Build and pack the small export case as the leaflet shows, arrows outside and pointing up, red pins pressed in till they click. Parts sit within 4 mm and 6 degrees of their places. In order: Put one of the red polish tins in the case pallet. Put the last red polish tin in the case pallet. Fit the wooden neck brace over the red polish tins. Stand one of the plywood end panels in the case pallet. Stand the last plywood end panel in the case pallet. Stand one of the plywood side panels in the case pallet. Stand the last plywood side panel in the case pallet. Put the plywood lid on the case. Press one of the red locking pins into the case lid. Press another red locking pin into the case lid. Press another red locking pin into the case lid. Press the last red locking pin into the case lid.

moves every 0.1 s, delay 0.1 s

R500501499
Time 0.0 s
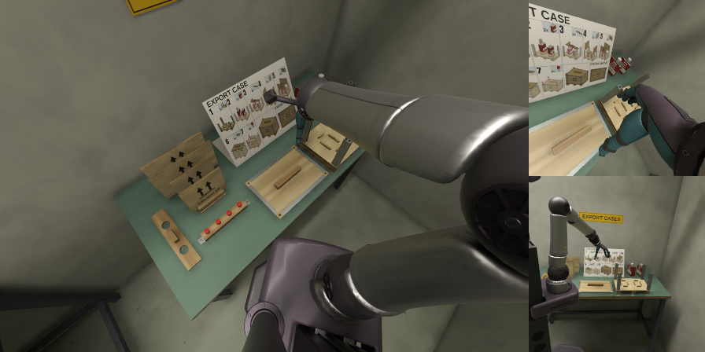C561 R526620360500600500524500597096t515488623i521606624m504606625r487607622l472604602e542525258 E515560

E490501
E466504
E436507
E417509
E419508
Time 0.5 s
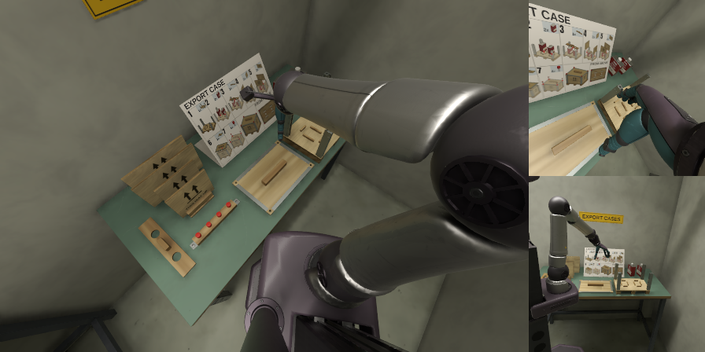C562 R498619363500600500503500600096t515488623i521606624m504606625r487607622l472604602e536524267 E503562

E442506
hold
hold
hold
hold
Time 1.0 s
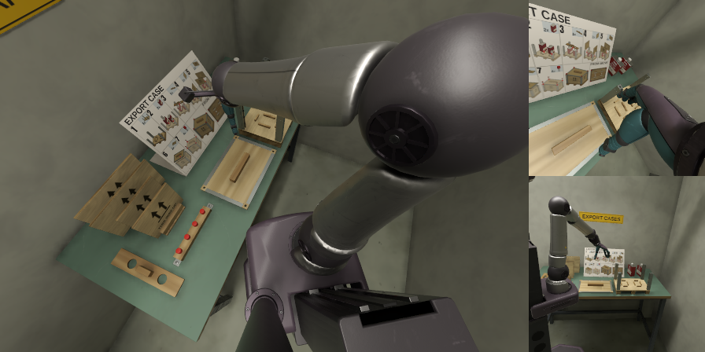C563 R471619360500600500483500598096t515488623i521606624m504606625r487607622l472604602e528524274 E491563

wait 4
Ri501500500m501500500r500484501l500495502
Ri502500500r500456492l502471507
Ri502500500m502500500r502439465l506443491
Rr503454448l507443463
Rl504469455
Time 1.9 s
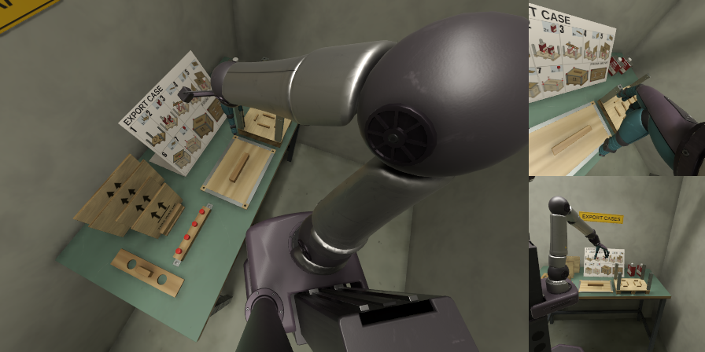C563 R471619360500600500483500598096t515488623i523605624m506606625r489549599l476556602e528524274 E491563

Rl501493468
Rl500500490
Rr500501496l501500495
R501498500r500501496
R501493500r500500498l500500499e500492500
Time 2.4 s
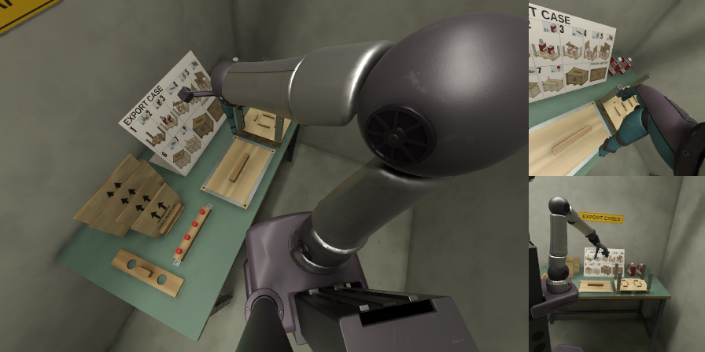C563 R471619360500600500482500598096t515488623i523606624m506606625r490540568l479538561e528524274 E491563

R501485500r500500499l500501500e500485500
R501478500e500477500
R500472500e501474499
R500469500e501473498
R500470500e501473498
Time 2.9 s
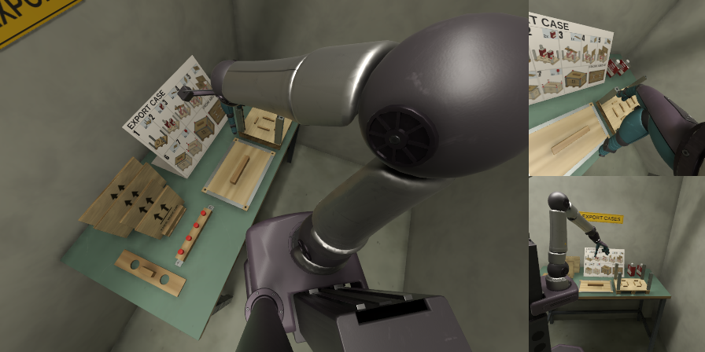C563 R471618361500600500482500598096t515488623i523606624m506606625r490540566l479539560e528523273 E491563

R501472500e500473499
R501473499e500473500
R501473499e500472500
R501473499e500472500
R501474500e500472500
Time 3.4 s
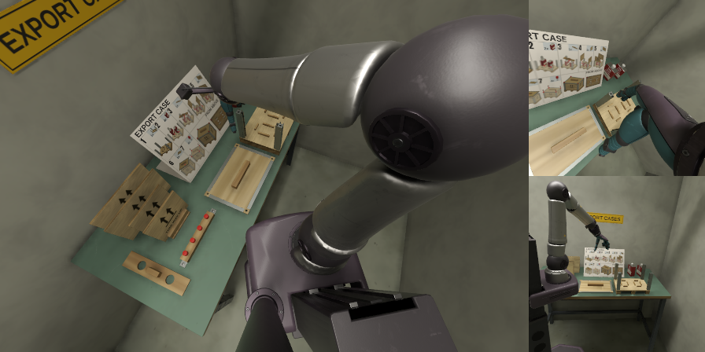C563 R471617361500600500482500598096t515488623i523606624m506606625r490540566l479539560e528523273 E491563

R501474500e500473501
R501475500e500473501
R501475500e500473501
R500474499e500473500
R500475499e499473500
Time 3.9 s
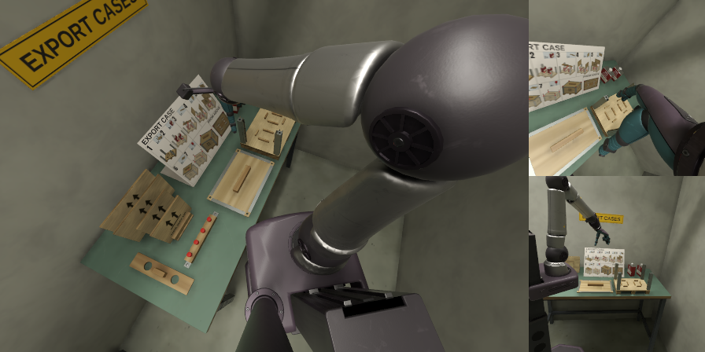C563 R471617361500600500483500598096t515488623i523606624m506606625r490540566l479539560e528523273 E491563

R500475499e499473501
R501479500e498473503
R501485500e498478503
hold
hold
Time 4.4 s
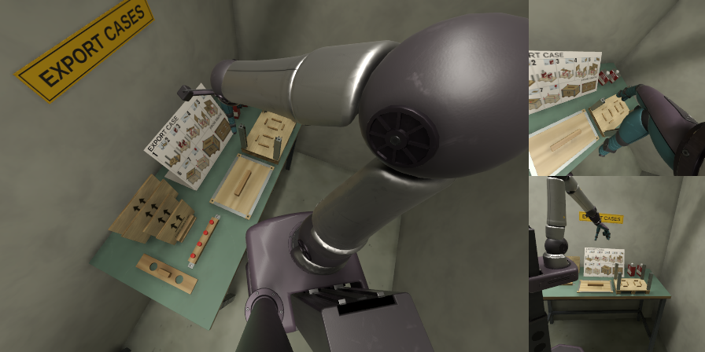C563 R471619361500600500483500598096t515488623i523606624m506606625r490540566l479539560e527523274 E491563

hold
hold
B501499501
B503496505
B507490513
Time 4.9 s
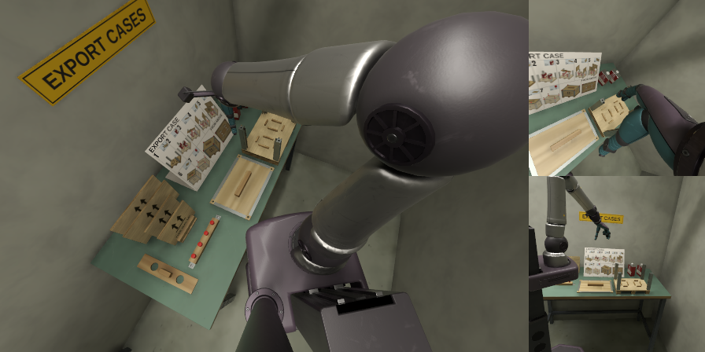C563 R471619361500600500483500598096t515488623i523606624m506606625r490540566l479539560e528524274 E491563

B512483522
B517476531
B522471538
B526466546
B530461552
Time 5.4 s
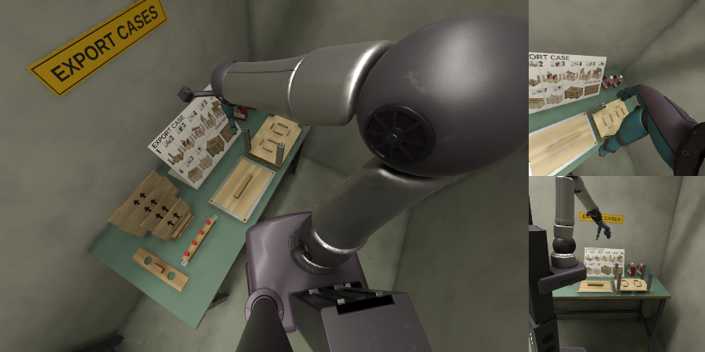C563 R471619361500600500483500598096t515488623i523606624m506606625r490540566l479539560e528524274 E491563

B534457558
B537453563
B540450568
B542448571
B543446573
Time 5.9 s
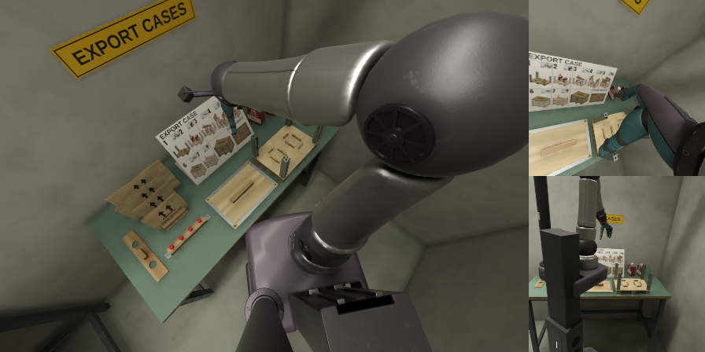C563 R471619361500600500482500598096t515488623i523606624m506606625r490540566l479539560e527524274 E491563

B544445575
B545445576
B545445576
B544446574
B542447571
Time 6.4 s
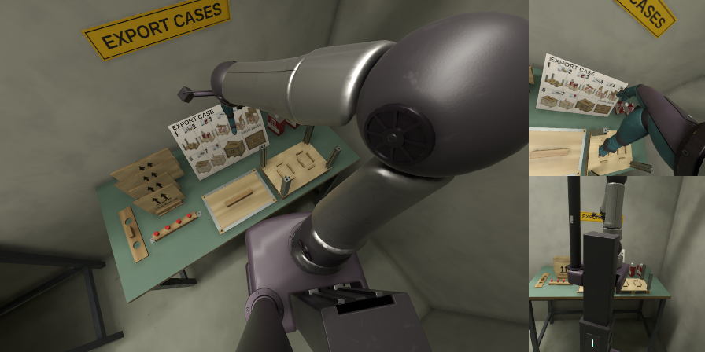C563 R471619361500600500482500598096t515488623i523606624m506606625r490540566l479539560e527524274 E491563

B540450568
B537453564
B534456559
B531460553
B527465547
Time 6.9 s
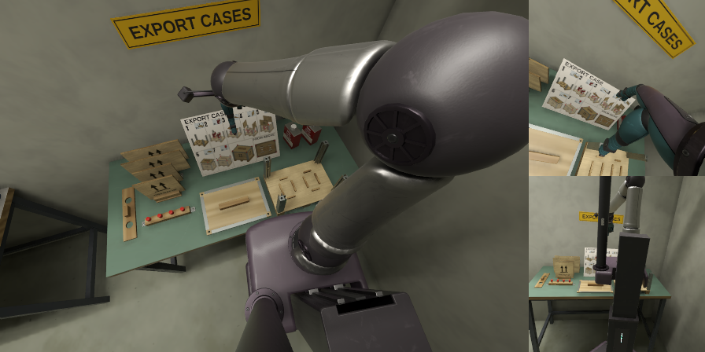C563 R471619361500600500482500598096t515488623i523606624m506606625r490540566l479539560e527524274 E491563

B522471540
B518476532
B513482524
B508488516
B504495507
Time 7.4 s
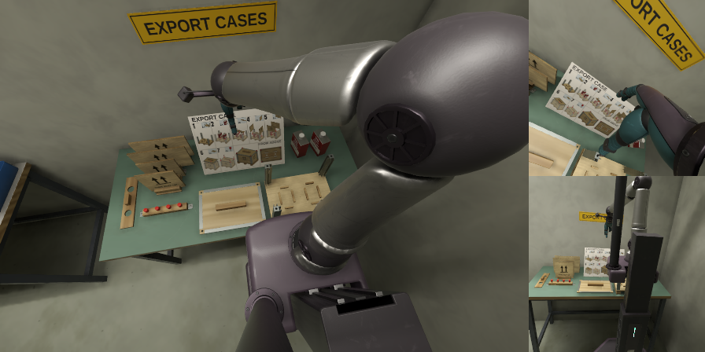C563 R471619360500600500482500598096t515488623i523606624m506606625r490540566l479539560e527524274 E491563

hold
hold
hold
hold
R507506503t500503501i500496501m500496500
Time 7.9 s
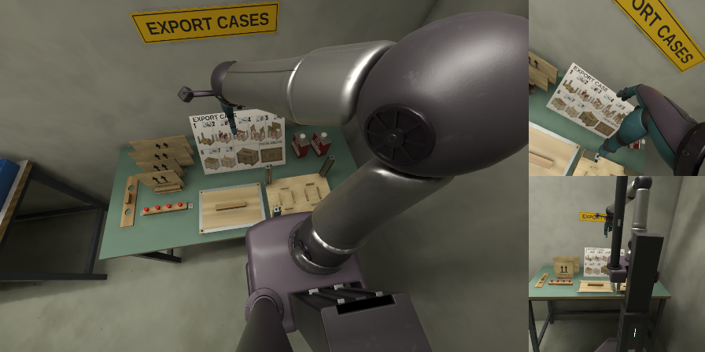C563 R471619361500600500482500598096t515488623i523606624m506606625r490540566l479539560e527524274 E491563

R513512507500498500500t500512501i500485501m500488500
R524521513500494500500m500488500
R532528518500489500500t500512500i501489500m500488500
R535531519500485500500t500504500m500495500
R533529519500482500500t500506500i500497500m500495500
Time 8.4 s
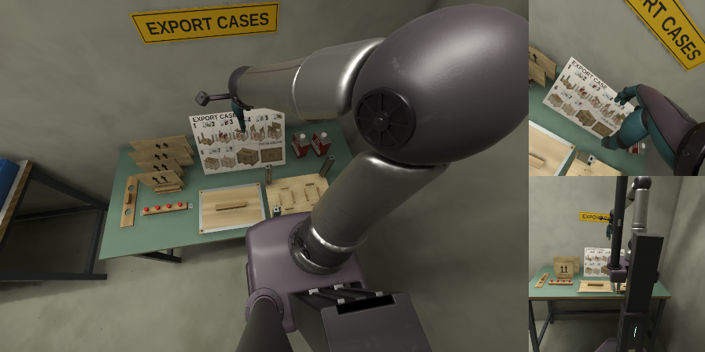C563 R480627366500600499472501596072t515502624i524589626m506591625r490540566l479539560e527524278 E491563

R531526517500480500500t500507500i500498500
R530525517501478500500t500501500i500499500m500499500
R530525517501477500500t500501500m500499500e539511538
R530525517501477501500t500499500e547515540
R532528519501474501500e559523544
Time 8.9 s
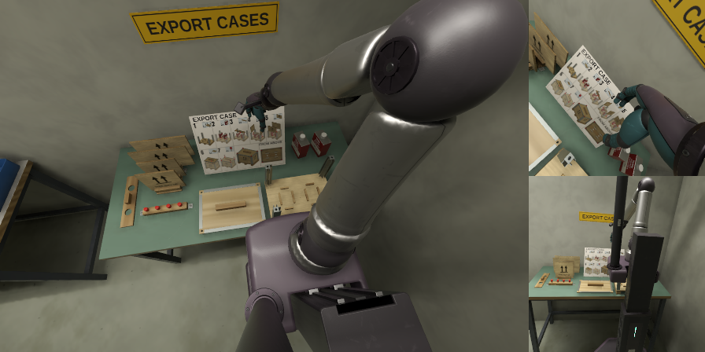C563 R492638373501600499445501584066t515506624i524587626m506588625r490540566l479539560e538528293 E491563

R536532521501470501500
R541535524501467501500
R543537525501465501500e571550545
R543538525501465501500e562554541
R543539524501464500500
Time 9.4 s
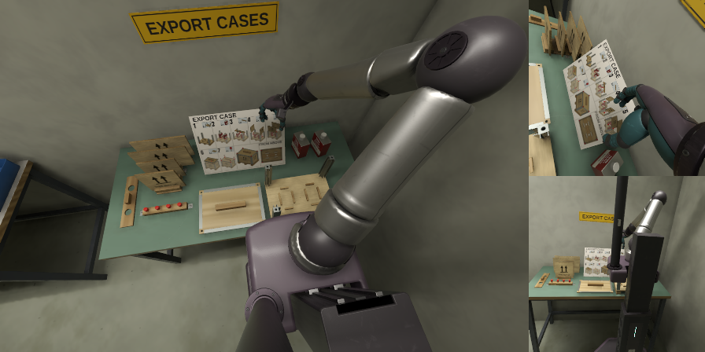C563 R507651383500600500414500551067t515506624i524587626m506588625r490540566l479539560e565544312 E491563

R542540523500464500500
R542541523500464500500
R542541523500465500500
R542541523500465500500
R542543523500465500500
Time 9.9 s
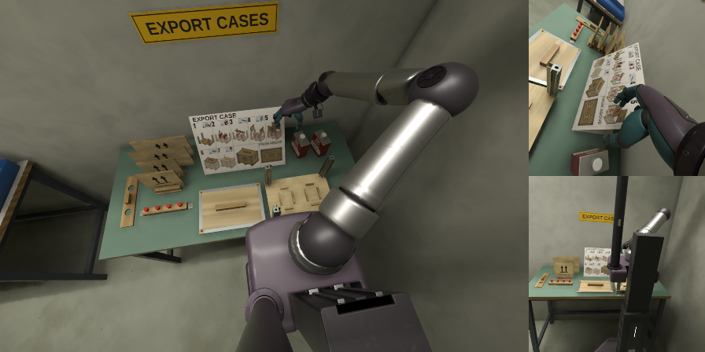C563 R524667393499600500400499503067t515506624i524587626m506588625r490540566l479539560e579569327 E491563

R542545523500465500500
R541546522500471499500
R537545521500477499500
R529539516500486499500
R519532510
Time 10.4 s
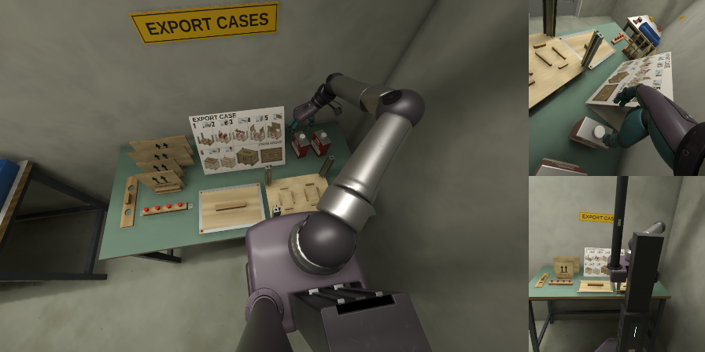C563 R539685403500600499407499464067t515506624i524587626m506588625r490540566l479539560e576594340 E491563

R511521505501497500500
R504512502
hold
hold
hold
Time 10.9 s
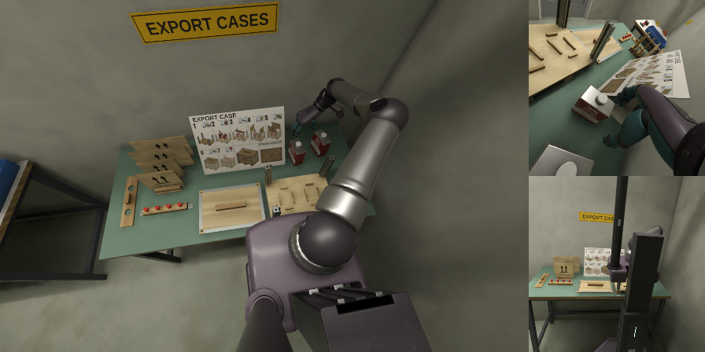C563 R542691404500600500408500462067t515506624i524587626m506588625r490540566l479539560e575599341 E491563

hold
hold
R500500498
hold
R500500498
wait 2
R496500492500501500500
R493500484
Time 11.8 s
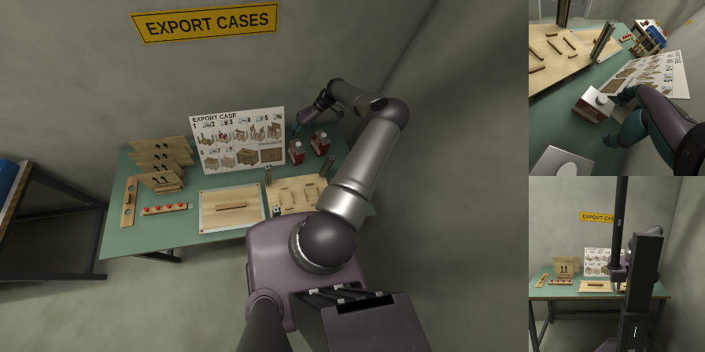C563 R542691404500600500408500462067t515506624i524587626m506588625r490540566l479539560e576598341 E491563

R487500473499503499500
R484502467499503499500
R486512470500503500500
R491522479500502500500
R496531489
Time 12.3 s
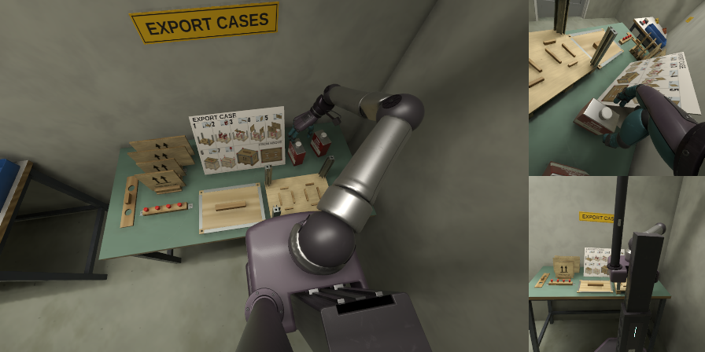C563 R537693394500600500406500465067t515506624i524587626m506588625r490540566l479539560e580592337 E491563

R498534495
R499532498
R500526499
R500517499
hold
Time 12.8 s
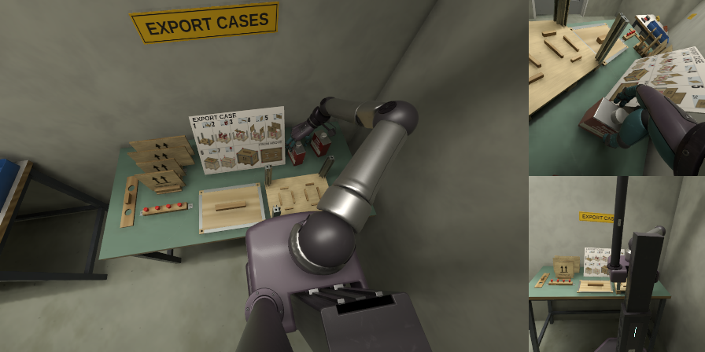C563 R537705392500600499406500466067t515506624i524587626m506588625r490540566l479539560e580600339 E491563

hold
hold
hold
R500502499t500505500i500496500m500495500
hold
Rt500505500i500496500m500495500
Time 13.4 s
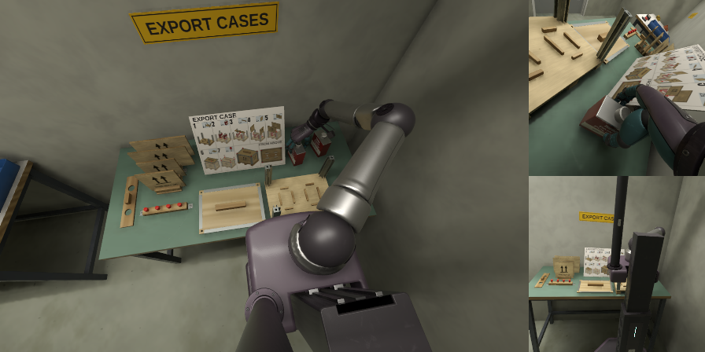C563 R537706392500600499406500466060t515509624i524584626m506584625r490540566l479539560e580601339 E491563

R500502500t500504500i500496500m500495500
Rt500504500i500495500m500495500
R500501499t500504500i500495500m500495500
Rt500504500i500495500m500495500
Rt500504500i500495500m501500500
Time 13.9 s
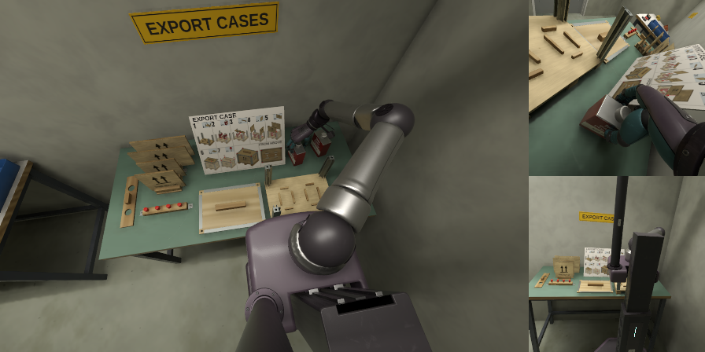C563 R537706392500600499406500466048t515515624i524577626m506578626r490540566l479539560e579601339 E491563

Rt500506499m500497499
Rt501523496i499489498m500489497r500500497l500500498
R500496499t503537489i498481495m499481494
R500489499t504541486i498478494m499479493r500500497l501500497
R500477500t504542485i498477494m499478492r500500497
R500462500r500500497l501500498
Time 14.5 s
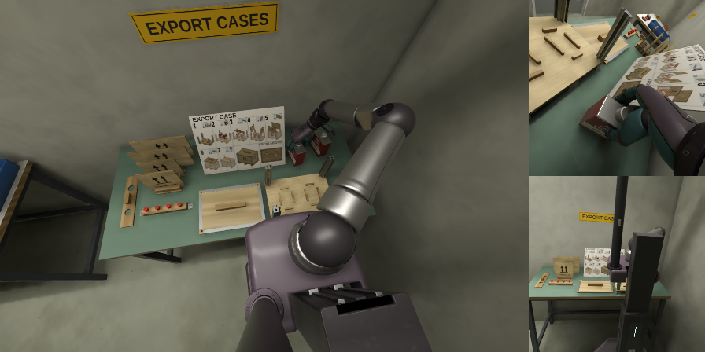C563 R537704392500600499406500466044t515517624i524576625m506576625r490540563l479540557e580599338 E491563

R500446499r500500497l500500498
R500434497m500478493r500500497l500500498
R501428491500501500500
R504428482500503500500r500501497l500501498
R508432469500504500500
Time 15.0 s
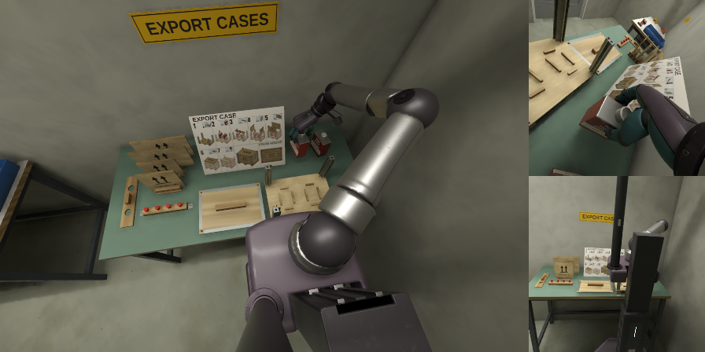C563 R537679390500600500406500467044t515517625i524576625m507576625r491540559l479540554e581581331 E491563

R512438457499505500500
R514445447499505500500t505542484r499501499l500501498
R516453440499506500500
R517460435499506500500e509454435
R518466432499506500500r500501499e504458433
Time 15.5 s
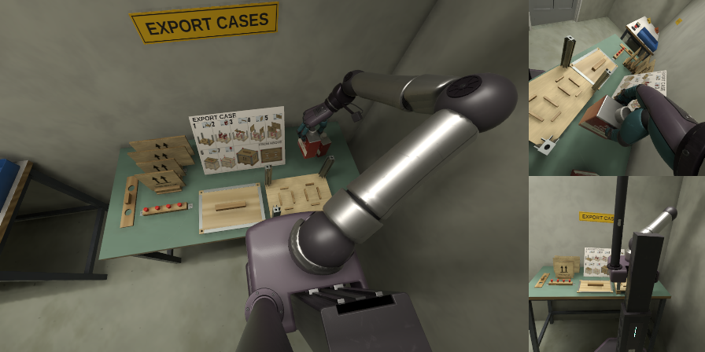C563 R543657370501600500403500474044t515517624i525576625m507576625r490541557l478542551e586558309 E491563

R518472431499505500500e499461433
R518478431499505500500e492464435
R516486435499504500500e489470443
R514494444499503500500e489478454
R510502458e494488469
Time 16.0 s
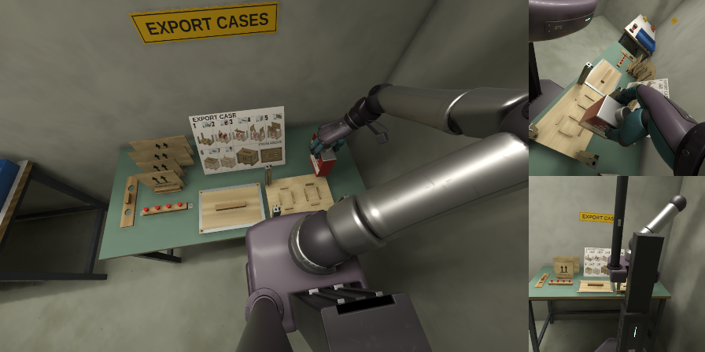C563 R551649343501600499402501481044t516517624i525576625m507576626r490542556l478542551e585544284 E491563

R507509474e499497484
R504510486e502501495
R502507494e502502500
R500503498e501501500
hold
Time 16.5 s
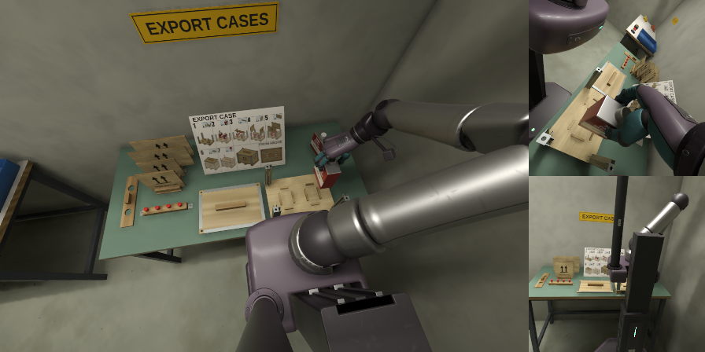C563 R553652336501600498402500481044t516517624i525576625m507576626r490542556l478542551e585544280 E491563

hold
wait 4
R500500500500501500500
hold
hold
hold
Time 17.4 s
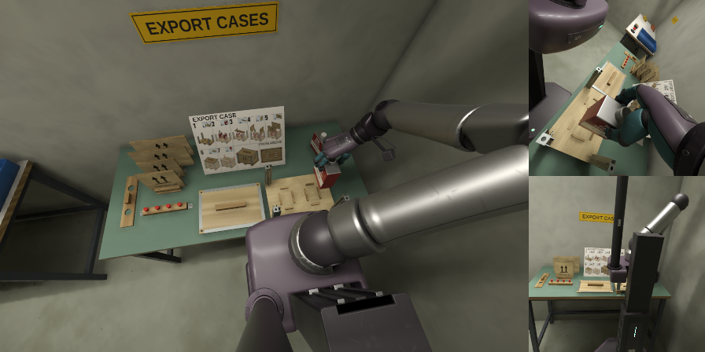C563 R553652337501600498402500482044t516517624i525576625m507576626r490542556l478542551e585544280 E491563

R499508499502500500500
R499518499504500500500
R499534499t506542485m498478492r500501500
R500546499
R500557500
R500563500
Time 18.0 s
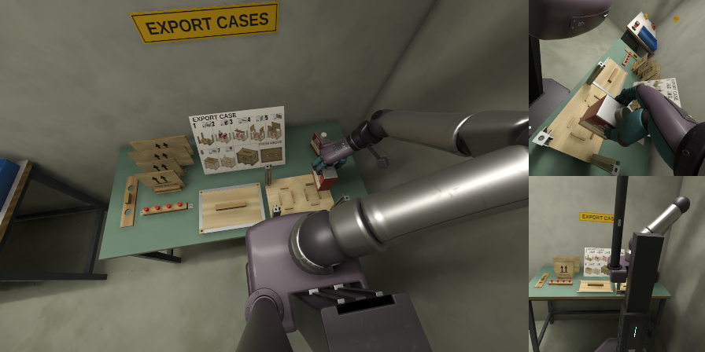C563 R553664337500600502402501482044t518517625i524576625m505575625r490543556l478542551e592551285 E491563

R499562499t502543484
R499557499
R499547499
R499536499
R500524499
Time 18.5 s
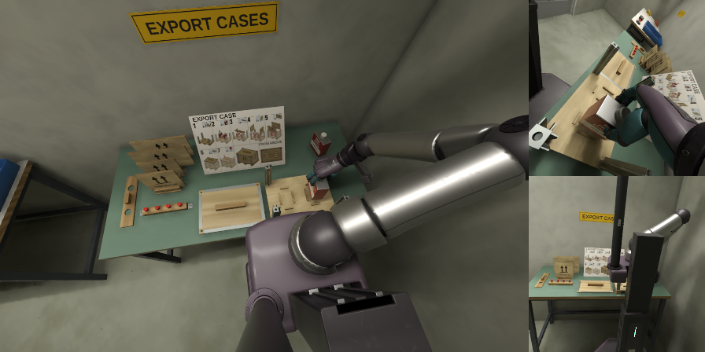C563 R553687337500600501402501482043t518517625i524576625m505575625r490543556l478542551e601567296 E491563

R500515499t501543484
R499511499
R499510500
R499509500
R500508500
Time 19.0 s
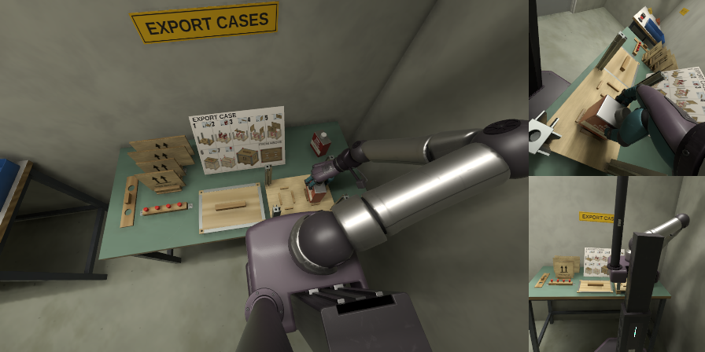C563 R553694337501600502402501482043t517517624i524576625m505575625r490543556l478542551e602572299 E491563

R500505499
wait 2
R500501500t501533491i498483497m500484495
R500500500t500512498i499494499m500494498
Rt500499500i500501500m500501500
Rt500497500i500503500m500503500
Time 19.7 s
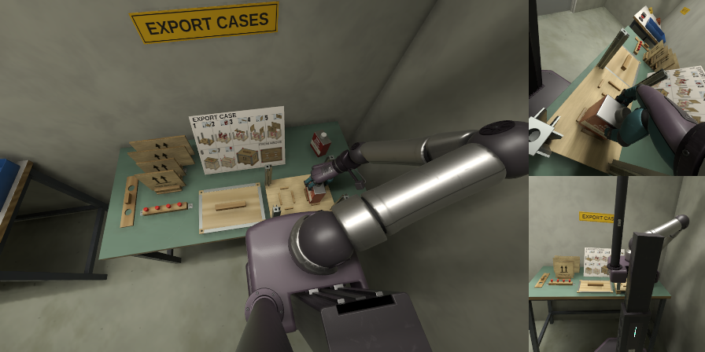C563 R553696337501600502402501482045t517516625i523577625m505576625r490543556l478542551e603573299 E491563

Rt500496500i500505500m500504500
Rt499487499i500514500m500514500r500499502l500500503
Rt499490500i500510500m501510500r500498506l500499503
Rt499495500i500504500m501505500r500499504l501498506
Ri500498500l500499503
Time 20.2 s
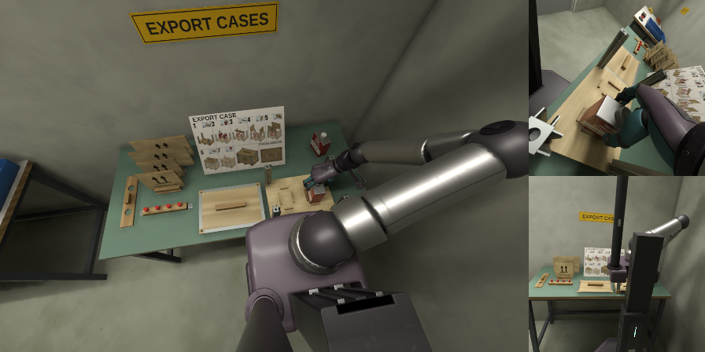C563 R553696337501600502402501482070t516504624i524589626m506588626r490541560l478541554e603573299 E491563

R500495499t500502500r500500502l500500503
R500487499l500500502
R500472499t500501500r500500502
R500459500r500500502
R500447503500507500500r500500502l500500501
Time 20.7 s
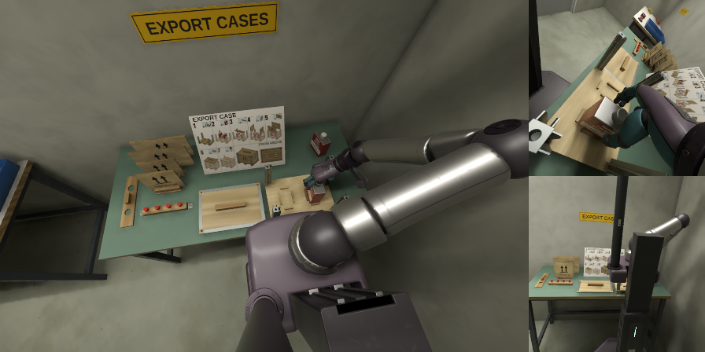C563 R553690337501600502402501482067t515506624i524587626m506588626r490541563l478540558e601567296 E491563

R501441506500516501500r500500502
R502446511500525501500
R503456515500530501500r500499501l501499501
R504468519500533500500
R506476523500535500500r500499501
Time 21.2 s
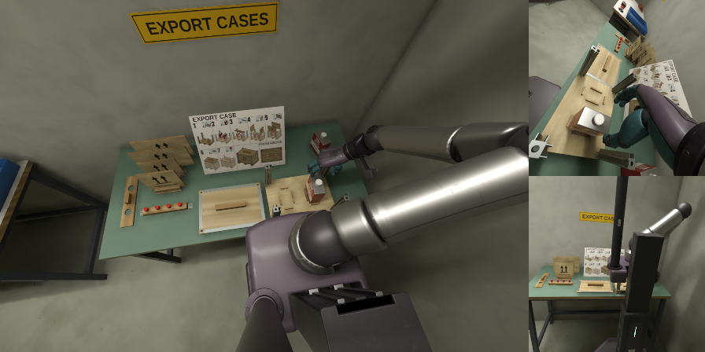C563 R553669341501600502400500509067t515506624i524587626m506588626r490541566l479539559e593551282 E491563

R507483526500535500500
R507488528500535501500
R507492529500535501500
R507496530500535501500
R508499531500535500500
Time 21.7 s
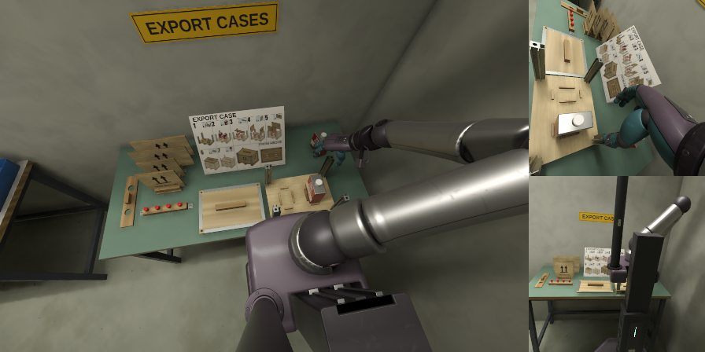C563 R556662352501600501417500556067t515506624i524587626m506588626r490540566l479539560e588546280 E491563

R508502531500535500500
R508504531501535500500
R507506530501535500500
R507508530501535500500
R507510530500535500500
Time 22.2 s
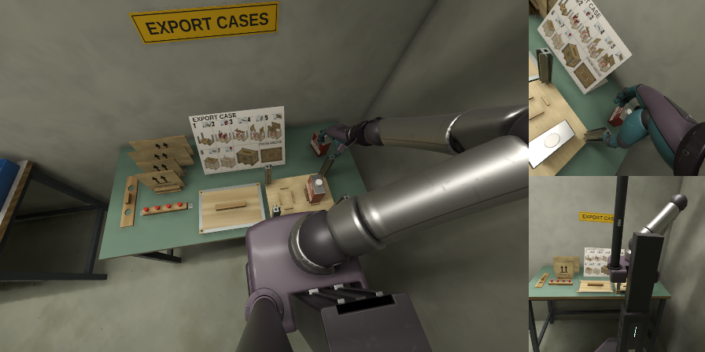C563 R559663365500600500454500589067t515506624i524587626m506588626r490540566l479539560e584544287 E491563

R507511530500535500500
R507511529500535499500
R507512529500535499500e478501538
R507512529501535499500e477503540
R507514528500535500500e478507540
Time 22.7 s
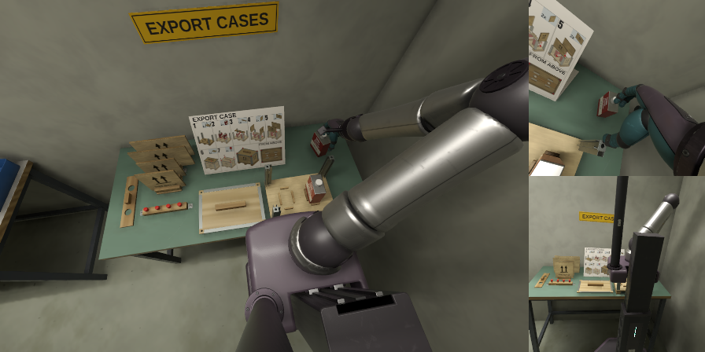C563 R562667377500600500503500600067t515506624i524587626m506588626r490540566l479539560e575544302 E491563

R506515527500534500500e476509541
R506516527500534500500e478513541
R506516527500535499500e480516540
R506517527500535499500
R506518526500535499500
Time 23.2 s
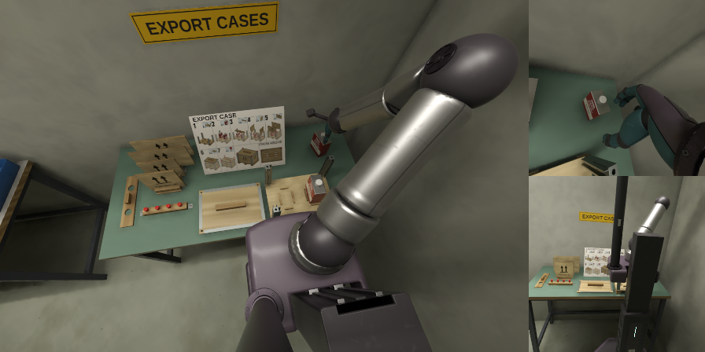C563 R564673389500600500550500587067t515506624i524587626m506588626r490540566l479539560e566549318 E491563

R506519526500535500500
R507521527500534500500
R507525529500531500500
R507529531500527500500
R505530526500520500500
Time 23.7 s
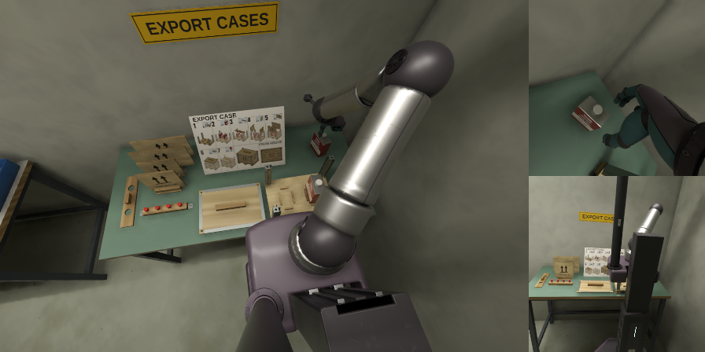C563 R567682401500600500584500554067t515506624i524587626m506588626r490540566l479539560e562563333 E491563

R504528518
R502520509
R501511504501502499500
hold
hold
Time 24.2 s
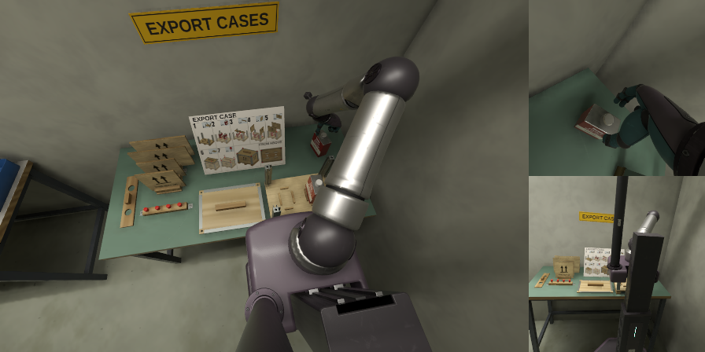C563 R568690407500600500591500541067t515506624i524587626m506588626r490540566l479539560e561571339 E491563

hold
R501506499
R502512498
R502521498499499501500
R501526499
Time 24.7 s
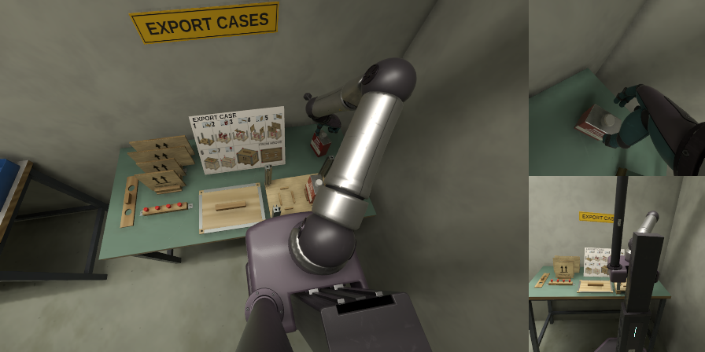C563 R569692407500600501591499541067t515506624i524587626m506588626r490540566l479539560e561573340 E491563

R500530499
R499530499500500500500
R500526499
R500521499
R500513499
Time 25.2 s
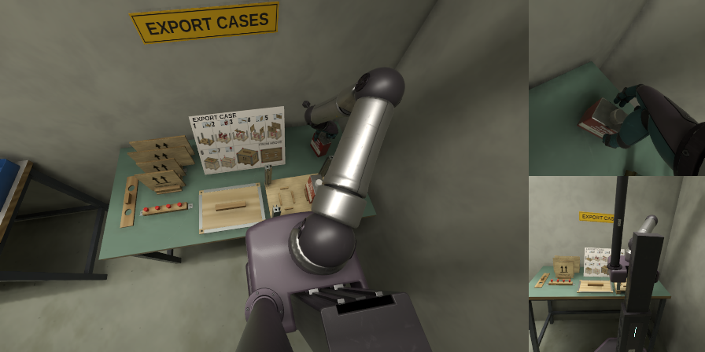C563 R569704407500600499591501542067t515506624i524587626m506588626r490540566l479539560e561581344 E491563

R500507499
hold
hold
hold
hold
hold
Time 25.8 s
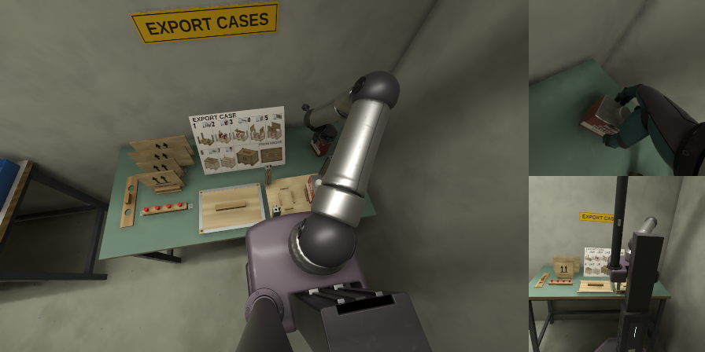C563 R569706407500600500591500542067t515506624i524587626m506588626r490540566l479539560e561583344 E491563

hold
R500500499
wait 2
R500501499t500505500i500496500m500495500
R500502499
Rt500505500i500496500m500495500
Rt500504500i500496500m500495500
R500501499t500504500i500495500m500494500
Rt499504500i500496500m500494500
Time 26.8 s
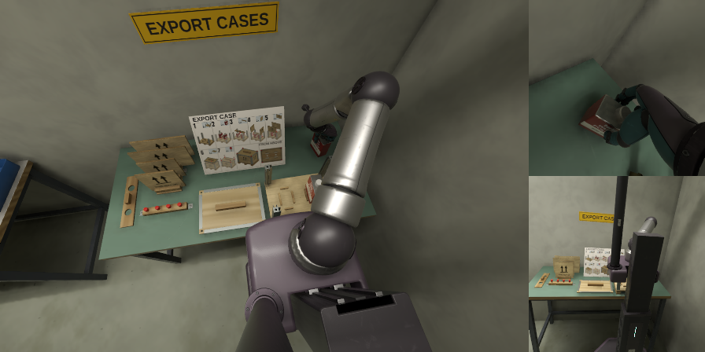C563 R569706407500600500591500542052t516513624i524580626m506579626r490540566l479539560e561583344 E491563

Rt499504500i500495500m500494500
Rt500504500i500495500m500499500
Rt500499500i500498500m500500499
Rt501515498i499493499m500491497r500500499l500500499
R500496499t502531493i499485497m499483495r500500497l500500497
R500489499t504542486i498478495m499478493l501500497
R500475499r500500497
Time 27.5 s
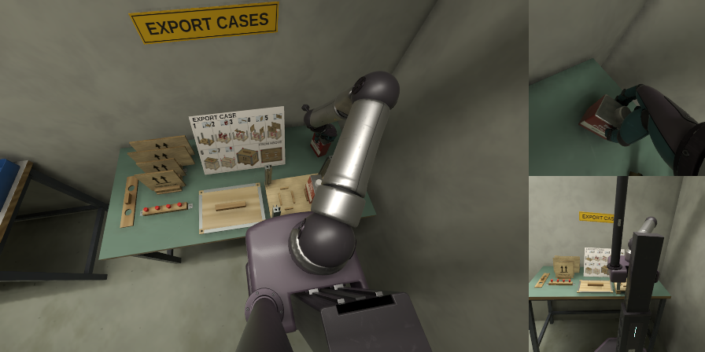C563 R569706406499600499591501542044t515517625i524576626m506576625r490540564l479539557e561582344 E491563

R501458500t504543485i498477494m500477492r500500497l501501497
R500441499r500500497
R499430498r500500497l500500498
R496423492500501500500r500500497l500500498
R491423484500502500500
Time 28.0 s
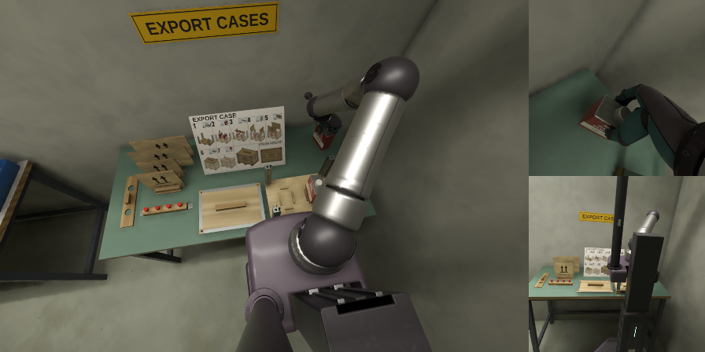C563 R568684406500600500591500541044t515517625i524575626m507575625r491540559l479539554e561566335 E491563

R484427473500504500500
R477434462500505500500r499501498l500501498
R471442453500506500500
R466451445500506500500
R463460440499506500500t504543484r500502499l500501499
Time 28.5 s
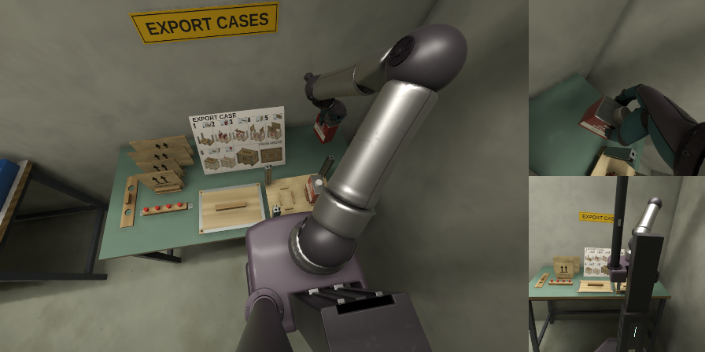C563 R559657391500600501594500535044t515517625i524575626m507575625r490541557l479541551e556545318 E491563

R461468436499506500500
R459476434499506501500
R458482432500506501500
R458487431499507500500
R457491431499507500500
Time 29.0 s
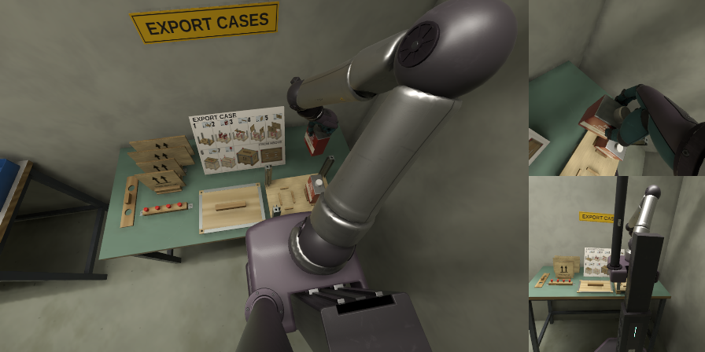C563 R543647365500600501596500527044t515517625i524575626m507575625r490542556l478541551e546532300 E491563

R457496431499506500500
R458501432500506501500
R462506436
R467510445499504500500e490497493
R475513458
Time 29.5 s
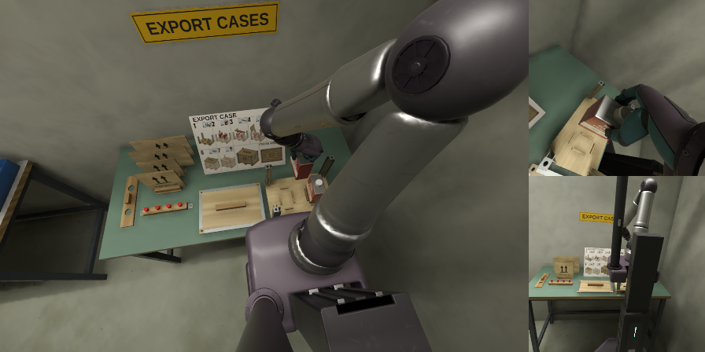C563 R528647338500600501598500520044t515517625i524575626m507575625r490542556l478541551e538527290 E491563

R483516473
R491514485
R496509493
R499504497500500501500
hold
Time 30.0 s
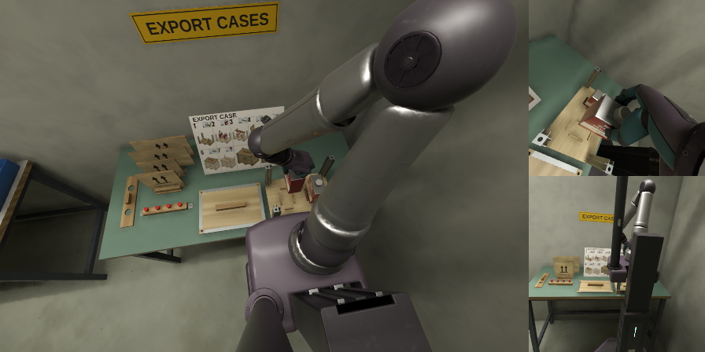C563 R523652331500600500598500519044t515517625i524575626m507575625r490542556l478541551e537528295 E491563

hold
hold
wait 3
R500500501
hold
hold
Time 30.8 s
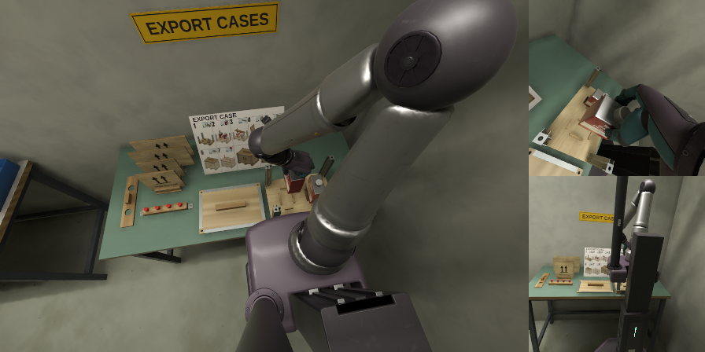C563 R523652331499600500598501519044t515517625i524575626m507575625r490542556l478541551e537528295 E491563

hold
hold
R500507499
R500518499500500501500
R501533499
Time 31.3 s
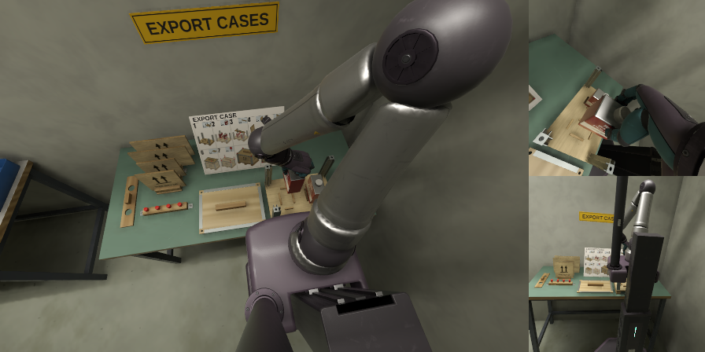C563 R523655331499600500598501519044t515517625i524575626m507575625r490542556l478541551e538529298 E491563

R501546499
R500557499
R500564499
R500563498
R500558498
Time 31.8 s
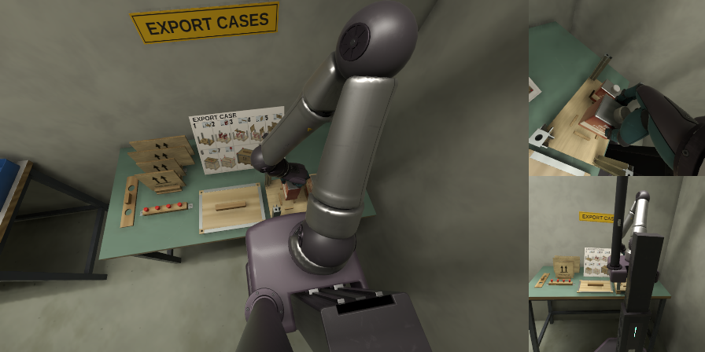C563 R523677331498600500598502519044t515517625i524575626m507575625r490542556l478541551e533546325 E491563

R501547498
R501536498
R501524499
R501515499
R500511499
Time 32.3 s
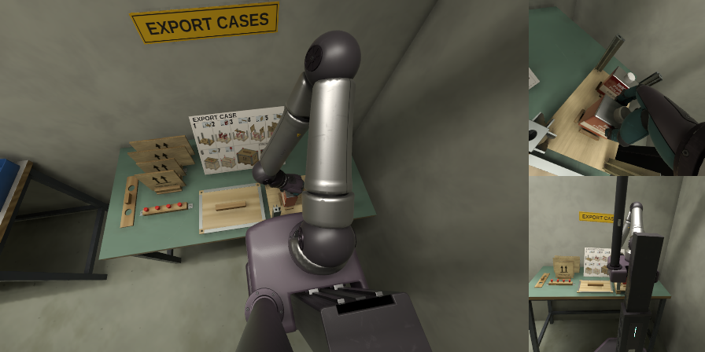C563 R523692331498600500598502519044t515517625i524575626m507575625r490542556l478541551e528560338 E491563

R500510499
R500510499
R501508499
R501505499
hold
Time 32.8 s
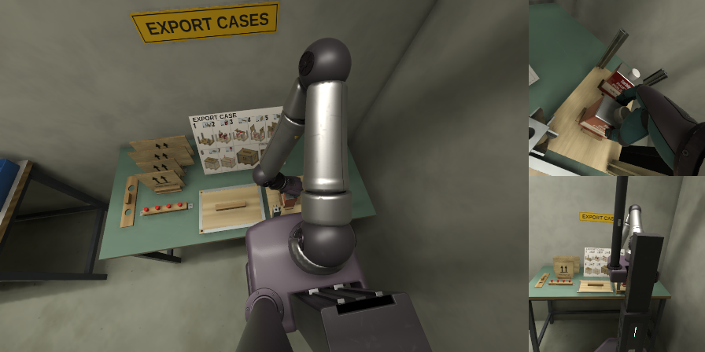C563 R523696331498600500598502519044t516517625i524575626m507575625r490542556l478541551e526564341 E491563

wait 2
Rt502523495i499489498m499488497
Rt500501500i500500501m500499500
Rt500498500i500502500m500502500
Rt500497500i500504500m500504500
Rt500491499i500510499m500511500r500499502l500499501
Rt500488499i500511500m500512500r500497503l500498505
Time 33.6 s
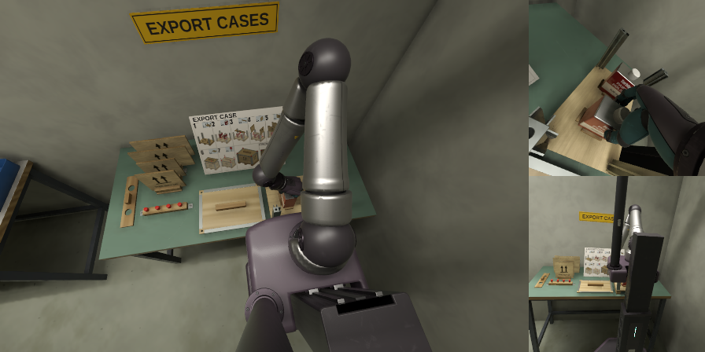C563 R523696331498600500598502519052t516512625i524579626m507578626r490542556l478541551e526564341 E491563

Rt499493500i500507500m499507500r500499506l500499504
R500500500t499499500r500499504
R500496500r500500503l501499504
R500488500t500502500r500500502l501499504e507489493
R500476499t500502500r500500502e511477484
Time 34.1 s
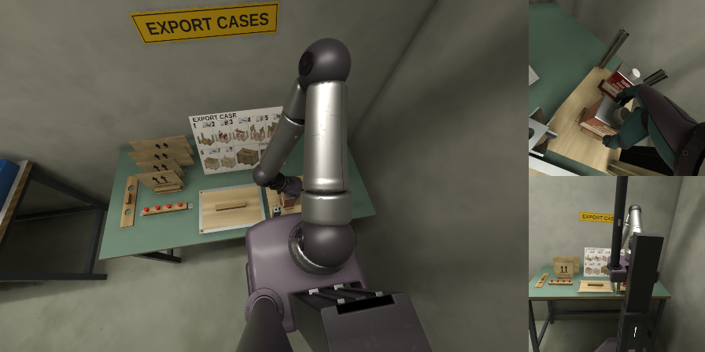C563 R523695331498600500598502519068t515505624i524587626m506588626r490540562l478539557e527562340 E491563

R501463499r500500502l500500502
R497457499r500500502
R491457499i499500500r500500502
R479466499
R464479500
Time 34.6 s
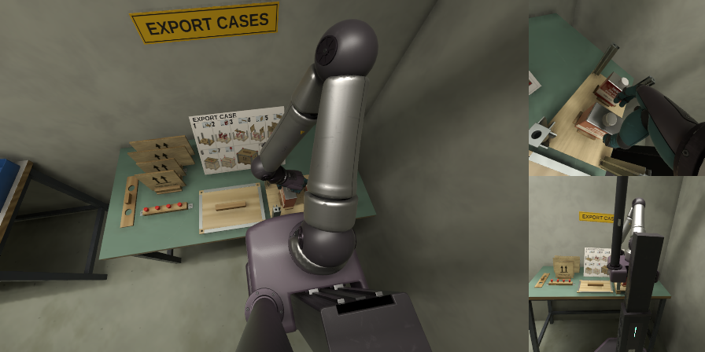C563 R521680331498600500598502519067t515506624i524587626m506588626r490540566l478539560e531548328 E491563

R449495500
R438511500
R437524499500500499500
R443532499
R456533499
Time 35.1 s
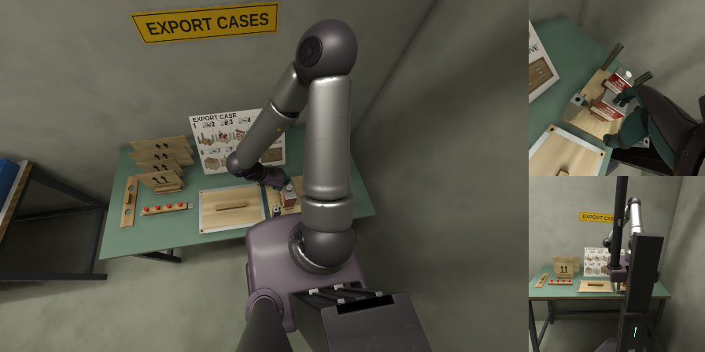C563 R500681331499600500598501519067t515506624i523587626m506588626r490540566l478539560e516557334 E491563

R472530499
R485522499
R494513499
hold
hold
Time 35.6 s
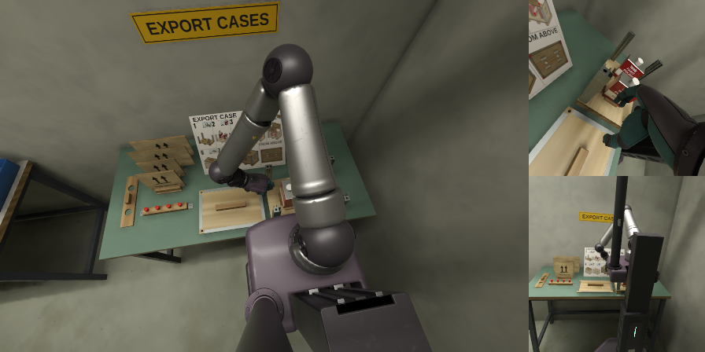C563 R490690330500600500598500519067t515506624i523587626m506588626r490540566l478539560e508566338 E491563

hold
hold
R501499500
R501492500e502492501
R501483499e502483501
R501474499e502474500
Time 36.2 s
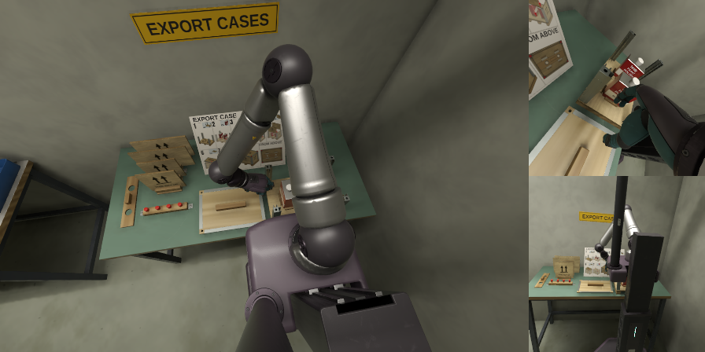C563 R490690330499600500598501519067t515506624i523587626m506588626r490540566l478539560e508565338 E491563

R501469499e502470499
R500469500e502469499
R500474500e500473501
R500483499e498481502
R501492499
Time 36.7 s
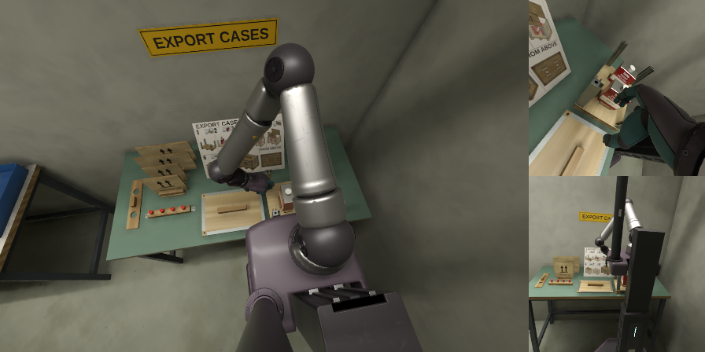C563 R490690330499600500598501519067t515506624i523587626m506588626r490540566l478539560e509565338 E491563

R501498499
hold
hold
B500501500
B500505500
B501513500
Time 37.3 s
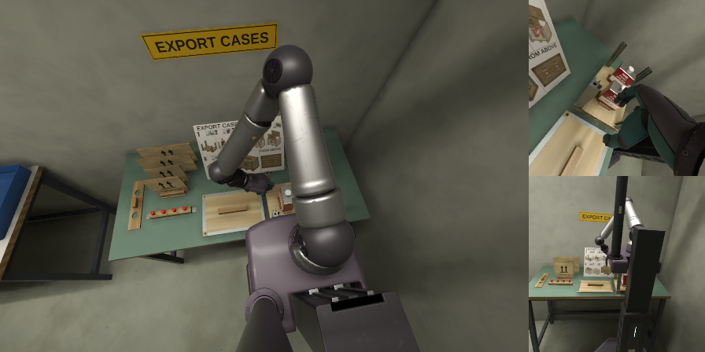C563 R490690330499600500598501519067t515506624i523587626m506588626r490540566l478539560e508566338 E491563

B502522500
B503531500
B503538500
B503545500
B504551500
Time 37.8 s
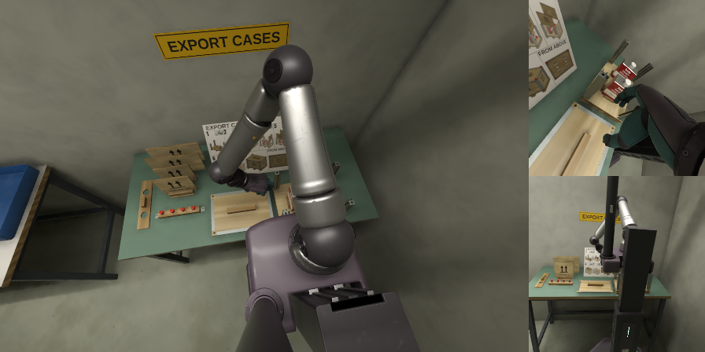C563 R490690330499600500598501519067t515506624i523587626m506588626r490540566l478539560e505566338 E491563

B505556500
B505560500
B505563500
B505565500
B505566500
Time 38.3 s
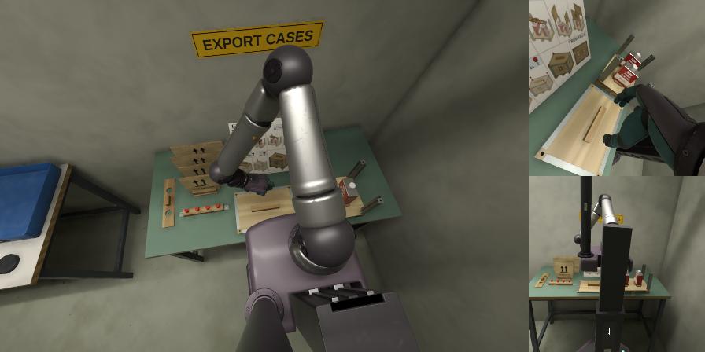C563 R490690330499600500598501519067t515506624i523587626m506588626r490540566l478539560e505566338 E491563

B505566500
B505564500
B505561500
B505557500
B505552500
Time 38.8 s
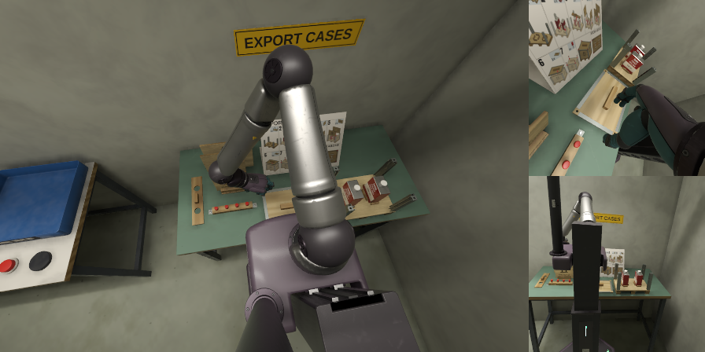C563 R490690330499600500598501519067t515506624i523587626m506588626r490540566l478539560e506566338 E491563

B504546500
B503540500
B502532500
B502524500
B502516500
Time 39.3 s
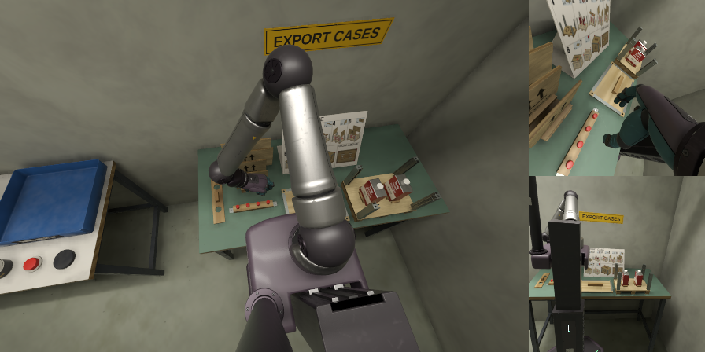C563 R490690330500600500598500519067t515506624i523587626m506588626r490540566l478539560e508566338 E491563

hold
hold
hold
hold
hold
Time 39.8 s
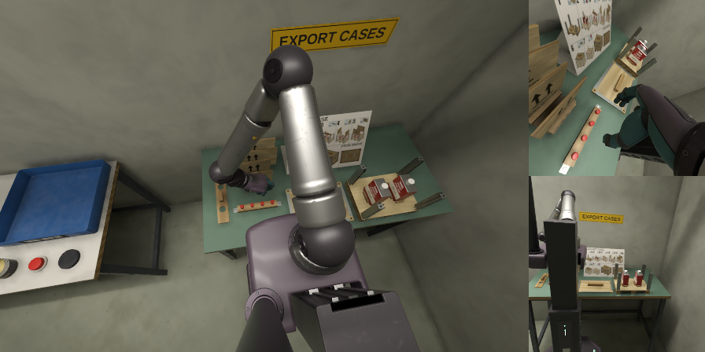C563 R490690330499600500598501519067t515506624i523587626m506588626r490540566l478539560e508566338 E491563

hold
hold
R494505501t500504500i500498500m500496500
R487510502t500513500i500489500m500488500
R475518505m500488500
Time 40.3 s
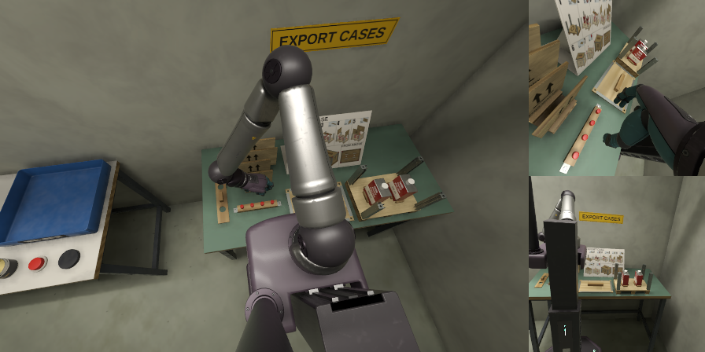C563 R488691331499600500598501519058t515511624i523584626m506583626r490540566l478539560e507567339 E491563

R464525507t500511500i500489500m500489500
R452533509t500502500
R445539511t500502500i500495500
R440543512t500499500i500499500
R439545512t501509499i500494499m500495499r500500499l500500499
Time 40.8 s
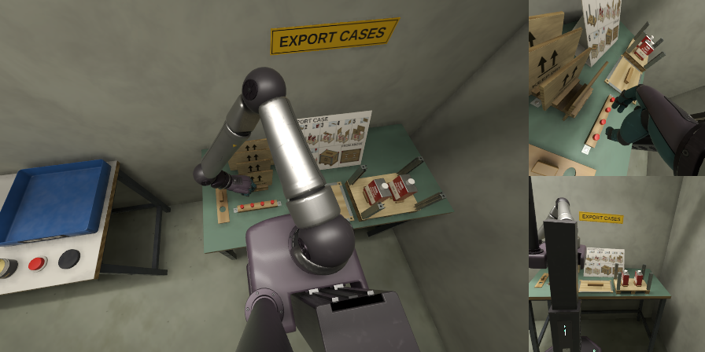C563 R469704334500600500598500519037t515520624i523572626m506572626r490540566l478539560e493583341 E491563

R440547511500499500500t500503500i500499500m500499500r500501500l501500500
R442548511t500509498i500495499m500496498r500500499l501500499
R449547510t499498500i500502500m500502500r500500501l500500501
R459543508
R472536505
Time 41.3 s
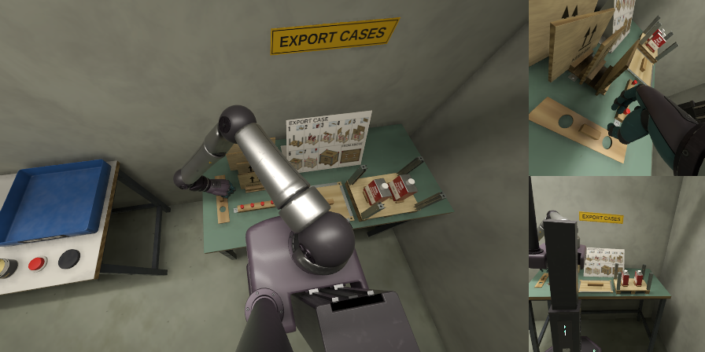C563 R446723338501600499598500519031t515524624i523570625m506570625r490540566l479539560e477607336 E491563

R484527503
R493517501
hold
R500503500
hold
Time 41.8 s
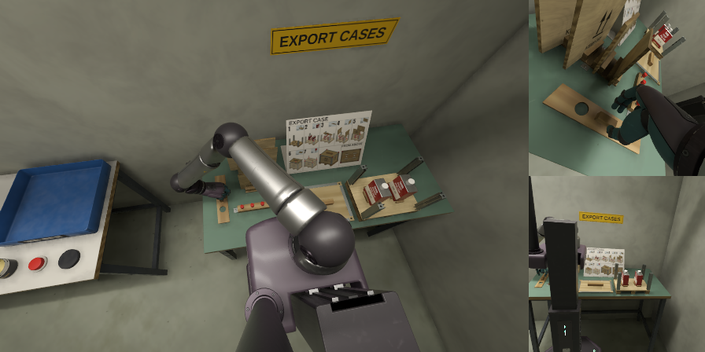C563 R442730339500600500598500519033t515523624i523571625m506571625r490540566l478539560e474614333 E491563

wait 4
R502500500
hold
hold
hold
R501500499
hold
R501501499
R501505499
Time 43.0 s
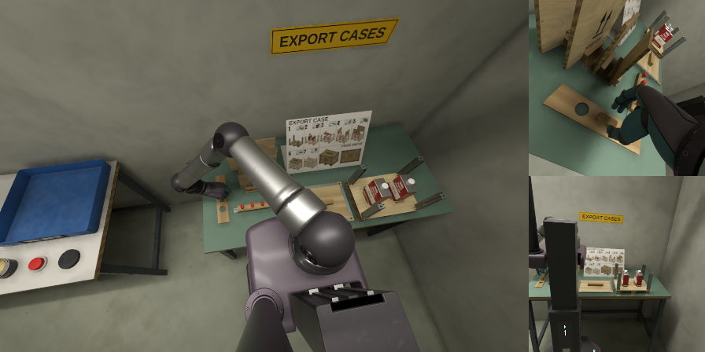C563 R442730339500600500598500519033t515523624i523571625m506571625r490540566l478539560e474614333 E491563

R501510499501500500500
R501516499
R501520499
R501519499
R501516499
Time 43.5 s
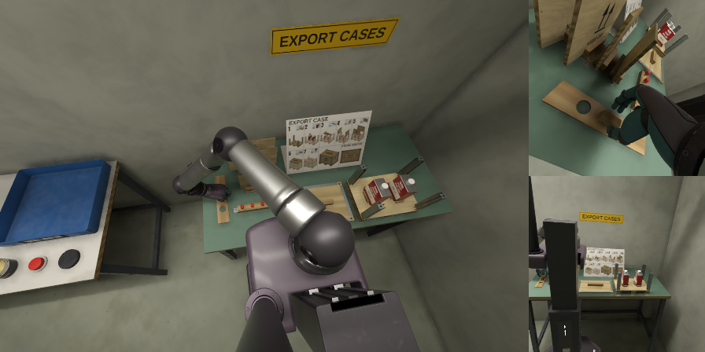C563 R442736339500600500598500519033t515523624i523571625m506571625r490540566l478539560e473619332 E491563

R501510499
hold
hold
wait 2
R501502500t500504500i500496500m500495500
hold
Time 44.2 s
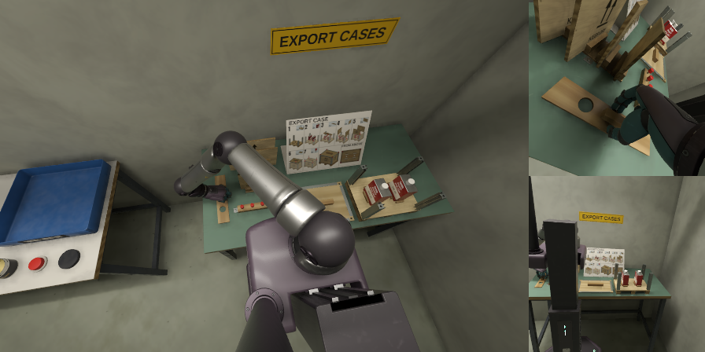C563 R442738339500600500598500519033t515523624i523571625m506571625r490540566l478539560e473621331 E491563

Ri500495500m500495500
Rt500503500i500495500m500495500
R501501499i500495500m500495500
Rt500503500i500495500m500495500
Rt500503500i500495500m500495500
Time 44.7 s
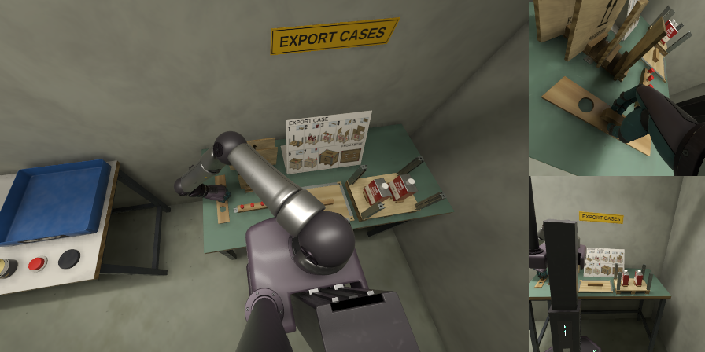C563 R442739339500600500598500519020t515528624i523563625m506562625r490540566l478539560e473621331 E491563

Rt500503500i500495500m500495500
Rt500499500i500495500m500500499
Rt501504499i500498499m500498499r500500499l501500499
R500496500t501513497i499496498m500495498r500500497l501500497
R500488500t502520494i499493497m500491497
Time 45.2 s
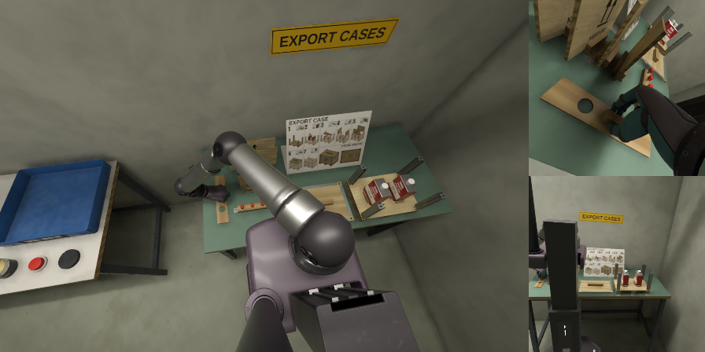C563 R442739339500600500598500519015t515529624i524559625m506559625r490540566l479539560e473621331 E491563

R500474500t502520494i498492497m499491496r500500497l501500497
R501459499i498490497m499489496r500500497l501500497
R502443499m499489495r500500497
R505431499r500500497l500500498
R512425499500502499500r500500497l500500498
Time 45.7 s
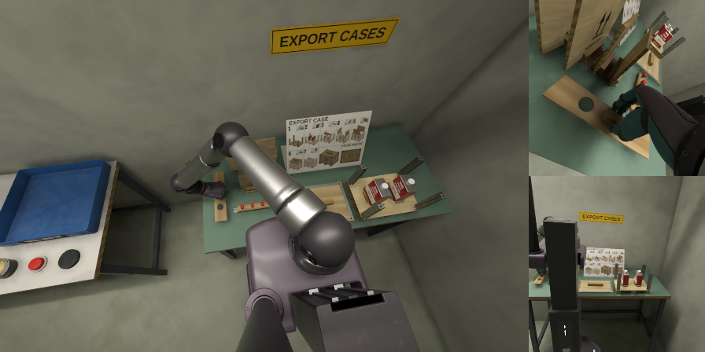C563 R442724339500600501598500519013t515531624i523559626m506558625r490540561l480539555e476607335 E491563

R523424500500504499500e529434509
R537429500500507500500t501520493r500501498l500501498e538435509
R550437500500511500500e547437509
R561446499499514500500e554443508
R569454499499517499500r499501499l500501499
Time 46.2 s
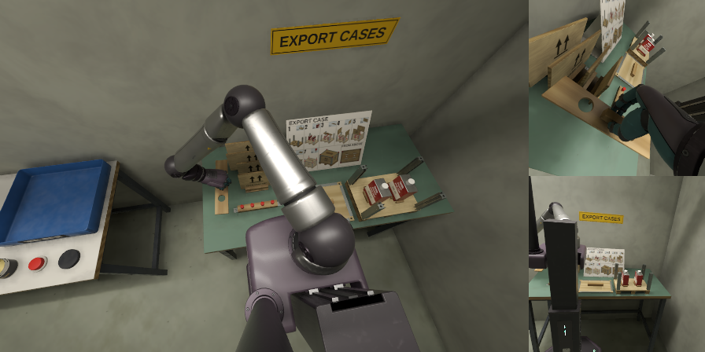C563 R454695339500600501599500511013t515531624i523559626m506558625r491541558l479540552e492580339 E491563

R575462499499519499500
R578469499500520499500
R580474499500521500500t501519494r500501499l500501499
R581478499500521500500
R582482499500521500500
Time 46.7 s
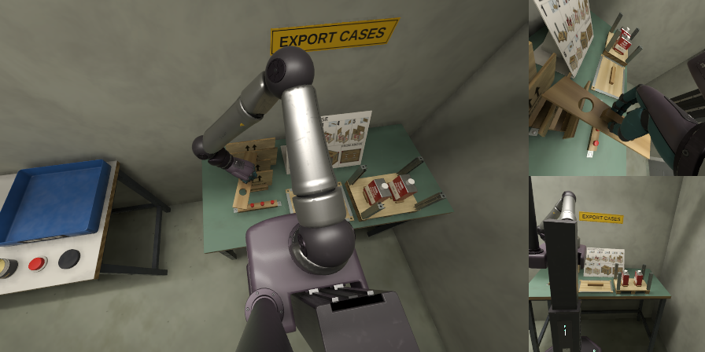C563 R485680340500600501599500484013t515531624i523559626m506558625r490542556l478541551e518562338 E491563

R582485500500521499500
R583488499500521499500
R583490499500521500500
R584492499500521500500
R584494499500521500500
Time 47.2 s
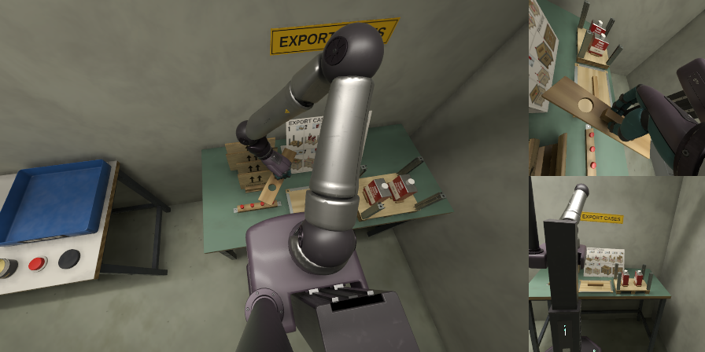C563 R518674341500600501590500456013t515530624i523558626m506558625r490542556l478542551e541551330 E491563

R584496499500520499500
R584497499500520499500
R583498500500520500500
R583500500500521500500
R583501499500521500500
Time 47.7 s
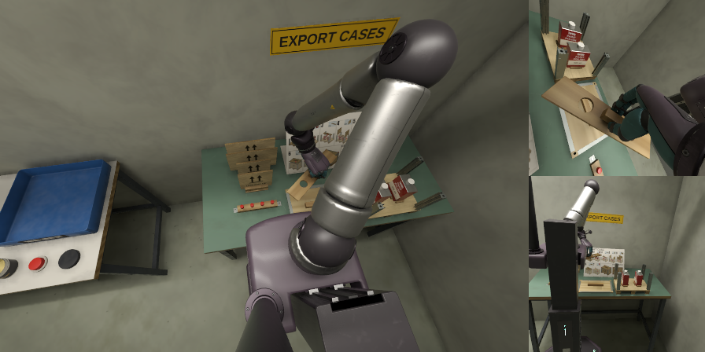C563 R552673342500600501573500432013t515530624i523558626m506558625r490542556l478542551e559547320 E491563

R584503499500521499500
R584504499500520499500
R584505499500520499500
R583506499500520500500
R583507499500521500500
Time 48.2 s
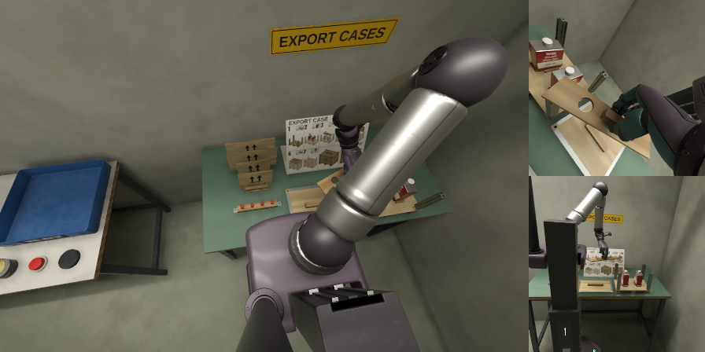C563 R587674343500600500550500413013t515530624i523558626m506558625r490542556l478542551e573551315 E491563

R583508499500520499500
R583510499501518499500
R582512499501516499500
R581513499501513499500
R575515499500509499500
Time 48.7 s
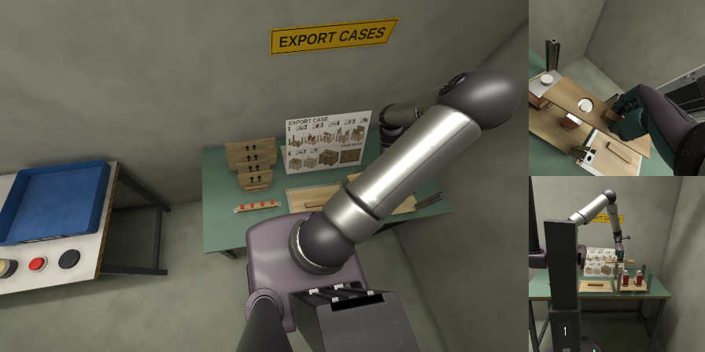C563 R621678343500600500525500403013t515530624i523558626m506558625r490542556l478542551e588564314 E491563

R565515499500506499500
R549516499
R532516499
R517513500
R507508500
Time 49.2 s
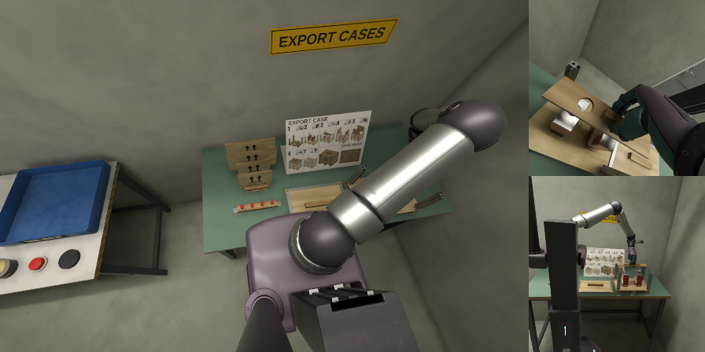C563 R643684344500600500518500402013t515530624i523558626m506558625r490542556l478542551e596578315 E491563

hold
hold
hold
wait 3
R498501499
hold
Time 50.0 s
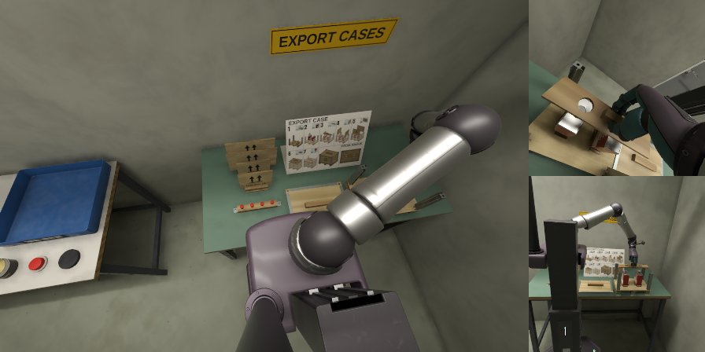C563 R644685344501600500518500402013t515530624i523558626m506558625r490542556l478542551e596578315 E491563

hold
hold
hold
R500507499499499501500
R500513499498498501500t500519494i499491497r500501500
R500520499498498501500
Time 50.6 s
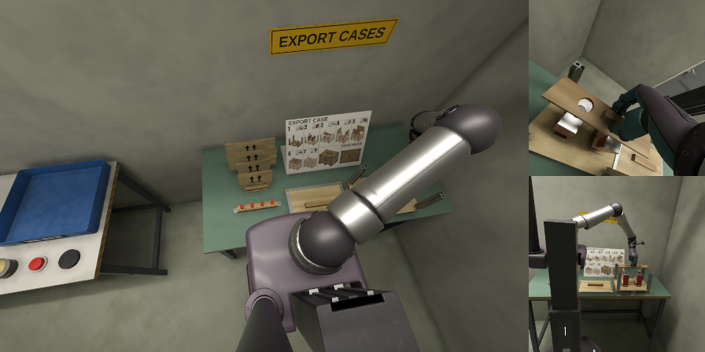C563 R644686344501600500519500402013t515530624i523558626m506558625r490542556l478542551e596580316 E491563

R500521499
R500520499
R499516499
R499515499
R499514500
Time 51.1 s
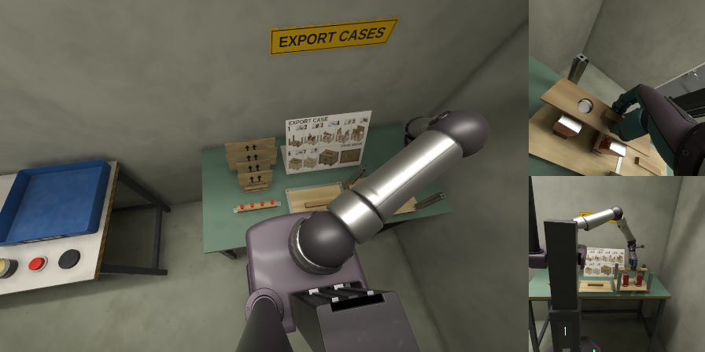C563 R644694343500600498520498402013t514530624i524558626m506558625r490543556l478542551e598585317 E491563

R499515499
R499513500
R500511499
R500508500
R500505499
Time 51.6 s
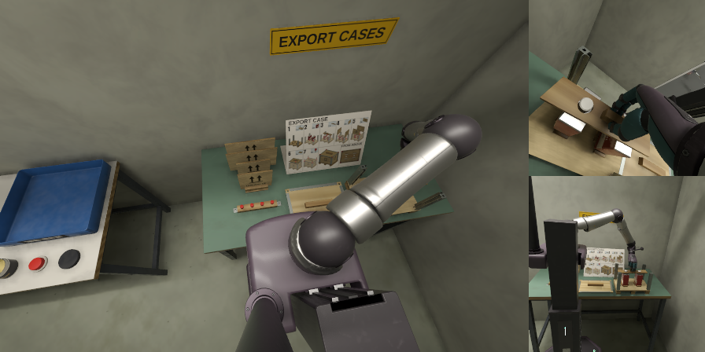C563 R644699344500600498520498402013t514530624i524558626m506558625r490543556l478542551e598589318 E491563

hold
R499501499
hold
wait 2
R500494500
R500485500
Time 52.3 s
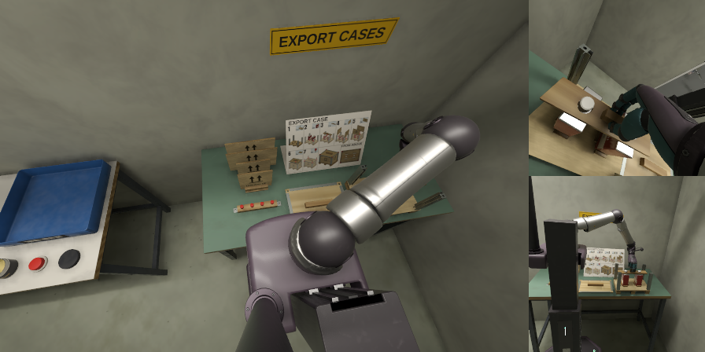C563 R644700343500600498520498402013t514530624i524558626m506558625r490543556l478542551e598589318 E491563

R500474500
R499467499
R499468499
R499474499
R499484499t502520494
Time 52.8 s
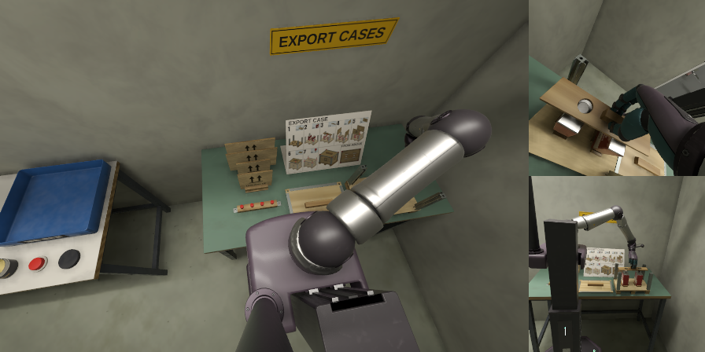C563 R644689344500600498520498402013t514530624i524558626m506558625r490543556l478542551e597581316 E491563

hold
hold
hold
hold
R500506499500501501500
R500511499501503501500
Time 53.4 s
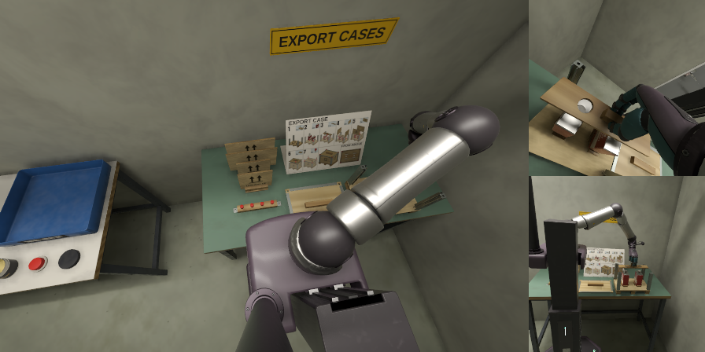C563 R644686343500600498520498402013t514530624i524558626m506558625r490543556l478542551e597580315 E491563

R500517499
R500520500
R500519500
R499517499
R500515499
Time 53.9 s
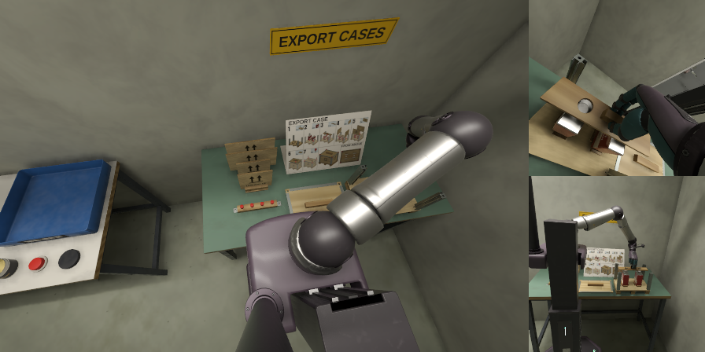C563 R644693343499600499518499402013t514530624i524558626m506558625r490543556l478542551e598585316 E491563

R499515499
R499514500
R499513500m499489494
R499511499
R500509499
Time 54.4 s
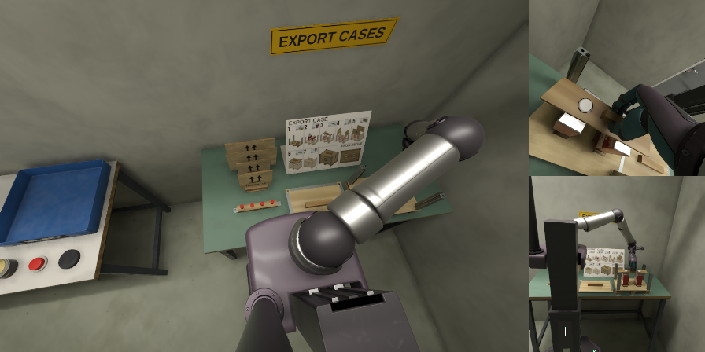C563 R644698343499600499518499402013t514530624i524558626m506558625r490543556l478542551e599589317 E491563

hold
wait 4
R499500499t501510497i499496498m500494497
Rt499500500i500499500m500499500
R499499500t500498500i500502500m500502500
Rt500496500i500504500m500504500
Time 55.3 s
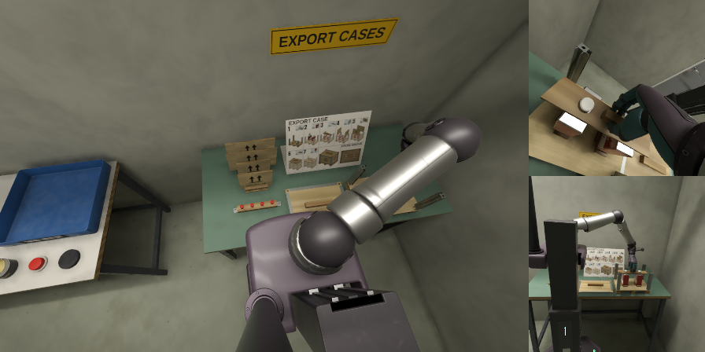C563 R644699343499600499518499402016t514528625i524559626m505559625r490543556l478542551e599590317 E491563

Rt500492500i500513500m500512500r500499502l500499501
Rt501493500i500511500r500498504l501497503
Rt501498500i500507500m501507500r500499503l501498505
R500501499i500501500r500499506
Rr500499505l500500502
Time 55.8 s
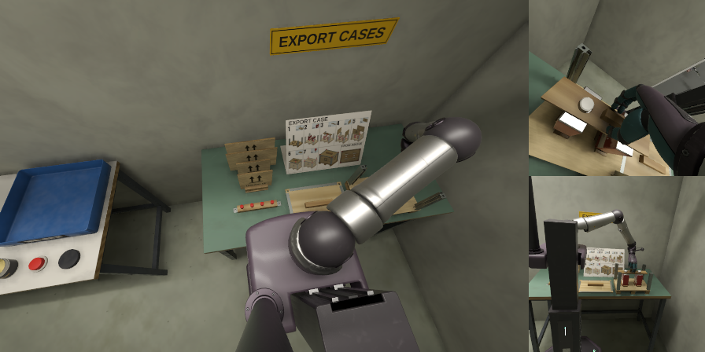C563 R644699344499600499518499402033t515522625i524571626m506571625r490541561l479539555e599590317 E491563

Rr500499505l500500502
R500501498r500500502
Rr500500502l500500502
Rl500500502
hold
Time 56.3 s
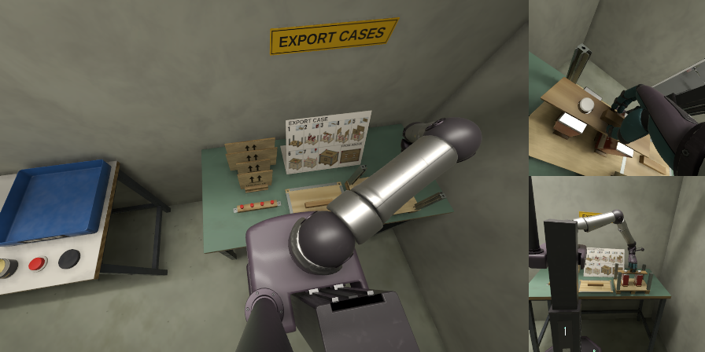C563 R644699343499600499518499402033t515523625i524570626m506571625r490540566l478539558e599590317 E491563

Rl501500502
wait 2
R500493500t500503500i500498500m500499500
R499483500t501509498i500495499m500496499r500500498l500500498e495486500
R496471500500499500500t500504499i500498499m500498499r500500499l500500499
R489464501500498500500t500509498i499495499m500495499r500500498l500500499
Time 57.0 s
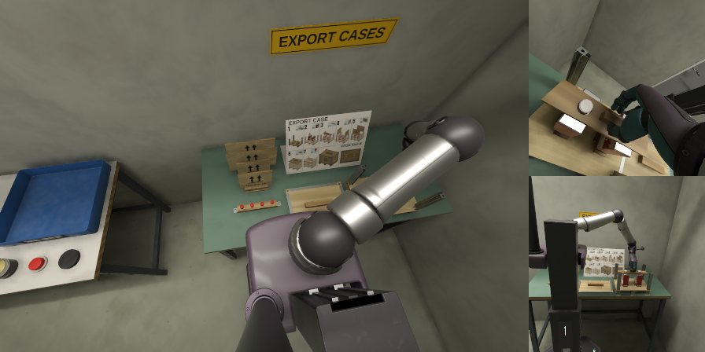C563 R644695343499600499518499402024t516529623i524567625m506568625r490540565l479539559e598586317 E491563

R473462504500493500500t501514496i499493498m500493498r500500497l500500497
R457465507500488500500t501516495i499492498m500492497
R443472510500480500500t500496502i501502501m500501501r500500502l500500502
R436479511500473500500t499487504r500500502l500500502
R436486511500468500500i501505502r500500502
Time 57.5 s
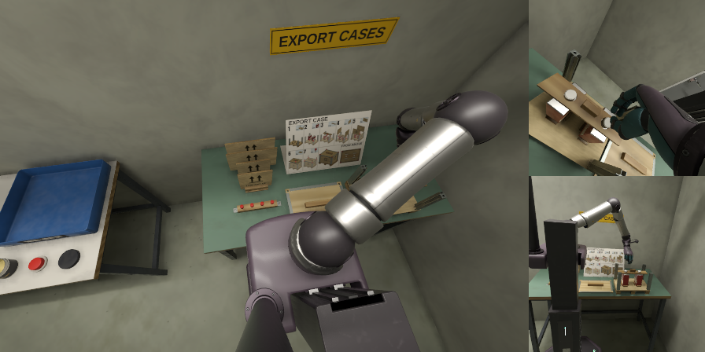C563 R628681346500600499537499407015t516534623i524564625m506564624r491540565l479539558e589567316 E491563

R439491510500465500500m500502501r499500501l500500501
R443495510500465500500
R445497509500465500500
R445498509500465500500
R445499509500465501500
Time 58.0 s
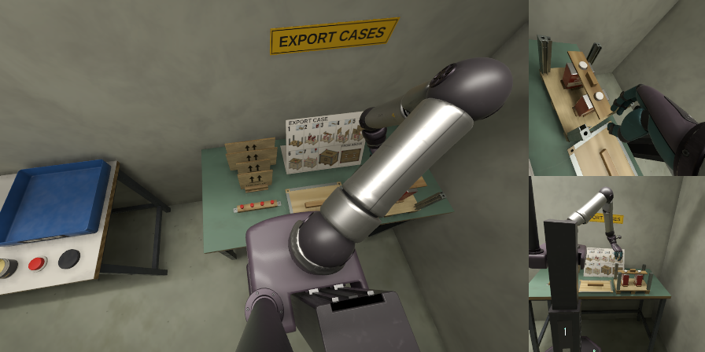C563 R604678350500600499577499436023t515528624i524566626m506566625r490540566l478539559e576555316 E491563

R445500509500465501500
R446501509500464501500
R445502509500464500500
R446502509501465500500
R445503509501465500500
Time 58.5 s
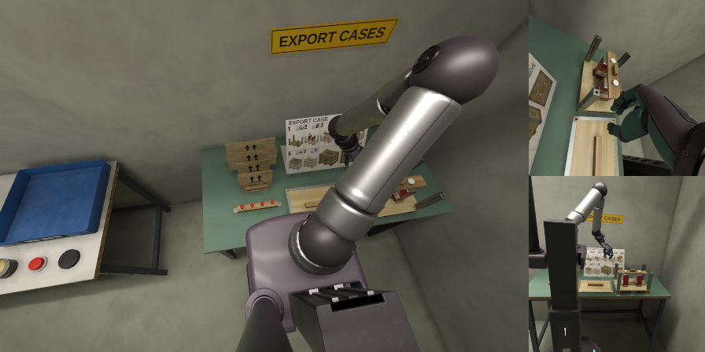C563 R582679354500600499598499482023t515528624i524566626m506566625r490540566l478539559e566549318 E491563

R446504509501465501500
R445505509500465501500
R446505509500465501500
R446505509500465500500
R446505510500464500500
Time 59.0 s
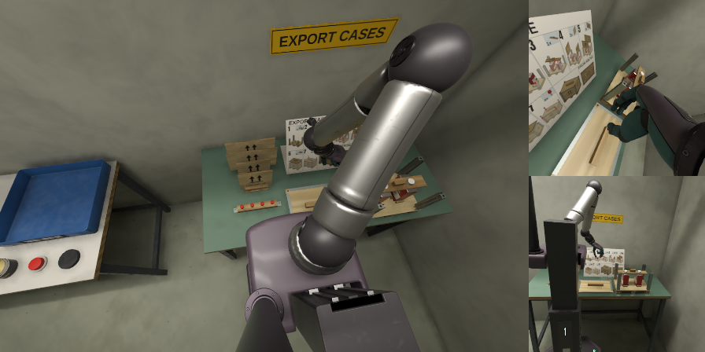C563 R559680357500600500595500531023t515528624i524566626m506566625r490540566l478539559e557548321 E491563

R446506510501464500500e487504511
R446507509501465501500
R446508509500465501500
R446508509500465501500
R446508509500465500500
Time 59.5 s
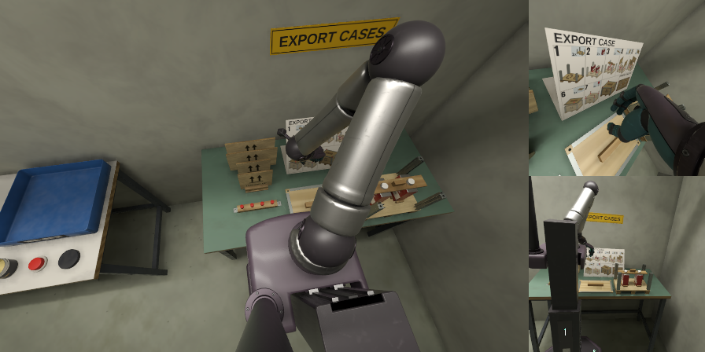C563 R537682361500600500568500574023t515528624i524566626m506566625r490540566l478539559e551550326 E491563

R447508509501465500500
R447509509501465501500e493511513
R447509509500465501500e495512513
R445510509500464501500
R443511510500465500500
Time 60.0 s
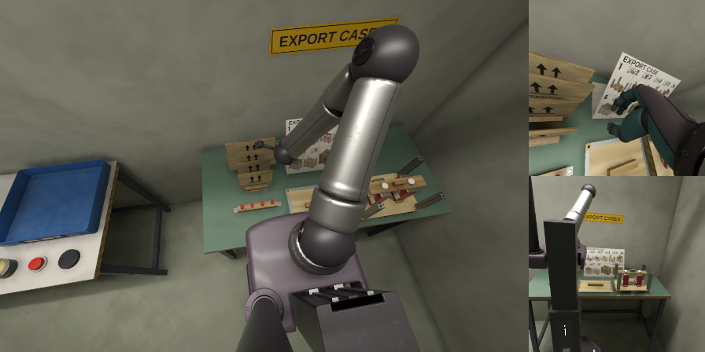C563 R515686365500600500524500597023t515528624i524566626m506566625r490540566l478539559e547554332 E491563

R437514511500467500500
R433516511500470501500
R437518511501478501500e474525522
R446518509501485501500e475524520
R462517506e480521516
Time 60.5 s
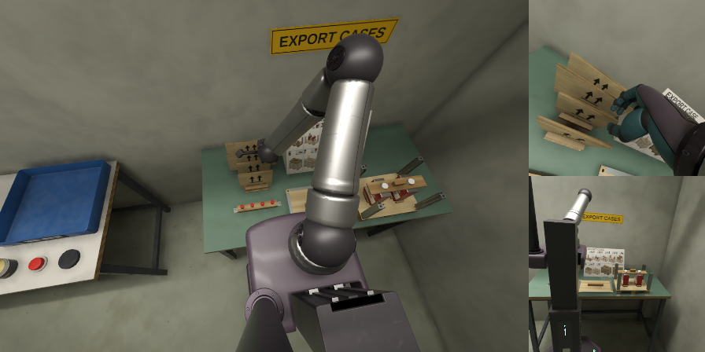C563 R490692369500600500486500599023t515528624i524566626m506566625r490540566l478539559e537562340 E491563

R476516504e486519513
R489512501500499500500
hold
hold
R500501499
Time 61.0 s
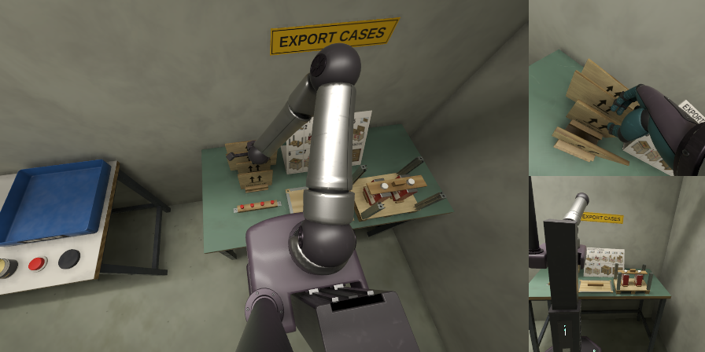C563 R483696370500600500482500598023t515528624i524566626m506566625r490540566l478539559e533567343 E491563

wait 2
R500506501
R500513501
R500521501
R500525501
R501525499
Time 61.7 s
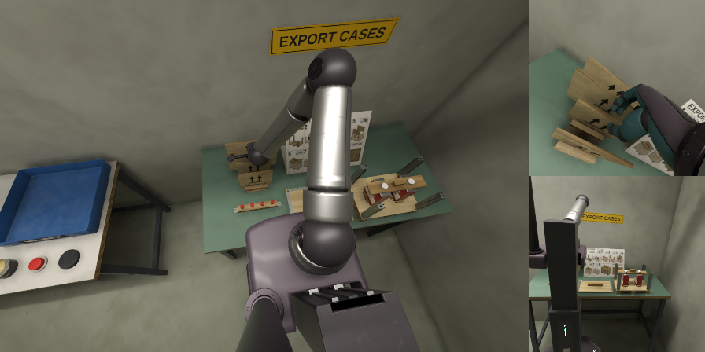C563 R483702371500600500482500598023t515528624i524566626m506566625r490540566l478539559e532573346 E491563

R501521499
R501514499
hold
hold
hold
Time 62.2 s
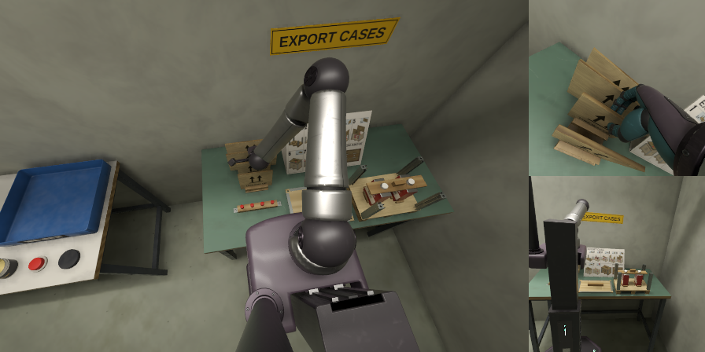C563 R483707371500600500482500598023t515528624i524566626m506566625r490540566l478539559e532578348 E491563

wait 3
R501500500
hold
hold
Rt500505500i500494500m500495500
R500502500
Ri500494500m500495500
Rt500504500i500494500m500495500
Ri500494500m500495500
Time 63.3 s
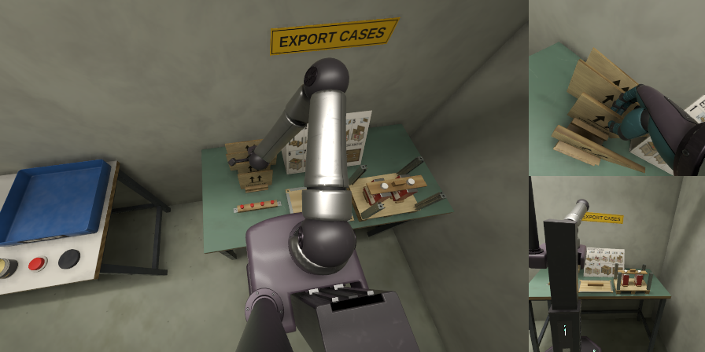C563 R483707371500600500482500598012t515533624i524559626m506561625r490540566l478539559e532578348 E491563

Rt500504500i500494500m500495500
Rt500504500i500494499m500495500
Rt500499500i499499499m500495500
Rt500504499i499496499m500498499
Rt501513496i498493498m500497497r500501498l501500499
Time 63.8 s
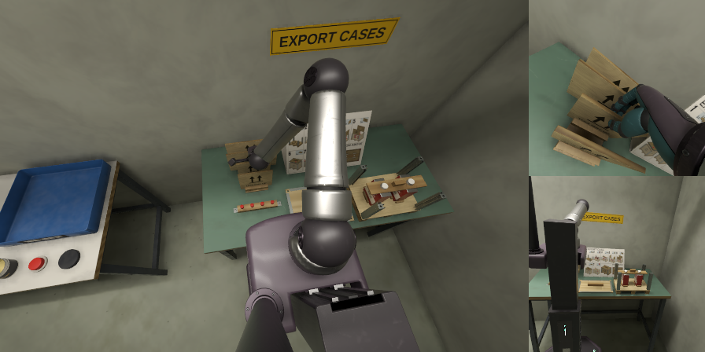C563 R483707371500600500482500598006t515533625i524554626m506554626r490540566l478539559e532578348 E491563

R501496499t502521493i498490497m499494496r500500497l501500497
R501488499t502522492i497489496m499492496
R501476499i497488495m499491496r500500497l501500497e505479490
R500465499r500500497e504466483
R501456499l500500498
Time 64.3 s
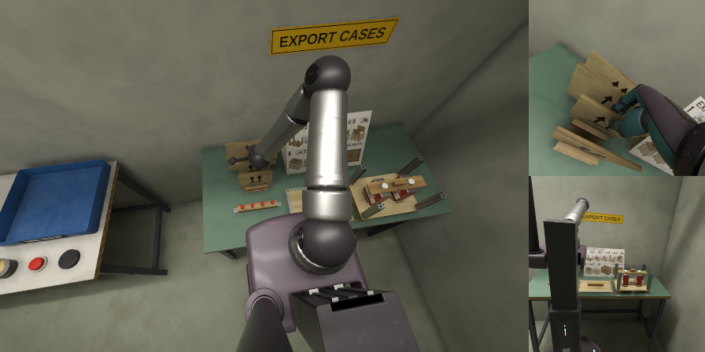C563 R483703371500600500483500598003t515536625i524553626m506554625r490540562l479539556e533572345 E491563

R500451499r500501497l500500498
R500454499
R500462499r500501497l500501498
R501474499
R501485499
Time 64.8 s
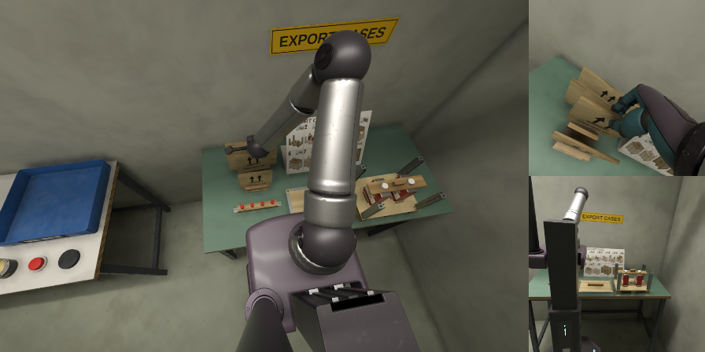C563 R483685371500600500482500598003t515536625i524553626m506554625r490541558l478540553e532555334 E491563

Rr500501499l500501499
hold
hold
Rt503521492r500501499l500501499
R501499499
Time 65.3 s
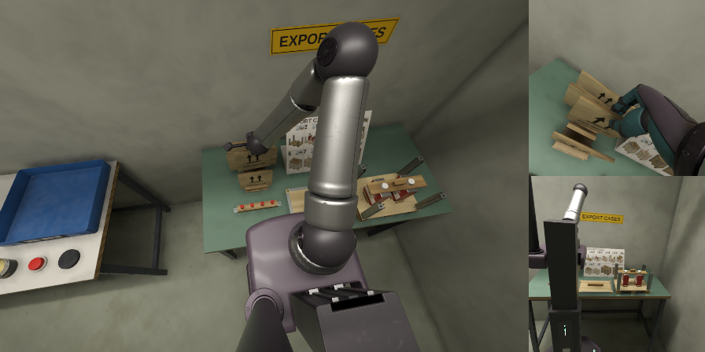C563 R483682371500600500482500598003t515536625i524553626m506554625r490542557l478541552e532553333 E491563

R502493499
R505484498
R515472496500503500500e508474475
R526464492500506500500e511465463
R542459487500512500500
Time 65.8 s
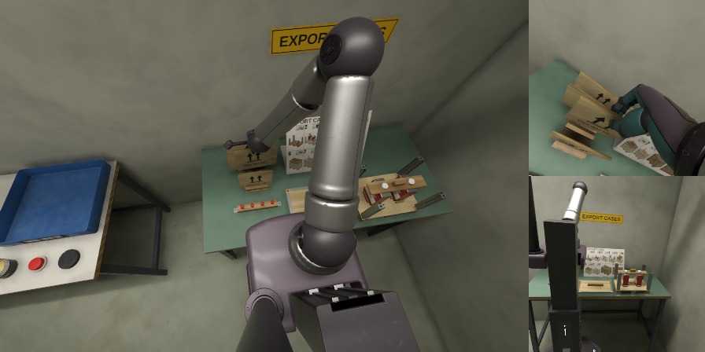C563 R486676370500600500484500599003t515536625i524553626m506554625r490542556l478542551e534546326 E491563

R555459484500519500500
R565462481500525500500
R571467480500529500500
R573472479500531500500
R575476479500532500500
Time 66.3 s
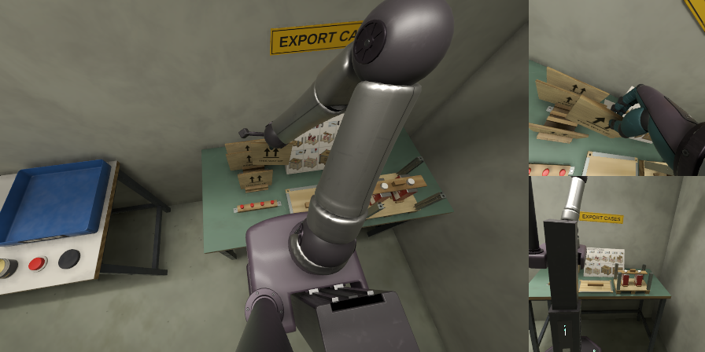C563 R509661364500600500514500599003t515536624i524553626m506554625r490542556l478542551e537531302 E491563

R576479478500532500500
R577481478500532499500
R578484478500532499500
R578486478500532499500
R578488478500532499500
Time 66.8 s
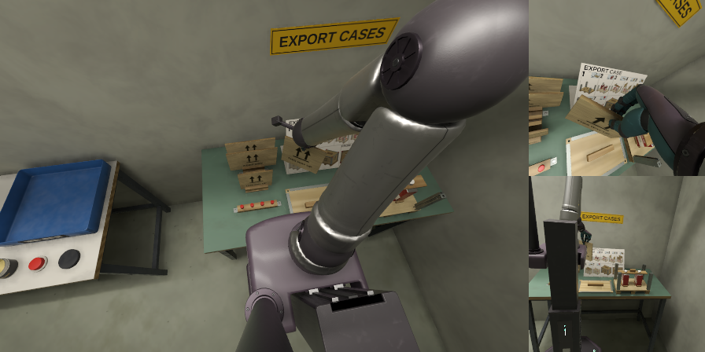C563 R541652357500600501556499583003t515536624i524553626m506554625r490542556l478542551e537526285 E491563

R578490478500532499500
R578492478500533499500
R578494478500533499500
R579496478499532499500
R579498478499531500500e520504510
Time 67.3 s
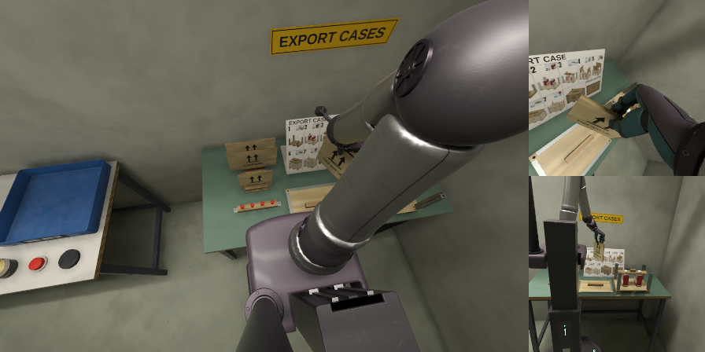C563 R573648348501600501587499549003t515536624i524553626m506554625r490542556l478542551e539525282 E491563

R578502478500529500500e524506514
R576506478500525499500e527508517
R568512481500518499500
R557516484500512499500
R538520489
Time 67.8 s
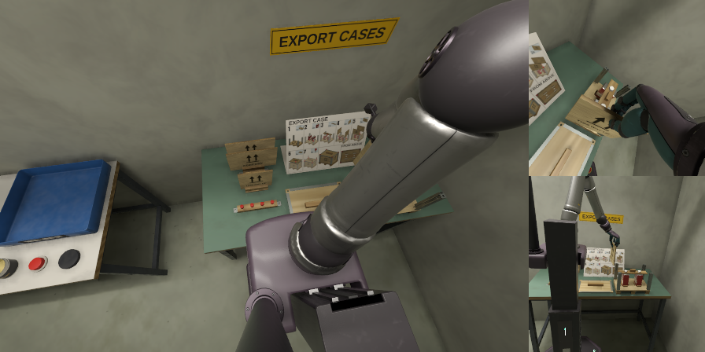C563 R603650341501600500599499516003t515536624i524553626m506554625r490542556l478542551e549528289 E491563

R522520493
R509515497
hold
hold
hold
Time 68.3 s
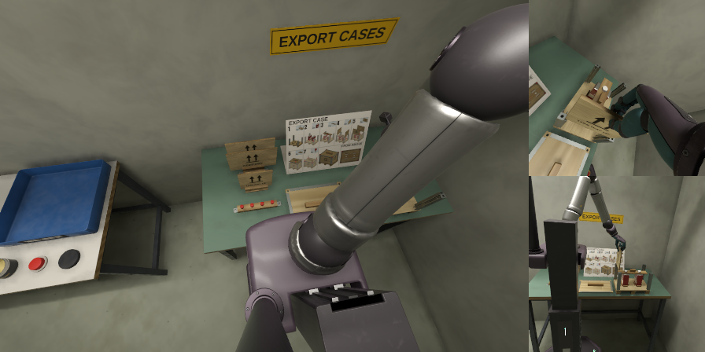C563 R611656338501600500599499512003t515536624i524553626m506554625r490542556l478542551e554531294 E491563

hold
R500504497502501500500
R499507495503501500500t504522492r499501500
R499508495503501500500
R499508496
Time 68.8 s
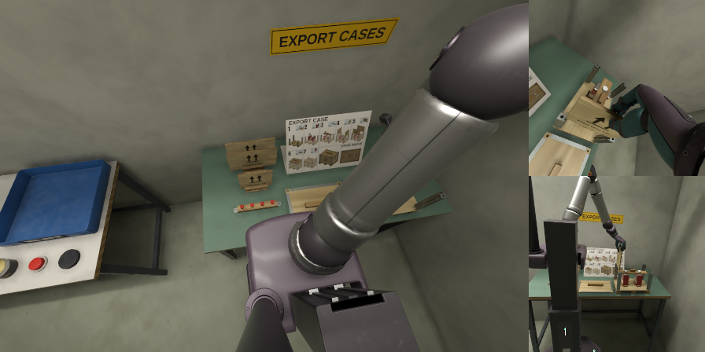C563 R611657338501600502599498511003t515536625i524553626m506554625r490543556l478542551e554531295 E491563

R499506497
R500505497
R500503497
R500503497
R500504499499500500500
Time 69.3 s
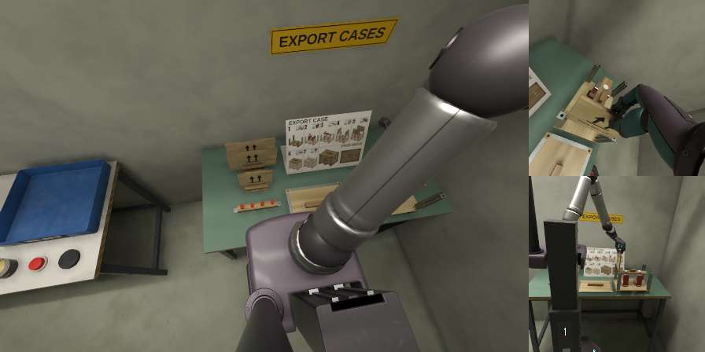C563 R611659337501600503599498511003t515536625i524553626m506554625r489543556l478542551e555532296 E491563

R500507501
R500510503498500500500
R499512504497500499500
R499510503
R499506502
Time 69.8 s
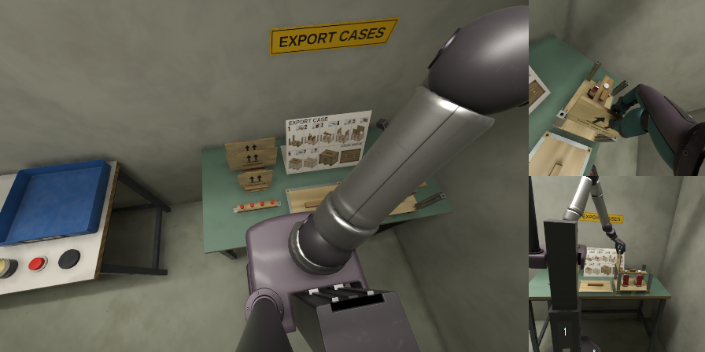C563 R611662337502600501599498511003t515536625i524553626m506554625r489543556l478542551e557534299 E491563

hold
hold
hold
R500507500
R500516500
R500528500500499500500
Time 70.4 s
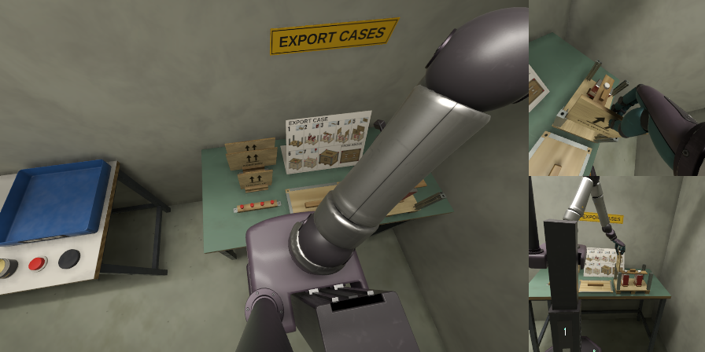C563 R611664338502600500599498511003t515536625i524553626m506554625r489543556l478542551e558535301 E491563

R500537499
R500546499
R499551499
R499554500e539541526
R499553500
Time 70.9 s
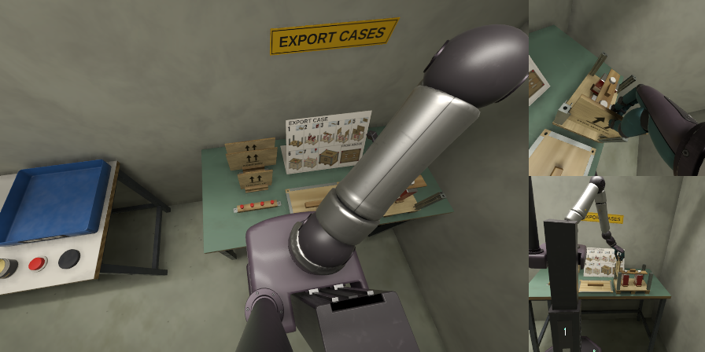C563 R611681338502600500599498512003t515536625i524553626m506554625r489543556l478542551e570547313 E491563

R500547499
R499538499
R499528499
R499521500
hold
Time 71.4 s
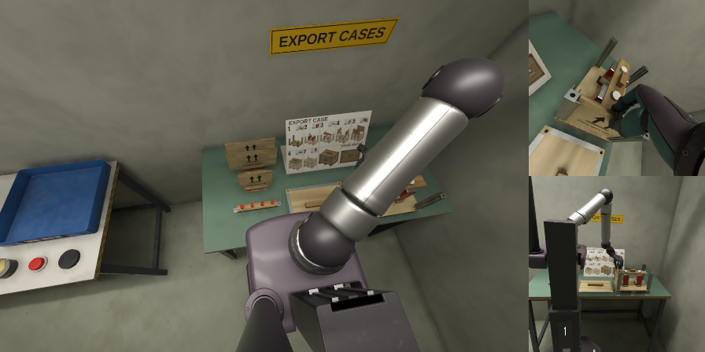C563 R611697338502600500599498512003t515536625i524553626m506554625r489543556l478542551e579560319 E491563

hold
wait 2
Rt502511497i498494498m500495498
R500501499t501500500i500499500m500499500
Rt500498500i500502500m500502500
Rt500496500i500504500m500504500
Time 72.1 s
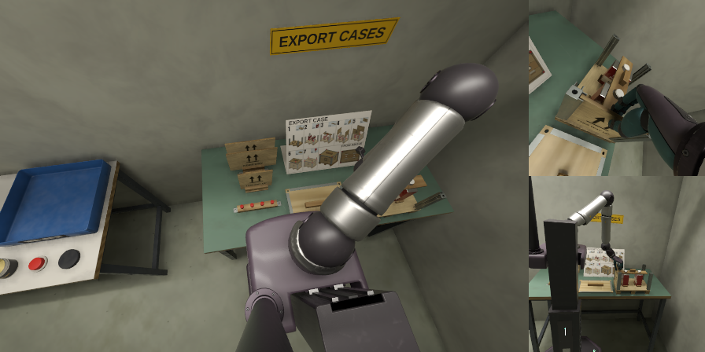C563 R611699338502600500599498512006t515534625i525554626m506555626r489543556l478542551e580561320 E491563

Rt500491499i500514499m500511499r500499502l500499501
Ri499513499m500510500r500500504l501498505
Rt500497500i499508500r500499504l501499503
Rl501499505
R499496500i500499500r501497504l501499504
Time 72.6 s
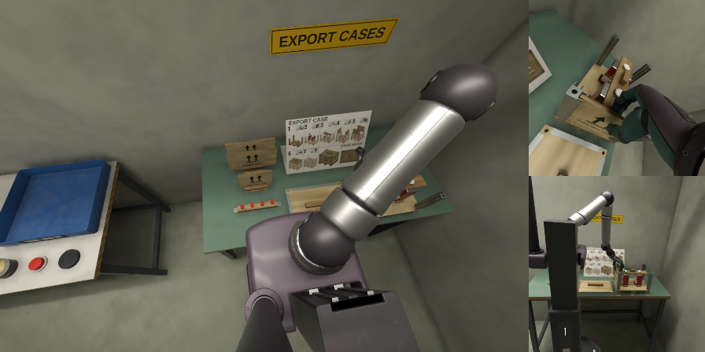C563 R611699338502600500599498512025t515527625i524567626m506566625r490542560l478540555e580561320 E491563

R499488500r501498504
R498479500l500499502
R496472500r500500502l500500502
R487470501500502500500l500500501
R472472504500504500500r500500502e471473494
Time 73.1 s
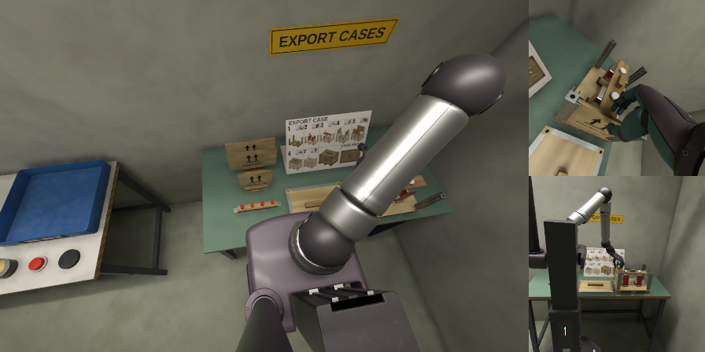C563 R610691338502600500599498511024t515527625i524566625m506566625r490540565l478539560e574554317 E491563

R454477507500509500500
R439483510500516501500
R428489512500523501500
R421494512500528501500
R418497511499531501500e472505521
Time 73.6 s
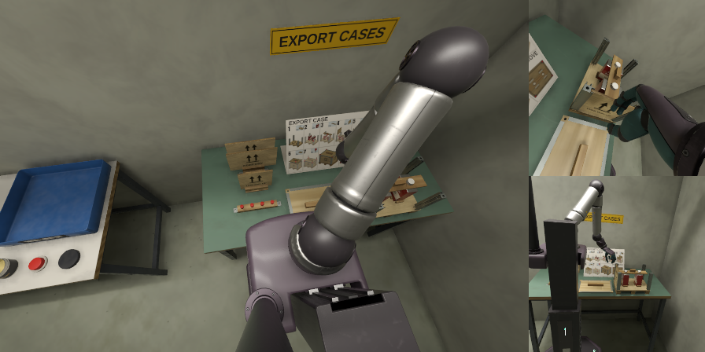C563 R586683342502600501599498488024t515527625i524566625m506566625r491540566l479539559e559547320 E491563

R417500511499533501500
R417503511499534501500
R416505512499534501500
R417506512499534501500
R417507512500534501500
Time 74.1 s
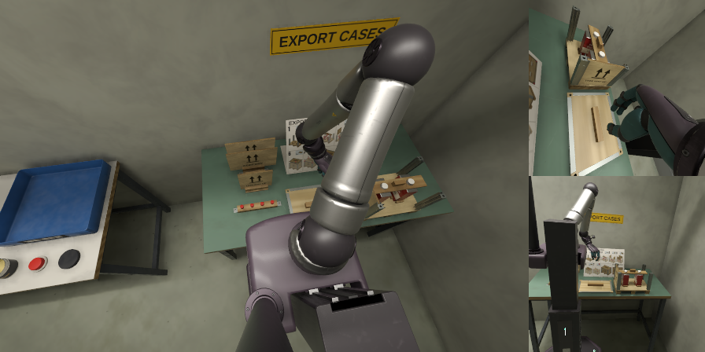C563 R552683346502600500583498444024t515527625i524566625m506566625r491540566l479539559e549553330 E491563

R418508512500534501500
R418509513500534501500
R418511513500533501500
R418512513500533501500e493539526
R419514513501532501500e506549527
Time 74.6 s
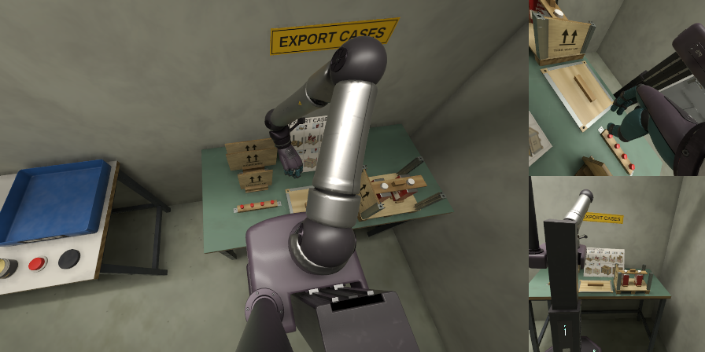C563 R519687351501600499549499413024t515527625i524566625m506566625r491540566l479539559e540565341 E491563

R422515513501530501500e512557527
R428517512500524501500e505557525
R437518510500517501500e496553521
R452518507500511500500e489540515
R469518505e489529510
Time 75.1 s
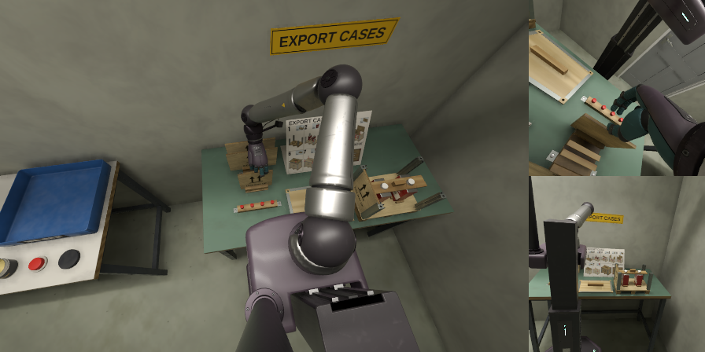C563 R490693355500600499520499402024t515527625i524566625m506566625r491540566l479539559e540586350 E491563

R483515502
hold
hold
hold
hold
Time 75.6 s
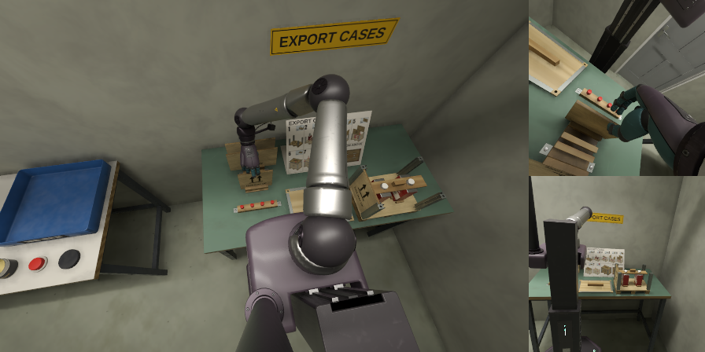C563 R486697356500600499518499402024t515527625i524566625m506566625r491540566l479539559e538591352 E491563

R501507499501500501500
R501513500
R501521500501500501500
R501525500
R501525499
R501521499
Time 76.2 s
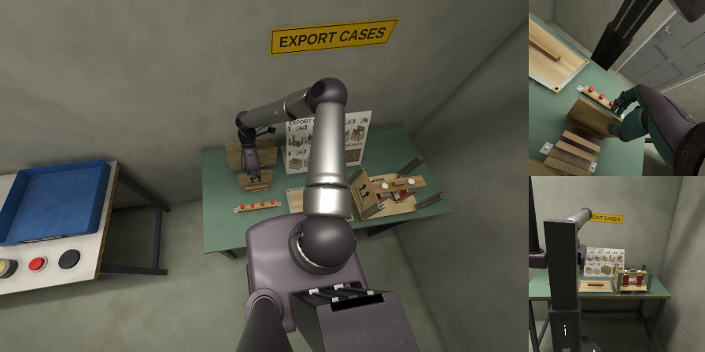C563 R486703356499600500518500402024t515527625i524566625m506566625r491540566l479539559e537596353 E491563

R501513499
hold
hold
hold
R500501499
hold
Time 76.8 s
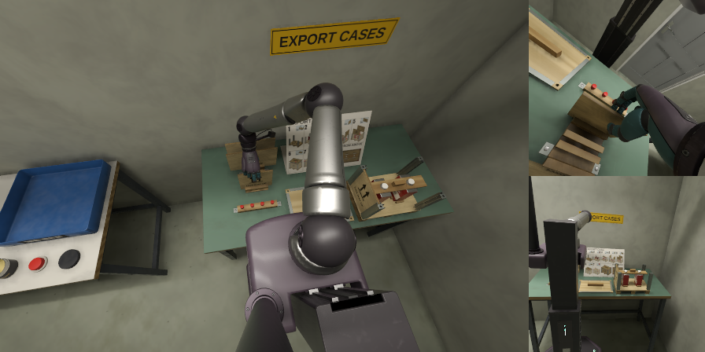C563 R486707356499600500518500402024t515527625i524566625m506566625r491540566l479539559e536598353 E491563

Rt500506500i500495500m500495500
R500502499
Rt500506500i500495500m500495500
Rt500506500i500495500m500495500
R501502500t500505500i500495500m500495500
Rt500505500i500495500m500494500
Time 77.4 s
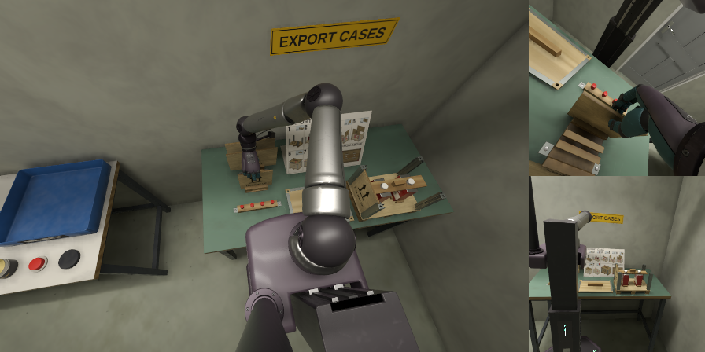C563 R486708356499600500518500402007t515536625i524558626m506558626r491540566l479539559e536598353 E491563

Rt500502500i500494500m500494500
Rt500506498i499498499m500498499r500500499
Rt501515495i499495498m500496497r500500498l500500498
R500501499t502522491i498493496m499493495r500500497l501500497
R500499499t503521491i498491496m499491495r500500497
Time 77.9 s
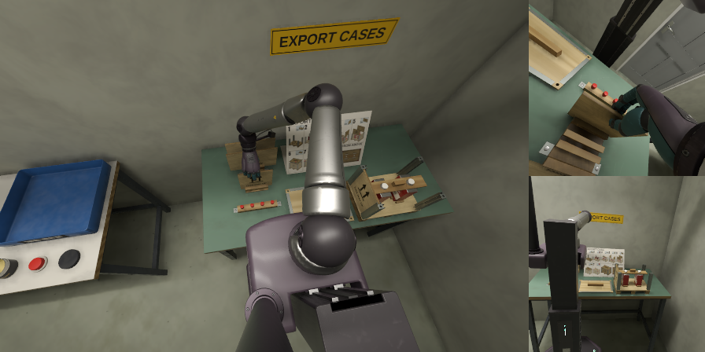C563 R486708356499600500518500402003t515538625i524556626m506556625r491540564l479539558e536598353 E491563

R500492499t502521492i498489496m499490495r500500497l501501497
R501482499r500500497
R501470499r500500497l500500498
R501459499r499500497l500500498
R501453499
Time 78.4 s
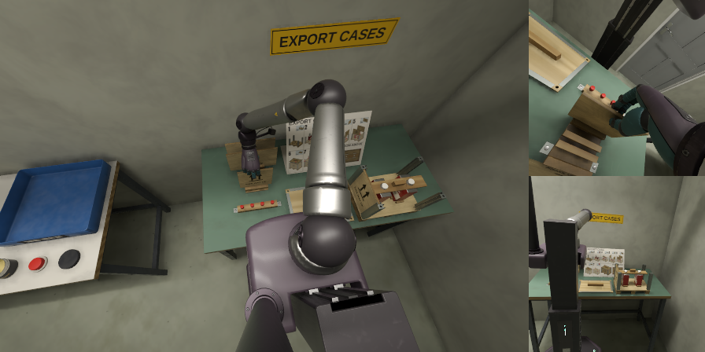C563 R486700356499600500518500402003t515538624i525556626m506556625r491540560l479540554e538593352 E491563

R501452498r500501497l500501498
R501458498
R501467498
R500480499t503521492r499501499l500501499
R500490499
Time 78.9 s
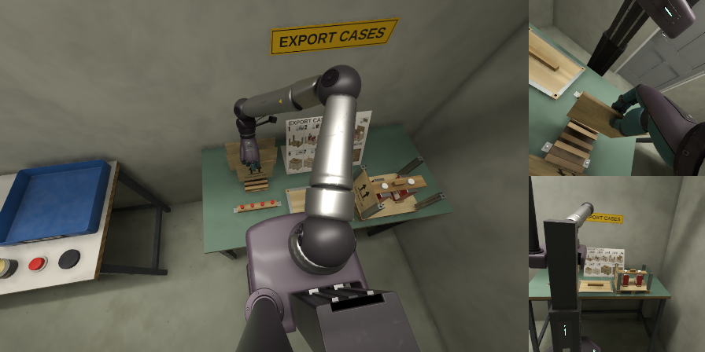C563 R486684356499600500518501402003t515538624i525556626m506556625r490541557l479541552e541582349 E491563

hold
Rr500502499
hold
hold
R505494499
R511487499500499500500
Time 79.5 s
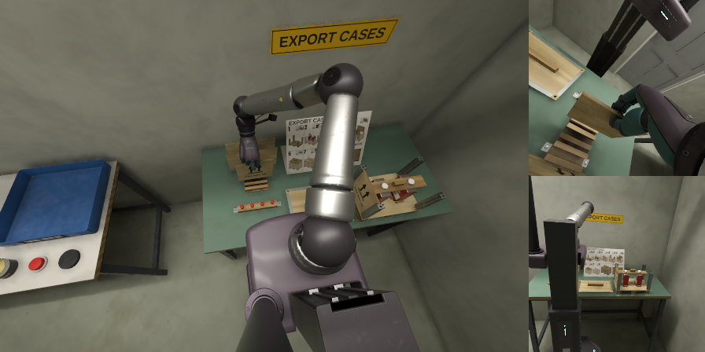C563 R486683356499600500518500402003t515538625i525556626m506556625r490543556l478542551e541581348 E491563

R525479498500497500500
R540476497500493500500
R556474496500487500500i497489495
R568475496500481500500
R575477495500475499500
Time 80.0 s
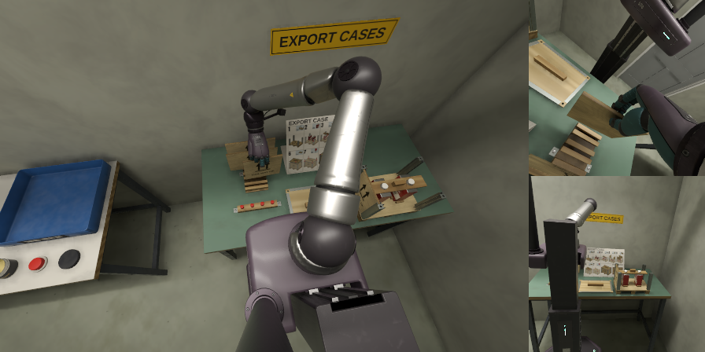C563 R500674355499600500527501404003t515538625i524556625m506556625r490543556l478542551e552571342 E491563

R578479495500471499500
R579480495500469499500
R580482495500468499500
R580483495500468499500
R581484495500467499500
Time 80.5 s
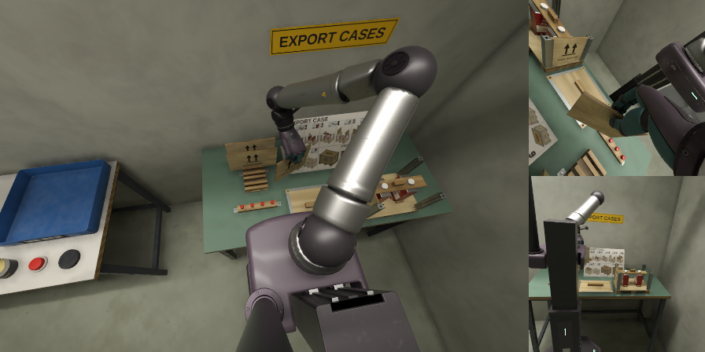C563 R532666355499600501563501422003t515538625i524556625m506556625r490543556l478542551e566559328 E491563

R581485495500467498500
R581486495500467498500
R581487495500468498500
R581487495500468499500
R581488495500468499500e517480442
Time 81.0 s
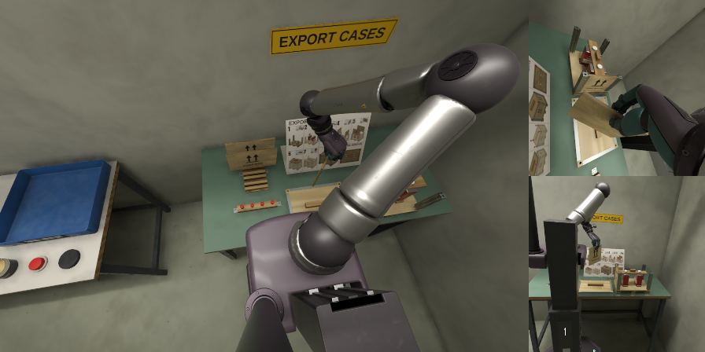C563 R565660354500600500591500458003t515538625i524556625m506556625r490543556l478542551e576547307 E491563

R581489495501468499500
R581490495501468499500
R581490496501469499500
R582490496501474499500
R582491496501480499500e515502461
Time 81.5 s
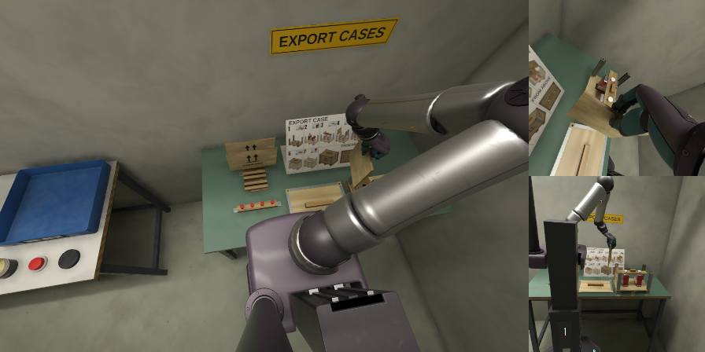C563 R598655353500600500600500501003t515538625i524556625m506556625r490543556l478542551e581542285 E491563

R583492496501487499500e519508469
R583493496e522514476
R583494496501497499500
R583496496
R583497495
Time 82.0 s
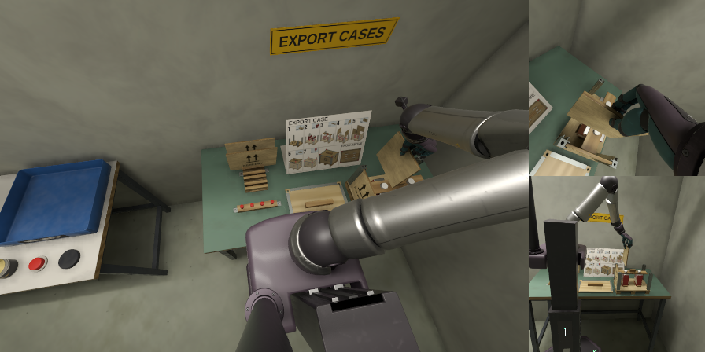C563 R631652352500600501599500516003t515538625i524556625m506556625r490543556l478542551e590547276 E491563

R582499495
R581501495e531534494
R579504496
R570509496
R558513497
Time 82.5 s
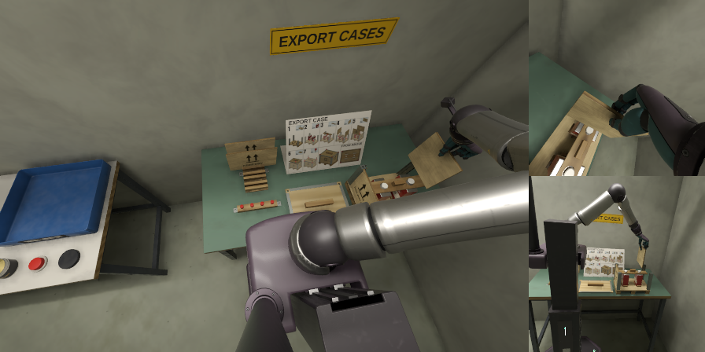C563 R665652351500600501599500517003t515538625i524556625m506556625r490543556l478542551e602561274 E491563

R540516498
R523517499
R510513500
hold
hold
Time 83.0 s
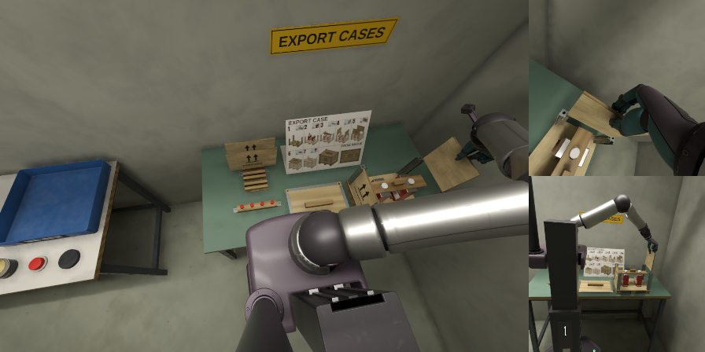C563 R678658350500600501599500516003t515538625i524556625m506556625r490543556l478542551e607569276 E491563

R499501500
hold
hold
R499500500
hold
R498500500
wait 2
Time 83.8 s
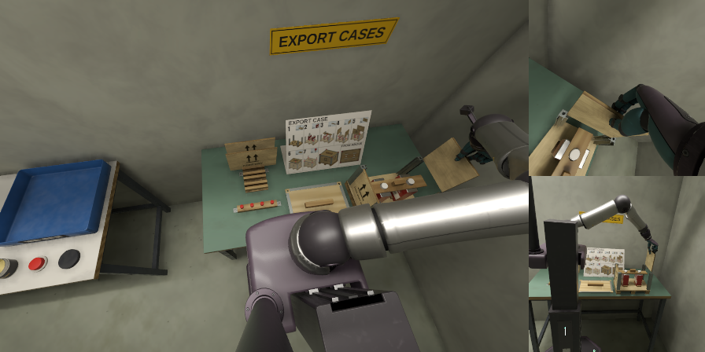C563 R678658350500600501599499516003t515538625i524556625m506556625r490543556l478542551e607569276 E491563

hold
R499499499501500500500t504521492i497488496
R499499497502500500500
R499501497
R499504498
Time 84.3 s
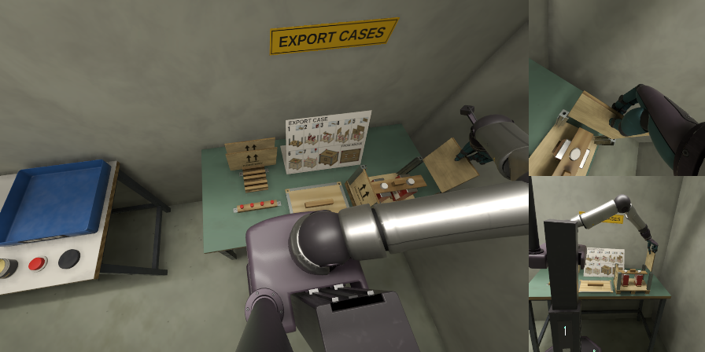C563 R678658350500600503599499516003t515538625i524556626m506556625r490543556l478542551e607568275 E491563

R499505498
R499505498
R499503497
R499502497
R499504498499500500500
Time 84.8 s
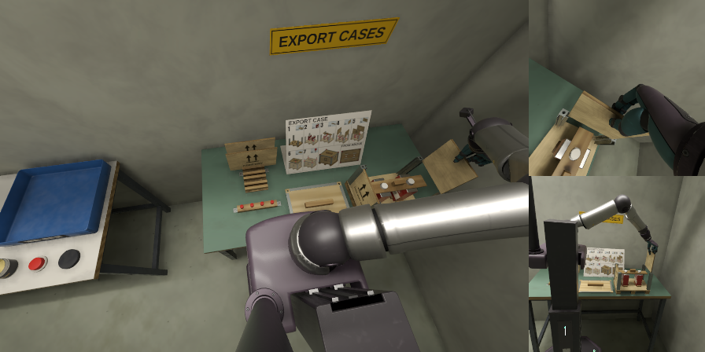C563 R678660349500600503599499516003t515538625i524556626m506556625r490543556l478542551e607569275 E491563

R499506501
R499510503497499500500
R498512505497500499500
Ri497487494m500491496
R499507501
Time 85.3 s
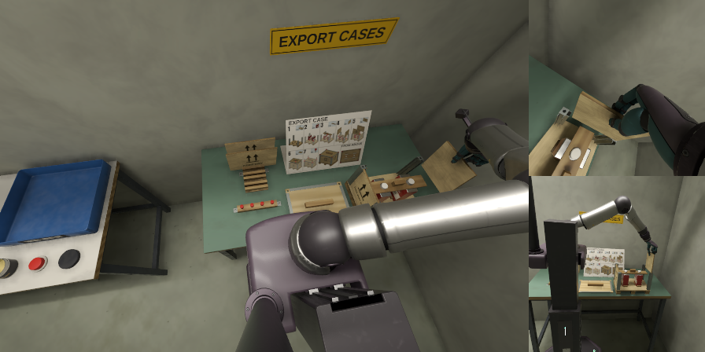C563 R678662351501600500599499517003t516538625i523556626m506556625r490543556l478542551e607570277 E491563

R500505498499500500500
hold
Rt502521492m499493497
hold
R499501497
R499496497
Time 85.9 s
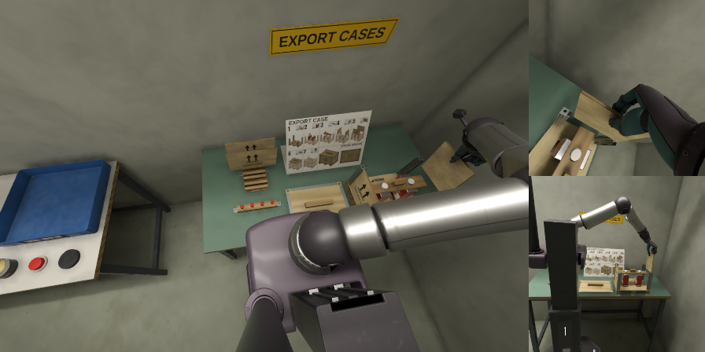C563 R678662351501600499599499517003t516538625i523556626m506555625r490543556l478542551e607571278 E491563

R499490497
R500483498
R500480500
R500481500
R499486500
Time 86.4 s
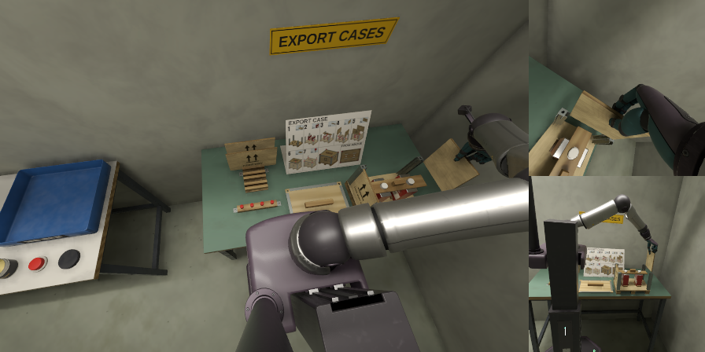C563 R678657350501600499599499517003t515538625i523556625m506556625r490543556l478542551e606568277 E491563

hold
hold
Rt501521492i499488495m500492496
hold
hold
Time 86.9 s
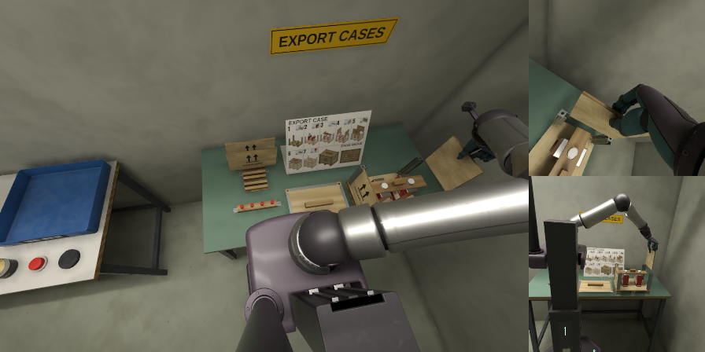C563 R678655350501600499599499517003t515538625i524555625m506556625r490543556l478542551e606567276 E491563

R499506501501498501500
R499512502502497501500
R499514501
R499511501
R499507501501499500500
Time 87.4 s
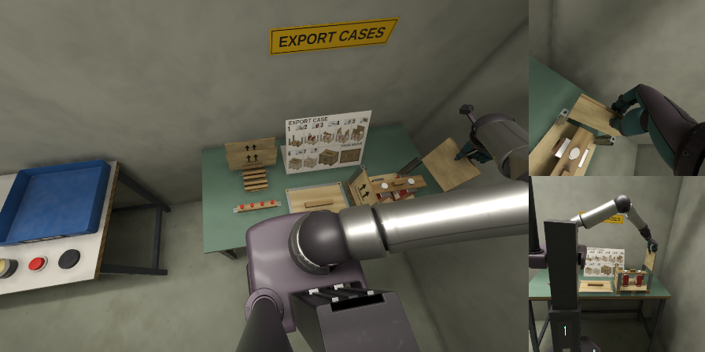C563 R678658351500600501598500519003t515538625i524555625m506557625r490543556l478542551e607569276 E491563

R499504502
R499503502
R499502502
R499504500501500500500
R499506498502500500500
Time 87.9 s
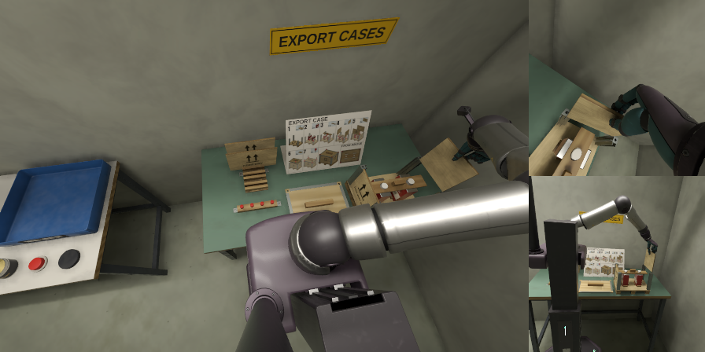C563 R678660352500600502598500520003t515538625i524555625m506557625r490543556l478542551e607570276 E491563

R499511496503500501500t503521492
R499514494503500501500
R499515495
R499514495
hold
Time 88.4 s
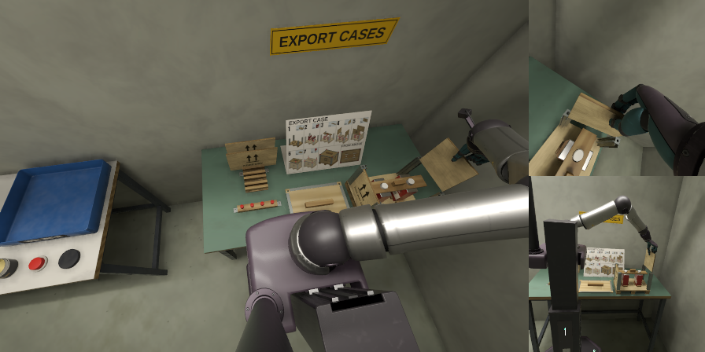C563 R678661351500600506598499520002t515538625i524554625m506556625r490543556l478542551e608570275 E491563

hold
R499507497
R500504497
R500501497
R500498497
hold
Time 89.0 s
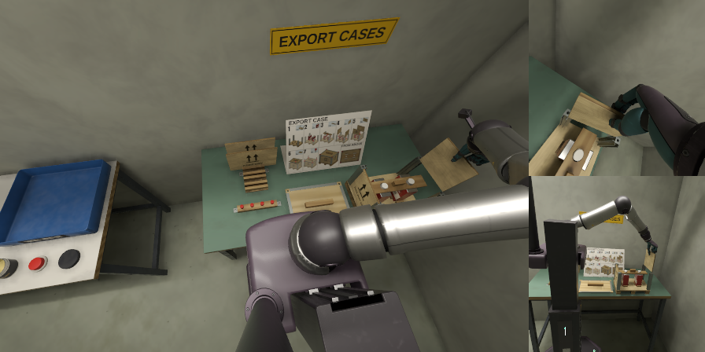C563 R678661351499600505598500520003t515538625i524555625m506556625r490543556l478542551e608570274 E491563

hold
hold
hold
hold
R499497497502506500500
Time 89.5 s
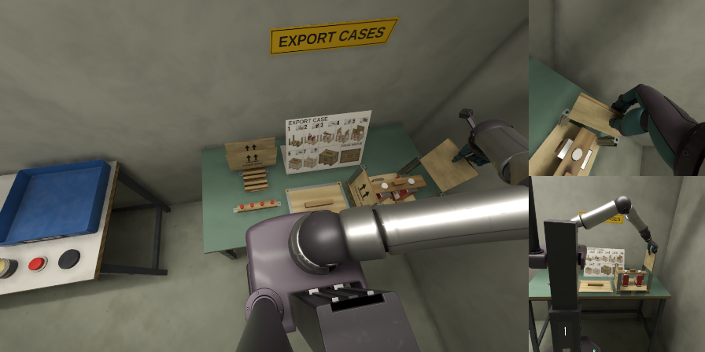C563 R678660351499600505598500520003t515538625i524555625m506556625r490543556l478542551e607570274 E491563

R500495495504510500500
R500496495504510499500
hold
R499499499t504522491
hold
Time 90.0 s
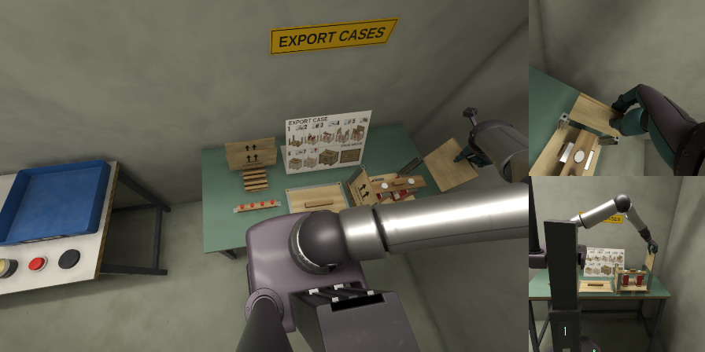C563 R678659349500600509599499510003t515538625i524555625m506556625r490543556l478542551e606568274 E491563

hold
hold
R499501500500499501500
R499502499
R499503499
R499504499
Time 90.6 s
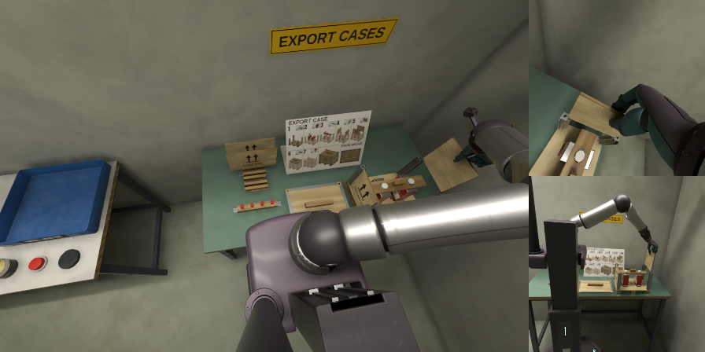C563 R678659349500600509599500511003t515538625i524555625m506556625r490543556l478542551e607568274 E491563

R499505499
R499505498
R500503497
R500502497
R500503499499500500500
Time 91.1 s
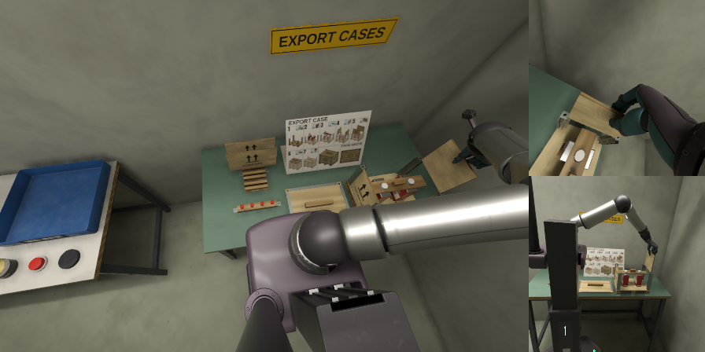C563 R678661349499600509599500511003t515538625i524555625m506556625r490543556l478542551e607569274 E491563

R499506501
R498510503498500500500
R498512504497500499500
hold
hold
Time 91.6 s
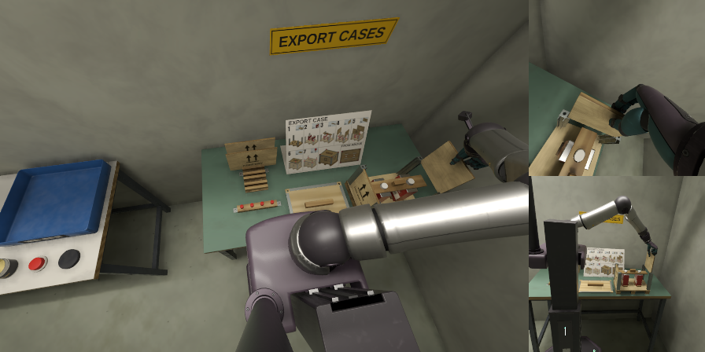C563 R678664350500600506599499511003t515538625i524555625m506556625r490543556l478542551e607570276 E491563

R499502501
hold
hold
R499500499
R499504499
R499511499
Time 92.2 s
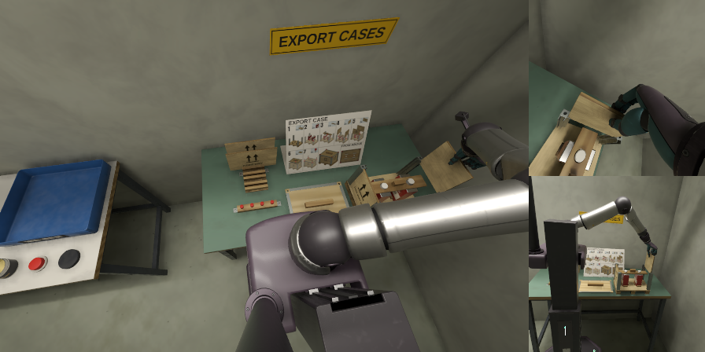C563 R678665350500600506599499511003t515538625i524555625m506556625r490543556l478542551e608571277 E491563

R499522500
R499531500
R499541500
R499549500
R499553499e511531510
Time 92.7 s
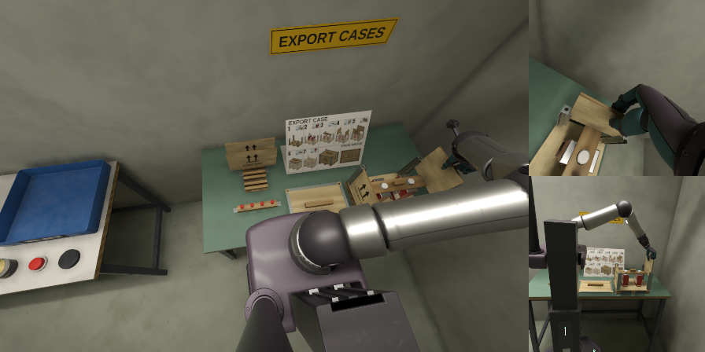C563 R678678350500600505599499511003t515538625i524555625m506556625r490543556l478542551e610577280 E491563

R499555499
R499550500
R499543500
R499533499
R499524499
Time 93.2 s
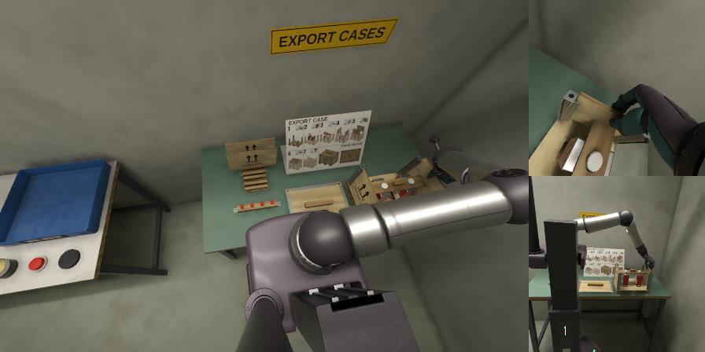C563 R678697350500600505599499511003t515538625i524555625m506556625r490543556l478542551e614589284 E491563

R499516499
hold
hold
hold
R499502500t503517494i497491497m500494498
R499501500t501506498i499497499m500498499
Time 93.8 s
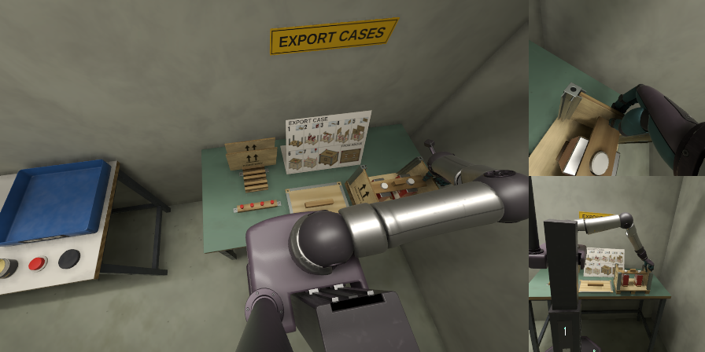C563 R678701350500600506599499511003t515538625i524555625m506556625r490543556l478542551e614592285 E491563

Rt500499500i500501500m500501500
Rt500497500i501503500m500503500
Rt500495500i500505500m500505500
Rt500489500i500510500m500510500r500500503l500499501
Rt500488500i500508500m500506500r500499503l501498505
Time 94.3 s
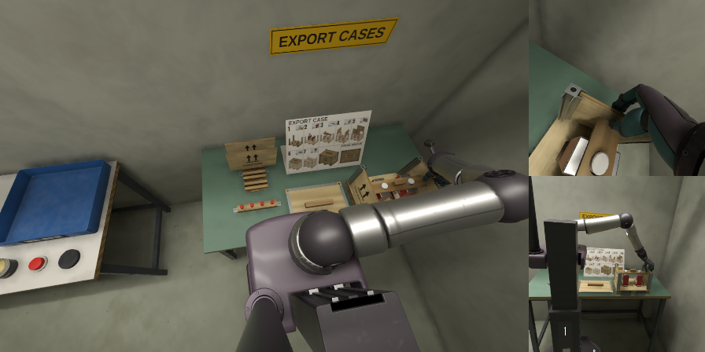C563 R678701350500600506599499511010t515535624i524560625m506561625r490543556l478542551e614592285 E491563

Rt500489500r500498507l500499504
Ri499501500r500499504l500499503
Rt500495500r500501504l500500502
Rt500497500r500500502
R499495499t500499500r500500502l501500502
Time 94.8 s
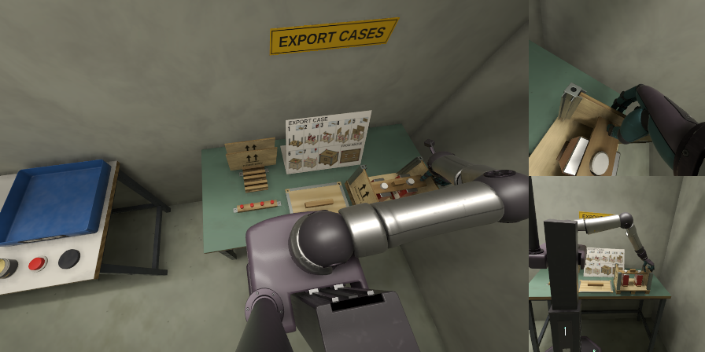C563 R678701350500600506599499511027t515524624i523566625m506566625r490542563l478540557e614592285 E491563

R499487500
R498477500t500502500r500499501l500500502
R495472501499499500500t500504500r500499501
R484472504r500499501
R470475508500498500500l501499501e492473496
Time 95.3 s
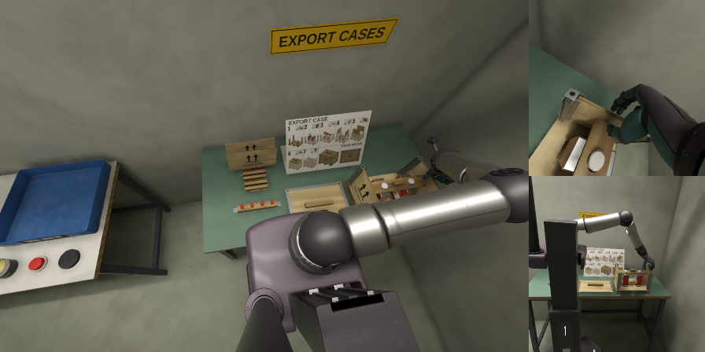C563 R677694350500600505599499511025t515526624i523566625m506566625r490540565l478540559e612585284 E491563

R453480513500496500500
R438484516500493500500
R428488519500489500500
R423491520499485500500e486473505
R421494520499482501500e488478504
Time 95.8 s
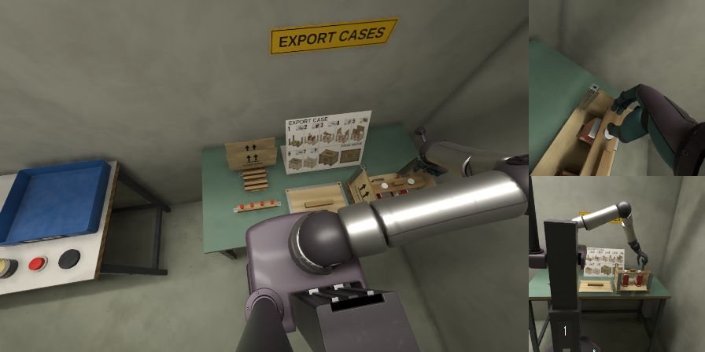C563 R656686356500600505598499520024t515527624i523566625m506566625r490540566l479539560e607573285 E491563

R420496520499480501500e489483505
R420497521499479501500e490486508
R420499521499478500500e491489511
R420499521500477500500e492493513
R420501521500477500500e493496516
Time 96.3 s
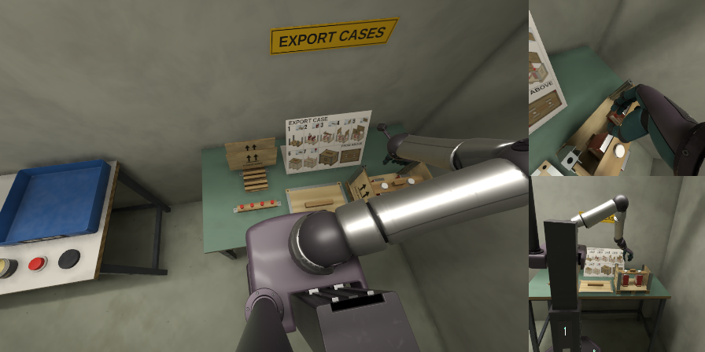C563 R623684364499600503588499547024t515527624i523566625m506566625r490540566l479539560e603567288 E491563

R420501521500477500500e494499518
R420501521499478500500e493501523
R420502521499478500500e493503526
R421503520499478500500e491505530
R420503520500477500500e490507532
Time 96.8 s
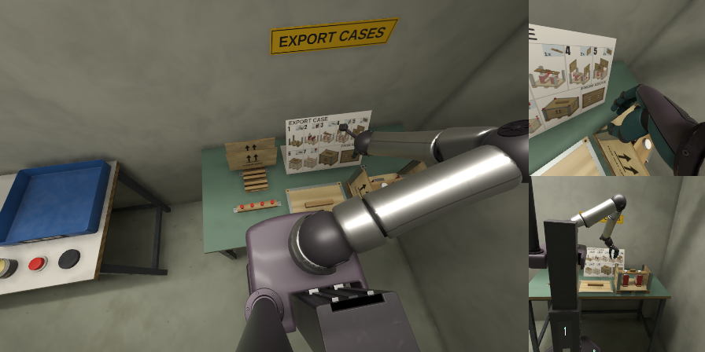C563 R590684372499600502569499573024t515527624i523566625m506566625r490540566l479539560e600567298 E491563

R420504520500477500500e488508535
R420504521500478500500e486510538
R420504521499478500500e482510541
R421505521499478500500e479511542
R421505520500478500500e475512542
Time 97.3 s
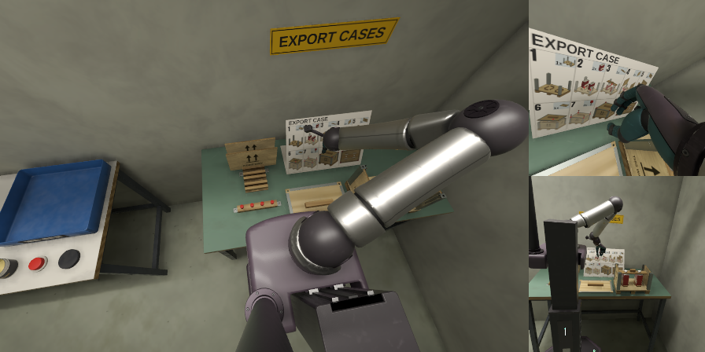C563 R557686380499600501542500591024t515527624i523566625m506566625r490540566l479539560e593571314 E491563

R421506520500477500500e472513542
R420506520500477500500e469514542
R420507520500477500500e465514542
R421507521500478500500e462515541
R421508520500479500500e459516539
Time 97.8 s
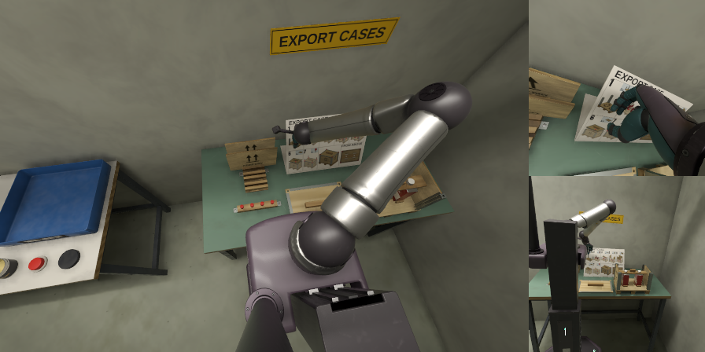C563 R525688388499600500511500599024t515527624i523566625m506566625r490540566l479539560e580576331 E491563

R421508520500480500500e456517537
R422510519500483500500e453519535
R423510519501487500500e451521533
R430512517501491500500e452522529
R440512515501494500500e456522524
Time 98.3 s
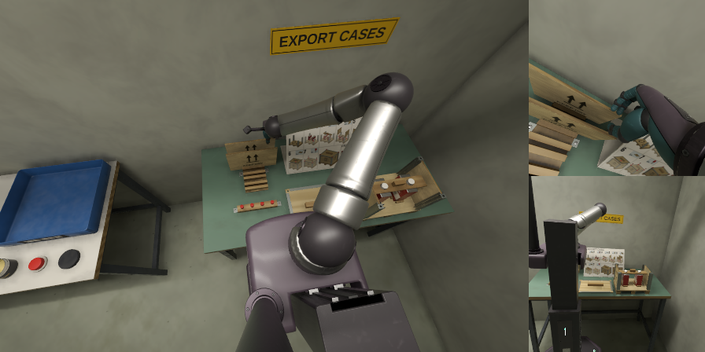C563 R493691396500600499487501599024t515527624i523566625m506566625r490540566l479539560e560584345 E491563

R457513511e467519517
R472514506500498500500e477518512
R486511503
hold
R499503500
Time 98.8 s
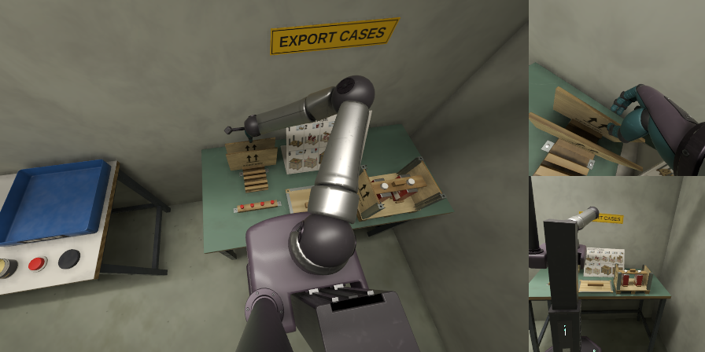C563 R478696399500600499482501598024t515527624i523566625m506566625r490540566l479539560e551590349 E491563

hold
hold
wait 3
R501500498
hold
hold
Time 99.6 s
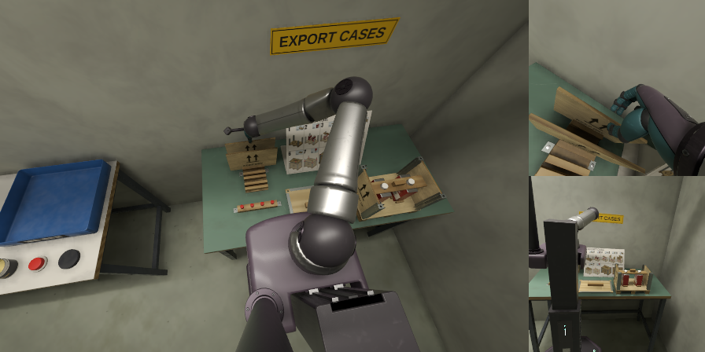C563 R478697399500600499482501598024t515527624i523566625m506566625r490540566l479539560e551590350 E491563

hold
R501506500
R501512501501500500500
R501521501
R501525501
R501524500
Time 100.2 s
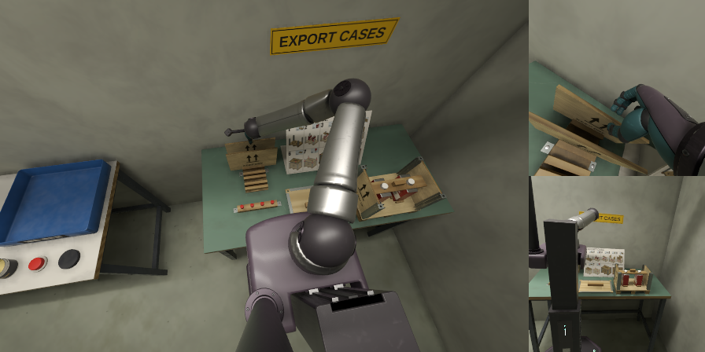C563 R478701400500600500482500598024t515527624i523566625m506566625r490540566l479539560e550594351 E491563

R501520500
R500513499
hold
hold
hold
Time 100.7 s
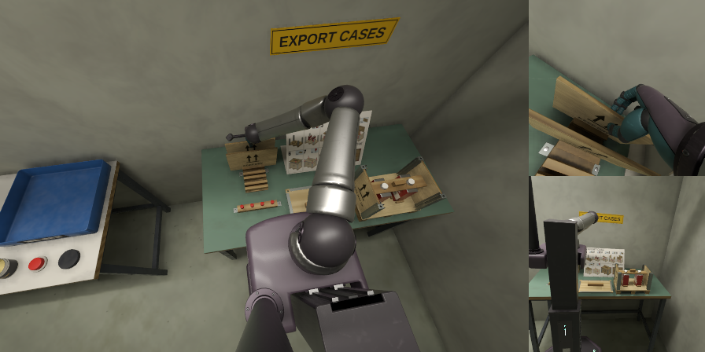C563 R478707400500600500482500598024t515527624i523566625m506566625r490540566l479539560e549598351 E491563

hold
R501501499t500503500i500495500m500495500
R501502499
Rt500503501i500495500m500494500
Rt500503501i500495500m500494500
Rt500504500i500495500m500494500
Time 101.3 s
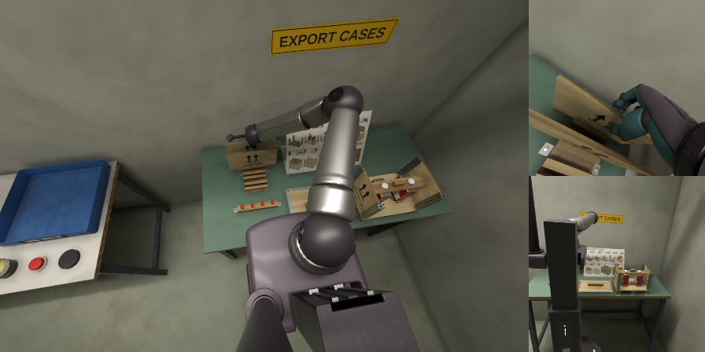C563 R478708400500600500482500598014t515531625i523560626m507559626r490540566l479539560e549598352 E491563

R500501499t500506500i500495500m500494500
Rt499506500i500495500m500494500
Rt499503500i500494500m500499500
Rt500505498i500498499m500497498
Rt501513495i499496497m499494496r500500498l500501498
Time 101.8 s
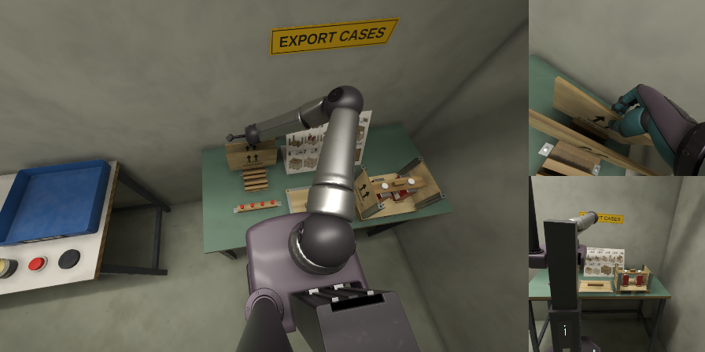C563 R478708400500600500482500598005t515534625i524554626m507554626r490540566l479539560e549598352 E491563

R500497499t502520492i498493496m499491495r500500497l500500497e503498499
R500488499t502521492i498491496m499490495r500500497l501500497e503493498
R500476500r500500497l501500497e504483496
R501463500r500500497e505472493
R501454500r500500497l500500498e505465491
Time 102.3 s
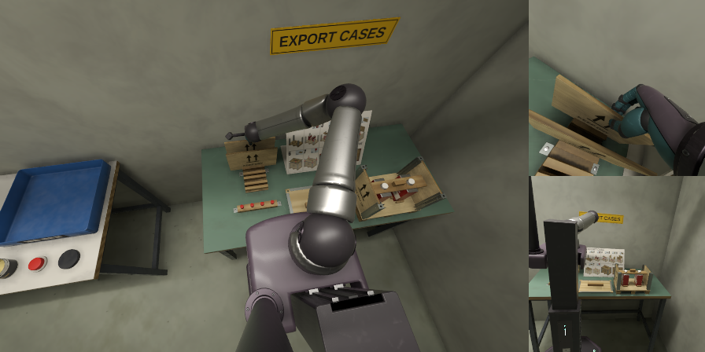C563 R478701400500600500482500598003t515536624i524554625m507554625r490540561l479539555e551594350 E491563

R501450498r500500497l500500498e505462489
R500454498
R500461499r500501498l500501498
R500473499
R500484499
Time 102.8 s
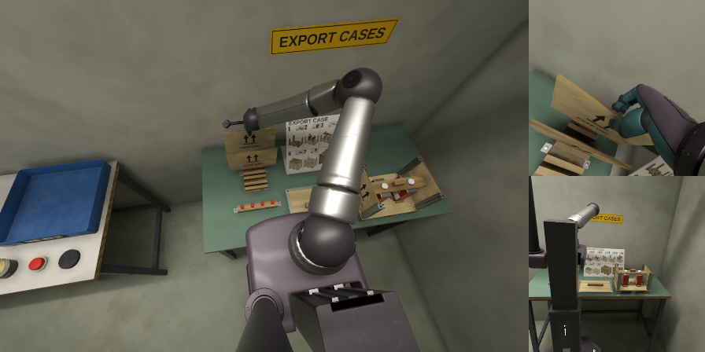C563 R478684400500600500482500598003t515536624i524554625m507554625r491541558l479540553e552581346 E491563

Rt503520493r499501499l500501499
hold
hold
Rm498489495r500501499l500501499
R501499499
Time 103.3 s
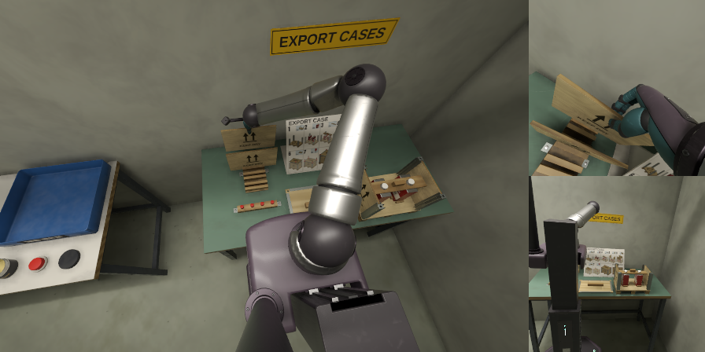C563 R478683400500600500482500598003t516536624i524554625m506554626r490542557l478541551e552580346 E491563

R501492499500501500500
R502481499500502500500
R506465498500504500500e506477487
R512452496500507500500e509468481
R524441493500514500500e513459473
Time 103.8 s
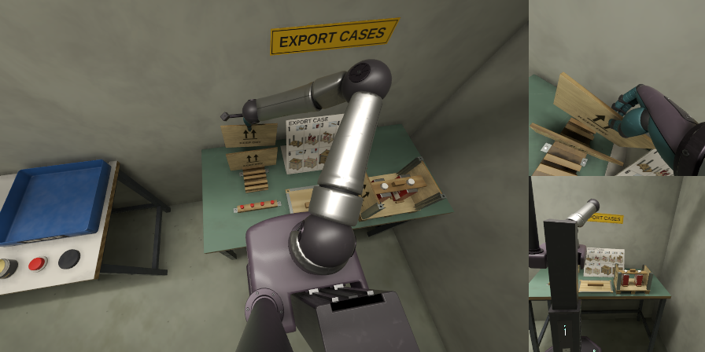C563 R480673400500600500486500599003t516536624i524554625m505553626r490542556l478542551e554573342 E491563

R535436491500521500500
R544440488500528500500
R549448487500532500500
R552457487500535500500
R555463486499536499500
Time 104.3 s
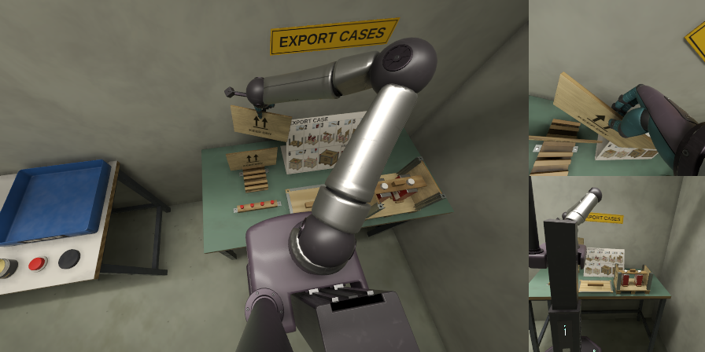C563 R496650396500600501523499597003t516536624i524554625m505553626r490542556l478542551e559555328 E491563

R557469486499537499500
R559473485499537499500t501520492r500501499e506479473
R560477485500537500500
R562480485500537500500
R563483485500537499500
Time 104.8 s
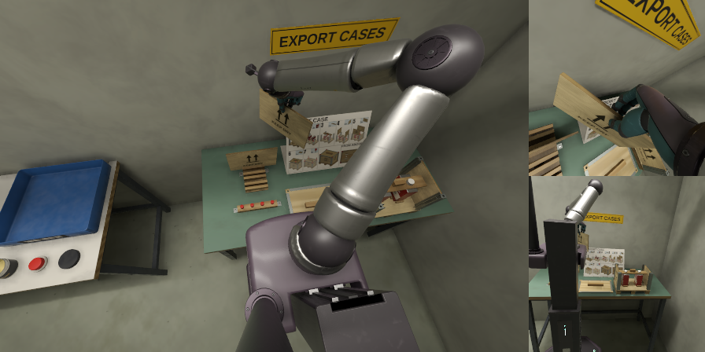C563 R520639391500600500569500573003t515536624i524554625m505553626r490543556l478542551e561546317 E491563

R563485486500537499500
R563487485499536499500
R563489485499536500500
R564491485500536500500
R564493485500537500500
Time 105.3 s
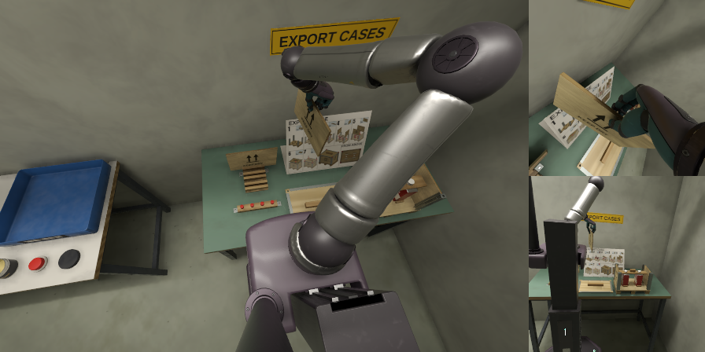C563 R546634386500600500596500529003t515536624i524554625m505553626r490543556l478542551e564542310 E491563

R564495485500536499500e513503494
R564497485500536499500
R564499484499536499500
R564500484499536500500
R564502484499536500500
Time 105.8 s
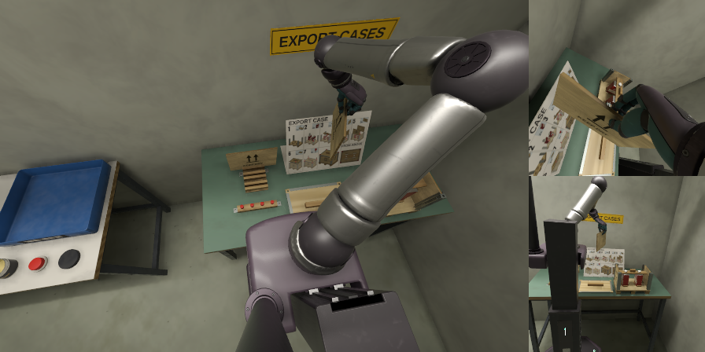C563 R572632380500600499598499478003t515536624i524554625m505553626r490543556l478542551e569544308 E491563

R564503485500536500500
R563506485500537500500i497490496
R563507485500536500500
R563509484500536499500
R563511484500536499500
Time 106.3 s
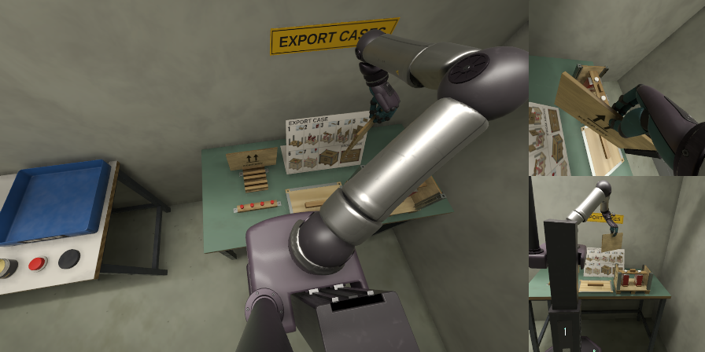C563 R599634375500600499574500432003t515536624i523555625m505553626r490543556l478542551e577551310 E491563

R564514484500536500500
R566517484500536500500
R569523483500533500500
R569529483500529499500
R562536484499521499500t500519493m501490494
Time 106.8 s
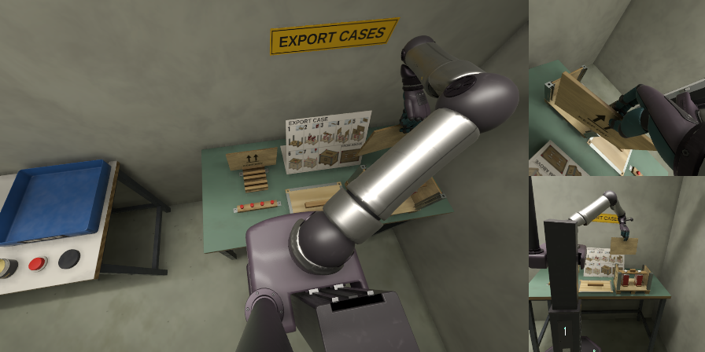C563 R626642369499600499533500406003t515536624i523555625m505553626r490543556l478542551e588566315 E491563

R550539487500514499500
R532537491500508500500
R517530495m498491495
R507519497
hold
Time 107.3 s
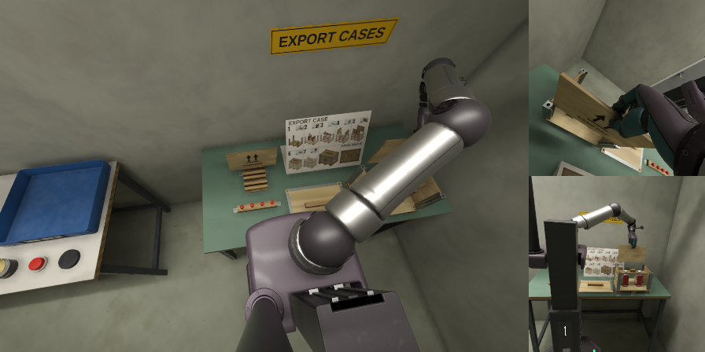C563 R640656366499600499520499402003t515536624i523554625m506553625r490543556l478542551e594580319 E491563

R500503499
hold
hold
hold
hold
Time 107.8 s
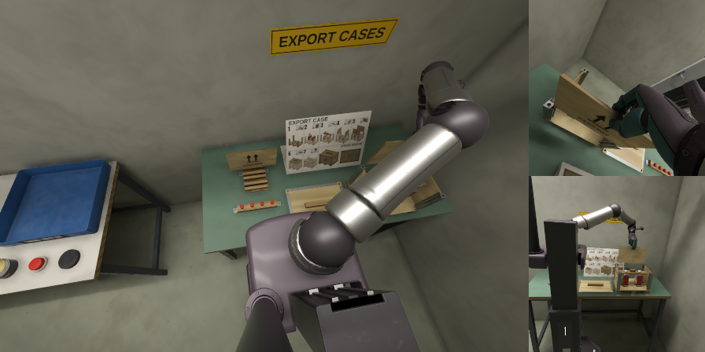C563 R640657366499600499520499402003t515536624i523554625m505553625r490543556l478542551e594580319 E491563

hold
hold
R498500499
hold
hold
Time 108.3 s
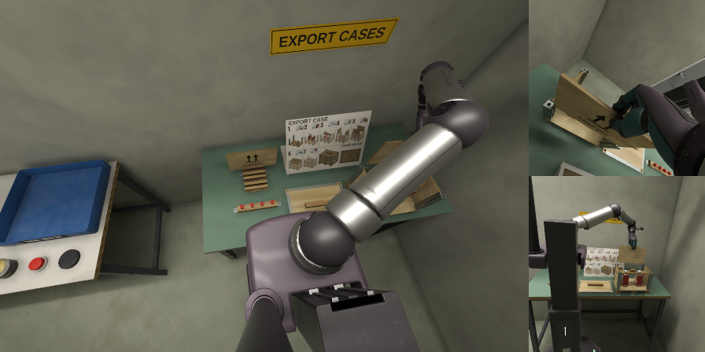C563 R640657366499600499520499402003t515536624i523554625m505553625r490543556l478542551e594580319 E491563

hold
hold
R501500499500498501500
R501501499499496501500
R501501499499496501500
hold
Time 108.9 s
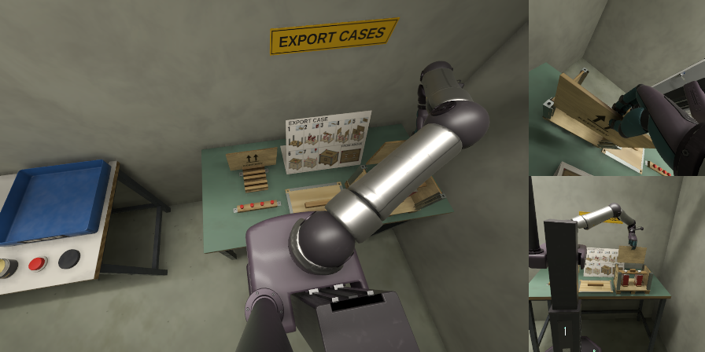C563 R640657366498600498523499403003t515536624i523554625m505554625r490543556l478542551e594580319 E491563

hold
hold
R500502500
R500504500499500500500
R500506500
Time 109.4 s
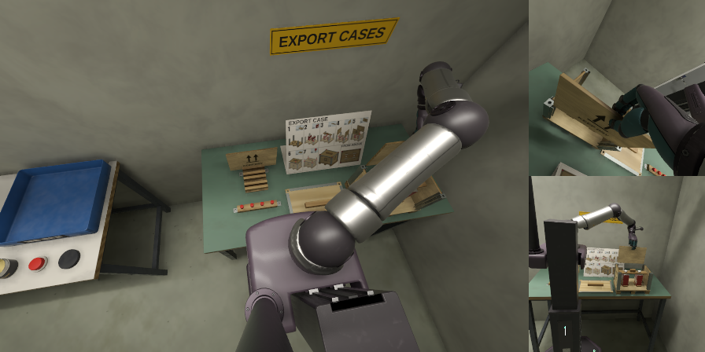C563 R640657366498600498524498403003t515536624i523554625m505554625r490543556l478542551e594580319 E491563

R499506500
R500504499
R501503499
R502502499
R502503500
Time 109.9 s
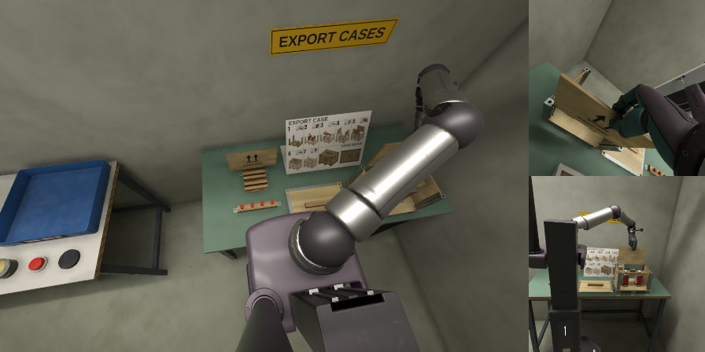C563 R641659367498600497524497403003t515536624i523554625m505554625r490543556l478542551e594582320 E491563

R501504500
R499506499
R497509499501500499500
R496511498501500498500
R496509499
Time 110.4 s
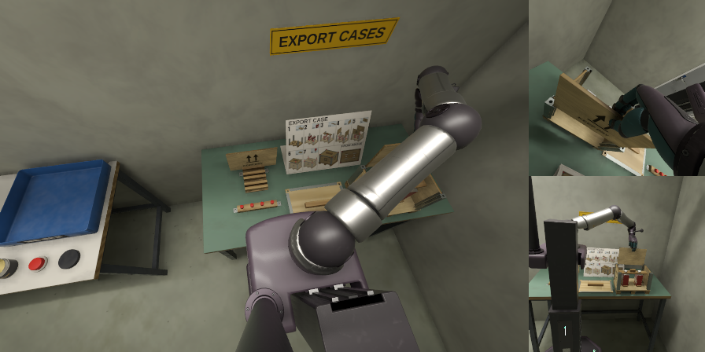C563 R641662367498600497524498403003t515536624i523554625m505553625r490543556l478542551e594583320 E491563

hold
hold
hold
hold
R499507498
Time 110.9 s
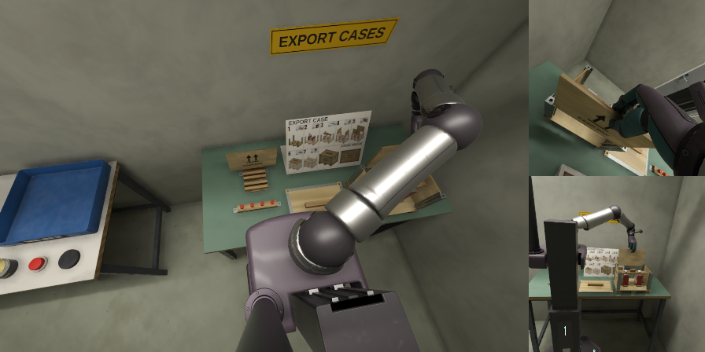C563 R640663367499600497524498403003t515536624i523554625m505554625r490543556l478542551e594583320 E491563

R499516498
R499527498
R499536499
R499545499
R499551499
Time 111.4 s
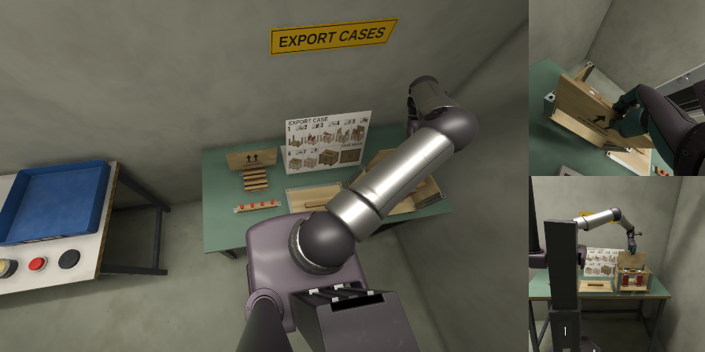C563 R640672366499600497524498403003t515536624i523554625m505554625r490543556l478542551e595589321 E491563

R499554499
R499553499500500499500
R499547499
R499538499
R500528499
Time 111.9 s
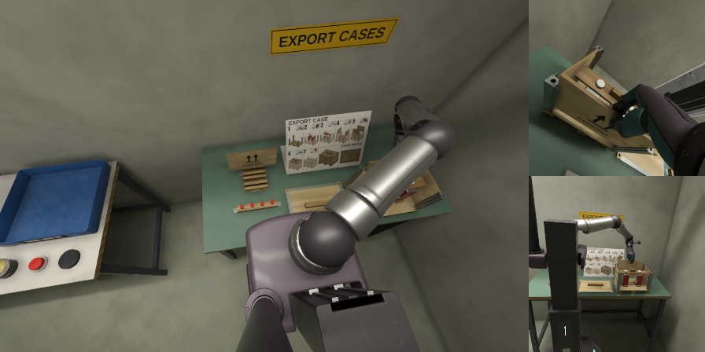C563 R640693366500600497524497403003t515536624i523554625m505554625r490543556l478542551e596603325 E491563

R500520499
hold
R499505499
R499502499
hold
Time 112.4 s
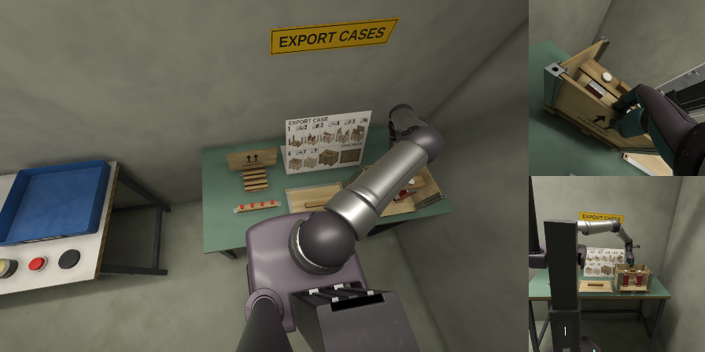C563 R640699366500600497524497403003t514536624i523554625m505553625r490543556l478542551e596606325 E491563

hold
Rt500510497i499495499m500495498
R499501499t501500500i500499500m500499500
Rt500498500i500502500m500502500
Rt500496500i500504500m500504500
Rt500492500i500510500m500512500r500499502l500499501
Rt500492500i501510500m500511500r500498506l501497503
Rt500496500i501506500r500499504l500499504
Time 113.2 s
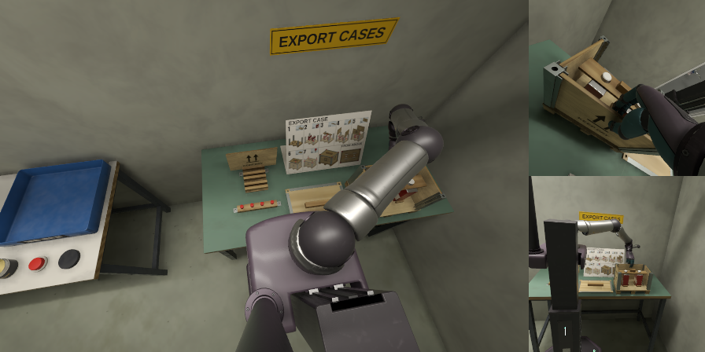C563 R640700366500600497524497403018t515529625i523562625m505562626r490542557l478541551e596606325 E491563

Rm501502500r500497504l500499503
Rt500501500r500499505l500501504
Rl501499504
R500499500r500501503l501499504
R500493499
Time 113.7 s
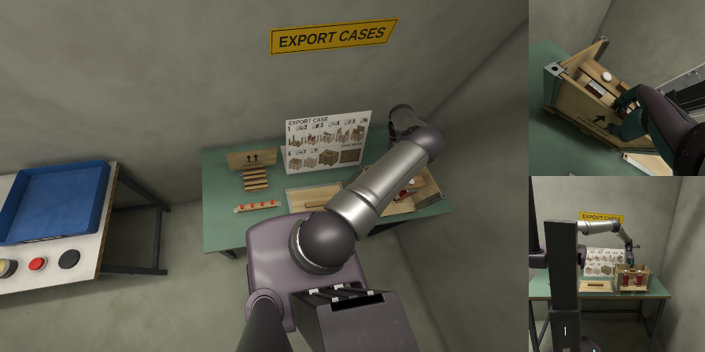C563 R640700366500600497524497403024t515527625i523565626m506566626r490540565l479539558e596606325 E491563

R499486499r500500501
R498477499
R495472500
R484472501
R471474503
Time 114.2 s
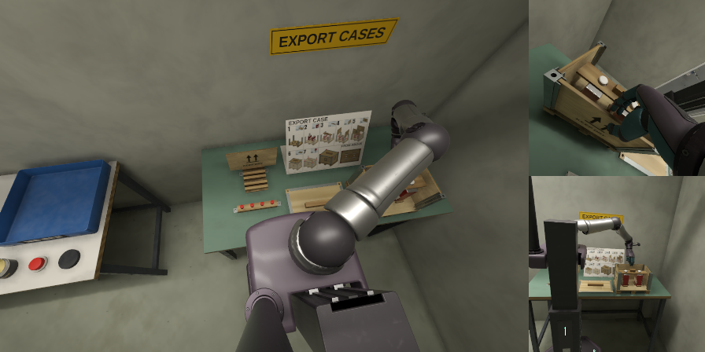C563 R639692366500600497524497403024t515527625i524565626m506566626r490540566l479539559e596599324 E491563

R453479506
R438484508
R428489509501501500500
R423492509
R421495510
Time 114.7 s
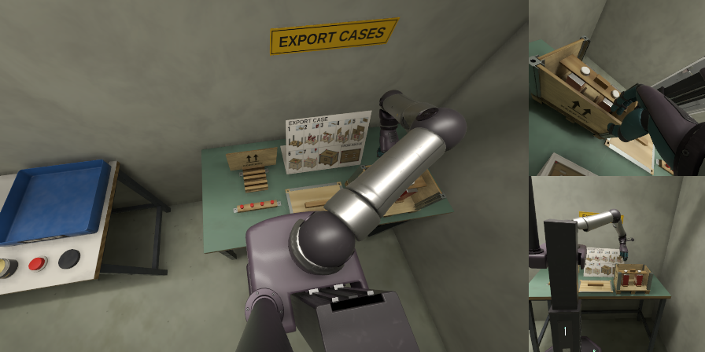C563 R618684369501600498524498403024t515527625i524565626m506566626r490540566l479539559e592586324 E491563

R420497510500501501500
R420499510
R420500509500502501500
R420502509
R420503509
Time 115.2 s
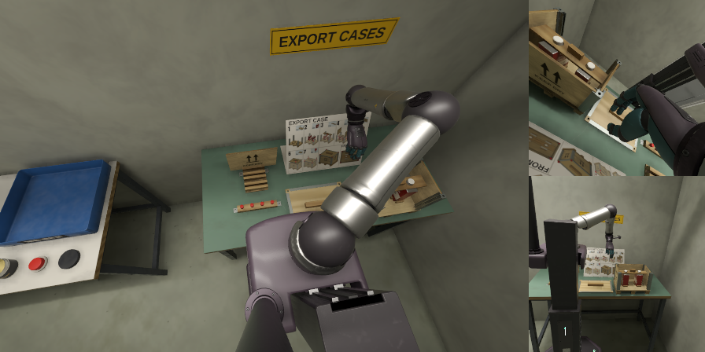C563 R585683373500600498522498402024t515527625i524565626m506566626r490540566l479539559e583582330 E491563

R420503510500501500500
R420504510
R420505510501501500500
R420506509501501501500
R421507509
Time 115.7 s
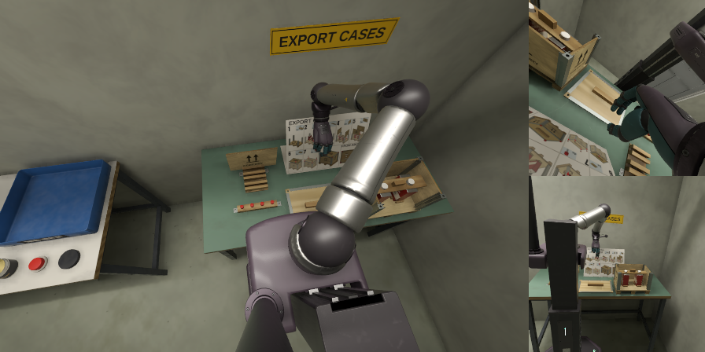C563 R552685377501600499521499402024t515527625i524565626m506566626r490540566l479539559e570583340 E491563

R421507509500502501500
R421507510
R421508509
R421509509501501500500
R421511509
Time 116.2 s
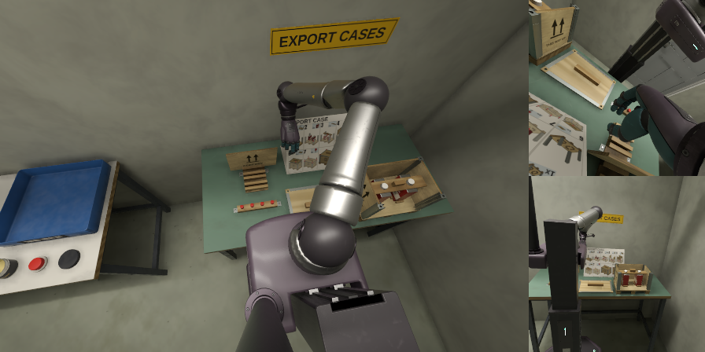C563 R520687380500600499519499402024t515527625i524565626m506566626r490540566l479539560e552590349 E491563

R423512509501501500500
R425513509
R433514508
R443515506
R460516504
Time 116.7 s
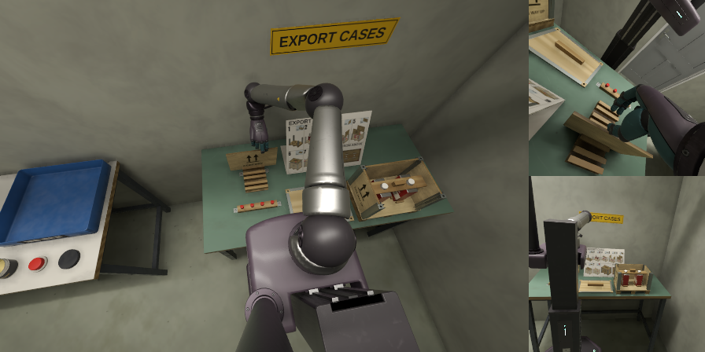C563 R489692384501600499518499402024t515527625i523565626m506566626r490540566l479539560e530602354 E491563

R475516502
R488512501
hold
hold
hold
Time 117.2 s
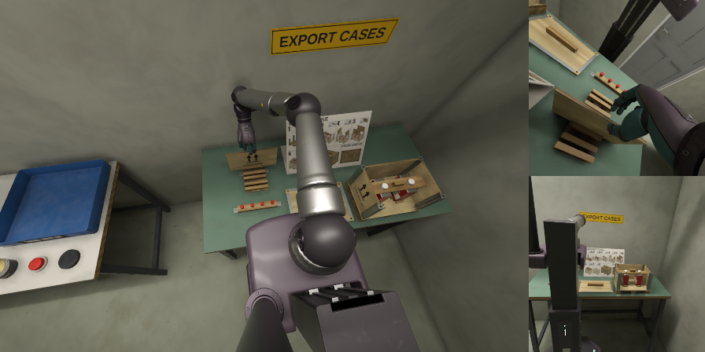C563 R480697385500600500518499402023t515527625i524565626m506566626r490540566l479539560e524607354 E491563

hold
hold
hold
R502500499
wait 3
R500506499
R500512499
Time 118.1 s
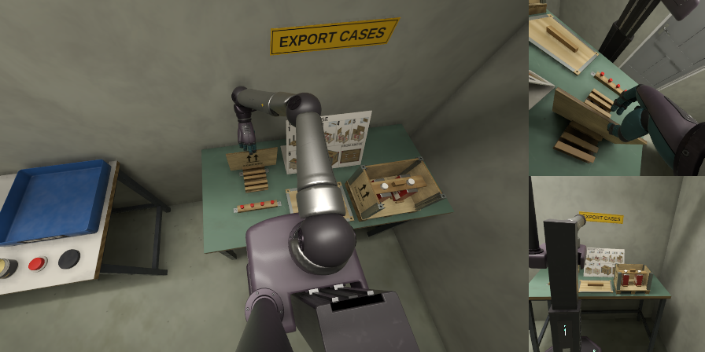C563 R481697385500600500518500402023t515527625i524565626m506566626r490540566l479539560e524607354 E491563

R500520499501500501500
R501524499
R501523499
R501520499500500500500
R500512499
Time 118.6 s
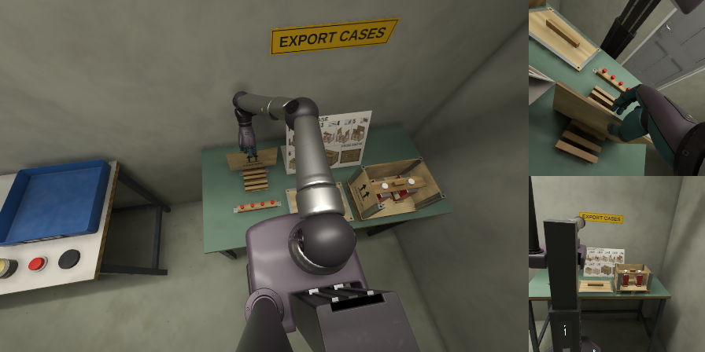C563 R481705385500600500518500402023t515527625i523565626m506566626r490540566l479539560e523612354 E491563

hold
hold
hold
R501502499t500506500i500495500m500494500
hold
Rt500506500i500494500m500494500
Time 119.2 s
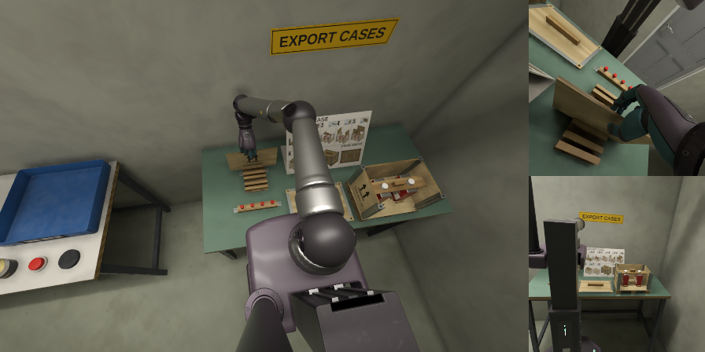C563 R481707385500600500518500402018t515530625i524563626m506563626r490540566l479539560e522614354 E491563

R500501500t500505500i500494500m500494500
R500501499t500505500i500494500m500494500
R500501499t500505500i500494500m500494500
Rt500501499m500499499
Rt501509497i499496498m499496498r500500499l500500499
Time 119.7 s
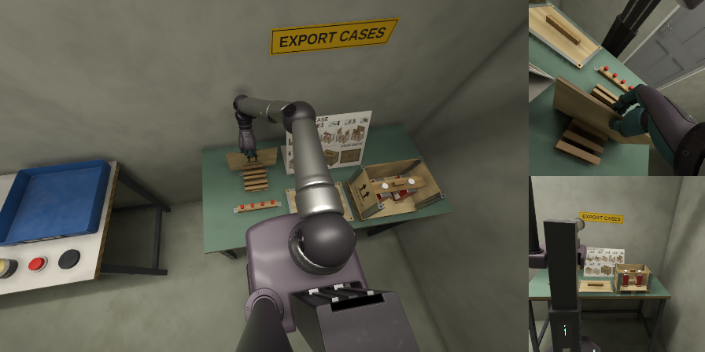C563 R481708385500600500518500402005t515535625i524555626m507555626r490540566l479539560e522614354 E491563

Rt502517494i498494497m499493496r500500497l500500498
Rt503523491i498491495m499491495l501500497
R501496499t502521492r500500497
R501488499i498490496m500490495r500500497l501501497
R501476499r500500497
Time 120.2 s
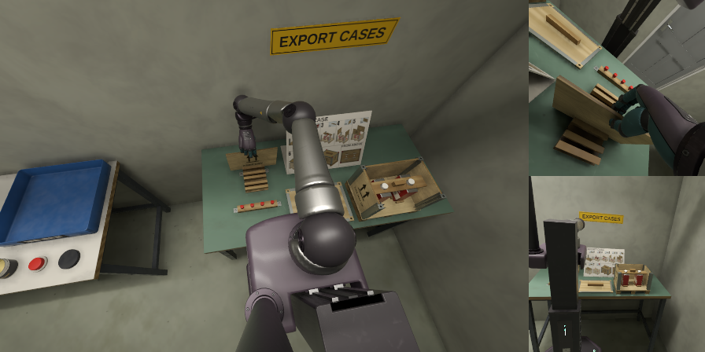C563 R481707385500600500518500402003t515537624i524555625m506555625r490540562l479539556e523613354 E491563

R501464499r500500497l500500498
R501455499r500500497l500500498
R501450499
R500453499e506468497
R500461499r499501498l500501498e503473497
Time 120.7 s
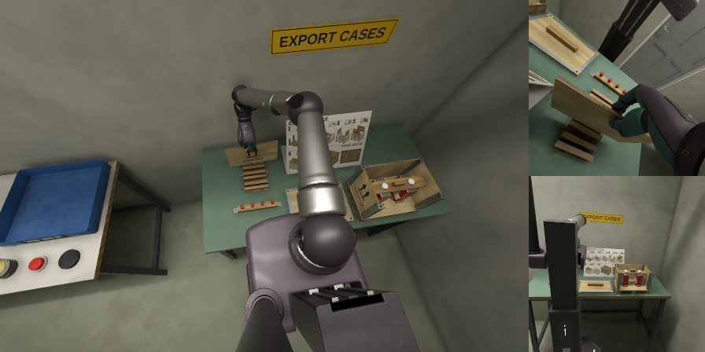C563 R481691385500600500518501402003t515537624i524555625m508555625r491540558l479540553e526601354 E491563

R501473498
R501485499
Rr500502499l500501499
hold
hold
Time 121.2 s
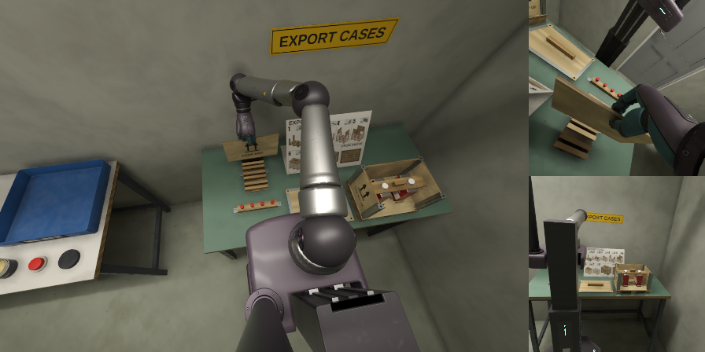C563 R481683385500600500518500402003t515537624i524555625m508555625r490542556l478541551e527596353 E491563

hold
R503492498
R507483496
R518472492
R531466486
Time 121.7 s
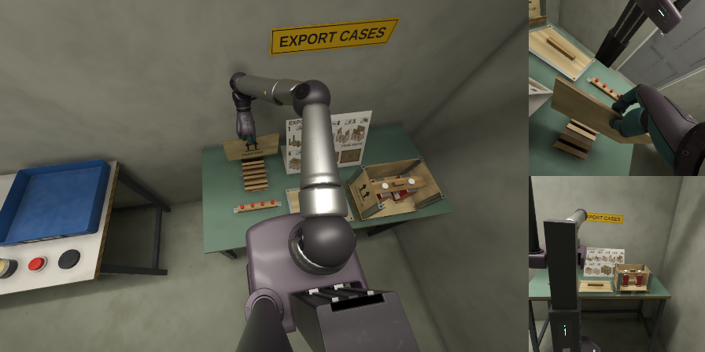C563 R482679385500600500518500402003t515537624i524555625m508555625r490542556l478542551e530593352 E491563

R548464480
R560466475
R569470471
R573474469
R575478468499501500500
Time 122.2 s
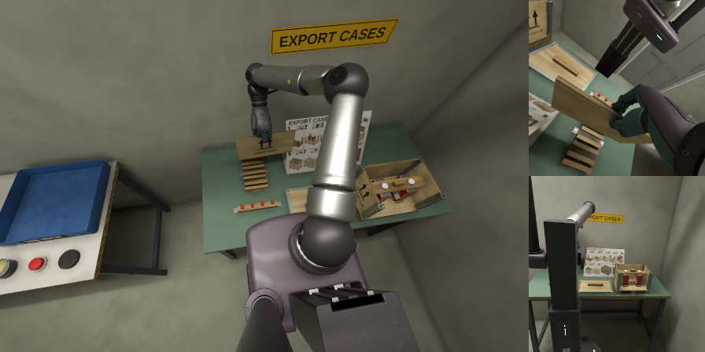C563 R503666377499600501518501402003t515537624i524555625m508555625r490542556l478542551e551575344 E491563

R576481468
R576484468
R576486468
R576488467
R576489468t503520492m498490495r500501500
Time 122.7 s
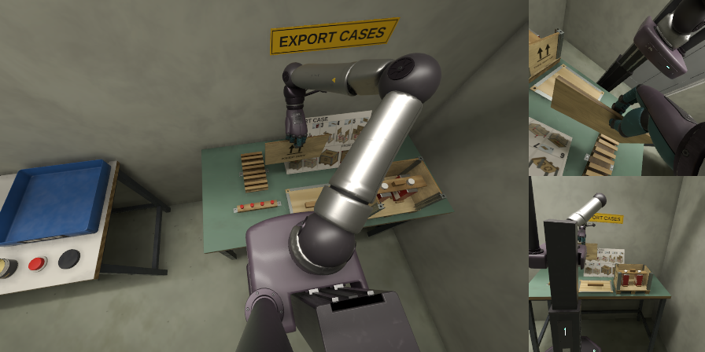C563 R534659365499600500517500401003t515537624i524555625m508555625r490542556l478542551e571562327 E491563

R577490468499500500500
R577491468
R577492467
R576492467
R576493467
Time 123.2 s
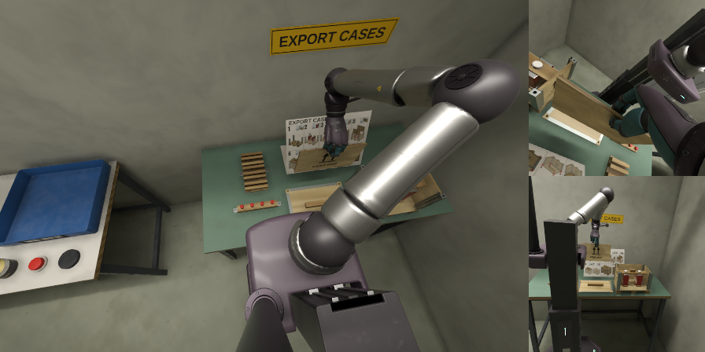C563 R566655352499600500517500401003t515537624i524555625m507555625r490543556l478542551e583554309 E491563

R577494468e519493460
R577496468
R577497467
R577497467
R576498468
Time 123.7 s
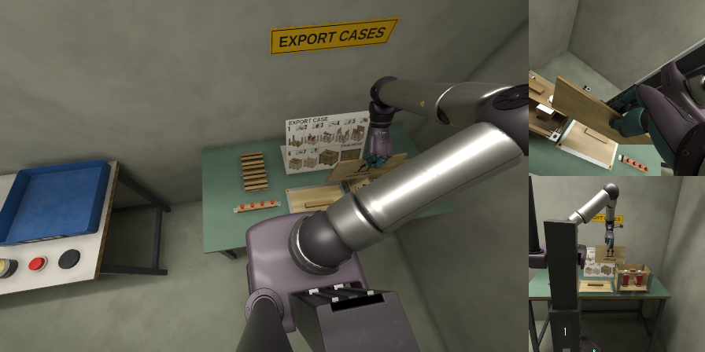C563 R598653340498600499517500401003t515537624i524555625m507555625r490543556l478542551e590552294 E491563

R577499468499500500500
R576501468
R576502468
R573504469
R565506472
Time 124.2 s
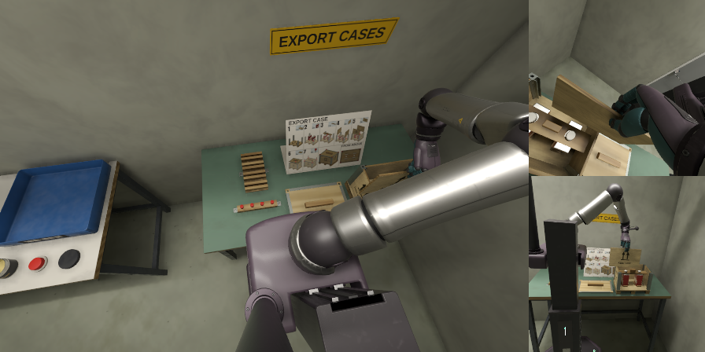C563 R630653328498600499517499401003t515537624i524555625m507555625r490543556l478542551e596556286 E491563

R554508477e516518489
R537510484
R523512490
hold
R504505498
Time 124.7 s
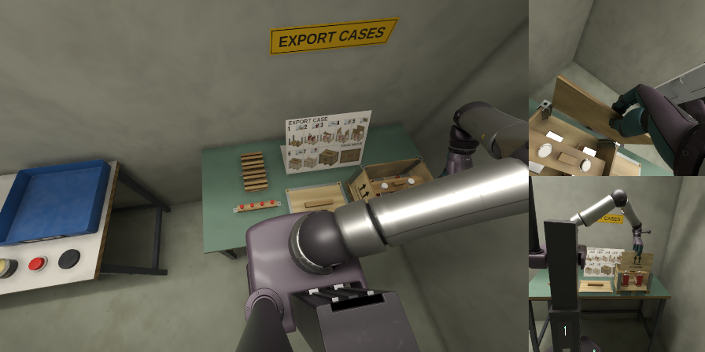C563 R648656321498600499517499401003t515537624i524555625m507555625r490543556l478542551e601562283 E491563

hold
hold
hold
hold
hold
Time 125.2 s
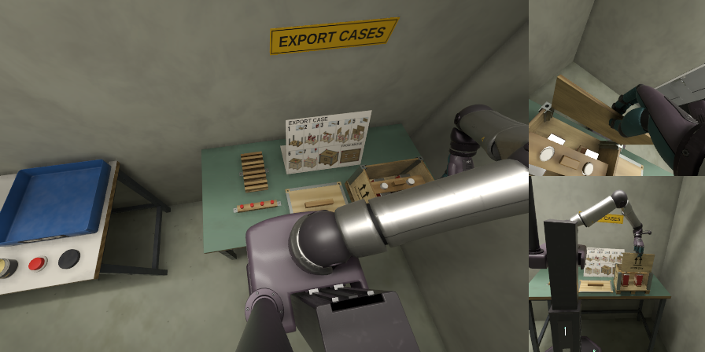C563 R649657320498600499517499401003t515537624i524555625m507555625r490543556l478542551e602563283 E491563

R497500500
hold
hold
R499500500
hold
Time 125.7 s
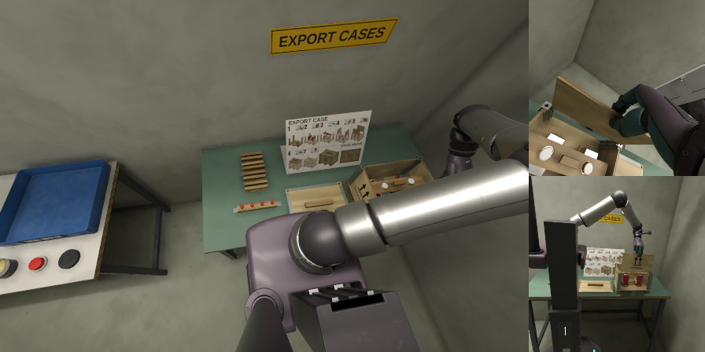C563 R648657321498600499517499401003t515537624i524555625m507555625r490543556l478542551e602562283 E491563

hold
R500502501500500501500
R500504502499499502500
R500506502
R500506501
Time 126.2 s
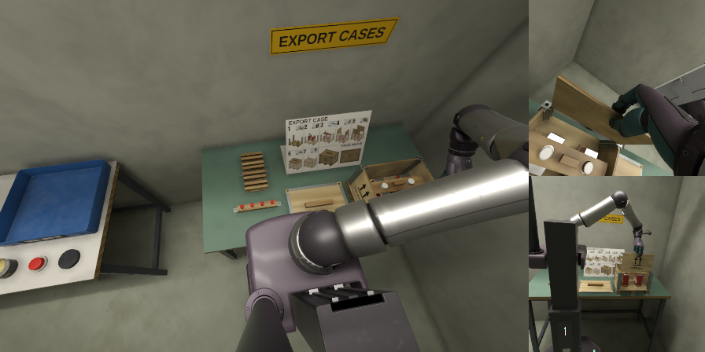C563 R648658321497600498518498402003t515537624i524555625m507555625r490543556l478542551e602564284 E491563

R500505500500499500500
R501504500
R502503500
R502503500
R500504500500500499500
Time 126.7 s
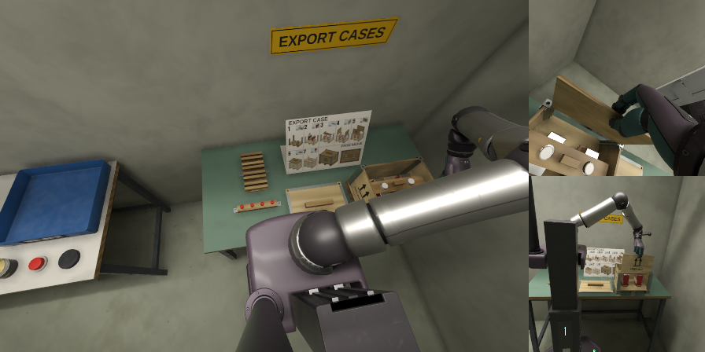C563 R649659321497600498518498402003t515537624i524555625m507555625r490543556l478542551e603565284 E491563

R498506500
R496509500500500498500
R496511499501500498500
R497509499
Rt501520492
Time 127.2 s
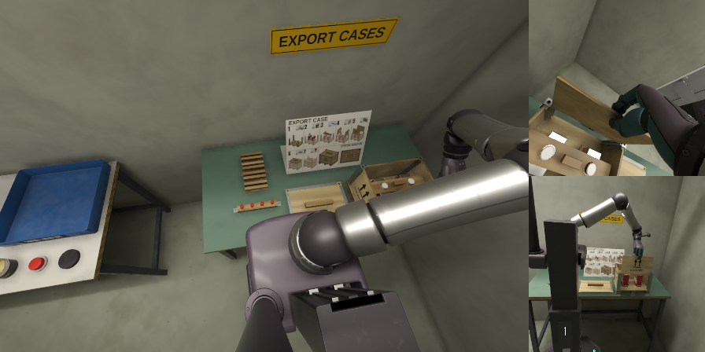C563 R649663321499600498518499402003t515537624i524555625m507555625r490543556l478542551e603565285 E491563

hold
hold
hold
R499508499
R499516499
R498527499
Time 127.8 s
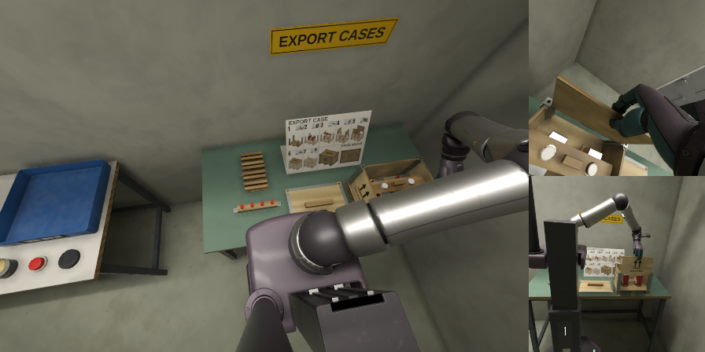C563 R648665321499600499518499402003t515537624i524555625m507555625r490543556l478542551e604567285 E491563

R499536499
R499545499
R499551500
R499554499
R499553500
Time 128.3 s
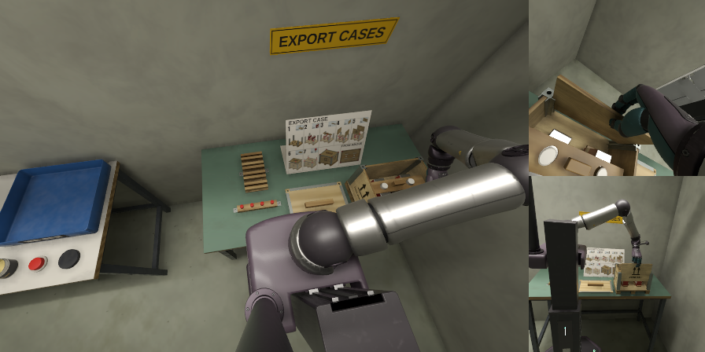C563 R648683321499600499518499402003t515537624i524555625m507555625r490543556l478542551e608577289 E491563

R499547499
R499538499
R499528499
R499520499
R499512500
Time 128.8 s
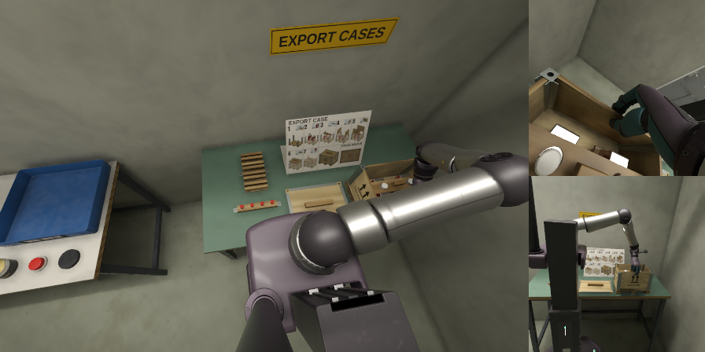C563 R648698321499600499518499402003t515537624i524555625m507555625r490543556l478542551e611587292 E491563

hold
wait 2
Rt501510497i499495498m499495498
R499501499t500499500i500499500m500499500
Rt500498500i500502500m500502500
Rt500497500i500504500m500504500
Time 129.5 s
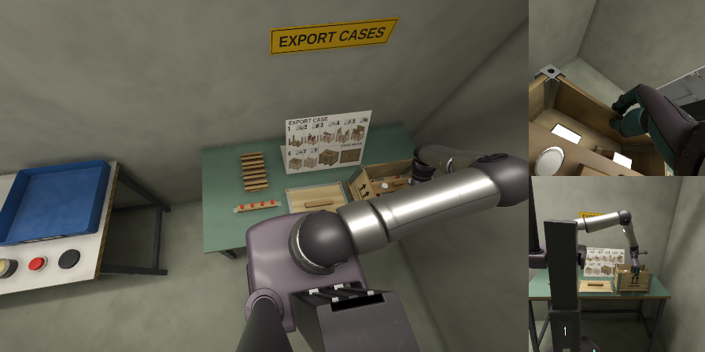C563 R648699321499600499518499402005t515535625i524555626m506555626r490543556l478542551e611588292 E491563

R499501500t500492500i501511500m500511500r500499502l500499501
Rt500491500i500509500r500500504l501498505
Rt500495500m500506500r500499504l500499504
Rm500501500r500498506l500499503
R500496500t501493500i500508500m500508500r500498505l500499504
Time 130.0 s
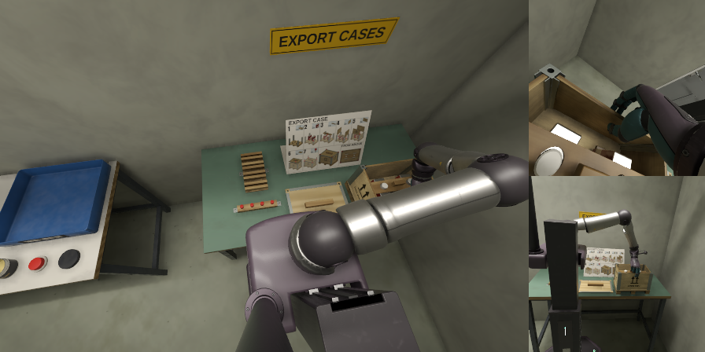C563 R648699321499600499518499402024t514527624i524566625m506566625r490542560l478540555e611588292 E491563

R500487500r500499504l501499504
R498477500t500494500
R495469500r500500502
R484466502l500500501
R468468504
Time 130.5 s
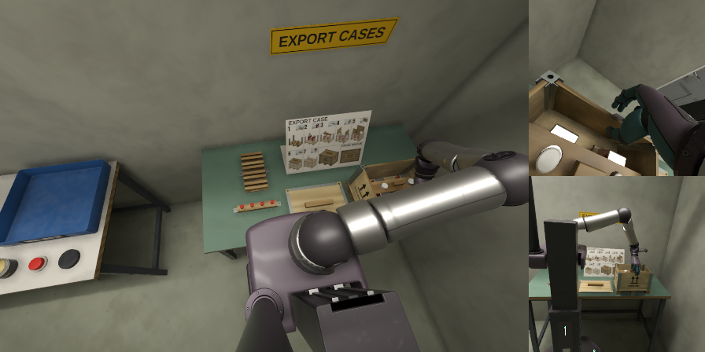C563 R647692321499600499518499402039t515520625i524573625m507574626r490540566l479539559e609581290 E491563

R450474507e487469497
R434483509e487473502
R424492511e487478507
R418501512500501500500e488485514
R417509512e489493521
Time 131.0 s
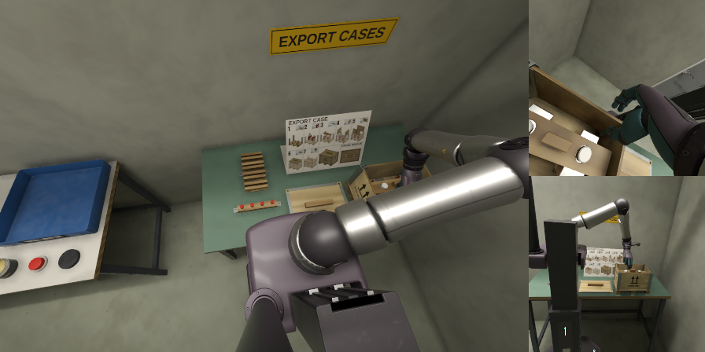C563 R625683324499600499518499402039t515520625i524574625m507574626r490540566l479539559e604570292 E491563

R418516511e491501526
R420523511e493510531
R422529511500500500500e494518537
R425537510e494527542
R429544509501501500500e493536545
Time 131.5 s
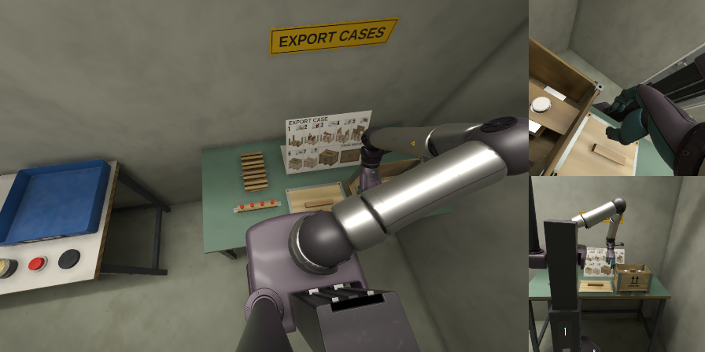C563 R592691329500600499518499402039t515520625i524574625m507574626r490540566l479539559e601574305 E491563

R436553508
R444561507
R456565506
R469564503
R481556502
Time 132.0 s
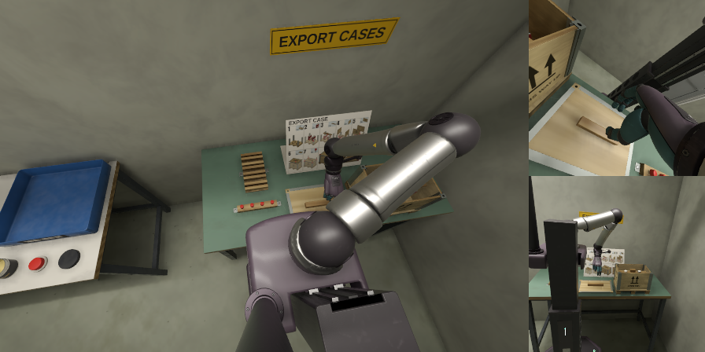C563 R568714332500600499517499401039t515520625i524574625m507574626r490540566l479539559e596595323 E491563

R490544500
R496530500
R499517499
hold
hold
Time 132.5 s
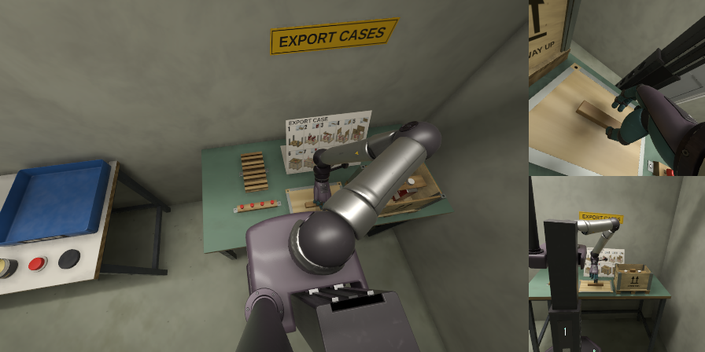C563 R564729332500600500517500401039t515520625i524574625m507574626r490540566l479539559e594605327 E491563

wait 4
R501500499
hold
hold
hold
R500505500
R500510500
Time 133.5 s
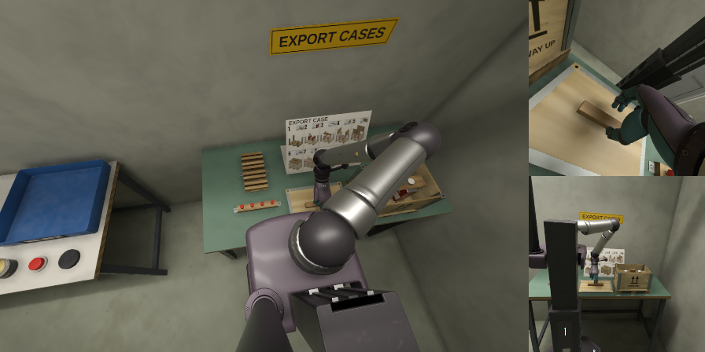C563 R565729332500600500517500401039t515520625i524574625m507574626r490540566l479539559e594605327 E491563

R500517500
R499521500
R499520499
R500516500
R500510499
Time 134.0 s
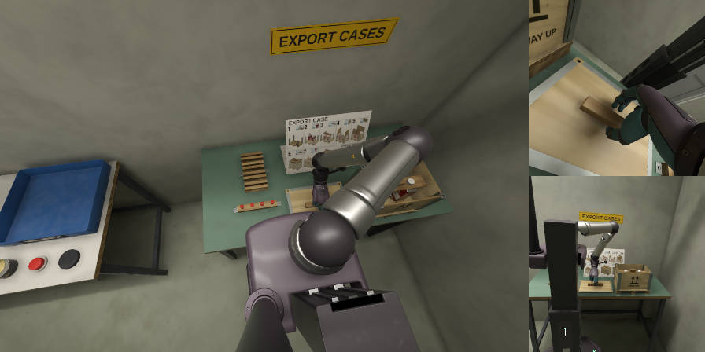C563 R565736332500600500517500401039t515520625i524574625m507574626r490540566l479539559e593611329 E491563

R500506500
hold
hold
hold
Rt500506500i500495500m500495500
R500502499
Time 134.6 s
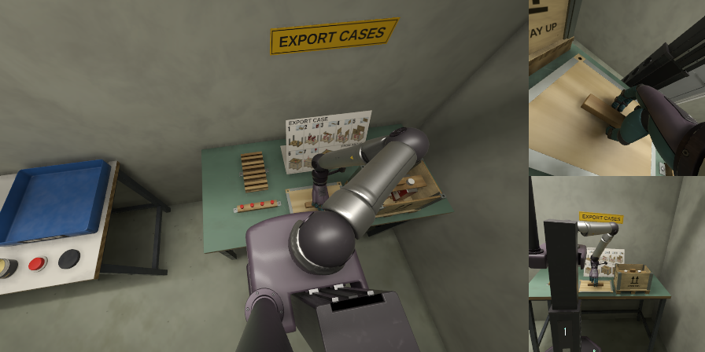C563 R565737332500600500517500401037t515521625i524572625m506573626r490540566l479539559e593612329 E491563

Rt500505500i500495500m500494500
Rt500505500i500495500m500494500
Rt500504500i500495500m500494500
Rt500505500i500495500m500494500
Rt500500499m500499500
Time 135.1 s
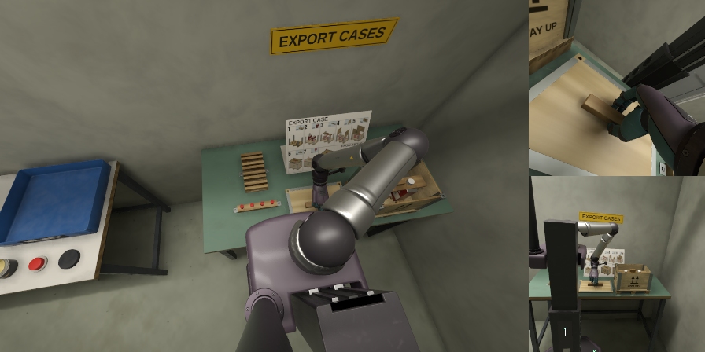C563 R565737332500600500517500401023t515527625i524564626m507565626r490540566l479539559e593612329 E491563

Rt501511497i499495498m500495497r500500499l500500499
Rt502522493i498491497m499490495r500500497l501500498
Rt503529489i498487495m499486494l501500497
R500496500r500500497
R499488500i498486495r500500497l501500497
R500474500r500500497
R500458499t503527490m499486494r500500497l500501498e508466489
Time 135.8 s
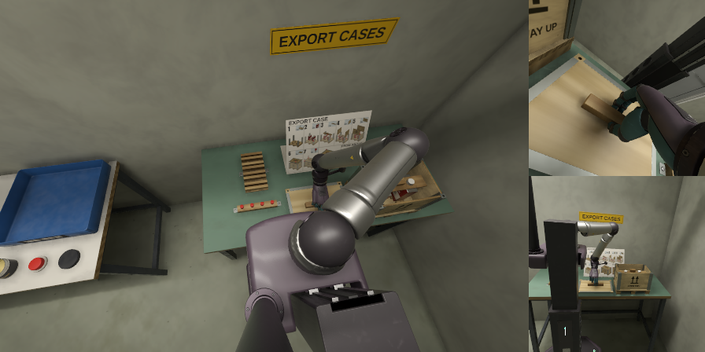C563 R565736332500600500517500401019t515530624i524564625m506564625r490540562l479539555e593610329 E491563

R500441499r500500497l500500498
R500428499
R500420500r500501497l500501498
R500417499
R500417499
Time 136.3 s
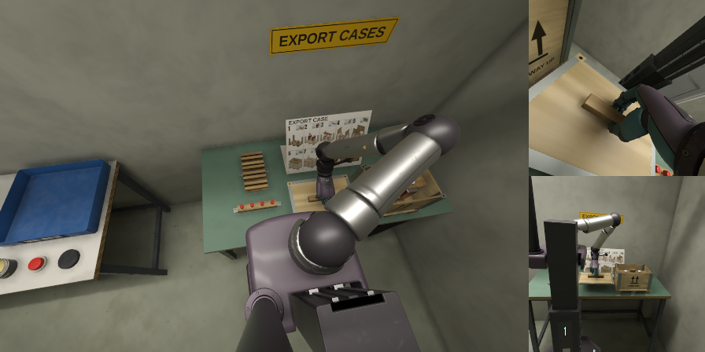C563 R565709332500600500517500401019t515530624i524564625m506564625r491541558l479540552e595586321 E491563

R500419499r499501499l500501499e496440467
R505425499
R514435500
R530447503r500502499l500501500
R548458506
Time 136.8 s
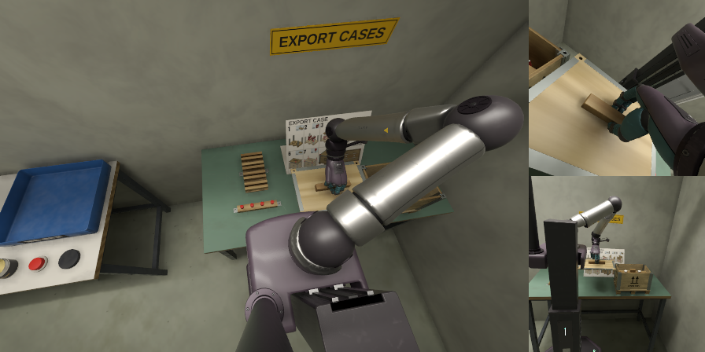C563 R567679333500600500517500401019t515530624i524564625m506564625r490542556l478541551e594565307 E491563

R564470508
R574481509
R580491509e513507482
R582499509500499499500e516516488
R582505509
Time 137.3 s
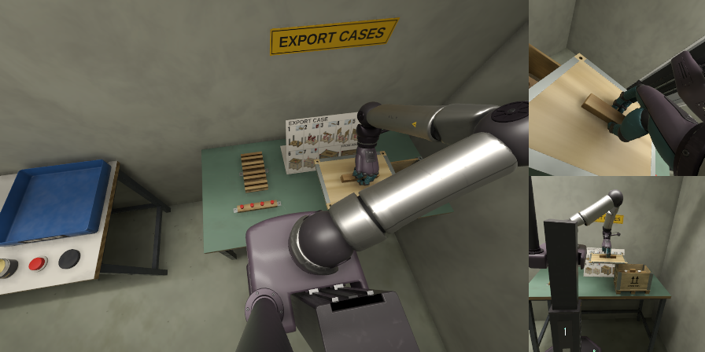C563 R594669337499600500517500401019t515530624i524564625m506564625r490543556l478542551e598563297 E491563

R582510509
R581515509500499499500
R580519510
R574523509
R564525508
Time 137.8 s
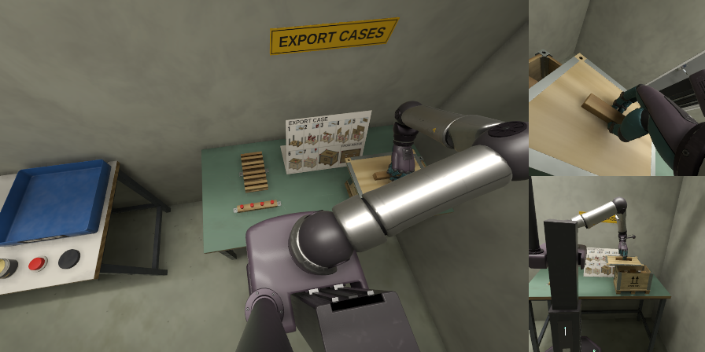C563 R627674342499600499518500402019t515530624i524564625m506564625r490543556l478542551e604576299 E491563

R549525505
R532523504
R517517502
R506510501
hold
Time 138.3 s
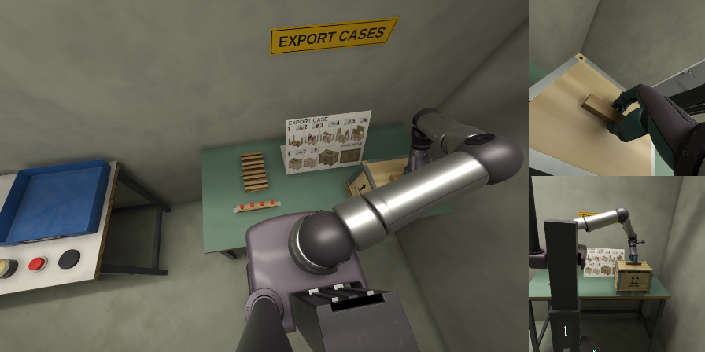C563 R644684344500600499518499402019t515530624i524564625m506564625r490543556l478542551e607587302 E491563

hold
hold
hold
hold
Rt502527490
hold
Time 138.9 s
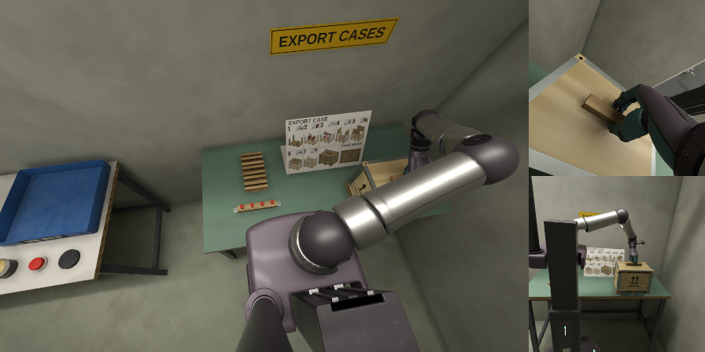C563 R644684344500600500518500402019t515530624i524564625m506564625r490543556l478542551e607587303 E491563

hold
R499501500500499500500
R499504500500499501500
R499506500
R499506500500499501500
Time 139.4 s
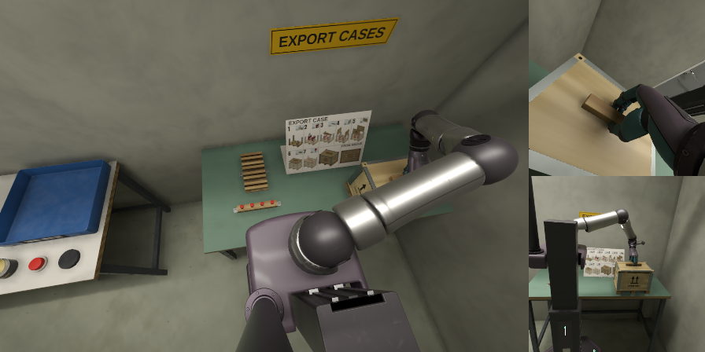C563 R644686344499600500519500402019t515530624i524564625m506564625r490543556l478542551e607588303 E491563

R499506499
R499506499
R499505499
R499504499
hold
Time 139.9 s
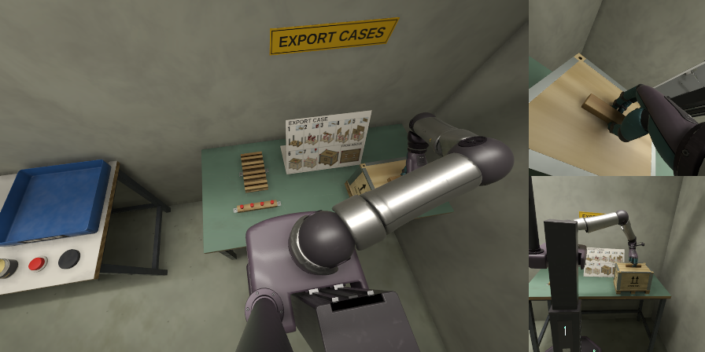C563 R644688344499600499520500402019t515530624i524564625m506564625r490543556l478542551e607589303 E491563

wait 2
R499499499
R499499499499501500500
R500499499
R500501499
R500502499500501500500
hold
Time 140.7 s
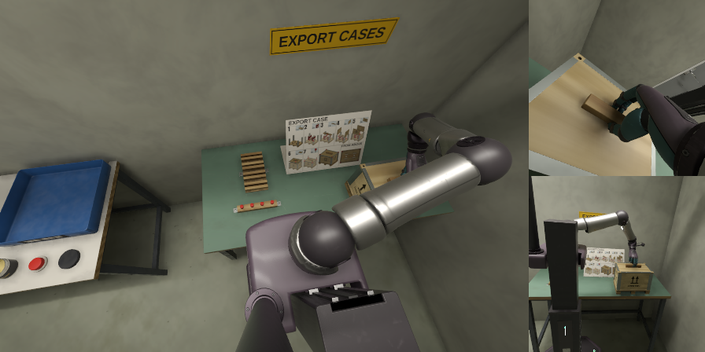C563 R644688344499600499519499402019t514530624i524564625m506564625r490543556l478542551e607590304 E491563

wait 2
Rt501514496i499493498m500493497
Rt501500500i500500501m500499500
Rt500498500i500502500m500502500
Rt500496500i500504500m500504500
Rt500492500i500509500m500509500r500499502l500499501
Rt501492500i500508500m500508500r500500504l500500503
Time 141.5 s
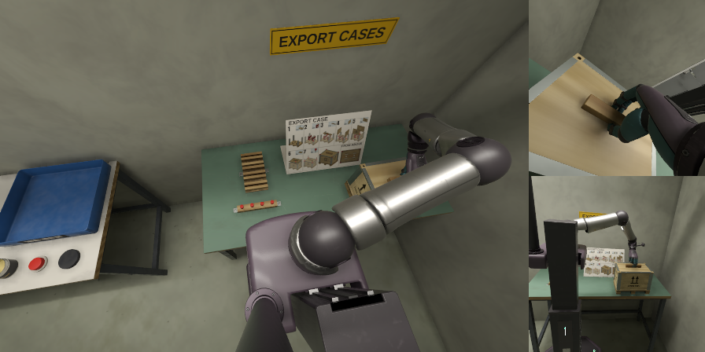C563 R644689344499600499518499402027t514525624i524567625m506567625r490543556l478542551e607590304 E491563

Rt501496500i500504500m500505500r500499504l500499503
Ri500501500m500501500r500497504l501498506
R499496500t500506500i500498500m500498500r500498507l501498506
R499488500t501515498i499494499m500493498r500499504l501499503
R497479500t500504499i500497499m500497499r500500503l500500502
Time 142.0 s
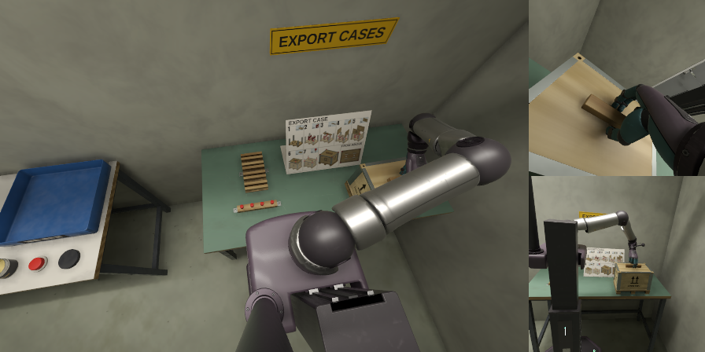C563 R644688344499600499518499402034t515523624i524572625m506572625r490540564l479539559e607589304 E491563

R493474499t501512497i499493499m500493498r500500499l500500499
R482476497500499500500t502520494i499489498m500490497r500500497l500500497
R466482497500497500500t502523492i499488497m499489496l501500497
R448492496500494500500t499488503i501505501m500504502r500500502l500500502
R432500495500489500500r500500502l500500502e491473494
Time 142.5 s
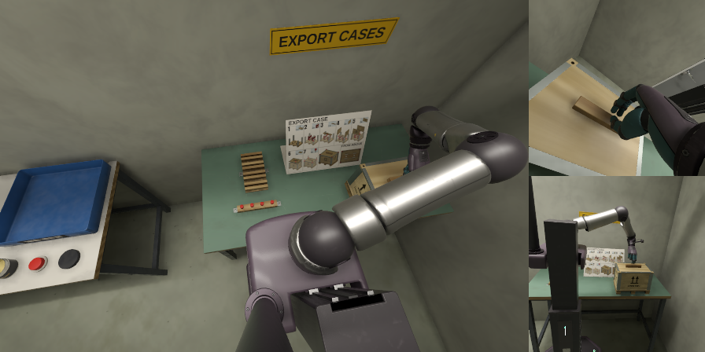C563 R637679344499600499520499402000t517547618i522558623m506559621r490540562l479539556e605579301 E491563

R423507494500485500500r500500502e490476498
R418512493500481500500r500500502l500500501e489481504
R417516493500479500500e487486511
R417519493500477501500e487492518
R417521493500477501500e486499525
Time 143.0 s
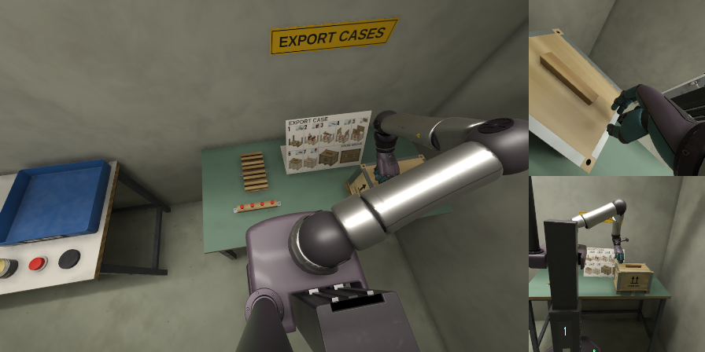C563 R606683341500600499542499409028t515525624i524568625m506568625r490540566l478539559e600572303 E491563

R418523493500477501500e484505533
R418524493500477500500e482511539
R419525493500477500500
R419527493500477501500
R420528493500477501500
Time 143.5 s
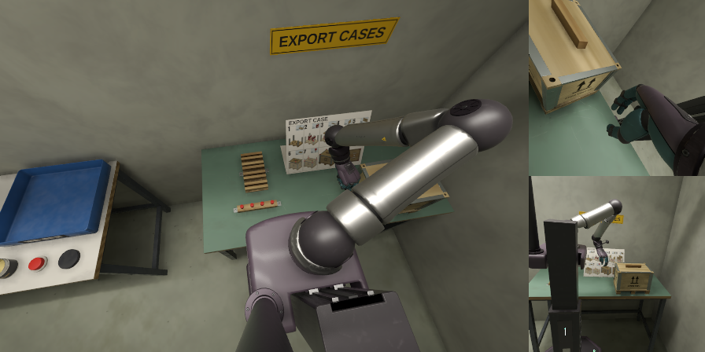C563 R573692338501600499570499428028t515525624i524568625m506568625r490540566l478539559e592576319 E491563

R420529493500477501500e460534557
R421530493500477501500e453540557
R422532493500477501500e445544555
R423533493501477500500e436545552
R423536493501478500500e431549546
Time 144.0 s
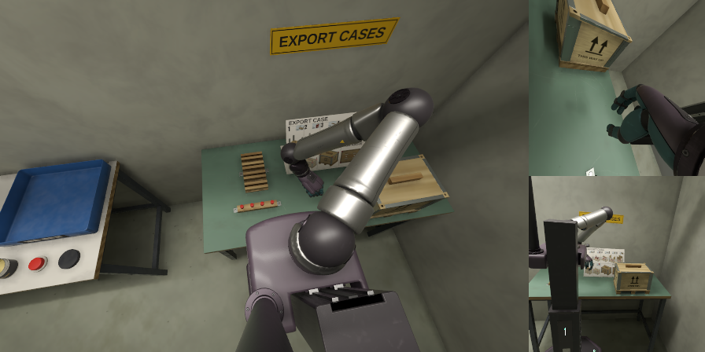C563 R540704335500600499589499455028t515525624i524568625m506568625r490540566l478539559e571592342 E491563

R424538493501480500500
R430540493500483501500
R440541494500488501500
R455538495500493501500
R472533496
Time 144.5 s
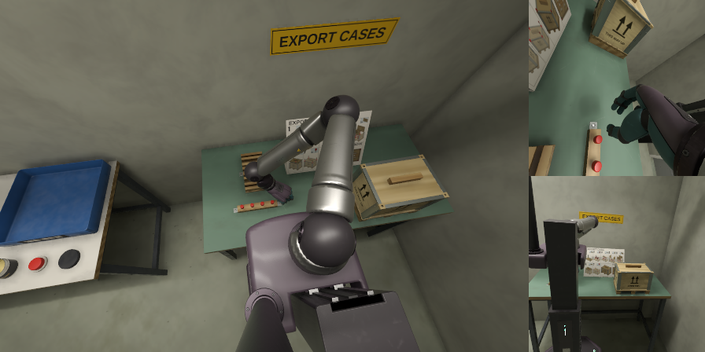C563 R512720332500600499598499478028t515525624i524568625m506568625r490540566l478539559e544612354 E491563

R486524498
R495514499500499500500
hold
hold
hold
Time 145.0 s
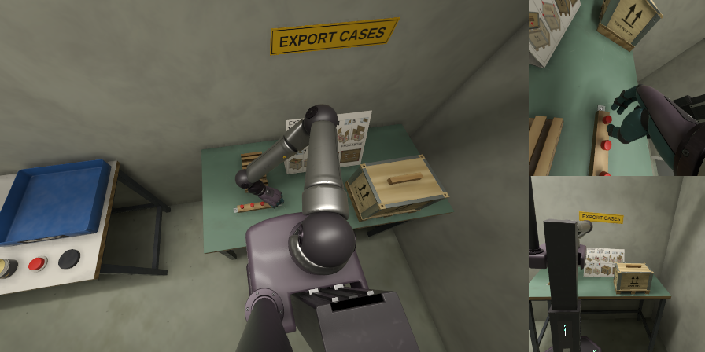C563 R506727331501600499598499480028t515525624i524568625m506568625r490540566l478539559e539617354 E491563

hold
R500501499
hold
R500502499
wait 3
R502506500501500501500
R502511501
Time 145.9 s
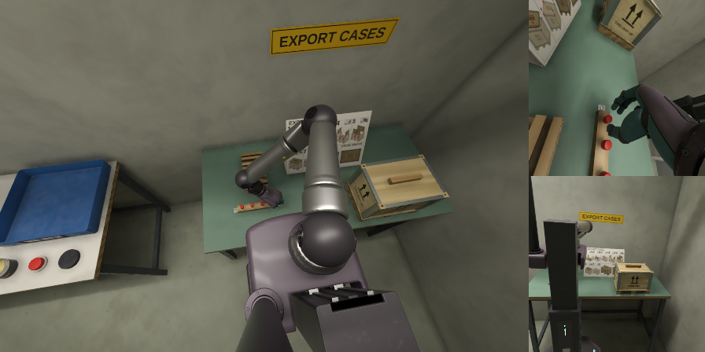C563 R506728331500600499598500480028t515525624i524568625m506568625r490540566l478539559e539617354 E491563

R502515500
R501515500e500512499
hold
hold
R501503499
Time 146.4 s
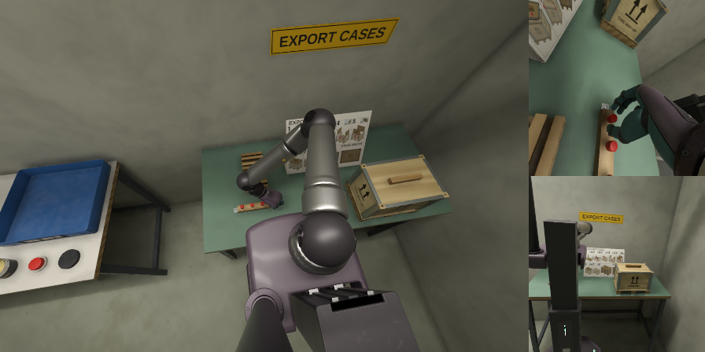C563 R507732332500600500598500480028t515525624i524568625m506568625r490540566l478539559e539620354 E491563

R500502499
hold
hold
Rt500505500i500496500m500496500
R501502499
Rt500505500i500496500m500496500
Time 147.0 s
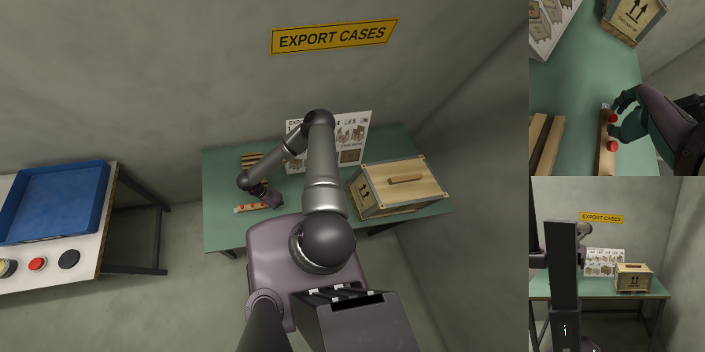C563 R507733332500600500598500480024t515527624i524566625m506566625r490540566l478539559e538621354 E491563

Rt500504500i500496500m500496500
R500502500t500504500i500496500m500496500
Rt500504500i500496500m500496500
Rt500504500i500496500m500495500
Rt500499500i500496500m500501500
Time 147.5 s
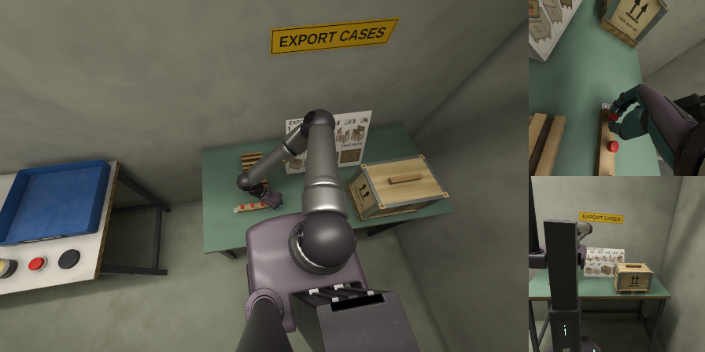C563 R507733332500600500598500480013t515533624i524561625m506560625r490540566l478539559e538621354 E491563

Rt500503499i500499500m500499499
Rt501511497i499498499m500496498r500500498l501500498
R501496499t501514496i499496498m500494498r500500497
R501489499t501512496l501501497
R501476499i499494498r500500497
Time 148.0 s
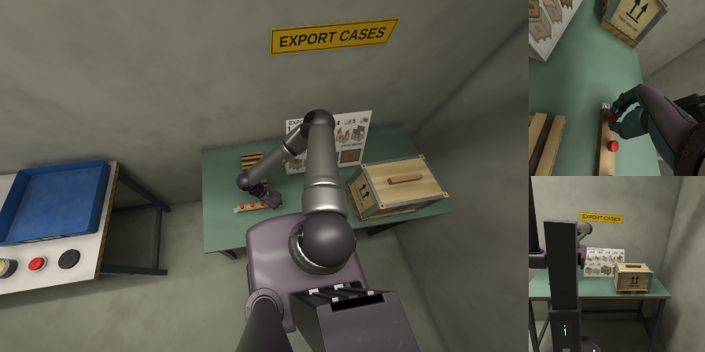C563 R507733332500600500598500480010t515535624i524560625m506559625r490540564l479539558e539620354 E491563

R500462499m499494497r500500497l501500498
R503451499r500500497l500500498
R509444498e521459496
R521443496t501513496i499493498m500493498r500500497l500500498
R537444493t501515495i499492497m500493497l500501498
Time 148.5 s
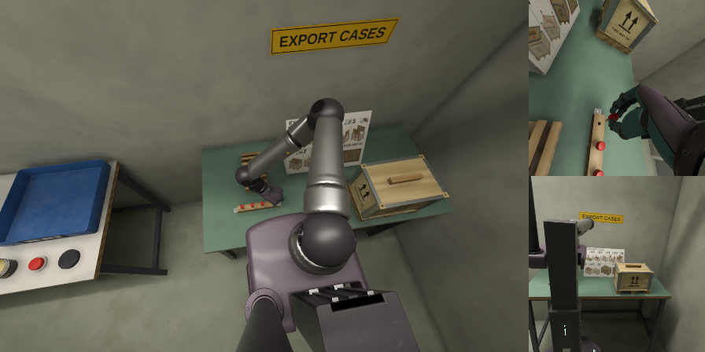C563 R508715331499600500598501480010t515535624i524560625m506559625r490540560l479540554e545605353 E491563

R552448490t501516495m500492497r500501497l500501498
R562455488l500501498e559446470
R568461487i498493498e561448462
R571466487r499501499l500501499e561449453
R573470486e557449444
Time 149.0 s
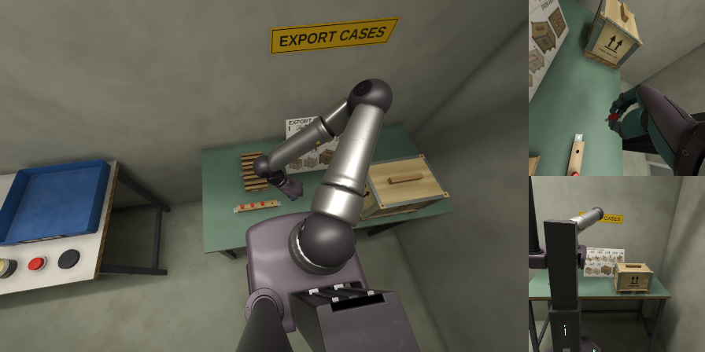C563 R530695328499600500598501480009t515535624i524559625m506559625r491541557l478541551e569583341 E491563

R575474485e552449436
R576476485i498492497r500502499e546449429
R576478485e537450424
R577480485e527453421
R577483485e518456422
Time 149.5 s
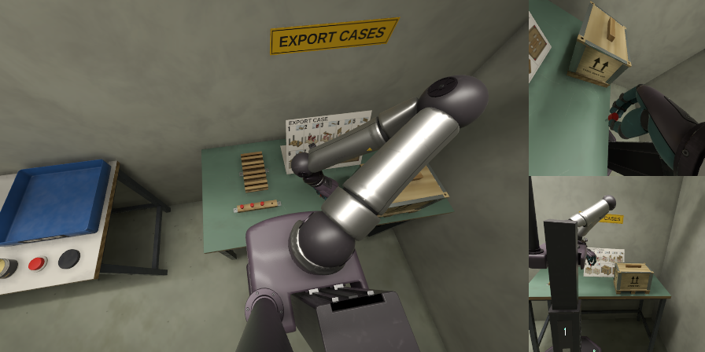C563 R561684323499600500598501480009t515535624i523559625m506559625r490543556l478542551e588562312 E491563

R578485485e509461425
R578486485e502467431
R578489485e499474440
R577491486e497481449
R571495487e499489460
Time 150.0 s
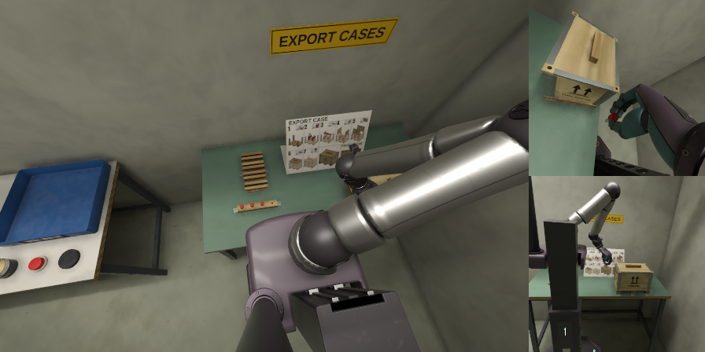C563 R593678318499600500598501480009t515535624i523559625m506559625r490543556l478542551e590549285 E491563

R561499488e502496471
R546504491
R530510494
R516511497
hold
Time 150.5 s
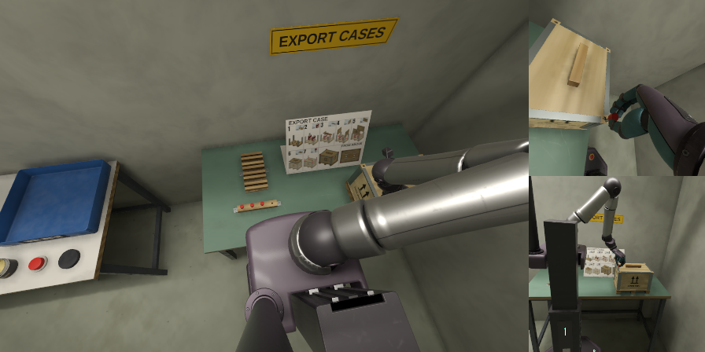C563 R614679315499600500598501480009t515535624i523559625m506559625r490543556l478542551e593550277 E491563

R502504499
hold
hold
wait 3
R499501501
hold
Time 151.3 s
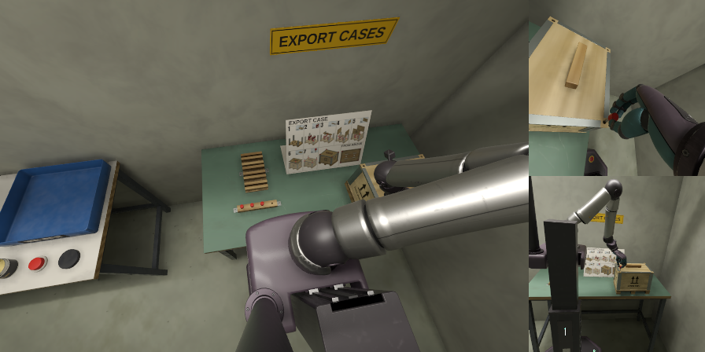C563 R615680315500600500598500480009t515535624i523559625m506559625r490543556l478542551e593551277 E491563

hold
hold
hold
R498501499501500498500
R496502498501500496500
R496503499
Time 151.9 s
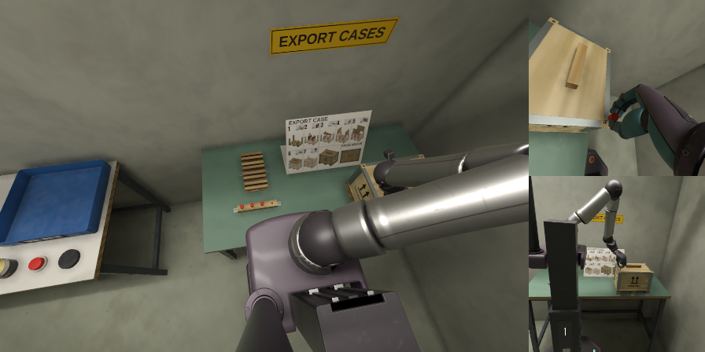C563 R615680315501600501598499480009t515535624i523559625m506559625r490543556l478542551e594551278 E491563

R497505499501500498500
R499507500
R499509500
R499511501
R499512501
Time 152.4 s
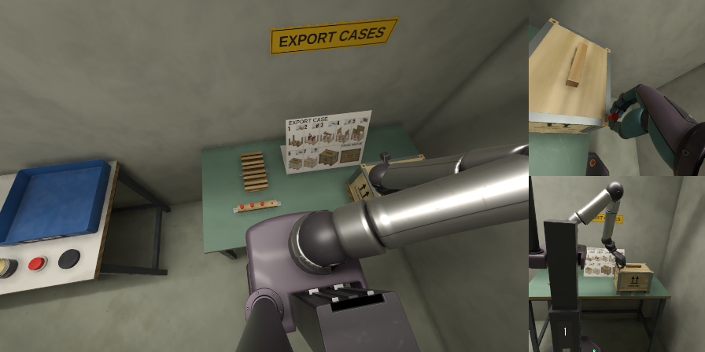C563 R614683315503600502598497480009t515535624i523559625m506559625r490543556l478542551e596554279 E491563

hold
R500506500
hold
hold
Rt501515495m500491496
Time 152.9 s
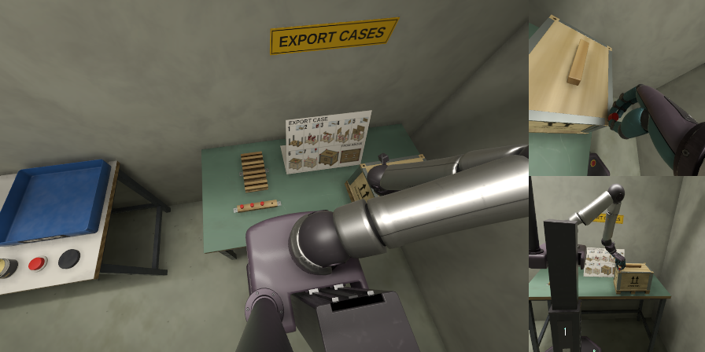C563 R614685315503600502598497480009t515535624i523559625m506559625r490543556l478542551e597556280 E491563

hold
R499502500t502521492i499489496m499488494
R499503500t502523491
R499505500i498489496m499487494
R499508500
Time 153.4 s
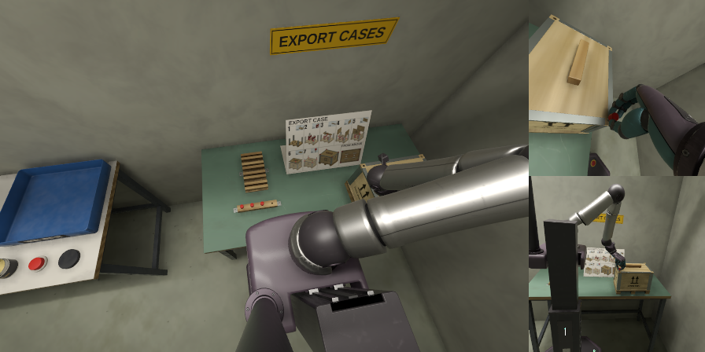C563 R614685315503600502598497480008t515536624i524559625m505559625r490543556l478542551e597556281 E491563

R499511500
R499513500
R499516500e511515502
R499518500e513518502
R499517499
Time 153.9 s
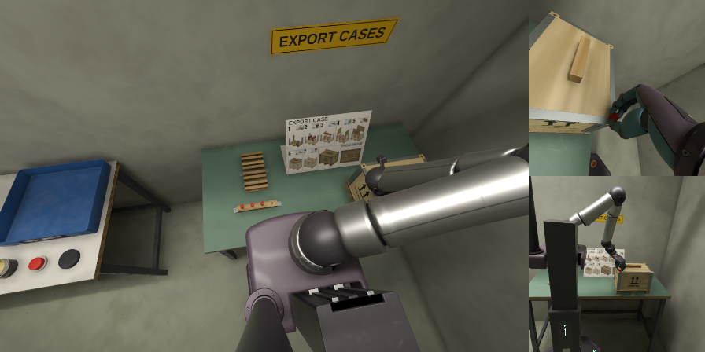C563 R614689315503600502598497480008t515535624i524558625m505558625r490543556l478542551e600560282 E491563

R499514499t503524490m500489495
R499511499
R499504499
R500501499
hold
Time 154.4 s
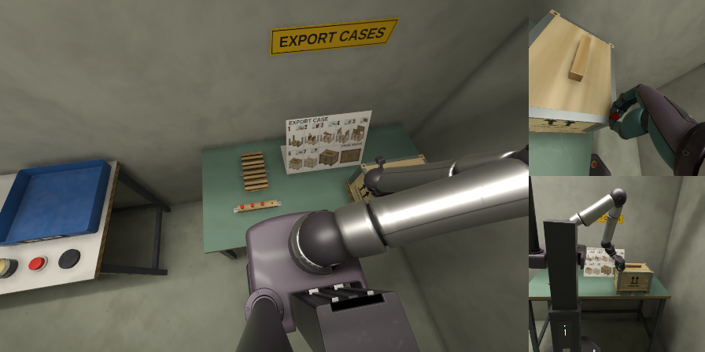C563 R614689315503600502598497480008t515536624i524559625m505559625r490543556l478542551e601560282 E491563

R500502499
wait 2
R500501499t501512496i499494498m500494498
Rt500499500i500499500m500499500
R500500499t500498500i500502500m500502500
Rt500496500i500504500m500504500
Rt500493500i500509500m500509500r500499502l500499501
Rt500492500i500509500r500496503l501498505
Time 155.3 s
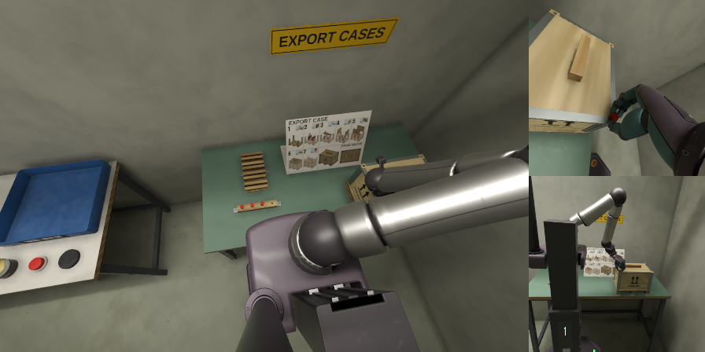C563 R614689315503600502598497480015t515532624i524562625m505562625r490543556l478542551e600559281 E491563

Rt500495500i500505500m501505500r500499505l500499503
Rr500499503l501498503
R500497500r500501505l501498503
R499490500
R496483501l500500502
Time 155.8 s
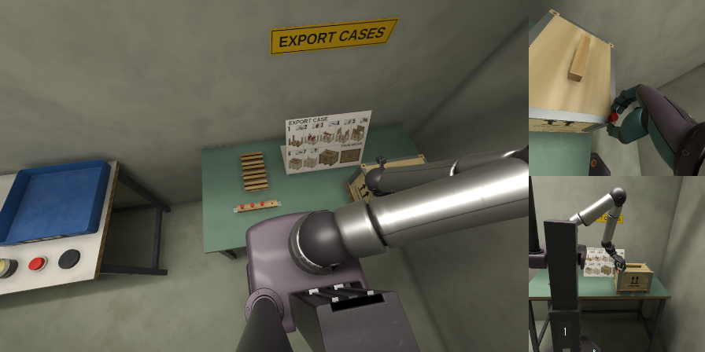C563 R614688315503600502598497480028t515525624i524569625m506568625r490541563l479539557e599558281 E491563

R490479501r500500502l500500502
R478482503e486484500
R463489505l500500501
R447499507r500499501
R435508509e504516538
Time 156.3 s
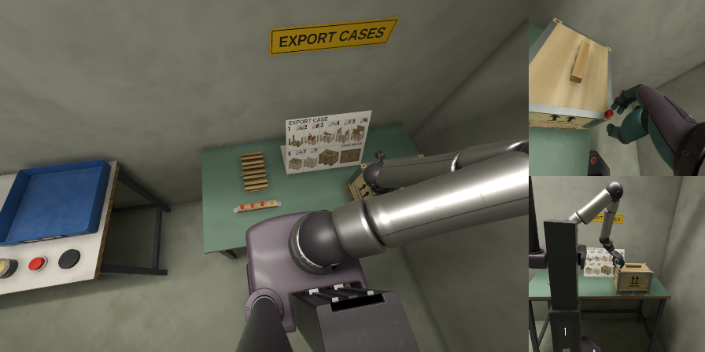C563 R606681316503600502598497480028t515525624i524569625m506568625r490541565l479538559e594553283 E491563

R427515510e508529551
R423520510499500501500e507539563
R423523510e501547572
R423525510e493554577
R423527509e483559580
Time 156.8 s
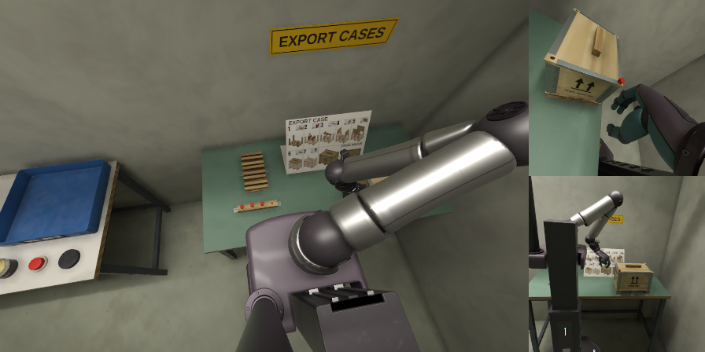C563 R576687320503600501598498480028t515525624i524569625m506568625r490540566l478539559e595568309 E491563

R424528509500500501500e473561577
R424530509e462562574
R425531510e453561567
R425532509499500501500e446560559
R425532509e443557550
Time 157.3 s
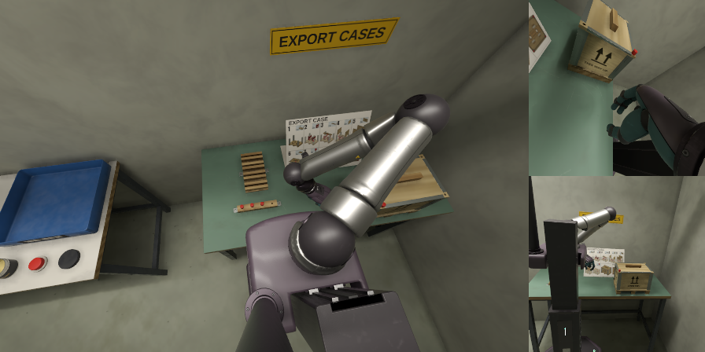C563 R545699323502600501598498480028t515525624i524569625m506568625r490540566l478539559e579594338 E491563

R426533509
R426534509500500502500
R427536508
R429537508e437546519
R435536508
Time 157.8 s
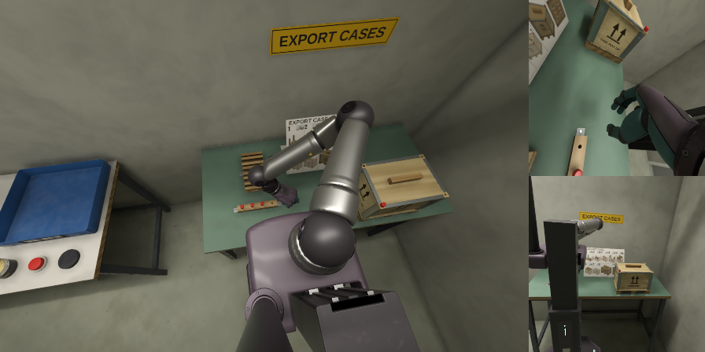C563 R515712327501600500598499480028t515525624i524569625m506568625r490540566l478539559e552614352 E491563

R443534507
R457531505
R471527503500499501500
R485520501
hold
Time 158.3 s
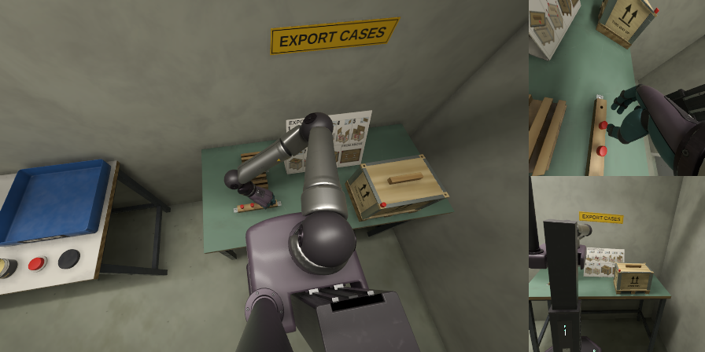C563 R495725329500600500598500480028t515525624i524569625m506568625r490540566l478539559e535626353 E491563

R498505500
hold
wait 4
R501501499
R502501498
hold
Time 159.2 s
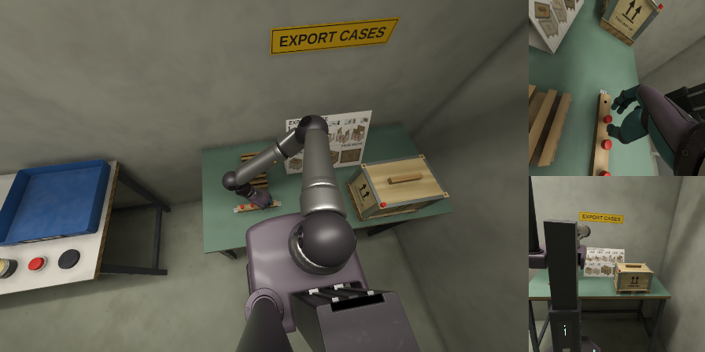C563 R494727329500600500598500481028t515525624i524569625m506568625r490540566l478539559e535627353 E491563

hold
hold
R501506500
R501512501500501500500
R501516501
R501516500
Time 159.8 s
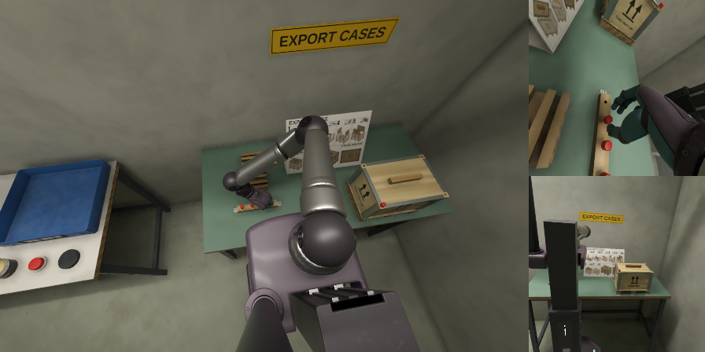C563 R494729329500600500598500480028t515525624i524569625m506568625r490540566l478539559e534628353 E491563

R500511499
hold
hold
hold
R501501500
hold
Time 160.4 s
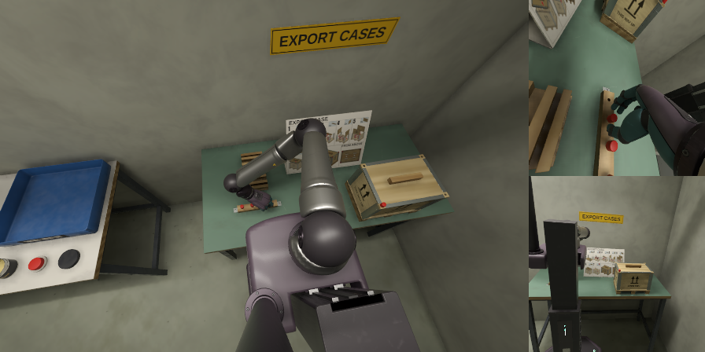C563 R494732329500600500598500480028t515525624i524569625m506568625r490540566l478539559e534630352 E491563

Rt500504500i500496500m500496500
R500502500
Ri500496500m500496500
R500502499t500503500i500496500m500496500
Rt500503500i500496500m500496500
Ri500496500m500495500
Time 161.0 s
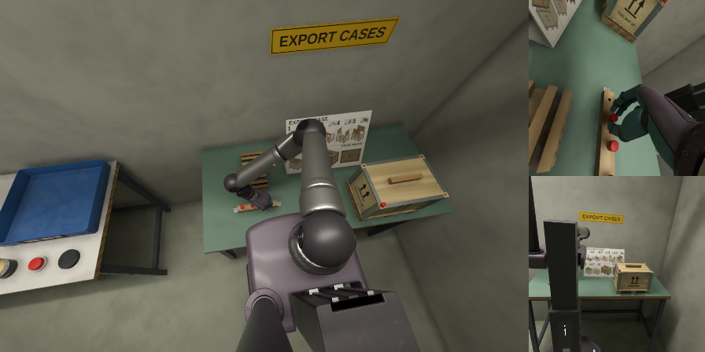C563 R494733329500600500598500480017t515531624i524562625m506562625r490540566l478539559e534630352 E491563

Rt500503500i500496500m500495500
Rt500503500i500496500m500495500
Rt499499500i500495500m500501500
Ri499495500m500501500
R501500500t500505499i499499500m500497499
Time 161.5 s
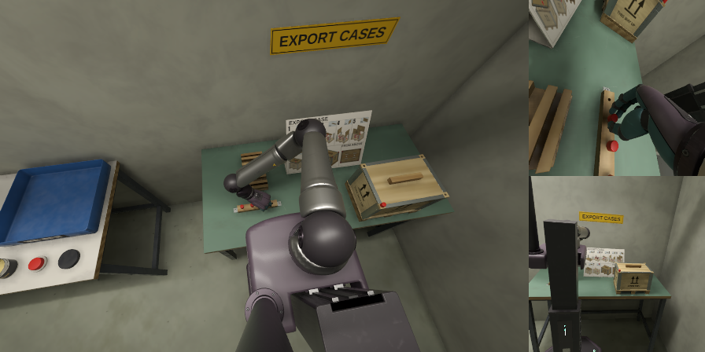C563 R494733329500600500598500480013t515530624i524557626m506559625r490540566l478539559e534630352 E491563

R501493500t502512497i499498499m500494498r500500497l501501498e504498500
R500483499t502510498i499499499e506492501
R500466499t501510497i499496498r500500497l501501497e508480503
R501452500t501510497i499495498m499494498r500500497e512470504
R508441501t501511497i499494498r500500497l500500498e519462503
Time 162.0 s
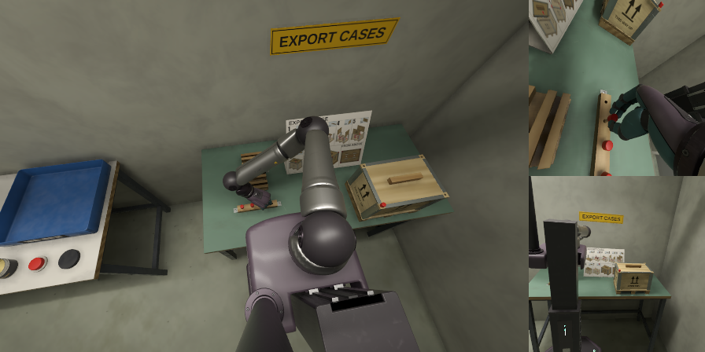C563 R494724329500600500598500480010t516533624i524558625m506558625r490540562l479540556e536625353 E491563

R517435503500499500500t501512497m500493497r500500497l500500498e530454501
R532436506500498500500t501514496i499493498r500500497l500500498
R547440509500497499500t501515495i498492497m500492496l500501498
R560447512499495499500t501516495r500501497l500501498e563448480
R568454514499494499500l500501498e570448471
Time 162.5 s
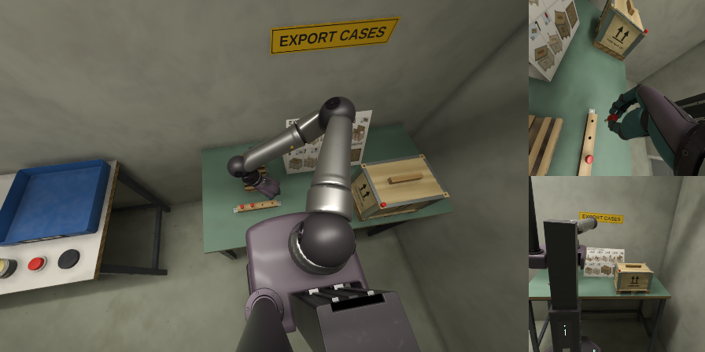C563 R508698333500600500599500483009t516533624i523557625m506557625r490540558l479541553e554604351 E491563

R572462515500494500500e572450462
R575467515500493500500r499501499l500501499e567450454
R577472515500493500500e564452446
R578475515500492499500e558454440
R579477516500492499500r500502499e552457434
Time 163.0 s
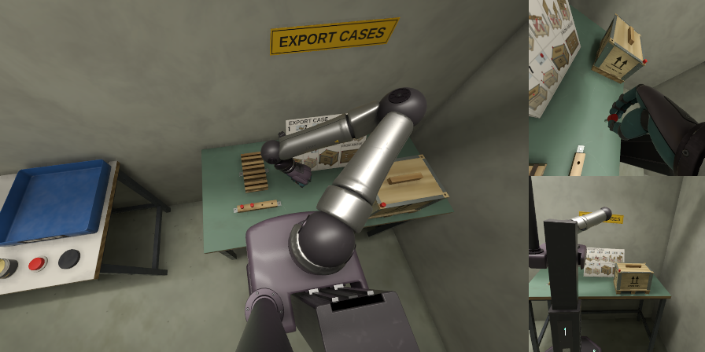C563 R538684340499600499600501493009t516533624i523557625m506557625r490542556l478542551e582584333 E491563

R579479516500492499500e544460431
R580482516500493499500e537464430
R580484516501493499500e529468432
R581486517501492499500e523473435
R581487517501492500500e517478440
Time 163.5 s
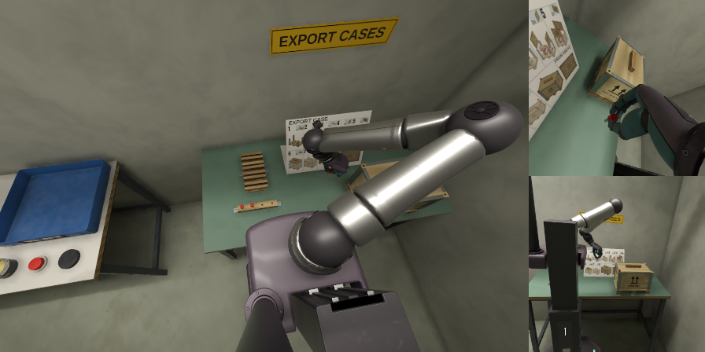C563 R570676348500600500600500503009t516533624i523557625m506557625r490543556l478542551e598570305 E491563

R582488517500492500500e513484446
R582489517500492499500e511490453
R582491517500492499500e509495460
R581493517501493499500e509500467
R582494517501493500500e509505473
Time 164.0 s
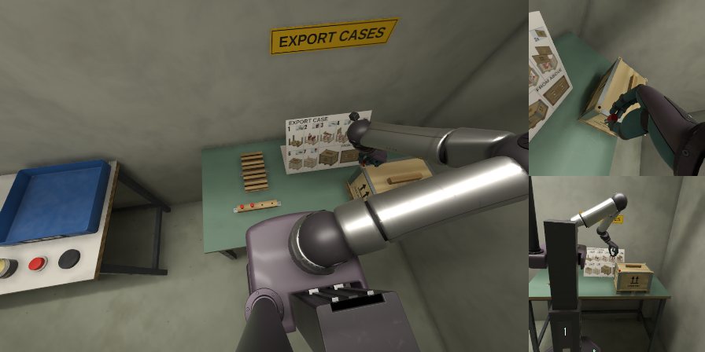C563 R604672356500600499599500514009t516533624i523557625m506557625r490543556l478542551e603565286 E491563

R581495517501492500500e510510479
R582497517501492500500t500516495i499493497e511515485
R581499517501492499500e512519491
R581501518501493499500e513524497
R581503518500493499500e514529502
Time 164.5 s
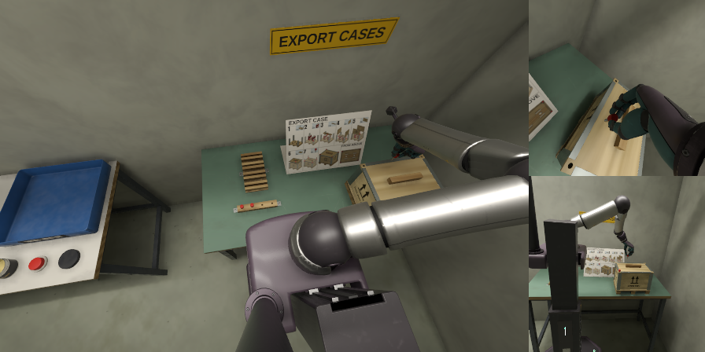C563 R637670364500600500597500525009t515533624i524557625m506558625r490543556l478542551e608571280 E491563

R581507518500494500500e515536507
R578510517500495500500e514540512
R570515516
R558518514501498499500
R540522510
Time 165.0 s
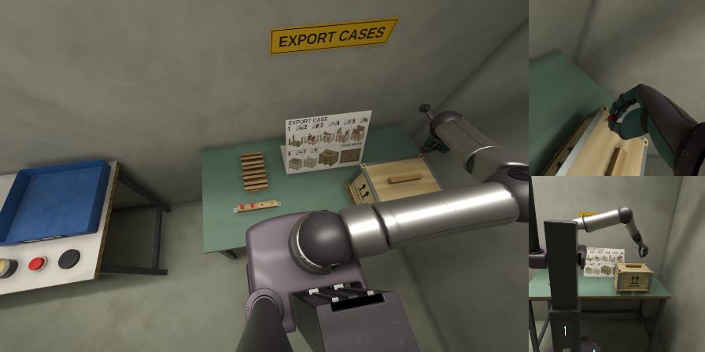C563 R668674371499600499595501531009t515534624i524558625m506558625r490543556l478542551e613587284 E491563

R523522507
R509517504
hold
hold
Rt500515495m499491496
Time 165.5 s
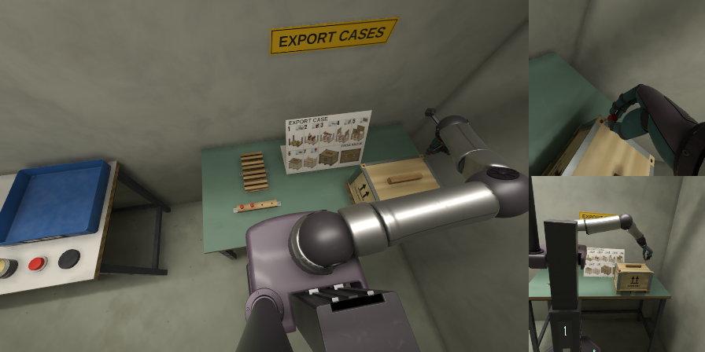C563 R674680373500600500595500532009t515534624i524557625m506558625r490543556l478542551e614593288 E491563

hold
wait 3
R498500500
hold
R498500500
hold
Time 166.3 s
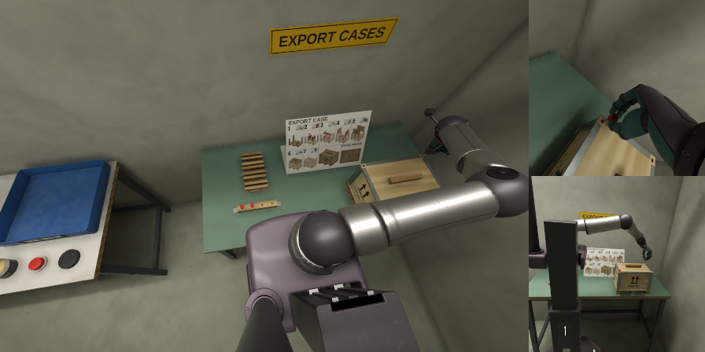C563 R674680373500600500595500532009t515534624i524557625m506557625r490543556l478542551e614593288 E491563

hold
R498502501499500500500
R497503503498500501500
R497505503
R498505502
R498506500499500500500
R499508500
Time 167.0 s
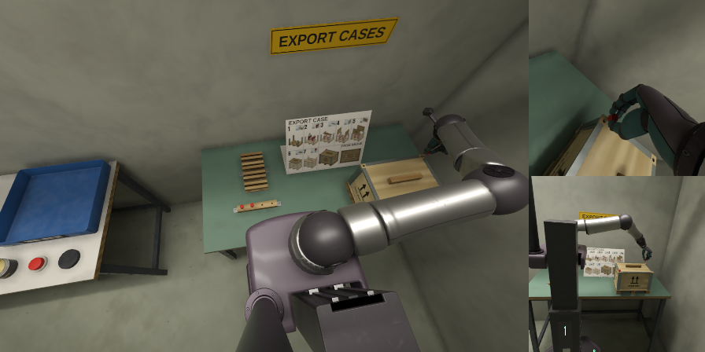C563 R673681374499600498595501532009t515534624i524557625m506557625r490543556l478542551e613594290 E491563

R500510499
R500512499
R500509498
hold
hold
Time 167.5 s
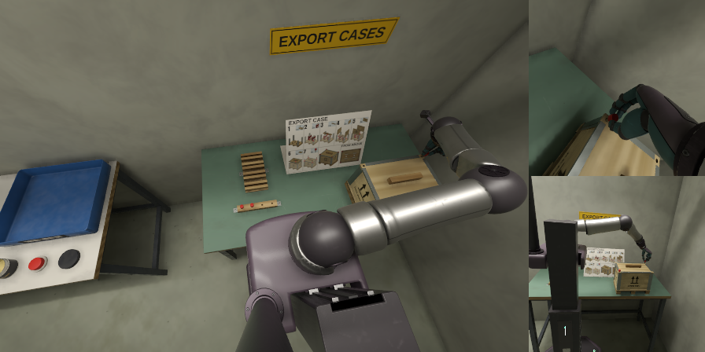C563 R674684374500600498595501532009t515534624i524557625m506557625r490543556l478542551e614596290 E491563

R499505499t501518493m500489494
R499507499t502522491i498491496m500487493
R499510499t502523491i498490496
R498514500
R498516500m499486493
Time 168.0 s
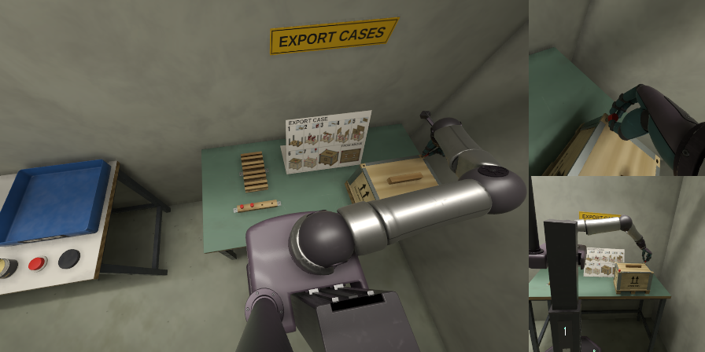C563 R674685373500600497595501532009t515534624i524557625m507558625r490543556l478542551e614597291 E491563

R498517500
R498520500
R497523500t503523491i498489496m499488494
R498520500
hold
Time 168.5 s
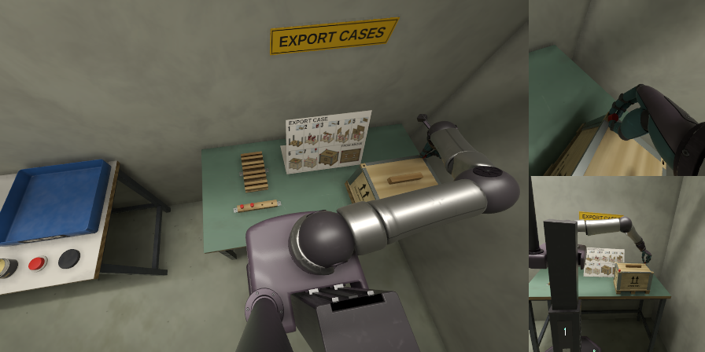C563 R674689374500600498595500532009t515533624i524556624m507557625r490543556l478542551e614599292 E491563

R498511499
R498505499
R498504499
hold
hold
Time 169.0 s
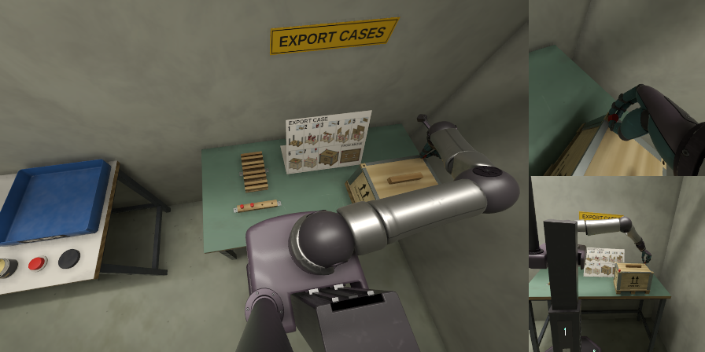C563 R674688374500600498595501532009t515533624i524556624m507558625r490543556l478542551e614598292 E491563

hold
R498504500t501512496i498495498m499494497
R498503500t500499500i500499500m500499500
Rt500498500i500502500m500502500
Rt500496500i500504500m501505500
Rt500493500i501510500m500510500r500499502l500499501
Ri500511500m500511500r500496504l500500503
Rt501497501i499507501m500506501r500499505l500499503
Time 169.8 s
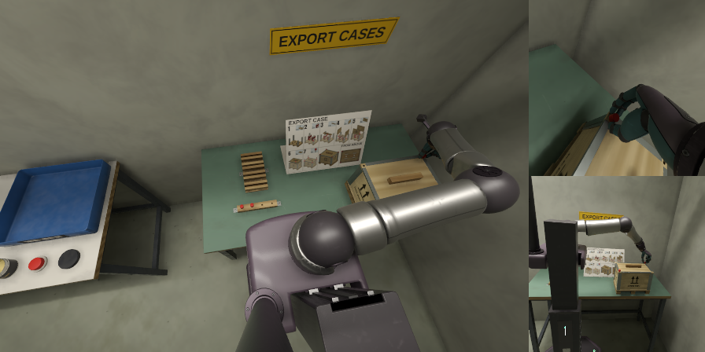C563 R674689374499600498595501532023t514527624i525564625m507565625r490542557l478541552e614599291 E491563

Rr500499503l501498506
R500496499m500499500r500501504
R499488499r500500504l500500503
R496478498l500500502
R489471497r500500502
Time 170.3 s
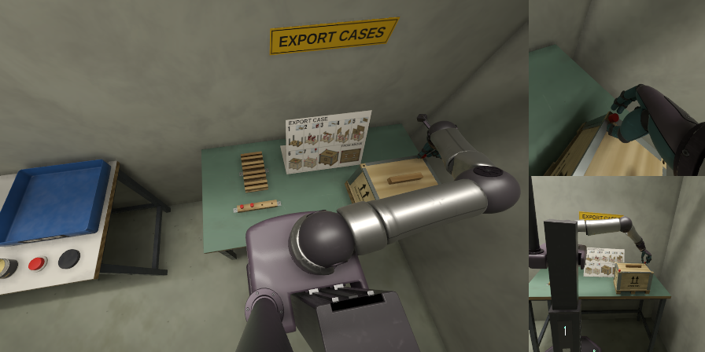C563 R673687373499600497595501532028t515525625i524568626m507569625r490541564l478540558e614596291 E491563

R474470494e497470484
R456474490500501500500r500499501e495464481
R439482486500502500500r500499501e492459481
R427490483500503500500e490461485
R421498481500505500500e489465490
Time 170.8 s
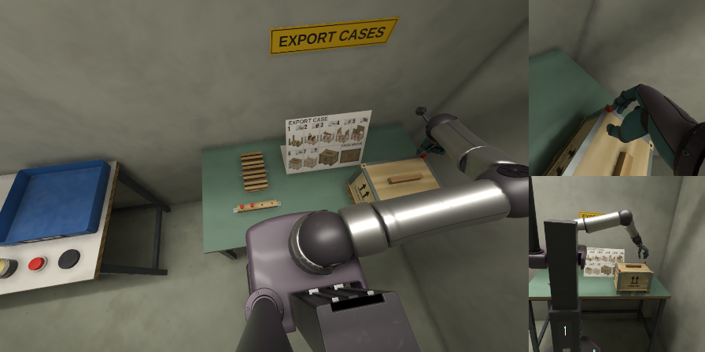C563 R659676370500600498595501530028t515525625i524568626m507569625r490540566l478539559e611582284 E491563

R418503481500506501500e490473495
R418507481500507501500e490478501
R418510481500507501500e491484507
R418512481500507500500e492489513
R418514481500507500500e494495519
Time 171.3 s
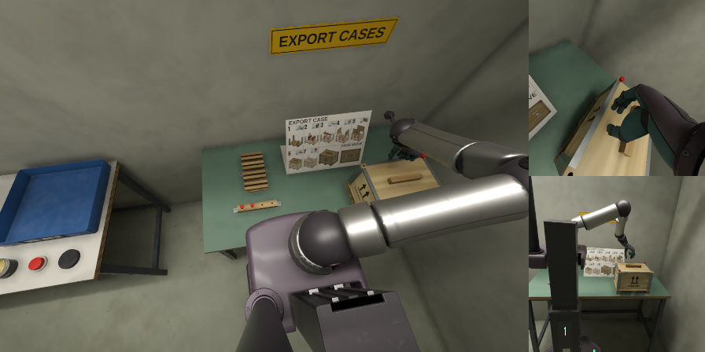C563 R626678362500600498598501522028t515525625i524568626m507569625r490540566l478539559e607573284 E491563

R418515481500507500500e495501524
R418517482500507500500e495507531
R419518481500507501500e494514537
R420519481500507501500e493517542
R420519481500507500500e491524549
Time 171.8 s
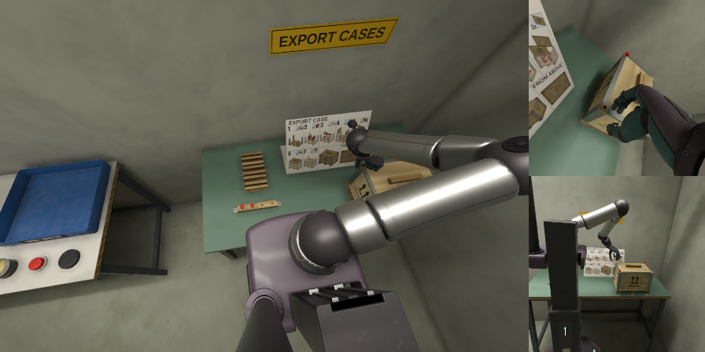C563 R593684354500600499599500512028t515525625i524568626m507569625r490540566l478539559e605575297 E491563

R420520481499507500500e487530555
R420521482499507500500e482536560
R421522482500507500500e475540563
R421523481500508500500e468545564
R422524481500508500500e460548563
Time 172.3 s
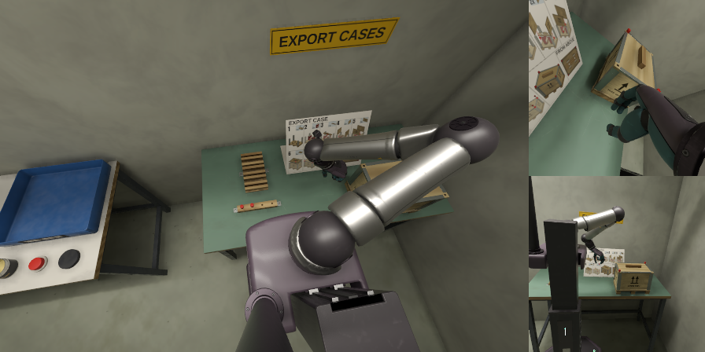C563 R561692346500600499600500502028t515525625i524568626m507569625r490540566l478539559e597590321 E491563

R422524481500507500500e453551560
R422525482500507500500
R422526481500507500500e433540554
R422527481500507500500e426536549
R423528481500507500500e425537540
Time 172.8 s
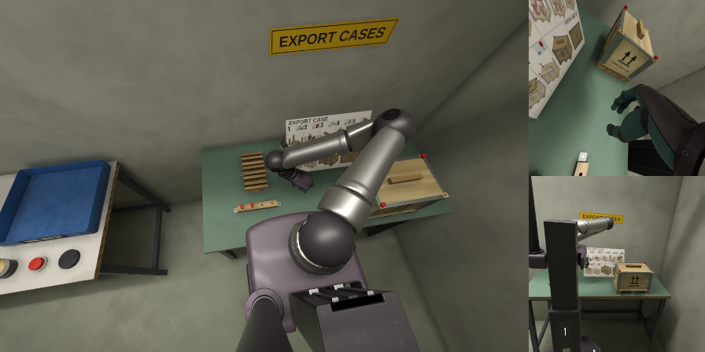C563 R529702338500600500600500492028t515525625i524568626m507569625r490540566l478539559e572608344 E491563

R424529481500507500500e427545529
R425532481500506501500
R426534482500505501500
R431536483500504501500
R439536485e437539500
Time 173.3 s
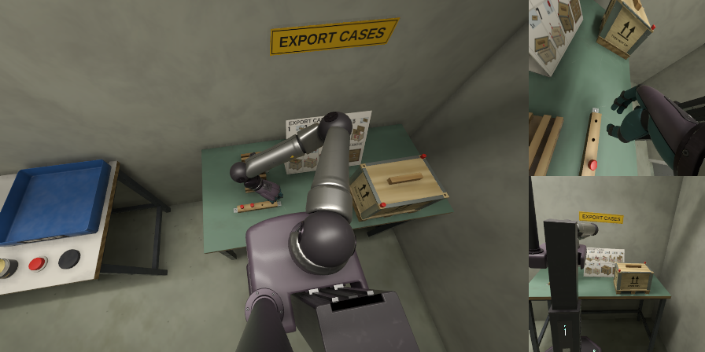C563 R498715330500600500599500483028t515525625i524568626m507569625r490540566l478539559e542627352 E491563

R454534488
R470530491500501500500
R485522495
R494513498
hold
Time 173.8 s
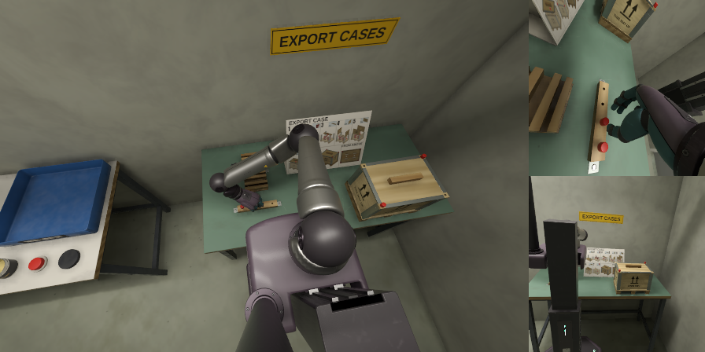C563 R482727326501600499598499481028t515525625i524568626m507569625r490540566l478539559e528636351 E491563

hold
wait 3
R501501499
R502501499
hold
hold
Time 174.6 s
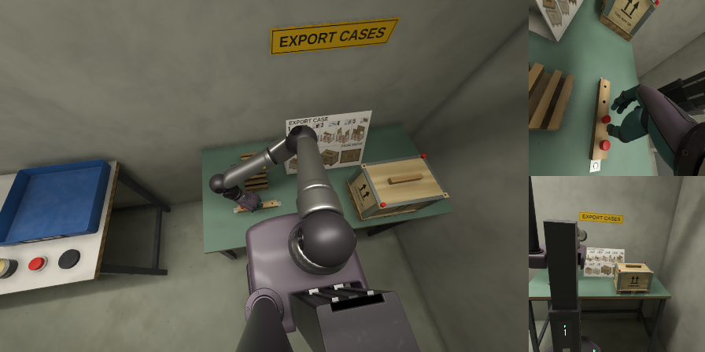C563 R482727326500600500598500481028t515525625i524568626m507569625r490540566l478539559e528636351 E491563

hold
R500506502
R500511504501500501500
R500515503
R500515501
R501511500
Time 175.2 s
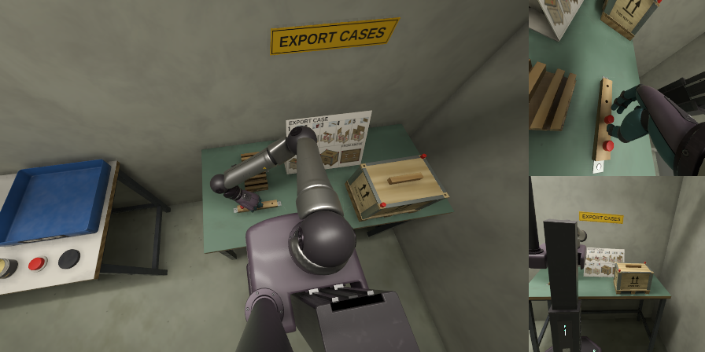C563 R482731327500600500598500481028t515525625i524568626m507569625r490540566l478539559e528638350 E491563

R501507500500500500500
hold
hold
hold
R500501499t500506500i500494500m500496501
R500502499
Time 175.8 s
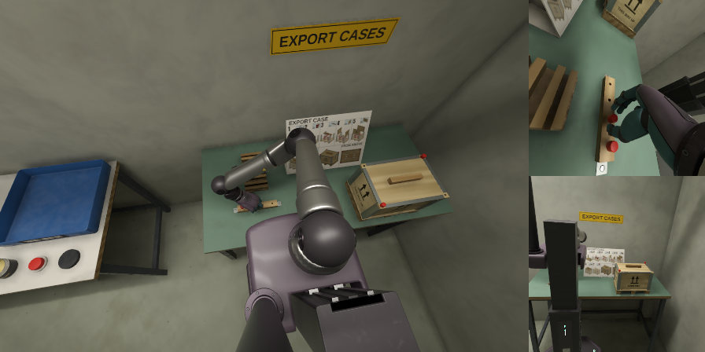C563 R482733327500600500598500481028t515526625i524568626m507568625r490540566l478539559e527638350 E491563

Rt500506500i500494500m500495500
Rt500506500i500494500m500494500
Rt500505500i500494500m500494500
Rt500506500i500493500m500494500
Rt500503499i500497499m499498499
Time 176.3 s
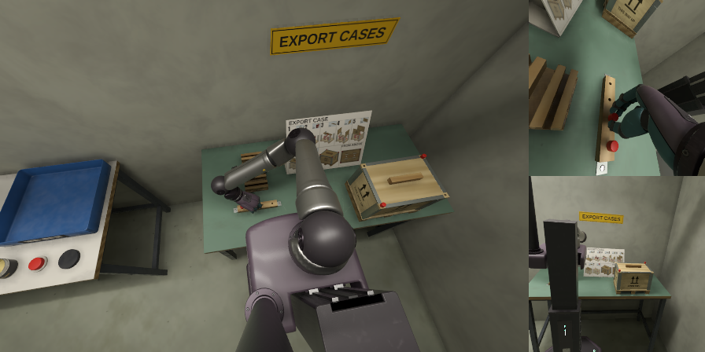C563 R482733327500600500598500481012t515533625i524559626m507560626r490540566l478539559e527639350 E491563

Rt501510497i499496498m499497498r500500499
Rt502517494i498493497m499494497r500500497l501500497
Rt502520492i498491496m500492496
R500496500t502518493i498490496r500500497
R501488500t502518494i498489496m500491496r500500497l501500498
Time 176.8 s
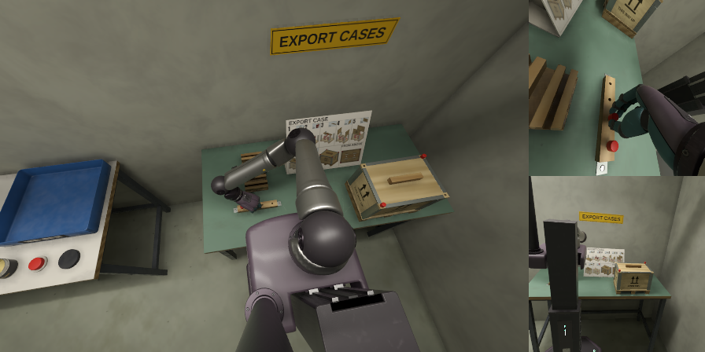C563 R482733327500600500598500481009t515535624i524559626m506559625r490540563l479539557e527638350 E491563

R501474500l501500498e507488504
R501459500r500500497l500500498e509476507
R505446499e508459510
R512438499r500501497l500500498e514450510
R526438499e523436509
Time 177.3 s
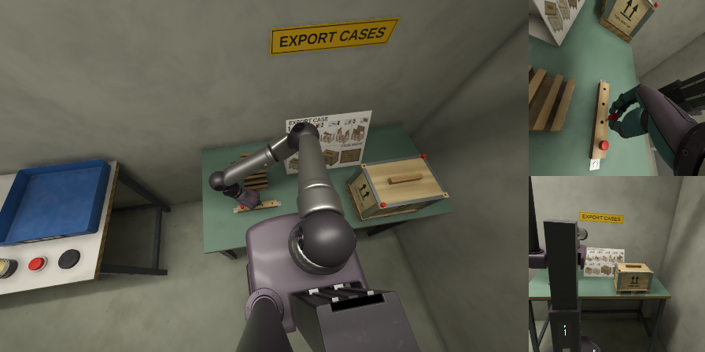C563 R483719327499600500598501481009t515535625i524558626m506559625r490540559l479539554e531627353 E491563

R542441499e538435504
R558447498r499501499l500501499
R568454498
R575463497
R578469498r500501499l500501499e577458470
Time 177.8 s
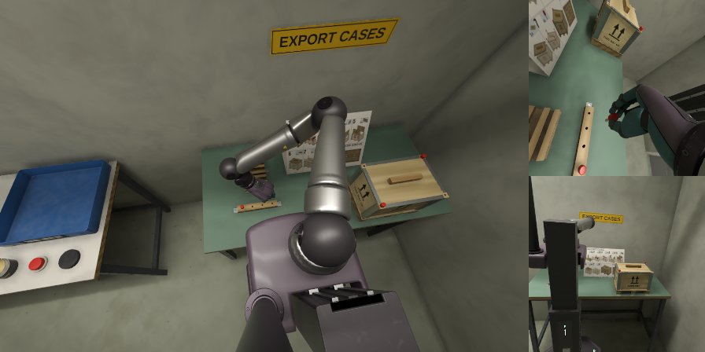C563 R502696328499600500598501481009t515535625i524558626m506559625r490541557l478540552e552603352 E491563

R580474497e579459461
R581477497e577459451
R581480497e573457442
R582482497e567457432
R582484497e560456424
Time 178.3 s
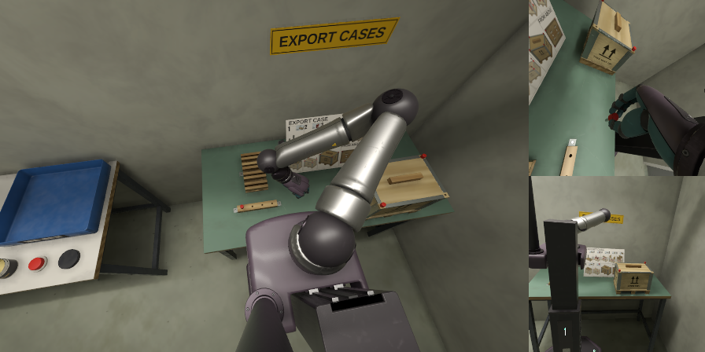C563 R535685328499600500598501481009t515535625i524558626m506559625r490542556l478541551e584585332 E491563

R583486497e551457418
R583488497e540459415
R584489497e530462415
R584490497e520466418
R584491497e511471424
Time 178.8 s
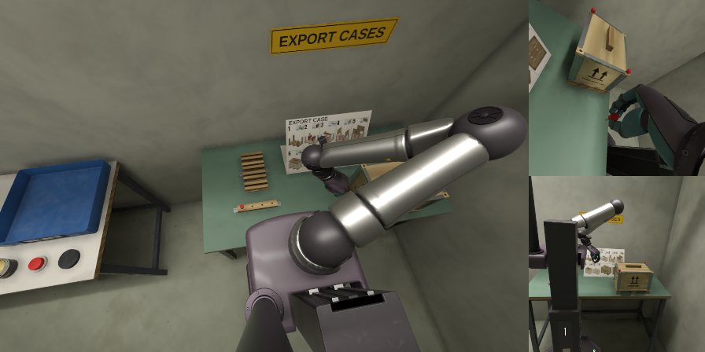C563 R569680328499600500598501481009t515535625i524558626m506559625r490542556l478541551e601569298 E491563

R584493498e505476432
R584494498e501482441
R584494498e500488450
R584495497e500493458
R584496497e499495469
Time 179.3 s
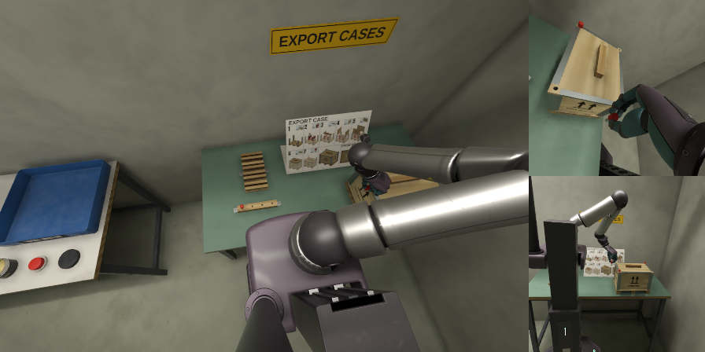C563 R603676328499600500598501481009t515535625i524558626m506559625r490542556l478541551e603562274 E491563

R584498498e496493483
R584499498e495492497
R584499499e498497503
R584500499
R584501499
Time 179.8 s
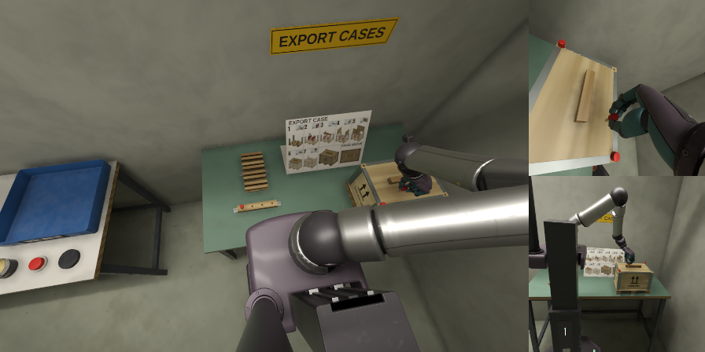C563 R638676328499600500598501480009t515535625i524558626m506559625r490542556l478541551e602561270 E491563

R583503498
R582505498e519532498
R575507498e520536499
R565509499
R549511499
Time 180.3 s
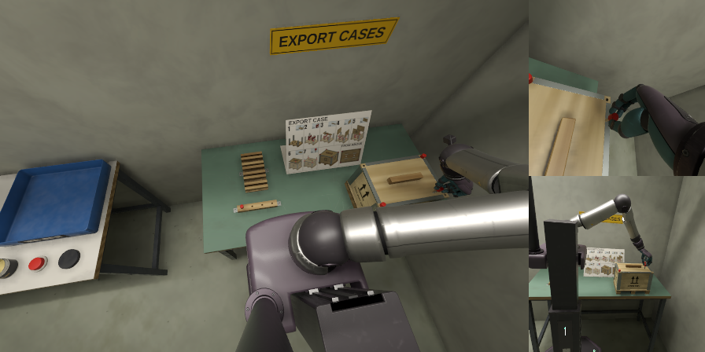C563 R672677328499600500598501481009t515535625i524558626m506559625r490542556l478541551e609573270 E491563

R532514500
R517513501
hold
hold
hold
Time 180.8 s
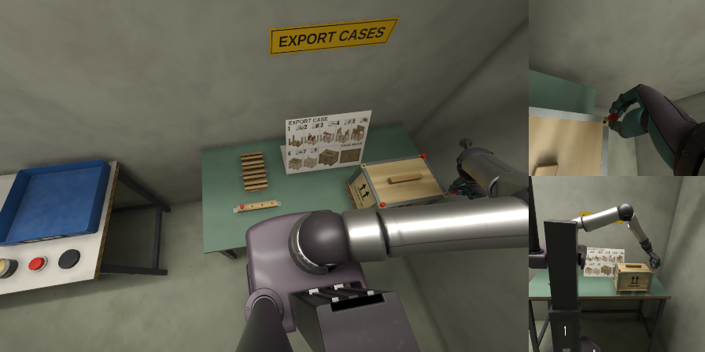C563 R683681328499600500598501481009t515535625i524558626m506559625r490542556l478541551e612579272 E491563

hold
hold
hold
R498501500
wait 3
R497499501498500501500
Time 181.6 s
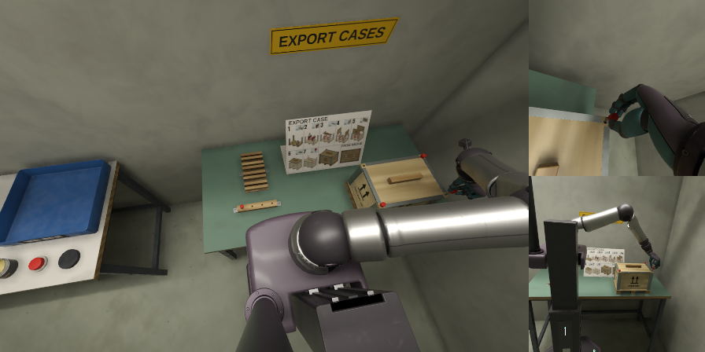C563 R683681328500600500598500481009t515535625i524558626m506559625r490542556l478541551e612579272 E491563

R496499501496500503500
hold
R498502500
R499505500
R499508500499500500500
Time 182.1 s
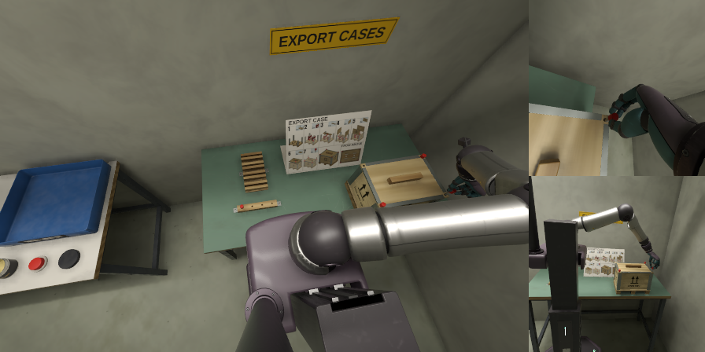C563 R682681328497600497598502480009t515535625i524558626m506559625r490542556l478541551e612580273 E491563

R499511500
R499512500t503519493i497489496m500492497r500501499l500501500
R498510499
hold
hold
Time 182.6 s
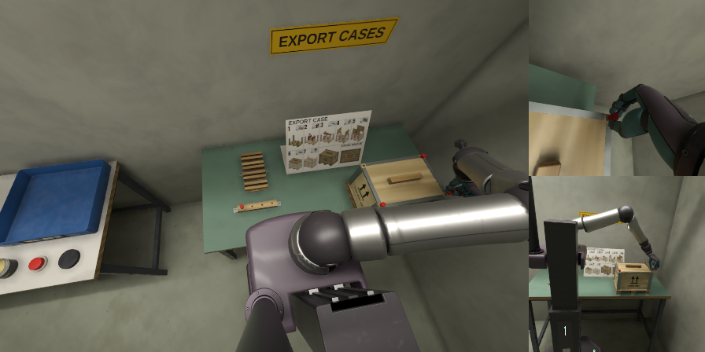C563 R682684328497600496598502480009t515535624i524558626m507559625r490543556l478542551e613582274 E491563

hold
R498505500t504524490i497485494m499489495
R498506499t504526489m499488495
R498510499i497484494
R498514500
R498517500
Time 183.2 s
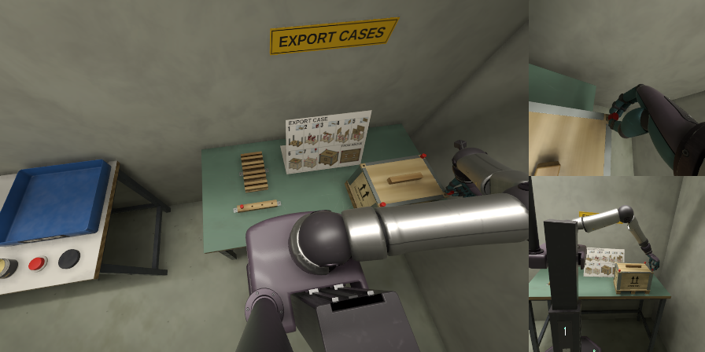C563 R682685328497600496598502480008t516536624i525558626m507560626r490543556l478542551e613582275 E491563

R498517500
R497520499
R497523499t502525489i496486495m498487494
R496524499
R498516500
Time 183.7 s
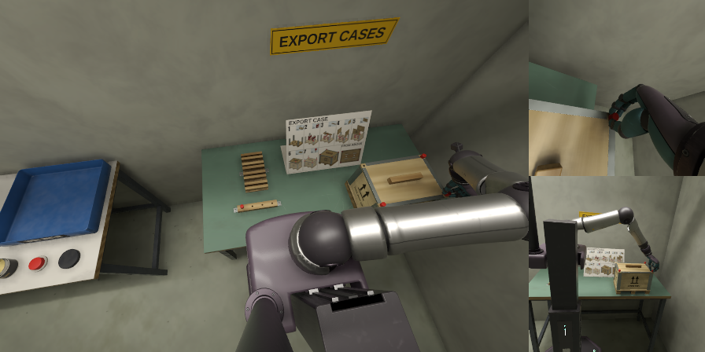C563 R683689328498600496598501480008t514535624i524557625m506559625r490543556l478542551e614585276 E491563

R497510499
R497505499
R497504499
hold
hold
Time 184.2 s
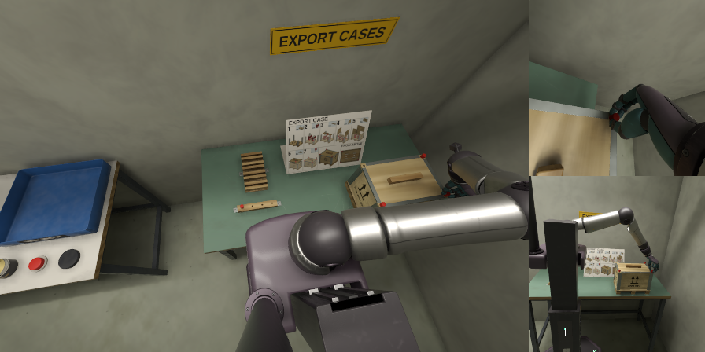C563 R682689328498600496598501480008t514535624i523557626m505559625r490543556l478542551e614584276 E491563

hold
R498504499t502513496i499493498m501494498
R498503499t499500500i500499500m500499500
Rt500498500i500502500m500502500
R498503499t500496500i499504500m499504500
Rt500491500i500511499m500510500r500499502l500499501
Rt501492500i500511499m501510500r500498506l501498505
Rt501492500m501508500r500499504l500499503
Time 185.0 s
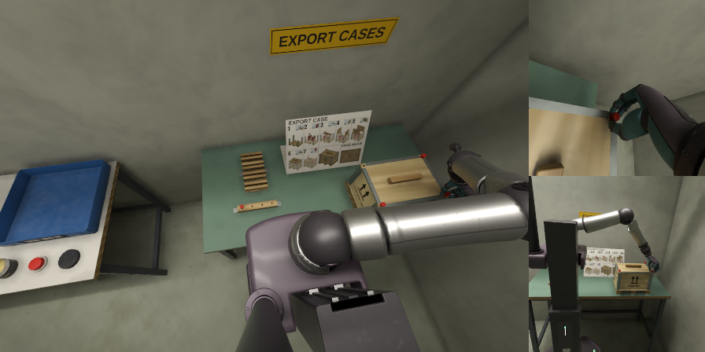C563 R682689328497600496598502480022t514529624i523565625m505566625r490542557l478542552e613584275 E491563

Rt501495500i500501500m501504500r500497504l501498505
R500496500t501496500m501498500r500499505l501499504
R500488500
R496479500t501500500r500501503
R488472499t500502500l500500501
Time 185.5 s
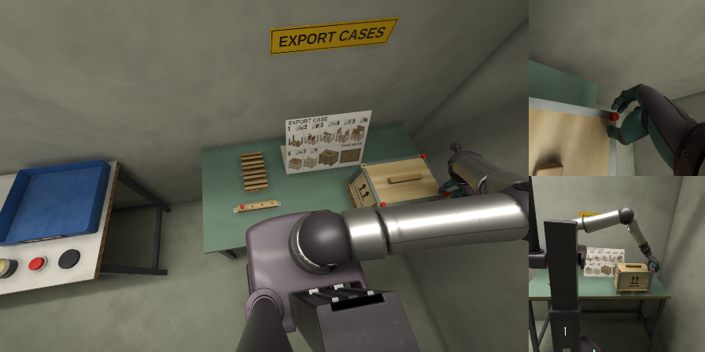C563 R682687328497600496598502480031t515523624i523569625m506569625r490540565l479539558e613582275 E491563

R473472499r500500501
R454476500e485465490
R437484501e483463492
R425492501e482465496
R420499500500500500500e482469500
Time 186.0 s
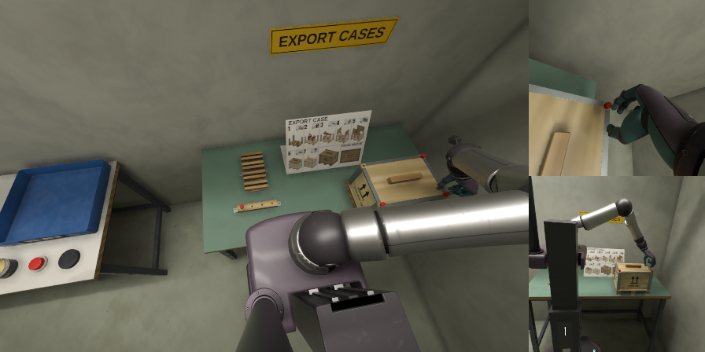C563 R666677328497600496598502480029t515525624i523569625m506569625r490540566l479539559e607568272 E491563

R417504500501500500500e484475504
R416508500e486480509
R415511500e490486513
R415513500e493492518
R416514500e496498522
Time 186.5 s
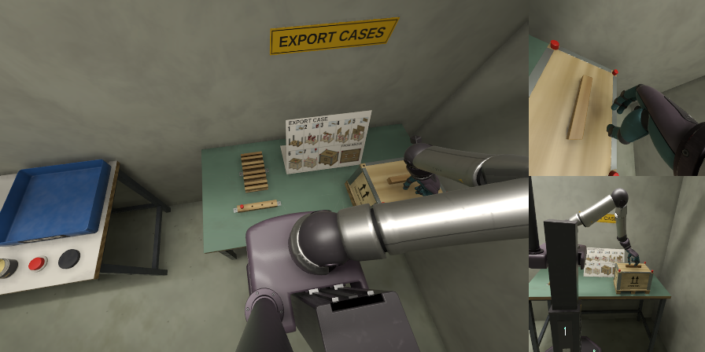C563 R633679328498600497598501480029t515525624i523569625m506569625r490540566l479539559e602560275 E491563

R417516500500500500500e499504528
R418517500e501511534
R418518500e503517540
R418518500501500500500e503524547
R418519500e501530555
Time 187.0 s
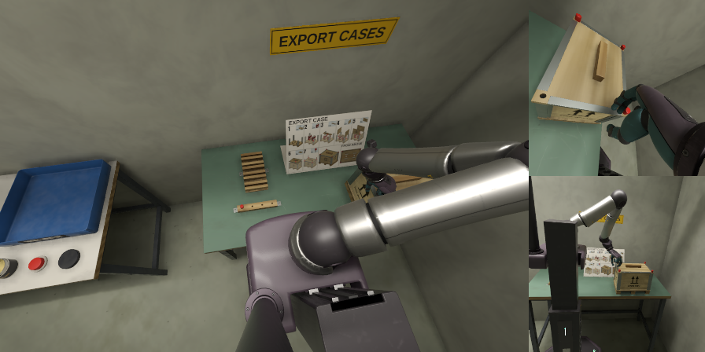C563 R599685327498600497598501480029t515525624i523569625m506569625r490540566l479539559e602565290 E491563

R418520500e496537563
R418520500e489543569
R418521499500500500500e482548573
R419521499e471552575
R419522499e462555574
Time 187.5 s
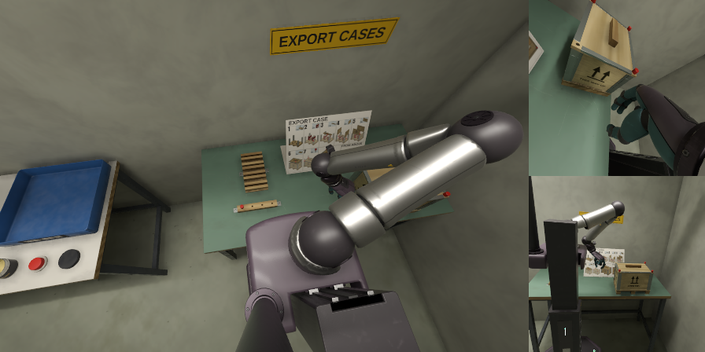C563 R565693327499600498598501480029t515525624i523569625m506569625r490540566l479539559e596582318 E491563

R419523499e451555571
R419524499501500500500e444556565
R419524499e435554558
R419524499e430553549
R419525499
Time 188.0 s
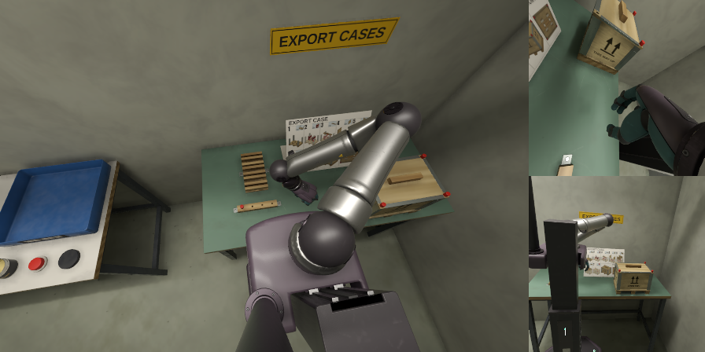C563 R532703326499600499598501480029t515525624i523569625m506569625r490540566l479539559e573605344 E491563

R420525499500500500500e425548531
R420526499
R421527499
R422528499501500500500e424538509
R422528499
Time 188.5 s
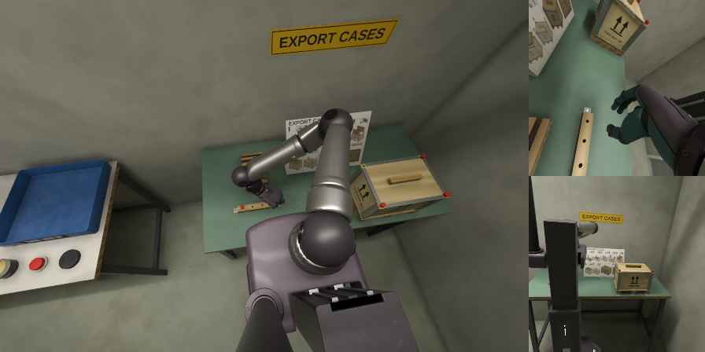C563 R499714326500600499598500480029t515525624i523569625m506569625r490540566l479539559e541623353 E491563

R428528499
R436527499
R451525499
R468522499
R482517500
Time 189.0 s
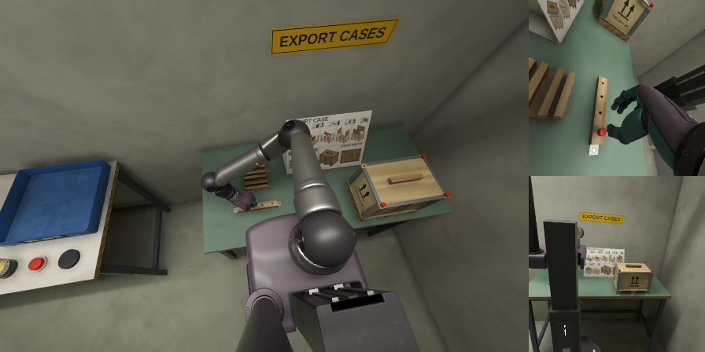C563 R473724325500600500598500480029t515525624i523569625m506569625r490540566l479539559e517633351 E491563

hold
R498505500
hold
hold
hold
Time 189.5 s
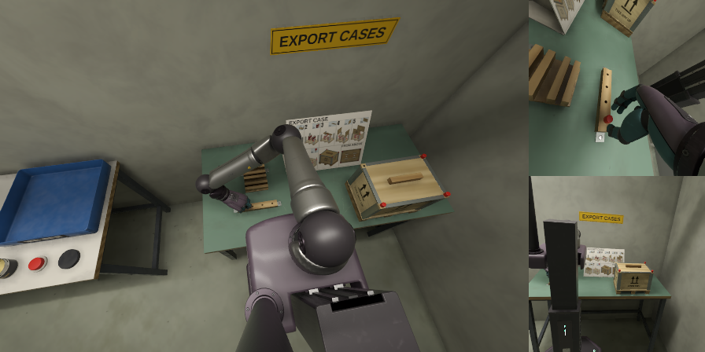C563 R469727325500600500598500480029t515525624i523569625m506569625r490540566l479539559e515634350 E491563

hold
hold
R502500499
hold
hold
R501501499
R501501499
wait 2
R501507499
R502513499
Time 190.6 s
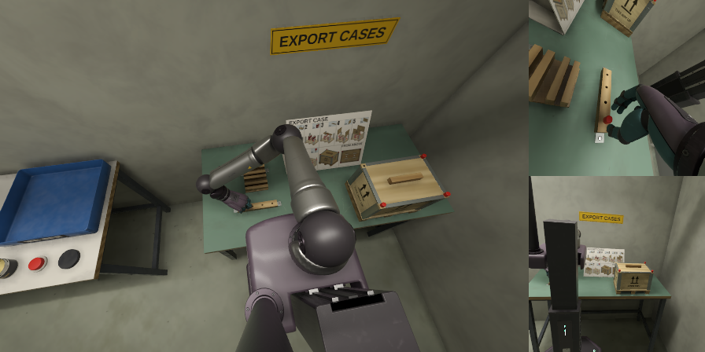C563 R470727325500600500598500480029t515525624i523569625m506569625r490540566l479539559e515634350 E491563

R502517499
R501516499e499512496
R500512499e500509497
hold
hold
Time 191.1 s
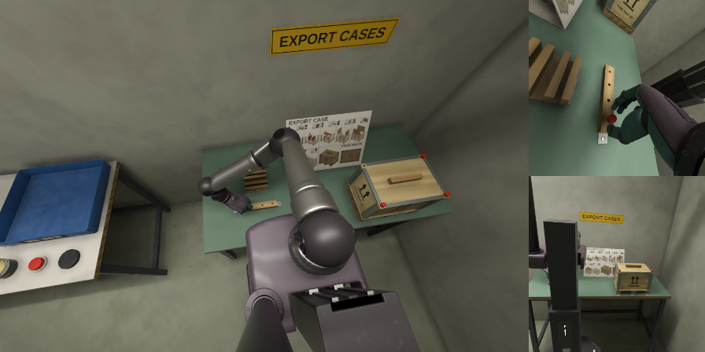C563 R470732325500600500598500480029t515525624i523569625m506569625r490540566l479539559e515638349 E491563

hold
hold
R501501500t500503500i500496500m500495500
R501502500
Rt500503500i500495500m500495500
Rt500503500i500495500m500495500
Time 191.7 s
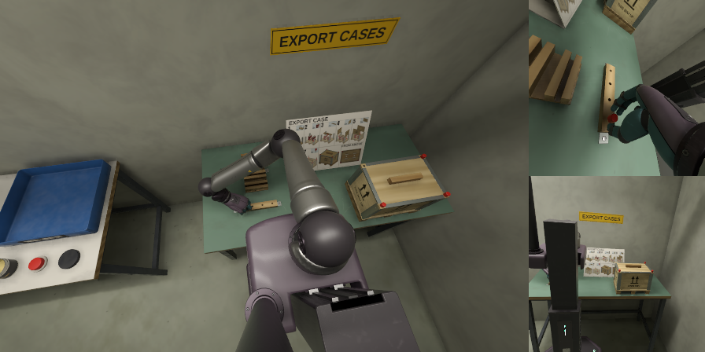C563 R470733325500600500598500480022t515527624i523564625m506564625r490540566l479539559e515638348 E491563

Ri500495500m500495500
Rt500503500i500495500m500495500
Rt500503500i500495500m500495500
Rt500503500i500495500m500495500
Rt500499500i500495500m500500499
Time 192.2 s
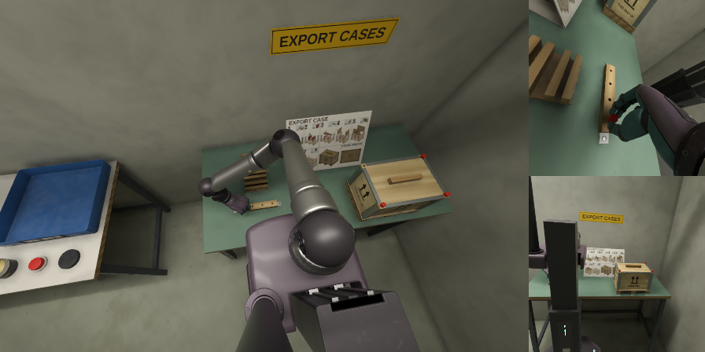C563 R470733325500600500598500480012t515530624i524557626m506557626r490540566l479539559e514638348 E491563

Rt500504499i500499499m500498499
R500497499t501511497i499497498m500496498r500501498l500500498
R500489499t501514497i499496498m499494498r500500497
R501475499t501512497r500500497l501500497
R501461500i499494498m499494497r500500497
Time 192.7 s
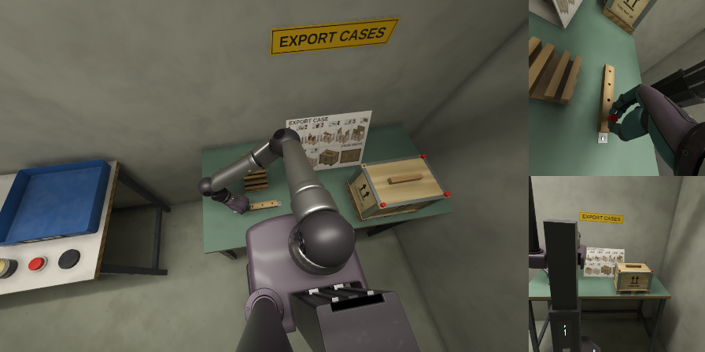C563 R470730325500600500598500480010t516532624i524557625m506557625r490540563l479539557e515636349 E491563

R505451500m500493497r500500497l501501498
R510447502r500500497l501501498e516461511
R523447505t501511497i498493498r500500497l500500498e524453511
R539449509t501513496m500493497l500500498e540450510
R555453512t501515495i498492497m500492496r500501497l500500498e555453506
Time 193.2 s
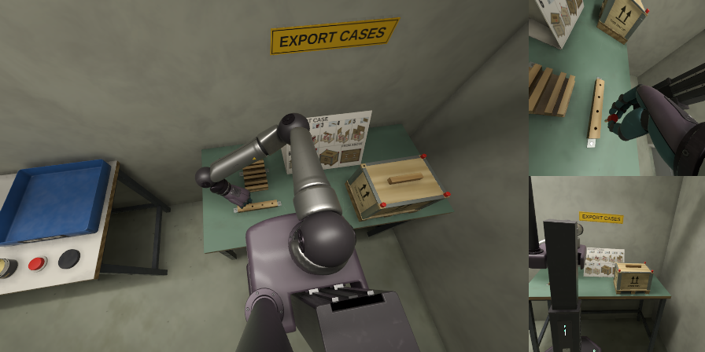C563 R476709327499600501598501480010t516532624i524556626m506556625r491540559l479540554e523620354 E491563

R566459514t501516495l500501498
R571464516
R574469516m499491496r499501499l500501499e577461487
R576473517e577464479
R577476517e576464472
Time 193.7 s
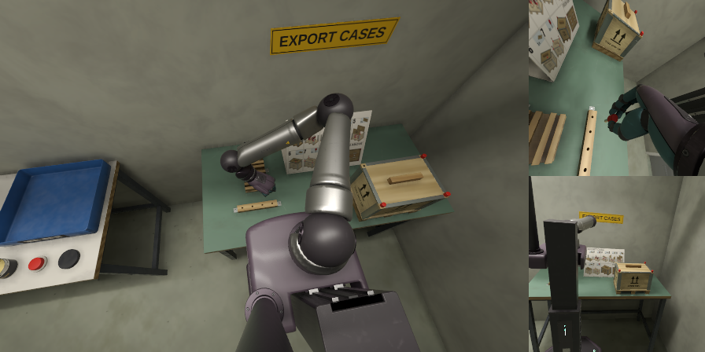C563 R504694334499600500598501480009t516532624i524556625m507556625r490542556l478541551e553603351 E491563

R578478517r500502499e573464464
R578480517e568463458
R578482517e564464452
R579483517e558465447
R579484517e551467444
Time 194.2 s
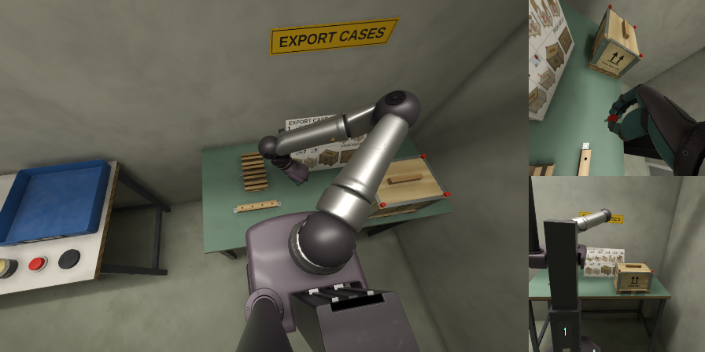C563 R535685342499600500598501480009t516532624i524556625m507556625r490543556l478541551e582588335 E491563

R579486517e545469442
R579487517e538473443
R580488518e531476445
R580489518e526480448
R580491518e521485453
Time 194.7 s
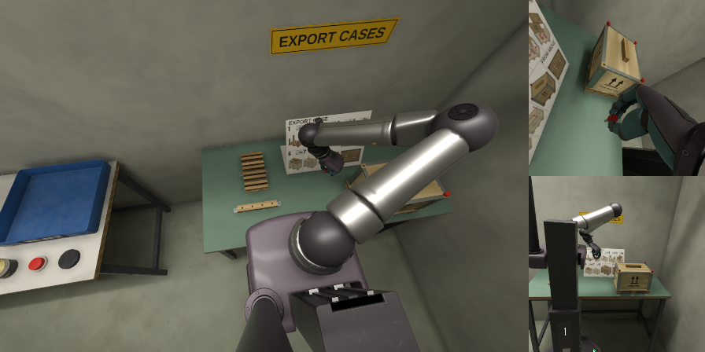C563 R568680351499600500598501480009t516532624i524556625m507556625r490543556l478541551e598577312 E491563

R579493517e517490459
R578495517e514494465
R572498516e512499472
R563501514
R548506510
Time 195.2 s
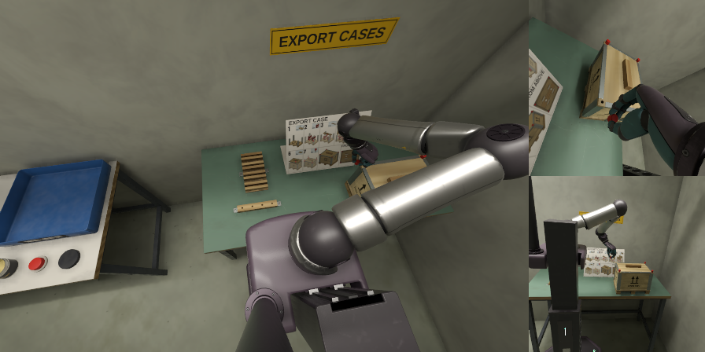C563 R598677358499600500598501480009t516532624i524556625m507556625r490543556l478541551e604575298 E491563

R531510507
R516511504
hold
R502504500
hold
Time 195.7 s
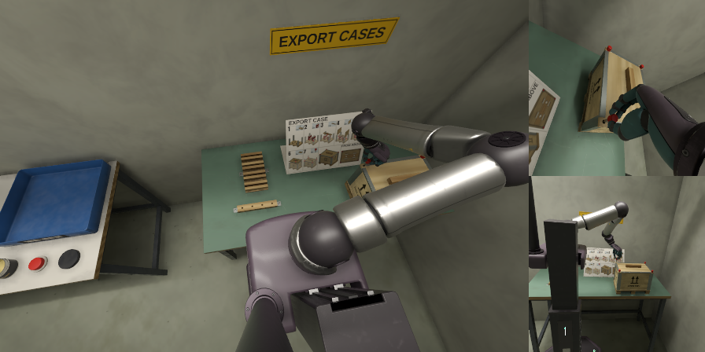C563 R607680360500600500598500480009t516532624i524556625m507556625r490543556l478541551e606577297 E491563

hold
hold
hold
hold
R498500500
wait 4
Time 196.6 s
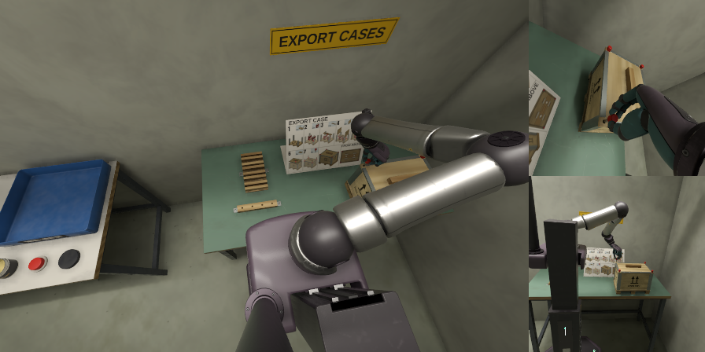C563 R606680360500600500598500480009t516532624i524556625m507556625r490543556l478541551e605577297 E491563

R500501499499500501500
R500502500
R501503500499500501500
R500505500
R500507499
R500509499
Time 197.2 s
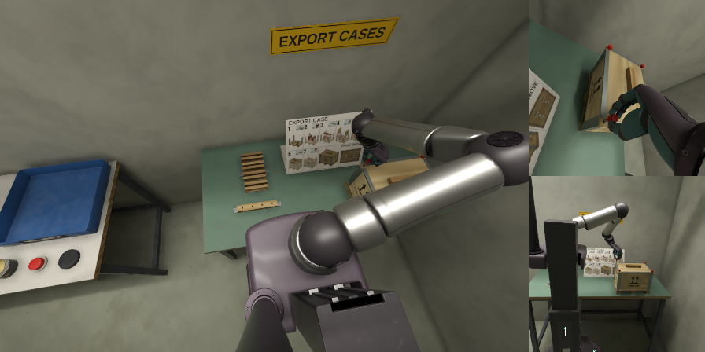C563 R606682360499600499598501480009t516532624i524556625m507556625r490543556l478541551e606578298 E491563

R500511500
R500512500
Ri499493497m499490495
R499506499
hold
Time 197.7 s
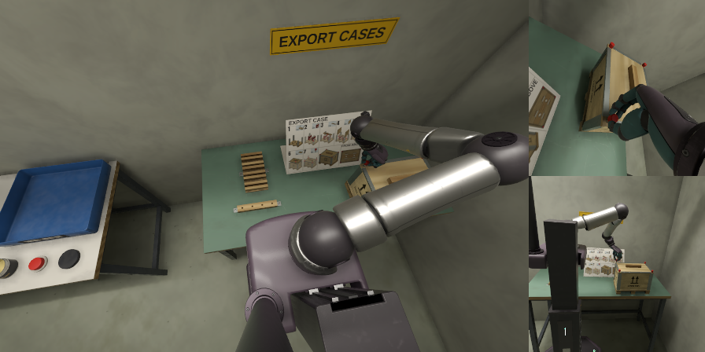C563 R607684361499600499598501480009t515532624i524556625m506556625r490543556l478541551e606580299 E491563

hold
hold
R499505499t502522492i497491497m499488494
R499507499t502524491i497490496m499487493
R499510499
R499512500i498489496e503510502
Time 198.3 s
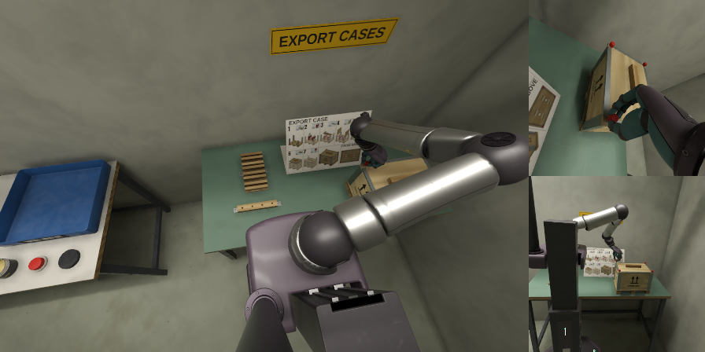C563 R607686360499600499598501480009t516532624i523556625m507556625r490543556l478541551e606580299 E491563

R499515499
R499517499
R499520499i498488495m499488494
R499522499
R499518499
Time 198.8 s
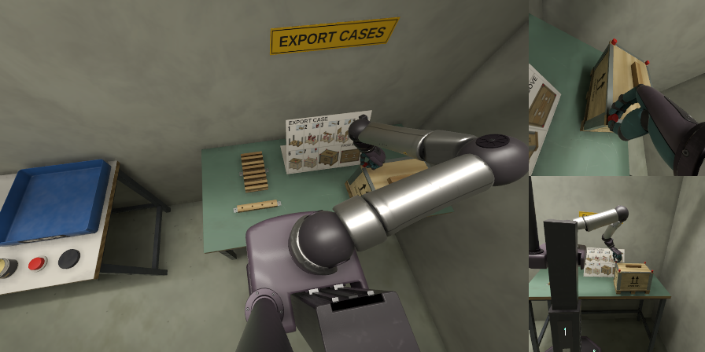C563 R607689361499600499598501480008t515532624i525555625m507556624r490543556l478541551e607583301 E491563

hold
R499511499
R499505499
R499504499
R499504499
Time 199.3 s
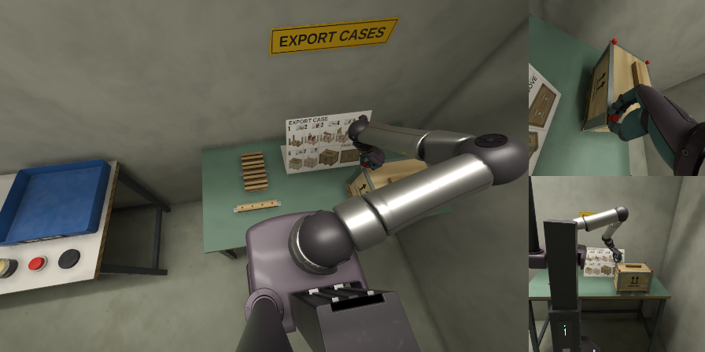C563 R607689361499600499598501480008t515532624i525554624m507556625r490543556l478541551e607583301 E491563

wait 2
R499504499t502518494i497492497m499491496
R499503499t500506498i499497499m500497499
Rt500499500i500501500m500501500
Rt500497500i501503500m500503500
Rt500495500i500505500m500505500
Rt500492500i501512500m500512500r500498504l500499502
Rt500495500i501514500r500499503l500498505
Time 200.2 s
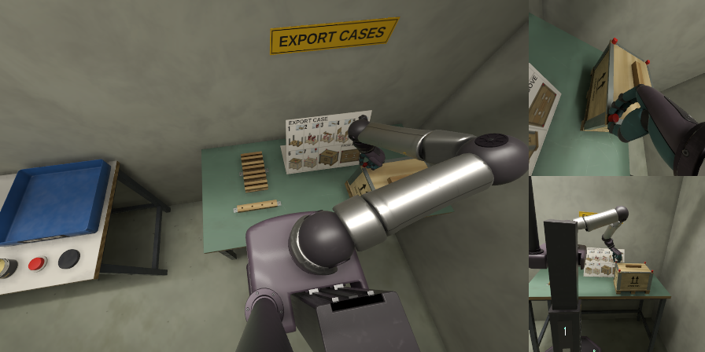C563 R606689361499600499598501480017t515528624i525558624m507560625r490543556l478541551e607583300 E491563

Rt500499501i500514501m500509501r500498507l500499504
R500498499t500492500i498520500m499515500r500499504
R500491499t500490500i498521499m499517500r500500504l501500502
R501480496i497516499r500500502l500500502e500487489
R502468490i500499500m500501500r500500502l500500502
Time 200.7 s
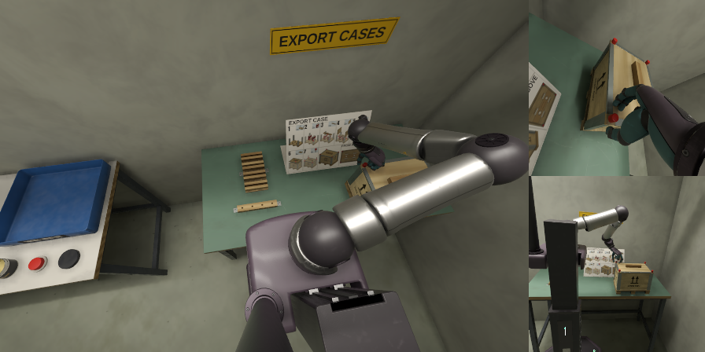C563 R606688360499600499598501480053t515517624i523586624m506582625r490541563l478540557e606581299 E491563

R503458480i501492502m501496501r500500502l500500502
R504453470r500500502
R504453464r500499501e491459454
R504456464m500499500l501499501e489463454
R503464470
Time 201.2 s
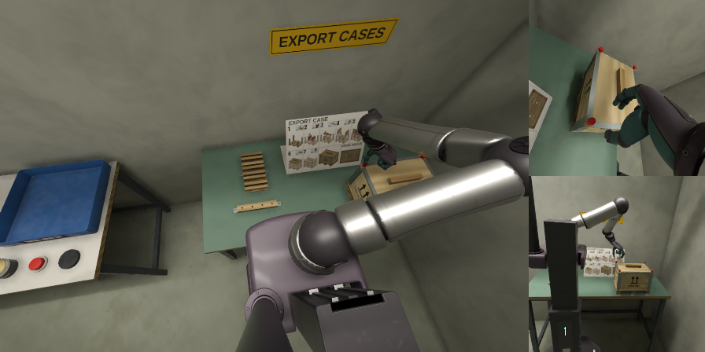C563 R608670351499600499598501480051t515514624i524580626m507580626r490540566l478540559e604566284 E491563

R503473477
R501483485
hold
hold
R500500499
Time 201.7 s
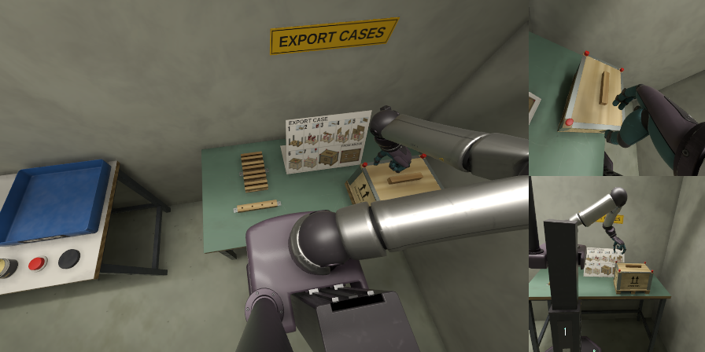C563 R609661344499600499598501480051t515514624i524580626m507580626r490540566l479539560e601560276 E491563

hold
hold
hold
hold
hold
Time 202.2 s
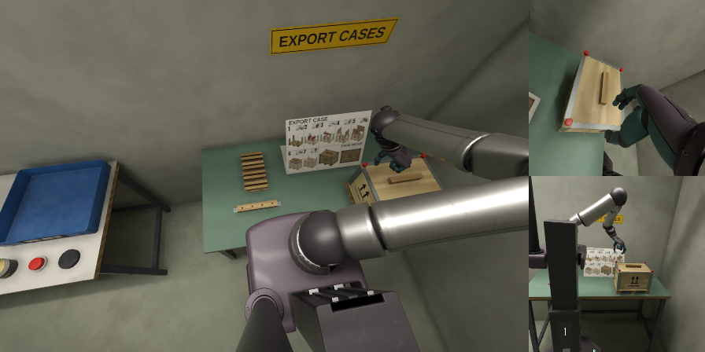C563 R609661343499600499598501480051t515514624i524580626m507580626r490540566l479539560e601560276 E491563

hold
hold
hold
hold
hold
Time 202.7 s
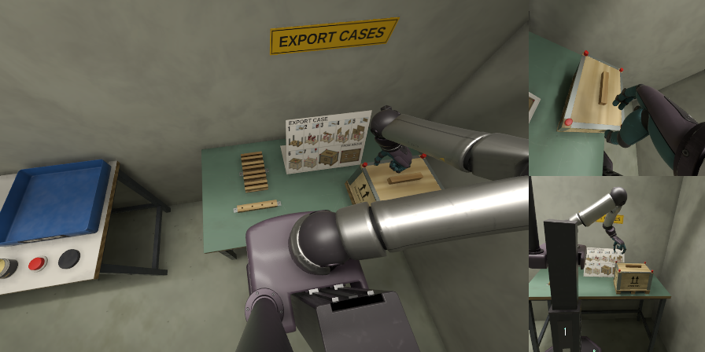C563 R609661343499600499598501480051t515514624i524580626m507580626r490540566l479539560e601560276 E491563

done
